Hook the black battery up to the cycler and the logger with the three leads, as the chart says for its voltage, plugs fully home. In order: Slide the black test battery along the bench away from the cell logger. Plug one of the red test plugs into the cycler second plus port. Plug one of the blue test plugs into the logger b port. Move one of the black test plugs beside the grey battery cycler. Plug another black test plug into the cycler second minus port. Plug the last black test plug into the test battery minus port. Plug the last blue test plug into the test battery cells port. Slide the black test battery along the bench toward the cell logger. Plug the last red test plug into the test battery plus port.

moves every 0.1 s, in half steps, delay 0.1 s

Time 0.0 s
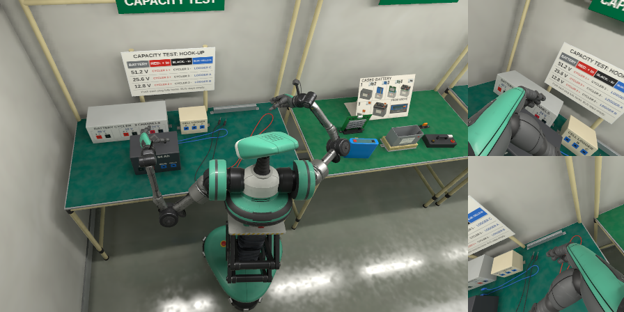C552 R567774551416555495517534593096t515488623i521606624m504606625r487607622l472604602e657802509 L424788503544546577584510447096t515512623i521394624m504394625r487393622l472396602e443847424

hold
R500492497 L500492497e498498511
R500474494e497478494 L501476496e496490528
R500458494503500500500e495462490 L501460496503500500500e496476534
R500454497e497456489 L500456497e496468534
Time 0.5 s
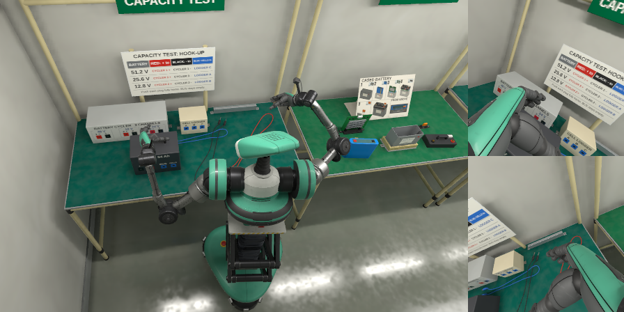C552 R567769551416555495517534593096t515488623i521606624m504606625r487607622l472604602e656800508 L424784503544545578584510447096t515512623i521394624m504394625r487393622l472396602e442846427

R501462501500500500500e497460489 L500462500e497468533
R500478506497500500500e500472489 L499474504497500500500e501476531
R499496507 L500492506e503492530
Le502502518
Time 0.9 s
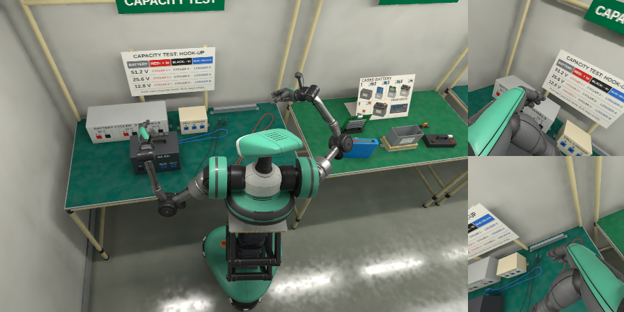C552 R566763551416555495517534593096t515488623i521606624m504606625r487607622l472604602e656791505 L424777503544545578584510447096t515512623i521394624m504394625r487393622l472396602e442840436

R501502501 L500502503
hold
hold
B500501501
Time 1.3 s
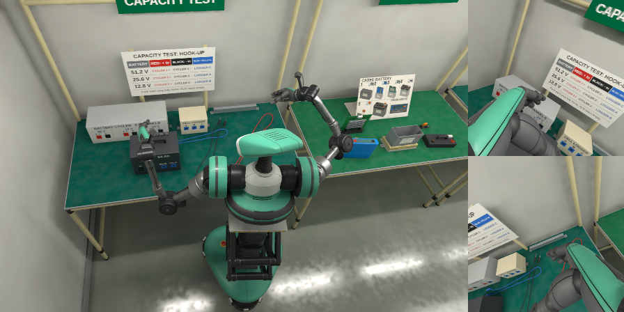C552 R567763551416555495517534593096t515488623i521606624m504606625r487607622l472604602e656791505 L424777503544546577584509447096t515512623i521394624m504394625r487393622l472396602e442840437

B498505506
B496513515
B493521524
B490529533
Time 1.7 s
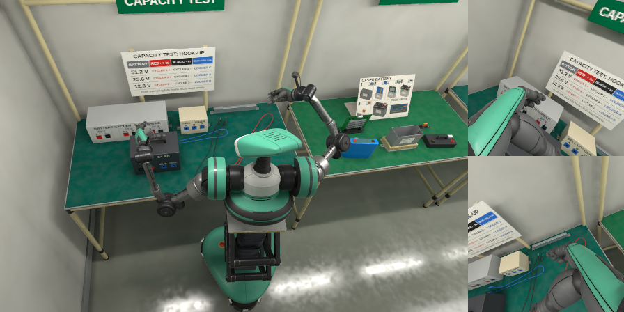C552 R558763550416554491513534593096t515488623i521606624m504606625r487607622l472604602e648791508 L417777496540546579586510451096t515512623i521394624m504394625r487393622l472396602e437840430

R490498496 B488536541
B486541547
B484543551
B483545553
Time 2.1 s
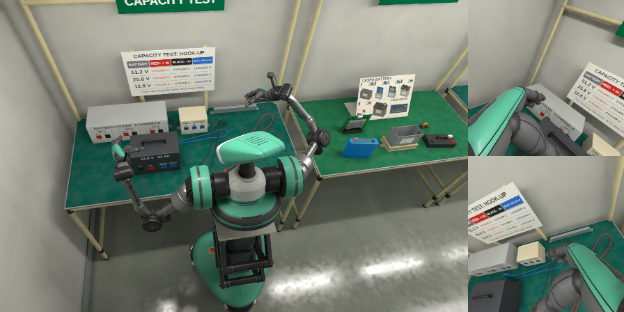C552 R524763542419555480500534594096t515488623i521606624m504606625r487607622l472604602e620791513 L392778470529546584592509463096t515512623i521394624m504394625r487393622l472396602e422840407

B484545552
B485544550
B486540547
B488535541
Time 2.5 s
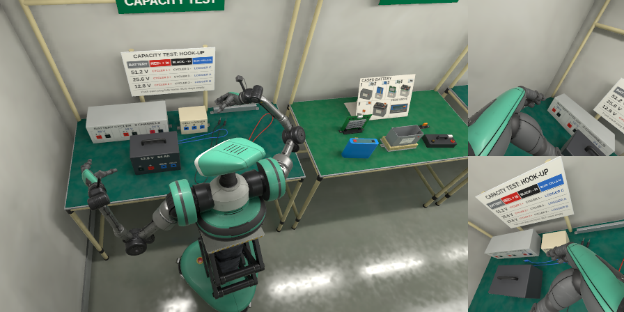C552 R489763528423555468486534593096t515488623i521606624m504606625r487607622l472604602e589791514 L370778436516546588597509477096t515512623i521394624m504394625r487393622l472396602e409840379

B490528533
B493520523
B496512514
hold
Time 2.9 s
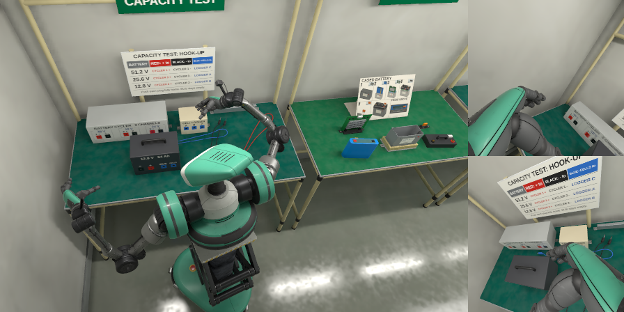C552 R474763519425555463479534592096t515488623i521606624m504606625r487607622l472604602e576791513 L362778419510545589598509484096t515512623i521394624m504394625r487393622l472396602e405840366

hold
hold
hold
hold
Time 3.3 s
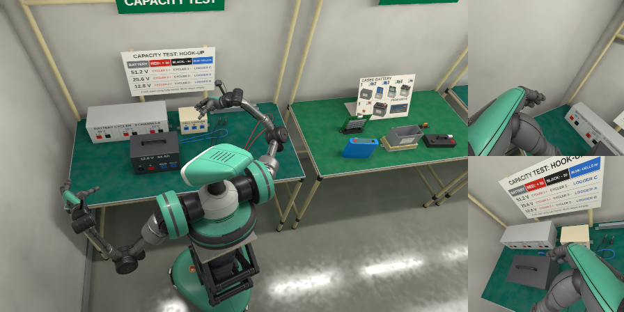C552 R474763520425555462478534592096t515488623i521606624m504606625r487607622l472604602e574791513 L362777419509546588598510485096t515512623i521394624m504394625r487393622l472396602e405840365

hold
hold
hold
hold
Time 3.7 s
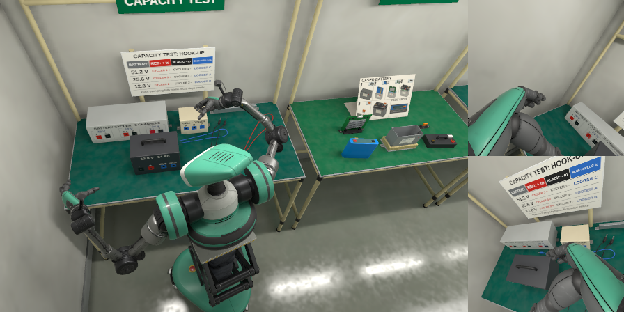C552 R473763519425555462479534592096t515488623i521606624m504606625r487607622l472604602e574791513 L362777419509546589598509485096t515512623i521394624m504394625r487393622l472396602e405840365

L500498503
L499496513500502503500
L498494523500504503500e492498509
L500492533499506504500e486496515
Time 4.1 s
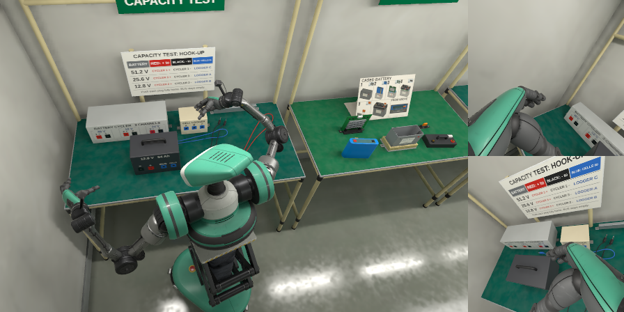C552 R473763519425555462479534592096t515488623i521606624m504606625r487607622l472604602e574791513 L362777421510546588598511484096t515512623i521394624m504394625r487393622l472396602e405840365

L502490542500508506500e484494518
L502488551500508508500e482494519
L504486561499508510500e480492522
L509482570500510511500e477488525
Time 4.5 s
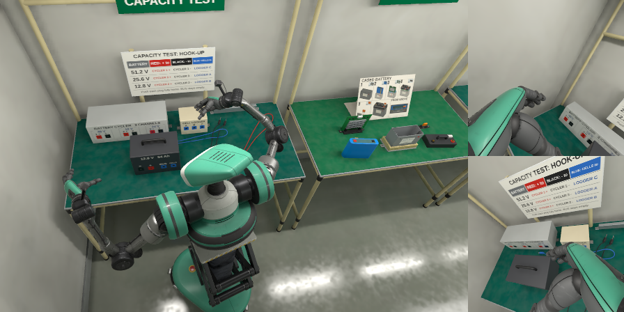C552 R473763519425555462479534592096t515488623i521606624m504606625r487607622l472604602e574791513 L363774433513547587596516477096t515512623i521394624m504394625r487393622l472396602e400838370

L515480576499512513500e477486528
L518480581499514516500e476482529
L523478587499514518500e474480531
L531480591498514520500e473478532
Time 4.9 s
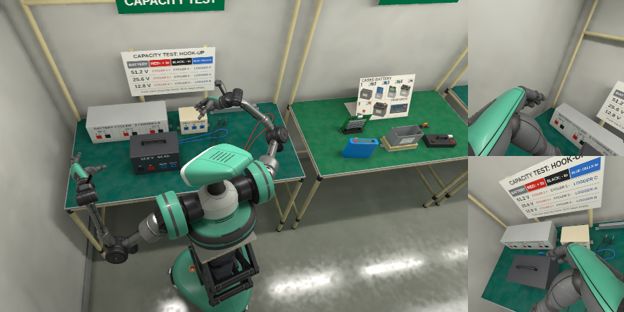C552 R473763519425555462479534592096t515488623i521606624m504606625r487607622l472604602e574791513 L366770451516550585591527467096t515512623i521394624m504394625r487393622l472396602e394834376

L536482593497514521500e473476532
L542484593498514523500e474474531
L548488593497514524500e476472529
L552492591497514527500e477468528
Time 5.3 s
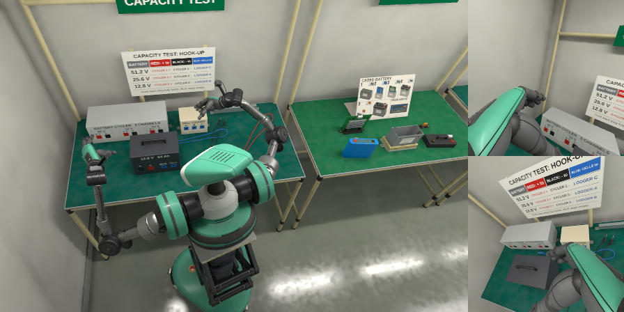C552 R473763520425555462479534592096t515488623i521606624m504606625r487607622l472604602e574791513 L375768471516556581581540456096t515512623i521394624m504394625r487393622l472396602e388827382

L555496585496514528500e480468525
L556504581496512528500e481468523
L556510576496512528500e482468519
L554518571496512528500e484468515
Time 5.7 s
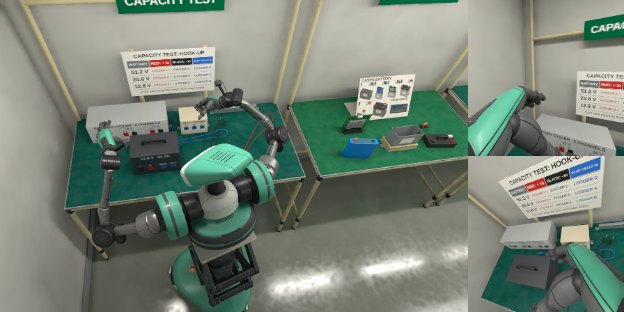C552 R473763519425555462479534592096t515488623i521606624m504606625r487607622l472604602e574791513 L387769489511563577566553447096t515512623i521394624m504394625r487393622l472396602e383819387

L551524566496512528500e486468512
L548530557496512528500e489468509
L542534549494512527500e490468505
L534538542494510527500e492470503
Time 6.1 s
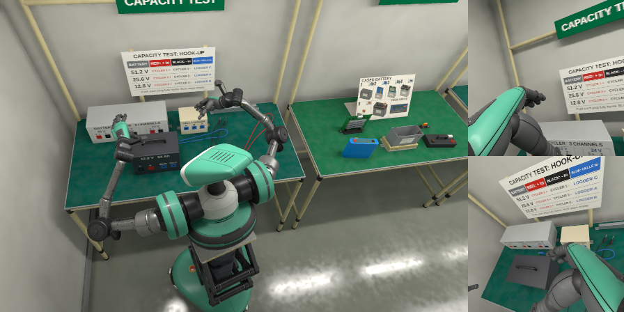C552 R473763520425555462479534592096t515488623i521606624m504606625r487607622l472604602e574791513 L396776502504568573548563439096t515512623i521394624m504394625r487393622l472396602e381812389

L530542536494508524500e491470498
L524546530492508523500e493472496
L518546525494508521500e495474493
L513544518495508520500e498476493
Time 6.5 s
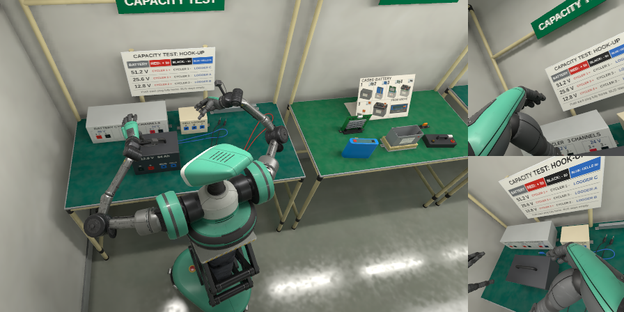C552 R473763520425555462479534592096t515488623i521606624m504606625r487607622l472604602e574791513 L401786508495572569533567433096t515512623i521394624m504394625r487393622l472396602e379806389

L510542512495508517500e498480490
L507540510494506516500e497482492
L505538507493506513500e498484493
L502532504495504512500e500486494
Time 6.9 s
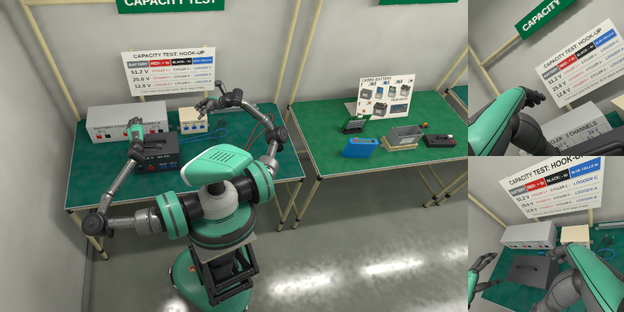C552 R473763519425555462479534592096t515488623i521606624m504606625r487607622l472604602e574791513 L402794510490574567522567429096t515512623i521394624m504394625r487393622l472396602e379803388

L500526503496504507500e500488494
L501522501497502506500e500492494
L500516500497502506500e500494497
L500508500
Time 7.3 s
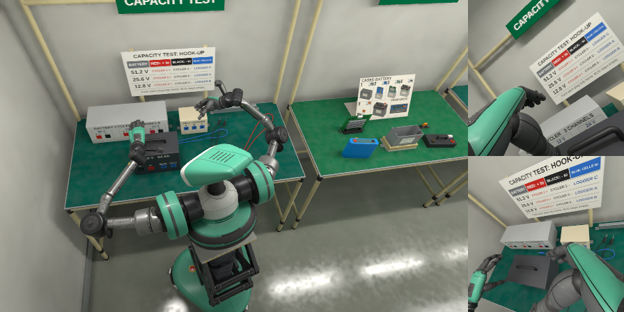C552 R473763519425555462478534592096t515488623i521606624m504606625r487607622l472604602e574791513 L402800511487575565516566427096t515512623i521394624m504394625r487393622l472396602e378800386

L500504500
hold
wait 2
L500502500m500501500r500501500
L500512500t500494501i500506501m500506500r500506500l500504502
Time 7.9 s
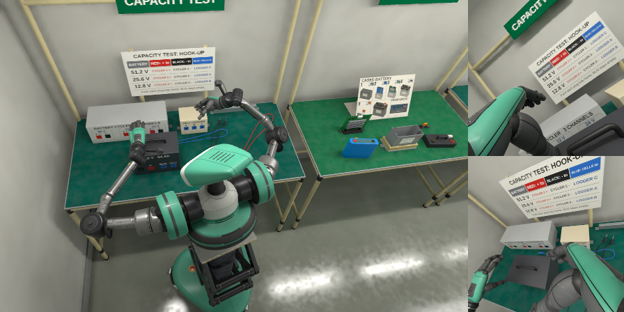C552 R473763519425555462478534592096t515488623i521606624m504606625r487607622l472604602e574791513 L402800511487575564515566426096t515512623i521394624m504394625r487393622l472396602e378800386

L499524499t500489501i500511501m500512500r500512500l500509504
L499538499t500488501i500512501m500512500r500512500
L500550500t500487500i500512500m500512500r500512500l500504502
L500544500t500488500i500511500m500512500r500512500l501505503
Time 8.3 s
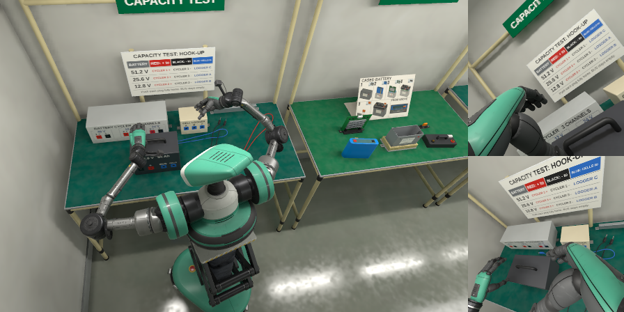C552 R473763519425555462478534592096t515488623i521606624m504606625r487607622l472604602e574791513 L402807511487575564515566426079t515500624i521407626m504406625r488406622l472404606e379802384

L500532500t500488500i500511500m500512500r500512500l501510503
L501516499t500488500i500511500m500512500r500512500l500515502
Lt500489500i500511500m500512500r500512500l500515501
Lt500491500i500505500m500505500r500505500l500511500
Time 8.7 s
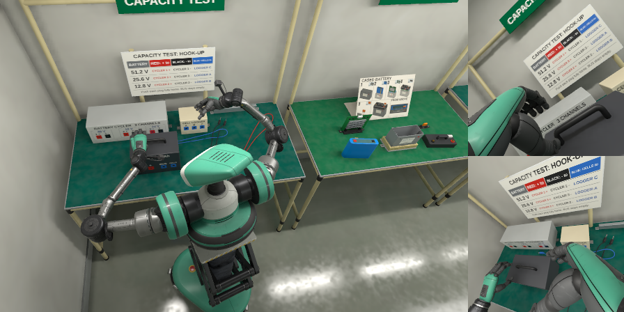C552 R473763520425555462479534592096t515488623i521606624m504606625r487607622l472604602e574791513 L402813511487575564515566426053t515487624i521420626m504420625r488419622l473415609e379803383

Lt500498500i500506500m500505500r500505500l500505500
Lt500498500l500503500
Lt500498499i500503499m500502499
L500498500t501487497i500507498m500504499
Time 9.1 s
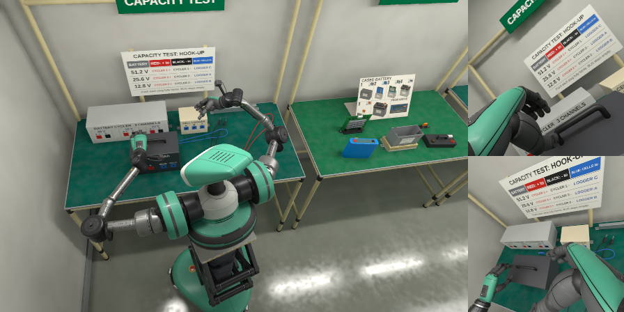C552 R473763519425555462479534592096t515488623i521606624m504606625r487607622l472604602e574791513 L402813511487575564515566426037t515480624i521428626m504428625r488427622l472425609e379803383

L497498500t500498500i500501500m500501500
Lt500494499i500504500m500502500
Lt499505502i500496501m500498501
hold
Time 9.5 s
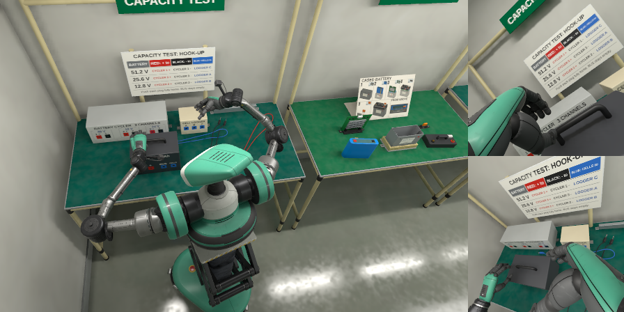C552 R473763519425555462479534592096t515488623i521606624m504606625r487607622l472604602e574791513 L402813511487575564515566426027t515473623i521433625m504430625r488428622l472426609e379802383

Lt500505501
L501506501t500502500i500499500
L500516506
L498526511
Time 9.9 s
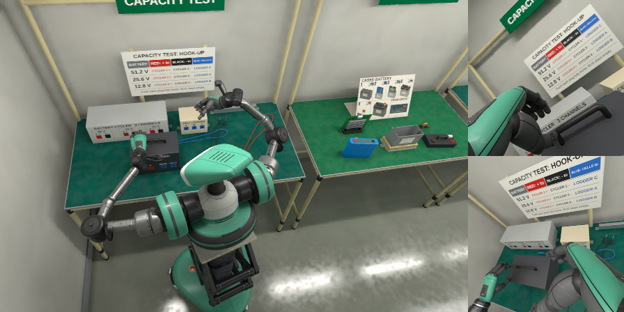C552 R473763519425555462479534592096t515488623i521606624m504606625r487607622l472604602e574791513 L402814511487575564515566426034t515478625i521429625m504428626r488428622l472426609e379803384

L496534516
L495532517
L496526516
L495522517
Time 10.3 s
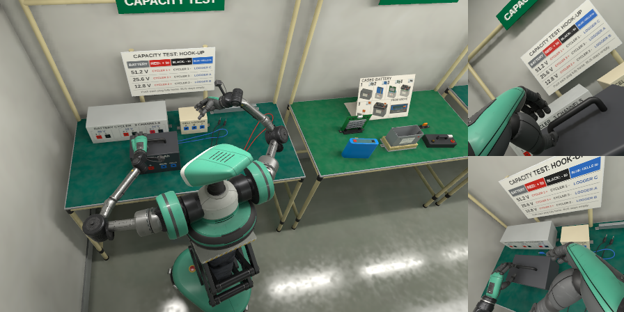C552 R473763520425555462479534592096t515488623i521606624m504606625r487607622l472604602e574791513 L401821514487575564515566426034t515478624i521429625m504428626r488428622l472426609e380807386

L497522519
L497518519
L498508520
L495502520
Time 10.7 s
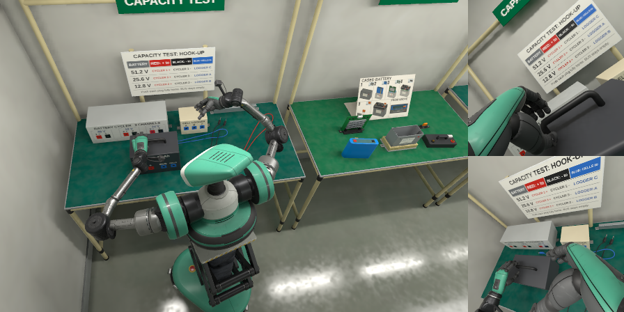C552 R473763519425555462479534592096t515488623i521606624m504606625r487607622l472604602e574791513 L400825518487575564515566426034t515477624i521429625m504428626r488428622l472426609e380810390

L495500520
L497500519
L498500517
L498500511e500498511
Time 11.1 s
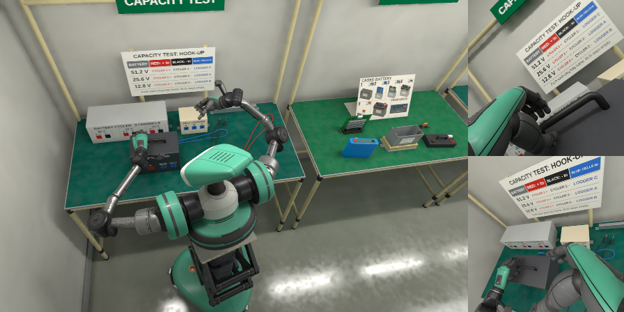C552 R473763519425555462479534592096t515488623i521606624m504606625r487607622l472604602e574791513 L399825523487576564515566426034t515477624i521429625m504428626r488428622l472426609e380812394

L499500507
L499500501t500501500
hold
Lt500495500i500505500m500506500r500505500l500505500
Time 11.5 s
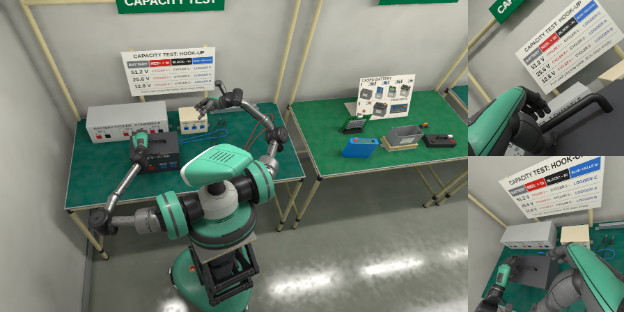C552 R473763519425555462479534592096t515488623i521606624m504606625r487607622l472604602e574791513 L399825524487575564515566426034t515477624i521429625m504428626r488428622l472426609e380812395

Lt500496500
Lt500496500i500505500m500506500r500505500l500505500
Lt500496500i500505500m500506500r500505500l500505500
Lt500496500i500505500m500506500r500505500l500505500
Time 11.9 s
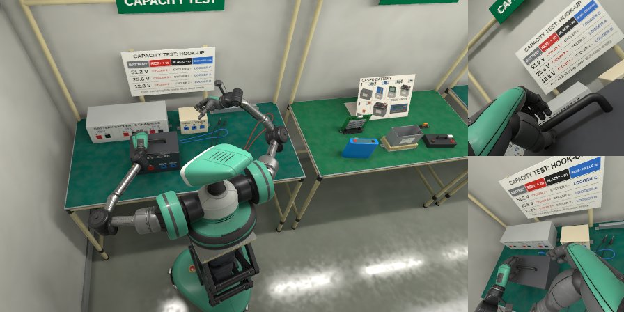C552 R473763520425555462479534592096t515488623i521606624m504606625r487607622l472604602e574791513 L399825524487575564515566426022t515472624i521435625m504436626r488435622l472432609e380812395

Lt500496500i500505500m500506500r500505500l500505500
Lt500501500i500505500m500506500r500505500l500505500
Li500505500m500506500r500505500l500505500
Li500505500m500506500r500505500l500505500
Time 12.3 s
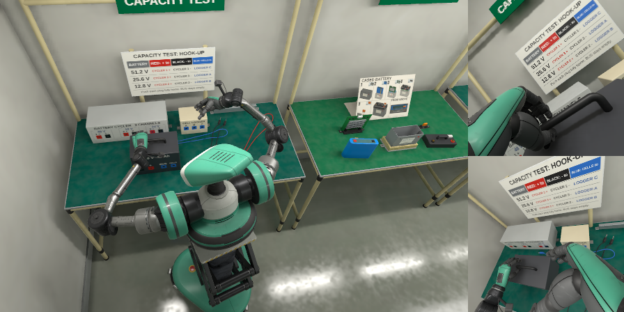C552 R473763519425555462479534592096t515488623i521606624m504606625r487607622l472604602e574791513 L399825524487575564515566426015t515472625i521441626m504444626r488441622l472439609e380812395

Li500505500m500506500r500505500l500505500
Li500506500m500504499r500505500l500505500
Lt500497500i500503500m500501499r500506500l500506500
Lt501488497i500504498m500502498r500506500l500506500
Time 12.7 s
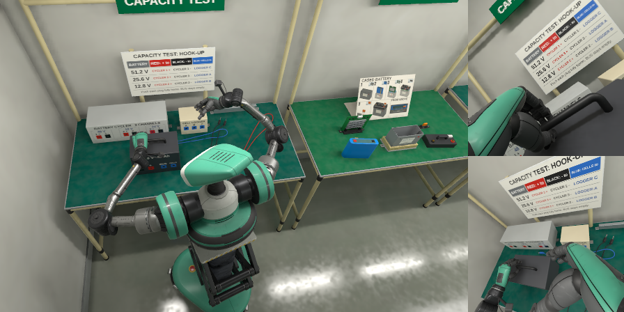C552 R473763519425555462479534592096t515488623i521606624m504606625r487607622l472604602e574791513 L399825524487575564515566426010t515473625i521447626m504449625r488447622l472446609e380812395

Lt502475492i499509495m500505497
Lt504464484i499515491m501509495
L500494500500500500500t504465483i499513493
Li500511494m500505497r500502500l501502500
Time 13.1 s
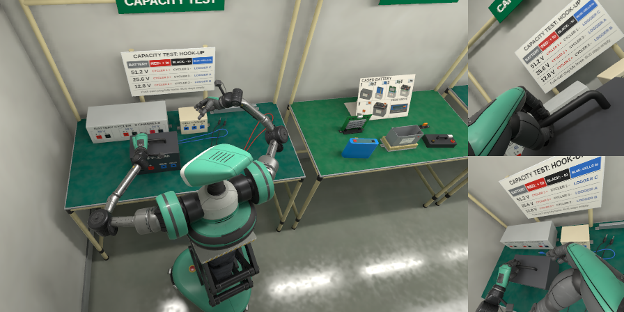C552 R473763519425555462478534592096t515488623i521606624m504606625r487607622l472604602e574791513 L399827523487576564515565426000t515463622i519454621m505456621r488452622l472450609e380812394

Li501511495m500504499
hold
L499486504t505469484i499512494m501504499
L499482504t505468484m500505498
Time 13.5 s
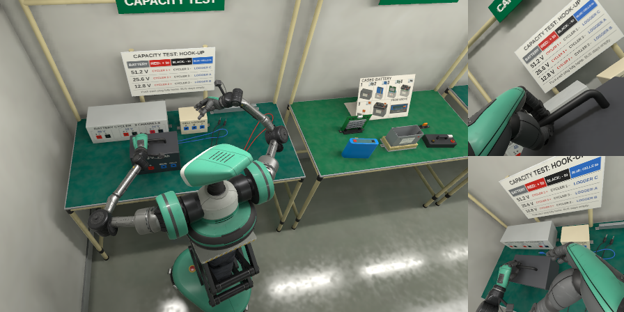C552 R473763519425555462478534592096t515488623i521606624m504606625r487607622l472604602e574791513 L399827523487576564515565426000t515463622i520455622m505457622r488453622l473451609e380812394

L501476501i499512494
L501472501t504467484i498512494
Lt504466483
Li498512494
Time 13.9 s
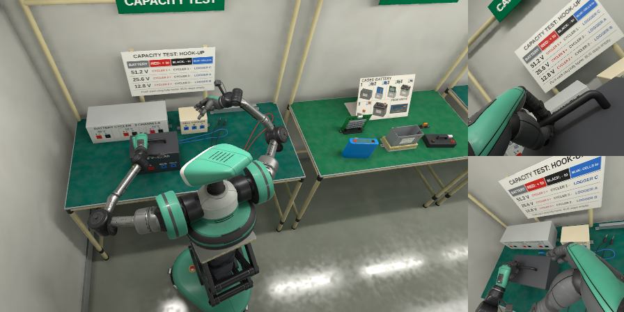C552 R473763520425555462479534592096t515488623i521606624m504606625r487607622l472604602e574791513 L399826523487576563516565425000t515465623i521456622m506458622r488453622l473452609e380812394

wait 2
L496476499
L488476495
L480476492
L471476490
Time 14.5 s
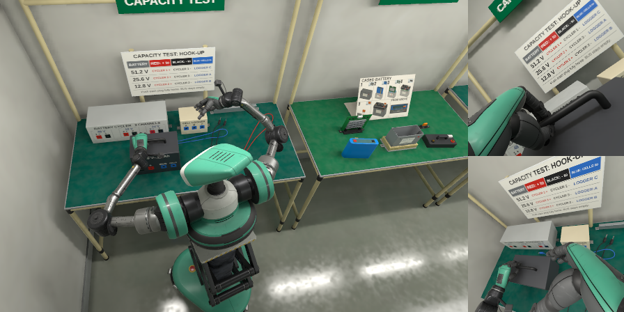C552 R473763520425555462479534592096t515488623i521606624m504606625r487607622l472604602e574791513 L399826523487576564515565425000t516465623i521456623m506458622r488453622l473452609e380811394

L461476489
L454476488
L447476487t501465482
L444476487
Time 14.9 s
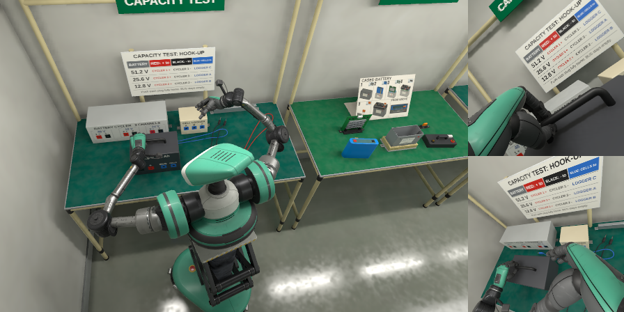C552 R475763520425554462479534592096t515488623i521606624m504606625r487607622l472604602e574791513 L396826522488576564515565425000t523465623i521455623m506457623r488453622l473452609e380810391

L436476484
L427476482
L417474481501496501500t490466483
L410476477
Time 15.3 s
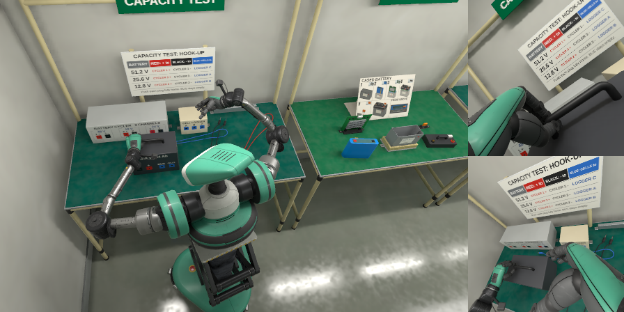C552 R475763520425554462479534592096t515488623i521606624m504606625r487607622l472604602e574791513 L390826521488576564514565425000t532464622i521455623m505461620r488453622l473452609e380808389

L411474475
L413474474501496501500
L411474473501494501500
L411474473
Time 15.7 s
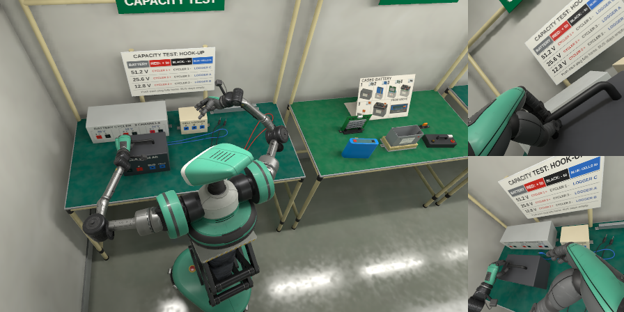C552 R474763520425554462478534591096t515488623i521606624m504606625r487607622l472604602e574791513 L375826518486576563515565425000t532463622i521455623m505461620r488453622l473452609e379804384

L411474473501496499500
L411474473501494499500
L414474472
L415474471501498501500
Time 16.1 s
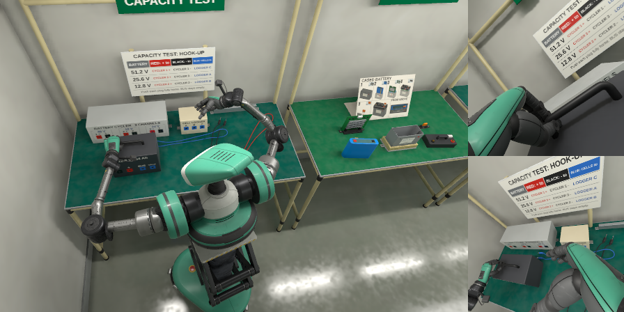C552 R474763520425554462478534592096t515488623i521606624m504606625r487607622l472604602e574791513 L362826515485576563517565426000t532463622i521455623m505461620r488453622l473452609e379801382

L420474472
L424474473
L432474473
L437472474
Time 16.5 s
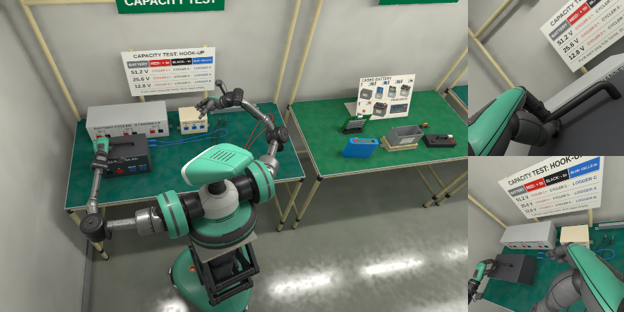C552 R474763520425554462478534592096t515488623i521606624m504606625r487607622l472604602e574791513 L349827512485577562517564425000t532463622i521455623m505461620r488453622l473452609e379798382

L435472476503498500500
L430472473
L420470472
L411470470504498501500
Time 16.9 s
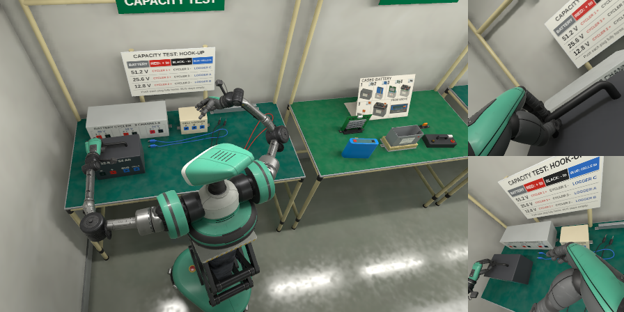C552 R474763520425554462478534592096t515488623i521606624m504606625r487607622l472604602e574791513 L341827510486577562517564425000t533462622i521454623m505461620r488453622l473452609e379799383

L405472470
L404470469
L405472467e498506523
L408470467i498514492e497500527
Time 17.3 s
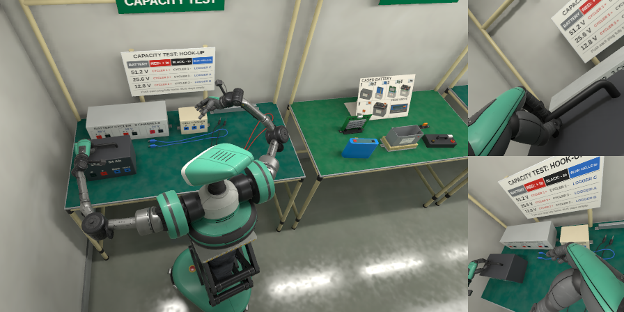C552 R474763520425554462478534592096t515488623i521606624m504606625r487607622l472604602e574791513 L327827507486577563516564425000t533462622i521454623m505462620r488453622l473452609e379804387

L408470467
L411470467
L414470467
L427470471
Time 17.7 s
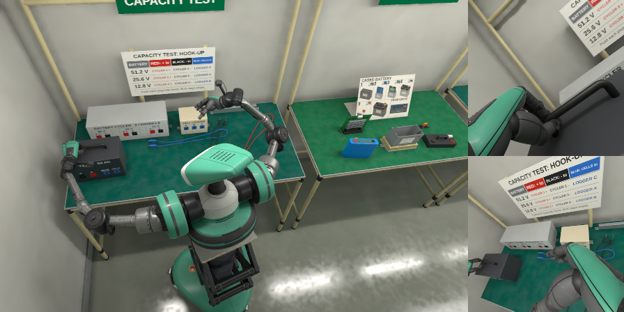C552 R474763520425554462479534592096t515488623i521606624m504606625r487607622l472604602e574791513 L315827504486577562516564425000t533462622i520454623m505462620r488453622l473452609e379805393

L441468473
L458470475
hold
L475468480
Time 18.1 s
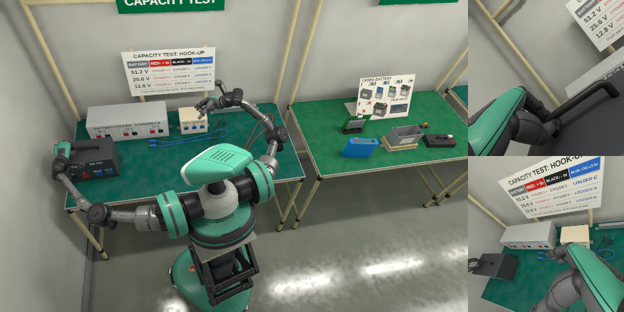C552 R474763520425555462479534592096t515488623i521606624m504606625r487607622l472604602e574791513 L307827502486577562516564425000t533462622i520454623m505462620r488453622l473452609e379806400

hold
hold
L482470481
L507482487
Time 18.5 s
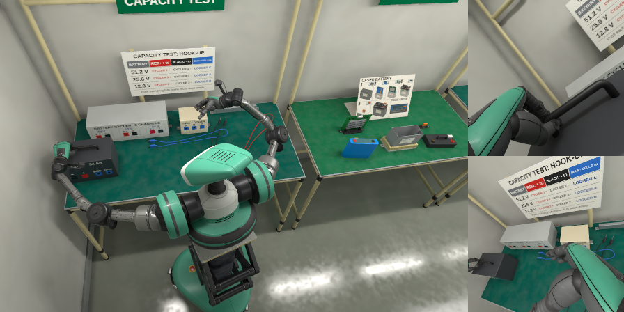C552 R474763520425555462478534592096t515488623i521606624m504606625r487607622l472604602e574791513 L307827502486577562516564425000t533462622i520454623m505462620r488453622l473452609e379806400

L532492492504498498500
L534492493t491470485
L528490496t494479491i499514494
Lt498494498i500506498m500501500
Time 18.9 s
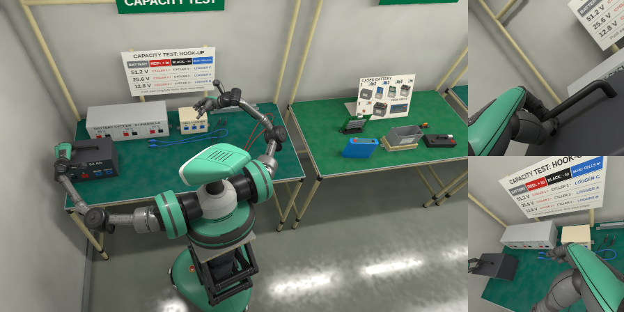C552 R471764520426555462478534591096t515488623i521606624m504606625r487607622l472604602e573791513 L308828501484576563518566427000t529457621i520450624m505460621r488453622l473452609e379806394

Lt500502500i500502499
Lt500503500i499502499m500500499r500498500l500498500
Lt500503500i499501499m500499500r500497500l500497500
Lt499503500i499501499m500498500r500496500l500496500
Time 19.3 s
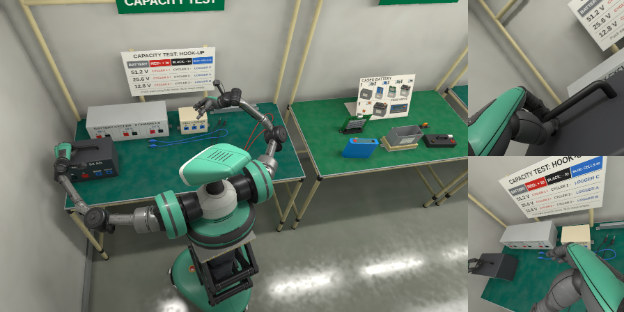C552 R472764520426555462479534591096t515488623i521606624m504606625r487607622l472604602e574791513 L308827501484576563518565426000t530460622i521447625m506459621r488453622l473451609e379806395

Lt495508502i500495499m502489502r500492500l499492500
Lt490517503i500487499m501473505r500483500l499485501
L528488504t487524502i500483498m500468503r500480500l499484500
Lt485526502i500485500m498472502r500485500
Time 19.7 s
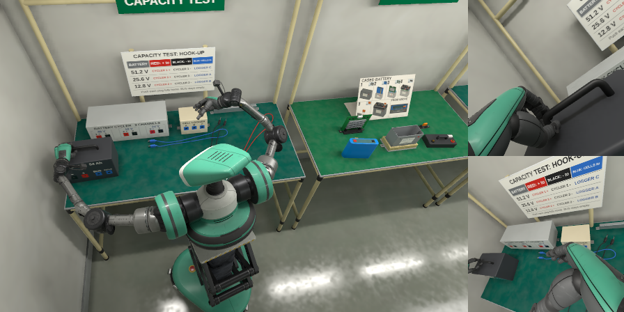C552 R472763519426555462479534592096t515488623i521606624m504606625r487607622l472604602e574791513 L309827501485576564518565426012t525467623i521437625m507444624r487439622l472438610e379806394

Lt487522499i500494501m498488499l501492499
Lt489517499i500500501m498500500l501494500
Lm499504501
Ll500498500
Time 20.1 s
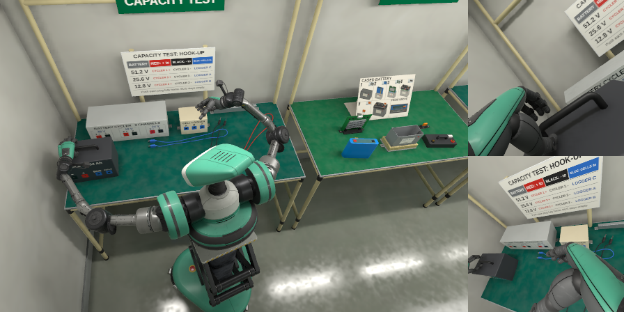C552 R474763520425554462479534592096t515488623i521606624m504606625r487607622l472604602e574791513 L313825502486575564517566426040t514482623i521428625m504425625r487428622l473427609e379806393

hold
Lt494513501
hold
Lt495513501
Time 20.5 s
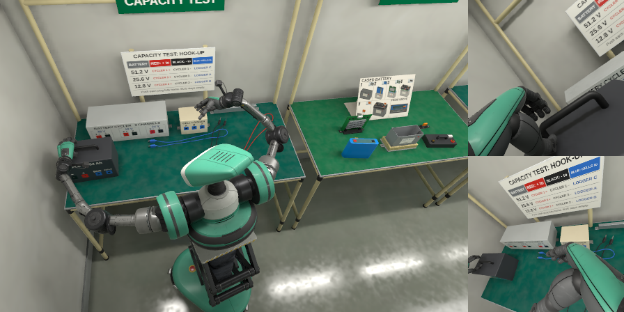C552 R474763520425555462478534592096t515488623i521606624m504606625r487607622l472604602e574791513 L313825502486575564517566427038t513482623i521429625m504429625r487428622l473426609e379806393

Lt496513501
hold
hold
L489510498t496514500
L483510492
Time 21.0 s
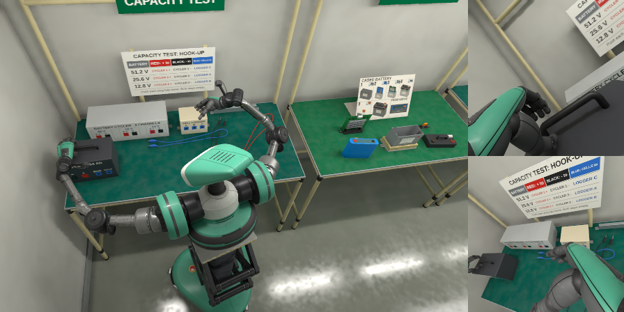C552 R474763519425555462478534592096t515488623i521606624m504606625r487607622l472604602e574791513 L312825502486575564517566427038t514481624i521429625m504429625r487428622l473426609e379806394

L488510484t495514500
L496508475
L501502466
L505494462t497513501
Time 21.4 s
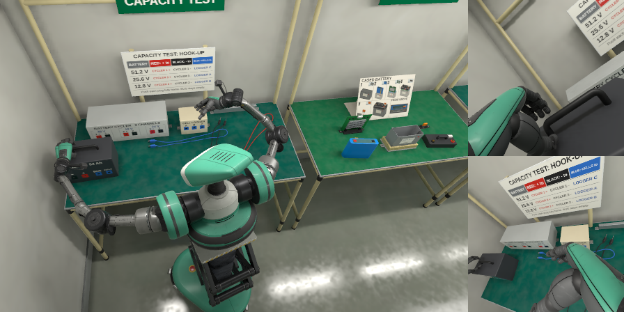C552 R474763520425555462478534592096t515488623i521606624m504606625r487607622l472604602e574791513 L311825499486575564517566427038t513481624i521429625m504429625r487428622l473426609e379806392

L508480461
L508466461t500508500
L511450461t502497500
L513440463t504488499
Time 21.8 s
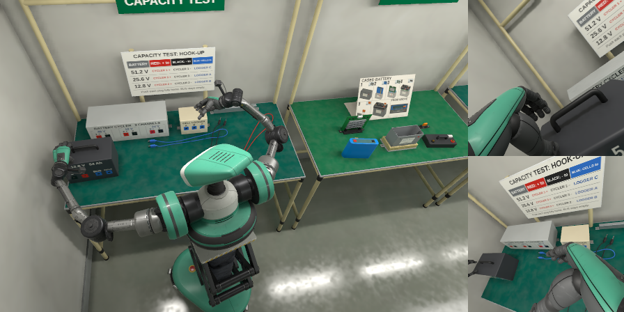C552 R473763519425555462478534592096t515488623i521606624m504606625r487607622l472604602e574791513 L313819490485576564517565426050t511493625i521429625m504429625r487428622l473426609e379800380

L510446471t504486499
L506460481
L502480491t501495500
L500492497
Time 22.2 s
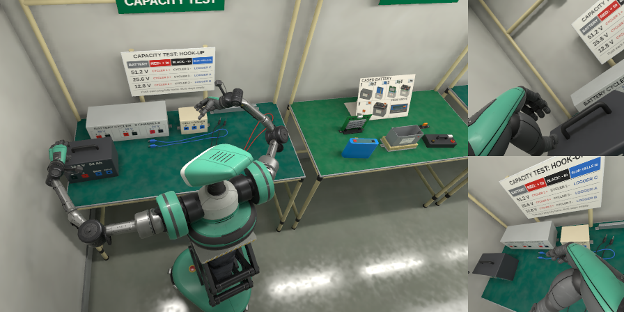C552 R474763519425555462478534592096t515488623i521606624m504606625r487607622l472604602e574791513 L314809484485576564517565426037t515480624i521429625m504429625r487428622l473426609e380796375

hold
hold
hold
Lt500503501i500495502m500504498r500501499
Lt500514502i499484503m501517487r501513493l501505499
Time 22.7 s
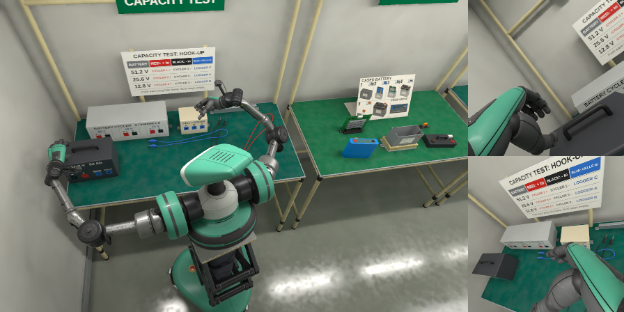C552 R473763519425555462479534592096t515488623i521606624m504606625r487607622l472604602e574791513 L314808484485576564517565426035t515478624i521428625m504429625r487428622l473426609e380796375

Lt500525500i496474500m501526469r502527477l504522490
Lt500528498i495473497m502522460r502529458l507535469
Lt500521497i496482496m501510469r504516454l505527457
Lm501500482r501504472l504511466
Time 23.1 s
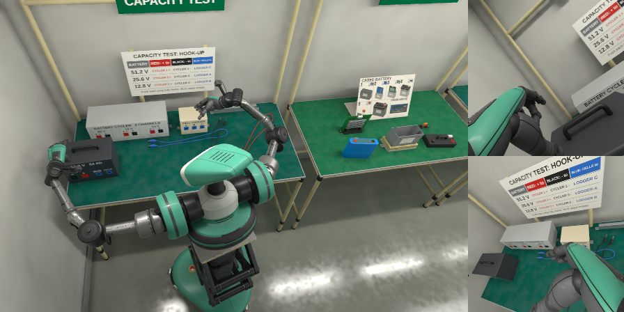C552 R473763519425555462479534592096t515488623i521606624m504606625r487607622l472604602e574791513 L314808484485576564517565426067t515509624i516396624m506457583r491461579l479461579e380796375

Lm500500492r500500491
Lm500500495r500500498
Lt500498501i500503501r499500497l500499496
L501502496496494499500t500492501i500508502r499499497
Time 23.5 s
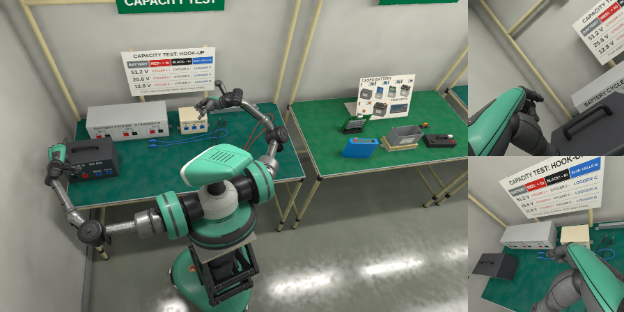C552 R473763519425555462479534592096t515488623i521606624m504606625r487607622l472604602e574791513 L314808484485576564517565426072t515512623i515395624m506456574r490460568l479462562e380796375

L502504489491488498500t500488501i500511501
L505508480488480495500t500487501i500512501
L506512473486474495500i500512500
L507512469483472495500i499512500
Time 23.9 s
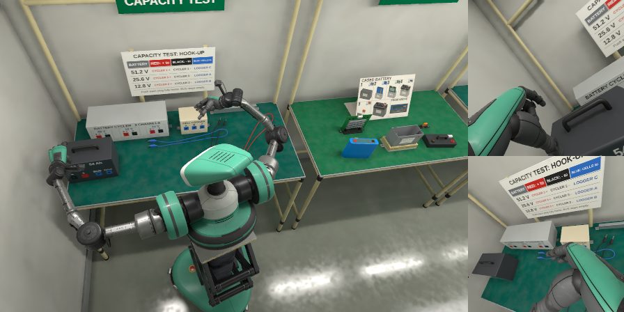C552 R473763519425555462478534592096t515488623i521606624m504606625r487607622l472604602e574791513 L315811480479581555529559424049t515497626i515410626m506456574r490460566l479461560e382792369

L507510471481470494500t500497498i500511500
L506512470483468492500t500492499i500511500
L503512470483468492500t500490500i500512500
L503512470481468494500t500489500i500510500
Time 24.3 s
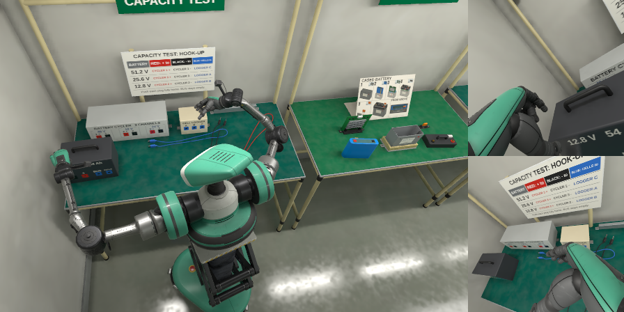C552 R473763519425555462478534592096t515488623i521606624m504606625r487607622l472604602e574791513 L316813473473588538549547427034t515490624i515425626m506456574r490460566l479461560e384787364

L504514469481468494500t500489500i500506500
L504516463483468492500t500490500i500503500
L507518460483468492500t500499500i500505499
L507520457481470494500t501488497i502516495m500500498r500500498l500499498
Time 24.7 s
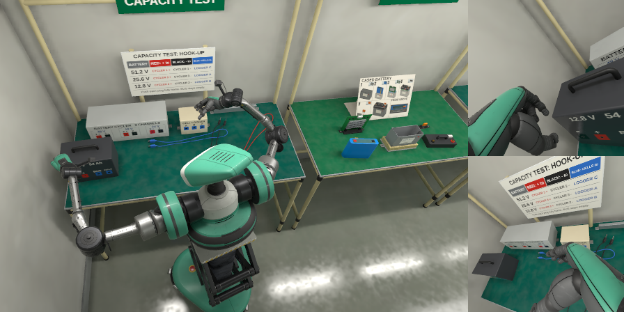C552 R473763519425555462478534592096t515488623i521606624m504606625r487607622l472604602e574791513 L317817464471594520568535436020t515479625i515431626m506456574r490460566l479461560e385786363

L507522457481470494500t500497500i499500500m500500501r500500501l501500500e500504497
L507524457481470494500t501491498i501505499m500500499r500500499l500500499
L507522457481470494500t500503501i499491502m500500501r500500501l500500501
L508524456481468494500t499502501i499495501
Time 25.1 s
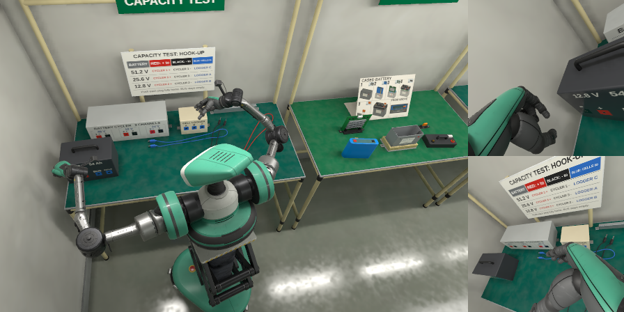C552 R473763519425555462478534592096t515488623i521606624m504606625r487607622l472604602e574791513 L318822454472596500583524449010t516472623i516437624m506457573r490460565l478461559e385786362

L507522460483470492500m500500501
L506518470487478493500
L503512479490486496500
L502506489494492497500
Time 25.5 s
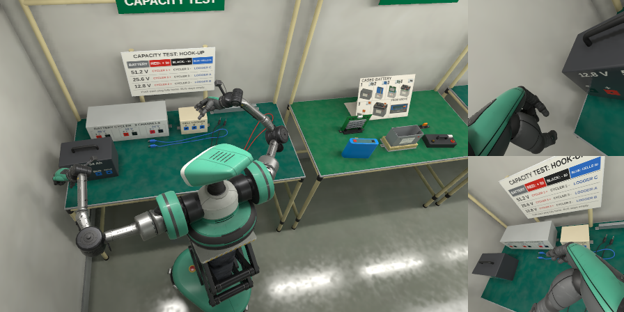C552 R473763520425555462479534592096t515488623i521606624m504606625r487607622l472604602e574791513 L320826447477596488591517462016t515475625i515432625m506456574r490460566l478461560e385787363

hold
hold
hold
B499499499
B498495494
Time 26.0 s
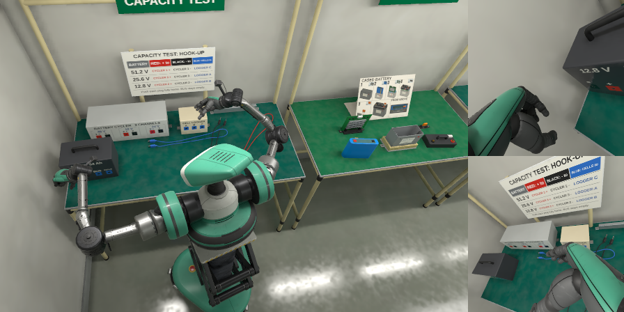C552 R473763519425555462479534592096t515488623i521606624m504606625r487607622l472604602e574791513 L320826446478596486592515464016t515475625i515432625m506456574r490460566l478461560e385787364

B497489487
B495483479
B492478472
B490473466
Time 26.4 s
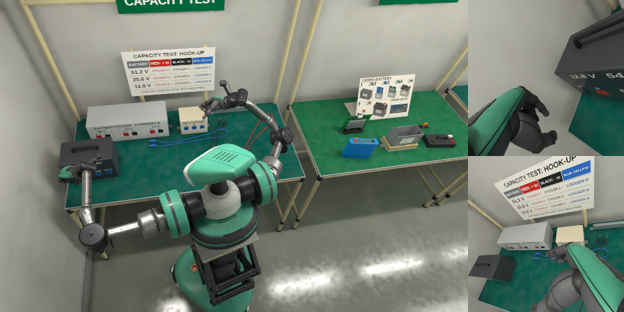C552 R484763522424555466483534593096t515488623i521606624m504606625r487607622l472604602e588791510 L327827456478597487590515459016t515475625i515432625m506456574r490460566l478461560e389787372

B489468460
B487463454
B485459449
B484455444
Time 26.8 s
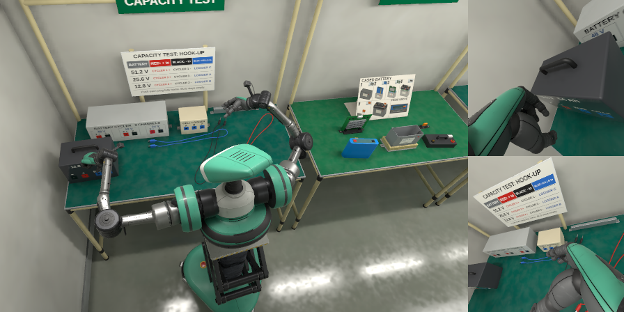C552 R515763525420555476495534594096t515488623i521606624m504606625r487607622l472604602e618791499 L351827480476597490584515448016t515475625i515432625m506456574r490460566l478461560e402787390

B482452439
B481450436
B480448434
B480446432
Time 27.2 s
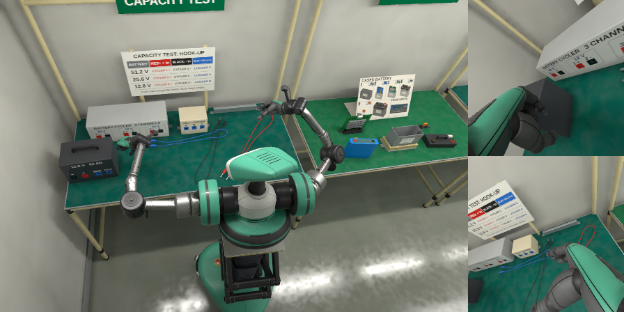C552 R554763524417555489510534593096t515488623i521606624m504606625r487607622l472604602e646791484 L385826506475596494574515435016t515475625i515432625m506456574r490460566l478461560e418787407

B479445430
B479444430
B479444430
B479445431
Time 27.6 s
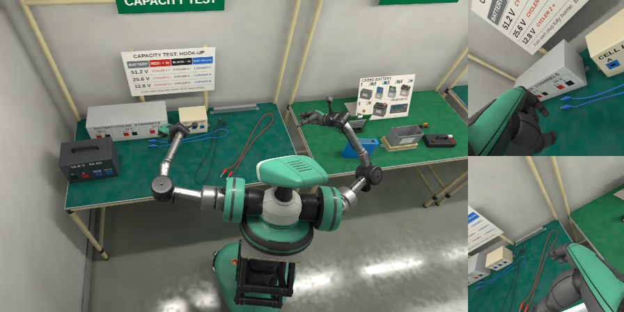C552 R603763513417555507530534589096t515488623i521606624m504606625r487607622l472604602e685791455 L434826530474596499559515421016t515475625i515432625m506456574r490460566l478461560e446787427

B480447433
B481449436
B482452439
B483455443
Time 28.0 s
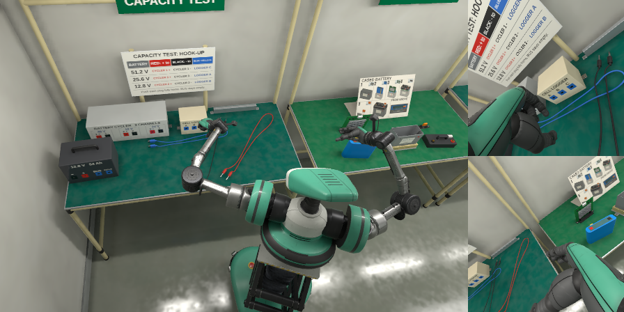C552 R653763489420555526549534580096t515488623i521606624m504606625r487607622l472604602e722791410 L492826545474596505540515410016t515475625i515432625m506456574r490460566l478461560e483787442

B485458447
B486462452
B488467458
B490471465
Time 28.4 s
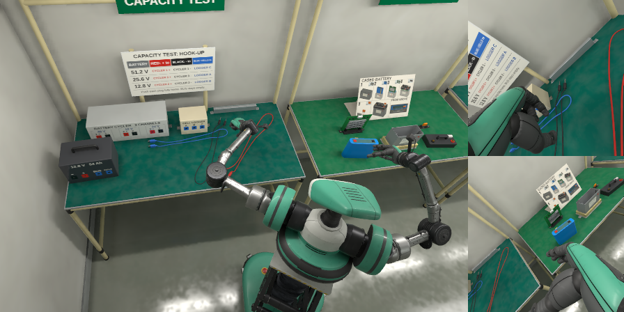C552 R683763467425554538561534572096t515488623i521606624m504606625r487607622l472604602e738791380 L532826547475596509525516405016t515475625i515432625m506456574r490460566l478461560e506787447

B492476471
B494482477
B496488484
B498494492
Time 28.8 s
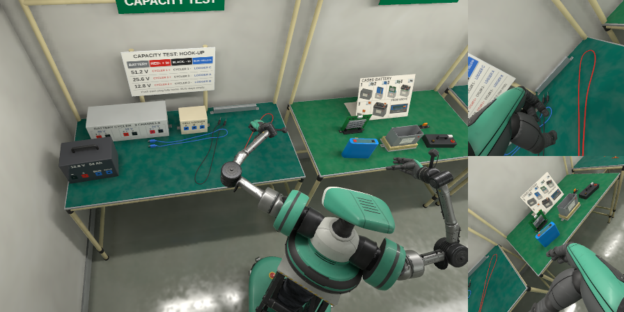C552 R697763453428554544566534567096t515488623i521606624m504606625r487607622l472604602e744791364 L553826545476596511517516403016t515475625i515432625m506456574r490460566l478461560e518787448

hold
hold
hold
hold
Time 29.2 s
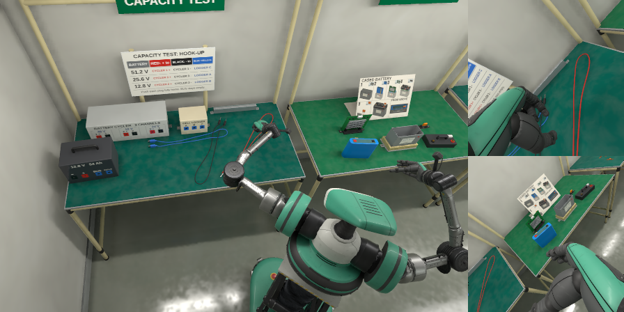C552 R697763453429555544567534566096t515488623i521606624m504606625r487607622l472604602e744791363 L555826546476597511517515403016t515475625i515432625m506456574r490460566l478461560e518787448

hold
L491508492497494503500
L480522484493488505500
L466536472490480507500
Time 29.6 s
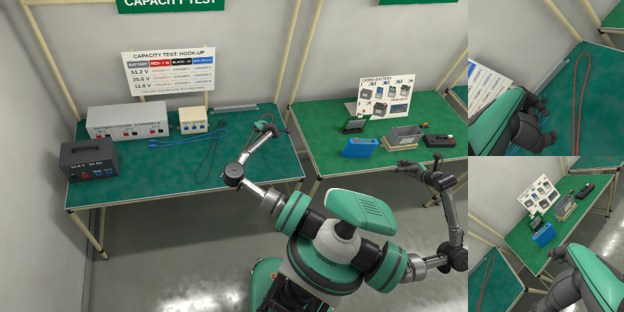C552 R698763452429555544567534566096t515488623i521606624m504606625r487607622l472604602e744791363 L554827545475596510518515403016t515475625i515432625m506456574r490460566l478461560e518787448

L456546462488474510500
L453550457485470513500
L451550455484468512500
L449550455484468512500
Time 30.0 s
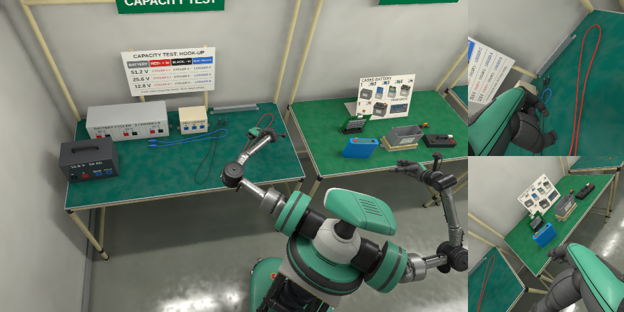C552 R698763453429555544567534566096t515488623i521606624m504606625r487607622l472604602e744791363 L545836537468595497535509407016t515475625i515432625m506456574r490460566l478461560e518786447

L446550456484468512500
L447550454484468512500
L447550451484468512500
L450548451484468512500
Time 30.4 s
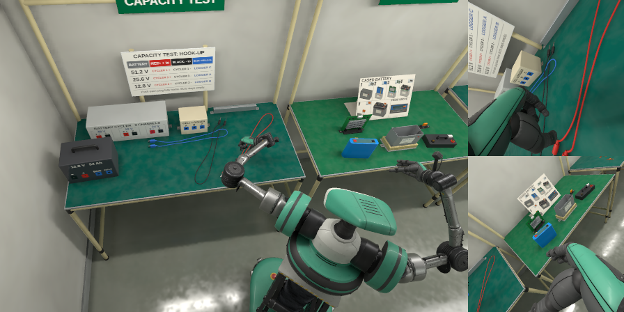C552 R698763453429555544567534566096t515488623i521606624m504606625r487607622l472604602e744791363 L532848524463589475559502419016t515475625i515432625m506456574r490460566l478461560e518787447

L453544451482470513500
L460536455482470513500
L466528460485468513500
L472524466485468513500
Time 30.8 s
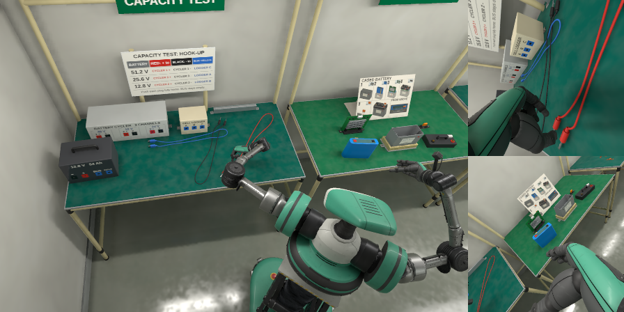C552 R698763453429555544567534566096t515488623i521606624m504606625r487607622l472604602e744791363 L522857513463582456576499435016t515475625i515432625m506456574r490460566l478461560e519789449

L475520469485472511500
L481516477488478508500
L485510484492484506500
L494504492496492504500
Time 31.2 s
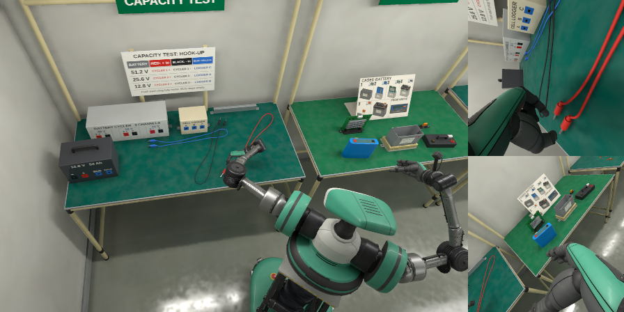C552 R698763453429555544567534566096t515488623i521606624m504606625r487607622l472604602e744791363 L518860507467575442586499450016t515475625i515432625m506456574r490460566l478461560e520792451

L498500496
hold
hold
hold
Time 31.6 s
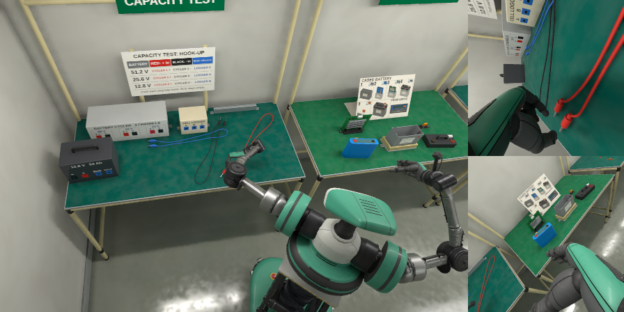C552 R698763453429555544567534566096t515488623i521606624m504606625r487607622l472604602e744791363 L517861506468573440588500453016t515475625i515432625m506456574r490460566l478461560e521793451

hold
L501500501
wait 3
L501510496
L503522494
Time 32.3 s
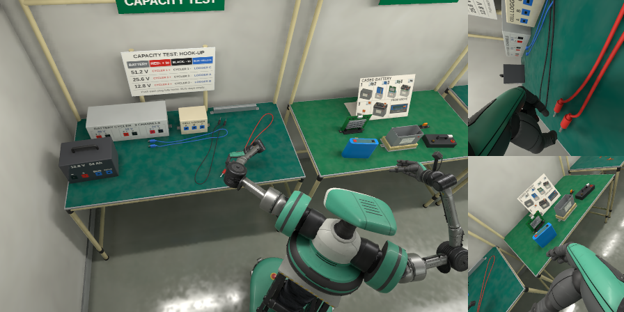C552 R698763453429555544567534566096t515488623i521606624m504606625r487607622l472604602e744791363 L517861506468573440588500453016t515475625i515432625m506456574r490460566l478461560e521794451

L503530494
L503532497
L501530499
L500522500
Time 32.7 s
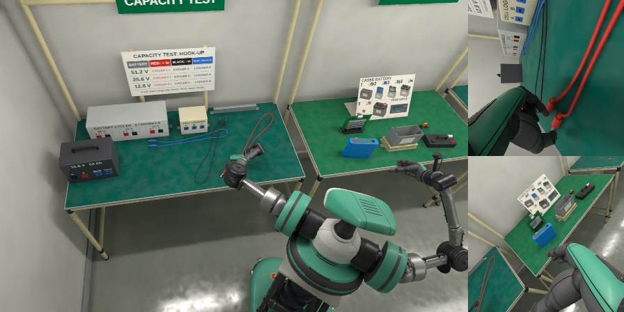C552 R698763453429555544567534566096t515488623i521606624m504606625r487607622l472604602e744791363 L518867505468573440588500453016t515475625i515432625m506456574r490460566l478461560e522796452

L500514500
L500508500
hold
L497502500i500499500
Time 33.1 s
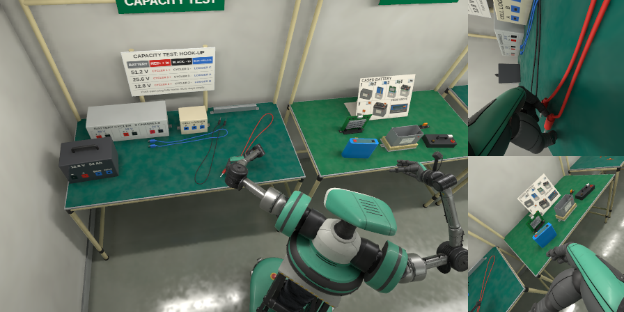C552 R698763452429555544567534566096t515488623i521606624m504606625r487607622l472604602e744791363 L518870505467573440588501453016t514475625i515432625m506456574r490460566l478461560e522797453

Lt501500500
hold
L499502499499500499500i500498500
Lt501496500i500501501
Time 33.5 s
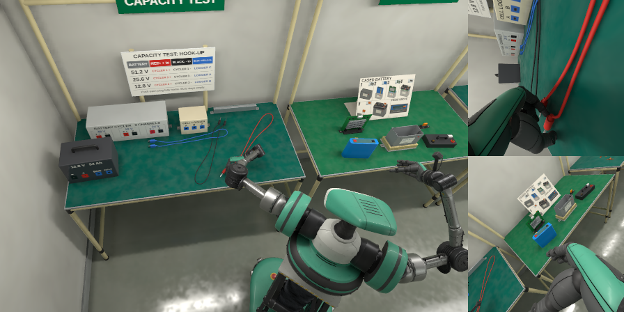C552 R698763452429555544567534566096t515488623i521606624m504606625r487607622l472604602e744791363 L518870505467573440588500453016t514475625i515432625m506456574r490460566l478461560e522797453

L499500499t501494500i500504501
L499498499i500504500
L499498499t500495500i501508500
Lt500495500i501508500
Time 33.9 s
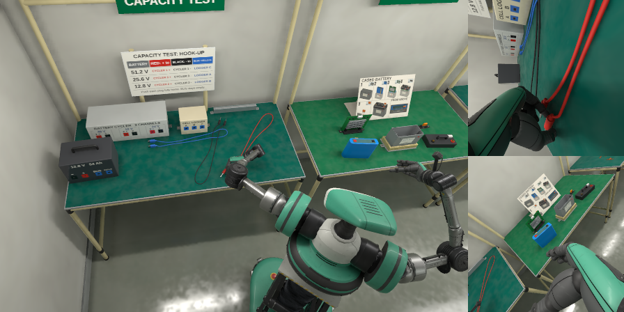C552 R698763453429555544567534566096t515488623i521606624m504606625r487607622l472604602e744791363 L518870505468573440588500453010t515470625i515434626m506457574r490460566l478461560e522797453

L500498500t500495500
Lt500497500i501505499
Lt501491497i502512496m500500499r500500499l501500499
Lt501484494i503518493m500500497r500500497l501500497
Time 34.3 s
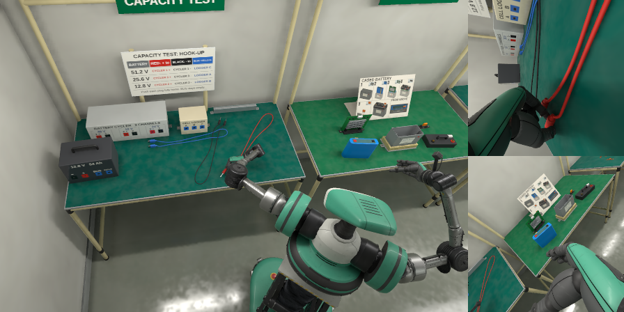C552 R698763453429555544567534566096t515488623i521606624m504606625r487607622l472604602e744791363 L518870505468573440588500453005t515467625i515440627m506457574r490460566l478461560e522797453

Lt501488496i502513496
L500498500i502511496m500500497r500500497l501500497
L500488500m500500497r500500497l501500498
L500476500m500500497l500500498
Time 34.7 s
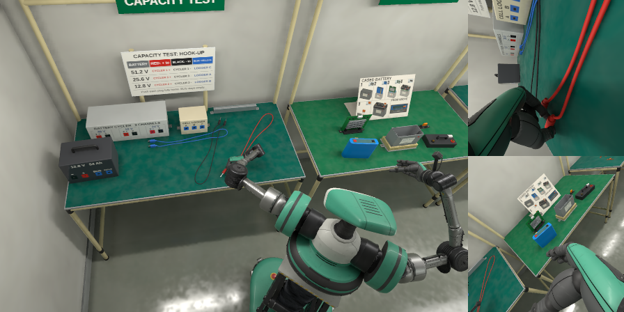C552 R698763453429555544567534566096t515488623i521606624m504606625r487607622l472604602e744791363 L518870505468573440588500453003t515467624i516441626m506456571r490460563l479461557e522797453

L500464500500502500500m500500497r500500497l500500498
L499456501499504501500
L497464506493510505500m500500497r500499497l500499498
L499478510487518505500
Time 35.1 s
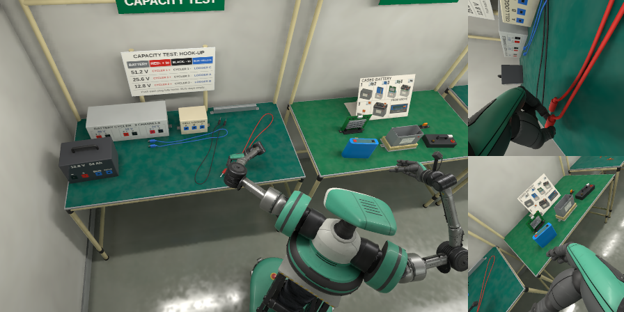C552 R698763453429555544567534566096t515488623i521606624m504606625r487607622l472604602e744791363 L517862505466572440587500451004t515467624i516441626m506456567r490460559l479460554e521794451

L499490513483524506500m500500497r500499498l500499498
L499496513482530508500
L499498513481532509500t502487496i502512496m500499498r500499499l500499499
L498498514481530509500t501488496i501511496m500499498l500499499
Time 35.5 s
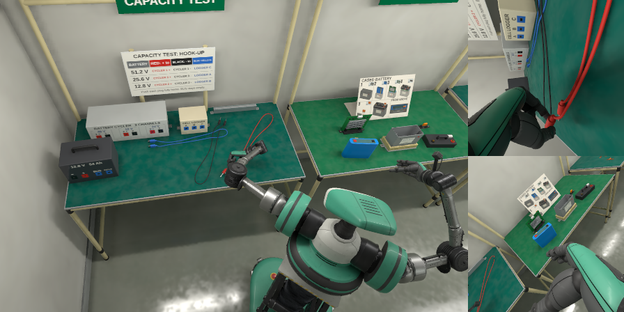C552 R698763453429555544567534566096t515488623i521606624m504606625r487607622l472604602e744791363 L517860508453564439578497437004t515467624i516441626m506456564r490459557l478459552e522795452

L498498514481530509500r500499499
L499498513481530509500t502487496i502513496r499499499
L499498513479530508500t502489496i502511496r499499499
L499498513479532508500
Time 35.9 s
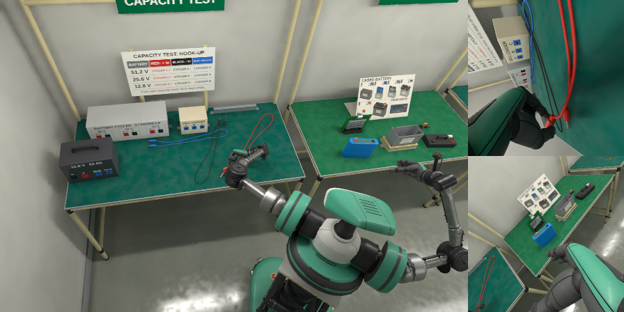C552 R698763453429555544567534566096t515488623i521606624m504606625r487607622l472604602e744791363 L516858511433549444560490421004t516467624i516441626m506455563r490458556l478458551e522797453

L498498511481532509500
L498498511482530508500t501488497
L498498511482530508500
L498498511481530509500
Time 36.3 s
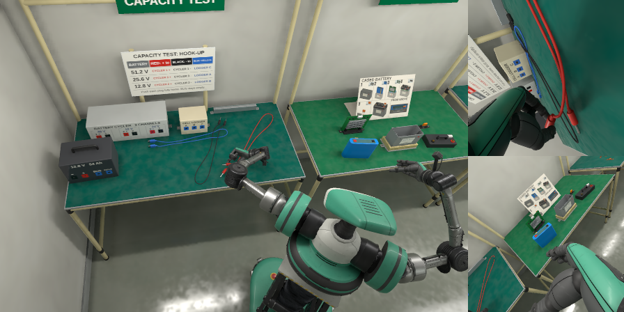C552 R698763453429555544567534566096t515488623i521606624m504606625r487607622l472604602e744791363 L515858515419536454541480411004t516467624i516441625m506455563r490457556l478458551e522796452

L496498510481530509500
L495498512482532508500
L496498510482532508500
L496496510481530509500
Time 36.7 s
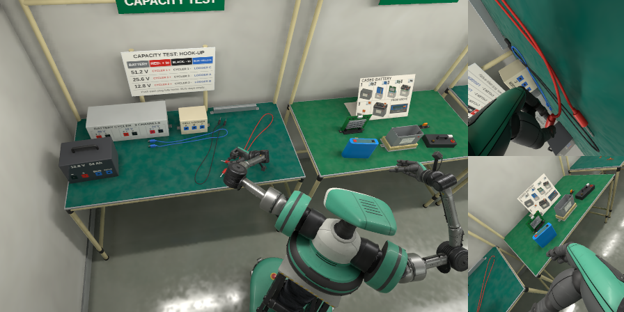C552 R698763453429555544567534566096t515488623i521606624m504606625r487607622l472604602e744791363 L514857518409526468524470408004t516467624i516441625m506455563r490457556l478458551e521794451

L499494513479530508500
L504494517479530508500
L511488526482530508500
L520484535482530508500
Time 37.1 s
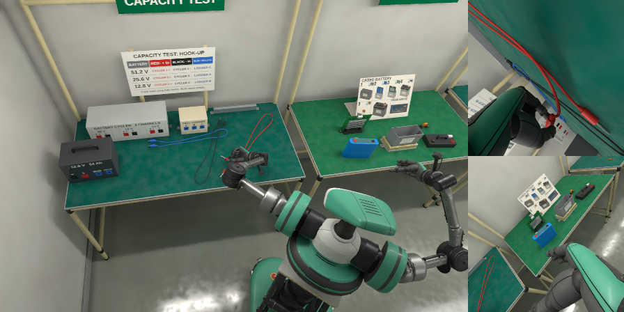C552 R698763453429555544567534566096t515488623i521606624m504606625r487607622l472604602e744791363 L514855522402515489503455411004t516467624i516441626m506455563r490457556l478458551e519791449

L527480541482530508500t500488496i502513496
L530480544482530508500t500485495i502515495
L524484536486524506500t501483494i503518494
L515488525490516505500t502481493i504520492
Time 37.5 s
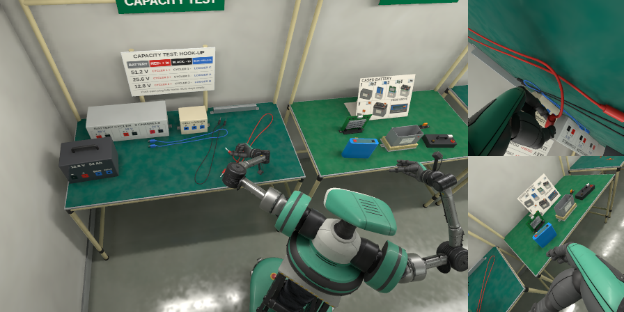C552 R698763453429555544567534566096t515488623i521606624m504606625r487607622l472604602e744791363 L519851532401509509488442419004t515466624i516441626m506455562r490457556l478458551e520792450

L508492512t502483494i503518493r500499500
Lt501489497i500512496
hold
Li502511496
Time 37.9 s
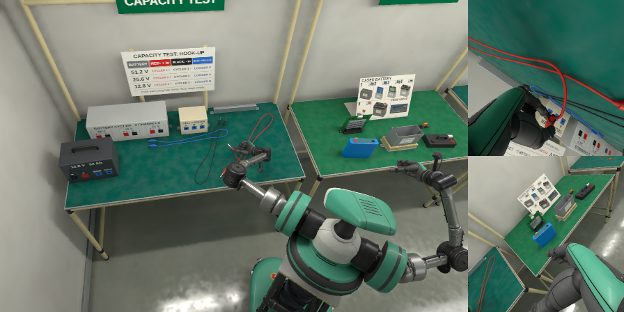C552 R698763453429555544567534566096t515488623i521606624m504606625r487607622l472604602e744791363 L521850534401508513485440422004t515467624i516441626m506455562r490457556l478458551e520793451

hold
B501505504
B504514512
B506525521
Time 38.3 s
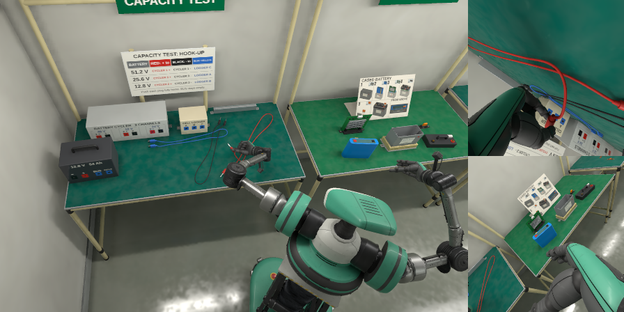C552 R697763454428554544566534567096t515488623i521606624m504606625r487607622l472604602e742791367 L519849534401508512486440421004t515467624i516441626m506455562r490457556l478458551e517793451

B508535529
L493508505499500499500 B510543536
B512550543
B513557548
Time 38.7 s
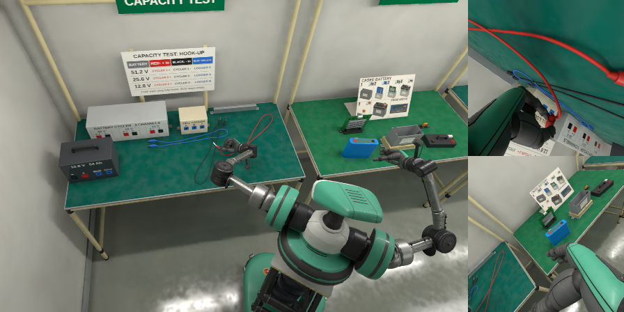C552 R679763470425555538561534572096t515488623i521606624m504606625r487607622l472604602e733791385 L495850536400508504492440421004t515467624i516441626m506455562r490457556l478458551e502793452

B513561552
B513564555
B514566556
B514565555
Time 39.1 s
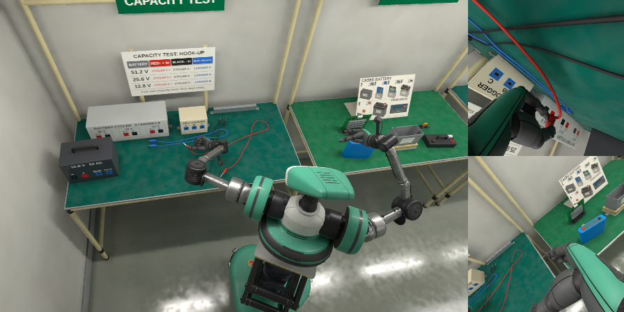C552 R642763497420555526549534580096t515488623i521606624m504606625r487607622l472604602e709791421 L451850533401508489504440420004t515467624i516441626m506455562r490457556l478458551e470793451

B514563553
B513559550
L501496499 B512553545
B510546539
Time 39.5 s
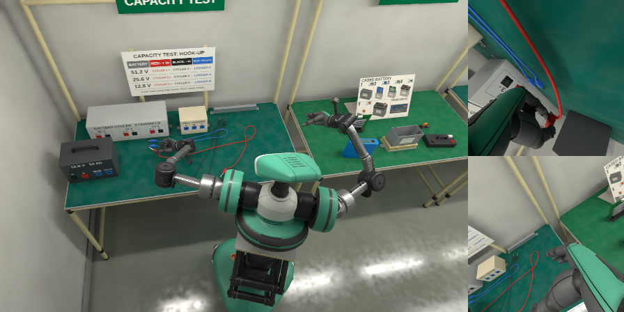C552 R600763518417555512536534587096t515488623i521606624m504606625r487607622l472604602e678791454 L405851523404508473517440422004t515467624i516441626m506455562r490457556l478458551e438793446

B509538532
B507528525
B505518516
B502508507
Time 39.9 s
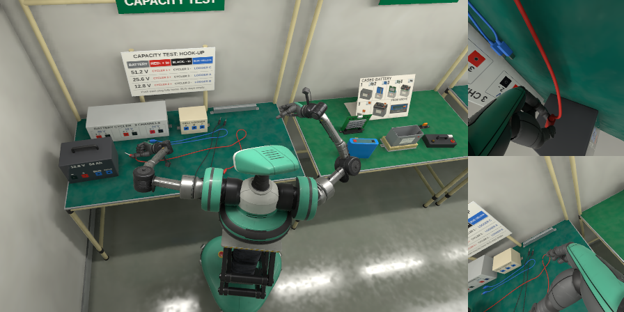C552 R570763528417555504526534590096t515488623i521606624m504606625r487607622l472604602e654791473 L376851512408509463525439424004t515467624i516441626m506455562r490457556l478458551e416793438

Lt502489496
hold
hold
hold
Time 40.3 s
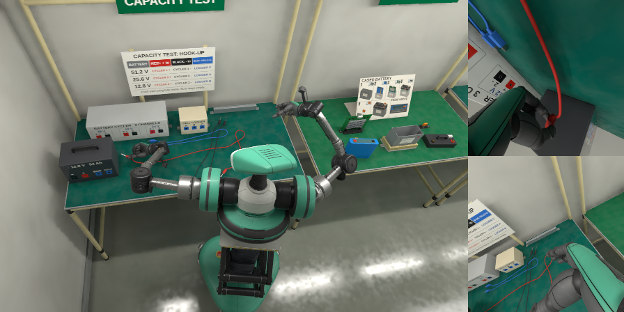C552 R570763528416555503525534591096t515488623i521606624m504606625r487607622l472604602e654791474 L375850511408508462526440424004t516467624i516441626m506455562r490457556l478458551e416793438

hold
hold
hold
L502498504497506500500
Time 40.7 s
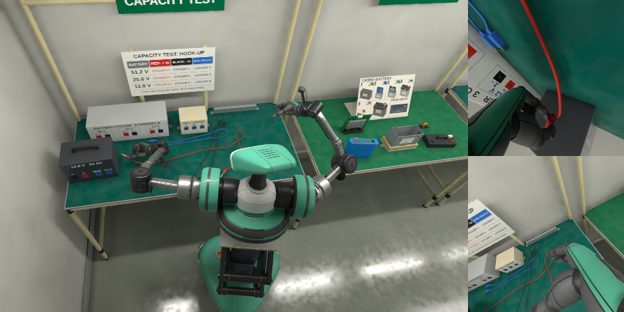C552 R569763528416555503526534591096t515488623i521606624m504606625r487607622l472604602e654791474 L375850511408508462525440424004t516467624i516441626m506455562r490457556l478458551e416793438

L499502510493512499500
L496504516487518499500
L495504520482524499500
L497502524480528498500
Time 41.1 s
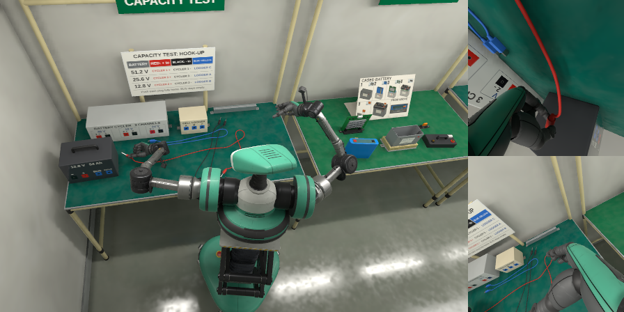C552 R569763528416555503526534591096t515488623i521606624m504606625r487607622l472604602e654791474 L375851514404506472517434427004t516467624i516441626m506455562r490457556l478458551e416792438

L495502526480530498500t501487496i501512496
L495502526480530498500t501485495i502515495
L495502526480530498500t502483494i503517494
L494502524480530498500t502481493i504520492
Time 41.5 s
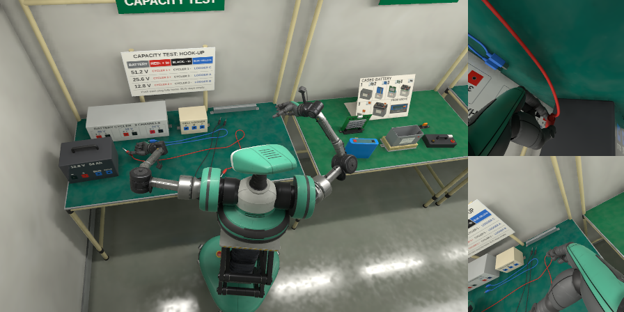C552 R569763528416555503526534591096t515488623i521606624m504606625r487607622l472604602e654791474 L374851520401505490503424435004t516466624i516441626m506455562r490457556l478458551e416791437

L492502523480530498500t502479492i504522491
L490502523480530498500t502477491i503524489
L488502522480528498500i501525489
L484502520480528498500
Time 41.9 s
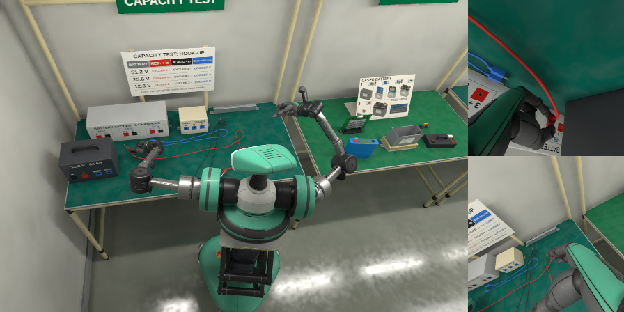C552 R569763528416555503526534591096t515488623i521606624m504606625r487607622l472604602e654791474 L372852527401507513487414450003t515466624i518441626m506455562r490457556l478458551e416790436

L481502518479530497500t504480493i503521492
L479502516479530497500t504478492i504522491
L481502518480530498500t503480493i504520492
L480504519480530498500t501483494i502519492
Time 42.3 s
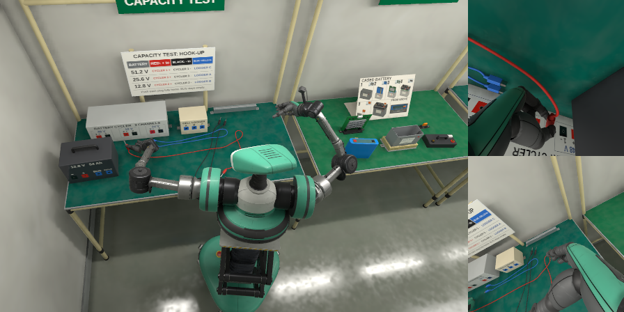C552 R569763528416555503526534591096t515488623i521606624m504606625r487607622l472604602e654791474 L368853532406512533477408469003t517466624i518441626m506455562r490457556l478458551e416789436

L480504519480528498500t500490497i499512495
L481504521480526498500t501490497
L483508525483524498500i502511496
L486516530490516499500
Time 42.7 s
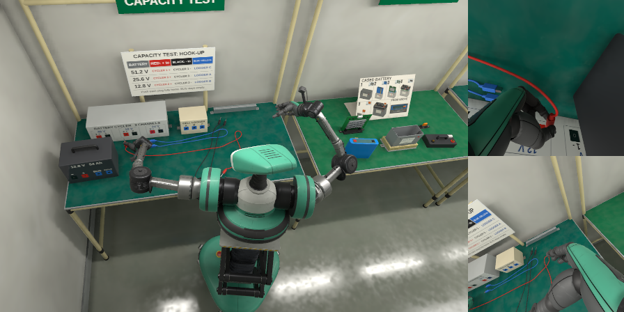C552 R569763528416555503526534591096t515488623i521606624m504606625r487607622l472604602e654791474 L364855537415520549471405488004t517466624i516441626m506455562r490457556l478458551e416792439

L490524532494508500500
L495522526
L498514517t500487496i502514496
L499506507t500489497i502512497
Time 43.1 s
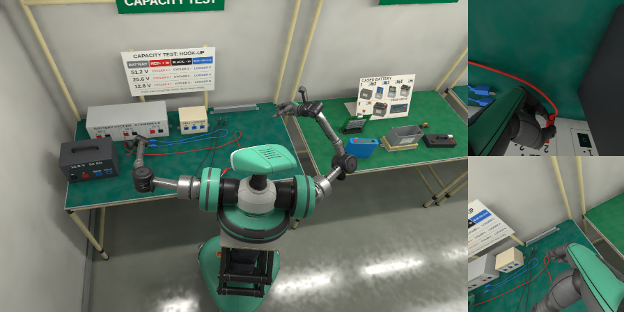C552 R569763528416555503526534591096t515488623i521606624m504606625r487607622l472604602e654791474 L362859543418523552470405494004t517466624i516441626m506455562r490457556l478458551e417798443

Li502512496
hold
Lt499490497
hold
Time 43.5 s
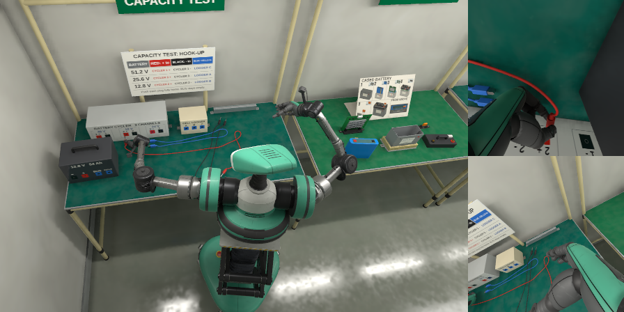C552 R569763528416555503526534591096t515488623i521606624m504606625r487607622l472604602e654791474 L362860544418522552470405494004t517466624i516441626m506455562r490457556l478458551e417800444

hold
L499498499
hold
L499498499
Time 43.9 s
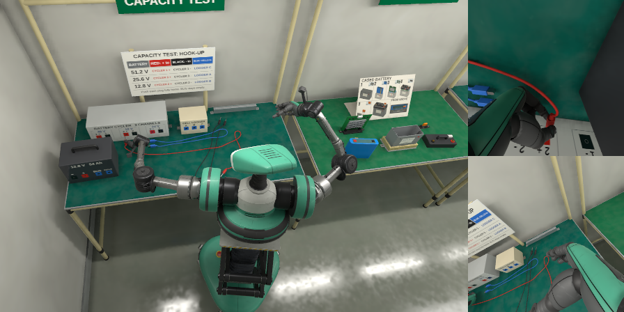C552 R569763528416555503526534591096t515488623i521606624m504606625r487607622l472604602e654791474 L362860544418522552470405494004t517466624i516441626m506455562r490457556l478458551e417800444

hold
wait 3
L499500504500502500500
L500502508503506500500
L502502513503508500500
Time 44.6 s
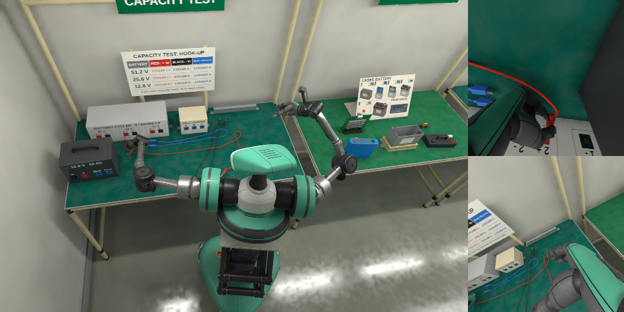C552 R569763528416555503526534591096t515488623i521606624m504606625r487607622l472604602e654791474 L361860545419522554470405493004t516466624i516441626m506455562r490457556l478458551e418800444

L502502513501508501500
L500500511501506501500
L499500510
L499500510
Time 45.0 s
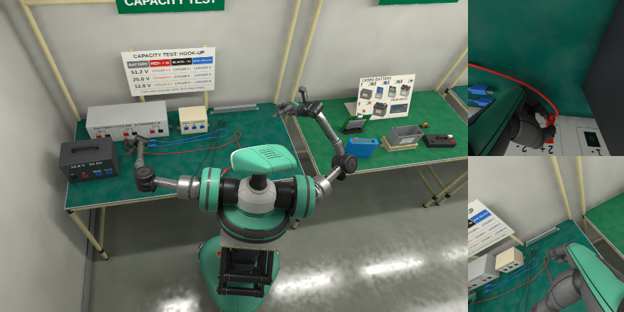C552 R569763528416555503526534591096t515488623i521606624m504606625r487607622l472604602e654791474 L361861547421521558470405494004t516466624i516441626m506455562r490457556l478458551e418801445

L499500510
L498498509
L499496507
Lt498489497
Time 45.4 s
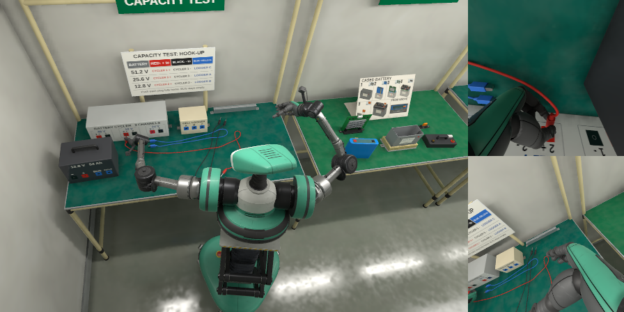C552 R569763528416555503526534591096t515488623i521606624m504606625r487607622l472604602e654791474 L361861549421521558470405494004t516466624i516441626m506455562r490457556l478458551e419803447

hold
hold
hold
L499498501t501487496i503514496
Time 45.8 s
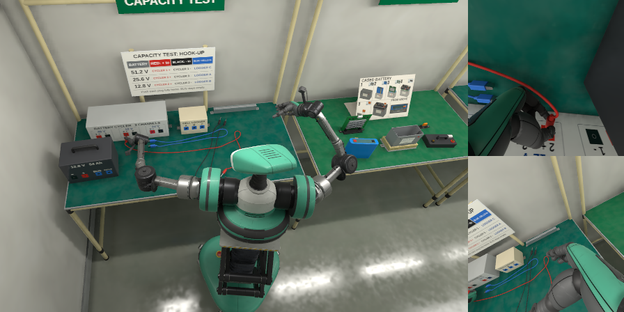C552 R569763528416555503526534591096t515488623i521606624m504606625r487607622l472604602e654791474 L361860549421521558470405494004t515467624i516441626m506455562r490457556l478458551e419803447

L499496504i503514495
L499496507
L499496507
L498496509t501486495i501514495
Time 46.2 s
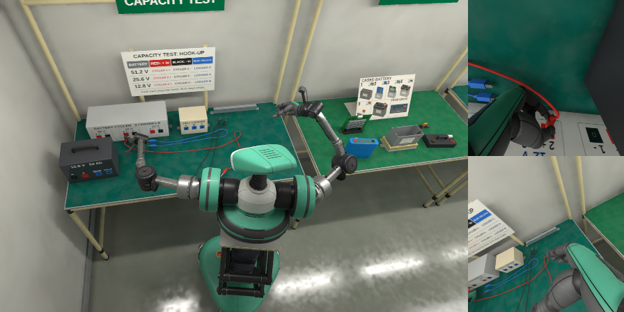C552 R569763528416555503526534591096t515488623i521606624m504606625r487607622l472604602e654791474 L361860550421521558470405494004t515467624i517441626m506455562r490457556l478458551e419804448

L498496511t501485495i501515495
L499498513t502482494i502518493
L498498514t502480492i503522491
L496498516t503477491i504524489
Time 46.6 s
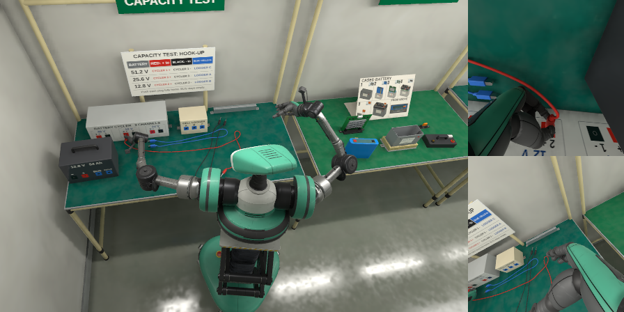C552 R569763528416555503526534591096t515488623i521606624m504606625r487607622l472604602e654791474 L360860552421521557470405494003t515466624i516441626m506455562r490457556l478458551e420806450

L498496514t503474489i505527487
L498496514t503472488i506529486
L495496517503502500500
L495496520
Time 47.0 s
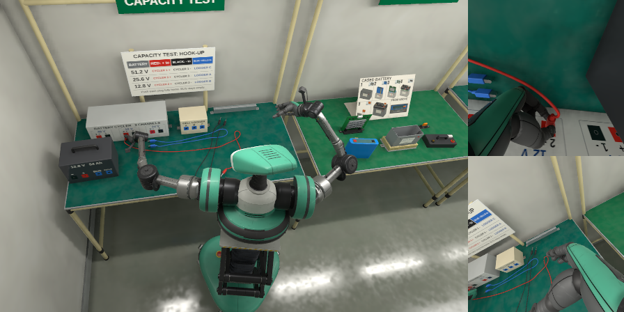C552 R569763527416555503525534591096t515488623i521606624m504606625r487607622l472604602e654791474 L360860553421522557470405494002t516466624i516442625m506455562r490457556l478458551e421807452

L495496523
L495496523
L497496521
L497496519
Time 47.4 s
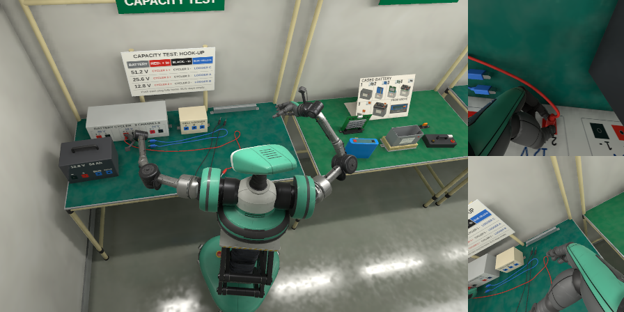C552 R569763528416555503526534591096t515488623i521606624m504606625r487607622l472604602e654791474 L360860556421522557469405494002t517466624i516442625m506455562r490457556l478458551e422808455

L495496520
L495496520
L495496520
hold
hold
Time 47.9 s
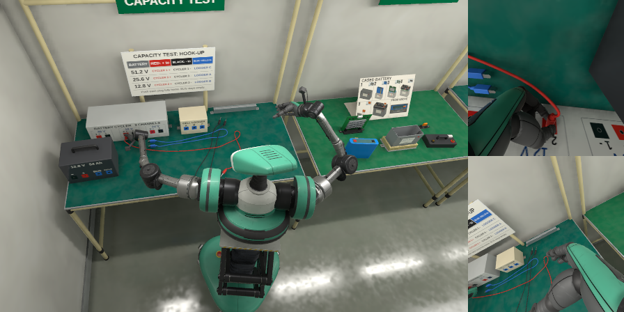C552 R569763527416555503525534591096t515488623i521606624m504606625r487607622l472604602e654791474 L360860556421522557470405494002t518465624i516442625m506455562r490457556l478458551e423809456

L499498507
L503500497t500479492i504523491
L504500498t500493498i501508498
Lt501500500i499499500
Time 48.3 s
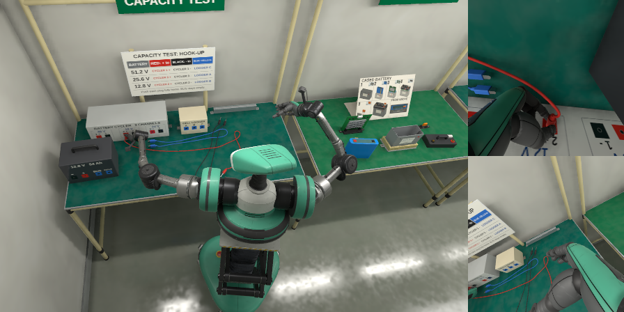C552 R569763528416555503526534591096t515488623i521606624m504606625r487607622l472604602e654791474 L360860556421521558470405494004t517467624i517442626m506455562r490457556l478458551e421808454

Lt500501500i499498500
hold
Lt500501499i500498499
Lt499505499i499494499m500500502r500501501l500501501
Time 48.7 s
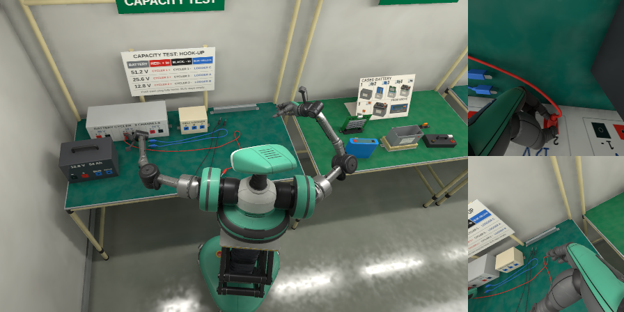C552 R569763528416555503526534591096t515488623i521606624m504606625r487607622l472604602e654791474 L361860556421521558470405493007t518469624i516439626m506455562r490457556l478458551e422808454

Lt498509500i499492500r500500503
Lt498506500m500501507r500501505l501502505
Lm500501504r500503505l501501503
Lt499500500m500501507r500502505l501502504
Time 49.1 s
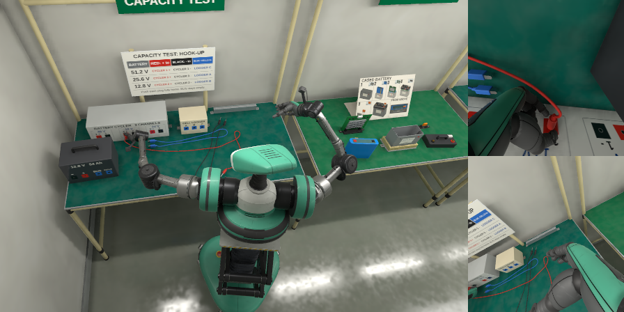C552 R569763528416555503526534591096t515488623i521606624m504606625r487607622l472604602e654791474 L360860556421521558470405493017t516476624i515431626m507456568r490459561l478460555e422808454

Lm500500505r500501504l501501504
Lm500500505
L501498499r500500502l500500503
L504498496
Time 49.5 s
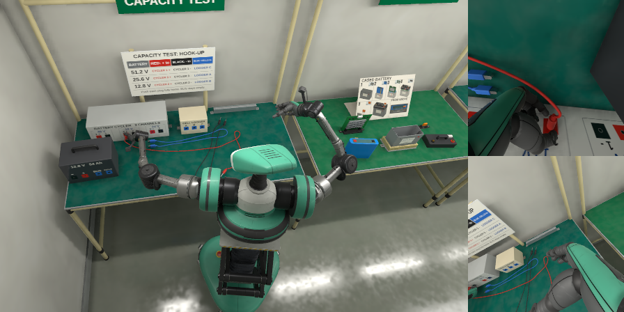C552 R569763528416555503526534591096t515488623i521606624m504606625r487607622l472604602e654791474 L361860556421521558470405493017t516476624i515431626m507457573r490460565l479461559e421808453

L515496492r500500501
L528490488
L536480484
L540470480
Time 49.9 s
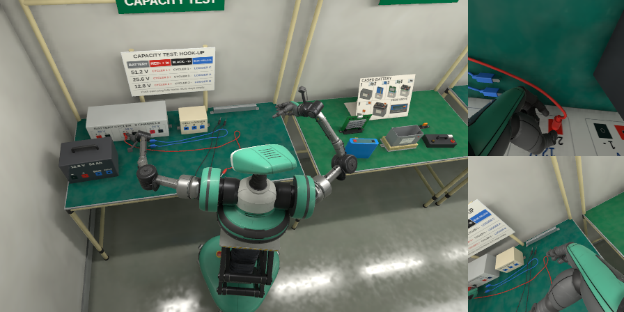C552 R569763528416555503526534591096t515488623i521606624m504606625r487607622l472604602e654791474 L366858553421521558470405493017t516476624i515431626m507457574r490460566l478461560e419804449

L537458480501498499500
L532454483503496497500
L528466488508488494500
L526484489515482489500
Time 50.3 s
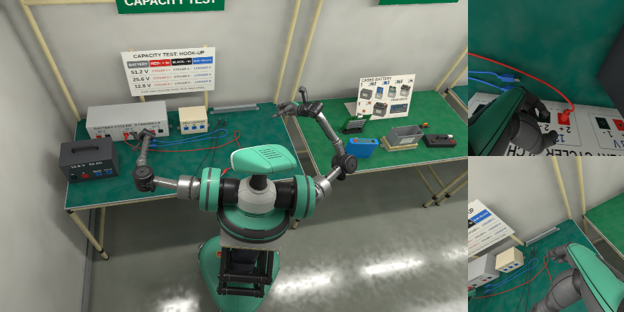C552 R569763528416555503525534591096t515488623i521606624m504606625r487607622l472604602e654791474 L373849550419521555468406489017t516476624i515431626m507457574r490460566l478461560e417797443

L527498492519478488500
L528506493523474486500
L528510493523474486500
L528510493523474486500
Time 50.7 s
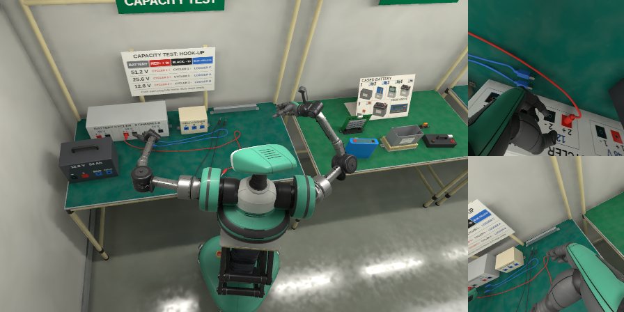C552 R569763528416555503526534591096t515488623i521606624m504606625r487607622l472604602e654791474 L379850548412521543463413467017t516476624i515431626m507457574r490460566l478461560e417795441

L527510495523474486500
L524508495522474485500
L522508496523474483500
L520508496525474485500
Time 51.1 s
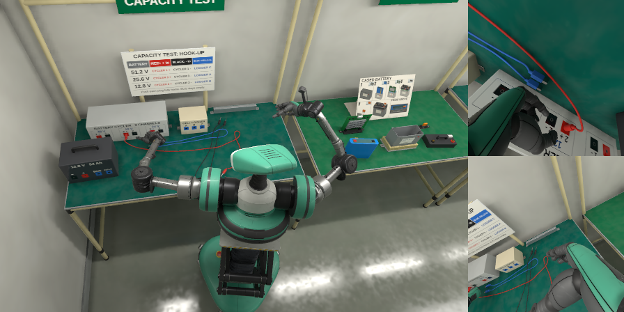C552 R569763528416555503526534591096t515488623i521606624m504606625r487607622l472604602e654791474 L384852546408523531463423448017t516476624i515431626m507457574r490460566l478461560e417796441

L517508496523474486500
L518508498523474486500
L517506499523474486500
L518506501523474486500
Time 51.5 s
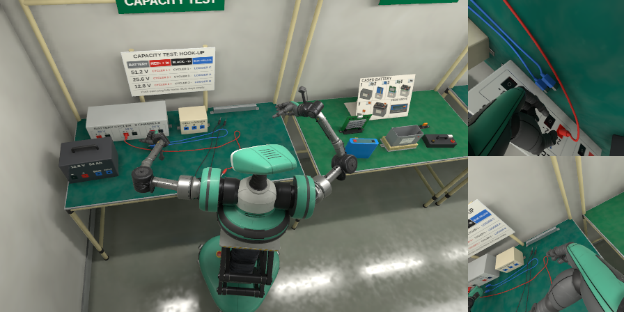C552 R569763528416555503526534591096t515488623i521606624m504606625r487607622l472604602e654791474 L387854545406529518468438428017t516476624i515431626m507457574r490460566l478461560e417797442

L517508502523474486500
L516508504523474486500
L516506504522474485500
L516506504522474485500
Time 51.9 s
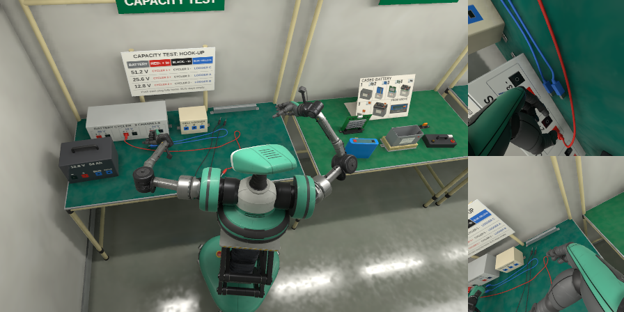C552 R569763528416555503526534591096t515488623i521606624m504606625r487607622l472604602e654791474 L392856545408538504479458412017t516476624i515431626m507457574r490460566l478461560e418801444

L514506505523474486500
L514506505522474488500
L514506508523474486500e506514517
L515506511523474486500
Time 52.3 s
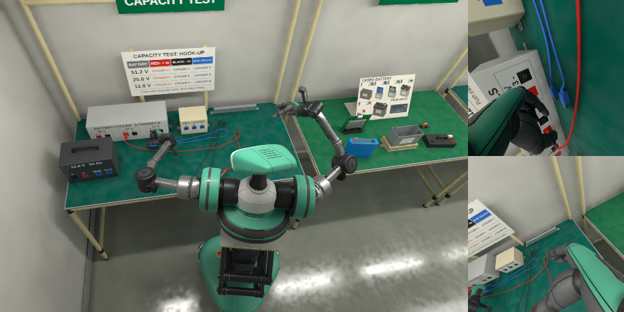C552 R569763528416555503526534591096t515488623i521606624m504606625r487607622l472604602e654791474 L395858546413548493494476403017t516476624i515431626m507457574r490460566l478461560e419805447

L515504511523474486500
L516506509523474486500
L515504511522474488500
L513504512521476486500
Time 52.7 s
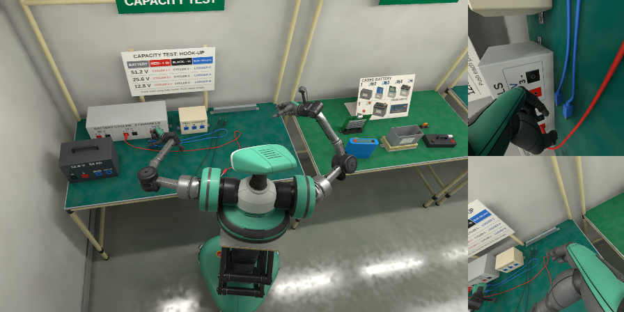C552 R569763528416555503526534591096t515488623i521606624m504606625r487607622l472604602e654791474 L399860548420558486512493401017t516476624i515431626m507457574r490460566l478461560e421809451

L510504509517482491500
L507502504511486494500
L504500501
hold
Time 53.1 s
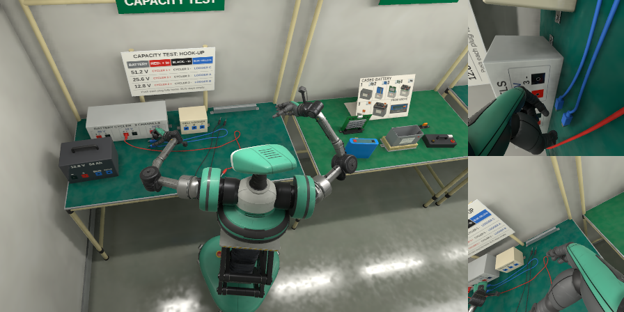C552 R569763528416555503526534591096t515488623i521606624m504606625r487607622l472604602e654791474 L400861550425564483522501403017t516476624i515431626m507457574r490460566l478461560e422812453

L500500500
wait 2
L500498500501500499500
L500504500
L497516497
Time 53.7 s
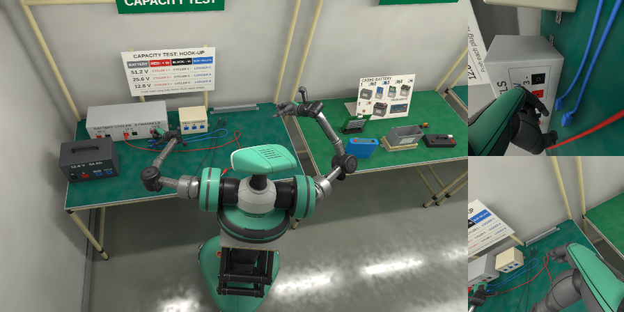C552 R569763528416555503526534591096t515488623i521606624m504606625r487607622l472604602e654791474 L400861550425565484522501403017t516476624i515431626m507457574r490460566l478461560e422812453

L496528499
L497534500497498500500
L500532500
L500526500500500500500
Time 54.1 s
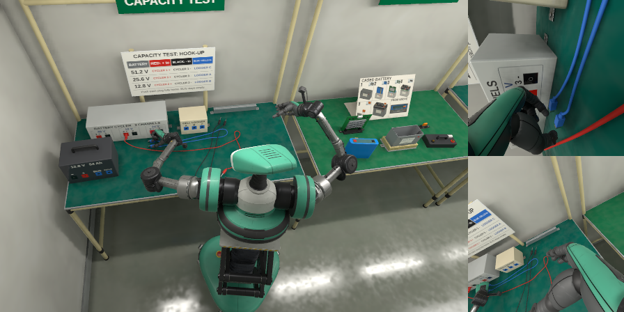C552 R569763528416555503526534591096t515488623i521606624m504606625r487607622l472604602e654791474 L400867550426564482523500403017t516476624i515431626m507457574r490460566l478461560e424815454

L500518500
L501512499
hold
L497504500i500499500
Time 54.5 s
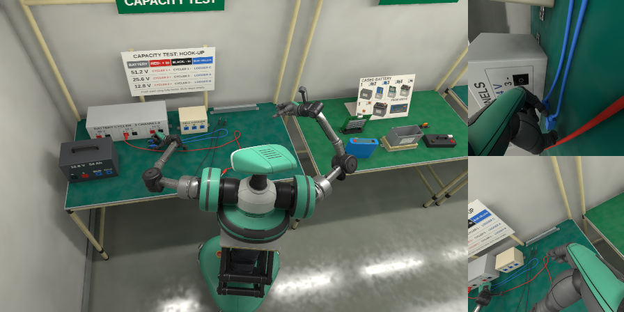C552 R569763528416555503526534591096t515488623i521606624m504606625r487607622l472604602e654791474 L400870549426564483523501403017t516476624i515432626m507457574r490460566l478461560e424816454

hold
L500500500
hold
Lt500496501i500506500
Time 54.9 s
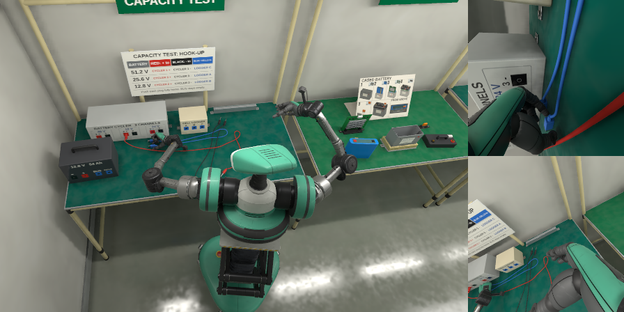C552 R569763528416555503526534591096t515488623i521606624m504606625r487607622l472604602e654791474 L400871550425564483523500403017t515475624i515431626m507457574r490460566l478461560e424816454

L500498500
Lt500495500i500506500
Lt501494500i501506500
Lt501494500i501506500
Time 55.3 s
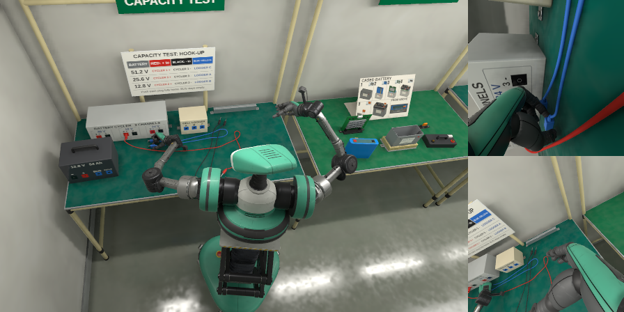C552 R569763528416555503526534591096t515488623i521606624m504606625r487607622l472604602e654791474 L400871550426564483523500403010t515471625i515437626m507457574r490460566l478461560e424816454

Lt500495500i501506500
Lt500494500i501506500
Lt500495498i500506498
Lt501486495i502514494m500500498r500500498l501499498
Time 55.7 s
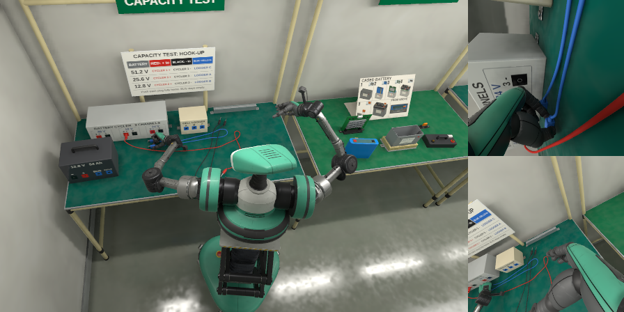C552 R569763528416555503526534591096t515488623i521606624m504606625r487607622l472604602e654791474 L400871550425564483523500403003t515467625i516442627m507457574r490460566l478461560e424816454

Lt503477491i504522490m500500497r500500497
Lt503475490i504523489m500500497l501499497
L499498499t503475490m500500497r500500497
Li504523489m500500497r500500497l501500498
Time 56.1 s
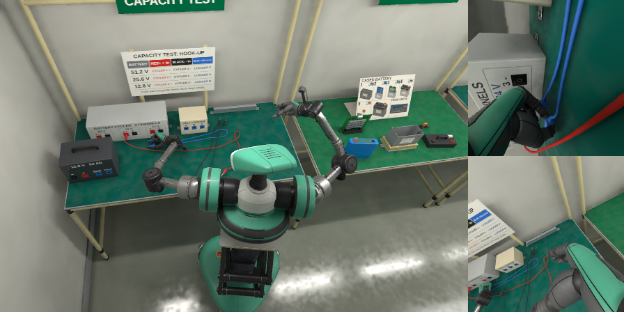C552 R569763528416555503526534591096t515488623i521606624m504606625r487607622l472604602e654791474 L400871550425564483523500403000t515465624i517444626m507456571r490460563l479460557e424816454

Lm500500497l500500498
Li503524489m500500497r500500497l500500498
hold
L500498500t505476490m500500497r500499497l500499498
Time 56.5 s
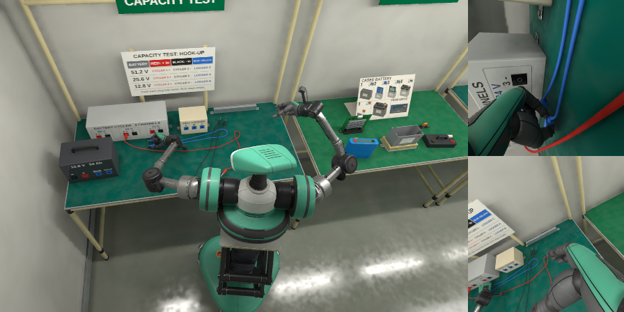C552 R569763528416555503526534591096t515488623i521606624m504606625r487607622l472604602e654791474 L400871549426564483523500403000t514465624i516444625m507456567r490460560l479460555e424816454

hold
L500492500
L500482500t505476491m500499498r500499498l500499498
L501470499
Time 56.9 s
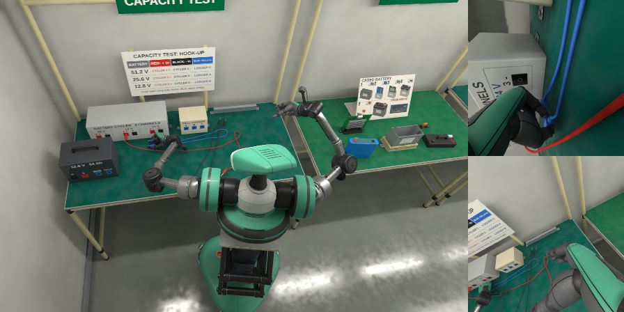C552 R569763528416555503526534591096t515488623i521606624m504606625r487607622l472604602e654791474 L400870550425564483523500403000t514465624i516443626m507456565r490459558l478459553e424815454

L503458500499502501500
L510456501493506505500
L524466500488510508500
L535478500481516512500
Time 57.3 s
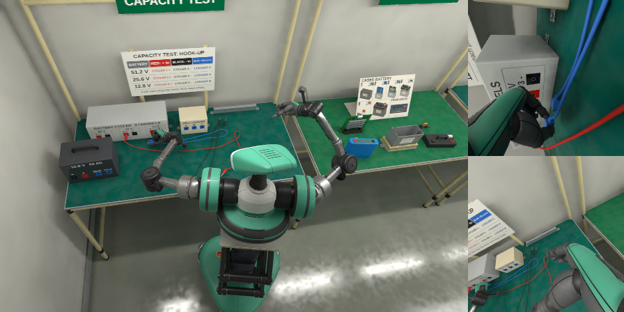C552 R569763528416555503526534591096t515488623i521606624m504606625r487607622l472604602e654791474 L401861550424562483520498402001t514465624i516444625m507455563r490458556l478458551e423813453

L544486502478520515500
L545488504475522515500
L547490502474522517500
L547490502474520517500
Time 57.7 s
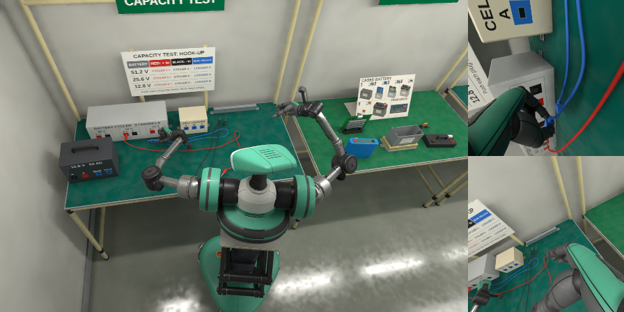C552 R569763528416555503526534591096t515488623i521606624m504606625r487607622l472604602e654791474 L410858550415551485506482402001t514465624i516444625m507455563r490458556l478458551e424814456

L545490501474520517500
L543492501474522517500
L541492503477522517500
L540494501477522517500
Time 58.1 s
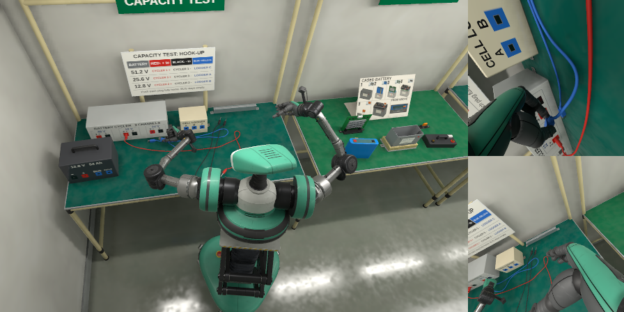C552 R569763528416555503526534591096t515488623i521606624m504606625r487607622l472604602e654791474 L420856551407537491494463407001t514465624i516444625m507455563r490458556l478458551e426816459

L537494501474522517500
L534496501474522517500
L534494501475520515500t506476490i505523489r499499499
L536496503475520515500
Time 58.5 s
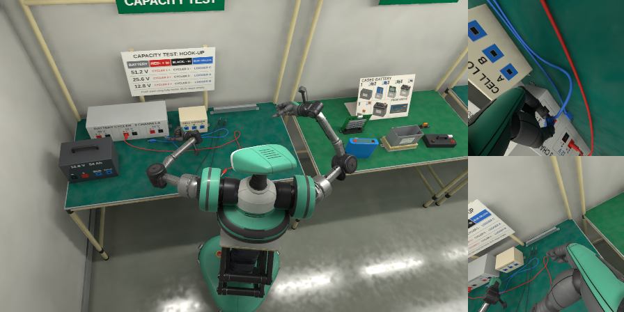C552 R569763528416555503526534591096t515488623i521606624m504606625r487607622l472604602e654791474 L427854552403524501485445418001t514465624i516444625m507455563r490458556l478458551e428817462

L536498503474522517500e509498517
L536498503474522517500
L537498504475522515500
L538500505475522515500
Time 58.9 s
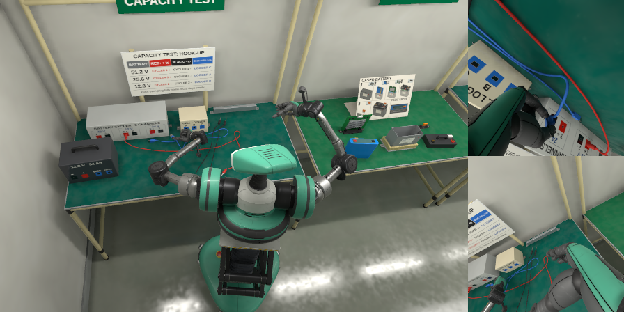C552 R569763528416555503526534591096t515488623i521606624m504606625r487607622l472604602e654791474 L435853553402513514481428434001t516465624i516444625m507455563r489457556l478458551e431817466

L538500505477522517500
L537500504475522518500
L536500506474522517500
L537500507474520517500
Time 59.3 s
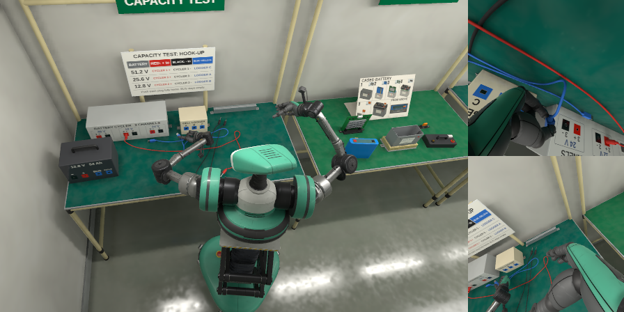C552 R569763528416555503526534591096t515488623i521606624m504606625r487607622l472604602e654791474 L443853555404506527481416449001t517465624i516444625m507455563r489457556l478458551e433818469

L536502508475520515500t502476490
L536502511475522515500
L537504513475522515500
L537504513474522517500
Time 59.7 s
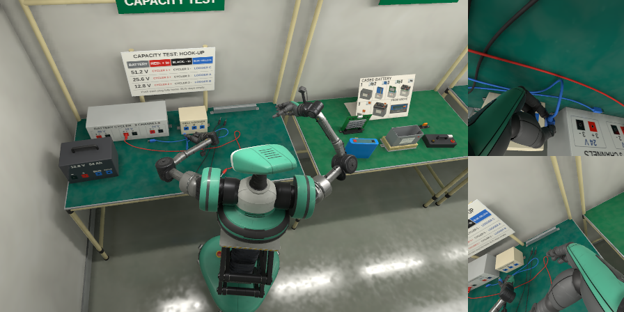C552 R569763528416555503526534591096t515488623i521606624m504606625r487607622l472604602e654791474 L451853557409501541485406470001t516465624i516444625m507455563r489457556l478458551e437819473

L536502514474522517500
L535504516477522517500
L532506518479520514500
L524514522482514511500
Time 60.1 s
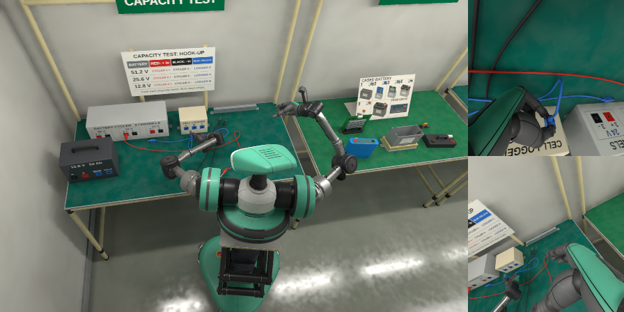C552 R569763528416555503526534591096t515488623i521606624m504606625r487607622l472604602e654791474 L460855562418499557496400493001t516465624i516444625m507455563r489457556l478458551e443819479

L511522529489508506500
L501524528494504503500
L497518521
L499512513
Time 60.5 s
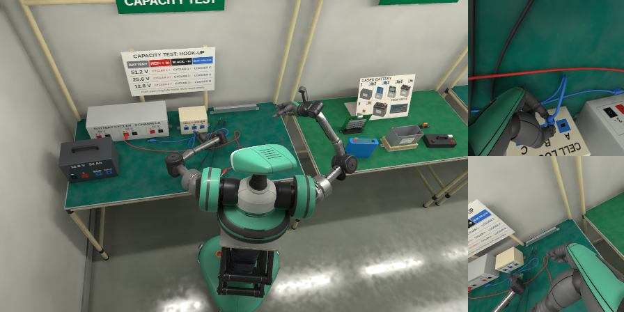C552 R569763528416555503526534591096t515488623i521606624m504606625r487607622l472604602e654791474 L462859568421500561500400500001t516465624i516444625m507455563r489457556l478458551e447821482

L499504504501502499500
hold
hold
L500500500
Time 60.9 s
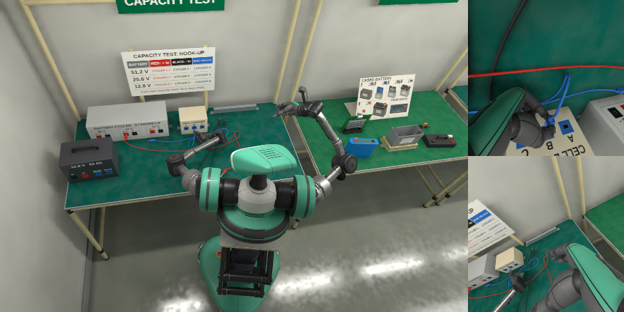C552 R569763528416555503526534591096t515488623i521606624m504606625r487607622l472604602e654791474 L462860569422500562499400500001t516465624i516444625m507455563r489457556l478458551e447821482

L500502503
L500502506
L500502508
L500504511
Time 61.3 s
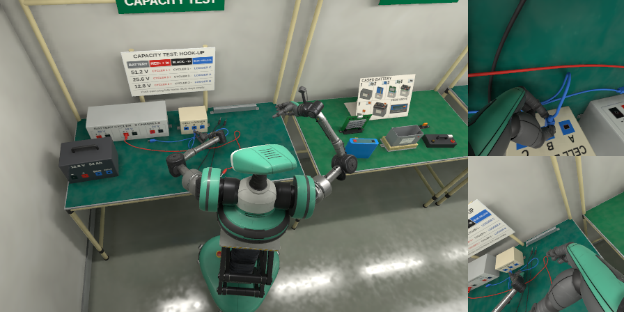C552 R569763528416555503526534591096t515488623i521606624m504606625r487607622l472604602e654791474 L462860570422500562499400500001t516465624i516444625m507455563r489457556l478458551e448821482

L502504513
L500502511
L499500510
L499500510
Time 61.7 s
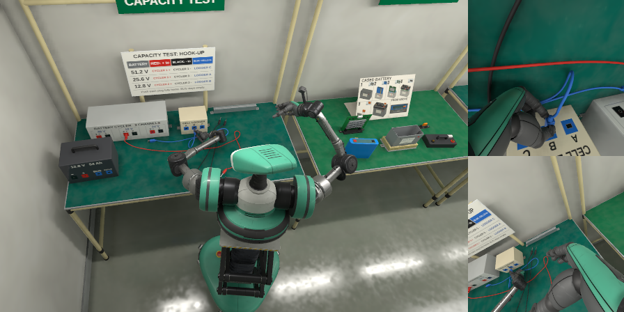C552 R569763528416555503526534591096t515488623i521606624m504606625r487607622l472604602e654791474 L462861572422500562500400500001t516465624i516444625m507455563r489457556l478458551e449821484

L499498507t501476490
L499498507
hold
L500498503500500500500
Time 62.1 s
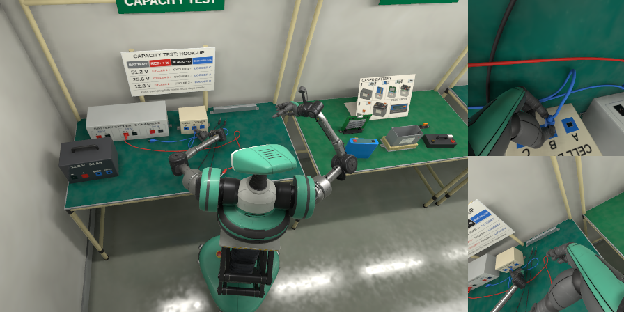C552 R569763528416555503526534591096t515488623i521606624m504606625r487607622l472604602e654791474 L462861574421500562500400500001t516465624i516444625m507455563r489457556l478458551e450821484

hold
hold
Lt502473489i505526487
L499498504t503471488i506528486
L499498507
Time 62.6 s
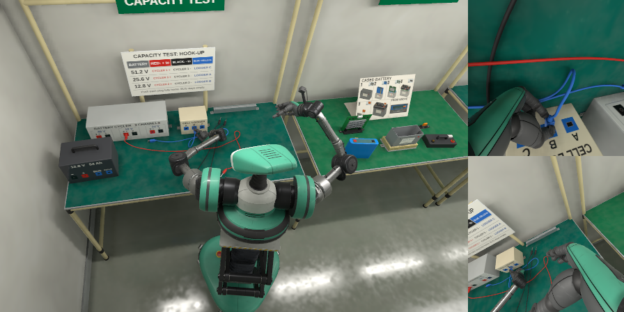C552 R569763528416555503526534591096t515488623i521606624m504606625r487607622l472604602e654791474 L462861574421500562500400500001t516465624i516444625m507455563r489457556l478458551e451821485

L499496510t502471487
L498496514
L496496516
L496496516
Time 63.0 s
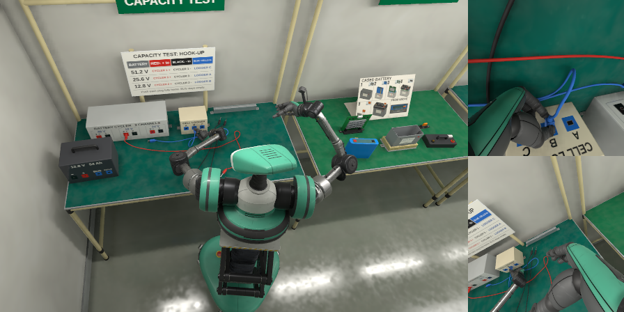C552 R569763528416555503526534591096t515488623i521606624m504606625r487607622l472604602e654791474 L461861575421501562500400500001t516465624i516444625m507455563r489457556l478458551e452821485

L497496519
L497496521
L495496523
L495496520
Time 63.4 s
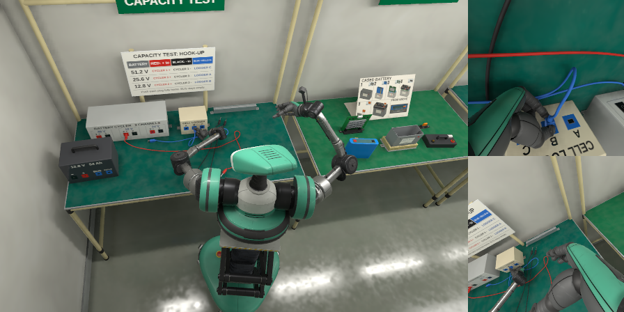C552 R569763527416555503526534591096t515488623i521606624m504606625r487607622l472604602e654791474 L461861577421501561500400501001t517465624i516444625m507455563r489457556l478458551e453821486

L495496520
hold
hold
L497498506
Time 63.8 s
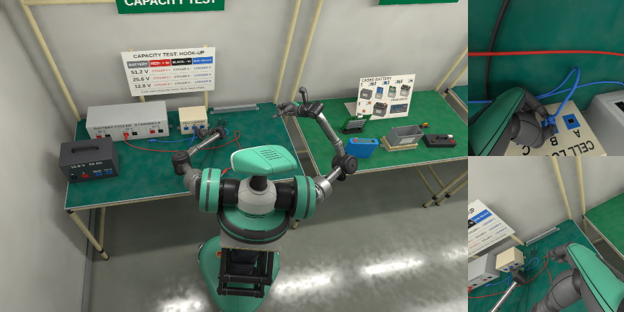C552 R569763527416555503525534591096t515488623i521606624m504606625r487607622l472604602e654791474 L461861577421501561500400501000t517465624i516444625m507455563r489457556l478458551e453821486

L498498496t501478491i504522490
L498498496t500492498i501508498
Lt501500500i499500500
Lt501501500i499499500
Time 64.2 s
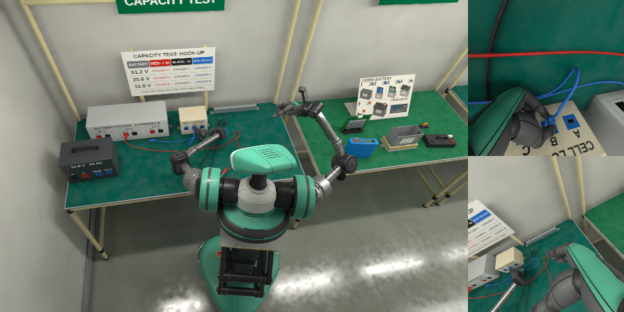C552 R569763528416555503526534590096t515488623i521606624m504606625r487607622l472604602e654791474 L461861577422501562499400500002t516466624i516443626m507455563r489457556l478458551e452821486

Lt501501499i500499499
Lt501502499i500499499
Lt500505500i499494499m500500502r500501501l500501501
L500500500t499509501i499489500m500501505r500501502l500500503
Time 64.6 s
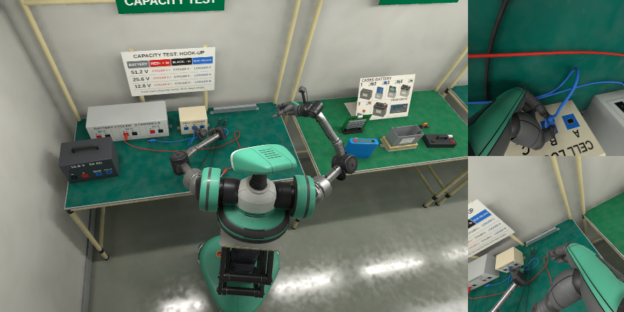C552 R569763528416555503526534591096t515488623i521606624m504606625r487607622l472604602e654791474 L461861577422500562500400500005t517468624i516441625m507455563r489457556l478458551e452821485

Lt498506501m500501504r500502506l500501503
Li500496500m500502505r500501504l501502506
Lt499501500m500502504r501502504
Lm500501504r500500505l500500503
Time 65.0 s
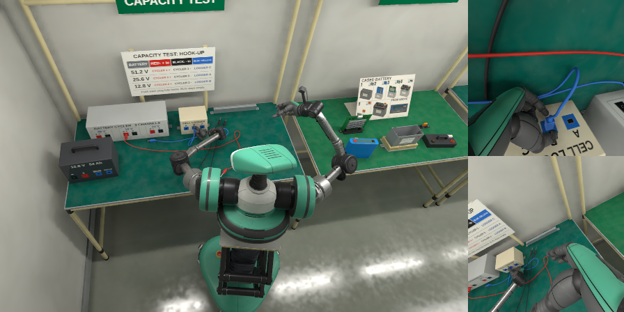C552 R569763528416555503526534591096t515488623i521606624m504606625r487607622l472604602e654791474 L461861577422500562500400500017t516475625i515430625m507457568r490460560l478460555e452821485

Lr500500504l501500502
Lm499500502r500499503
Lm499499502
L501500499r500500501l500500501
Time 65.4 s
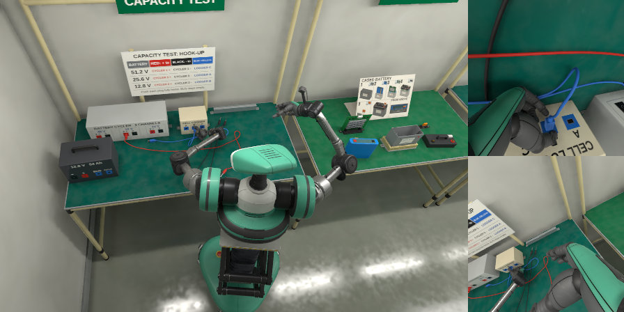C552 R569763528416555503526534591096t515488623i521606624m504606625r487607622l472604602e654791474 L461861576422500562500400500016t516475625i515431625m506458572r490460565l479461559e452821485

L506500497
L517498494m500499501
L529496489
L539490484
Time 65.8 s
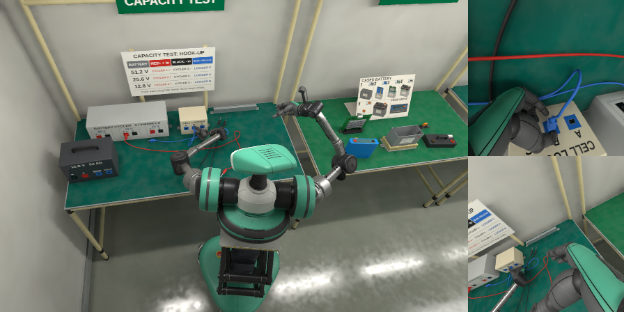C552 R569763528416555503526534591096t515488623i521606624m504606625r487607622l472604602e654791474 L465861575422500562499400500017t516475625i515431625m506457574r490460566l478461560e453821486

L540480480e510494509
L537460477e503486508
L530440473
L518422468
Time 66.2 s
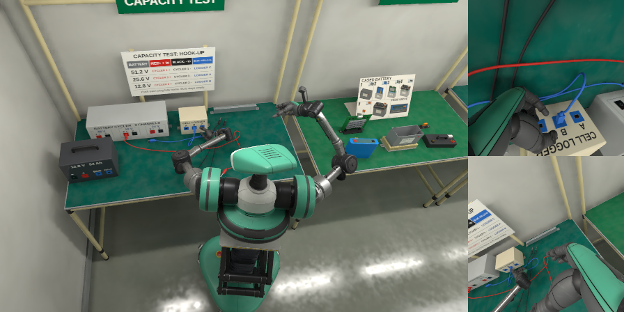C552 R569763528416555503526534591096t515488623i521606624m504606625r487607622l472604602e654791474 L473852570422500562499400500017t515475625i515431625m506457574r490460566l478461560e453819487

L513416463
L507430469
L503452476
L501474487
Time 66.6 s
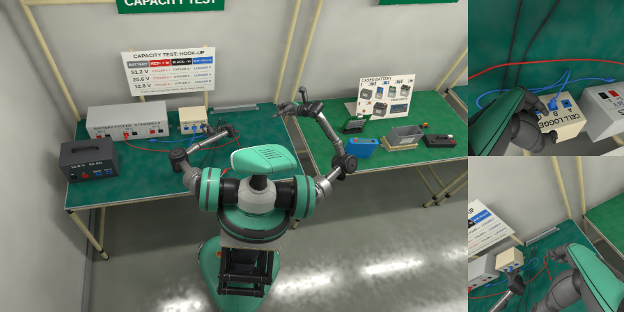C552 R569763528416555503525534591096t515488623i521606624m504606625r487607622l472604602e654791474 L475839564422501562499400500017t515475625i515431625m506457574r490460566l478461560e450816487

L500490497
hold
hold
hold
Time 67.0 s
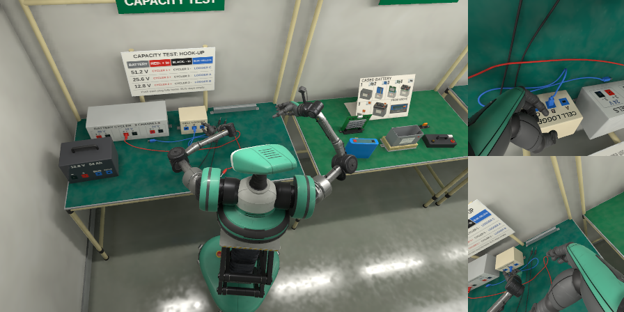C552 R569763528416555503526534591096t515488623i521606624m504606625r487607622l472604602e654791474 L475837563421501562499400500017t515475625i515431625m506457574r490460566l478461560e450815487

L500498500500498500500
L500498500504496498500
L500496503508492494500e502494504
L500494506512488490500
L500490506518484484500e505492507
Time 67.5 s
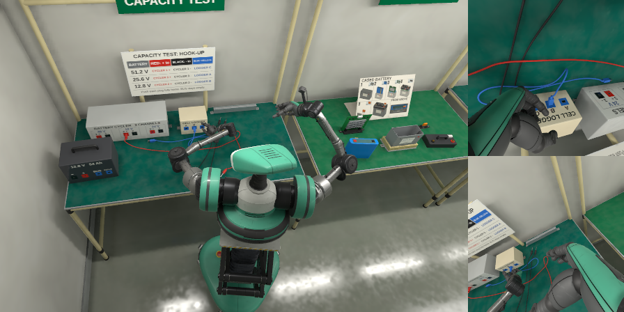C552 R569763528416555503526534591096t515488623i521606624m504606625r487607622l472604602e654791474 L475837563419500559497400497017t515475625i515431625m506457574r490460566l478461560e450814487

L500490506522478482500e505490507
L500488508526474478500e507490510
L502486510529472475500e509490508
L502484513534468472500e510486509
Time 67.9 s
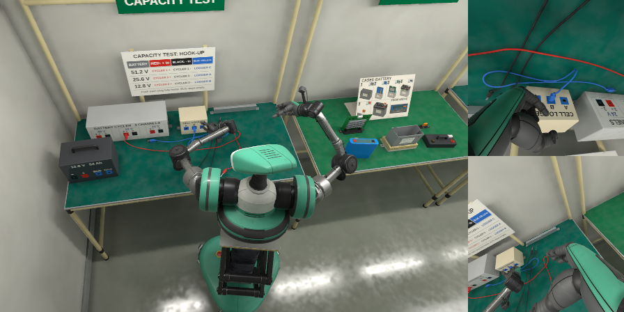C552 R569763528416555503526534591096t515488623i521606624m504606625r487607622l472604602e654791474 L474834565410504544484404476017t515475625i515431625m506457574r490460566l478461560e452812490

L506482514537464469500e510484512
L508484515540462466500e512484514
L509482517542458463500e513482512
L512478519546456461500e513480512
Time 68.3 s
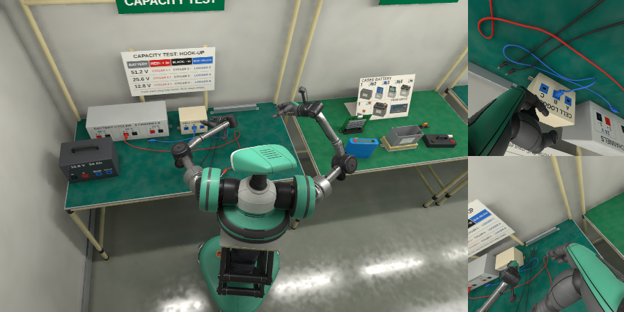C552 R569763528416555503526534591096t515488623i521606624m504606625r487607622l472604602e654791474 L475831567404518520474421444017t515475625i515431625m506457574r490460566l478461560e455808492

L514478521548454460500e513480512
L515476522549452455500e515476514
L519472526550450454500e516476512
L521470527552448453500e517478511
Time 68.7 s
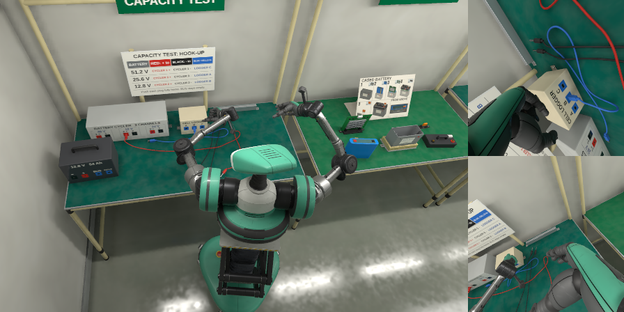C552 R569763528416555503526534591096t515488623i521606624m504606625r487607622l472604602e654791474 L479827571411545497481456412017t515475625i515431625m506457574r490460566l478461560e458803495

L522468529552448453500e516474512
L523464532550448451500e515474511
L524462533550448451500e517476511
L523458534550446451500e517474508
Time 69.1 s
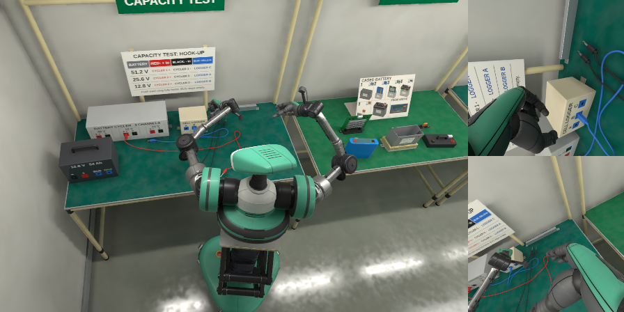C552 R569763528416555503526534591096t515488623i521606624m504606625r487607622l472604602e654791474 L485822578436576490510495401017t515475625i515431625m506457574r490460566l478461560e462798498

L521456533550448451500e516474506
L520454532547450451500e513472507
L518452530546452453500e514472508
L517454529542452454500e516478506
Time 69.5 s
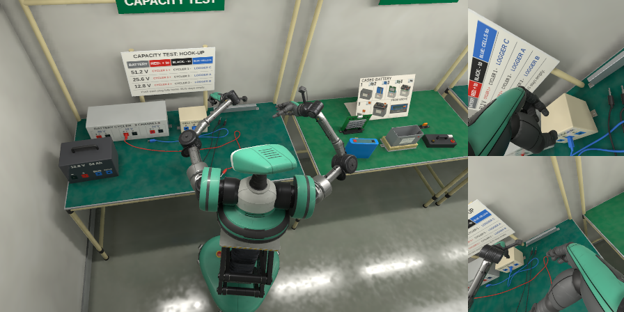C552 R569763528416555503526534591096t515488623i521606624m504606625r487607622l472604602e654791474 L490813586469595503550519416017t515475625i515431625m506457574r490460566l478461560e466792499

L514450529539454457500e517474505
L511452526537458460500e516478504
L509454522535462462500e511480502
L505458518532464465500e510484501
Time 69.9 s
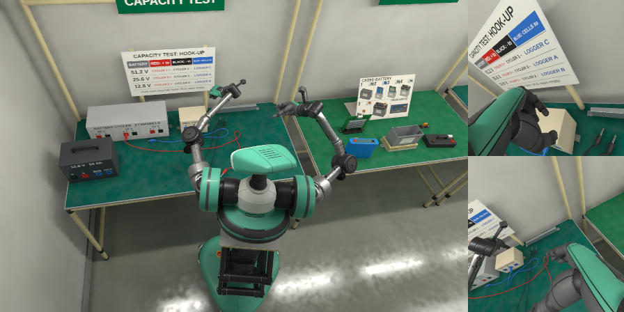C552 R569763528416555503526534591096t515488623i521606624m504606625r487607622l472604602e654791474 L494803593495596526580520444017t515475625i515431625m506457574r490460566l478461560e469787500

L504460517528468469500e510484501
L503464514524472471500e510486501
L503470511520474475500e508486500
L502474510518478481500e507488498
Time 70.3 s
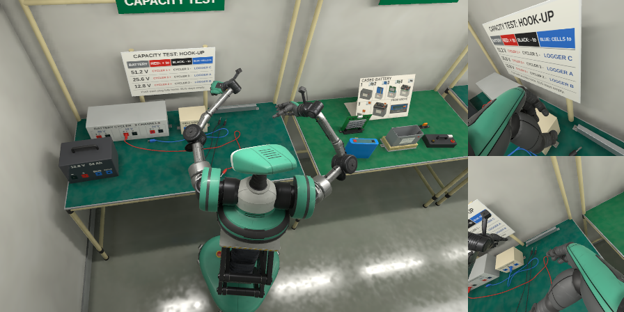C552 R569763528416555503526534591096t515488623i521606624m504606625r487607622l472604602e654791474 L496795597507589544593510465017t515475625i515431625m506457574r490460566l478461560e471785500

L502482507514484485500e506494500
L500484503511490488500e500496500
L499490501507494493500e499494501
Le500498500
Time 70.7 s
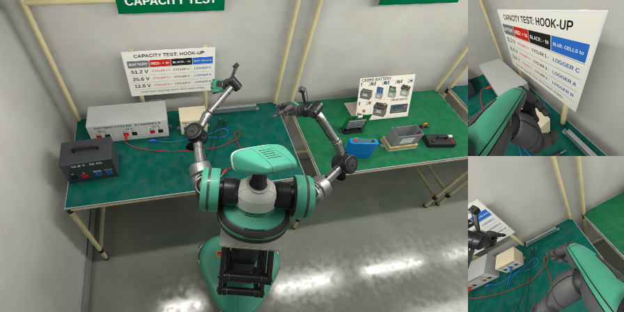C552 R569763528416555503526534591096t515488623i521606624m504606625r487607622l472604602e654791474 L496790599511583555598501478017t515475625i515431625m506457574r490460566l478461560e472783500

hold
hold
hold
L501514499
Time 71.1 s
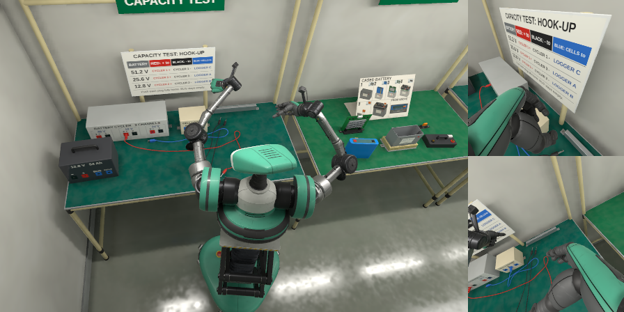C552 R569763528416555503526534591096t515488623i521606624m504606625r487607622l472604602e654791474 L496790599512582556598500479017t515475625i515431625m506457574r490460566l478461560e472783500

L503534500
L504562501
L508580500
L507592498499498499500e486542498
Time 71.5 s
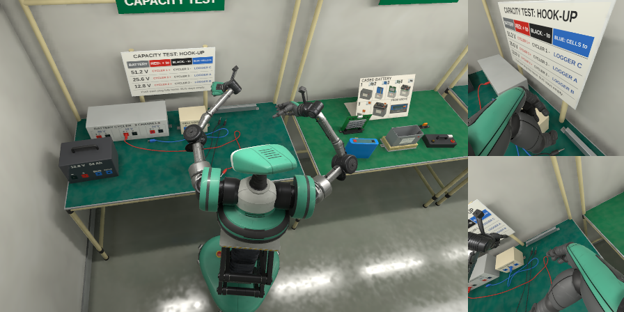C552 R569763528416555503526534591096t515488623i521606624m504606625r487607622l472604602e654791473 L497800599512582556598500479017t515475625i515431625m506457574r490460566l478461560e470789500

L506594500e489540498
L507596501e493544496
L507596501e497544494
L506596500e498544493
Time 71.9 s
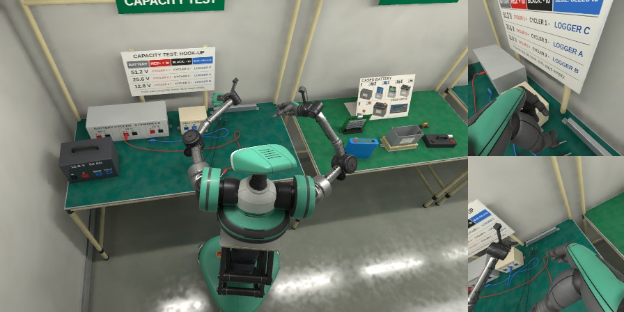C552 R569763528416555503526534591096t515488623i521606624m504606625r487607622l472604602e654791474 L499821599512582556598500480017t515475625i515431625m506457574r490460566l478461560e468799500

L504596498e500540494
L501596499e500540494
L499596499e501538493
L494594497
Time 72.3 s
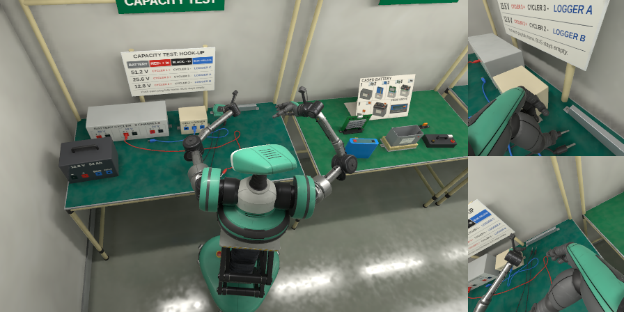C552 R569763528416555503526534591096t515488623i521606624m504606625r487607622l472604602e654791474 L499842599512582556598500480017t515475625i515431625m506457574r490460566l478461560e468807498

L491586498
L491566495
L496544496
L496520499
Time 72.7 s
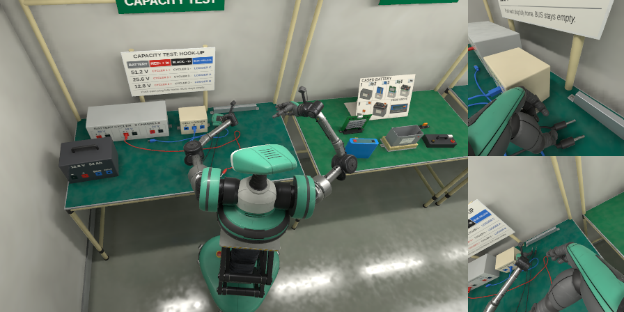C552 R569763528416555503526534591096t515488623i521606624m504606625r487607622l472604602e654791474 L498859598512582556598500479017t515475625i515431625m506457574r490460566l478461560e469814496

L499506499
hold
hold
L499506513
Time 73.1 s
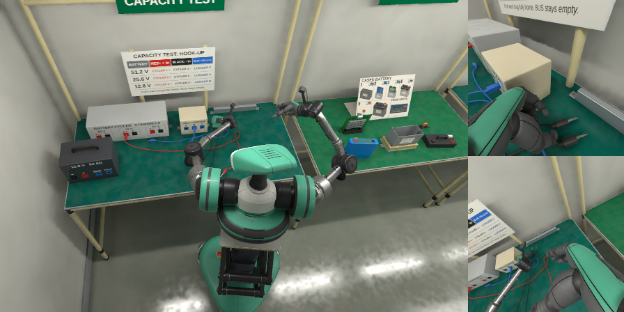C552 R569763528416555503526534591096t515488623i521606624m504606625r487607622l472604602e654791474 L497860598512582556598500479017t515475625i515431625m506457574r490460566l478461560e469814496

L498514526
L498520531
L497524533501498499500
L497526521
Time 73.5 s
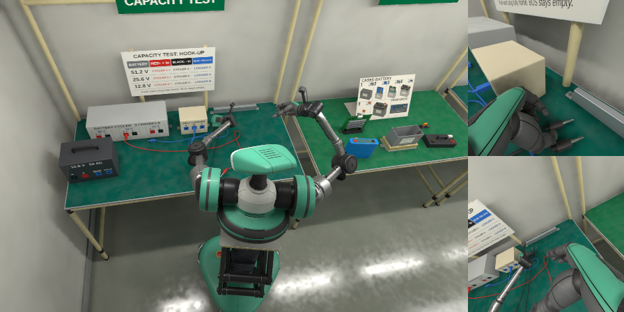C552 R569763528416555503526534591096t515488623i521606624m504606625r487607622l472604602e654791474 L497865605512582556598500480017t515475625i515431625m506457574r490460566l478461560e476815498

L499524507
L500518500
L500512500
hold
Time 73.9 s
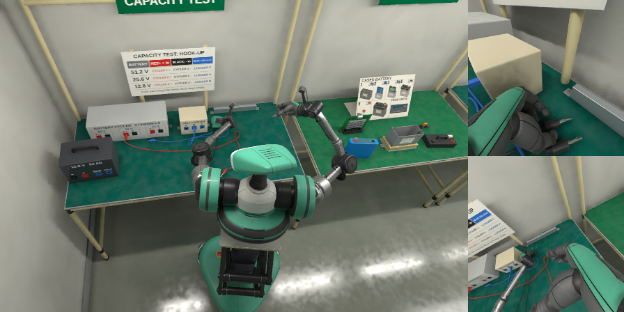C552 R569763528416555503526534591096t515488623i521606624m504606625r487607622l472604602e654791474 L497869606512582556598499480017t515475625i515431625m506457574r490460566l478461560e479816498

hold
hold
L499502499
L500504500
L500506500
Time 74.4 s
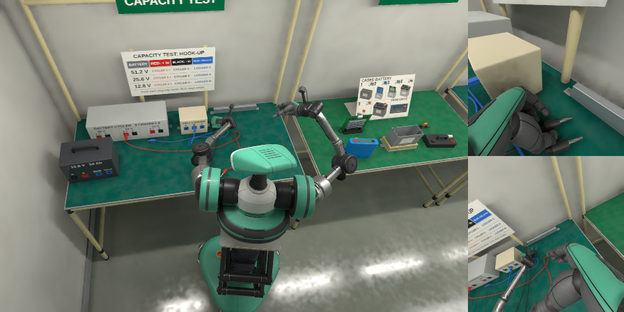C552 R569763528416555503526534591096t515488623i521606624m504606625r487607622l472604602e654791474 L496870606512582556598500480017t515475625i515431625m506457574r490460566l478461560e479816498

L501506499
L501508499
L500508500
L500498500
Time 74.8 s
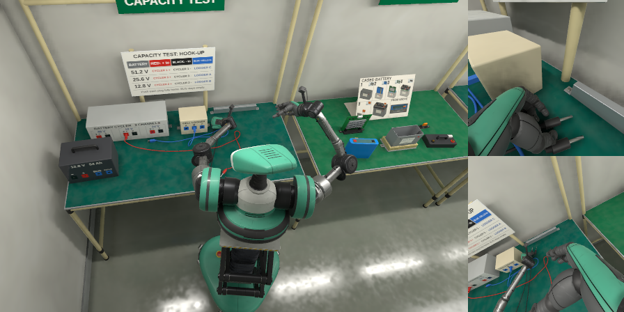C552 R569763528416555503526534591096t515488623i521606624m504606625r487607622l472604602e654791474 L496871606512582557598500480017t516475625i515431625m506457574r490460566l478461560e480817498

L500498500t499500500
hold
hold
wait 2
Lt500497500i500501500
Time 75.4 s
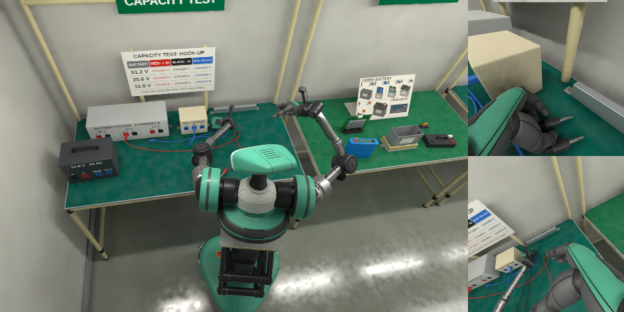C552 R569763528416555503526534591096t515488623i521606624m504606625r487607622l472604602e654791474 L496871606512582556598500480017t515475625i515431625m506457574r490460566l478461560e480817498

Lt500494500i500504500
hold
Lt500495500i500504500
Lt500495500i500504500
Lt500495500i500504500
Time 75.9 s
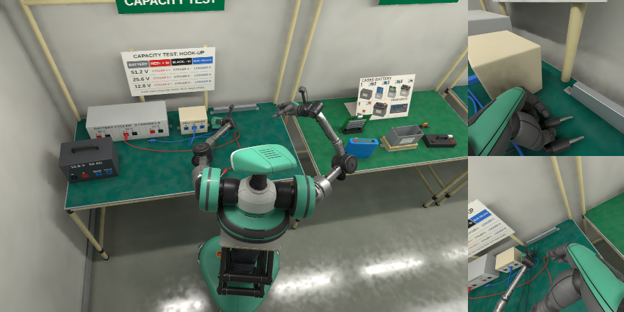C552 R569763528416555503526534591096t515488623i521606624m504606625r487607622l472604602e654791474 L496871606512582556598500480009t515469625i515435625m506457574r490460566l478461560e480817498

Lt500495500i500504500
Lt500495500i500504500
Lt500496498i500504499
Lt501487495i502512496m500500498r500500498l501500498
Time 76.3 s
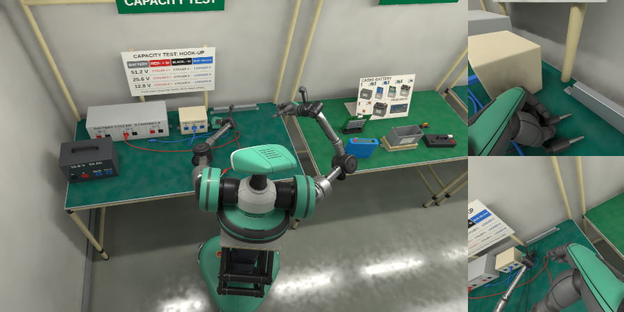C552 R569763528416555503526534591096t515488623i521606624m504606625r487607622l472604602e654791474 L497871606512582556598500480004t515466625i515438626m506457574r490460566l478461560e480817498

Lt502479491i504521491m500500497r500500497
Lt502477490i504522490m500500497r500500497l501500497
Lt502477491i504522491m500500497r500500497
Lm500500497r500500497l501500497
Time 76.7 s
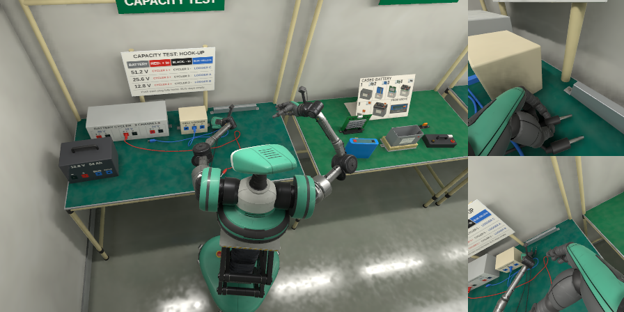C552 R569763528416555503526534591096t515488623i521606624m504606625r487607622l472604602e654791474 L496871606512582556598500480001t515464624i516439625m506456571r490460563l479461557e480817498

L500498500i502522491m500500497r500500497
Lt505478491i497522490m500500497r500500497l500500498
Lt508479491m500500497r500499497l500500498
hold
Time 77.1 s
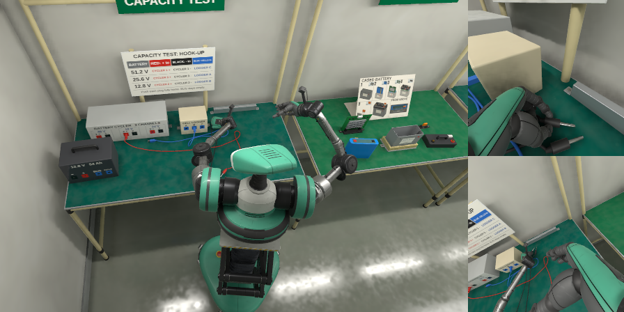C552 R569763528416555503526534591096t515488623i521606624m504606625r487607622l472604602e654791474 L496870606512582556598500480000t512462623i524441625m506456567r490460560l479461554e480817498

Lt510479491i494521490m500500497r500499498l500499498
hold
L499498499t512480491i495522489m500499498r499499498
L500488500t513479491i498522489m500499498l500499499
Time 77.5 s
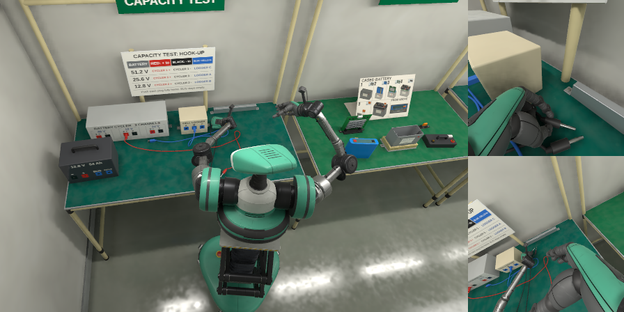C552 R569763528416555503526534591096t515488623i521606624m504606625r487607622l472604602e654791474 L496871606512582556598500480000t512462623i522441625m506456564r490459557l479460552e480817498

L500474500i501521491r500499499
L498458493t505475490i503518493r500498499l500499499
L499450483t499476490
L500452459500498500500t497478491i503520491
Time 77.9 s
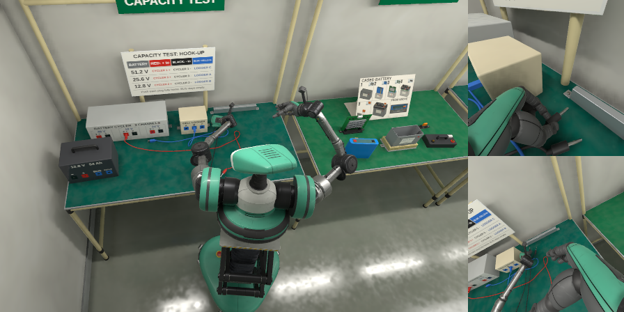C552 R569763528416555503526534591096t515488623i521606624m504606625r487607622l472604602e654791474 L496866605512582556598500480001t524464624i517440625m506455562r490458556l478459551e477815498

L499456431t496480492
L498462411500496500500e423500475
L497466400500494500500t495480492i502523490e430496473
L496466398499494501500
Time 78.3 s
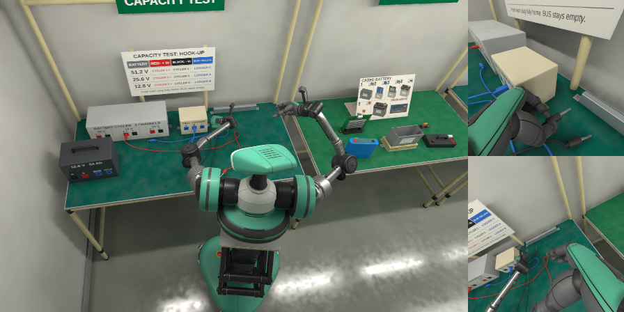C552 R569763528416555503525534591096t515488623i521606624m504606625r487607622l472604602e654791474 L496855589510581557598500483000t521462624i518439625m506455562r490457556l478458551e459815492

L490468401499494501500
L470472415497494500500
L445474430497494500500
L421478441497492500500e430480452
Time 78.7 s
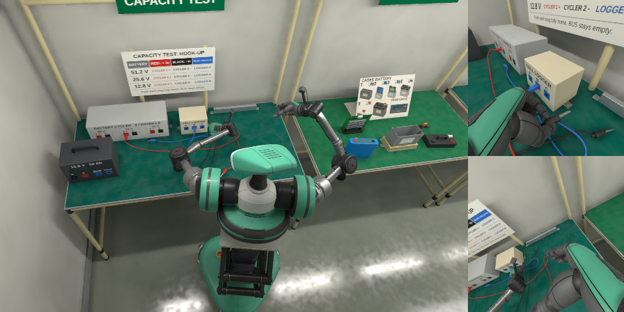C552 R569763528416555503525534591096t515488623i521606624m504606625r487607622l472604602e654791474 L492848569508582557599500487001t519463624i516439625m506455562r490457556l478458551e446814484

L409480449500490500500e428474445
L403480455500492500500
L403482457497492500500
L401488463499490501500
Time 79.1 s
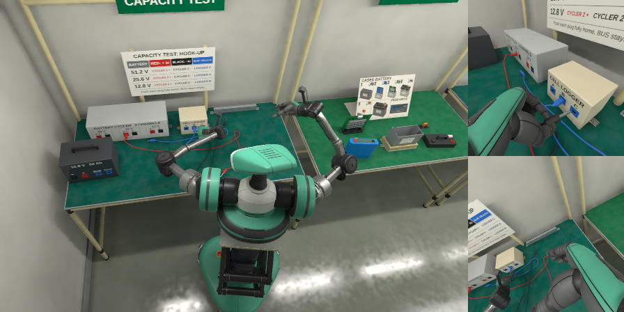C552 R569763528416555503525534591096t515488623i521606624m504606625r487607622l472604602e654791474 L475844559505581558600500492001t519463624i516439625m506455562r490457556l478458551e434810475

L398494472500488500500
L396500475500488500500
L394500476499488501500t498480492
L396500477499488501500
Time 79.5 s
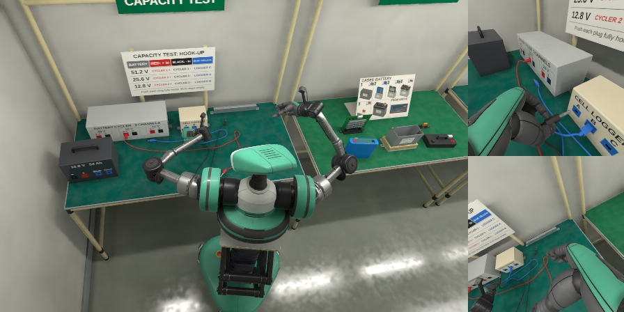C552 R569763528416555503525534591096t515488623i521606624m504606625r487607622l472604602e654791474 L449843552499582558600500501001t519463624i516439625m506455562r490457556l478458551e422803457

L396502477500488500500
L396504480500490500500
L394508482500492500500
L396514483500492500500
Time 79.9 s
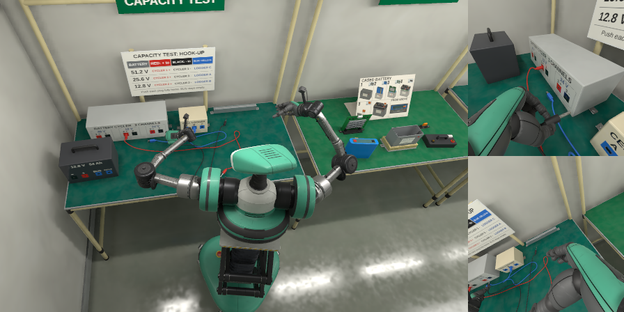C552 R569763528416555503525534591096t515488623i521606624m504606625r487607622l472604602e654791474 L429843548495582557600500508001t518463624i516439625m506455562r490457556l478458551e418798447

L396518486500492500500
L395520487500494500500
L393520489500494500500
L396520489500494500500
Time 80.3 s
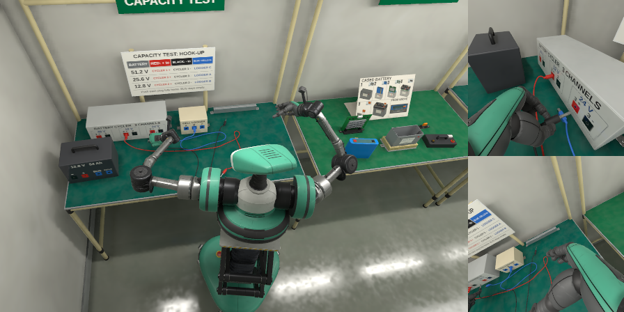C552 R569763528416555503526534591096t515488623i521606624m504606625r487607622l472604602e654791474 L403848544492582557599500514001t518463624i516439625m506455562r490457556l478458551e416791438

L396518489500494500500t498480492i504524490
L402520491500494503500
L409522495500494503500
L434528510500496500500t503479491i497521490
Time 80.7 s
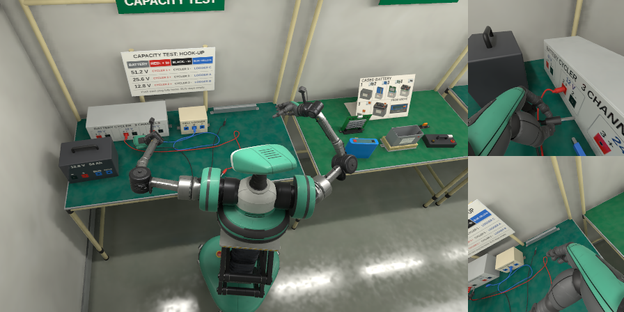C552 R569763528416555503526534591096t515488623i521606624m504606625r487607622l472604602e654791474 L381852542489582556598500518000t512462624i524442625m506455562r490457556l478458551e416792438

L460530523500496500500t508479492
L483526525t509479492i493515493
L495518520t504493497i495501500
L500510511t501515507i493484507m500501509r500502508l501502506
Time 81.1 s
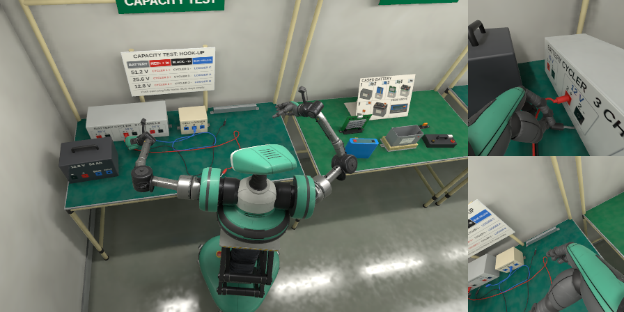C552 R569763528416555503526534591096t515488623i521606624m504606625r487607622l472604602e654791474 L373858545489582556598500520000t514446618i523456619m506455562r490457556l478458551e417796442

L502502504t504512507i496490506m500501512r500503510l501503509
Lt506509506i498492505r500502509
Lt507508504i499494503m500500502r500500502l500500502
L506492497t507518504i498486502m500500502r500500501l500500501
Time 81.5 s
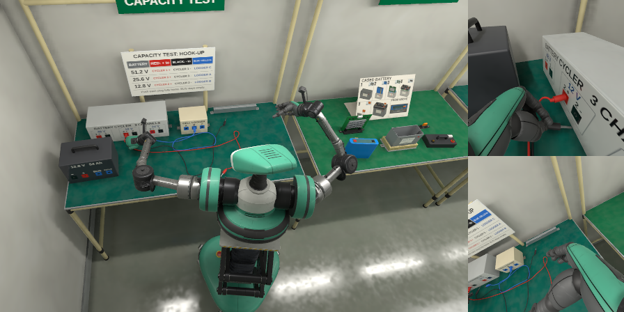C552 R569763528416555503526534591096t515488623i521606624m504606625r487607622l472604602e654791474 L373859547488582556598500520000t508450621i518452623m506456573r490460565l479461559e417797444

L511480491t505524503i498480502
L531468493500502500500t505524503i498478503
L559464498500506500500t503513500
L581466504500508500500t502505500
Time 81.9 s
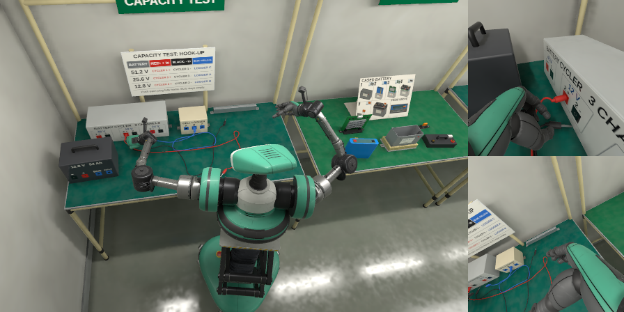C552 R569763528416555503526534591096t515488623i521606624m504606625r487607622l472604602e654791474 L378854546489582556598500519013t513473624i516433626m506456575r490460566l479461560e416794441

L594474510500508500500i499499500
L600478516500508500500
L603478518499508499500
L603478516499510499500
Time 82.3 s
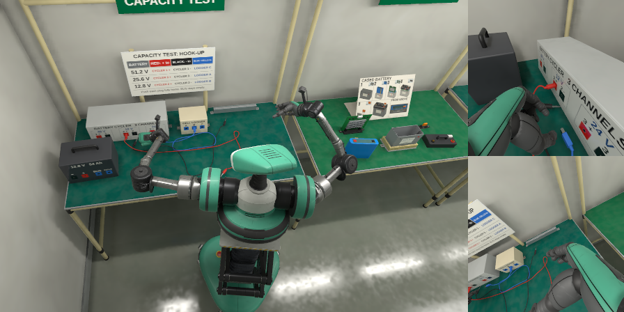C552 R569763528416555503526534591096t515488623i521606624m504606625r487607622l472604602e654791474 L398848548492582557599501514017t514476624i515431626m506456575r490460566l479461560e417795442

L603478516500510500500
L603480516500508500500
L601484517500508500500
L601488517500508500500
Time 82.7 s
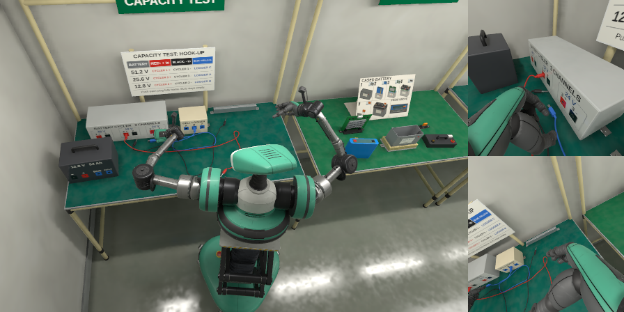C552 R569763528416555503526534591096t515488623i521606624m504606625r487607622l472604602e654791474 L421844552495582557600501507017t514476624i515431626m506456575r490460566l479461560e418799448

L603490518500508500500e521526552
L603492518500508500500
L603492518500508500500
L601498520500508497500
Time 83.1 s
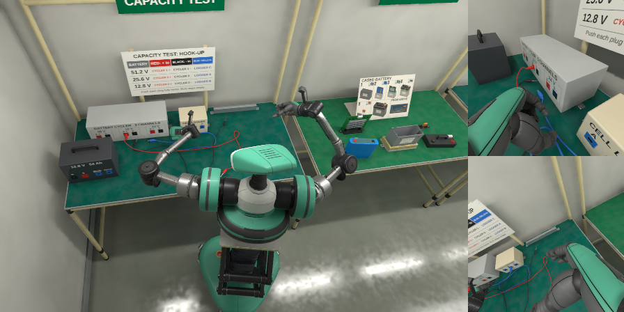C552 R569763528416555503526534591096t515488623i521606624m504606625r487607622l472604602e654791474 L443842556498582557600501501017t514476624i515431626m506456575r490460566l479461560e424806460

L599502526501508499500
L598510530500510500500
L596516534500512500500e552526559
L595518536500510500500e556522557
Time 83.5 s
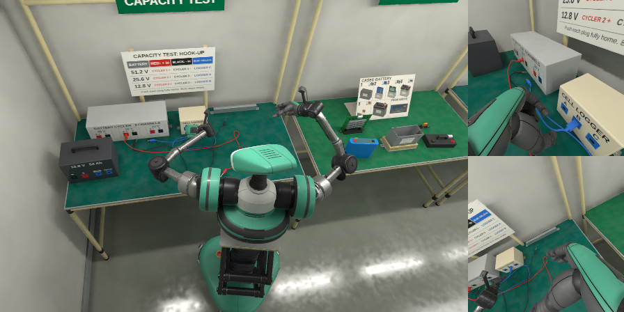C552 R569763528416555503526534591096t515488623i521606624m504606625r487607622l472604602e654791474 L465843562503582557600500494017t514476624i515431626m506456575r490460566l479461560e434813473

L595518536500510500500e560522555
L591522540500510500500e562520551
L581526550501510499500
L571528565501508499500
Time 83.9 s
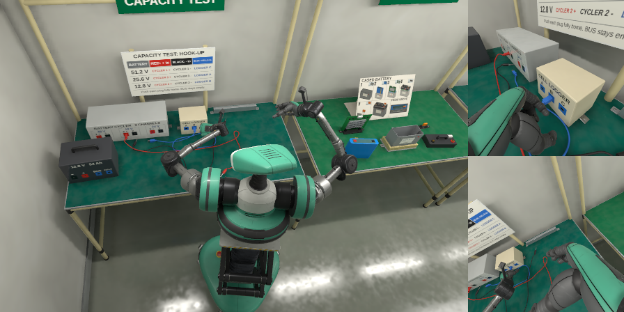C552 R569763528416555503526534591096t515488623i521606624m504606625r487607622l472604602e654791474 L486848571507582556599500487017t514476624i515431626m506456575r490460566l479461560e448817485

L558534575501508499500
L553536578501508499500
L550536579501506499500e579498535
L541530568501506501500e573492529
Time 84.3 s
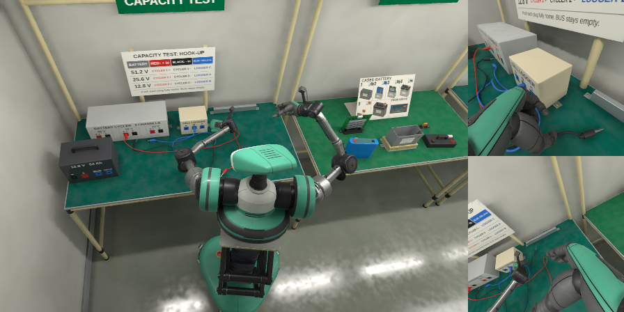C552 R569763528416555503526534591096t515488623i521606624m504606625r487607622l472604602e654791474 L499856587511582556598500481017t514476624i515431626m506456575r490460566l479461560e465819493

L529520548e556494519
L515512528501502499500
hold
L499500501
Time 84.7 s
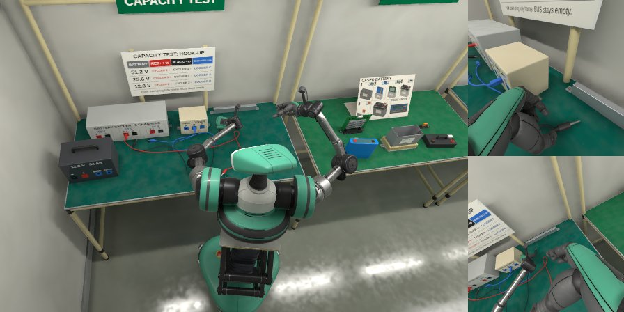C552 R569763528416555503526534591096t515488623i521606624m504606625r487607622l472604602e654791473 L505860597512582556598500479017t514476624i515431626m506456575r490460566l479461560e473818496

hold
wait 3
L500500500
hold
hold
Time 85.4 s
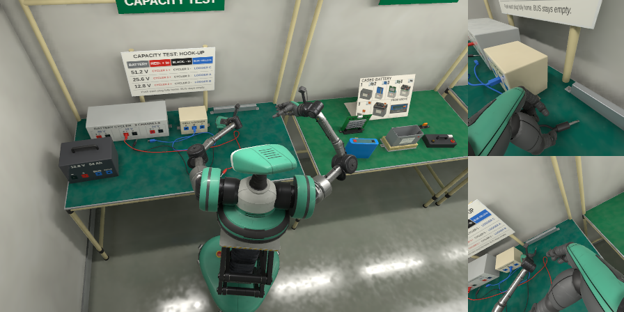C552 R569763528416555503526534591096t515488623i521606624m504606625r487607622l472604602e654791473 L504860597512582556598500479017t514476624i515431626m506456575r490460566l479461560e473818496

L503508514
L505516527
L507524531
L507530528
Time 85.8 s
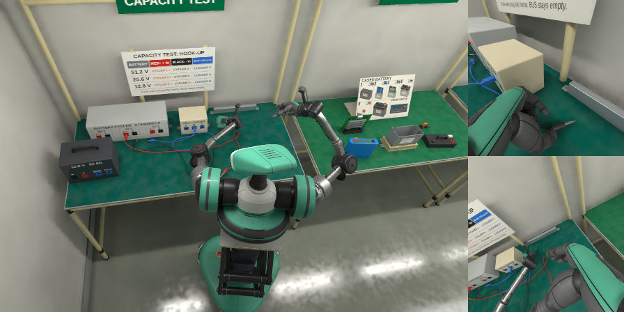C552 R569763528416555503526534591096t515488623i521606624m504606625r487607622l472604602e654791474 L505863601512582556598500479017t514476624i515431626m506456575r490460566l479461560e480817497

L505532518
L500530506
L499524499
L499514499
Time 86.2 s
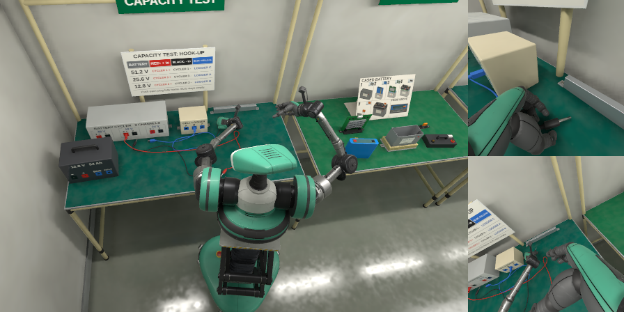C552 R569763528416555503526534591096t515488623i521606624m504606625r487607622l472604602e654791474 L506870604512582556598500479017t514476624i515431626m506456575r490460566l479461560e485819497

hold
L503500500
hold
L500500500
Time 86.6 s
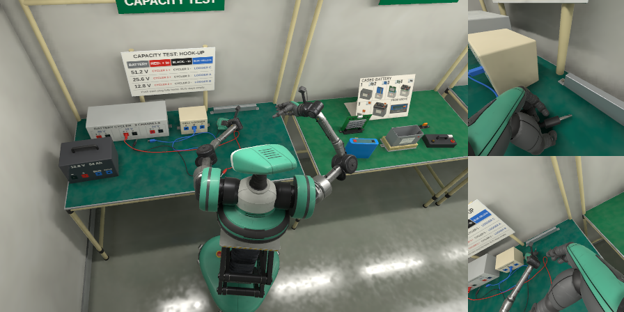C552 R569763528416555503526534591096t515488623i521606624m504606625r487607622l472604602e654791473 L506871604512582556598500479017t514476624i515431626m506456575r490460566l479461560e485819497

hold
L499502499
L500506500
L500508500
L500498500
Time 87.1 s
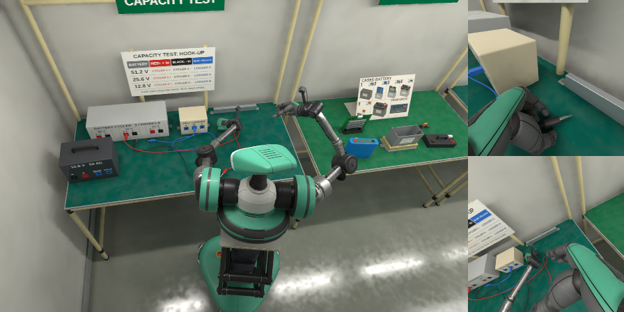C552 R569763528416555503526534591096t515488623i521606624m504606625r487607622l472604602e654791473 L506871604512582557598500479017t515476624i515431626m506456575r490460566l479461560e486819497

hold
hold
hold
hold
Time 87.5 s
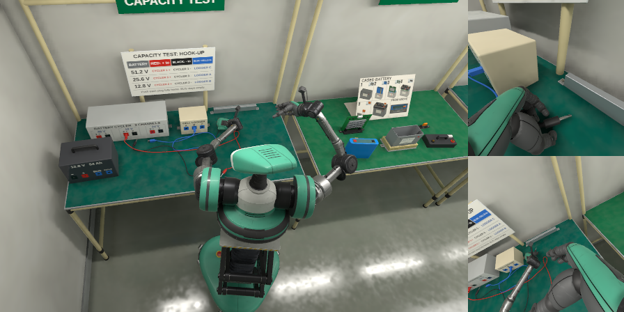C552 R569763528416555503526534591096t515488623i521606624m504606625r487607622l472604602e654791473 L506871604512582556598500479017t515476624i515431626m506456575r490460566l479461560e485819497

hold
Lt501496500i500505500
Li500506500
Lt500496500i500506500
Lt500497500i500506500
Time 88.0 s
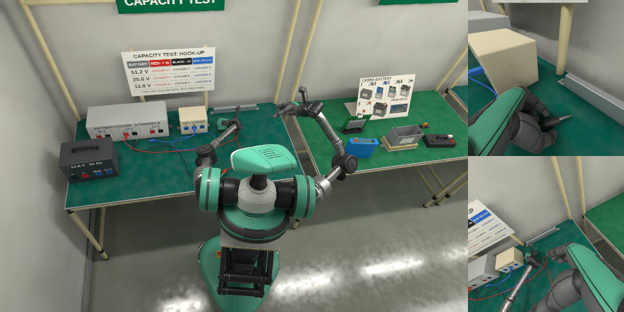C552 R569763528416555503526534591096t515488623i521606624m504606625r487607622l472604602e654791473 L506871604512582556598500479012t515472624i515435626m506456575r490460566l479461560e485819497

Lt500497500i501506500
Lt500497500i501507500
Lt500497500i501507500
Lt500499500i500502499
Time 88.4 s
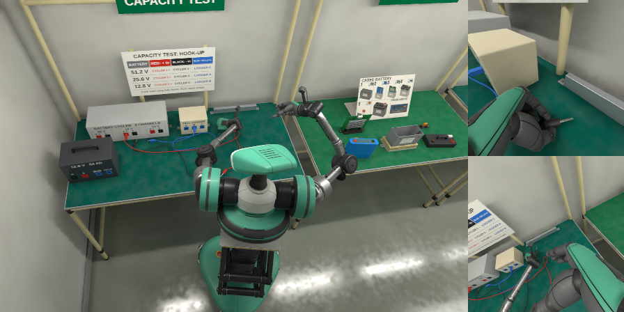C552 R569763528416555503526534591096t515488623i521606624m504606625r487607622l472604602e654791474 L506871604512582556598500479006t515469624i516441627m506456575r490460566l479461560e485819497

Lt500494498i501510496m500500499r500500499l500499499
Lt501484495i503518492m500500497r500500497l501500498
Lt503476491i505524489l501500497
Lm500500497r500500497l501500497
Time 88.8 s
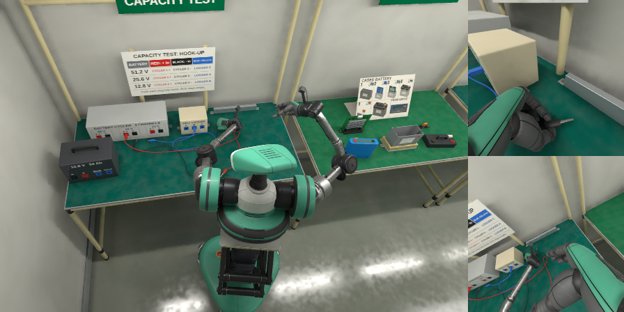C552 R569763528416555503526534591096t515488623i521606624m504606625r487607622l472604602e654791473 L506871604512582556598500479004t515469624i516444625m506456573r490460564l479461558e485819497

Lt503476491m500500497r500500497
Lm500500497r500500497l501500497
Lm500500497r500500497
hold
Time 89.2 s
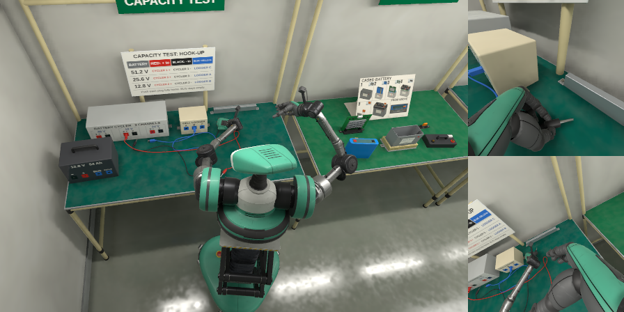C552 R569763528416555503526534591096t515488623i521606624m504606625r487607622l472604602e654791473 L506871604512582556598500479003t515468624i516444625m506456569r490460560l479461555e485819497

Lm500500497r500499497l500499498
hold
Lm500500497
Lm500500497r499499499l500499499
L500494500
L500484500
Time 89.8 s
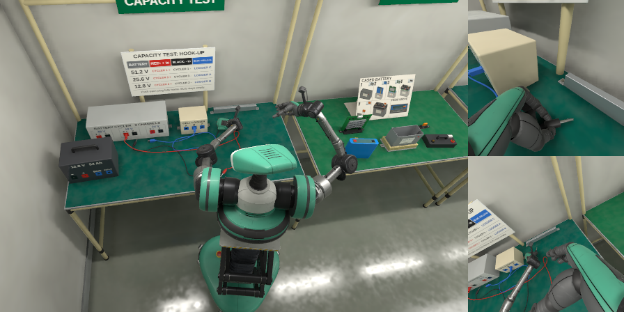C552 R569763528416555503526534591096t515488623i521606624m504606625r487607622l472604602e654791473 L506870604512582556598500479003t515468624i516444625m506456564r490459557l479459552e485819497

L500470497m500499499r500499499l500499499
L497456492
L489452482
L474456460500498500500
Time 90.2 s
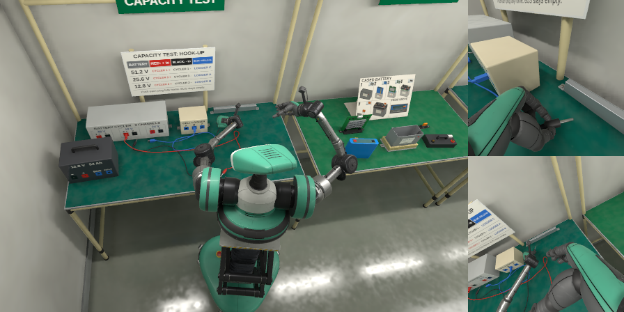C552 R569763528416555503525534591096t515488623i521606624m504606625r487607622l472604602e654791473 L505862602512582556598500479004t515468624i516444625m506455563r490458556l478458551e480818497

L463462436500496500500
L454464420500494500500e407506471
L450468413500494500500e408500464
L450470410497494500500e415500460
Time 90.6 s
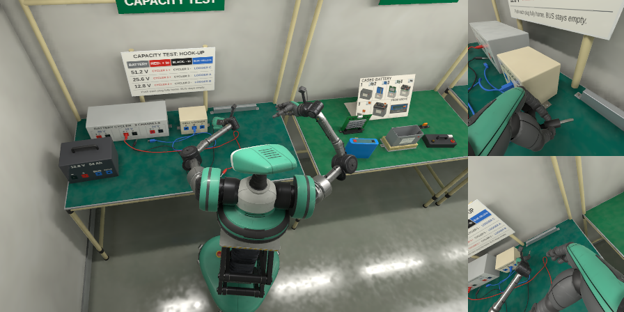C552 R569763528416555503525534591096t515488623i521606624m504606625r487607622l472604602e654791473 L496854586510581558599500483004t515468624i516444625m506455563r490458556l478458551e460819491

L450470410497494500500e423498457
L447470413499494501500e426494454
L440472418499492501500e429488451
L429478429499492499500
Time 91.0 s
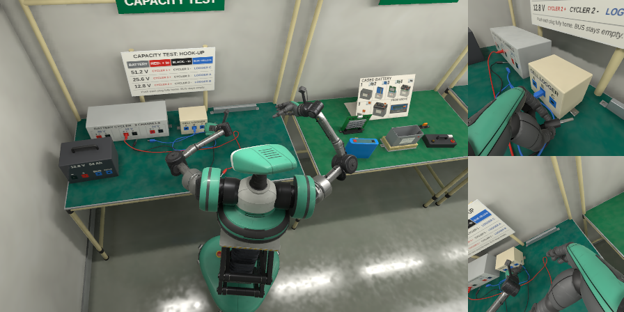C552 R569763528416555503525534591096t515488623i521606624m504606625r487607622l472604602e654791473 L484847567507581558599501488004t515468624i516444625m506455563r490458556l478458551e444818481

L417480443499494499500
L409484451497494500500
L405486456497492500500
L403486457500492500500e442456430
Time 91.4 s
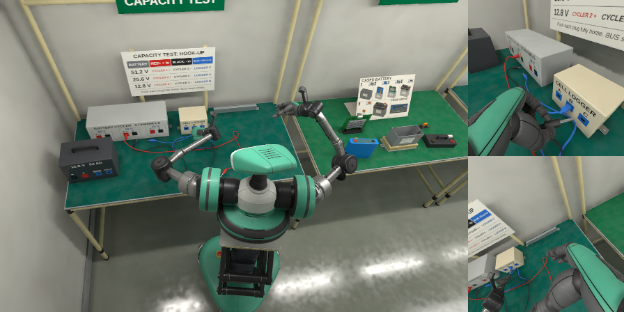C552 R569763528416555503525534591096t515488623i521606624m504606625r487607622l472604602e654791473 L468844557505582557600500492004t515468624i516444625m506455563r490458556l478458551e433814470

L402488459500492500500e447448427
L402492464499492501500
L401496472499490501500
L397506479500488500500
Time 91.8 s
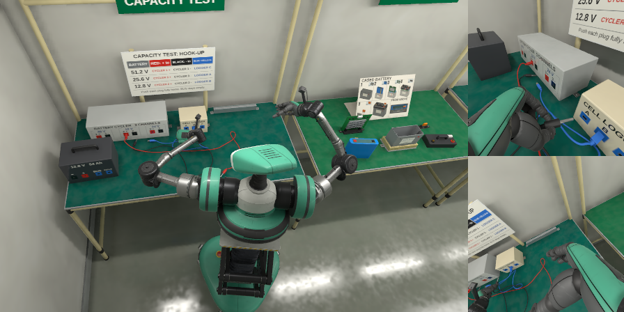C552 R569763528416555503525534591096t515488623i521606624m504606625r487607622l472604602e654791473 L443842548500582557600500499004t515468624i516444625m506455563r490458556l478458551e420802451

L397510484500488500500
L396512486499486499500
L396514486500486500500
L398516487500488500500
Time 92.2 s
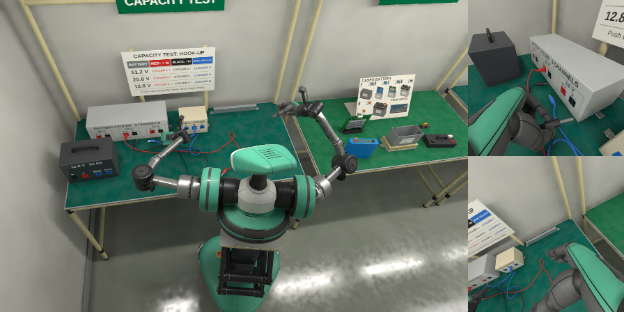C552 R569763528416555503526534591096t515488623i521606624m504606625r487607622l472604602e654791473 L420844545495582557600500509004t515468624i516444625m506455563r490458556l478458551e417794442

L396518489500490500500
L398518490500492500500
L398520490499492501500
L396520492500492500500
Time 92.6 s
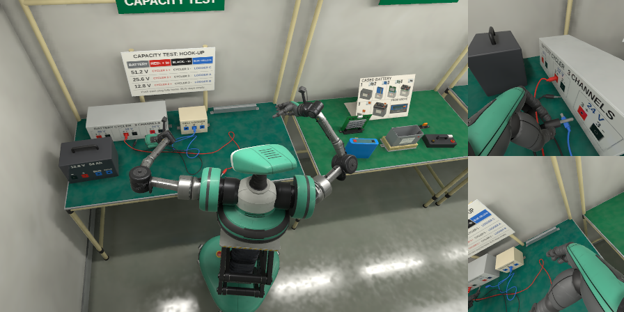C552 R569763528416555503526534591096t515488623i521606624m504606625r487607622l472604602e654791473 L398849542491582556599500515004t515468624i516444625m506455563r490458556l478458551e416790437

L399522491500494500500t504476491i504522490r500499500
L405524494500494500500
L421526503501494501500
L448530518
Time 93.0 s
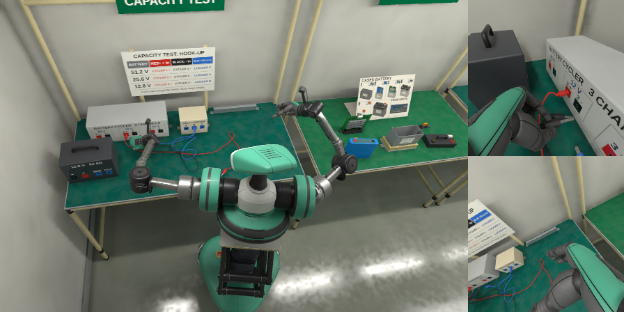C552 R569763528416555503526534591096t515488623i521606624m504606625r487607622l472604602e654791473 L377854541489582556598500520004t516468624i517444625m506455563r490457556l478458551e416791438

L474528525
L490522523500498500500
L495514517
hold
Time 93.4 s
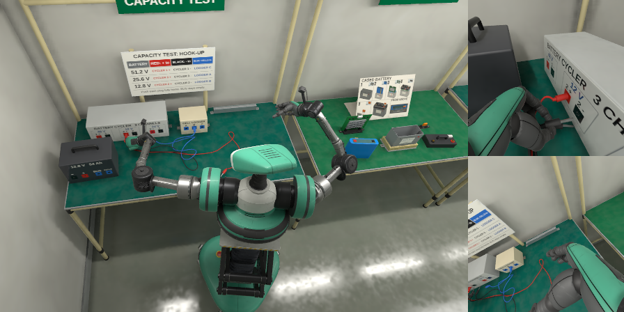C552 R569763528416555503526534591096t515488623i521606624m504606625r487607622l472604602e654791473 L373859546489582556598499521004t516468624i517444625m506455563r490457556l478458551e417797443

L501500501
hold
hold
L496500502
L490498505497500500500
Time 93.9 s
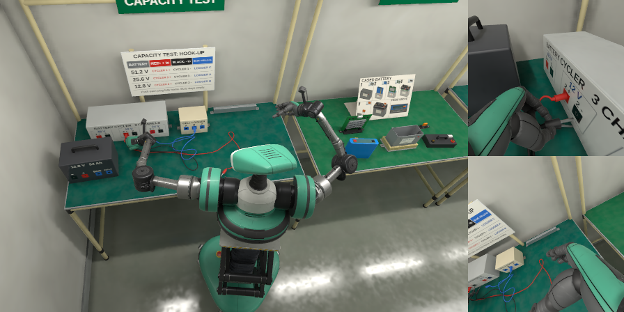C552 R569763528416555503526534591096t515488623i521606624m504606625r487607622l472604602e654791473 L373859546488582556598500521004t516468624i517444625m506455563r490457556l478458551e417798444

L490496507
L493496510497500500500
L493496510
L496498510
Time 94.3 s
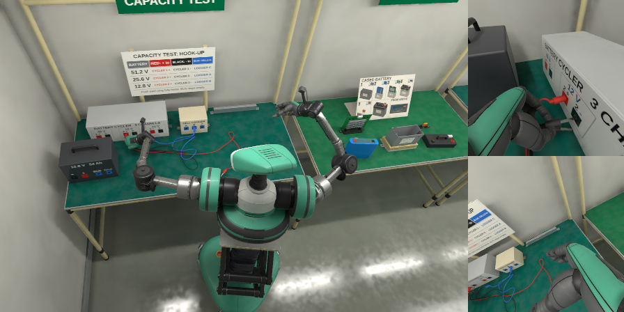C552 R569763528416555503526534591096t515488623i521606624m504606625r487607622l472604602e654791473 L371859548488583554598500521004t516468624i517444625m506455563r490457556l478458551e418800446

L500498508
L502498507
hold
hold
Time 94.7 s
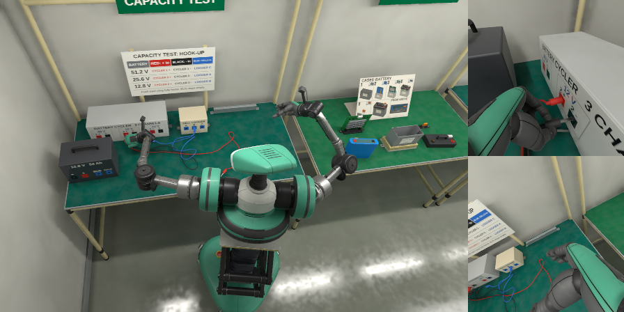C552 R569763528416555503526534591096t515488623i521606624m504606625r487607622l472604602e654791473 L371859550488583554598500521004t516468624i517444625m506455563r490457556l478458551e418801447

L500500500
hold
Lt503474489i503524489
L503500503t504472488i504526487
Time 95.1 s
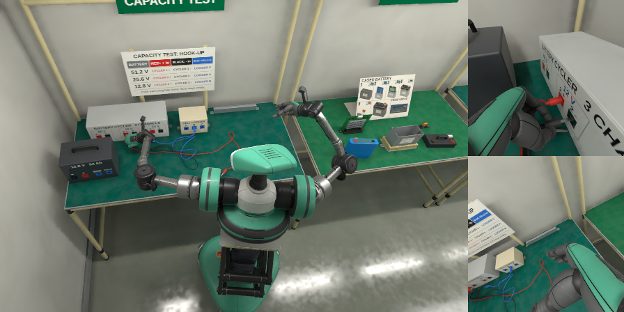C552 R569763528416555503526534591096t515488623i521606624m504606625r487607622l472604602e654791473 L371859550488583554598500521004t516468624i517444626m506455563r490457556l478458551e418801447

L506498505t504471488i504527487
L505498507
L503500508t503472488
L502500510
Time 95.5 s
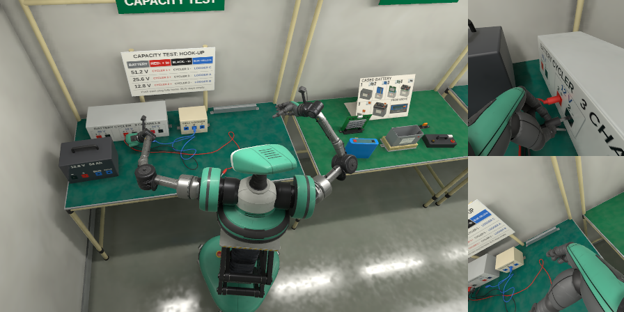C552 R569763528416555503526534591096t515488623i521606624m504606625r487607622l472604602e654791473 L372859551488583554598500521003t517467624i516443626m506455563r490457556l478458551e419802449

L502500513t502473488i506528486
L501500514
L502500515
L501502517e505500513
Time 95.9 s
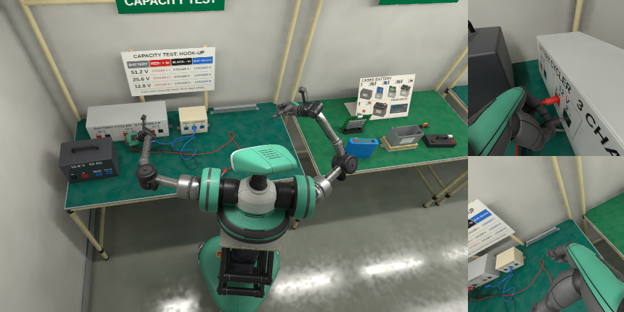C552 R569763528416555503526534591096t515488623i521606624m504606625r487607622l472604602e654791473 L371859553488583554598500521003t517466623i516443626m506455563r490457556l478458551e420803450

L501502517501502499500
L501500517
L502502518
L501502523
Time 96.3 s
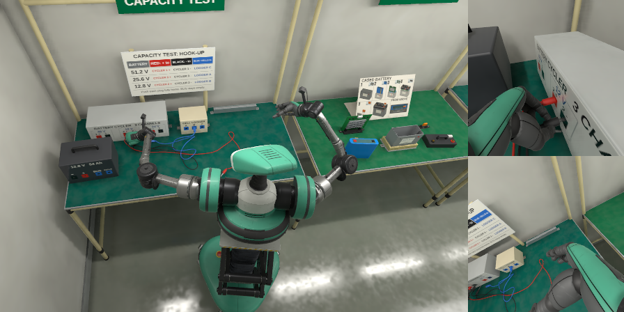C552 R569763527416555503525534591096t515488623i521606624m504606625r487607622l472604602e654791473 L371859554488583554598500521003t516466623i516443626m506455563r490457556l478458551e420803452

L501502525
L502502524
L502500521
L502502521
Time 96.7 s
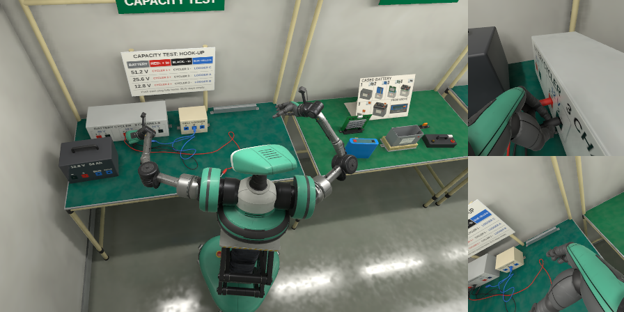C552 R569763528416555503526534591096t515488623i521606624m504606625r487607622l472604602e654791473 L370859556488583554598500521003t516466623i516442626m506455563r490457556l478458551e421804454

L502502521
L502502521
Lt504475490i506531485
hold
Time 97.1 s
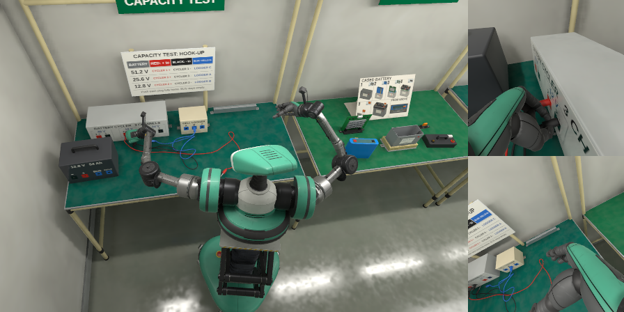C552 R569763527416555503525534591096t515488623i521606624m504606625r487607622l472604602e654791473 L370858557488583554598500521002t512466623i516443626m506455563r490457556l478458551e422805456

hold
L505504507
L506502500t505480493i505523490
Lt501493498i501508497
L506502503t499500500i500499500
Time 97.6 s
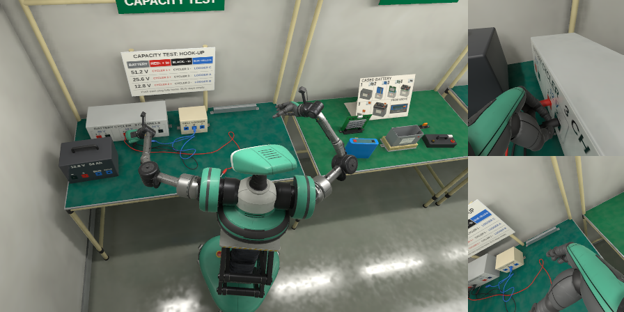C552 R569763528416555503526534591096t515488623i521606624m504606625r487607622l472604602e654791473 L370858557488583554598500521003t513466623i516443626m506455563r490457556l478458551e421804455

Lt499501500i500499500
Lt499502500i500500499
Lt500503500i500500499
Lt500506500i499495499m500500502r500501501l500501501
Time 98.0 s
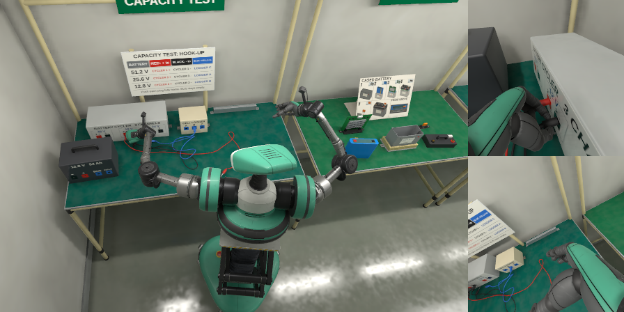C552 R569763528416555503526534591096t515488623i521606624m504606625r487607622l472604602e654791473 L371858557489583555598500521006t512468623i515439626m507455563r490457556l478458551e421804454

Lt502508501i500490499m500499504r500502504
Lt502506501i499490499m500500505r500501503l500502505
Lt502503501i500496500m500502507r500501507l500501504
Ll501502504
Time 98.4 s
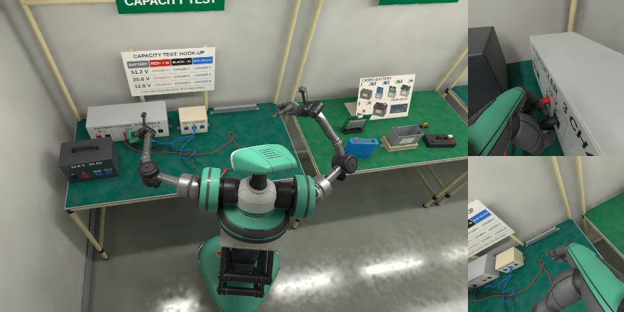C552 R569763528416555503526534591096t515488623i521606624m504606625r487607622l472604602e654791473 L371858557489583555598500520019t514475624i515429625m507455568r490459560l478460554e421804454

Li500502500m500501504l501501504
Li500502500r500500502
Lm500500502r500500502
L501496499
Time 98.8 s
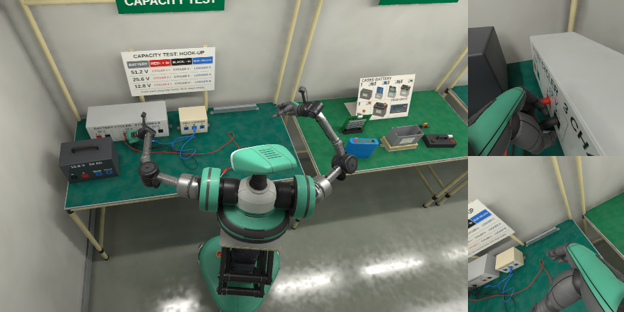C552 R569763528416555503526534591096t515488623i521606624m504606625r487607622l472604602e654791473 L371858557489583555598500520018t514476624i515430625m507457572r490459565l479461558e421804454

L501488493l500500501
L502478486t501500500
L503468476
L506464467
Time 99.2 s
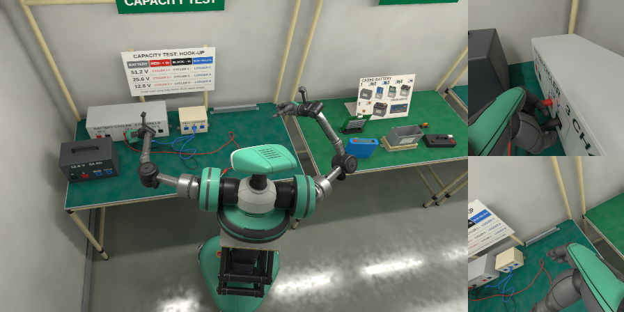C552 R569763528416555503526534591096t515488623i521606624m504606625r487607622l472604602e654791473 L371856556489583555598500521017t514476624i515431625m507457574r490459566l479461560e420803452

L504474457500506500500
L501488452500512500500
L494502448503520500500
L488512448503526500500
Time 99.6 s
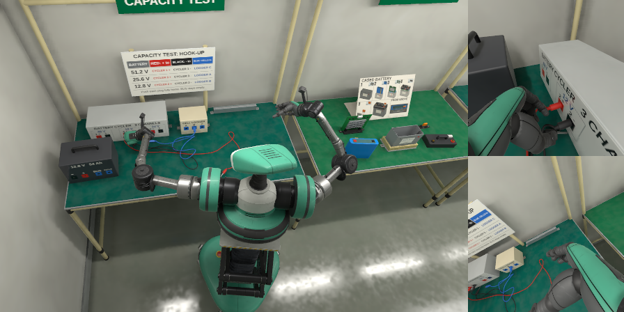C552 R569763528416555503525534591096t515488623i521606624m504606625r487607622l472604602e654791473 L372851547491583555599500517017t515476624i515431625m507457574r490459566l479461560e417795442

L488514459503524500500
L492510473503518500500
L495506485
hold
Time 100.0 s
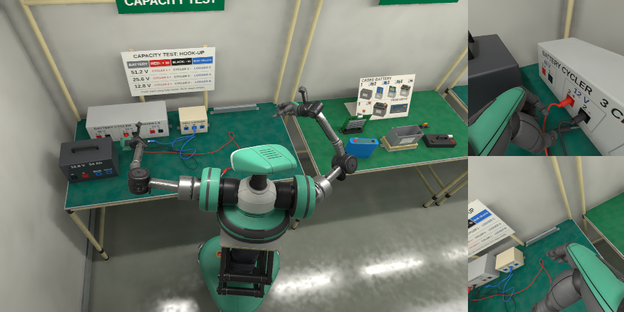C552 R569763528416555503526534591096t515488623i521606624m504606625r487607622l472604602e654791473 L370853538500581558600500499017t515476624i515431625m507457574r490459566l479461560e416786433

hold
hold
L498506490500502500500t500497500i500502500
L496514478t501490498i501509498m500500499r500500498l500499499
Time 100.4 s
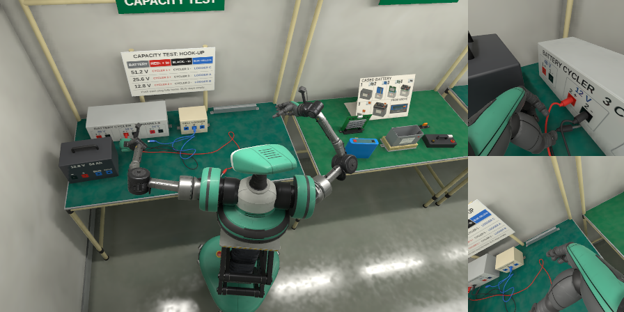C552 R569763528416555503526534591096t515488623i521606624m504606625r487607622l472604602e654791473 L370854537501581558600500499016t515475624i515431625m507457574r490459566l479461560e416785432

L493520466503504500500t500497500i500502500m500500501r500501500l500499500
L491524462t500491498i501509498m500500499r500500498l500499499
L493530469503502500500t499504501i499497501m499499501r500500501l500500501
L498536482
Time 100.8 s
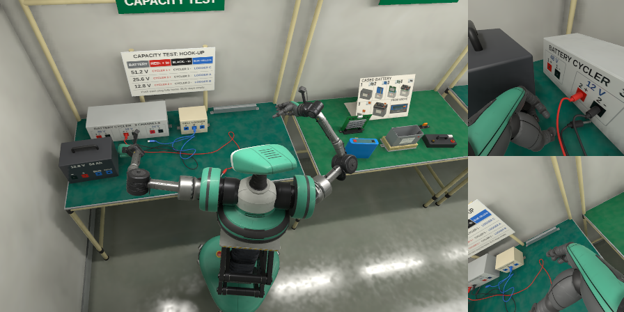C552 R569763528416555503526534591096t515488623i521606624m504606625r487607622l472604602e654791473 L368859530502580560600500496005t515468623i516438624m506457573r490460565l478460559e416782429

L500540492m500500501
L501540496
L502534504i500499500
L500524511
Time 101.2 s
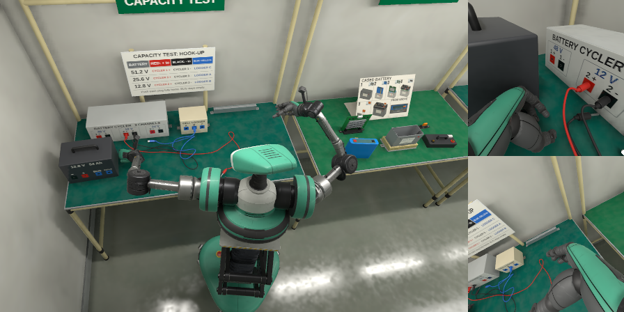C552 R569763528416555503526534591096t515488623i521606624m504606625r487607622l472604602e654791473 L369867529502580560600500496013t515473625i515434625m506457574r490460566l478461560e416785430

L501512517
L502506521
L502502524
L501500525
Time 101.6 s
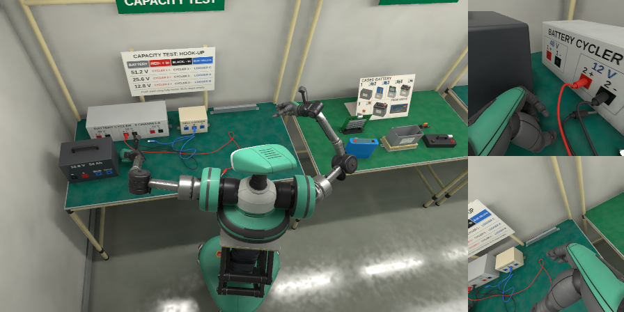C552 R569763528416555503526534591096t515488623i521606624m504606625r487607622l472604602e654791473 L369870534502580560600500496014t515473625i515433625m507457574r490460566l478461560e416790434

L501498525
L501498525
L501498525
L501498525t501500500
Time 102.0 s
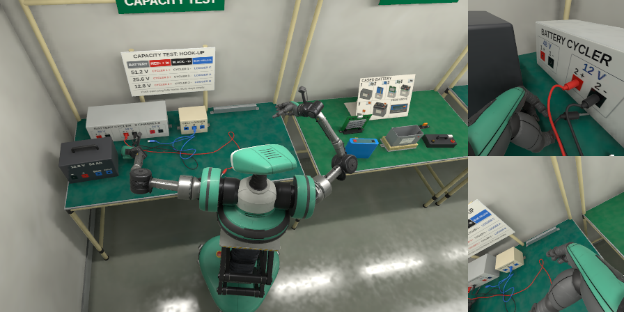C552 R569763528416555503526534591096t515488623i521606624m504606625r487607622l472604602e654791473 L369870539502580559600500496014t514473625i515433625m507457574r490460566l478461560e416793438

L501500525
L501500525
L503498527
L501498525t502499500
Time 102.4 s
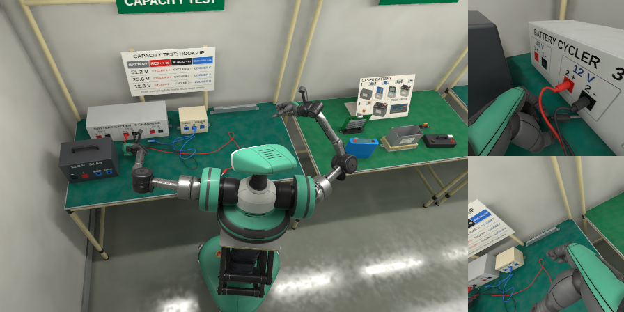C552 R569763528416555503526534591096t515488623i521606624m504606625r487607622l472604602e654791473 L369870545502580560600500496014t514474624i515433625m507457574r490460566l478461560e417797441

L501500520
L501500517t503499500
L499498510
hold
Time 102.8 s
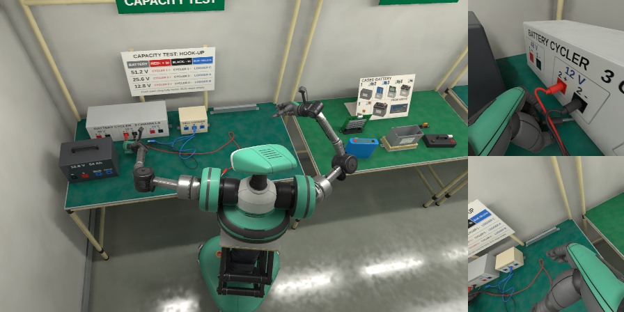C552 R569763528416555503526534591096t515488623i521606624m504606625r487607622l472604602e654791473 L369870548502580560600500496013t515473625i515434625m507457574r490460566l478461560e417799444

hold
L500500500
Lt500496500i500502500
Lt499494500i500505500
hold
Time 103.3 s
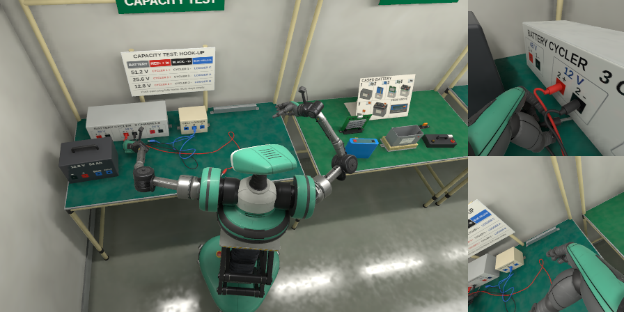C552 R569763528416555503526534591096t515488623i521606624m504606625r487607622l472604602e654791473 L369870548502580560600500496012t516472625i515434625m507457574r490460566l478461560e417799444

L499500501t499495500i500505500
Lt500495500i500505500
Lt501494500i501505500
Lt501490497i501509497m500500499r500500499l501500499
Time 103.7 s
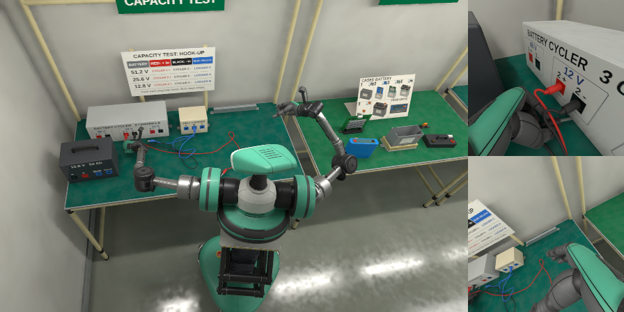C552 R569763528416555503526534591096t515488623i521606624m504606625r487607622l472604602e654791473 L369870548502580560600500496005t514467625i515439626m507457574r490460566l478461560e417799444

Lt502480493i503519493m500500497r500500497l501500497
Lt503472489i505526489
Lm500500497r500500497l501500497
L500500500t503476491i504522491m500500497r500500497l501500497
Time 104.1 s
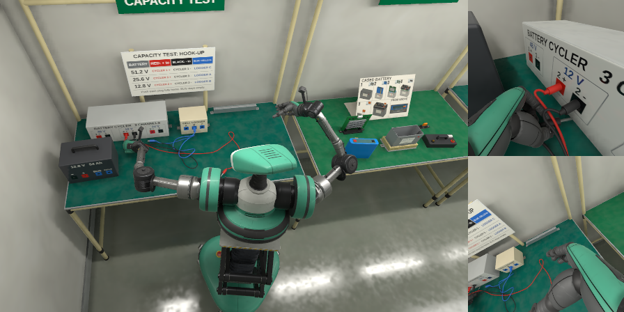C552 R569763528416555503526534591096t515488623i521606624m504606625r487607622l472604602e654791473 L369870548502580560600500496002t514466625i516441626m507457572r490460563l479461557e417799444

Lt502484495i502515495m500500497r500500497
Lt502486496i502512496m500500497r500500497l500500498
Lm500500497r500500497l500500498
Lm500500497l500500498
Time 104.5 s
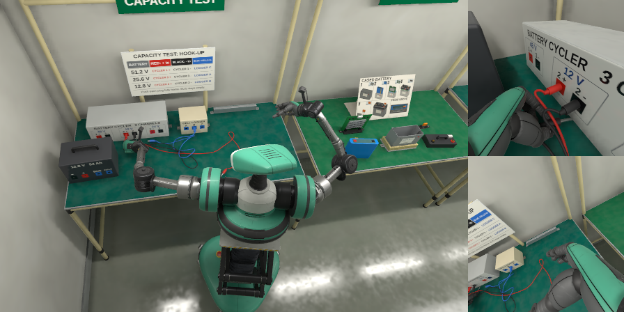C552 R569763528416555503526534591096t515488623i521606624m504606625r487607622l472604602e654791473 L369870548502580560600500496003t514466625i516441626m507456568r491460560l479461554e417799444

Lm500500497r499499498l500499498
L501500496
L501498487m500499498r500499499l500499499
L500498476
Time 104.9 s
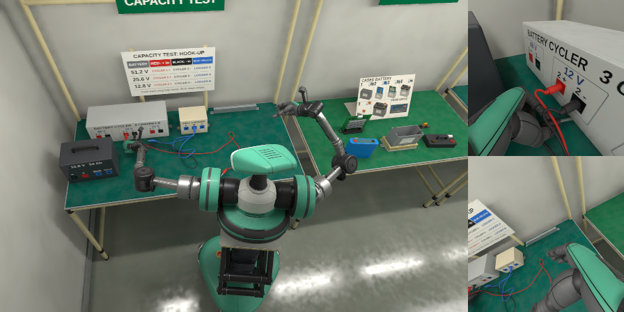C552 R569763528416555503526534591096t515488623i521606624m504606625r487607622l472604602e654791473 L369870548502580560600500496003t514466625i516441626m507456565r490459558l479460552e417798443

L500496465m500499498r500499499l500499499
L502496456501496499500
L505498447501492499500
L506498440500490500500r500499499
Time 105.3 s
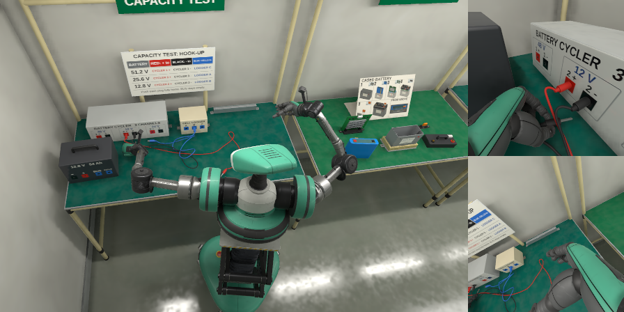C552 R569763528416555503526534591096t515488623i521606624m504606625r487607622l472604602e654791473 L370869540501580560600500499003t515466625i516441626m507455563r490458557l478459551e416792437

L509498437500490500500t502485495i502514495
L509498437503490500500t502482494i503517494r500499499
L509494437503492500500t502480493i503519493
L507486439501492499500t502478492i503521492e504464460
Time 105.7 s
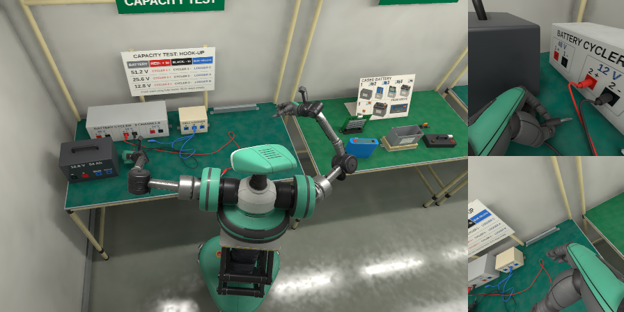C552 R569763528416555503525534591096t515488623i521606624m504606625r487607622l472604602e654791473 L371869526496579561600500506003t515466625i516441626m507455562r490458556l478458551e416783429

L509474440t503475490i504523490
L510462444t503473489i505525489
L507464457
L504474472
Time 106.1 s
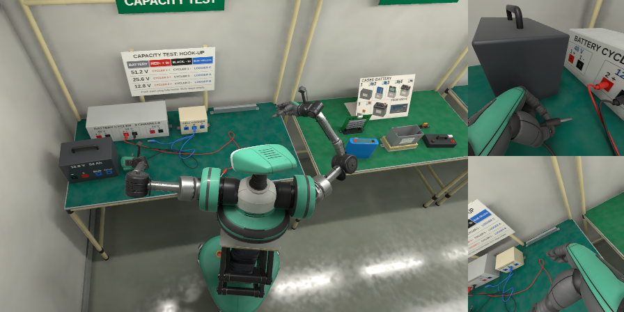C552 R569763528416555503525534591096t515488623i521606624m504606625r487607622l472604602e654791473 L373862514494578562600500509002t514465625i516441626m507455562r490457556l478458551e418774420

L502488486t503477491i504522491
Lt502484495i503515495r499499500
Lt502487496i502513496
hold
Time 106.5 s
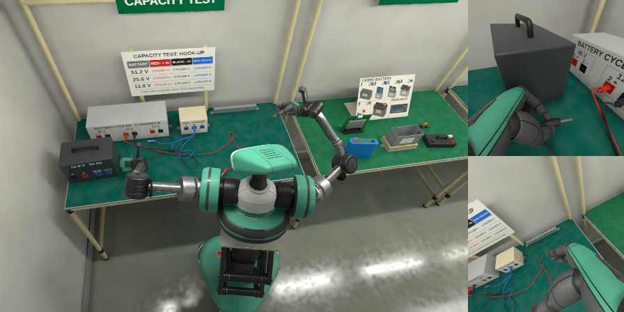C552 R569763528416555503526534591096t515488623i521606624m504606625r487607622l472604602e654791473 L374860511495579562600499509002t514465625i517441626m507455562r490457556l478458551e419772419

L500498500
hold
L500508500499502501500
L500522500499506501500
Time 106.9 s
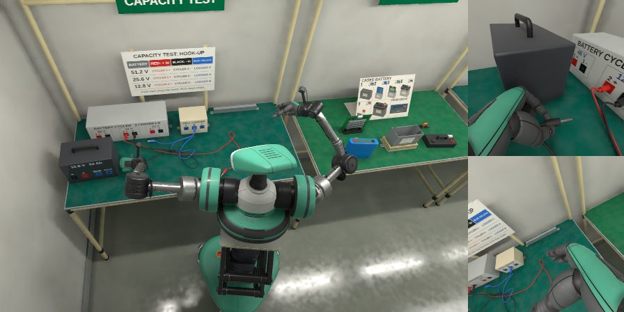C552 R569763528416555503526534591096t515488623i521606624m504606625r487607622l472604602e654791473 L374860511495579562600499509003t515465625i516440626m507455562r490457556l478458551e419772419

L500532500497510500500
L499534501497510500500t501489497i501511496
L499528499497508500500t501496499i501504499
L500520500t500501500i500499500
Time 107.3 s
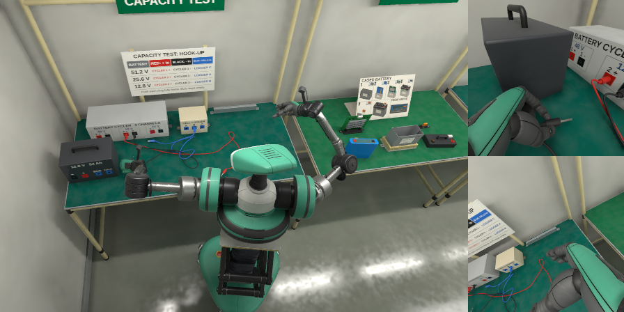C552 R569763528416555503526534591096t515488623i521606624m504606625r487607622l472604602e654791473 L374866511498580560600500503003t515466625i515441626m507455562r490457556l478458551e418775421

L500510500t500501500i500499500
L500504500t500501500i500498500
L500502500t500502500i500498500
L500504500t500505500i499495500m500500501r500501501l500500501
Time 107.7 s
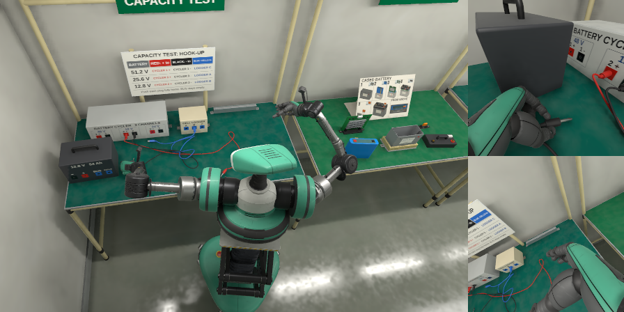C552 R569763528416555503526534591096t515488623i521606624m504606625r487607622l472604602e654791473 L374869511499580560600500501006t515468625i516438626m507455562r490457556l478458551e417777422

L501506501t500505499i499496499m500501505r500502503l500500503
L500508503m500501504r501503505l500501503
Lt500501499m499501507r500501506l501502505
Lr500501504
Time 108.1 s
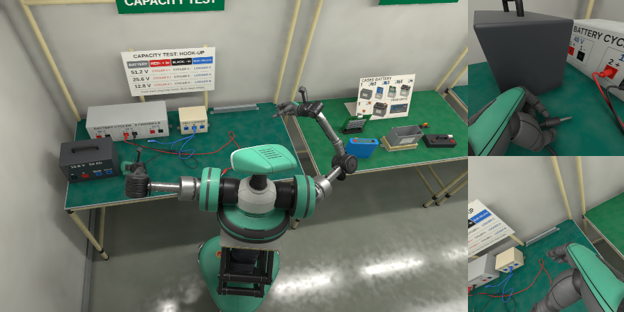C552 R569763528416555503526534591096t515488623i521606624m504606625r487607622l472604602e654791473 L374870511499580560600500501012t515472624i515435625m507456566r490459559l478459553e417777422

Lm500499504l500500503
Lm500500504r500500504l500501503
Lt501495499i501505499r500500502
L500500500t501487497i502513497m500500499r500499499l501500499
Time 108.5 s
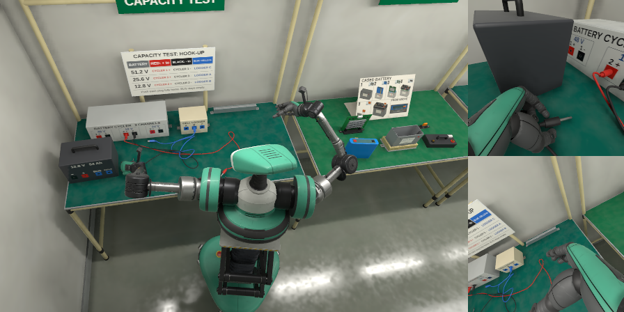C552 R569763528416555503526534591096t515488623i521606624m504606625r487607622l472604602e654791473 L374870511499580560600500501012t515472624i515435625m506457572r490460565l478461559e417778422

L500498500t502479494i503520493m500500497r500500497
L500496500m500500497r500500497l501499497
Lt501490497i502509497m500500497r500500497l501499498
L500498500t500494498i501506498m500500497r500500497l501500498
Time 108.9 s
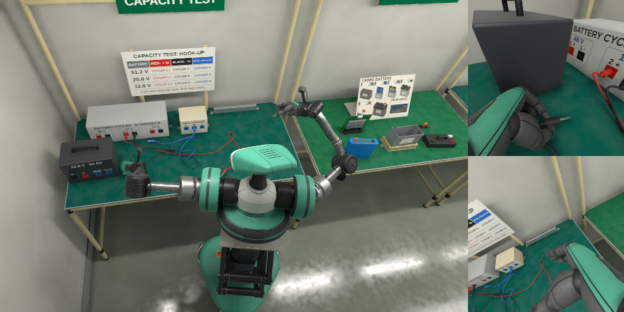C552 R569763528416555503526534591096t515488623i521606624m504606625r487607622l472604602e654791473 L374870511499580560600500501003t516466623i516441624m506457570r490460562l479460556e417777422

Lm500500497r500500497l500500498
Lm500500497l500500498
Lt501492498m500500497r500499497l500500498
L501496499
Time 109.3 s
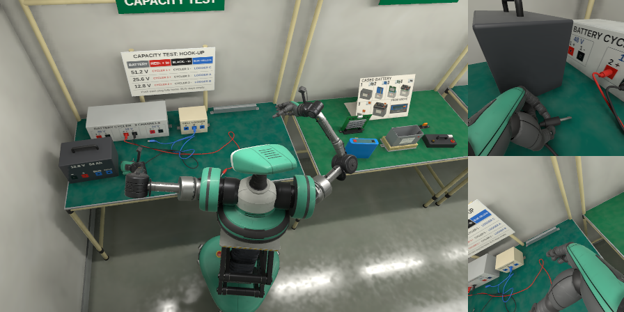C552 R569763528416555503526534591096t515488623i521606624m504606625r487607622l472604602e654791473 L374870511499580560600500501004t515467623i516440624m507456566r490460559l479460554e417777422

L501492499m500499497l500499498
L504480493
L512468487500498500500r500499499e507486471
L522460479501496501500
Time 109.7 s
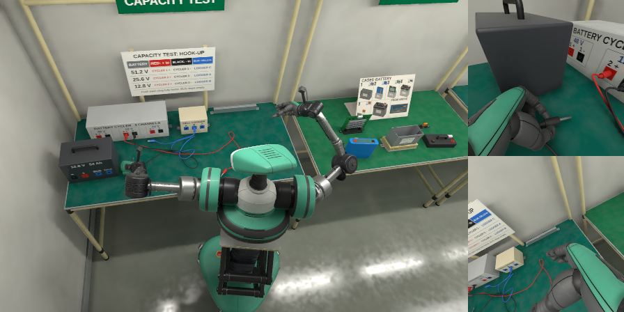C552 R569763528416555503526534591096t515488623i521606624m504606625r487607622l472604602e654791473 L374867510499580560600500502004t516466623i516440624m507455563r490459557l478459552e418775419

L531460475501494501500t500491498i501508498r499499499l500499499
L532468477500494500500r499499499
L525480485501496499500t501489497i502511497e508490477
L512490492501498499500t501491497i502510497e504500484
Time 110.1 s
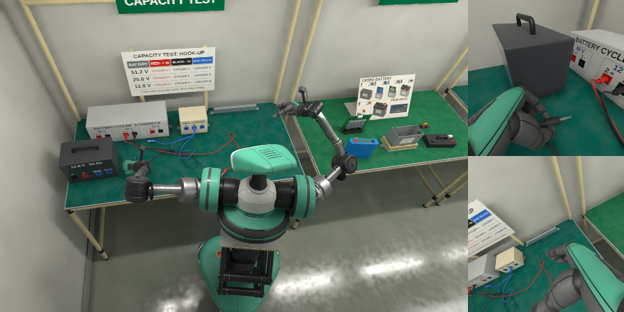C552 R569763528416555503526534591096t515488623i521606624m504606625r487607622l472604602e654791474 L381860506496580560600501506004t515466624i516440624m507455563r490458556l478458551e420771413

Lt501493498i501508498
Li501507498
hold
Lt500491497i501509497
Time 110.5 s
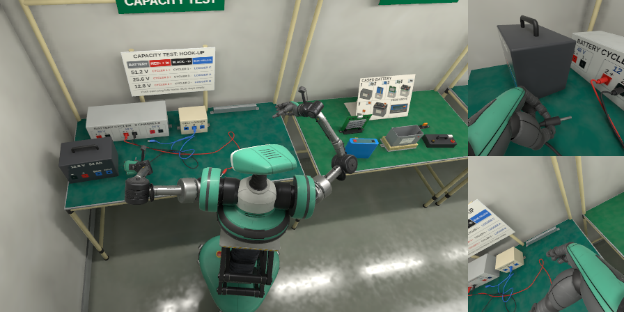C552 R569763528416555503526534591096t515488623i521606624m504606625r487607622l472604602e654791473 L381859505496580560600500507004t516466624i516440625m507455563r490457556l478458551e421771412

B494503505
B483508513
B471514521
B463517528
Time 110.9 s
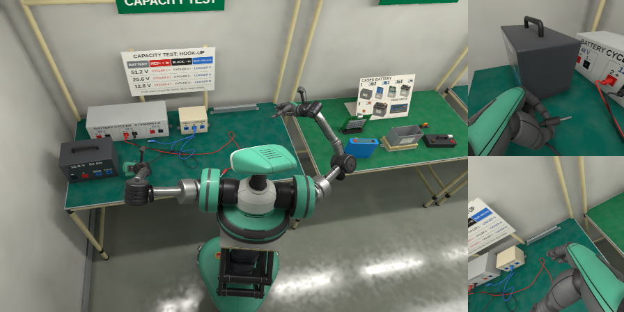C552 R566764527416554501524535591096t515488623i521606624m504606625r487607622l472604602e651791472 L379859500494580560600501509004t515466624i516440625m507455563r490457556l478458551e419771406

B459519531
B460518530
B466515525
B477511518
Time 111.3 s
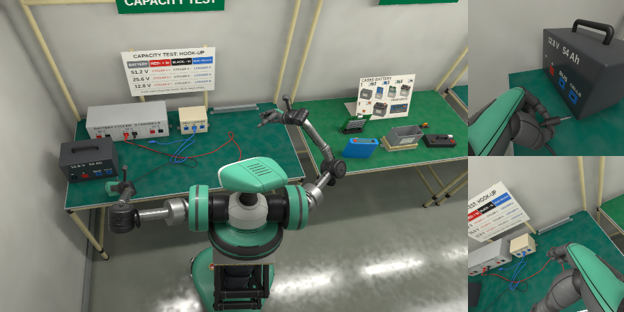C552 R546763509417555494516534593096t515488623i521606624m504606625r487607622l472604602e637791465 L362859467490579560598500517004t515466624i516440625m507455563r490457556l478458551e412771379

B489506508
hold
hold
hold
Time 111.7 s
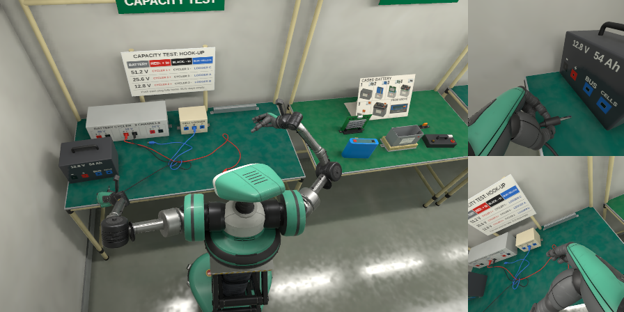C552 R541763504417555492513534593096t515488623i521606624m504606625r487607622l472604602e632791462 L358859456488580559598500520004t515466624i516440625m507455563r490457556l478458551e410771369

hold
hold
hold
hold
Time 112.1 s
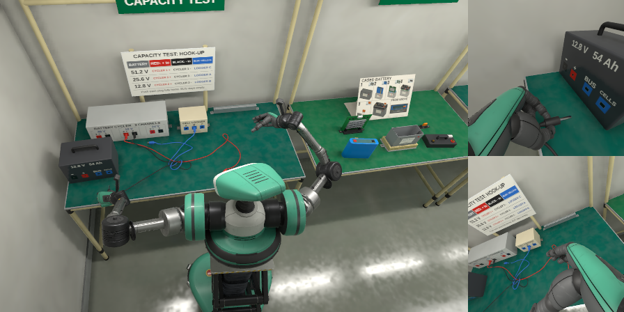C552 R541763504417555492513534593096t515488623i521606624m504606625r487607622l472604602e632791462 L358859455488579559598500520004t515466624i516440625m507455563r490457556l478458551e410771369

hold
hold
hold
L483500498
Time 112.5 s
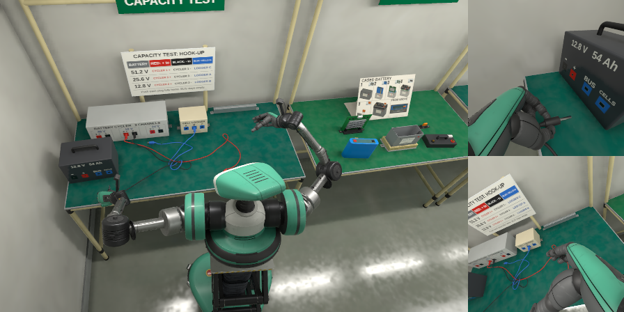C552 R541763504417555492513534593096t515488623i521606624m504606625r487607622l472604602e632791462 L358859456488580559598500520004t515466624i516440625m507455563r490457556l478458551e410771369

L463502499
L438502500
L418502501
L407504498t501489497i502510497
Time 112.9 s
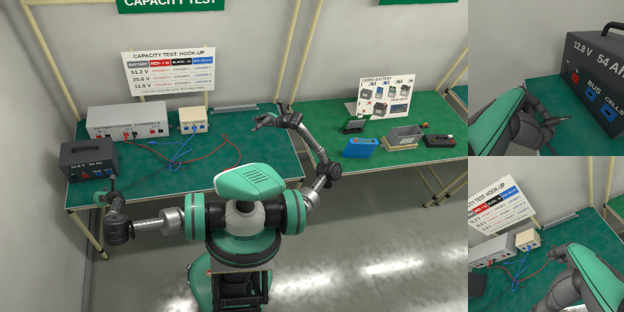C552 R541763504417555492513534593096t515488623i521606624m504606625r487607622l472604602e632791462 L350859456488580559598500520004t515466624i516440625m507455563r490457556l478458551e409772371

L402504497501498501500t501487496i502512496
L401504496t501485495i502514495
L402504497t501482494i503516494
L408504497500498500500t501480493i503518493
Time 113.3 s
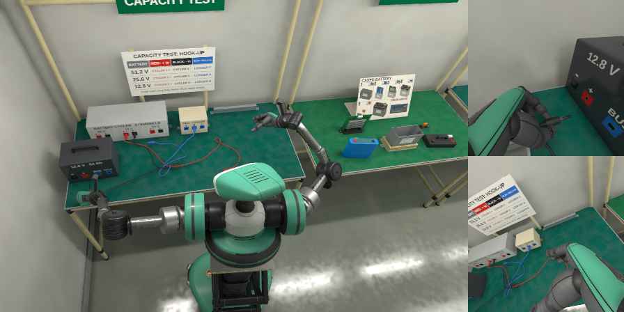C552 R541763504417555492513534593096t515488623i521606624m504606625r487607622l472604602e632791462 L327861455487579560598500521003t516466624i516441624m507455563r490457556l478458551e404778380

L414504497t502478492i504521492
L428494496503496500500
L445482495504496501500i503521491
L476474502504496501500t502480492i499520491
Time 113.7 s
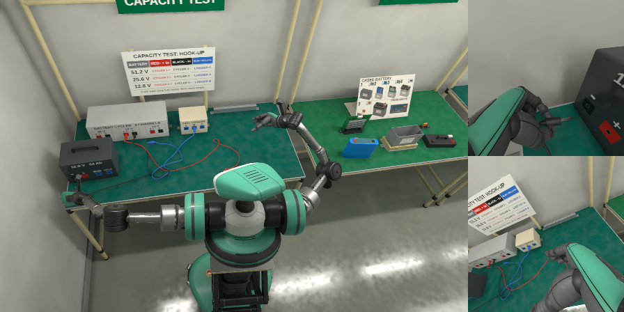C552 R541763504417555492513534593096t515488623i521606624m504606625r487607622l472604602e632791462 L310860455487578561598499522002t515465624i521441625m507455563r490457556l478458551e402785388

L508472515504494501500t503487495i496513494r500499500
L517484526503494503500t505492497i497508497
L511504532
L503516530i501508498
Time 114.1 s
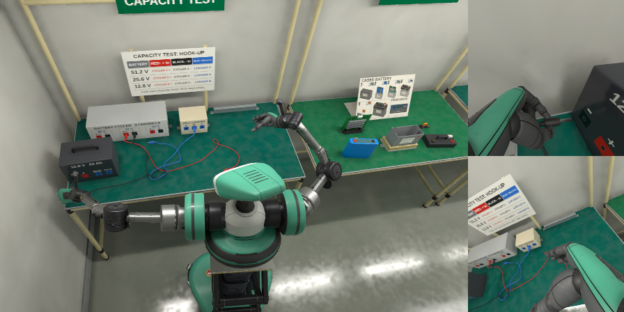C552 R541763504417555492513534593096t515488623i521606624m504606625r487607622l472604602e632791462 L310856458484577562597500525003t515466624i516441625m507455563r490457556l478458551e402783388

L498518520t502490498
L498510511
Lt500491498
hold
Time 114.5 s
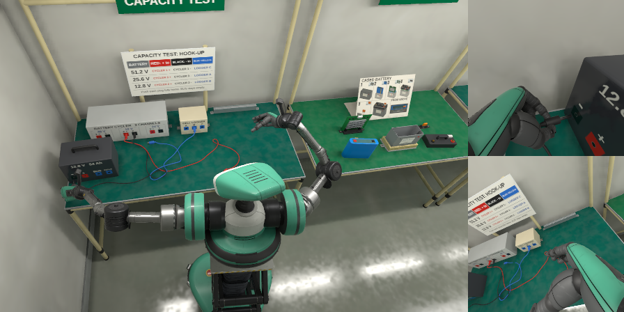C552 R541763504417555492513534593096t515488623i521606624m504606625r487607622l472604602e632791462 L310859463484577562597500525004t517466624i516440625m507455563r490457556l478458551e402788390

L501500499
hold
hold
L500498503506500503500
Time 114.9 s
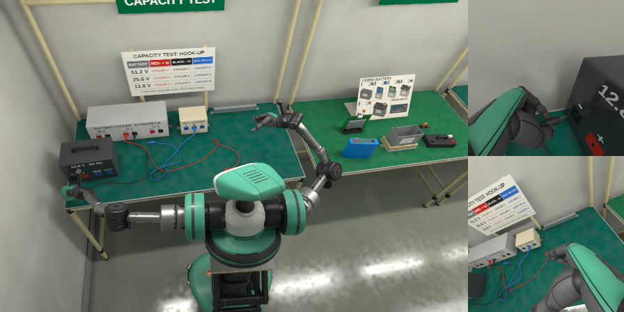C552 R541763504417555492513534593096t515488623i521606624m504606625r487607622l472604602e632791462 L310859463484577562597500525003t516466624i515439625m507455563r490457556l478458551e402788390

L502496504511500502500
L502496507
L500498508504500501500
L499500510
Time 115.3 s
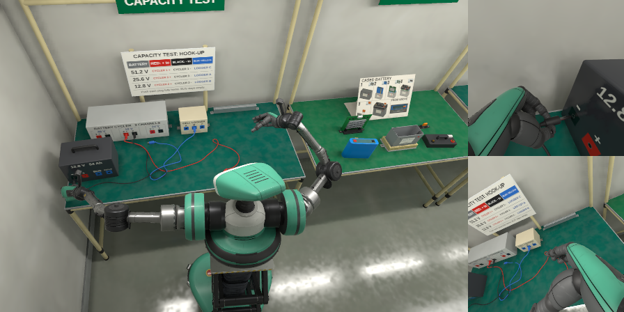C552 R541763504417555492513534593096t515488623i521606624m504606625r487607622l472604602e632791462 L310859464483573566597500525003t516466624i515439625m507455563r490457556l478458551e402788390

L498500509
L497498506
L499498504
hold
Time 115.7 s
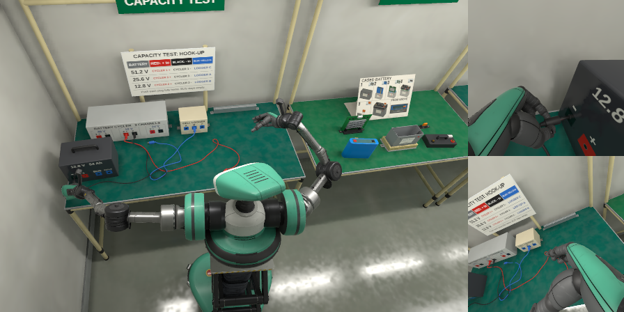C552 R541763504417555492513534593096t515488623i521606624m504606625r487607622l472604602e632791462 L310859466483573566597500525003t516466624i515439625m507455563r490457556l478458551e402789391

L499500501
hold
hold
Lt500490496i502511496
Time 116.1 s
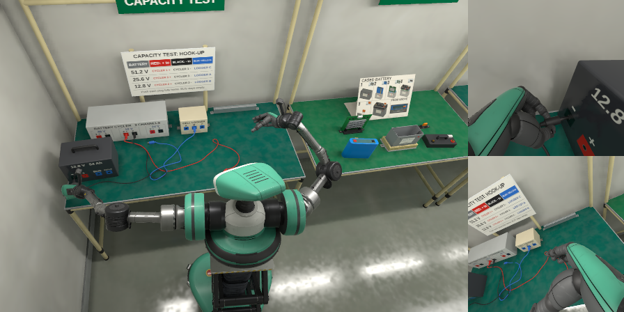C552 R541763504417555492513534593096t515488623i521606624m504606625r487607622l472604602e632791462 L310859466483573566597500525003t516466624i515439625m507455563r490457556l478458551e402790391

L500498503t500489496i502512496
L502498507t500488496i502514496
L502500510i502513496
L502500513
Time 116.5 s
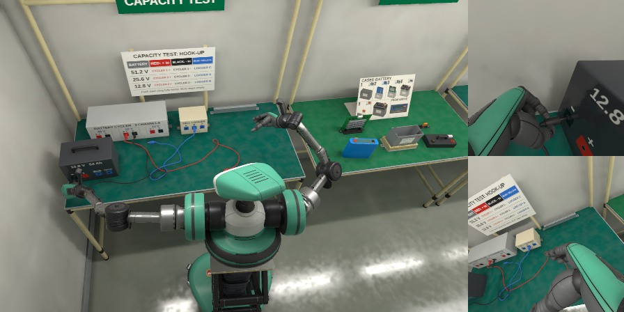C552 R541763504417555492513534593096t515488623i521606624m504606625r487607622l472604602e632791462 L310859467483573566597500525003t516466624i516440625m507455563r490457556l478458551e402791392

L501498514t501486496i503515495
L502500515t502483494i503518493
L502500518t503481493i504521492
L501500520t503478491i504523490
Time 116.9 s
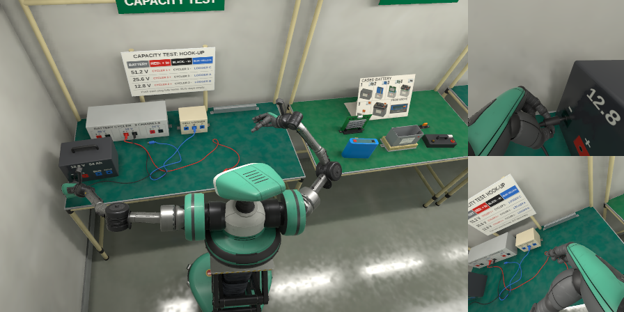C552 R541763504417555492513534593096t515488623i521606624m504606625r487607622l472604602e632791462 L310859468482573566597500526003t515465624i516440625m507455563r490457556l478458551e402792392

L501500520t503476490i504526488
L501500520t503473488i502529486
L502498524
L504500525t506473488i503527487
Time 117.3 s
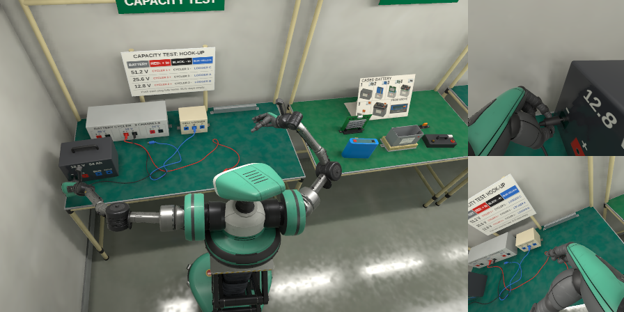C552 R541763503417555492513534593096t515488623i521606624m504606625r487607622l472604602e632791462 L309859470482573566596500526002t513465624i517441625m507455563r490457556l478458551e402794394

L503502527
L501502528
L503502527
L502502524
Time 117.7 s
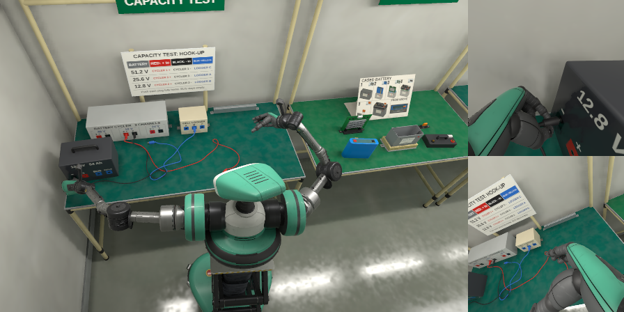C552 R541763504417555492513534593096t515488623i521606624m504606625r487607622l472604602e632791462 L308859473482573566597500526002t513464623i516440625m507455563r490457556l478458551e402796396

hold
Lt509473488
hold
hold
L506500511
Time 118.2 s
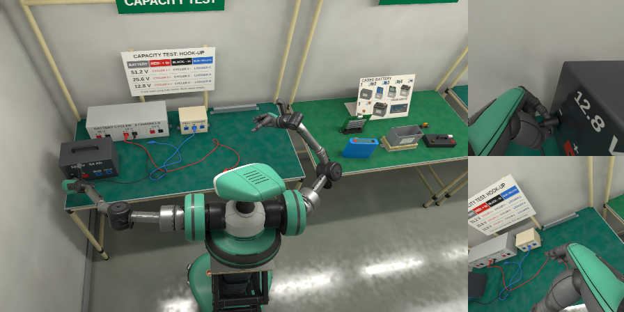C552 R541763503417555492513534593096t515488623i521606624m504606625r487607622l472604602e632791462 L308859473482573566596500526002t512464623i516440625m507455563r490457556l478458551e402797397

L507500504t508479492i504521492
L507502504t502493498i501508498
L506500505t499501500i499500500
Lt498502500i499499500
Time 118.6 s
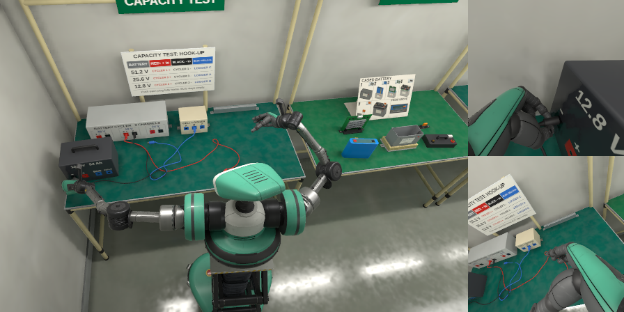C552 R541763504417555492513534593096t515488623i521606624m504606625r487607622l472604602e632791462 L308859472482573566597500526003t514465623i516439626m507455563r490457556l478458551e402795396

Lt499502500i500500499
Lt500503500i500500499
Lt500507500i500497499m500500502r500501501l500501501
Lt501508501i500495500r500500503
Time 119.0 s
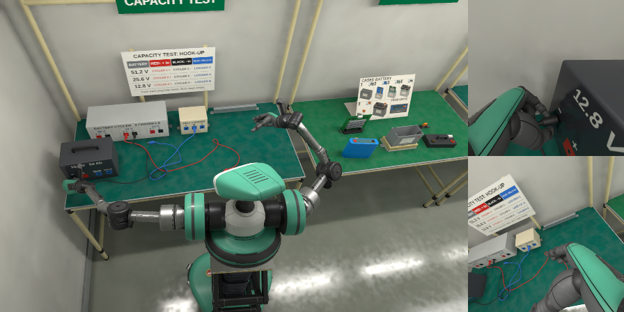C552 R541763504417555492513534593096t515488623i521606624m504606625r487607622l472604602e632791462 L309859473483573566597500525007t512467623i515435625m507455563r490457556l478458551e402795396

Lt502506501i500494500m500501507r500501504l501502505
Li500497500m500500506r500503505l501501503
Li500501500m500500506r500502506l501501506
Lt501501500i500502500m500500505r500500504
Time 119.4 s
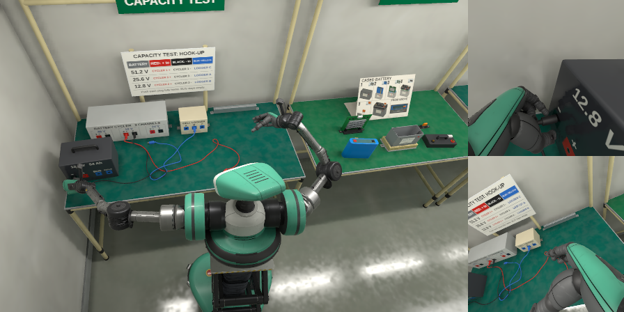C552 R541763504417555492513534593096t515488623i521606624m504606625r487607622l472604602e632791462 L309859473483573566597500525017t514474624i515429625m507456569r490458560l478460554e402796396

Lr500499503l500501504
L501498499r500500502
L501494496
L502482489r500501501
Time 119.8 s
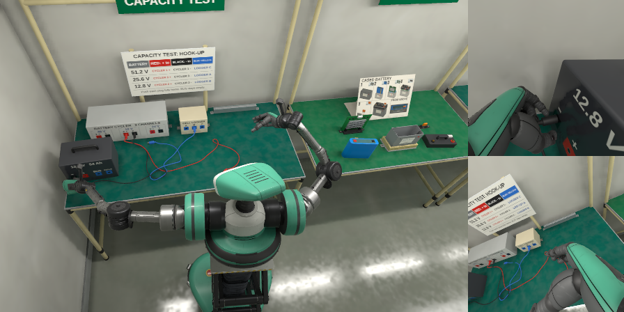C552 R541763504417555492513534593096t515488623i521606624m504606625r487607622l472604602e632791462 L309859473483573566597500525017t515475624i515431625m507456574r490459565l478461559e402795396

L506470481
L512462475
L520460472499502501500
L542470484493508505500
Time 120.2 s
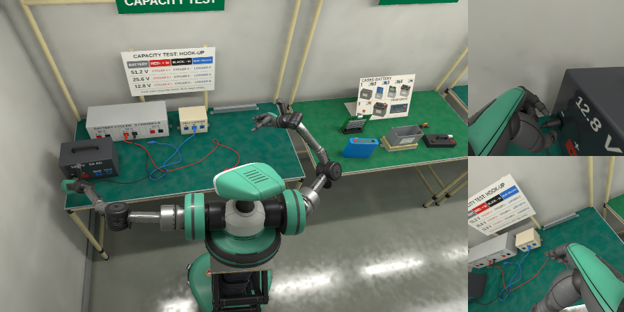C552 R541763504417555492513534593096t515488623i521606624m504606625r487607622l472604602e632791462 L311852469482573566597500525017t515475624i515431625m507456574r490460566l478461559e402786389

L567484501488512508500
L587498520484516512500
L599510531481518515500
L603514535481518515500
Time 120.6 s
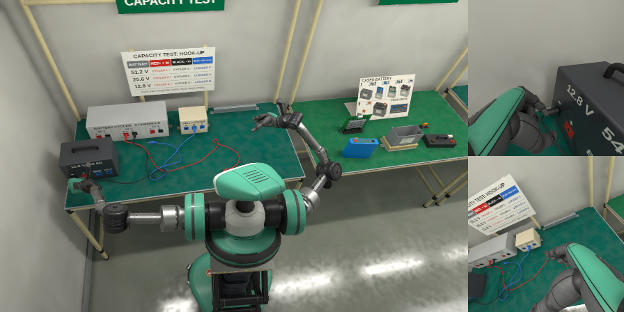C552 R541763504417555492513534593096t515488623i521606624m504606625r487607622l472604602e632791462 L326850470483578561598510516017t515475624i515431625m507456574r490460566l478461559e404778383

L606512535481520515500
L606512535481520515500
L605512534481518515500
L603514535479518514500
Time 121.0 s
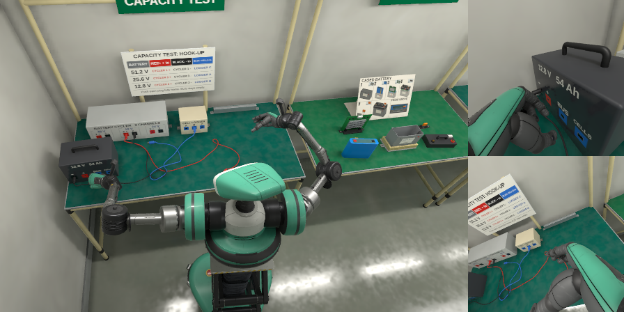C552 R541763504417555492513534593096t515488623i521606624m504606625r487607622l472604602e632791462 L349853477481584551598522500017t515475624i515431625m507456574r490460566l478461559e404777383

L603514535479520514500
L605514534481520515500
L605510534481520515500
L605506534478520515500
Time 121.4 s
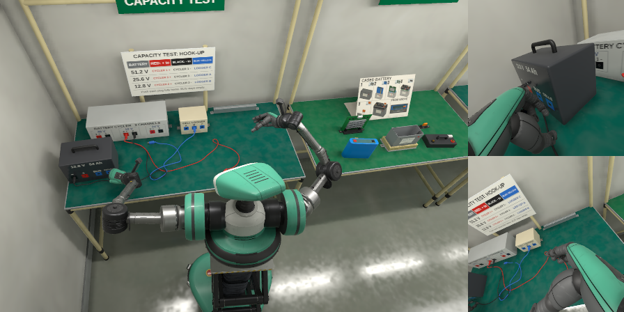C552 R541763504417555492513534593096t515488623i521606624m504606625r487607622l472604602e632791462 L368856484478588542594531485017t515475624i515431625m507456574r490460566l478461559e403780385

L605502534477520517500
L605498534478522518500
L605492534478524518500
L605490534475524518500
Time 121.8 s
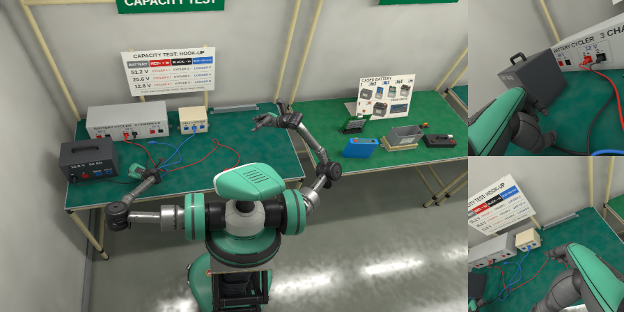C552 R541763504417555492513534593096t515488623i521606624m504606625r487607622l472604602e632791462 L394856492471591529584539462017t515475624i515431625m507456574r490460566l478461559e402792394

L605490534475522518500
L603492532477522519500
L599492531478522518500
L577494525482518513500e521548557
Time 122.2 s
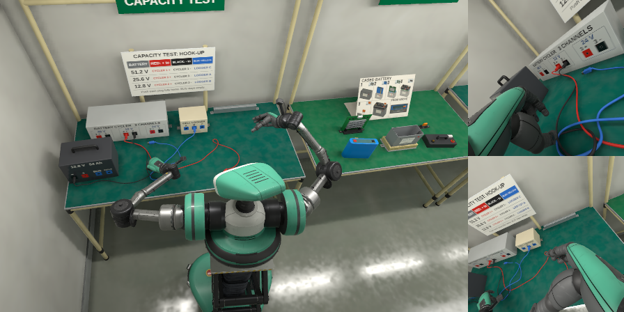C552 R541763504417555492513534593096t515488623i521606624m504606625r487607622l472604602e632791462 L417854499463591518570540441017t515475624i515431625m507456574r490460566l478461559e405809407

L552496518488512510500
L526498507
hold
hold
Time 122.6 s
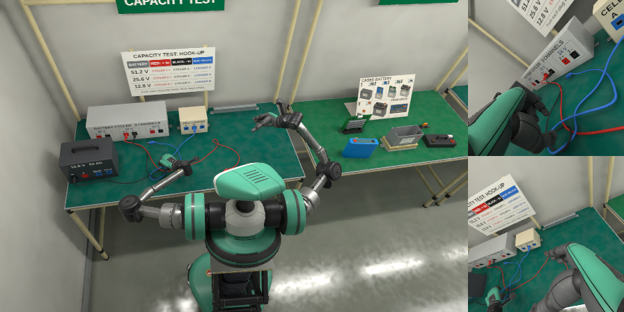C552 R541763504417555492513534593096t515488623i521606624m504606625r487607622l472604602e632791462 L426854502458590514563540433017t515475624i515431625m507456574r490460566l478461559e407813413

L500500500
B500501500
B504507503
B512519509
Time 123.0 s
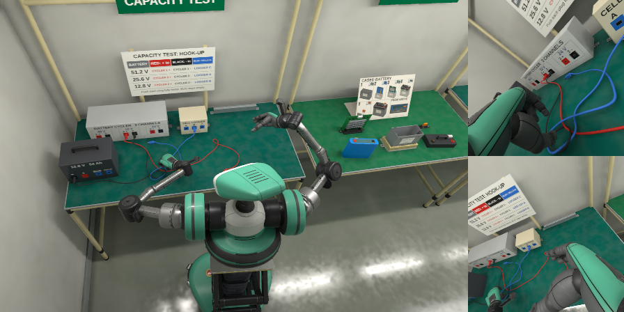C552 R540763504416554491512534593096t515488623i521606624m504606625r487607622l472604602e631791463 L425853501458590514563540434017t515475624i515431625m507456574r490460566l478461559e406813413

B520531515
B526540520
B529546522
B529547522
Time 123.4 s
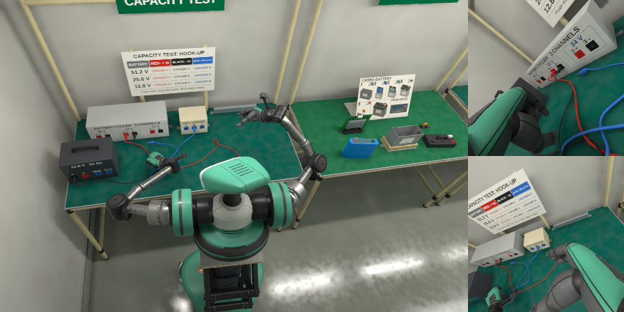C552 R515763514417555487507534594096t515488623i521606624m504606625r487607622l472604602e609791477 L401854505458590511567540437017t515475624i515431625m507456574r490460566l478461559e387813415

B527543521
B522535517
B515524512
B507511506
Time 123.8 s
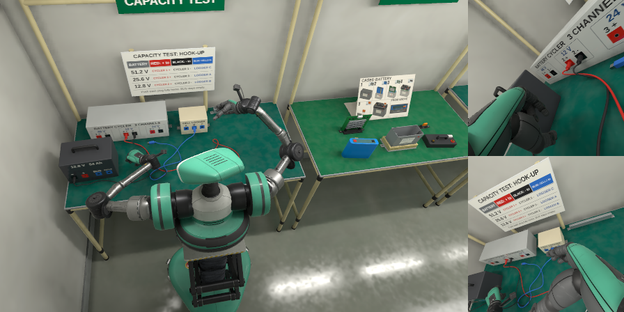C552 R493763521418555483503534594096t515488623i521606624m504606625r487607622l472604602e591791487 L379854506458590509570539441017t515475624i515431625m507456574r490460566l478461559e372813415

hold
hold
hold
hold
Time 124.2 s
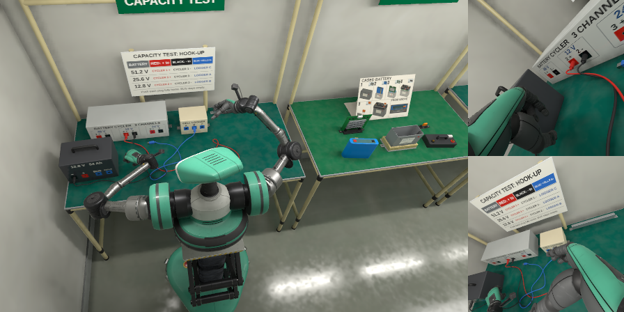C552 R493763520418554482502534594096t515488623i521606624m504606625r487607622l472604602e587791489 L379853505457590509570540441017t515475624i515431625m507456574r490460566l478461559e369813415

hold
hold
hold
L512500514494504503500
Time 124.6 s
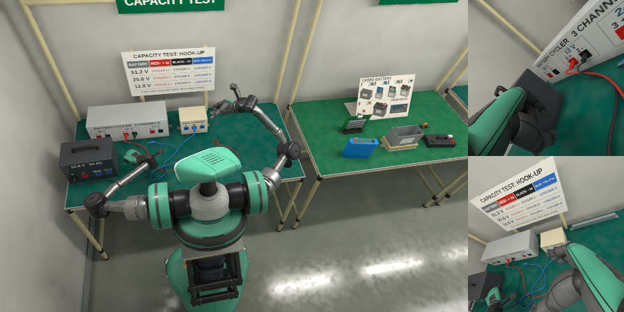C552 R492763521418555482502534594096t515488623i521606624m504606625r487607622l472604602e587791489 L378854506457590509570540441017t515475624i515431625m507456574r490460566l478461559e369813415

L520504532489508506500
L535506554483514509500
L547508570478518512500
L553508578475520515500
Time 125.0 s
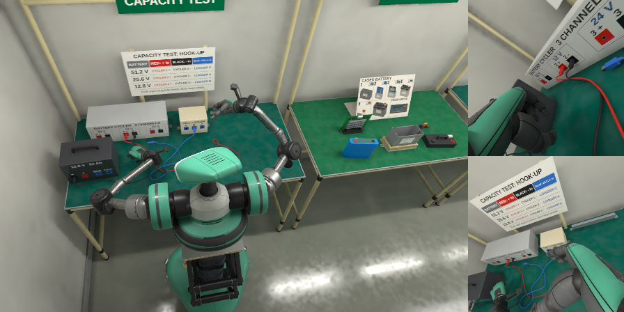C552 R492763521418555482502534594096t515488623i521606624m504606625r487607622l472604602e587791489 L385855516452588502562536430017t515475624i515431625m507456574r490460566l478461559e374819428

L553508578474522517500
L547508576475522515500
L538510571475522515500
L527510563475524515500e535492554
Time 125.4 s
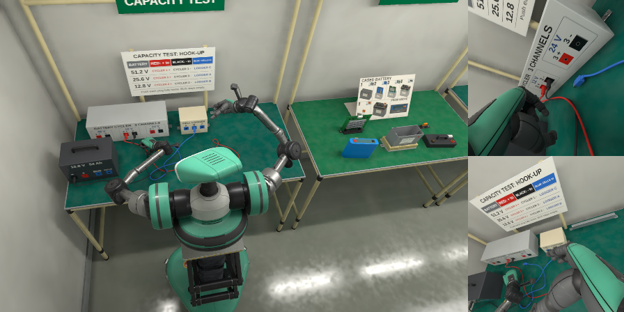C552 R492763521418555482502534594096t515488623i521606624m504606625r487607622l472604602e587791489 L394857532442581493546526415017t515475624i515431625m507456574r490460566l478461559e385823445

L516510553475524515500e527488544
L510510548477522514500e526490537
L510512548477522514500e528492534
L508510548477524514500e528490531
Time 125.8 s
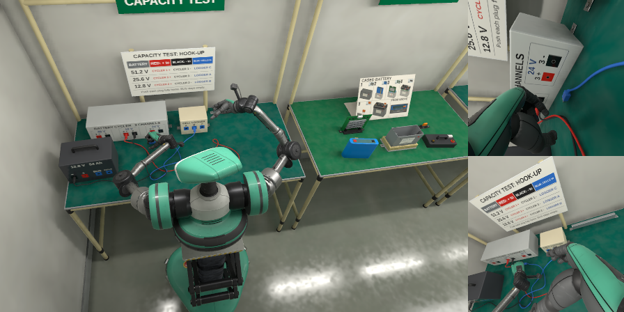C552 R492763521418555482502534594096t515488623i521606624m504606625r487607622l472604602e587791489 L397859542433573489531515406017t515475624i515431625m507456574r490460566l478461559e390821452

L508510545477522514500e527490530
L507510534482518511500e522492523
L504506522489512506500
L500502511494506503500
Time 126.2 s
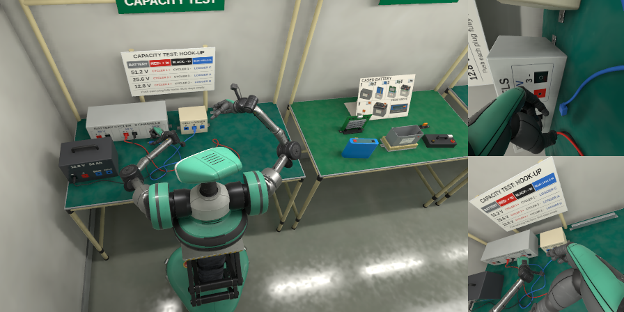C552 R492763521418555482502534594096t515488623i521606624m504606625r487607622l472604602e587791489 L398860552425565488516501401017t515475624i515431625m507456574r490460566l478461559e397819459

hold
hold
hold
L498510509501500496500
L495520517502502491500
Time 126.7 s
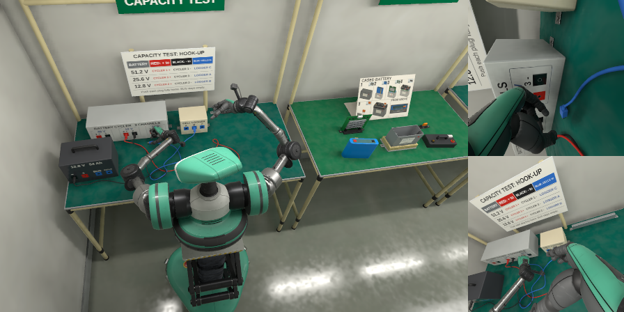C552 R492763521418555482502534594096t515488623i521606624m504606625r487607622l472604602e587791489 L398861552424564488515500401017t515475624i515431625m507456574r490460566l478461559e398819460

L495528517502502491500
L495532514503500494500
L498532509501500496500
L501528501
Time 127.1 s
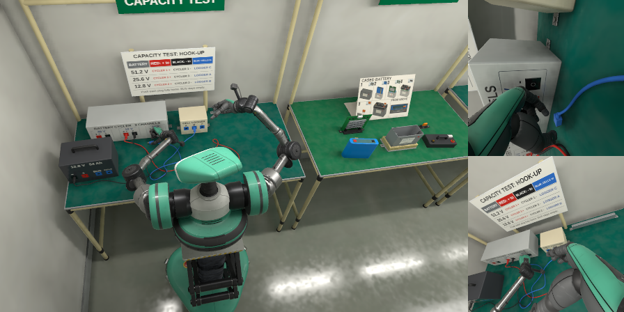C552 R492763521418555482502534594096t515488623i521606624m504606625r487607622l472604602e587791489 L397867556428568490515500401017t515475624i515431625m507456574r490460566l478461559e400821461

L501518499
L500510500
hold
L500502500
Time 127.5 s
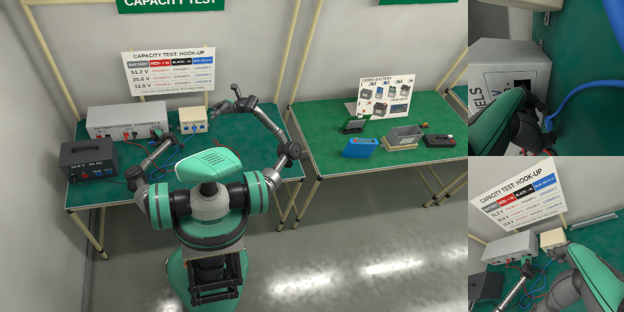C552 R492763521418555482502534594096t515488623i521606624m504606625r487607622l472604602e587791489 L397871556428569490514500401017t515475624i515431625m507456574r490460566l478461559e401822460

hold
hold
Lt501500500
hold
L499500499
hold
Lt502500500
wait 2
Lt501496500i500504500
L497498500
Lt500495500i500505500
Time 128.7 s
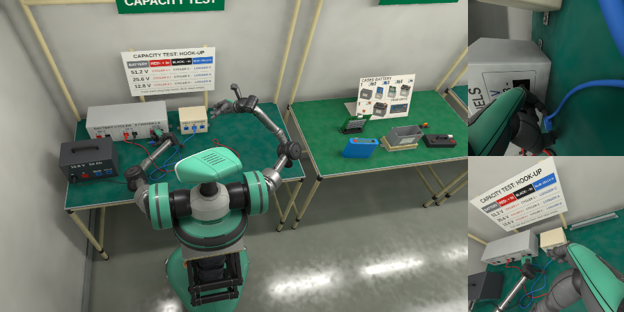C552 R492763521418555482502534594096t515488623i521606624m504606625r487607622l472604602e587791489 L397871556428569490514500401015t515474624i515433625m507456574r490460566l478461559e400822460

L499496501t500496500i500505500
Lt500496500i500505500
Lt500496500i500505500
Lt500496500i501505500
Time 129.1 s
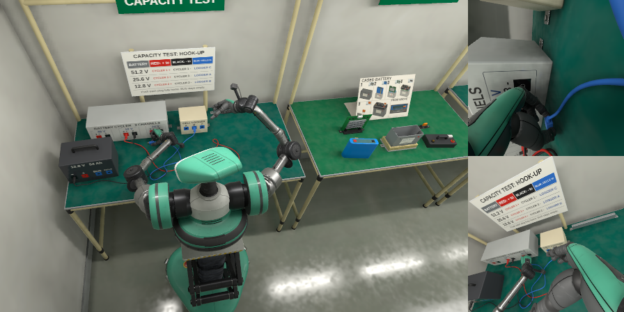C552 R492763521418555482502534594096t515488623i521606624m504606625r487607622l472604602e587791489 L397871556428569490514500401006t515469624i515439626m507456574r490460566l478461559e400822460

Lt500499500i500502500
Lt501491497i502510496m500500499r500500499l501500499
L501498499t502482493i503518492m500500497r500500497l501499497
L501488499t503476491i504523490
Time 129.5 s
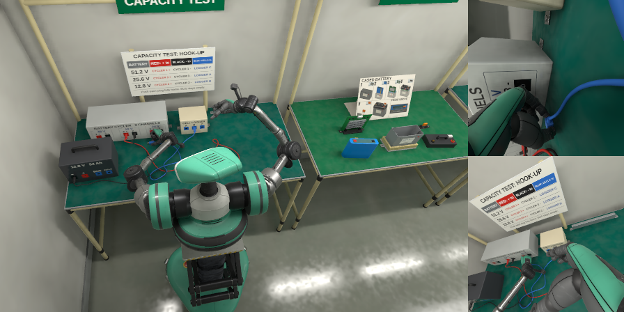C552 R492763521418555482502534594096t515488623i521606624m504606625r487607622l472604602e587791489 L397871556428569490514500401004t515467624i516441625m507456573r490460565l479461559e400822460

L500476497i504521491m500500497r500500497l501500497
L500462494500502500500i503522490m500500497r500500497l501500498
L504454487500506500500m500500497l500500498
L510458468501514501500t506479492m500500497r500500497l500500498
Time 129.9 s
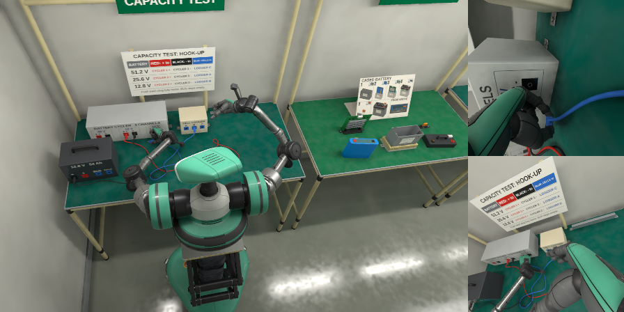C552 R492763521418555482502534594096t515488623i521606624m504606625r487607622l472604602e587791489 L397866555428569490514500401002t513465624i521441625m507456570r490460562l479461556e399821460

L516468447501524501500e440488453
L521476430501530501500t506478491i504522491m500500497r500499497l500499498e431486436
L525482420500534503500
L523486418499538501500i504521491m500500497r500499498l500499498
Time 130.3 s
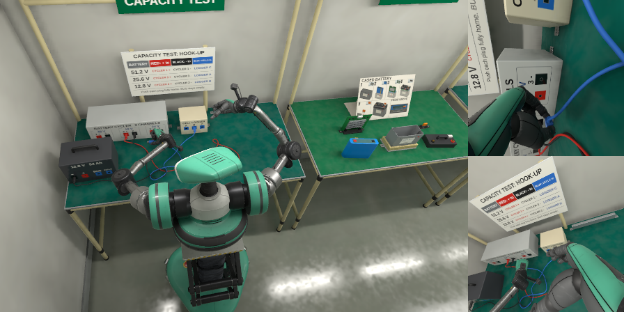C552 R492763521418555482502534594096t515488623i521606624m504606625r487607622l472604602e587791489 L401858544427568506494502400003t516466624i516441625m507456566r490459558l479460553e383818446

L518486424499538501500
L510488433501536501500
L503490440501536501500t501479492i504523490m500499499r500499499l500499499
L500492443499538501500
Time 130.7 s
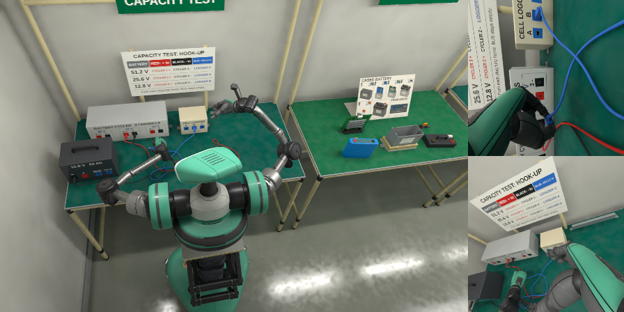C552 R492763521418555482502534594096t515488623i521606624m504606625r487607622l472604602e587791489 L405855529431567527466503406002t517465624i516441625m507456563r490459557l478459551e372813429

L499492448499536501500
L498496458500528500500r499499499
L499496472500518500500
L499498486500510500500
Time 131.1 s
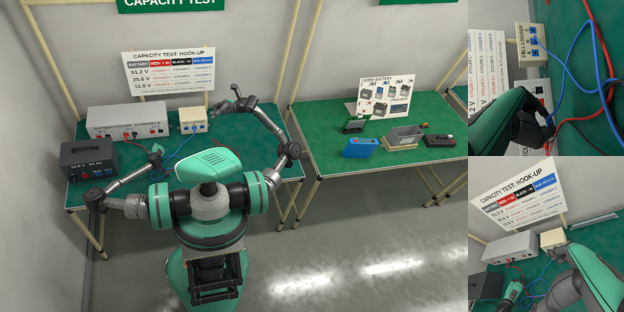C552 R492763521418555482502534594096t515488623i521606624m504606625r487607622l472604602e587791489 L405854519438566542445502416003t517466624i516441625m507455563r490458556l478458551e367806415

hold
hold
hold
hold
hold
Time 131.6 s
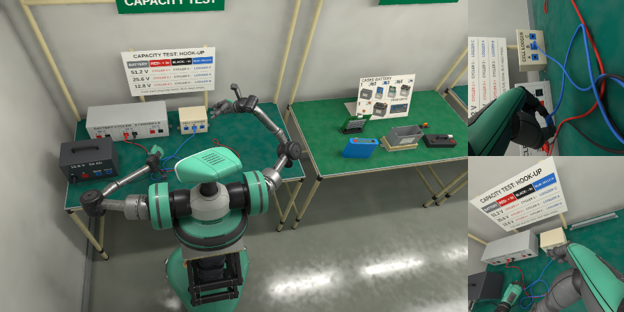C552 R492763521418555482502534594096t515488623i521606624m504606625r487607622l472604602e587791489 L405854518439566544443502418003t517466624i516441625m507455563r490457556l478458551e367805414

Lt500479492r500499500 B498503500
B492509500
B484516500
B478522501
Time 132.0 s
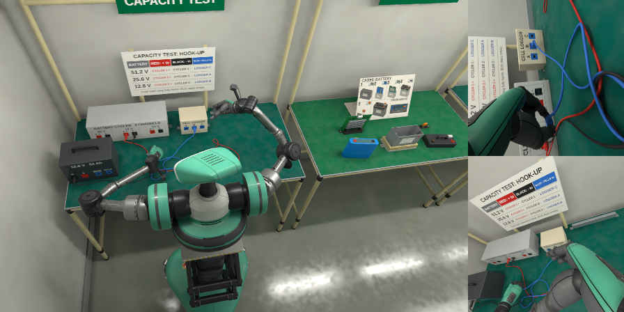C552 R490764519418554482502534594096t515488623i521606624m504606625r487607622l472604602e586791487 L403854516439566543443501418003t516466624i516441625m507455563r490457556l478458551e365805412

B473528501
B469532500
B466534500
B465535500
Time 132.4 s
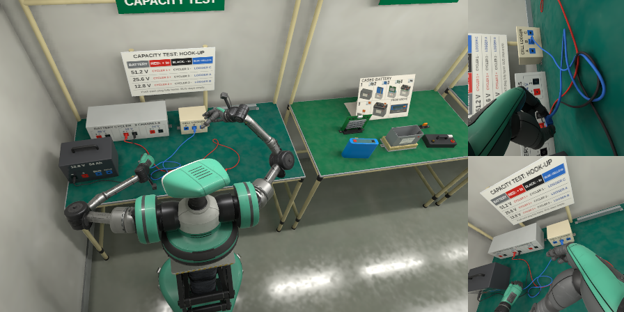C552 R480763503418555482502534594096t515488623i521606624m504606625r487607622l472604602e577791474 L393854501439566544443502418003t516466624i516441625m507455563r490457556l478458551e356805398

B465536500
B467534501
B470531501
B474526500
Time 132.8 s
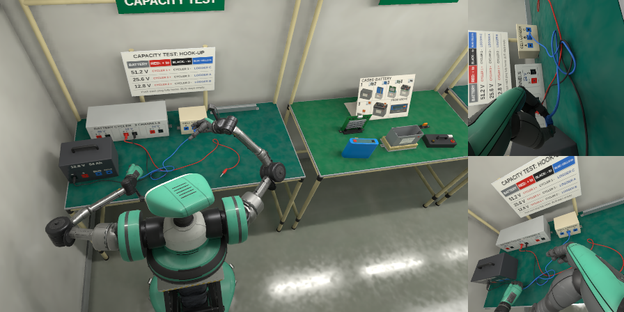C552 R466763483418555482502534594096t515488623i521606624m504606625r487607622l472604602e562791453 L379853481439566544443502418003t516466624i516441625m507455563r490457556l478458551e342805377

B480520500
B487513500
B494506500
hold
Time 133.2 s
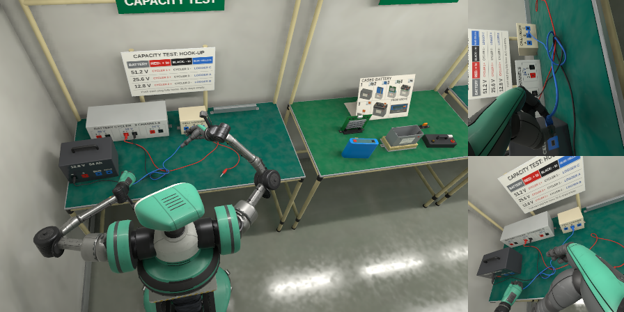C552 R461763476418555482502534594096t515488623i521606624m504606625r487607622l472604602e558791445 L375853473439566544443502418003t516466624i516441625m507455563r490457556l478458551e337805369

hold
hold
hold
hold
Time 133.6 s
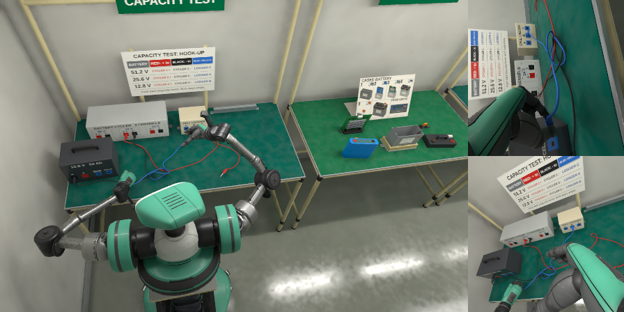C552 R462763477418555482502534594096t515488623i521606624m504606625r487607622l472604602e558791445 L375854474439566544443502418003t516466624i516441625m507455563r490457556l478458551e337805369

hold
L497500497500506500500
L490500493500514500500
L482500487500522503500
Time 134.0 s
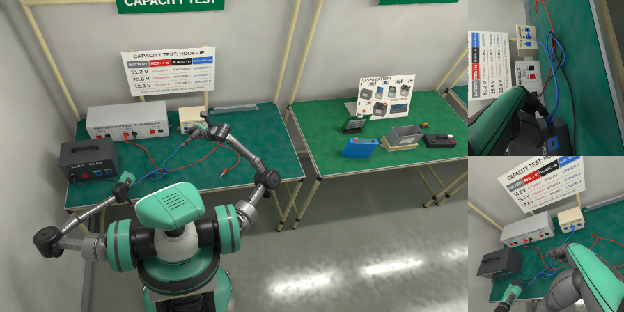C552 R462763477418555482502534594096t515488623i521606624m504606625r487607622l472604602e558791445 L375854474441566545441502420003t516466624i516441625m507455563r490457556l478458551e337805368

L477502484500530503500
L472502483500536500500
L468502484500536500500
L468500490501532501500
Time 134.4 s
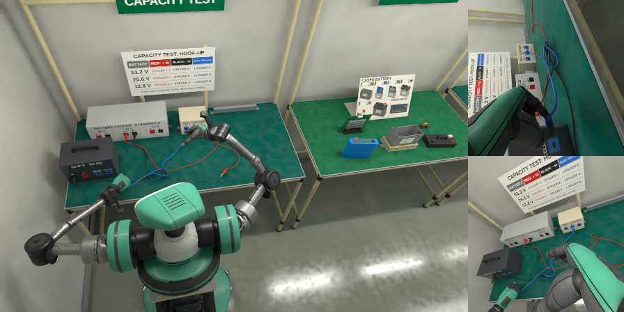C552 R462763477418555482502534594096t515488623i521606624m504606625r487607622l472604602e558791445 L369854470453566559422501438003t516466624i516441625m507455563r490457556l478458551e336796356

L469500496500528500500
L469500498500524500500
L472500501501522501500
L475498504501518501500
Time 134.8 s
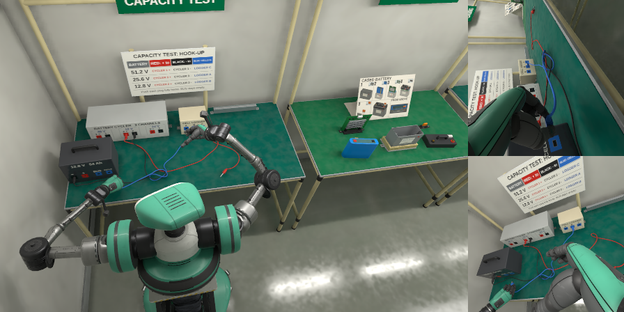C552 R462763477418555482502534594096t515488623i521606624m504606625r487607622l472604602e558791445 L364854470464565567412501452003t516466624i516441625m507455563r490457556l478458551e336794353

L475498504499516501500
L475498504499518501500
L472502507501522501500
L468506511503526500500
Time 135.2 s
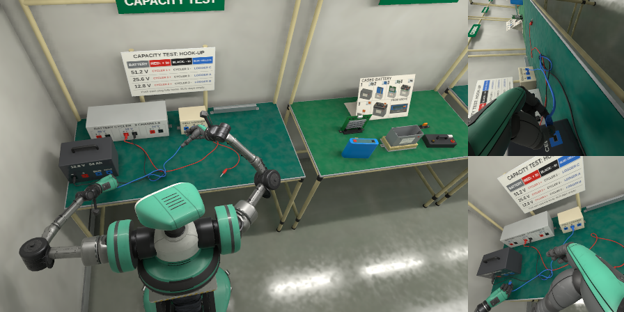C552 R462763477418555482502534594096t515488623i521606624m504606625r487607622l472604602e558791445 L357854471473565571406500466003t516465624i516441625m507455563r490457556l478458551e336793353

L474512522503520500500
L481518529503510500500
L491520524500504500500
L496516516
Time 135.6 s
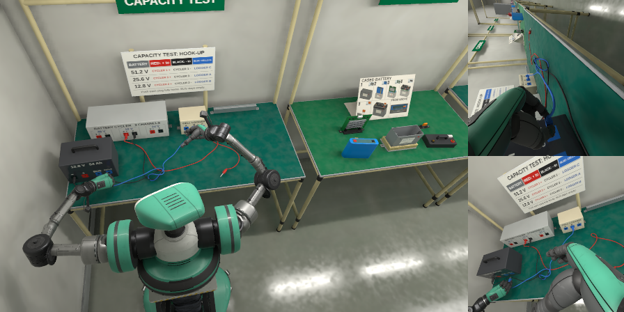C552 R462763477418555482502534594096t515488623i521606624m504606625r487607622l472604602e558791445 L353858477481564574403500475003t516465624i516441625m507455563r490457556l478458551e336797358

L498508509
hold
hold
hold
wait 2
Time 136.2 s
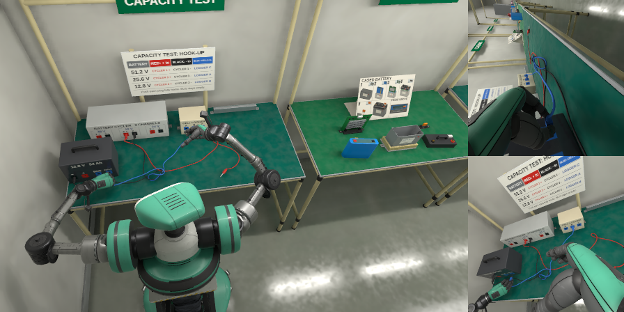C552 R462763477418555482502534594096t515488623i521606624m504606625r487607622l472604602e558791445 L353859478481564574403500475003t516465624i516441625m507455563r490457556l478458551e336798360

L501498499
hold
hold
hold
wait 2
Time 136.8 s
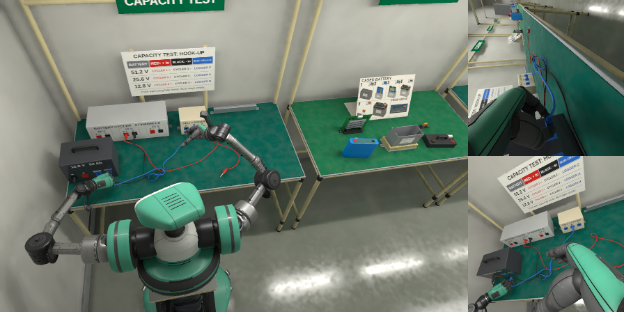C552 R462763477418555482502534594096t515488623i521606624m504606625r487607622l472604602e558791445 L353859478481564574403500475003t516465624i516441625m507455563r490457556l478458551e336798360

hold
hold
hold
hold
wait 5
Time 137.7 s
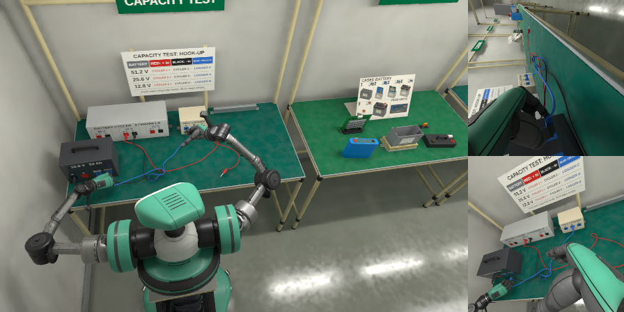C552 R462763477418555482502534594096t515488623i521606624m504606625r487607622l472604602e558791445 L353859478481564574403500475003t516466624i516441625m507455563r490457556l478458551e336798360

hold
hold
Lt500480492i504524489
hold
hold
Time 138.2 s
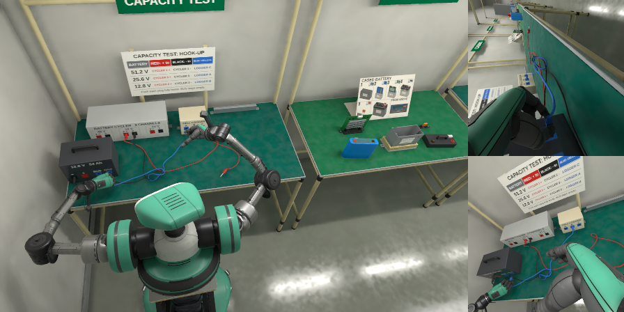C552 R462763477418555482502534594096t515488623i521606624m504606625r487607622l472604602e558791445 L353859478481564574403500475003t515465624i518441625m507455563r490457556l478458551e336798360

hold
Lt505480492
hold
hold
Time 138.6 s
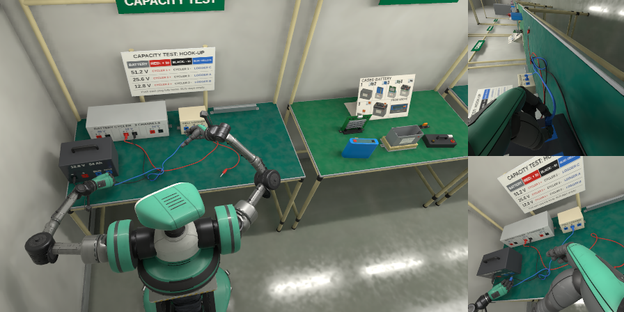C552 R462763477418555482502534594096t515488623i521606624m504606625r487607622l472604602e558791445 L353859478481564574403500475002t512465623i519441625m507455563r490457556l478458551e336798360

hold
Lt507480492
hold
hold
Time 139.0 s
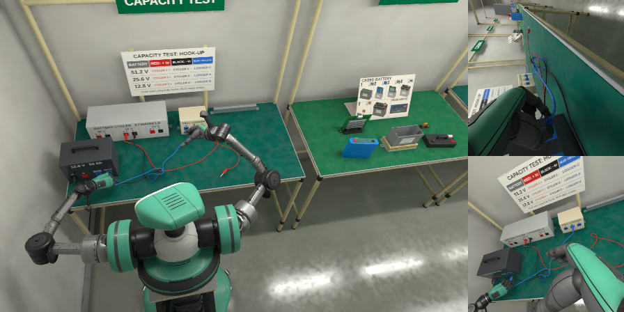C552 R462763477418555482502534594096t515488623i521606624m504606625r487607622l472604602e558791445 L353859478481564574403500475003t514465623i519441625m507455563r490457556l478458551e336798360

hold
hold
hold
hold
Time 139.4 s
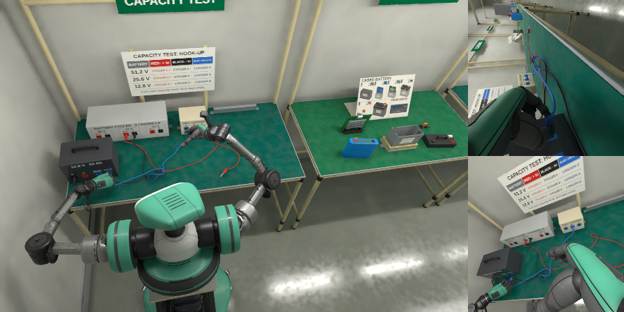C552 R462763477418555482502534594096t515488623i521606624m504606625r487607622l472604602e558791445 L353859478481564574403500475003t516466623i519441625m507455563r490457556l478458551e336798360

hold
Lt505479492
L501500501504500498500
L500500503508500497500
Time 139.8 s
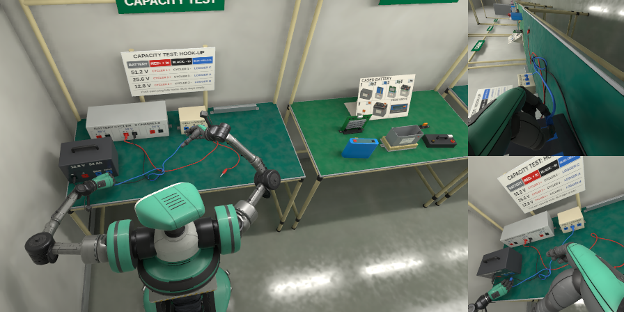C552 R462763477418555482502534594096t515488623i521606624m504606625r487607622l472604602e558791445 L353859478481563575403501475003t517466624i519441625m507455563r490457556l478458551e336798360

L496502504514500494500
L495504506517500491500
L499502507515500492500
L505500507513500495500e504526496
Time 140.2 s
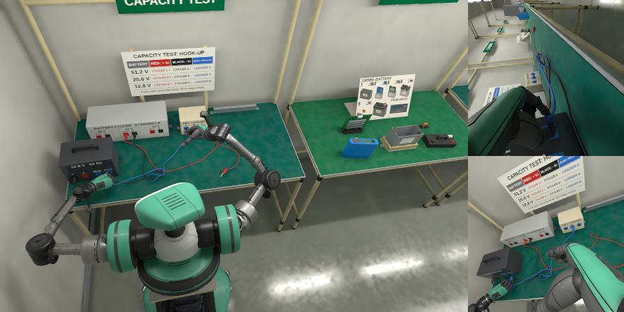C552 R462763477418555482502534594096t515488623i521606624m504606625r487607622l472604602e558791445 L353859479484556581403509475003t518466624i519441625m507455563r490457556l478458551e336800359

L499502504510500495500e507538487
L490506496507498495500e506534484
L491502498504498498500
hold
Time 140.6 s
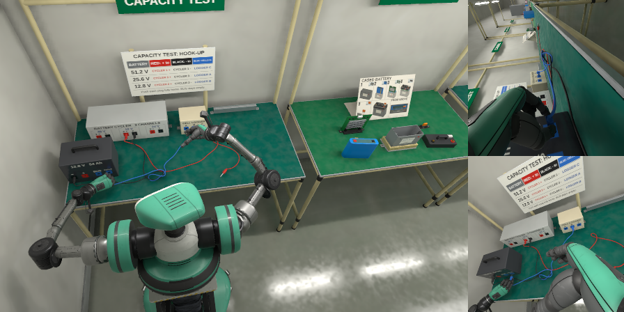C552 R462763477418555482502534594096t515488623i521606624m504606625r487607622l472604602e558791445 L352860480485552584404512475003t518466624i519441625m507455563r490457556l478458551e337806357

L500498500
hold
L501500501
L500500506
L498500509
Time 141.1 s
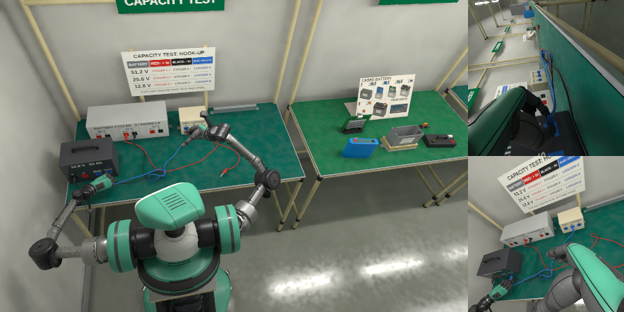C552 R462763477418555482502534594096t515488623i521606624m504606625r487607622l472604602e558791445 L352860480485552584404512475003t518466624i519441625m507455563r490457556l478458551e337807358

L499500510t504479492e503514506
L498500509e504518504
L499500507e504516501
L497498506
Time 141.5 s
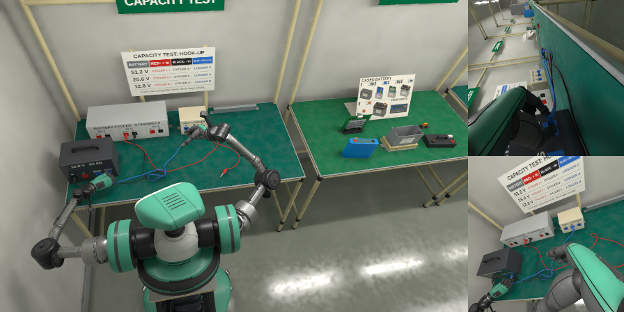C552 R462763477418555482502534594096t515488623i521606624m504606625r487607622l472604602e558791445 L352860482485552584404512476003t519466624i519441625m507455563r490457556l478458551e338810359

hold
hold
hold
hold
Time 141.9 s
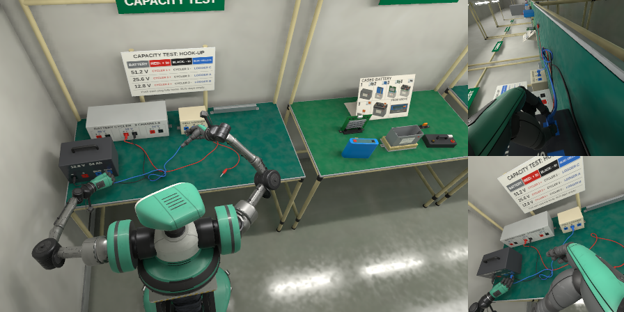C552 R462763477418555482502534594096t515488623i521606624m504606625r487607622l472604602e558791445 L352860482485552584404512476003t519466624i519441625m507455563r490457556l478458551e338810359

hold
Lt502475490i502527487
L496500504t502474489i502528486
L495500506
L492498509i505527487e504514504
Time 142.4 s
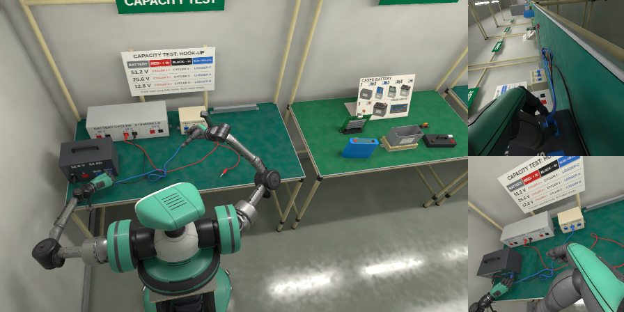C552 R462763477418555482502534594096t515488623i521606624m504606625r487607622l472604602e558791445 L352860482486552584404512476003t519466624i517441625m507455563r490457556l478458551e338810359

L491498513e506520505
L488498516i505527487
L487496520
L485496522t499474489
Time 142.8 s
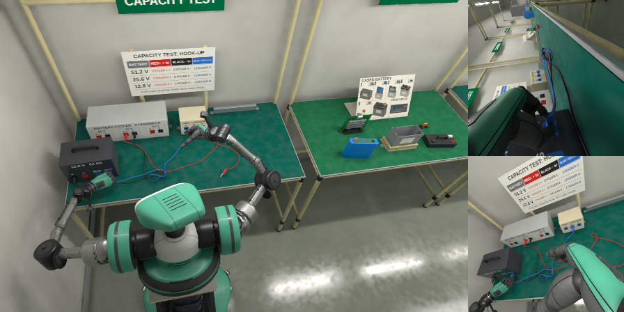C552 R462763476418555482502534594096t515488623i521606624m504606625r487607622l472604602e558791445 L352860483486553584404512476003t519465623i516441625m507455563r490457556l478458551e339813359

L484498523e506520511
L484498526e508524512
L487500526e508522512
L488500519e506516511
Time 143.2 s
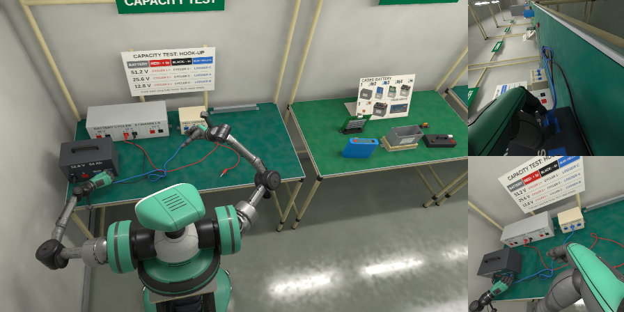C552 R462763476418555482502534594096t515488623i521606624m504606625r487607622l472604602e558791445 L351860485486553584404512476002t518464623i516440625m507455563r490457556l478458551e340816361

L489500515t503475489e506514508
hold
hold
hold
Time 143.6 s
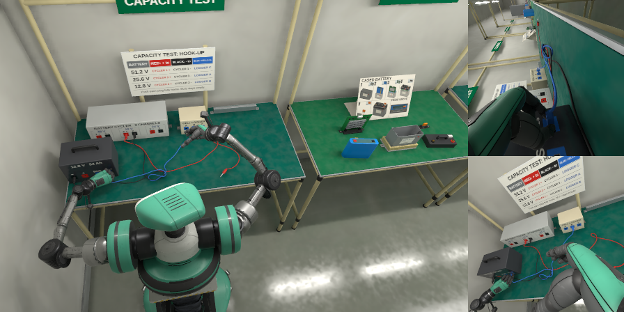C552 R462763476418555482502534594096t515488623i521606624m504606625r487607622l472604602e558791445 L351860486486553584404512476002t517464623i516440625m507455563r490457556l478458551e340817362

L494498503
L500498497t503481493i504522491
L500498497t501493498i501508498
Lt500501500i499500500
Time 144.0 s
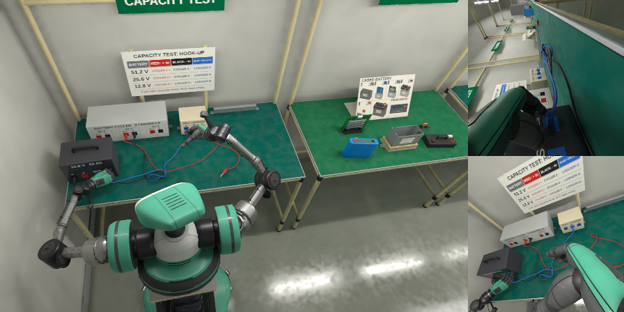C552 R462763477418555482502534594096t515488623i521606624m504606625r487607622l472604602e558791445 L351860486485552584404512476003t517465623i518440626m507455563r490457556l478458551e340817361

Li499499500
Lt500502499i499499499
Lt500502500i499499499
Lt500503500i499497499
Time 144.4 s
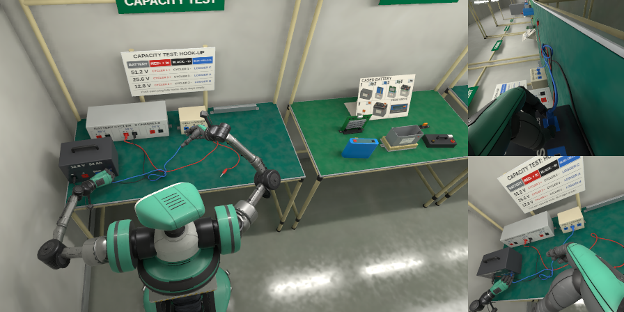C552 R462763477418555482502534594096t515488623i521606624m504606625r487607622l472604602e558791445 L351860486485552584404512475006t517467623i516437626m507455563r490457556l478458551e340817361

hold
hold
Lt500502500m500501503r500501502l500501501
Lt499502501m500501507r500500504l501503503
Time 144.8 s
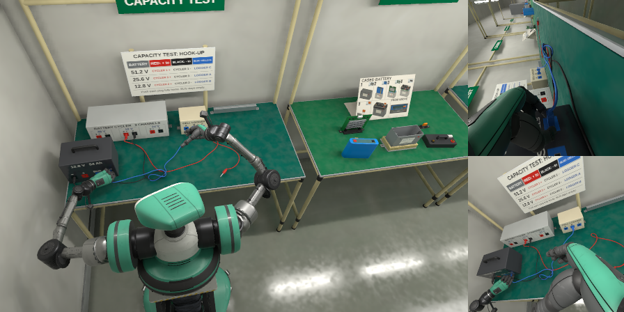C552 R462763477418555482502534594096t515488623i521606624m504606625r487607622l472604602e558791445 L350860486485552584404512475010t517469623i515434625m507455563r490457556l478458551e340817361

Lt499503501m500502507r500501504l501502505
L500500497t499502501m499500504r500503504
L502500489m499499503r500503504l500500502
L505500480t499501500m499499503r500501504l500499503
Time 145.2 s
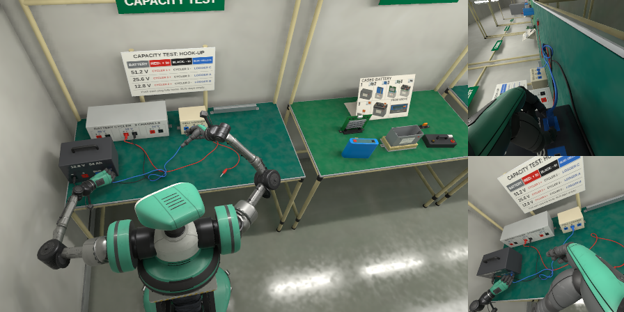C552 R462763477418555482502534594096t515488623i521606624m504606625r487607622l472604602e558791445 L350860486485552584404512475012t516472624i515434625m506457570r490459561l479461555e340816360

L507500474m500500502r500499503e500498476
L507500471m500500502r500500502l500500502e502502472
L506502473m500500502r500500502l500500501e502500474
L503502479
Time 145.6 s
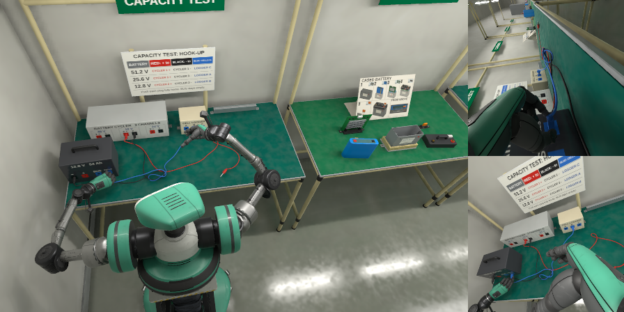C552 R462763477418555482502534594096t515488623i521606624m504606625r487607622l472604602e558791445 L352860481485552584404512476013t515473624i515433625m506456572r490459565l478460558e340816355

L502500489l501500501
hold
hold
Ll500501501
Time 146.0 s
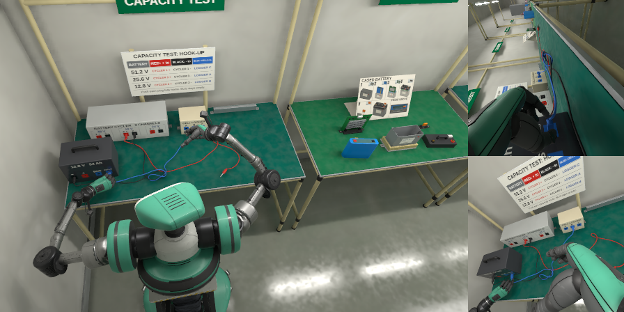C552 R462763477418555482502534594096t515488623i521606624m504606625r487607622l472604602e558791445 L353860478485552584404512476013t515473624i515433625m506456574r490460566l479461559e340815353

Lt500498500i500501500
L500498503t500496500i500503500
Le504510501
L500500503t500496500i500504500
Li500504500
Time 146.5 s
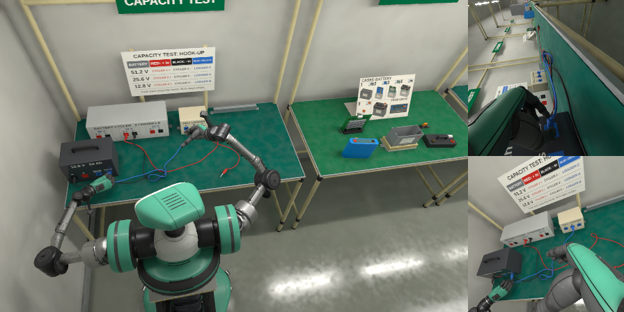C552 R462763477418555482502534594096t515488623i521606624m504606625r487607622l472604602e558791445 L353860478485552584404512476008t515469624i515436625m506456574r490460566l478461560e341816353

Lt499497500i500504500
Lt500497500i500499500
Lt500497500
Lt500497500
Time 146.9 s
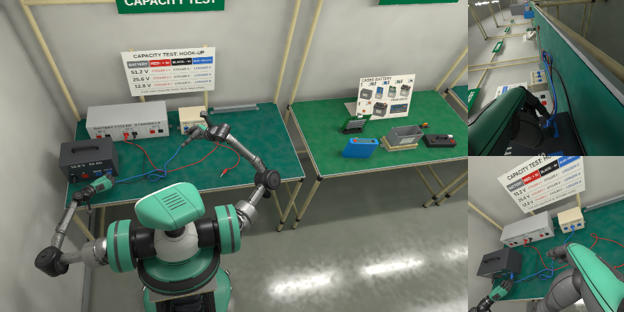C552 R462763477418555482502534594096t515488623i521606624m504606625r487607622l472604602e558791445 L353860479485552584404512476004t515465624i516437625m506456574r490460566l478461560e341816353

Lt500497500
Lt500497500
Lt500497500
Lt500497500
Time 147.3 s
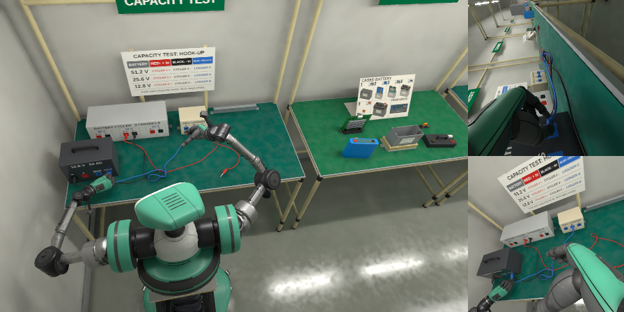C552 R462763477418555482502534594096t515488623i521606624m504606625r487607622l472604602e558791445 L353860479485552584404512476000t515462624i516436625m506456574r490460566l478461560e341816353

Lt500497500
Lt500497500
Lt500499500
Lt500493498i501509498m500500499r500500499l501499499
L499500501t500498500i500503500m500501500
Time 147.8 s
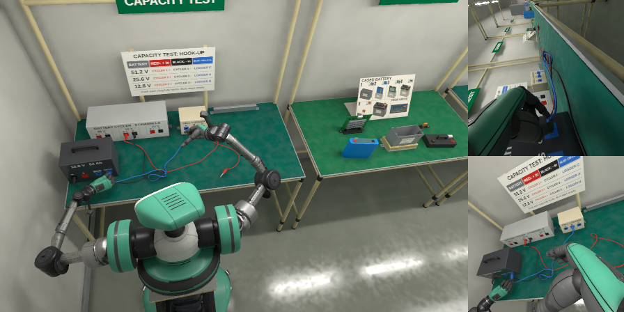C552 R462763477418555482502534594096t515488623i521606624m504606625r487607622l472604602e558791445 L353860479485552584404512476000t516458624i516437625m506456574r490460566l478461560e341816353

L499500504t500499500
L498498509t501487495i502513496m500500498r500500498l500500499
L496500510t502477489i504524490m500500497r500500497l500500497
L496500513t502473486i505528487m500500497r500500497
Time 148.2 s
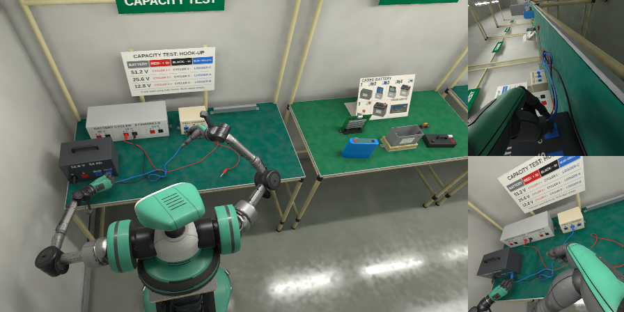C552 R462763476418555482502534594096t515488623i521606624m504606625r487607622l472604602e558791445 L353860479486552584404512476000t517455623i516439625m506457573r490460565l479460558e341817354

L494500516m500500497r500500497l501500498
L494498519m500500497r500500497l501499498
L491500522m500500497l501499498
L491502524m500500497r500500497l500500498
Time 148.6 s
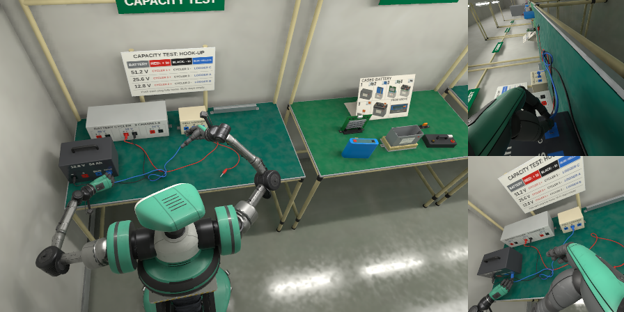C552 R462763476418555482502534594096t515488623i521606624m504606625r487607622l472604602e558791445 L352860479486553584404512476000t518454623i516440625m506457569r490460561l479460555e341818355

L499504504500500500500m500500497l500500498 B500500500
L499502504500498500500m500500497r500499497l500500498
hold
Lm500499498l500499498
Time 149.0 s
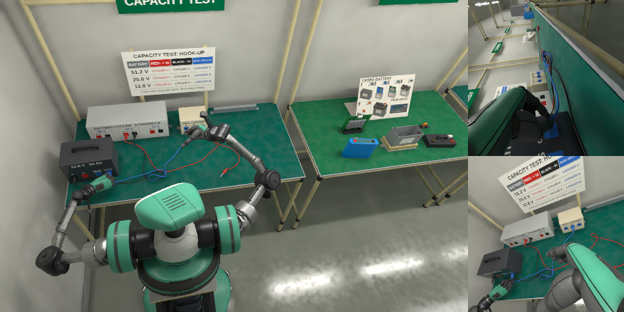C552 R462763477418555482502534594096t515488623i521606624m504606625r487607622l472604602e558791445 L352860479486553584404512476000t517454623i516440625m506456565r490459558l479460552e341817354

hold
Lm500499498r500499499
hold
L499500501503498500500
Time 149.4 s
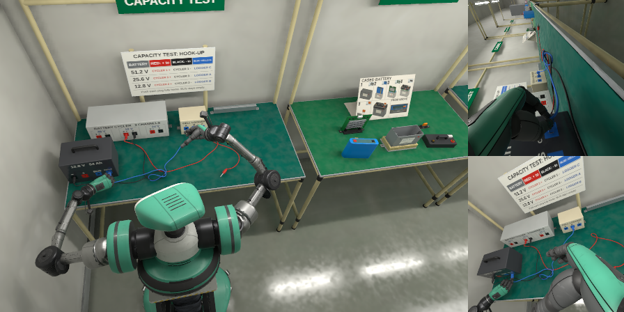C552 R462763476418555482502534594096t515488623i521606624m504606625r487607622l472604602e558791445 L352860479486553584404512476000t517454623i516440625m506455563r490458557l478459551e341817354

L497500497r499499499
L496498496
L496498496
L496498499
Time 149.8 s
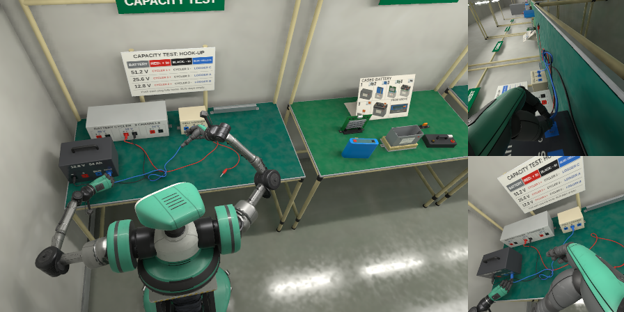C552 R462763477418555482502534594096t515488623i521606624m504606625r487607622l472604602e558791445 L352860479485552584404512475000t515453623i516439625m506455563r490457556l478459551e341817353

L494498503
L493498507
L493498510
L492498514
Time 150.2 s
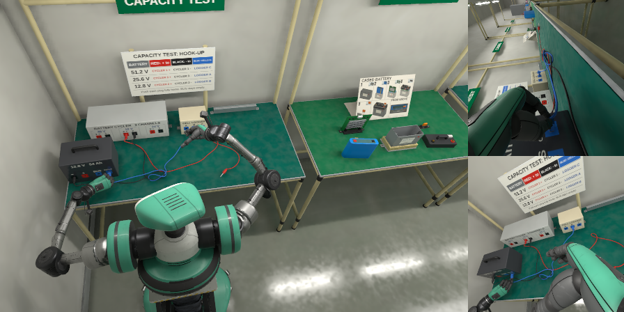C552 R462763476418555482502534594096t515488623i521606624m504606625r487607622l472604602e558791445 L352859479486552584404513476000t516453623i516439625m506455563r490457556l478459551e341818354

L489500517
L490502520
L497502503500500500500
hold
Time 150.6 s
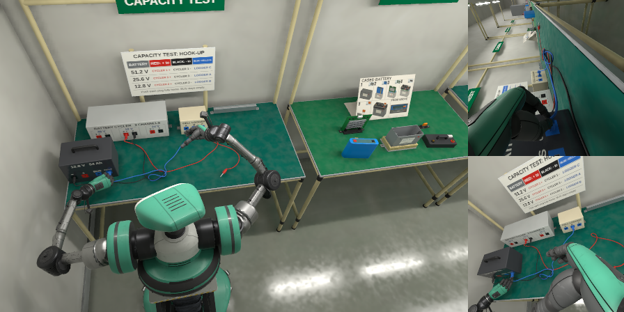C552 R462763476418555482502534594096t515488623i521606624m504606625r487607622l472604602e558791445 L351859480486552584404512476000t515453623i516439625m506455563r490457556l478459551e341818355

L501502499500498500500
hold
hold
hold
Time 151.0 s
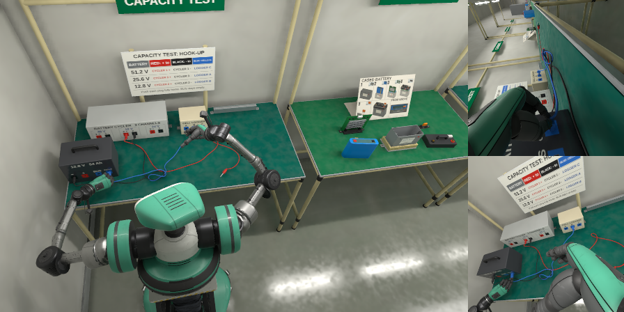C552 R462763477418555482502534594096t515488623i521606624m504606625r487607622l472604602e558791445 L351860480485552584404512475000t515453623i516439625m506455563r490457556l478459551e341818354

L494500500
L492500500
L492500503
L492500506
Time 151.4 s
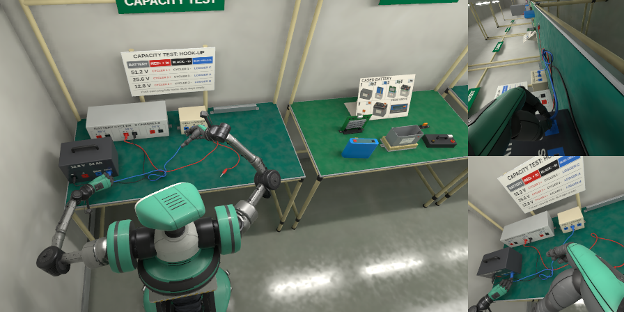C552 R462763476418555482502534594096t515488623i521606624m504606625r487607622l472604602e558791445 L351860480486552584404513476000t515453622i516439625m506455563r490457556l478459551e341818354

L491500510501498501500
L491500513
hold
hold
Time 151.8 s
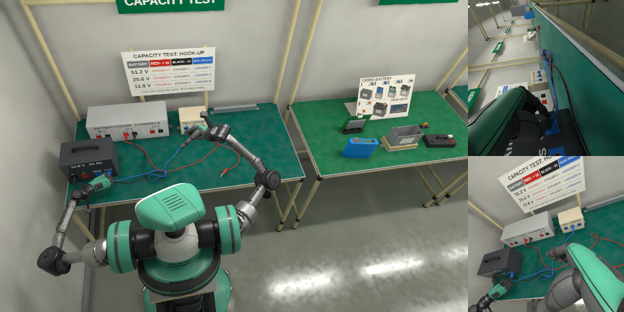C552 R462763476418555482502534594096t515488623i521606624m504606625r487607622l472604602e558791445 L351859480486552584404512476000t515453623i516439625m506455563r490457556l478459551e341819355

hold
L494500503
L499500499t503476488
Lt503487494i503520492m500500502r500501502l500501501
Lt501506500i500504498m500501507r500502506l501502505
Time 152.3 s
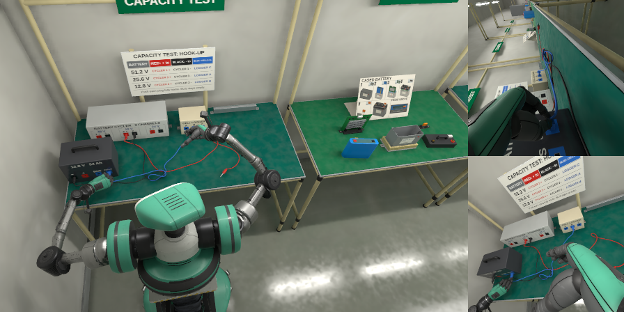C552 R462763477418555482502534594096t515488623i521606624m504606625r487607622l472604602e558791445 L351859480485552584404512476000t515453623i516439625m506455563r490458556l478459551e341818354

Lt500521502i499493500m500500507l501503506
Lt500523502i498491500m500501508l501501506
L499500499t499519501i498490500r500500502l500500504
Lt500507500i499494500m500501504r500500502
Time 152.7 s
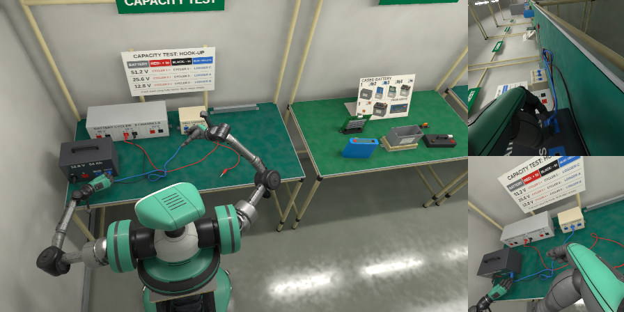C552 R462763477418555482502534594096t515488623i521606624m504606625r487607622l472604602e558791445 L351859480485552584404512475013t515472624i515433625m507456572r490459562l479461557e341818354

Lt500501500i500499500m500500502
Lr500500502
Li500502500r500500502
hold
Lr500500501
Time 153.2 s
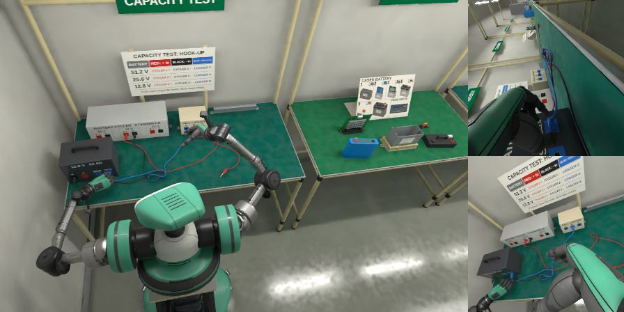C552 R462763477418555482502534594096t515488623i521606624m504606625r487607622l472604602e558791445 L351859480485552584404512475017t515476624i515431625m507457574r490460565l478461559e341818354

L500498500
L500496500
L500490497
L501480493
L504470490
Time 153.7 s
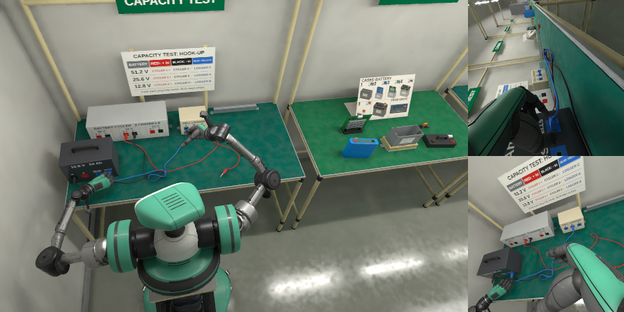C552 R462763477418555482502534594096t515488623i521606624m504606625r487607622l472604602e558791445 L351858479485552584404512475017t515476624i515431625m507457574r490460566l478461559e341817354

L504460484
L505456480
L506462481e496474478
L505472486e499486483
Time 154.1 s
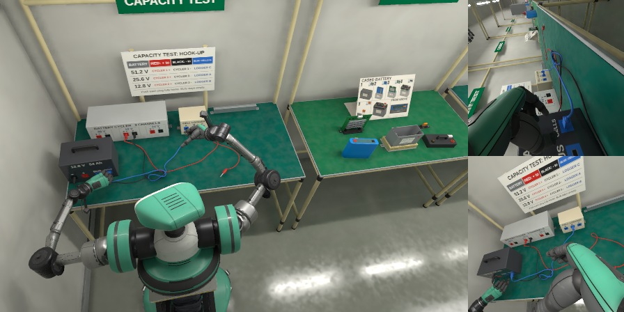C552 R462763477418555482502534594096t515488623i521606624m504606625r487607622l472604602e558791445 L352849476485552584404512475017t515476624i515431625m507457574r490460566l478461559e339810350

L502486491
hold
hold
hold
hold
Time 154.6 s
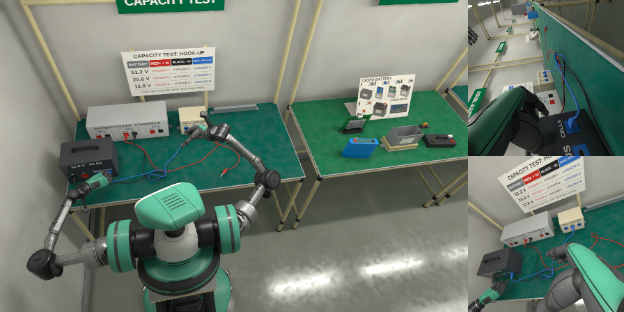C552 R462763477418555482502534594096t515488623i521606624m504606625r487607622l472604602e558791445 L352847474485552584404512475017t515476624i515431625m507457574r490460566l478461559e339808348

hold
L499498499
L497498497
L500500497
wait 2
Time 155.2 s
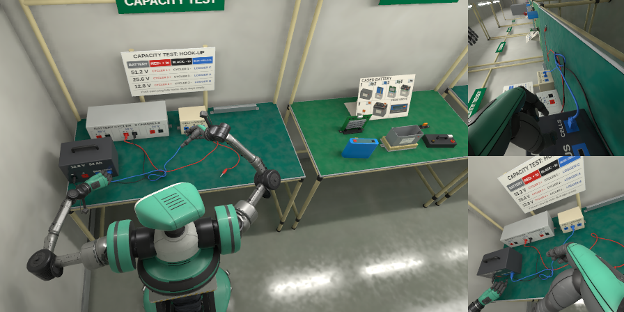C552 R462763477418555482502534594096t515488623i521606624m504606625r487607622l472604602e558791445 L352847474485552584404512475017t515476624i515431625m507457574r490460566l478461559e339809347

hold
Lt500501500i500498501
Lt500508501i500490502m499499511r500500503l501500502
Lt500521502i501481502m498490532r500499525l501502515
Lt500529500i504472499m497462547r497474551l499491538
Lt500528497i504478498m497441537r496441550l494460546
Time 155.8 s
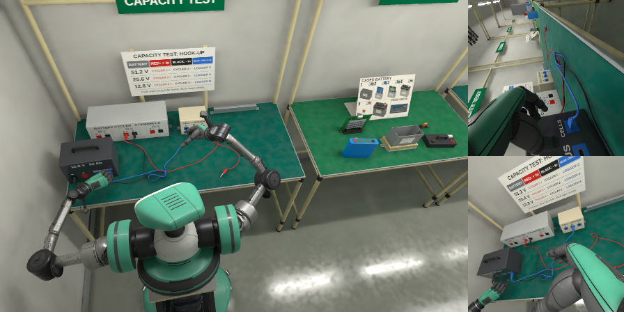C552 R462763477418555482502534594096t515488623i521606624m504606625r487607622l472604602e558791445 L352847474485552584404512475052t515495626i516410627m504446609r489458595l480463578e339809347

Li505484497m500449517r497442528l490438527
Lm501473502r501460504l495449505
Lm501491499r501483498l499475494
Ll501491496
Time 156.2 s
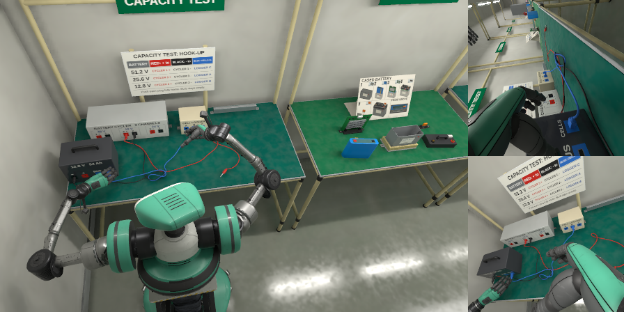C552 R462763477418555482502534594096t515488623i521606624m504606625r487607622l472604602e558791445 L352847474485552584404512475096t515512623i521395624m504395625r487396622l472400605e339809347

Ll500495497
Lm500499500
L499496501t500492501i500506501m500503500r500503500l500503502
L500482508498496496500t500487501i500512501m500509500r500508500l500508504
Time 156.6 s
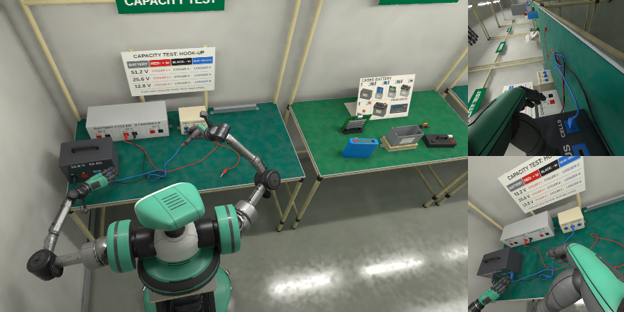C552 R462763477418555482502534594096t515488623i521606624m504606625r487607622l472604602e558791445 L352847474485552584404512475096t515512623i521395624m504394625r487394622l472398603e339809347

L499464518500492492500t500484501i500515501m500512500r500512500l500510505
L501438534499488486500t500487500i500512500m500512500r500512500l500509504e492480520
L503416544499484480500t500487500i500512500m500512500r500512500l500510502e493484529
L502404548499482477500t500486500i500511500m500512500r500512500l501512501e494490533
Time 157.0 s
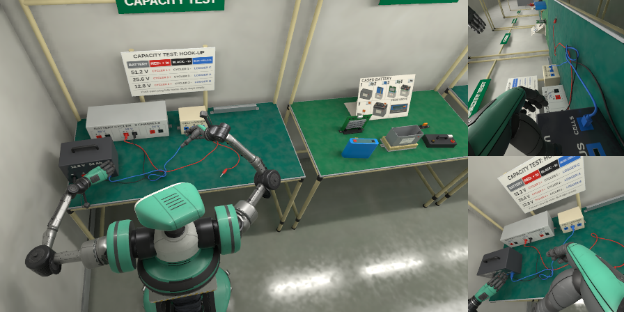C552 R462763477418555482502534594096t515488623i521606624m504606625r487607622l472604602e558791445 L352834481483554582408522466065t515492624i521414625m504410625r487409622l472411609e337804352

L501402550500480476500t500486500i500512500m500512500r500512500l500510500e497504536
L499402551502480477500t500490500i500511500m500512500r500512500e498504544
L498408547500480476500t500498500i500505500m500511500r500511500l500506499e499506545
L489418539500480476500t500499500i500503500m500505500r500505500l500503500e500502538
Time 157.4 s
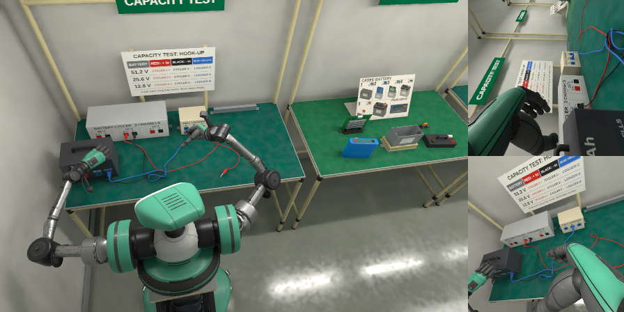C552 R462763477418555482502534594096t515488623i521606624m504606625r487607622l472604602e558791445 L351816490480557580418535455039t515479624i521427626m504423625r487423622l472422609e337804358

L479432529500478473500i500502500m499500500r500503500l500503500e501498528
L470444518500476473500t501489498i500507499m500501499
L465456511500476473500t500501500i500501500m500501500l500501500
L469468507501482479500t501492499i500504499m500504500r500501500
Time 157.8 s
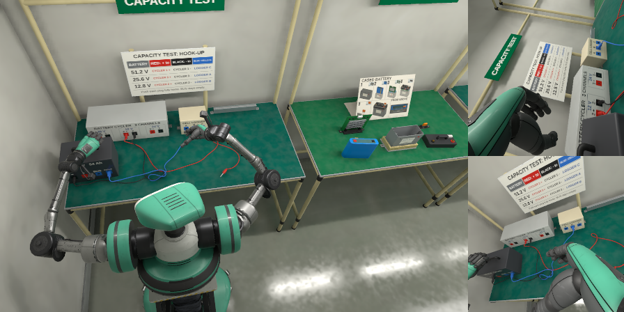C552 R462763477418555482502534594096t515488623i521606624m504606625r487607622l472604602e558791445 L345802496478562576438551440030t515474623i521432625m504427625r487428622l472426609e337804366

L478478507501488487500t500504501i500497500m500501500
L489488503501492493500
hold
hold
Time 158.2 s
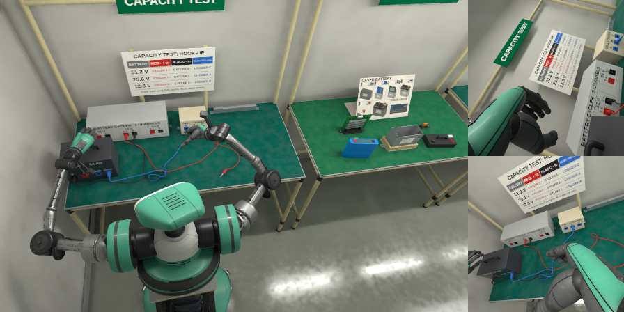C552 R462763477418555482502534594096t515488623i521606624m504606625r487607622l472604602e558791445 L342799497478563574445555437034t515477624i521429625m504429625r487428622l472426609e337803366

hold
B500497500
B499487500
B499473500
B499461499
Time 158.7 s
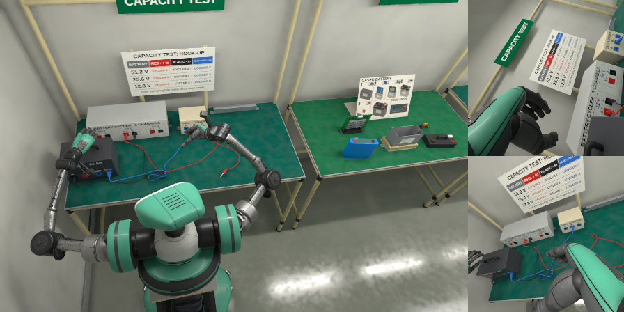C552 R464763477419555482502534594096t515488623i521606624m504606625r487607622l472604602e563791446 L344799497478563575446556437034t515478624i521429625m504428625r487428622l472426609e343803367

B498453499
B498449499
B499450499
B499455499
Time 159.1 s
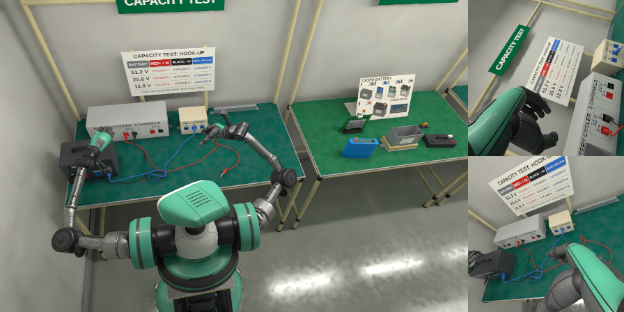C552 R484763480418555482502534594096t515488623i521606624m504606625r487607622l472604602e579791448 L364798501478563575445555437034t515478624i521429625m504428625r487428622l472426609e358803370

B498463499
B499474499
B500488499
hold
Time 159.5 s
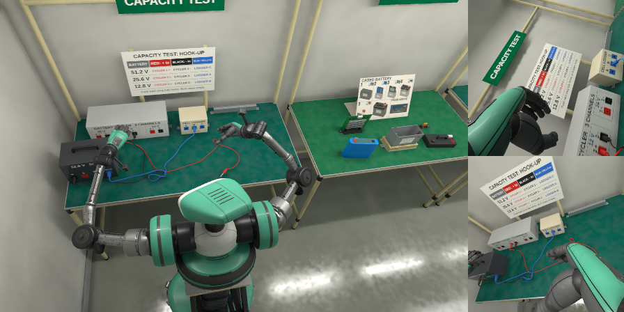C552 R502763483418554482502534594096t515488623i521606624m504606625r487607622l472604602e596791451 L382798505478563575445555437034t515478624i521429625m504428625r487428622l472426609e375803374

hold
hold
hold
hold
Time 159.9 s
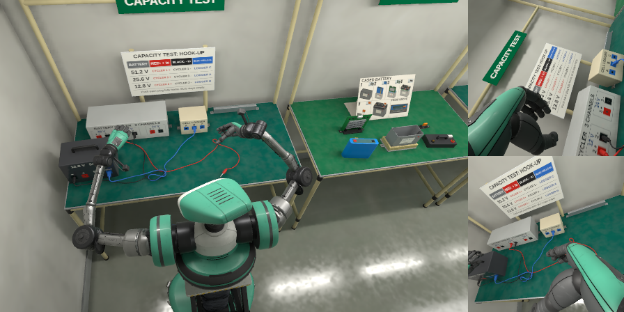C552 R500763483418555482503534594096t515488623i521606624m504606625r487607622l472604602e596791451 L380799504478563575445555437034t515478624i521429625m504428625r487428622l472426609e375803374

hold
hold
hold
hold
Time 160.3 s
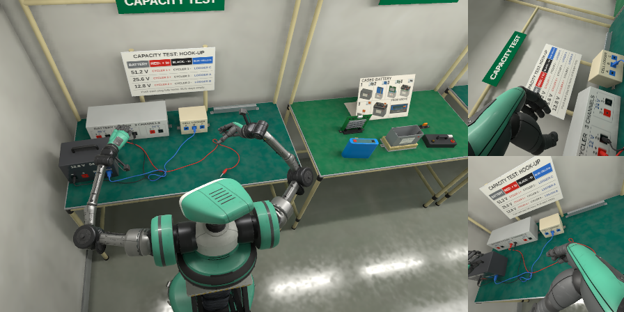C552 R501763483418555483503534594096t515488623i521606624m504606625r487607622l472604602e596791451 L381799505478563575445555437034t515478624i521429625m504428625r487428622l472426609e375803374

L491500498500496494500
L477502495500492489500
L459504492499486483500
L443508488499480477500
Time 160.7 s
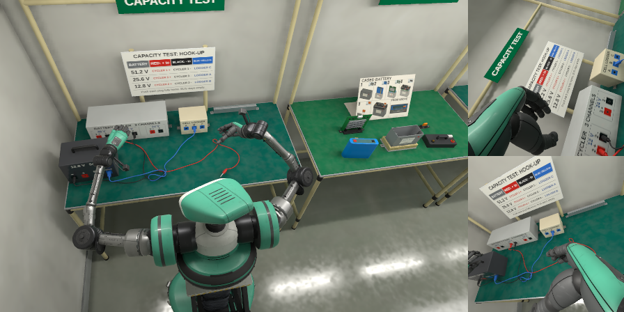C552 R501763483418555483503534594096t515488623i521606624m504606625r487607622l472604602e596791451 L377799504479564574451558435034t515478624i521429625m504428625r487428622l472426609e375802372

L436508487499476475500
L434512489499476475500
L429518489499476475500
L425524490500476473500
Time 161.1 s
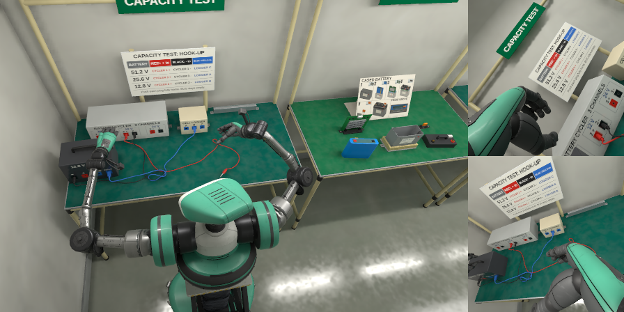C552 R500763483418555483503534594096t515488623i521606624m504606625r487607622l472604602e596791451 L365801501479568570472564429034t515478624i521429625m504428625r487428622l472426609e374800369

L422528491500476473500
L419530491499476475500
L420530489499478475500
L426528492499478475500
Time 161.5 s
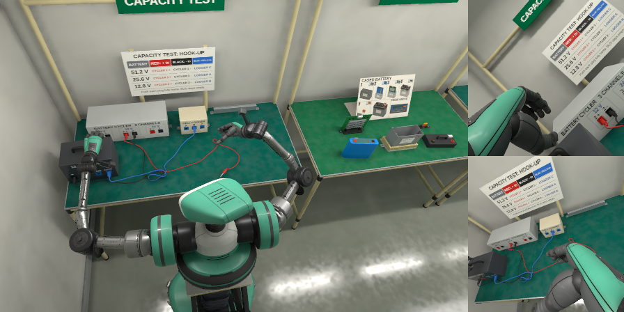C552 R500763483418555483503534594096t515488623i521606624m504606625r487607622l472604602e596791451 L348807499481572566498567426034t515478624i521429625m504428625r487428622l472426609e374800368

L442522493499482480500
L462514495500488489500
L481506497500494494500
hold
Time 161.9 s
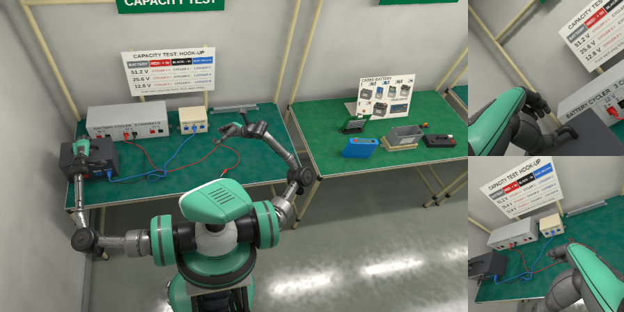C552 R500763483418555483503534594096t515488623i521606624m504606625r487607622l472604602e596791451 L335813497484575564518566427034t515478624i521429625m504428625r487428622l472426609e375803370

L499498499
hold
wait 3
L501498501
L503498503
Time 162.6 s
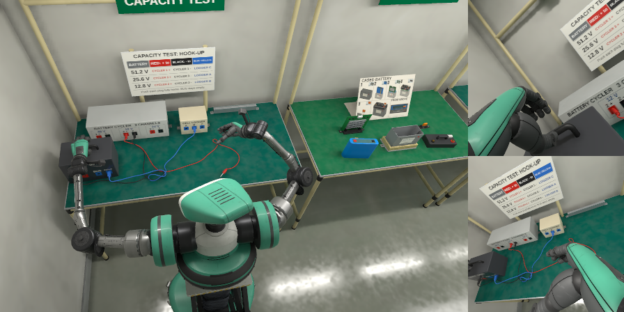C552 R500763483418555483503534594096t515488623i521606624m504606625r487607622l472604602e596791451 L335813497484575564519566427034t515478624i521429625m504428625r487428622l472426609e375803370

hold
hold
hold
L497512503
L495524506
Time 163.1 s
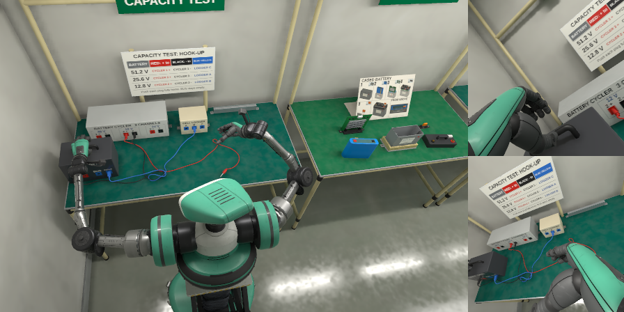C552 R500763483418555483503534594096t515488623i521606624m504606625r487607622l472604602e596791451 L335813497484575564519566427034t515478624i521429625m504428625r487428622l472426609e375803371

L492532509
L492534512
L492530514
L495524517
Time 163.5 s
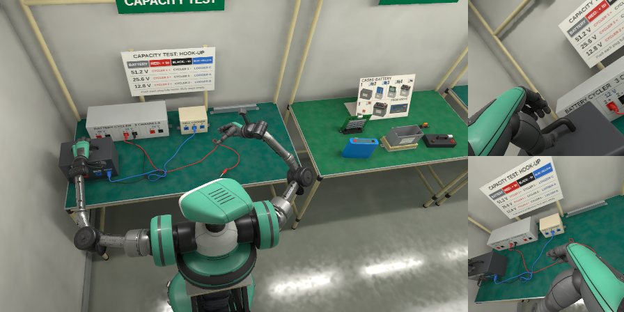C552 R500763483418555483503534594096t515488623i521606624m504606625r487607622l472604602e596791451 L333819499484575564519566427034t515478624i521429625m504428625r487428622l472426609e375806373

L497520519
L495520517
L494512519
L494506519
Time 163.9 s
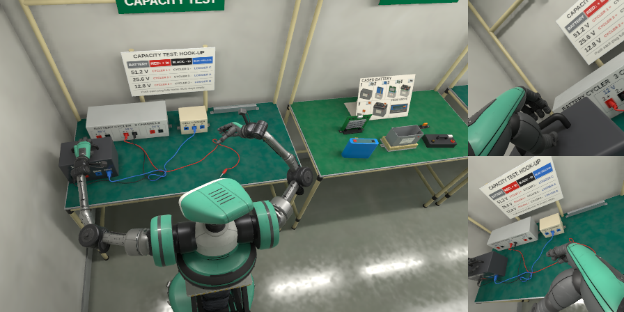C552 R501763483418555483503534594096t515488623i521606624m504606625r487607622l472604602e596791451 L332825504484576563519565427034t515478624i521429625m504428625r487428622l472426609e378812380

L495500520
L495500520
L495500517
L496498516
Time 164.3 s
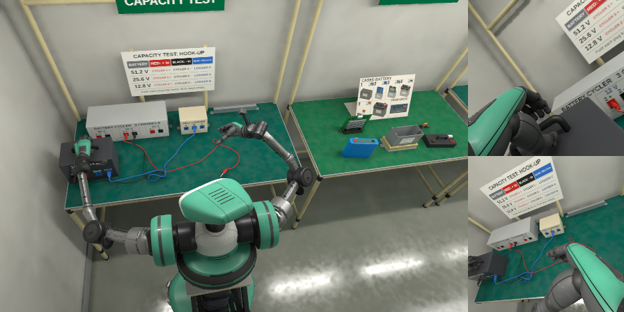C552 R501763483418555483503534594096t515488623i521606624m504606625r487607622l472604602e596791451 L331825508484576564519566427034t515478624i521429625m504428625r487428622l472426609e379813386

hold
hold
hold
Lt500497500i500502500m500502500r500503500l500502500
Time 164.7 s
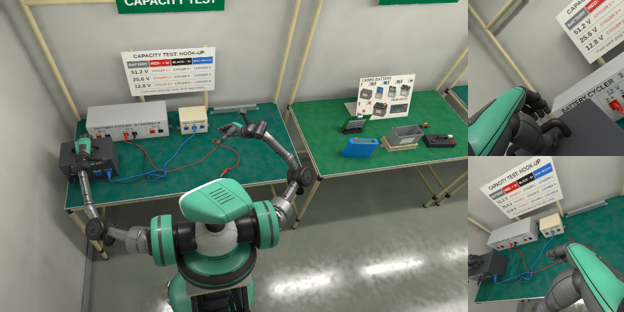C552 R500763483418555483503534594096t515488623i521606624m504606625r487607622l472604602e596791451 L331825510484576564519566427034t515478624i521429625m504428625r487428622l472426609e380813387

L500500500t500495500i500504500m500504500r500505500l500505500
Lr500505500
Lt499495500i500504500m500504500r500505500l500505500
Lt499496500i500504500m500504500r500505500l500505500
Lt500501500i500504500m500504500r500505500l500506500
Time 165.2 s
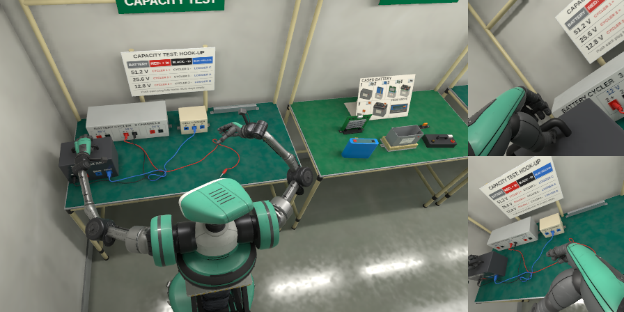C552 R500763483418555483503534594096t515488623i521606624m504606625r487607622l472604602e596791451 L331825510484576563519566427024t515473625i521434625m504433625r487435622l472432609e380813387

Li500504500m500504500r500506500l500506500
Li500504500m500504500r500506500l500506500
Li500504500m500504500r500506500l500506500
Li500504500m500504500r500506500l501506500
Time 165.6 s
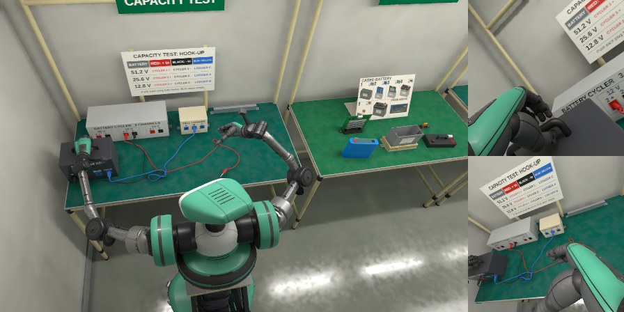C552 R500763483418555483503534594096t515488623i521606624m504606625r487607622l472604602e596791451 L331825510484575564519566427021t515474625i521439625m504438625r487442622l472439610e380813387

Li500504500m500504500r500506500l501506500
Li500504500m500504500l500505500
Li500504500m500504500
Li500505500m500504500
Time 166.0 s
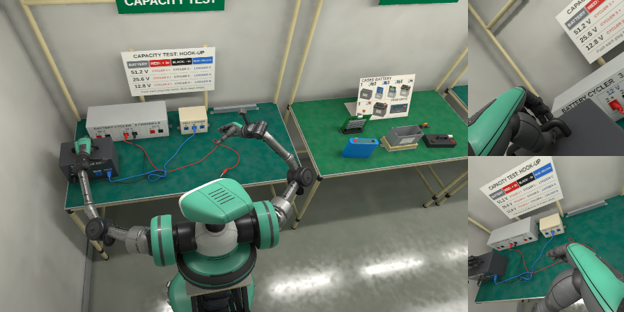C552 R500763483418555483503534594096t515488623i521606624m504606625r487607622l472604602e596791451 L331825510484575564519566427016t515474625i521444625m504443625r487449622l472447610e380813387

Li500505500m500504500
Lt500496500i500503500m500502500
Lt501486497i499504498m500502499
Lt502473492i499510495m500504497r500503500l501503500
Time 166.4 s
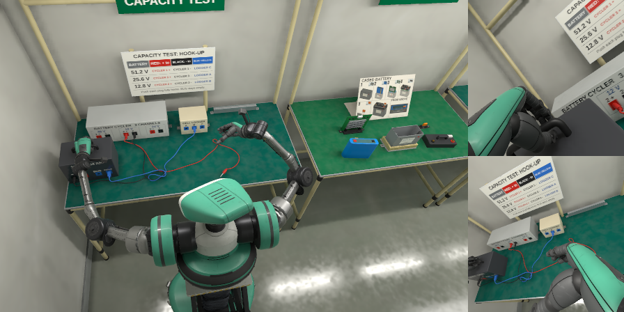C552 R500763483418555483503534594096t515488623i521606624m504606625r487607622l472604602e596791451 L331825510484576563519566427010t515473625i521449625m504447625r487449622l472447610e380813387

Lt504463484i499516492m501508496
Lt504464482i499514492m501507496
Lt504466483m500505497r500502500l501504498
L500480500t504467484i500513493m500503499
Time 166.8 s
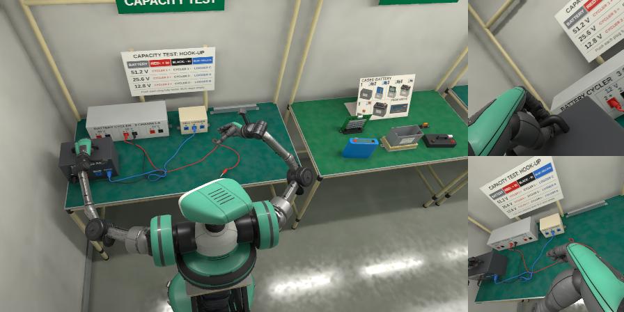C552 R500763483418555483503534594096t515488623i521606624m504606625r487607622l472604602e596791451 L331827509484576563519565426000t515464622i520455622m505455621r487452622l472448610e380814387

L501472499
L500472500
L500472500503498500500
Lt505466483
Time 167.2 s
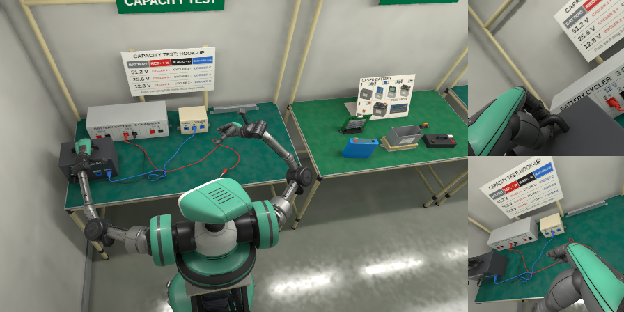C552 R500763484418555482503534594096t515488623i521606624m504606625r487607622l472604602e596791451 L331826509484576563518565426000t515465623i520455622m505456621r487453622l472448610e380813386

hold
L501472499
L507468498
L513466501e493482493
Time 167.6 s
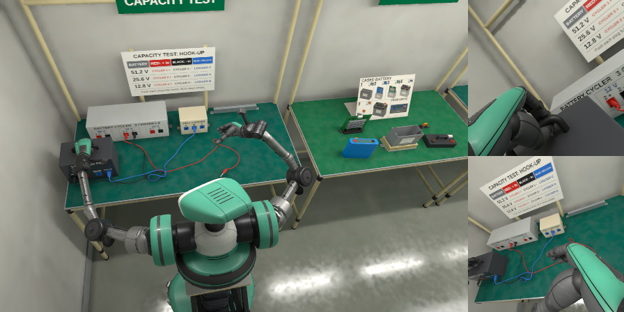C552 R500763484418555482503534594096t515488623i521606624m504606625r487607622l472604602e596791451 L331826509484576563518565426000t515465623i520455622m505456621r487453622l471448610e380813386

L523464502l502503499
L530462503
L538462505
L548462506
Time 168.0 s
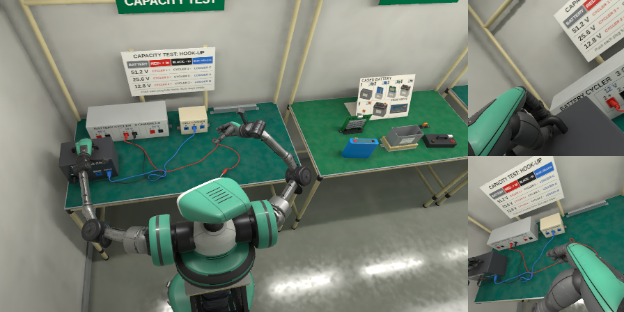C552 R498763484418555482503534594096t515488623i521606624m504606625r487607622l472604602e596791451 L332826509483576562519564426000t512464623i520455622m505456621r487453622l469447610e378812384

L554462509t508466483
L561462510
L567460513
L571460514
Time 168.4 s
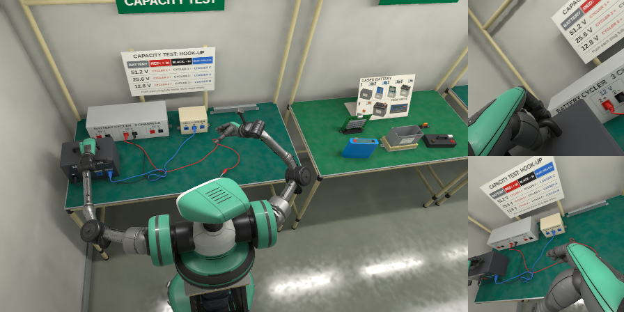C552 R498763484419555482503534594096t515488623i521606624m504606625r487607622l472604602e596791451 L337826510483576562519564426000t508464622i520455622m505454622r487453622l468446610e378811383

L581462518
L589462519
L594462519503502500500
L596462520503504500500t513466484
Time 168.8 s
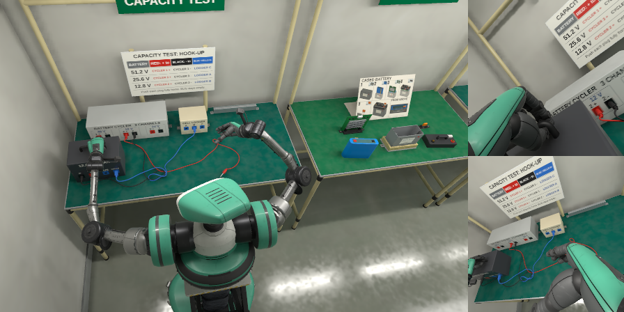C552 R498763484418555482503534594096t515488623i521606624m504606625r487607622l472604602e596791451 L348827513483577562519564426000t504465622i520456622m505453622r487453622l468447610e379814383

L599460520
L599460520504504501500i499511494
L599460520504504501500
L597462519
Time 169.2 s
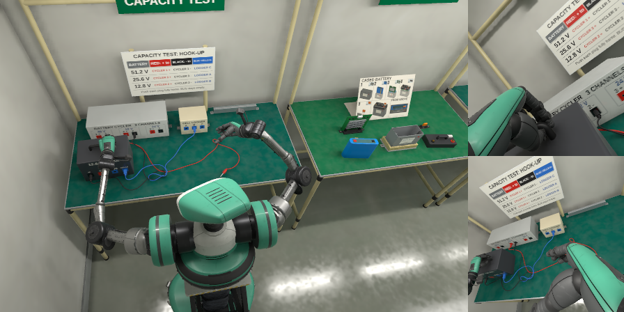C552 R499763484418555482503534594096t515488623i521606624m504606625r487607622l472604602e596791451 L360827516484577562518564425000t499465621i520458621m505454622r487453622l469447610e381818384

L598462517t520465485
L598460517
L598460517
L600460516
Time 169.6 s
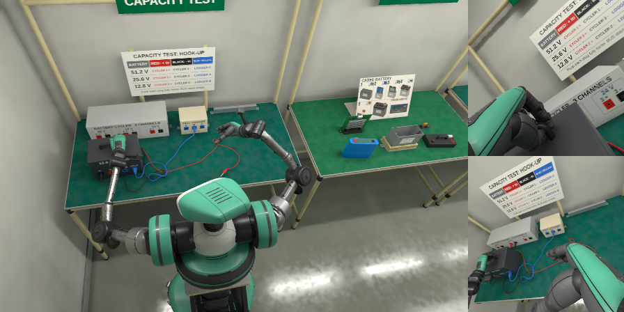C552 R499763484418555482503534594096t515488623i521606624m504606625r487607622l472604602e596791451 L375827520485577563518564426000t497465621i520460620m505454622r487453622l469448610e385825389

L600460516
L598460514e523514534
L598460514e524512536
L601460514e528514537
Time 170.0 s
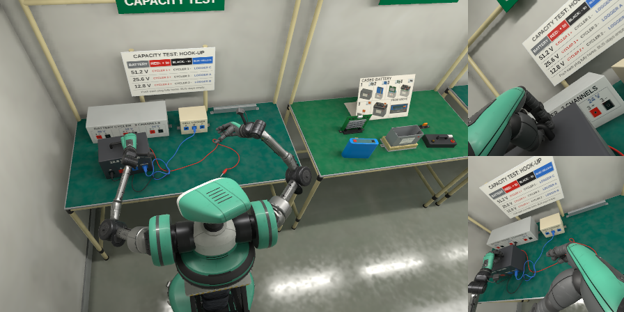C552 R498763484419555482503534594096t515488623i521606624m504606625r487607622l472604602e596791451 L388827523485577562518564426000t496465620i520461620m505454622r487453622l469448610e390829394

L604458514504500501500e531516540
L608460515
L605460515i500504498
L601462514
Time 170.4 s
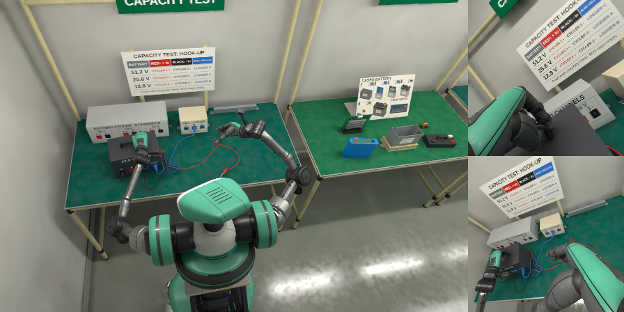C552 R499763484418555482503534594096t515488623i521606624m504606625r487607622l472604602e596791451 L402826526484576563519565426000t495465620i520463619m505453623r487453622l470449610e396833400

L600460513
L600460513
L598460511m500505497
L594458510i500505497
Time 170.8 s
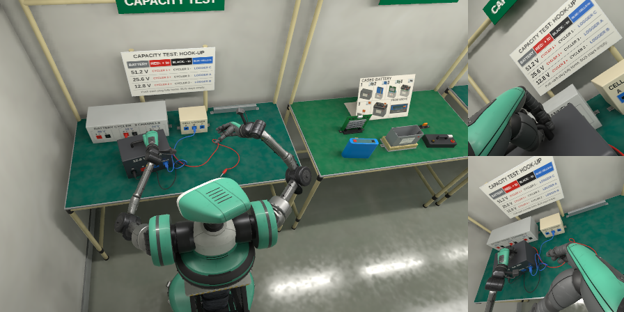C552 R499763484418555482503534594096t515488623i521606624m504606625r487607622l472604602e596791451 L413827529484576562519565426000t495465620i519463619m505453623r487453622l471449609e401835404

L585460508503504500500
L572460504
hold
L542458498
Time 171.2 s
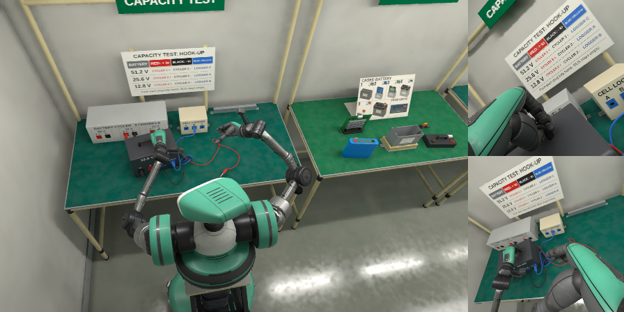C552 R499763484418555482503534594096t515488623i521606624m504606625r487607622l472604602e596791451 L421827531484577562519564426000t495465620i520465618m504453623r487453622l471449609e406837408

hold
hold
hold
hold
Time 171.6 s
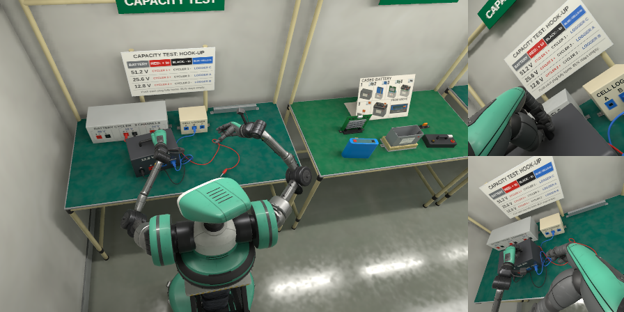C552 R499763484418555482503534594096t515488623i521606624m504606625r487607622l472604602e596791451 L422827531485577562519564426000t495465620i520465618m504453623r487453622l471449609e406837409

hold
L529460495
L505470491
L481478485i500502498e475490485
L478480485
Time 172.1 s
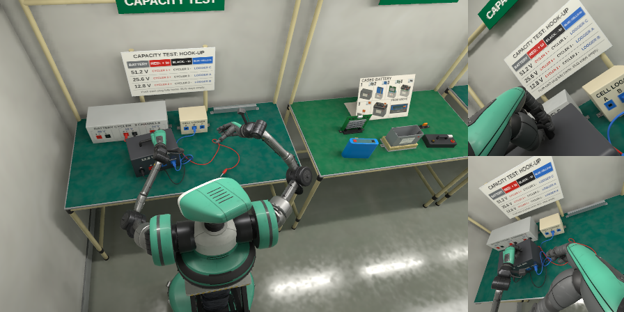C552 R501763484418555483503534594096t515488623i521606624m504606625r487607622l472604602e597791451 L422827531487576564517565426000t497463620i520464618m504452623r487453622l472449610e405836407

L481480491t516475492i500502499m500504498l501502499
Lt506492498i500502499m500502499l500501500
Lt500501500i500501500m500500499l500500499
Lt500502500i500499500m500499500r500498500l500499500
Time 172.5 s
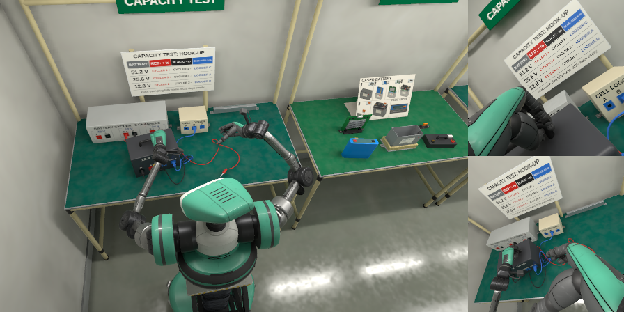C552 R501763484418554483503534594096t515488623i521606624m504606625r487607622l472604602e597791451 L422827531487576564517565426000t496464620i520464618m504452624r487453622l472448610e404836406

Lt501502500i500497500m500498500r500497500l499498500
Lt501501500i500496501m500497500r500496500l500497500
Lt504505501i500489503m500492500r500493500l500494500
Lt512511503i501475506m500485501r500483500l500487500
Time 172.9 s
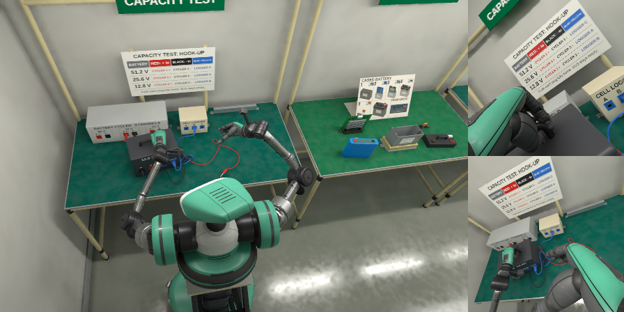C552 R501763484418554482503534594096t515488623i521606624m504606625r487607622l472604602e596791451 L422827531486576564517565426000t495467620i520463618m504449624r487449622l472446609e404836407

Lt514516503i501467506m500483501r500484500l500483500
Lt517516503i502459506m500487502r501490499
Lt517509502i502473502m500493501r500492500l501492500
Lt507498501i500495501
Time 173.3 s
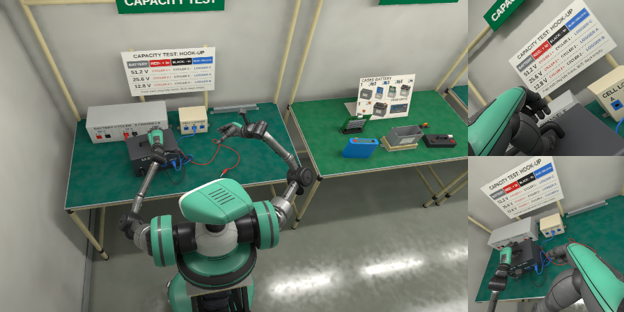C552 R500763483418555482502534594096t515488623i521606624m504606625r487607622l472604602e596791451 L418824529485575564518566427043t514483624i521422624m504430625r488432621l472428609e403835406

Lt502495501i500506501
Lt499494500i499508501
hold
hold
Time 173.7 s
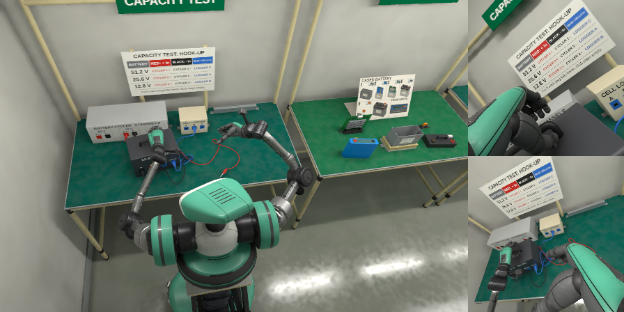C552 R501763484418555482502534594096t515488623i521606624m504606625r487607622l472604602e596791451 L419825529485576564518565426037t515480625i521428625m504429625r487428622l473427610e403835406

hold
L508502497t500497500
L517506494
L516504485t501497500
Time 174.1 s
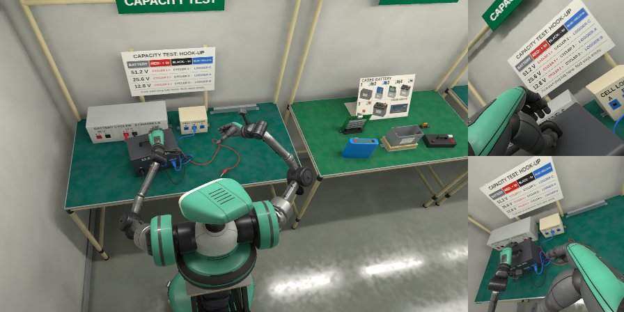C552 R500763483418555483503534594096t515488623i521606624m504606625r487607622l472604602e596791451 L420825529485576564518565427034t514478624i521429625m504429625r487428622l473427610e403836406

L513500477
L511492470t501501500
L511484467t500502500
L511472464
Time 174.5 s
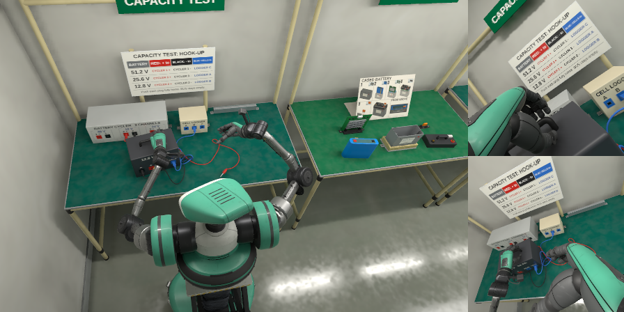C552 R501763483418555482503534594096t515488623i521606624m504606625r487607622l472604602e596791451 L423824524485575564517566427032t515476624i521429625m504429625r487428622l473427610e403838403

L510460463
L513448463t500501500
L516442465
L516448474e492482512
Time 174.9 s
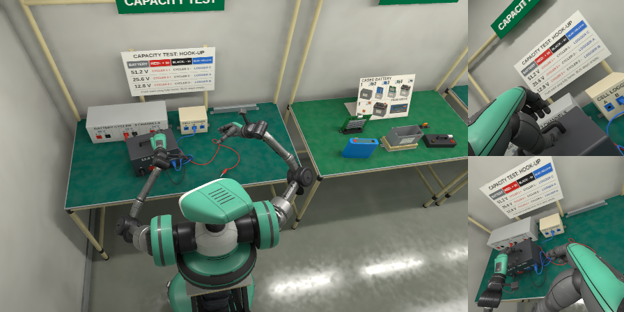C552 R500763483418555482503534594096t515488623i521606624m504606625r487607622l472604602e596791451 L426815516485575564518566427034t515477624i521429625m504429625r487428622l473427610e401837402

L512458484
L508478491
hold
hold
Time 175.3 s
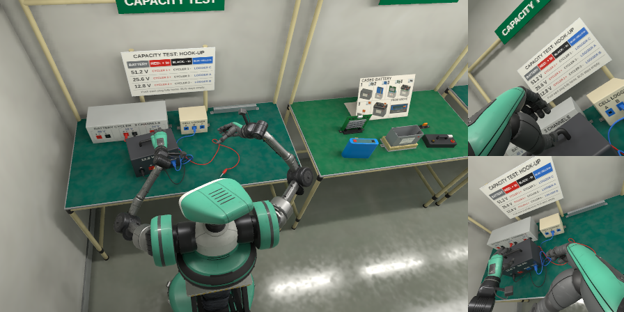C552 R500763483418555482503534594096t515488623i521606624m504606625r487607622l472604602e596791451 L428808513485576564518566427034t515478624i521429625m504429625r487428622l473427610e400834404

hold
Lt500501500i500498500
Lt500508502i499490502m501509494r500505497l500501499
Lt500520501i497478501m501520479r501522485l503514495
Lt500528499i495474499m502526461r503532463l506530481
Lt500526497i496477496m502517458r503523455l505531464
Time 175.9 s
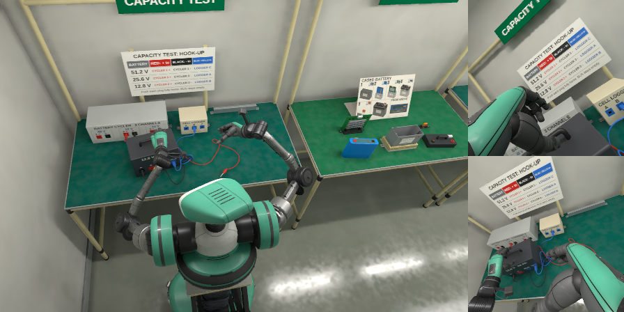C552 R501763483418555483503534594096t515488623i521606624m504606625r487607622l472604602e596791451 L428808513485576564518566427053t515496626i518408627m505450602r489452604l477443603e400834404

Lm501506473r502508463l502518459
Lm500502491r500500482l501504472
Lm500500497l500500488
Lr500500498l501499496
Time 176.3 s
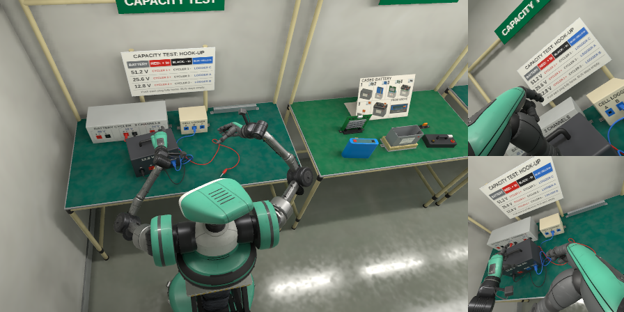C552 R501763483418555483503534594096t515488623i521606624m504606625r487607622l472604602e596791451 L428808513485576564518566427071t515512623i516395623m506457576r490460568l478461562e400834404

Ll501500498
hold
Lr500500499
B500496500
B499491500
L503498500 B499485500
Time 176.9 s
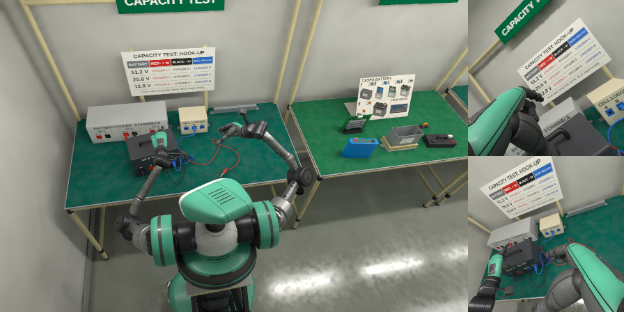C552 R501763483418555483503534594096t515488623i521606624m504606625r487607622l472604602e598791451 L428808513485576564518566427072t515512623i516395623m506457575r490460566l479461560e402834404

B498479500
B498473500
B497468500
B497463500
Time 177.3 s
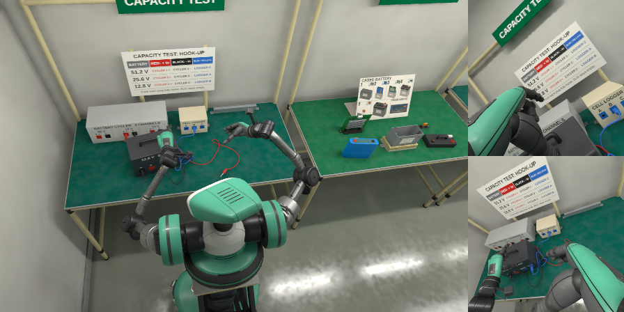C552 R510763484418555483503534594096t515488623i521606624m504606625r487607622l472604602e606791452 L437808514485576564518566427072t515512623i516395623m506457575r490460566l479461560e409834405

L503498500 B497458500
B496454500
B495450500
B496447500
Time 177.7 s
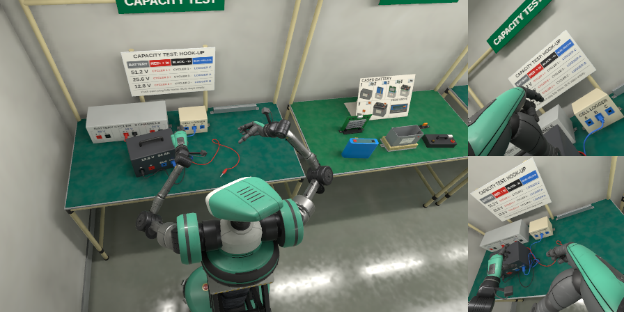C552 R527763487418555483503534594096t515488623i521606624m504606625r487607622l472604602e623791454 L454808516485576564518565427072t515512623i516394623m506457575r490460566l479461560e427834407

B496444500
B495441500
B495439500
B495439500
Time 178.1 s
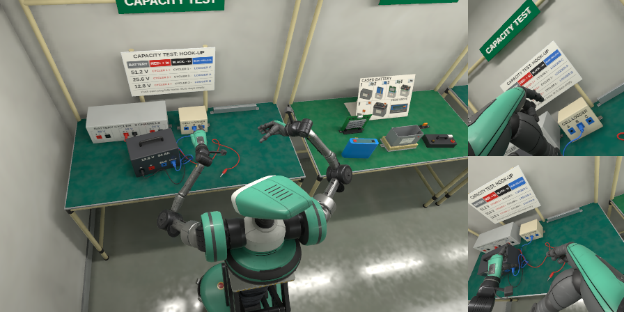C552 R555763490418555482503534594096t515488623i521606624m504606625r487607622l472604602e654791458 L482808519485576564518565427072t515512623i516394623m506457575r490460566l479461560e458834411

B495438500
B495438500
B495439500
B495440500
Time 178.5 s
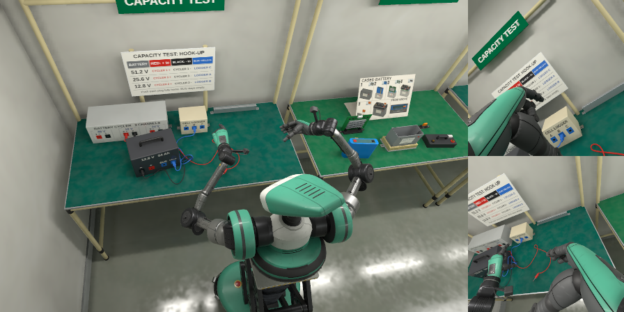C552 R582763493418555483503534594096t515488623i521606624m504606625r487607622l472604602e681791461 L509808523485576564518566427072t515512623i516394623m506457575r490460566l479461560e485834414

B495442500
B495444500
B495447500
B496451500
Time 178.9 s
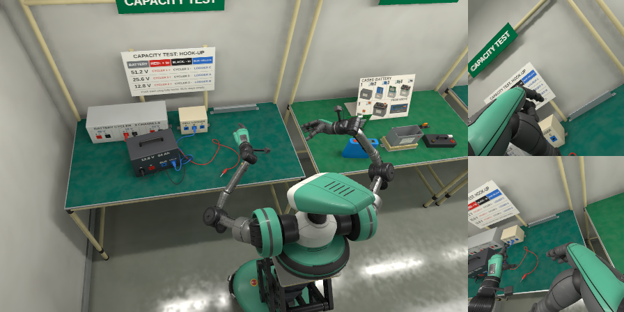C552 R607763496418555483503534594096t515488623i521606624m504606625r487607622l472604602e706791464 L534808526485576564518566427072t515512623i516395623m506457575r490460566l479461560e509834417

B496455500
B497459500
B497463500
B497469500
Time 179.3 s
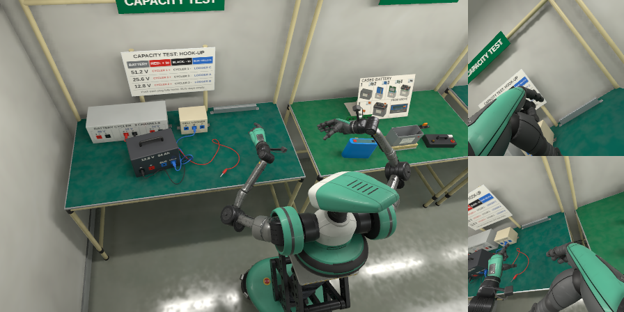C552 R627763499418555483503534594096t515488623i521606624m504606625r487607622l472604602e724791467 L554808528485575564518566427072t515512623i516394623m506457575r490460566l479461560e527834419

B498474500
L496500499500500500500 B499480500
B499486501
B499492500
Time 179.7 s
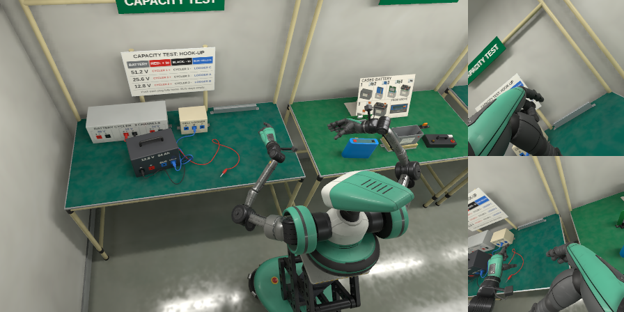C552 R637763500418554482502534594096t515488623i521606624m504606625r487607622l472604602e733791468 L564808529484576564518566427072t515512623i516394623m506457575r490460566l479461560e536834420

hold
hold
hold
hold
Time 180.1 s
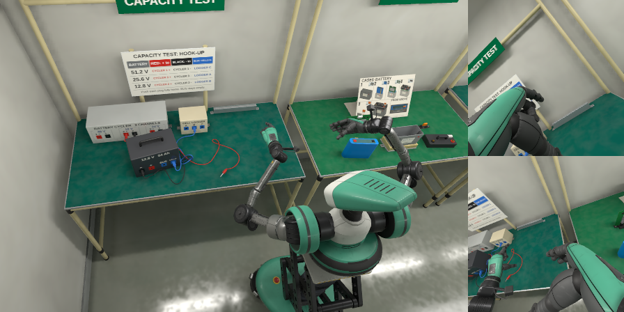C552 R638763500418555483503534594096t515488623i521606624m504606625r487607622l472604602e734791468 L565808529485576564518566427072t515512623i516394623m506457575r490460566l479461560e537834420

hold
hold
hold
hold
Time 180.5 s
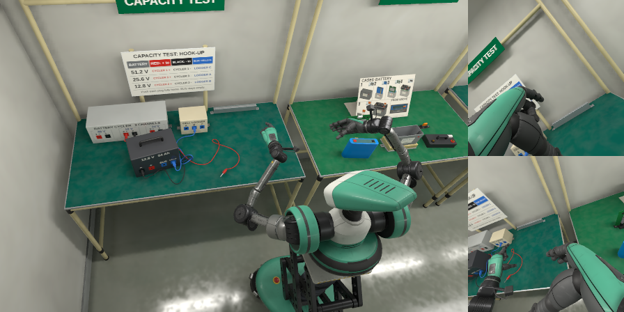C552 R638763500418555483503534594096t515488623i521606624m504606625r487607622l472604602e734791468 L565808529485576564518566427072t515512623i516394623m506457575r490460566l479461560e537834420

hold
L491508498496496502500t500498501i499508502
L480518492490490502500t500492501i499515502
L465532487482482502500t500488501i500517501
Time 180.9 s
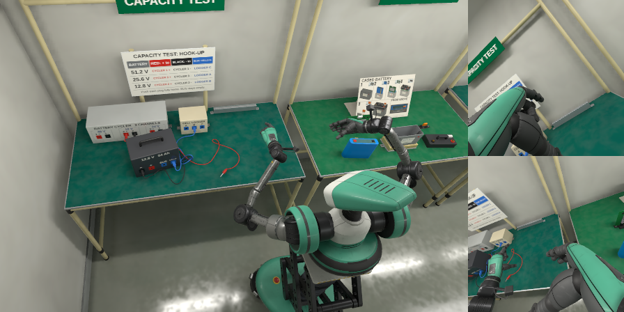C552 R638763500418555482503534594096t515488623i521606624m504606625r487607622l472604602e734791468 L564810529483577562519564426069t515511623i515399625m506457575r490460566l479461560e537834420

L454542485475476504500t500486501i500513500
L450548487473474505500i500512500
L450548487472474507500t500496499i500513501
L450548487472474507500t500497498i500512500
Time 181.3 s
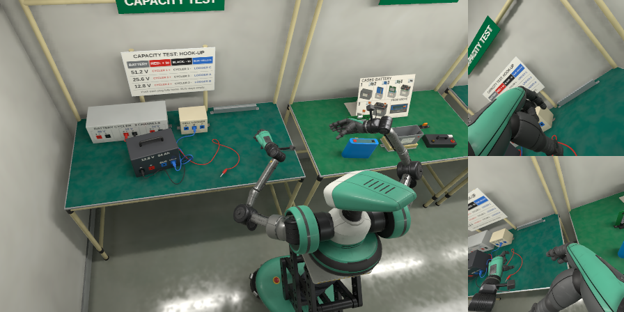C552 R638763500418555483503534594096t515488623i521606624m504606625r487607622l472604602e734791468 L553820525471586543531551420044t515496625i515418625m506457575r490460566l479461560e537833421

L447546487473474505500t500492499i500511500
L449548488472474504500t500490500
L450548487472474504500t500489500
L450548487472474507500t500489500
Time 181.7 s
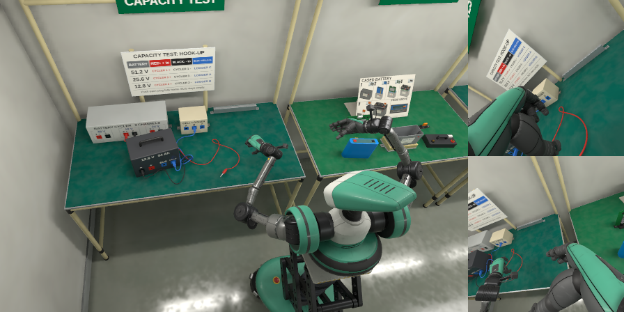C552 R638763500418555483503534594096t515488623i521606624m504606625r487607622l472604602e734791468 L541830521462591518545535418029t515488624i515430626m506457574r490460566l479461560e538832423

L449548488472474507500t500489500
L449550488472474504500t500493499i501509498m500500499l500500499
L449550488473474505500t500499500i500501500m500499500l500499500
L449550488473474505500t500499500i500501500m500499500e506486520
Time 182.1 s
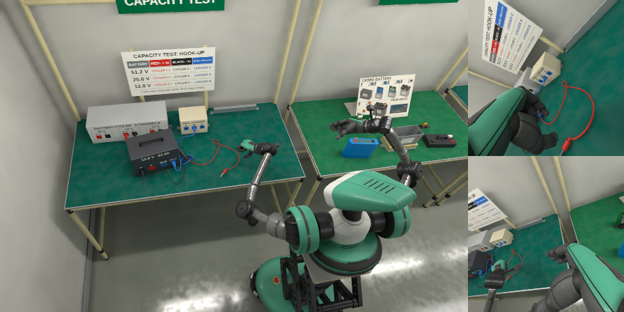C552 R638763500418555483503534594096t515488623i521606624m504606625r487607622l472604602e734791468 L529841517457590491560520423015t515476624i516435625m506457574r490460566l479461559e540831427

L449548488473474505500i499495501m500500501
L451546488473474505500t500498500
L456546489473474505500l500501500
L456544489473476505500
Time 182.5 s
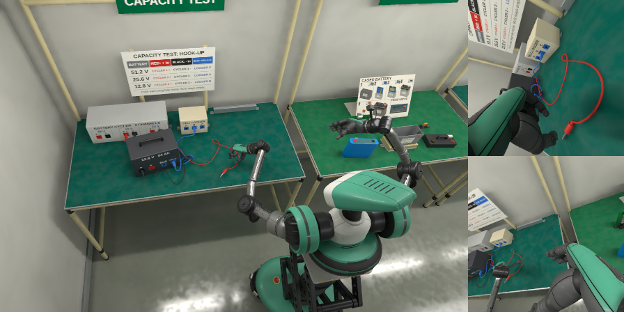C552 R638763500418555483503534594096t515488623i521606624m504606625r487607622l472604602e734791468 L519852513459584464574508434017t515476624i515431626m506456575r490460566l479460560e543827433

L457542490473478505500
L467534491480482504500
L479522494489488503500
L490510496494494503500
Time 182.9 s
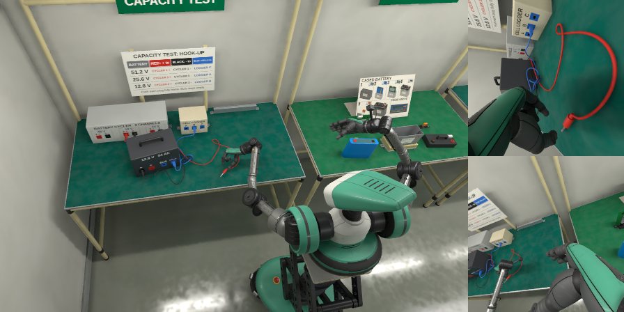C552 R638763500418555483503534594096t515488623i521606624m504606625r487607622l472604602e734791468 L510859510464574444584500446017t515475624i515431626m506456575r490460566l479461560e548824439

hold
hold
L501510501
L503524500
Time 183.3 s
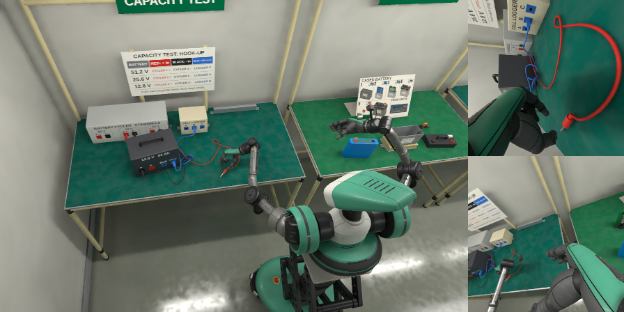C552 R638763500418555483503534594096t515488623i521606624m504606625r487607622l472604602e734791468 L510860510464573442585500447017t515475624i515431626m506456575r490460566l479461560e549824440

L506532500
L504534501
L503532500
L500524500
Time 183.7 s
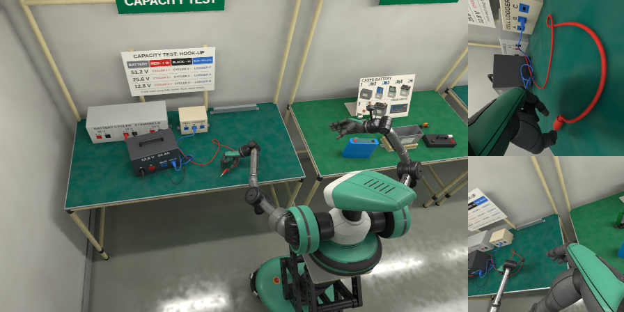C552 R638763500418555483503534594096t515488623i521606624m504606625r487607622l472604602e734791468 L510866510464573442585500447017t515475624i515431626m506456575r490460566l479461560e551825440

L500516500
L500508500
L500504500
hold
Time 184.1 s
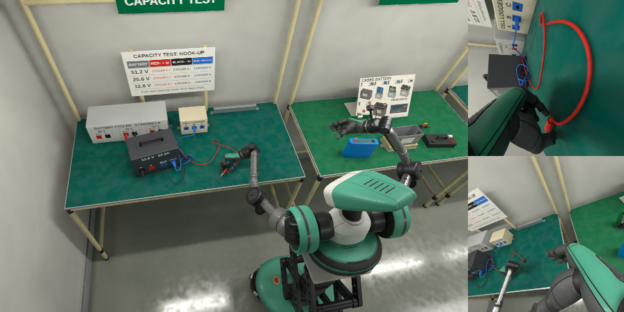C552 R638763500418555483503534594096t515488623i521606624m504606625r487607622l472604602e734791468 L510871510464573442585500447017t515475624i515431626m506456575r490460566l479461560e552826440

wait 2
L500502500
L500506500
L500500500
hold
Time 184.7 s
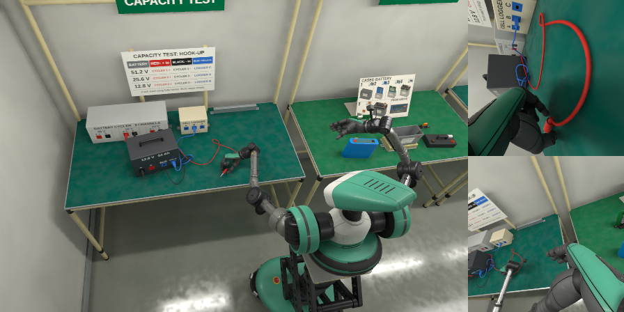C552 R638763500418555483503534594096t515488623i521606624m504606625r487607622l472604602e734791468 L510871510463573442585500447017t514475624i515431626m506456575r490460566l479461560e552826440

hold
hold
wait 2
Lt500499500i500503500
L501498499t500495500i500506500
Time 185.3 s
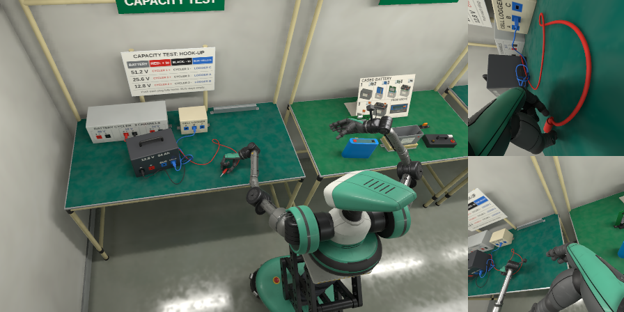C552 R638763500418555483503534594096t515488623i521606624m504606625r487607622l472604602e734791468 L510871510463573442585500447017t515475624i515431626m506456575r490460566l479461560e552826440

hold
Lt500496500i500507500
L499498499t500496500i501506500
Lt500496500i501507500
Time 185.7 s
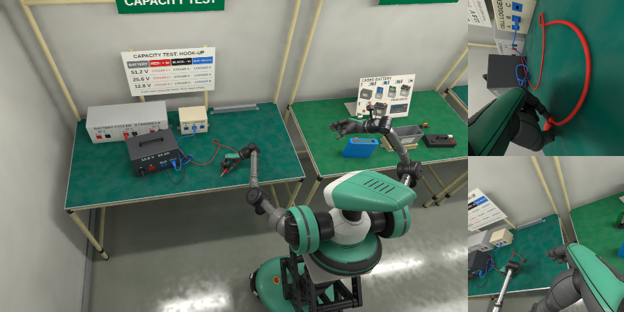C552 R638763500418555482503534594096t515488623i521606624m504606625r487607622l472604602e734791468 L510871510463573442585500447007t515470624i515439626m506457575r490460566l479461560e552826440

Lt500496500i501507500
Lt501494498i501508497m500500499
Lt502485495i503516493m500500497r500500498l501499498
Lt503477491i505523489r500500497
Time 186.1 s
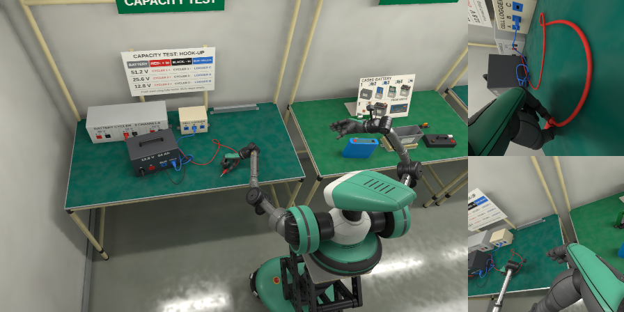C552 R638763500418555482503534594096t515488623i521606624m504606625r487607622l472604602e734791468 L510870510464573442585500447004t515469624i516443626m506456574r490460565l479461559e552826440

Lt503476491i504522490m500500497r500500497l501500497
Lt503476491i505523490m500500497r500500497l500500497
Lm500500497r500500497
Lm500500497r500500497l500500498
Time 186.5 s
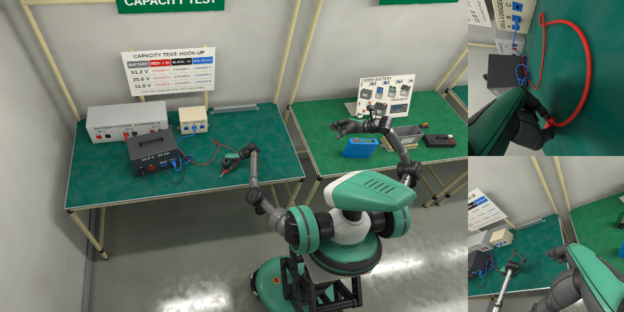C552 R638763500418555482503534594096t515488623i521606624m504606625r487607622l472604602e734791468 L510870510464573442585500447003t515468624i516443625m506456570r490460561l479461555e552826440

Lm500500497r500500497l501499498
hold
Lm500500497r500499498l500499498
hold
L500498500m500500497r499499498l500499498
L500490500
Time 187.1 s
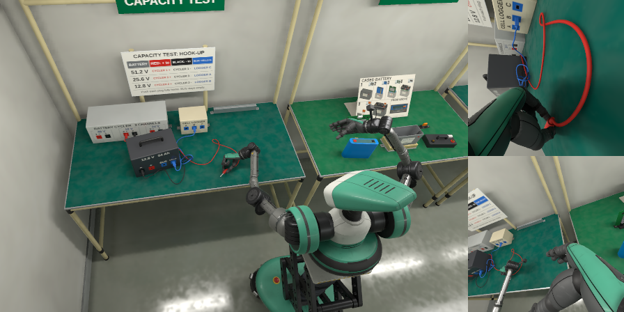C552 R638763500418555483503534594096t515488623i521606624m504606625r487607622l472604602e734791468 L510870510464573442585500447003t515468624i516443625m506456565r491459558l479459552e552826440

L500480500
L499468499m500499498r500498499l500499499
L500456497500502500500
L500456494500510500500
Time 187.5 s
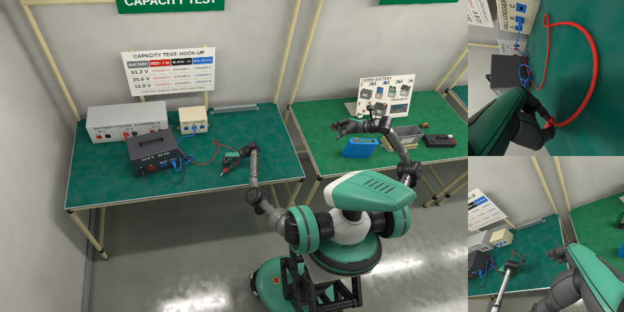C552 R638763500418555482503534594096t515488623i521606624m504606625r487607622l472604602e734791468 L510865510463573443584500446004t515468624i516443625m507455563r490458556l478458551e550825439

L500464492500518500500
L498470487500528500500
L499474486500534500500
L498478485500536500500
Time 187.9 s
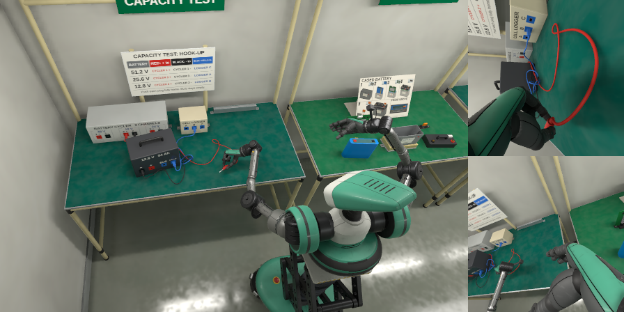C552 R638763500418555482502534594096t515488623i521606624m504606625r487607622l472604602e734791468 L510858509454573450574500433004t515468624i516443625m507455562r490457556l478458551e541828431

L498478485500536500500
L498478485500536500500
L498480485500536500500
L498480485500536500500
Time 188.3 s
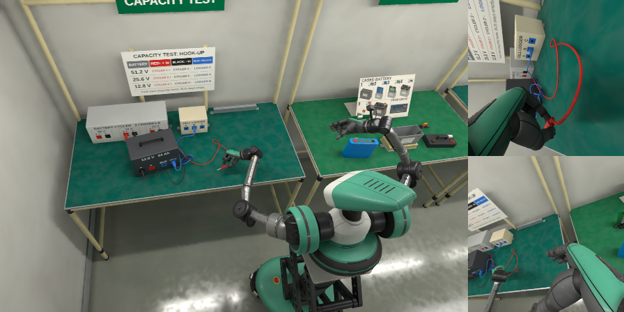C552 R638763500418555482502534594096t515488623i521606624m504606625r487607622l472604602e734791468 L509853506442573464553500415004t515467624i516443625m507455562r490457556l478458551e532829419

L499480486500536500500e460486446
L497482486500536500500
L495484487500536500500
L495486487500536500500
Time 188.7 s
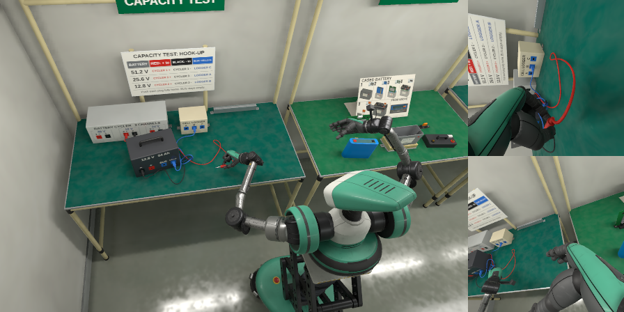C552 R638763500418555482502534594096t515488623i521606624m504606625r487607622l472604602e734791468 L509849504434573481528500404004t515467624i516443625m507455562r490457556l478458551e524826407

L495486487500536500500
L495486487500536500500
L495486487501536499500
L495488490501528499500
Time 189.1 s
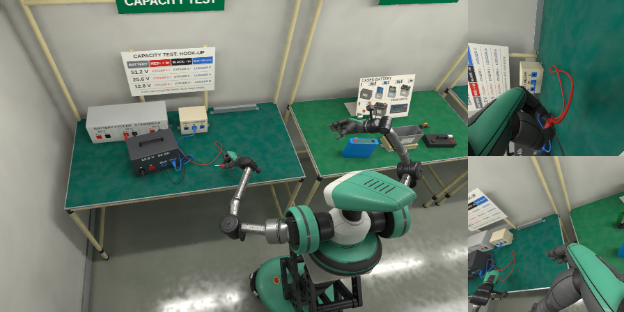C552 R638763500418555482502534594096t515488623i521606624m504606625r487607622l472604602e734791468 L508847502431573497504500400004t515467624i516443626m507455562r490457556l478458551e519822399

L497492494500520500500
L498496496499510499500
hold
hold
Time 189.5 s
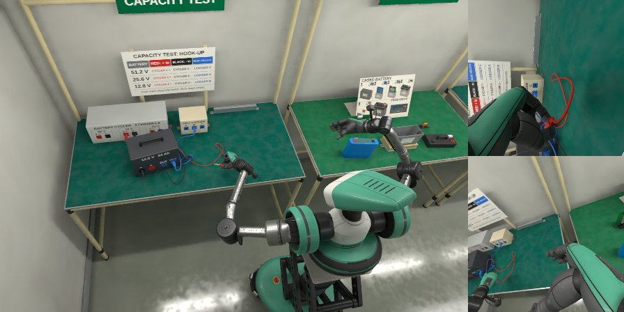C552 R638763500418555482503534594096t515488623i521606624m504606625r487607622l472604602e734791468 L507845501432573508488500401004t515467624i516443626m507455562r490457556l478458551e516816392

hold
B500501500
B500506500
B500515500
B500524500
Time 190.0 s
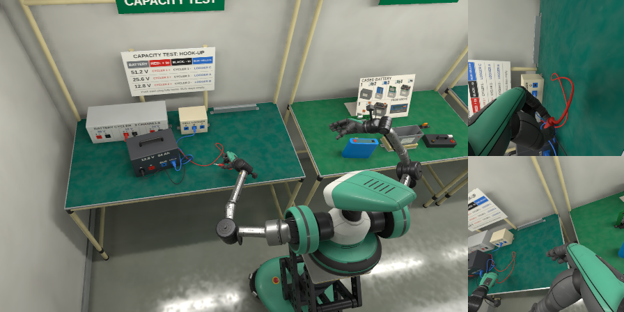C552 R636763500418554482502534594096t515488623i521606624m504606625r487607622l472604602e731791467 L505845501432573508488500401004t515467624i516443626m507455562r490457556l478458551e513816391

L493504499501502499500 B500531501
B500538501
L497500500500500500500 B500545500
B500551500
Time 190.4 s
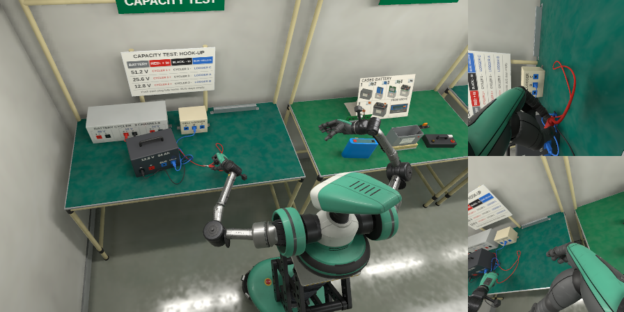C552 R619763496418554482502534594096t515488623i521606624m504606625r487607622l472604602e715791464 L488845497432573509487500401004t515467624i516443626m507455562r490457556l478458551e497816388

B501555501
B501558501
B500560501
B500560501
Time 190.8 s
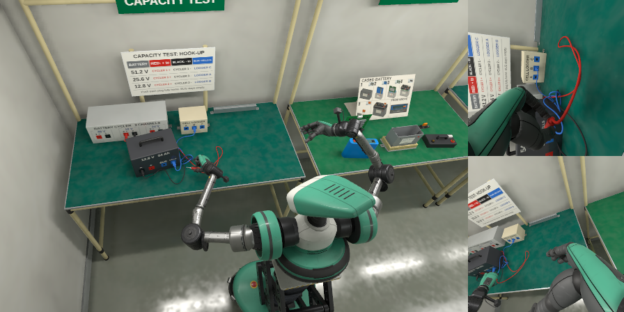C552 R594763491418555482502534594096t515488623i521606624m504606625r487607622l472604602e690791459 L463845492433573508488500401004t515467624i516443626m507455562r490457556l478458551e472816383

B500559500
L501498499 B500557500
B500554501
B501549501
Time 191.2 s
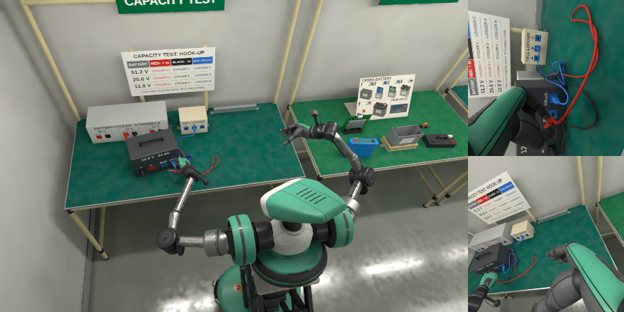C552 R572763486418555482502534594096t515488623i521606624m504606625r487607622l472604602e671791455 L441845487433573508488500401004t515467624i516443626m507455562r490457556l478458551e454816379

B500543500
B500536500
B500529501
B500520501
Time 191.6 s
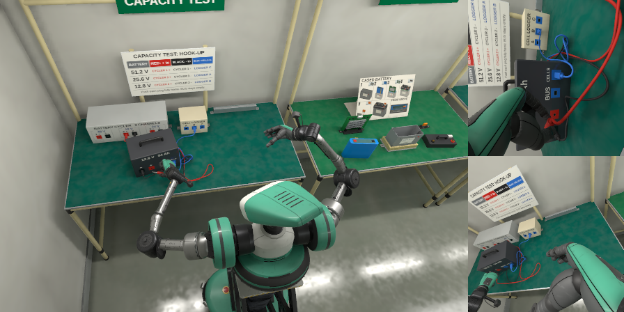C552 R553763483418555482502534594096t515488623i521606624m504606625r487607622l472604602e649791451 L422845483433573508488500401004t515467624i516443626m507455562r490457556l478458551e432816374

B500512500
hold
hold
hold
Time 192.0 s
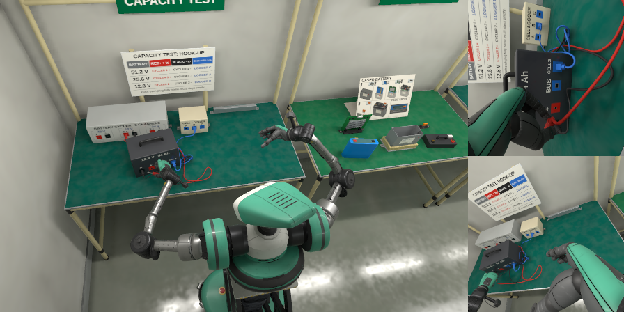C552 R550763482418555482502534594096t515488623i521606624m504606625r487607622l472604602e646791451 L419845482433573508488500401004t515467624i516443626m507455562r490457556l478458551e429816373

hold
hold
hold
hold
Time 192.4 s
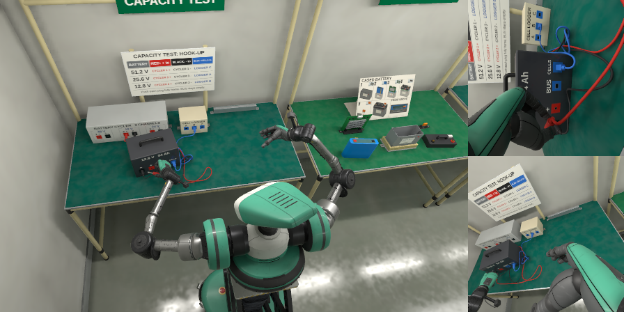C552 R550763482418555482502534594096t515488623i521606624m504606625r487607622l472604602e646791451 L419845482433573508488500401004t515467624i516443626m507455562r490457556l478458551e429816373

hold
L500500497500506500500
L498502496500514500500
L498504496500524500500
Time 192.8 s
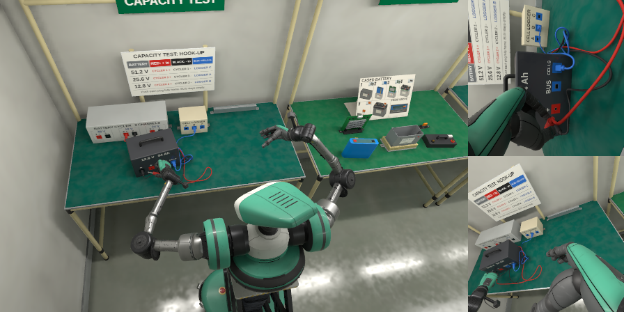C552 R551763482418555482502534594096t515488623i521606624m504606625r487607622l472604602e646791451 L419845482433573511483500401004t515467624i516443626m507455562r490457556l478458551e428814371

L497504494500534500500
L495504493501536501500
L495504493500538500500
L497506494500538500500
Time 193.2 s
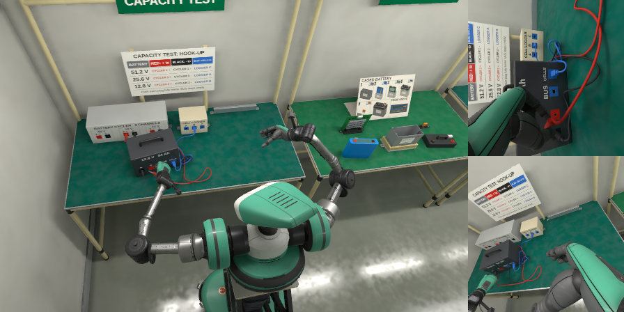C552 R550763482418555482502534594096t515488623i521606624m504606625r487607622l472604602e646791451 L419847482438573528458499409004t515467624i516443626m507455562r490457556l478458551e426805364

L494508495501538499500
L493510493501538499500
L490512493500538500500
L488512492500538500500
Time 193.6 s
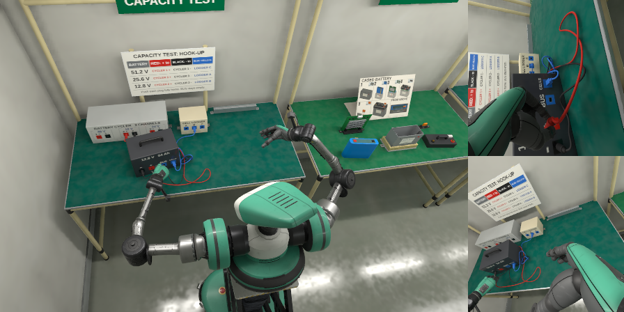C552 R550763482418555482502534594096t515488623i521606624m504606625r487607622l472604602e646791451 L418849481448573545434500425004t515467624i516443626m507455562r490457556l478458551e425797360

L488512492500538500500
L490512493500538500500
L491514495500538500500
L489514498501536499500
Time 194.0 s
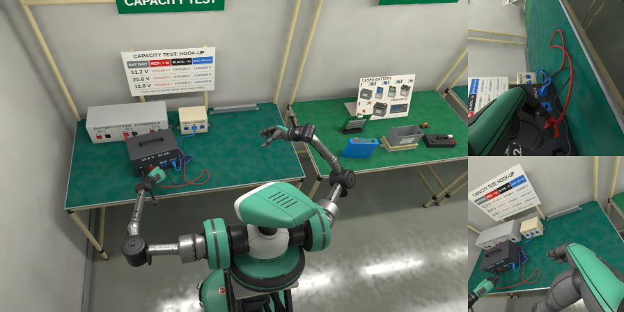C552 R550763482418555482502534594096t515488623i521606624m504606625r487607622l472604602e646791451 L416852480462573557416499446004t515467624i516443626m507455562r490457556l478458551e425799361

L489516503501532499500
L488520513500522500500
L487526523501510501500
L490524523500504500500
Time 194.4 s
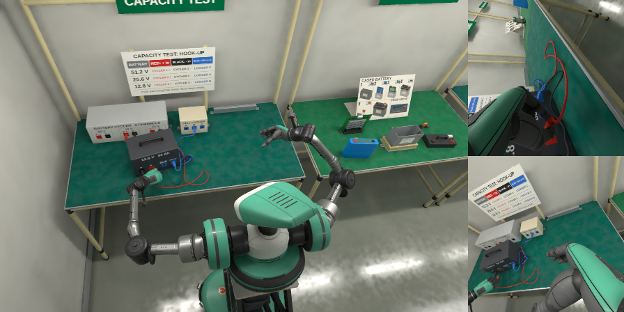C552 R550763482418555482502534594096t515488623i521606624m504606625r487607622l472604602e646791451 L414857483473573563408500460004t515467624i516443626m507455562r490457556l478458551e427810366

L494516519
hold
L499502501
hold
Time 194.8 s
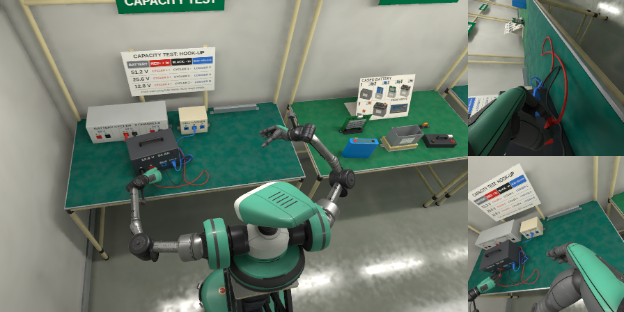C552 R550763482418555482502534594096t515488623i521606624m504606625r487607622l472604602e646791451 L413859485474573563408500461004t515467624i516443626m507455562r490457556l478458551e428813370

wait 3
L502498504501500501500
L500500508
L499500510
L496500510
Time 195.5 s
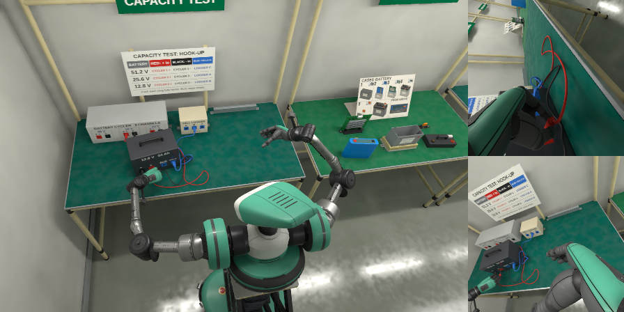C552 R550763482418555482502534594096t515488623i521606624m504606625r487607622l472604602e646791451 L413859486473573563408500461004t515467624i516443626m507455562r490457556l478458551e428814371

L496500510
L498500509
L497498506
L497498506501500501500
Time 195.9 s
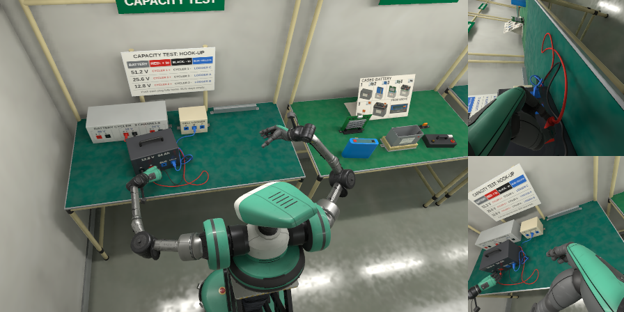C552 R550763482418555482502534594096t515488623i521606624m504606625r487607622l472604602e646791451 L412859488473573563408500461004t515467624i516443626m507455562r490457556l478458551e429815373

hold
hold
hold
L499498501t503473489i505527487
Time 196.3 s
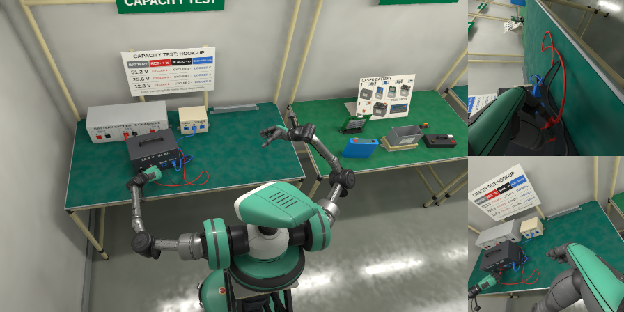C552 R550763482418555482502534594096t515488623i521606624m504606625r487607622l472604602e646791451 L412859489473572564408500461004t515467624i516443626m507455562r490457556l478458551e429816374

L497498506t504472488i506528486
L496498507
L495498509t503472488
L493498510
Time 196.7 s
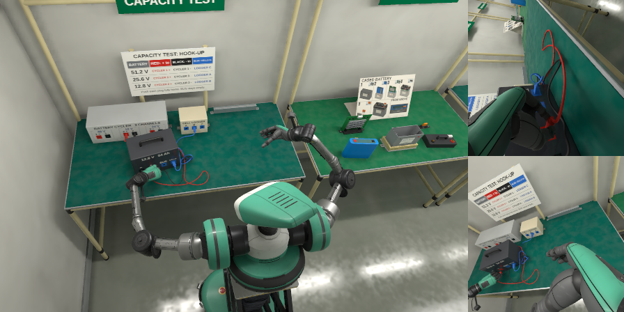C552 R550763482418555482502534594096t515488623i521606624m504606625r487607622l472604602e646791451 L411859490473572564408500461003t516467624i516443626m507455562r490457556l478458551e430817376

L493498510
L492498512
L492498514
L492498514
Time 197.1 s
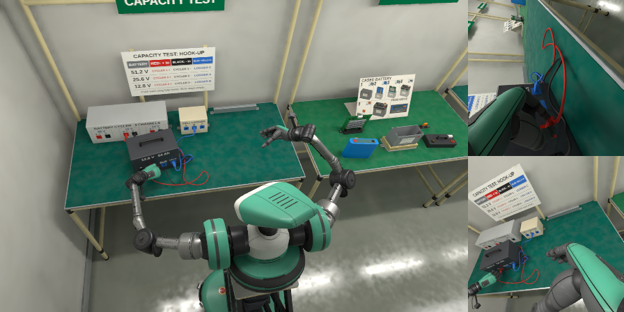C552 R551763482418555482502534594096t515488623i521606624m504606625r487607622l472604602e646791451 L410859492473573563408500461003t516467624i516443626m507455562r490457556l478458551e430817378

L492498514
L491498516
L490498520
L488498522
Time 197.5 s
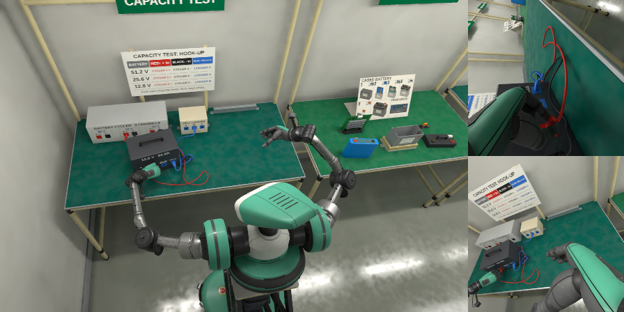C552 R551763481418555482502534594096t515488623i521606624m504606625r487607622l472604602e646791451 L410859494474573563408500462003t518467624i516443625m507455562r490457556l478458551e431818381

L488498522
L491498519
L491498516
L489498517
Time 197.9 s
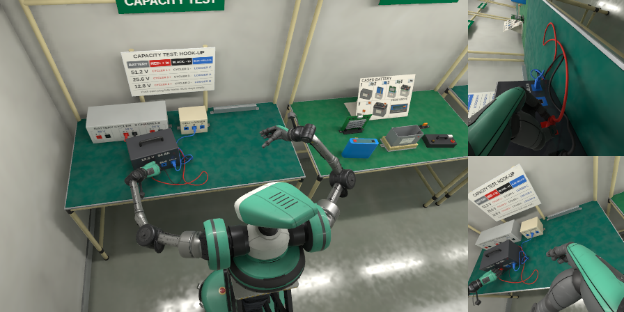C552 R551763482418555482502534594096t515488623i521606624m504606625r487607622l472604602e646791451 L409859495474573563408500462003t518467624i516443625m507455562r490457556l478458551e432818383

hold
hold
hold
hold
L496500504
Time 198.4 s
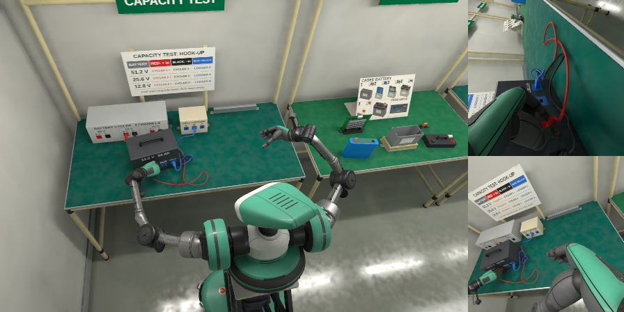C552 R551763481418555482502534594096t515488623i521606624m504606625r487607622l472604602e646791451 L409859496474573563408500462003t520467624i516443625m507455562r490457556l478458551e432818384

L500500497t499479492i504522490
L500500497t500493498i501508497
Lt501500500i500499500
Lt501501500
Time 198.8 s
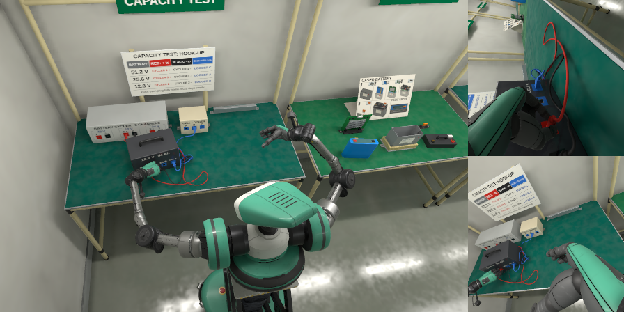C552 R550763482418555482502534594096t515488623i521606624m504606625r487607622l472604602e646791451 L409859495473572564408500461005t519468624i516442626m507455562r490457556l478458551e432818382

Lt501501500i500499500
Lt500502500i499499500
Lt499505500i499493500m500500502r500501501l500501501
Lt497508500i499489499r500503503
Lt497505500i500491499m500501507r500502506l501502505
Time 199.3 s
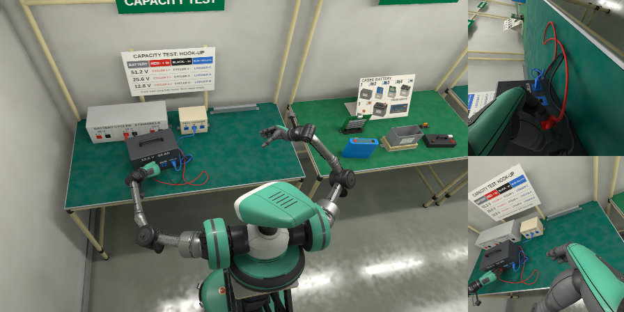C552 R550763482418555482502534594096t515488623i521606624m504606625r487607622l472604602e646791451 L409859495473572564408500461012t519472624i515437626m507455563r490458557l478458551e432818382

Lt497502500i500496500m500503506l500501503
Lm500501508r500500503l501502506
Lt498499500i500501500r500500502
Li500501500r500500502l501501504
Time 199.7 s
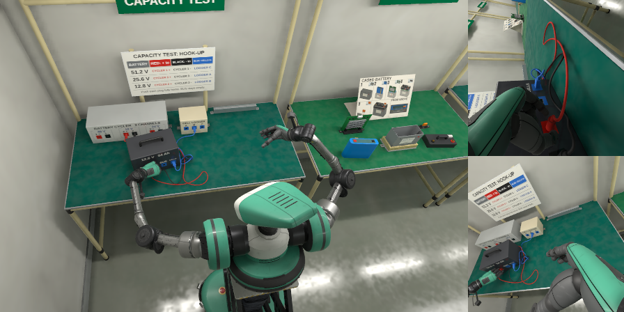C552 R550763482418555482502534594096t515488623i521606624m504606625r487607622l472604602e646791451 L409859495473572564408500461017t516476624i515430625m507457572r490460562l479461557e432818382

L501498499m500500502r500500502l500500502
L503494497r500500502
L504484490r500500502
L505474483
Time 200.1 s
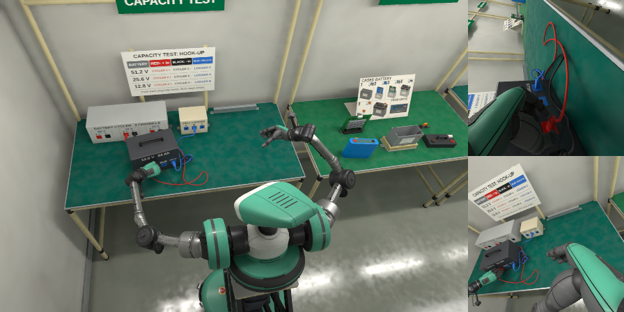C552 R550763482418555482502534594096t515488623i521606624m504606625r487607622l472604602e646791451 L409858495473572564408500461016t515475624i515431625m507457574r490460565l479461559e431818381

L510462474e483472465
L513450465
L512440454
L515432446
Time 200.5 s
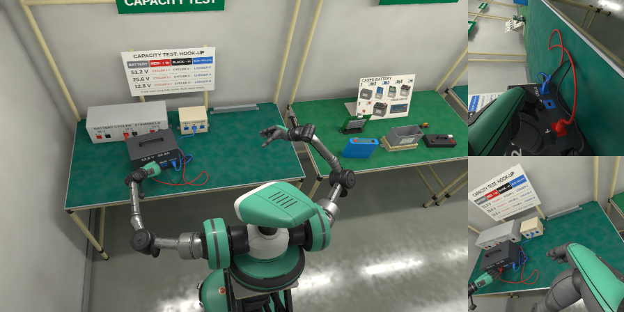C552 R550763482418555482502534594096t515488623i521606624m504606625r487607622l472604602e646791451 L411849488473572564408500461016t515475624i515431625m507457574r490460566l479461560e427810371

L517424437
L516420433
L517420434499502499500e506354437
L517422440e518374448
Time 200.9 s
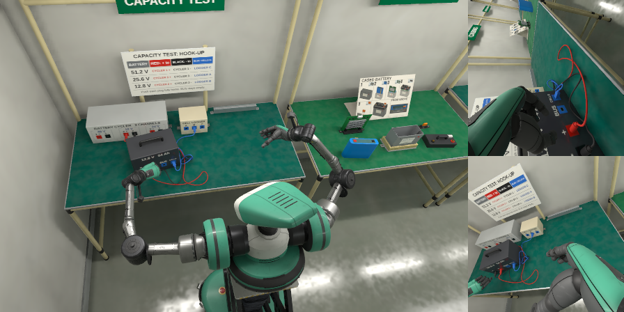C552 R550763482418555482502534594096t515488623i521606624m504606625r487607622l472604602e646791451 L414835477472572564408500461016t515475624i515431625m507457574r490460566l479461560e425793359

L511438450e519424458
L506460464e514466467
L501480482e506490484
hold
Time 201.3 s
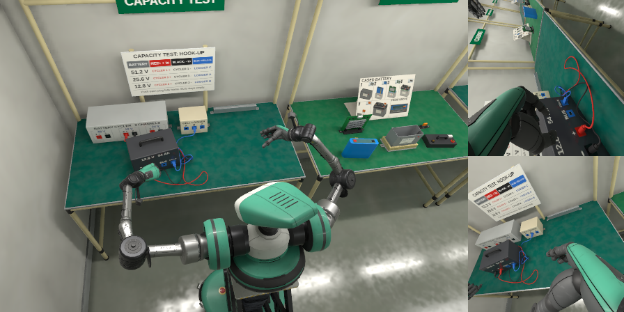C552 R551763482418555482502534594096t515488623i521606624m504606625r487607622l472604602e646791451 L417821466473572564408500461016t515475624i515431625m507457574r490460566l479461560e429773349

hold
hold
hold
hold
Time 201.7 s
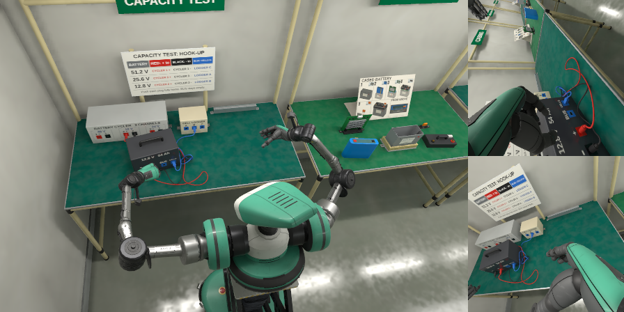C552 R550763482418555482502534594096t515488623i521606624m504606625r487607622l472604602e646791451 L417821465473572564408500461016t515475624i515431625m507457574r490460566l479461560e429774349

hold
hold
hold
hold
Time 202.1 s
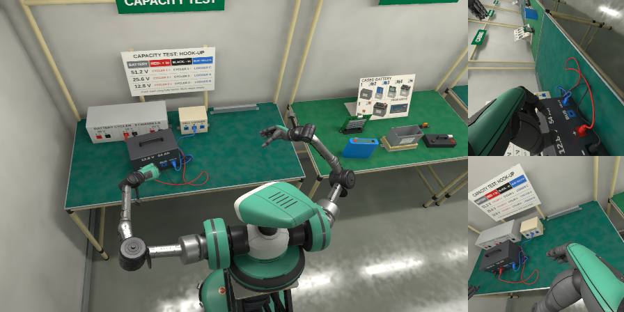C552 R550763482418555482502534594096t515488623i521606624m504606625r487607622l472604602e646791451 L417821465473572564408500461016t515475624i515431625m507457574r490460566l479461560e429774349

hold
hold
hold
hold
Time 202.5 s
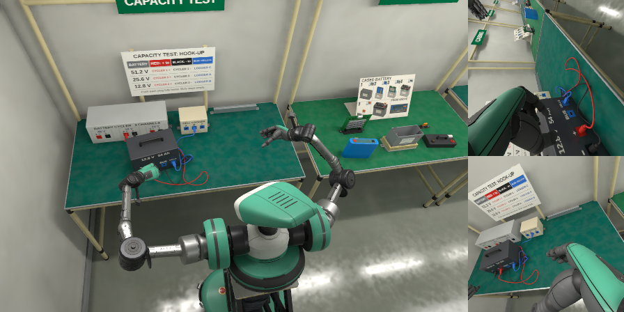C552 R550763482418555482502534594096t515488623i521606624m504606625r487607622l472604602e646791451 L417821465473572564408500461016t515475624i515431625m507457574r490460566l479461560e429774349

done
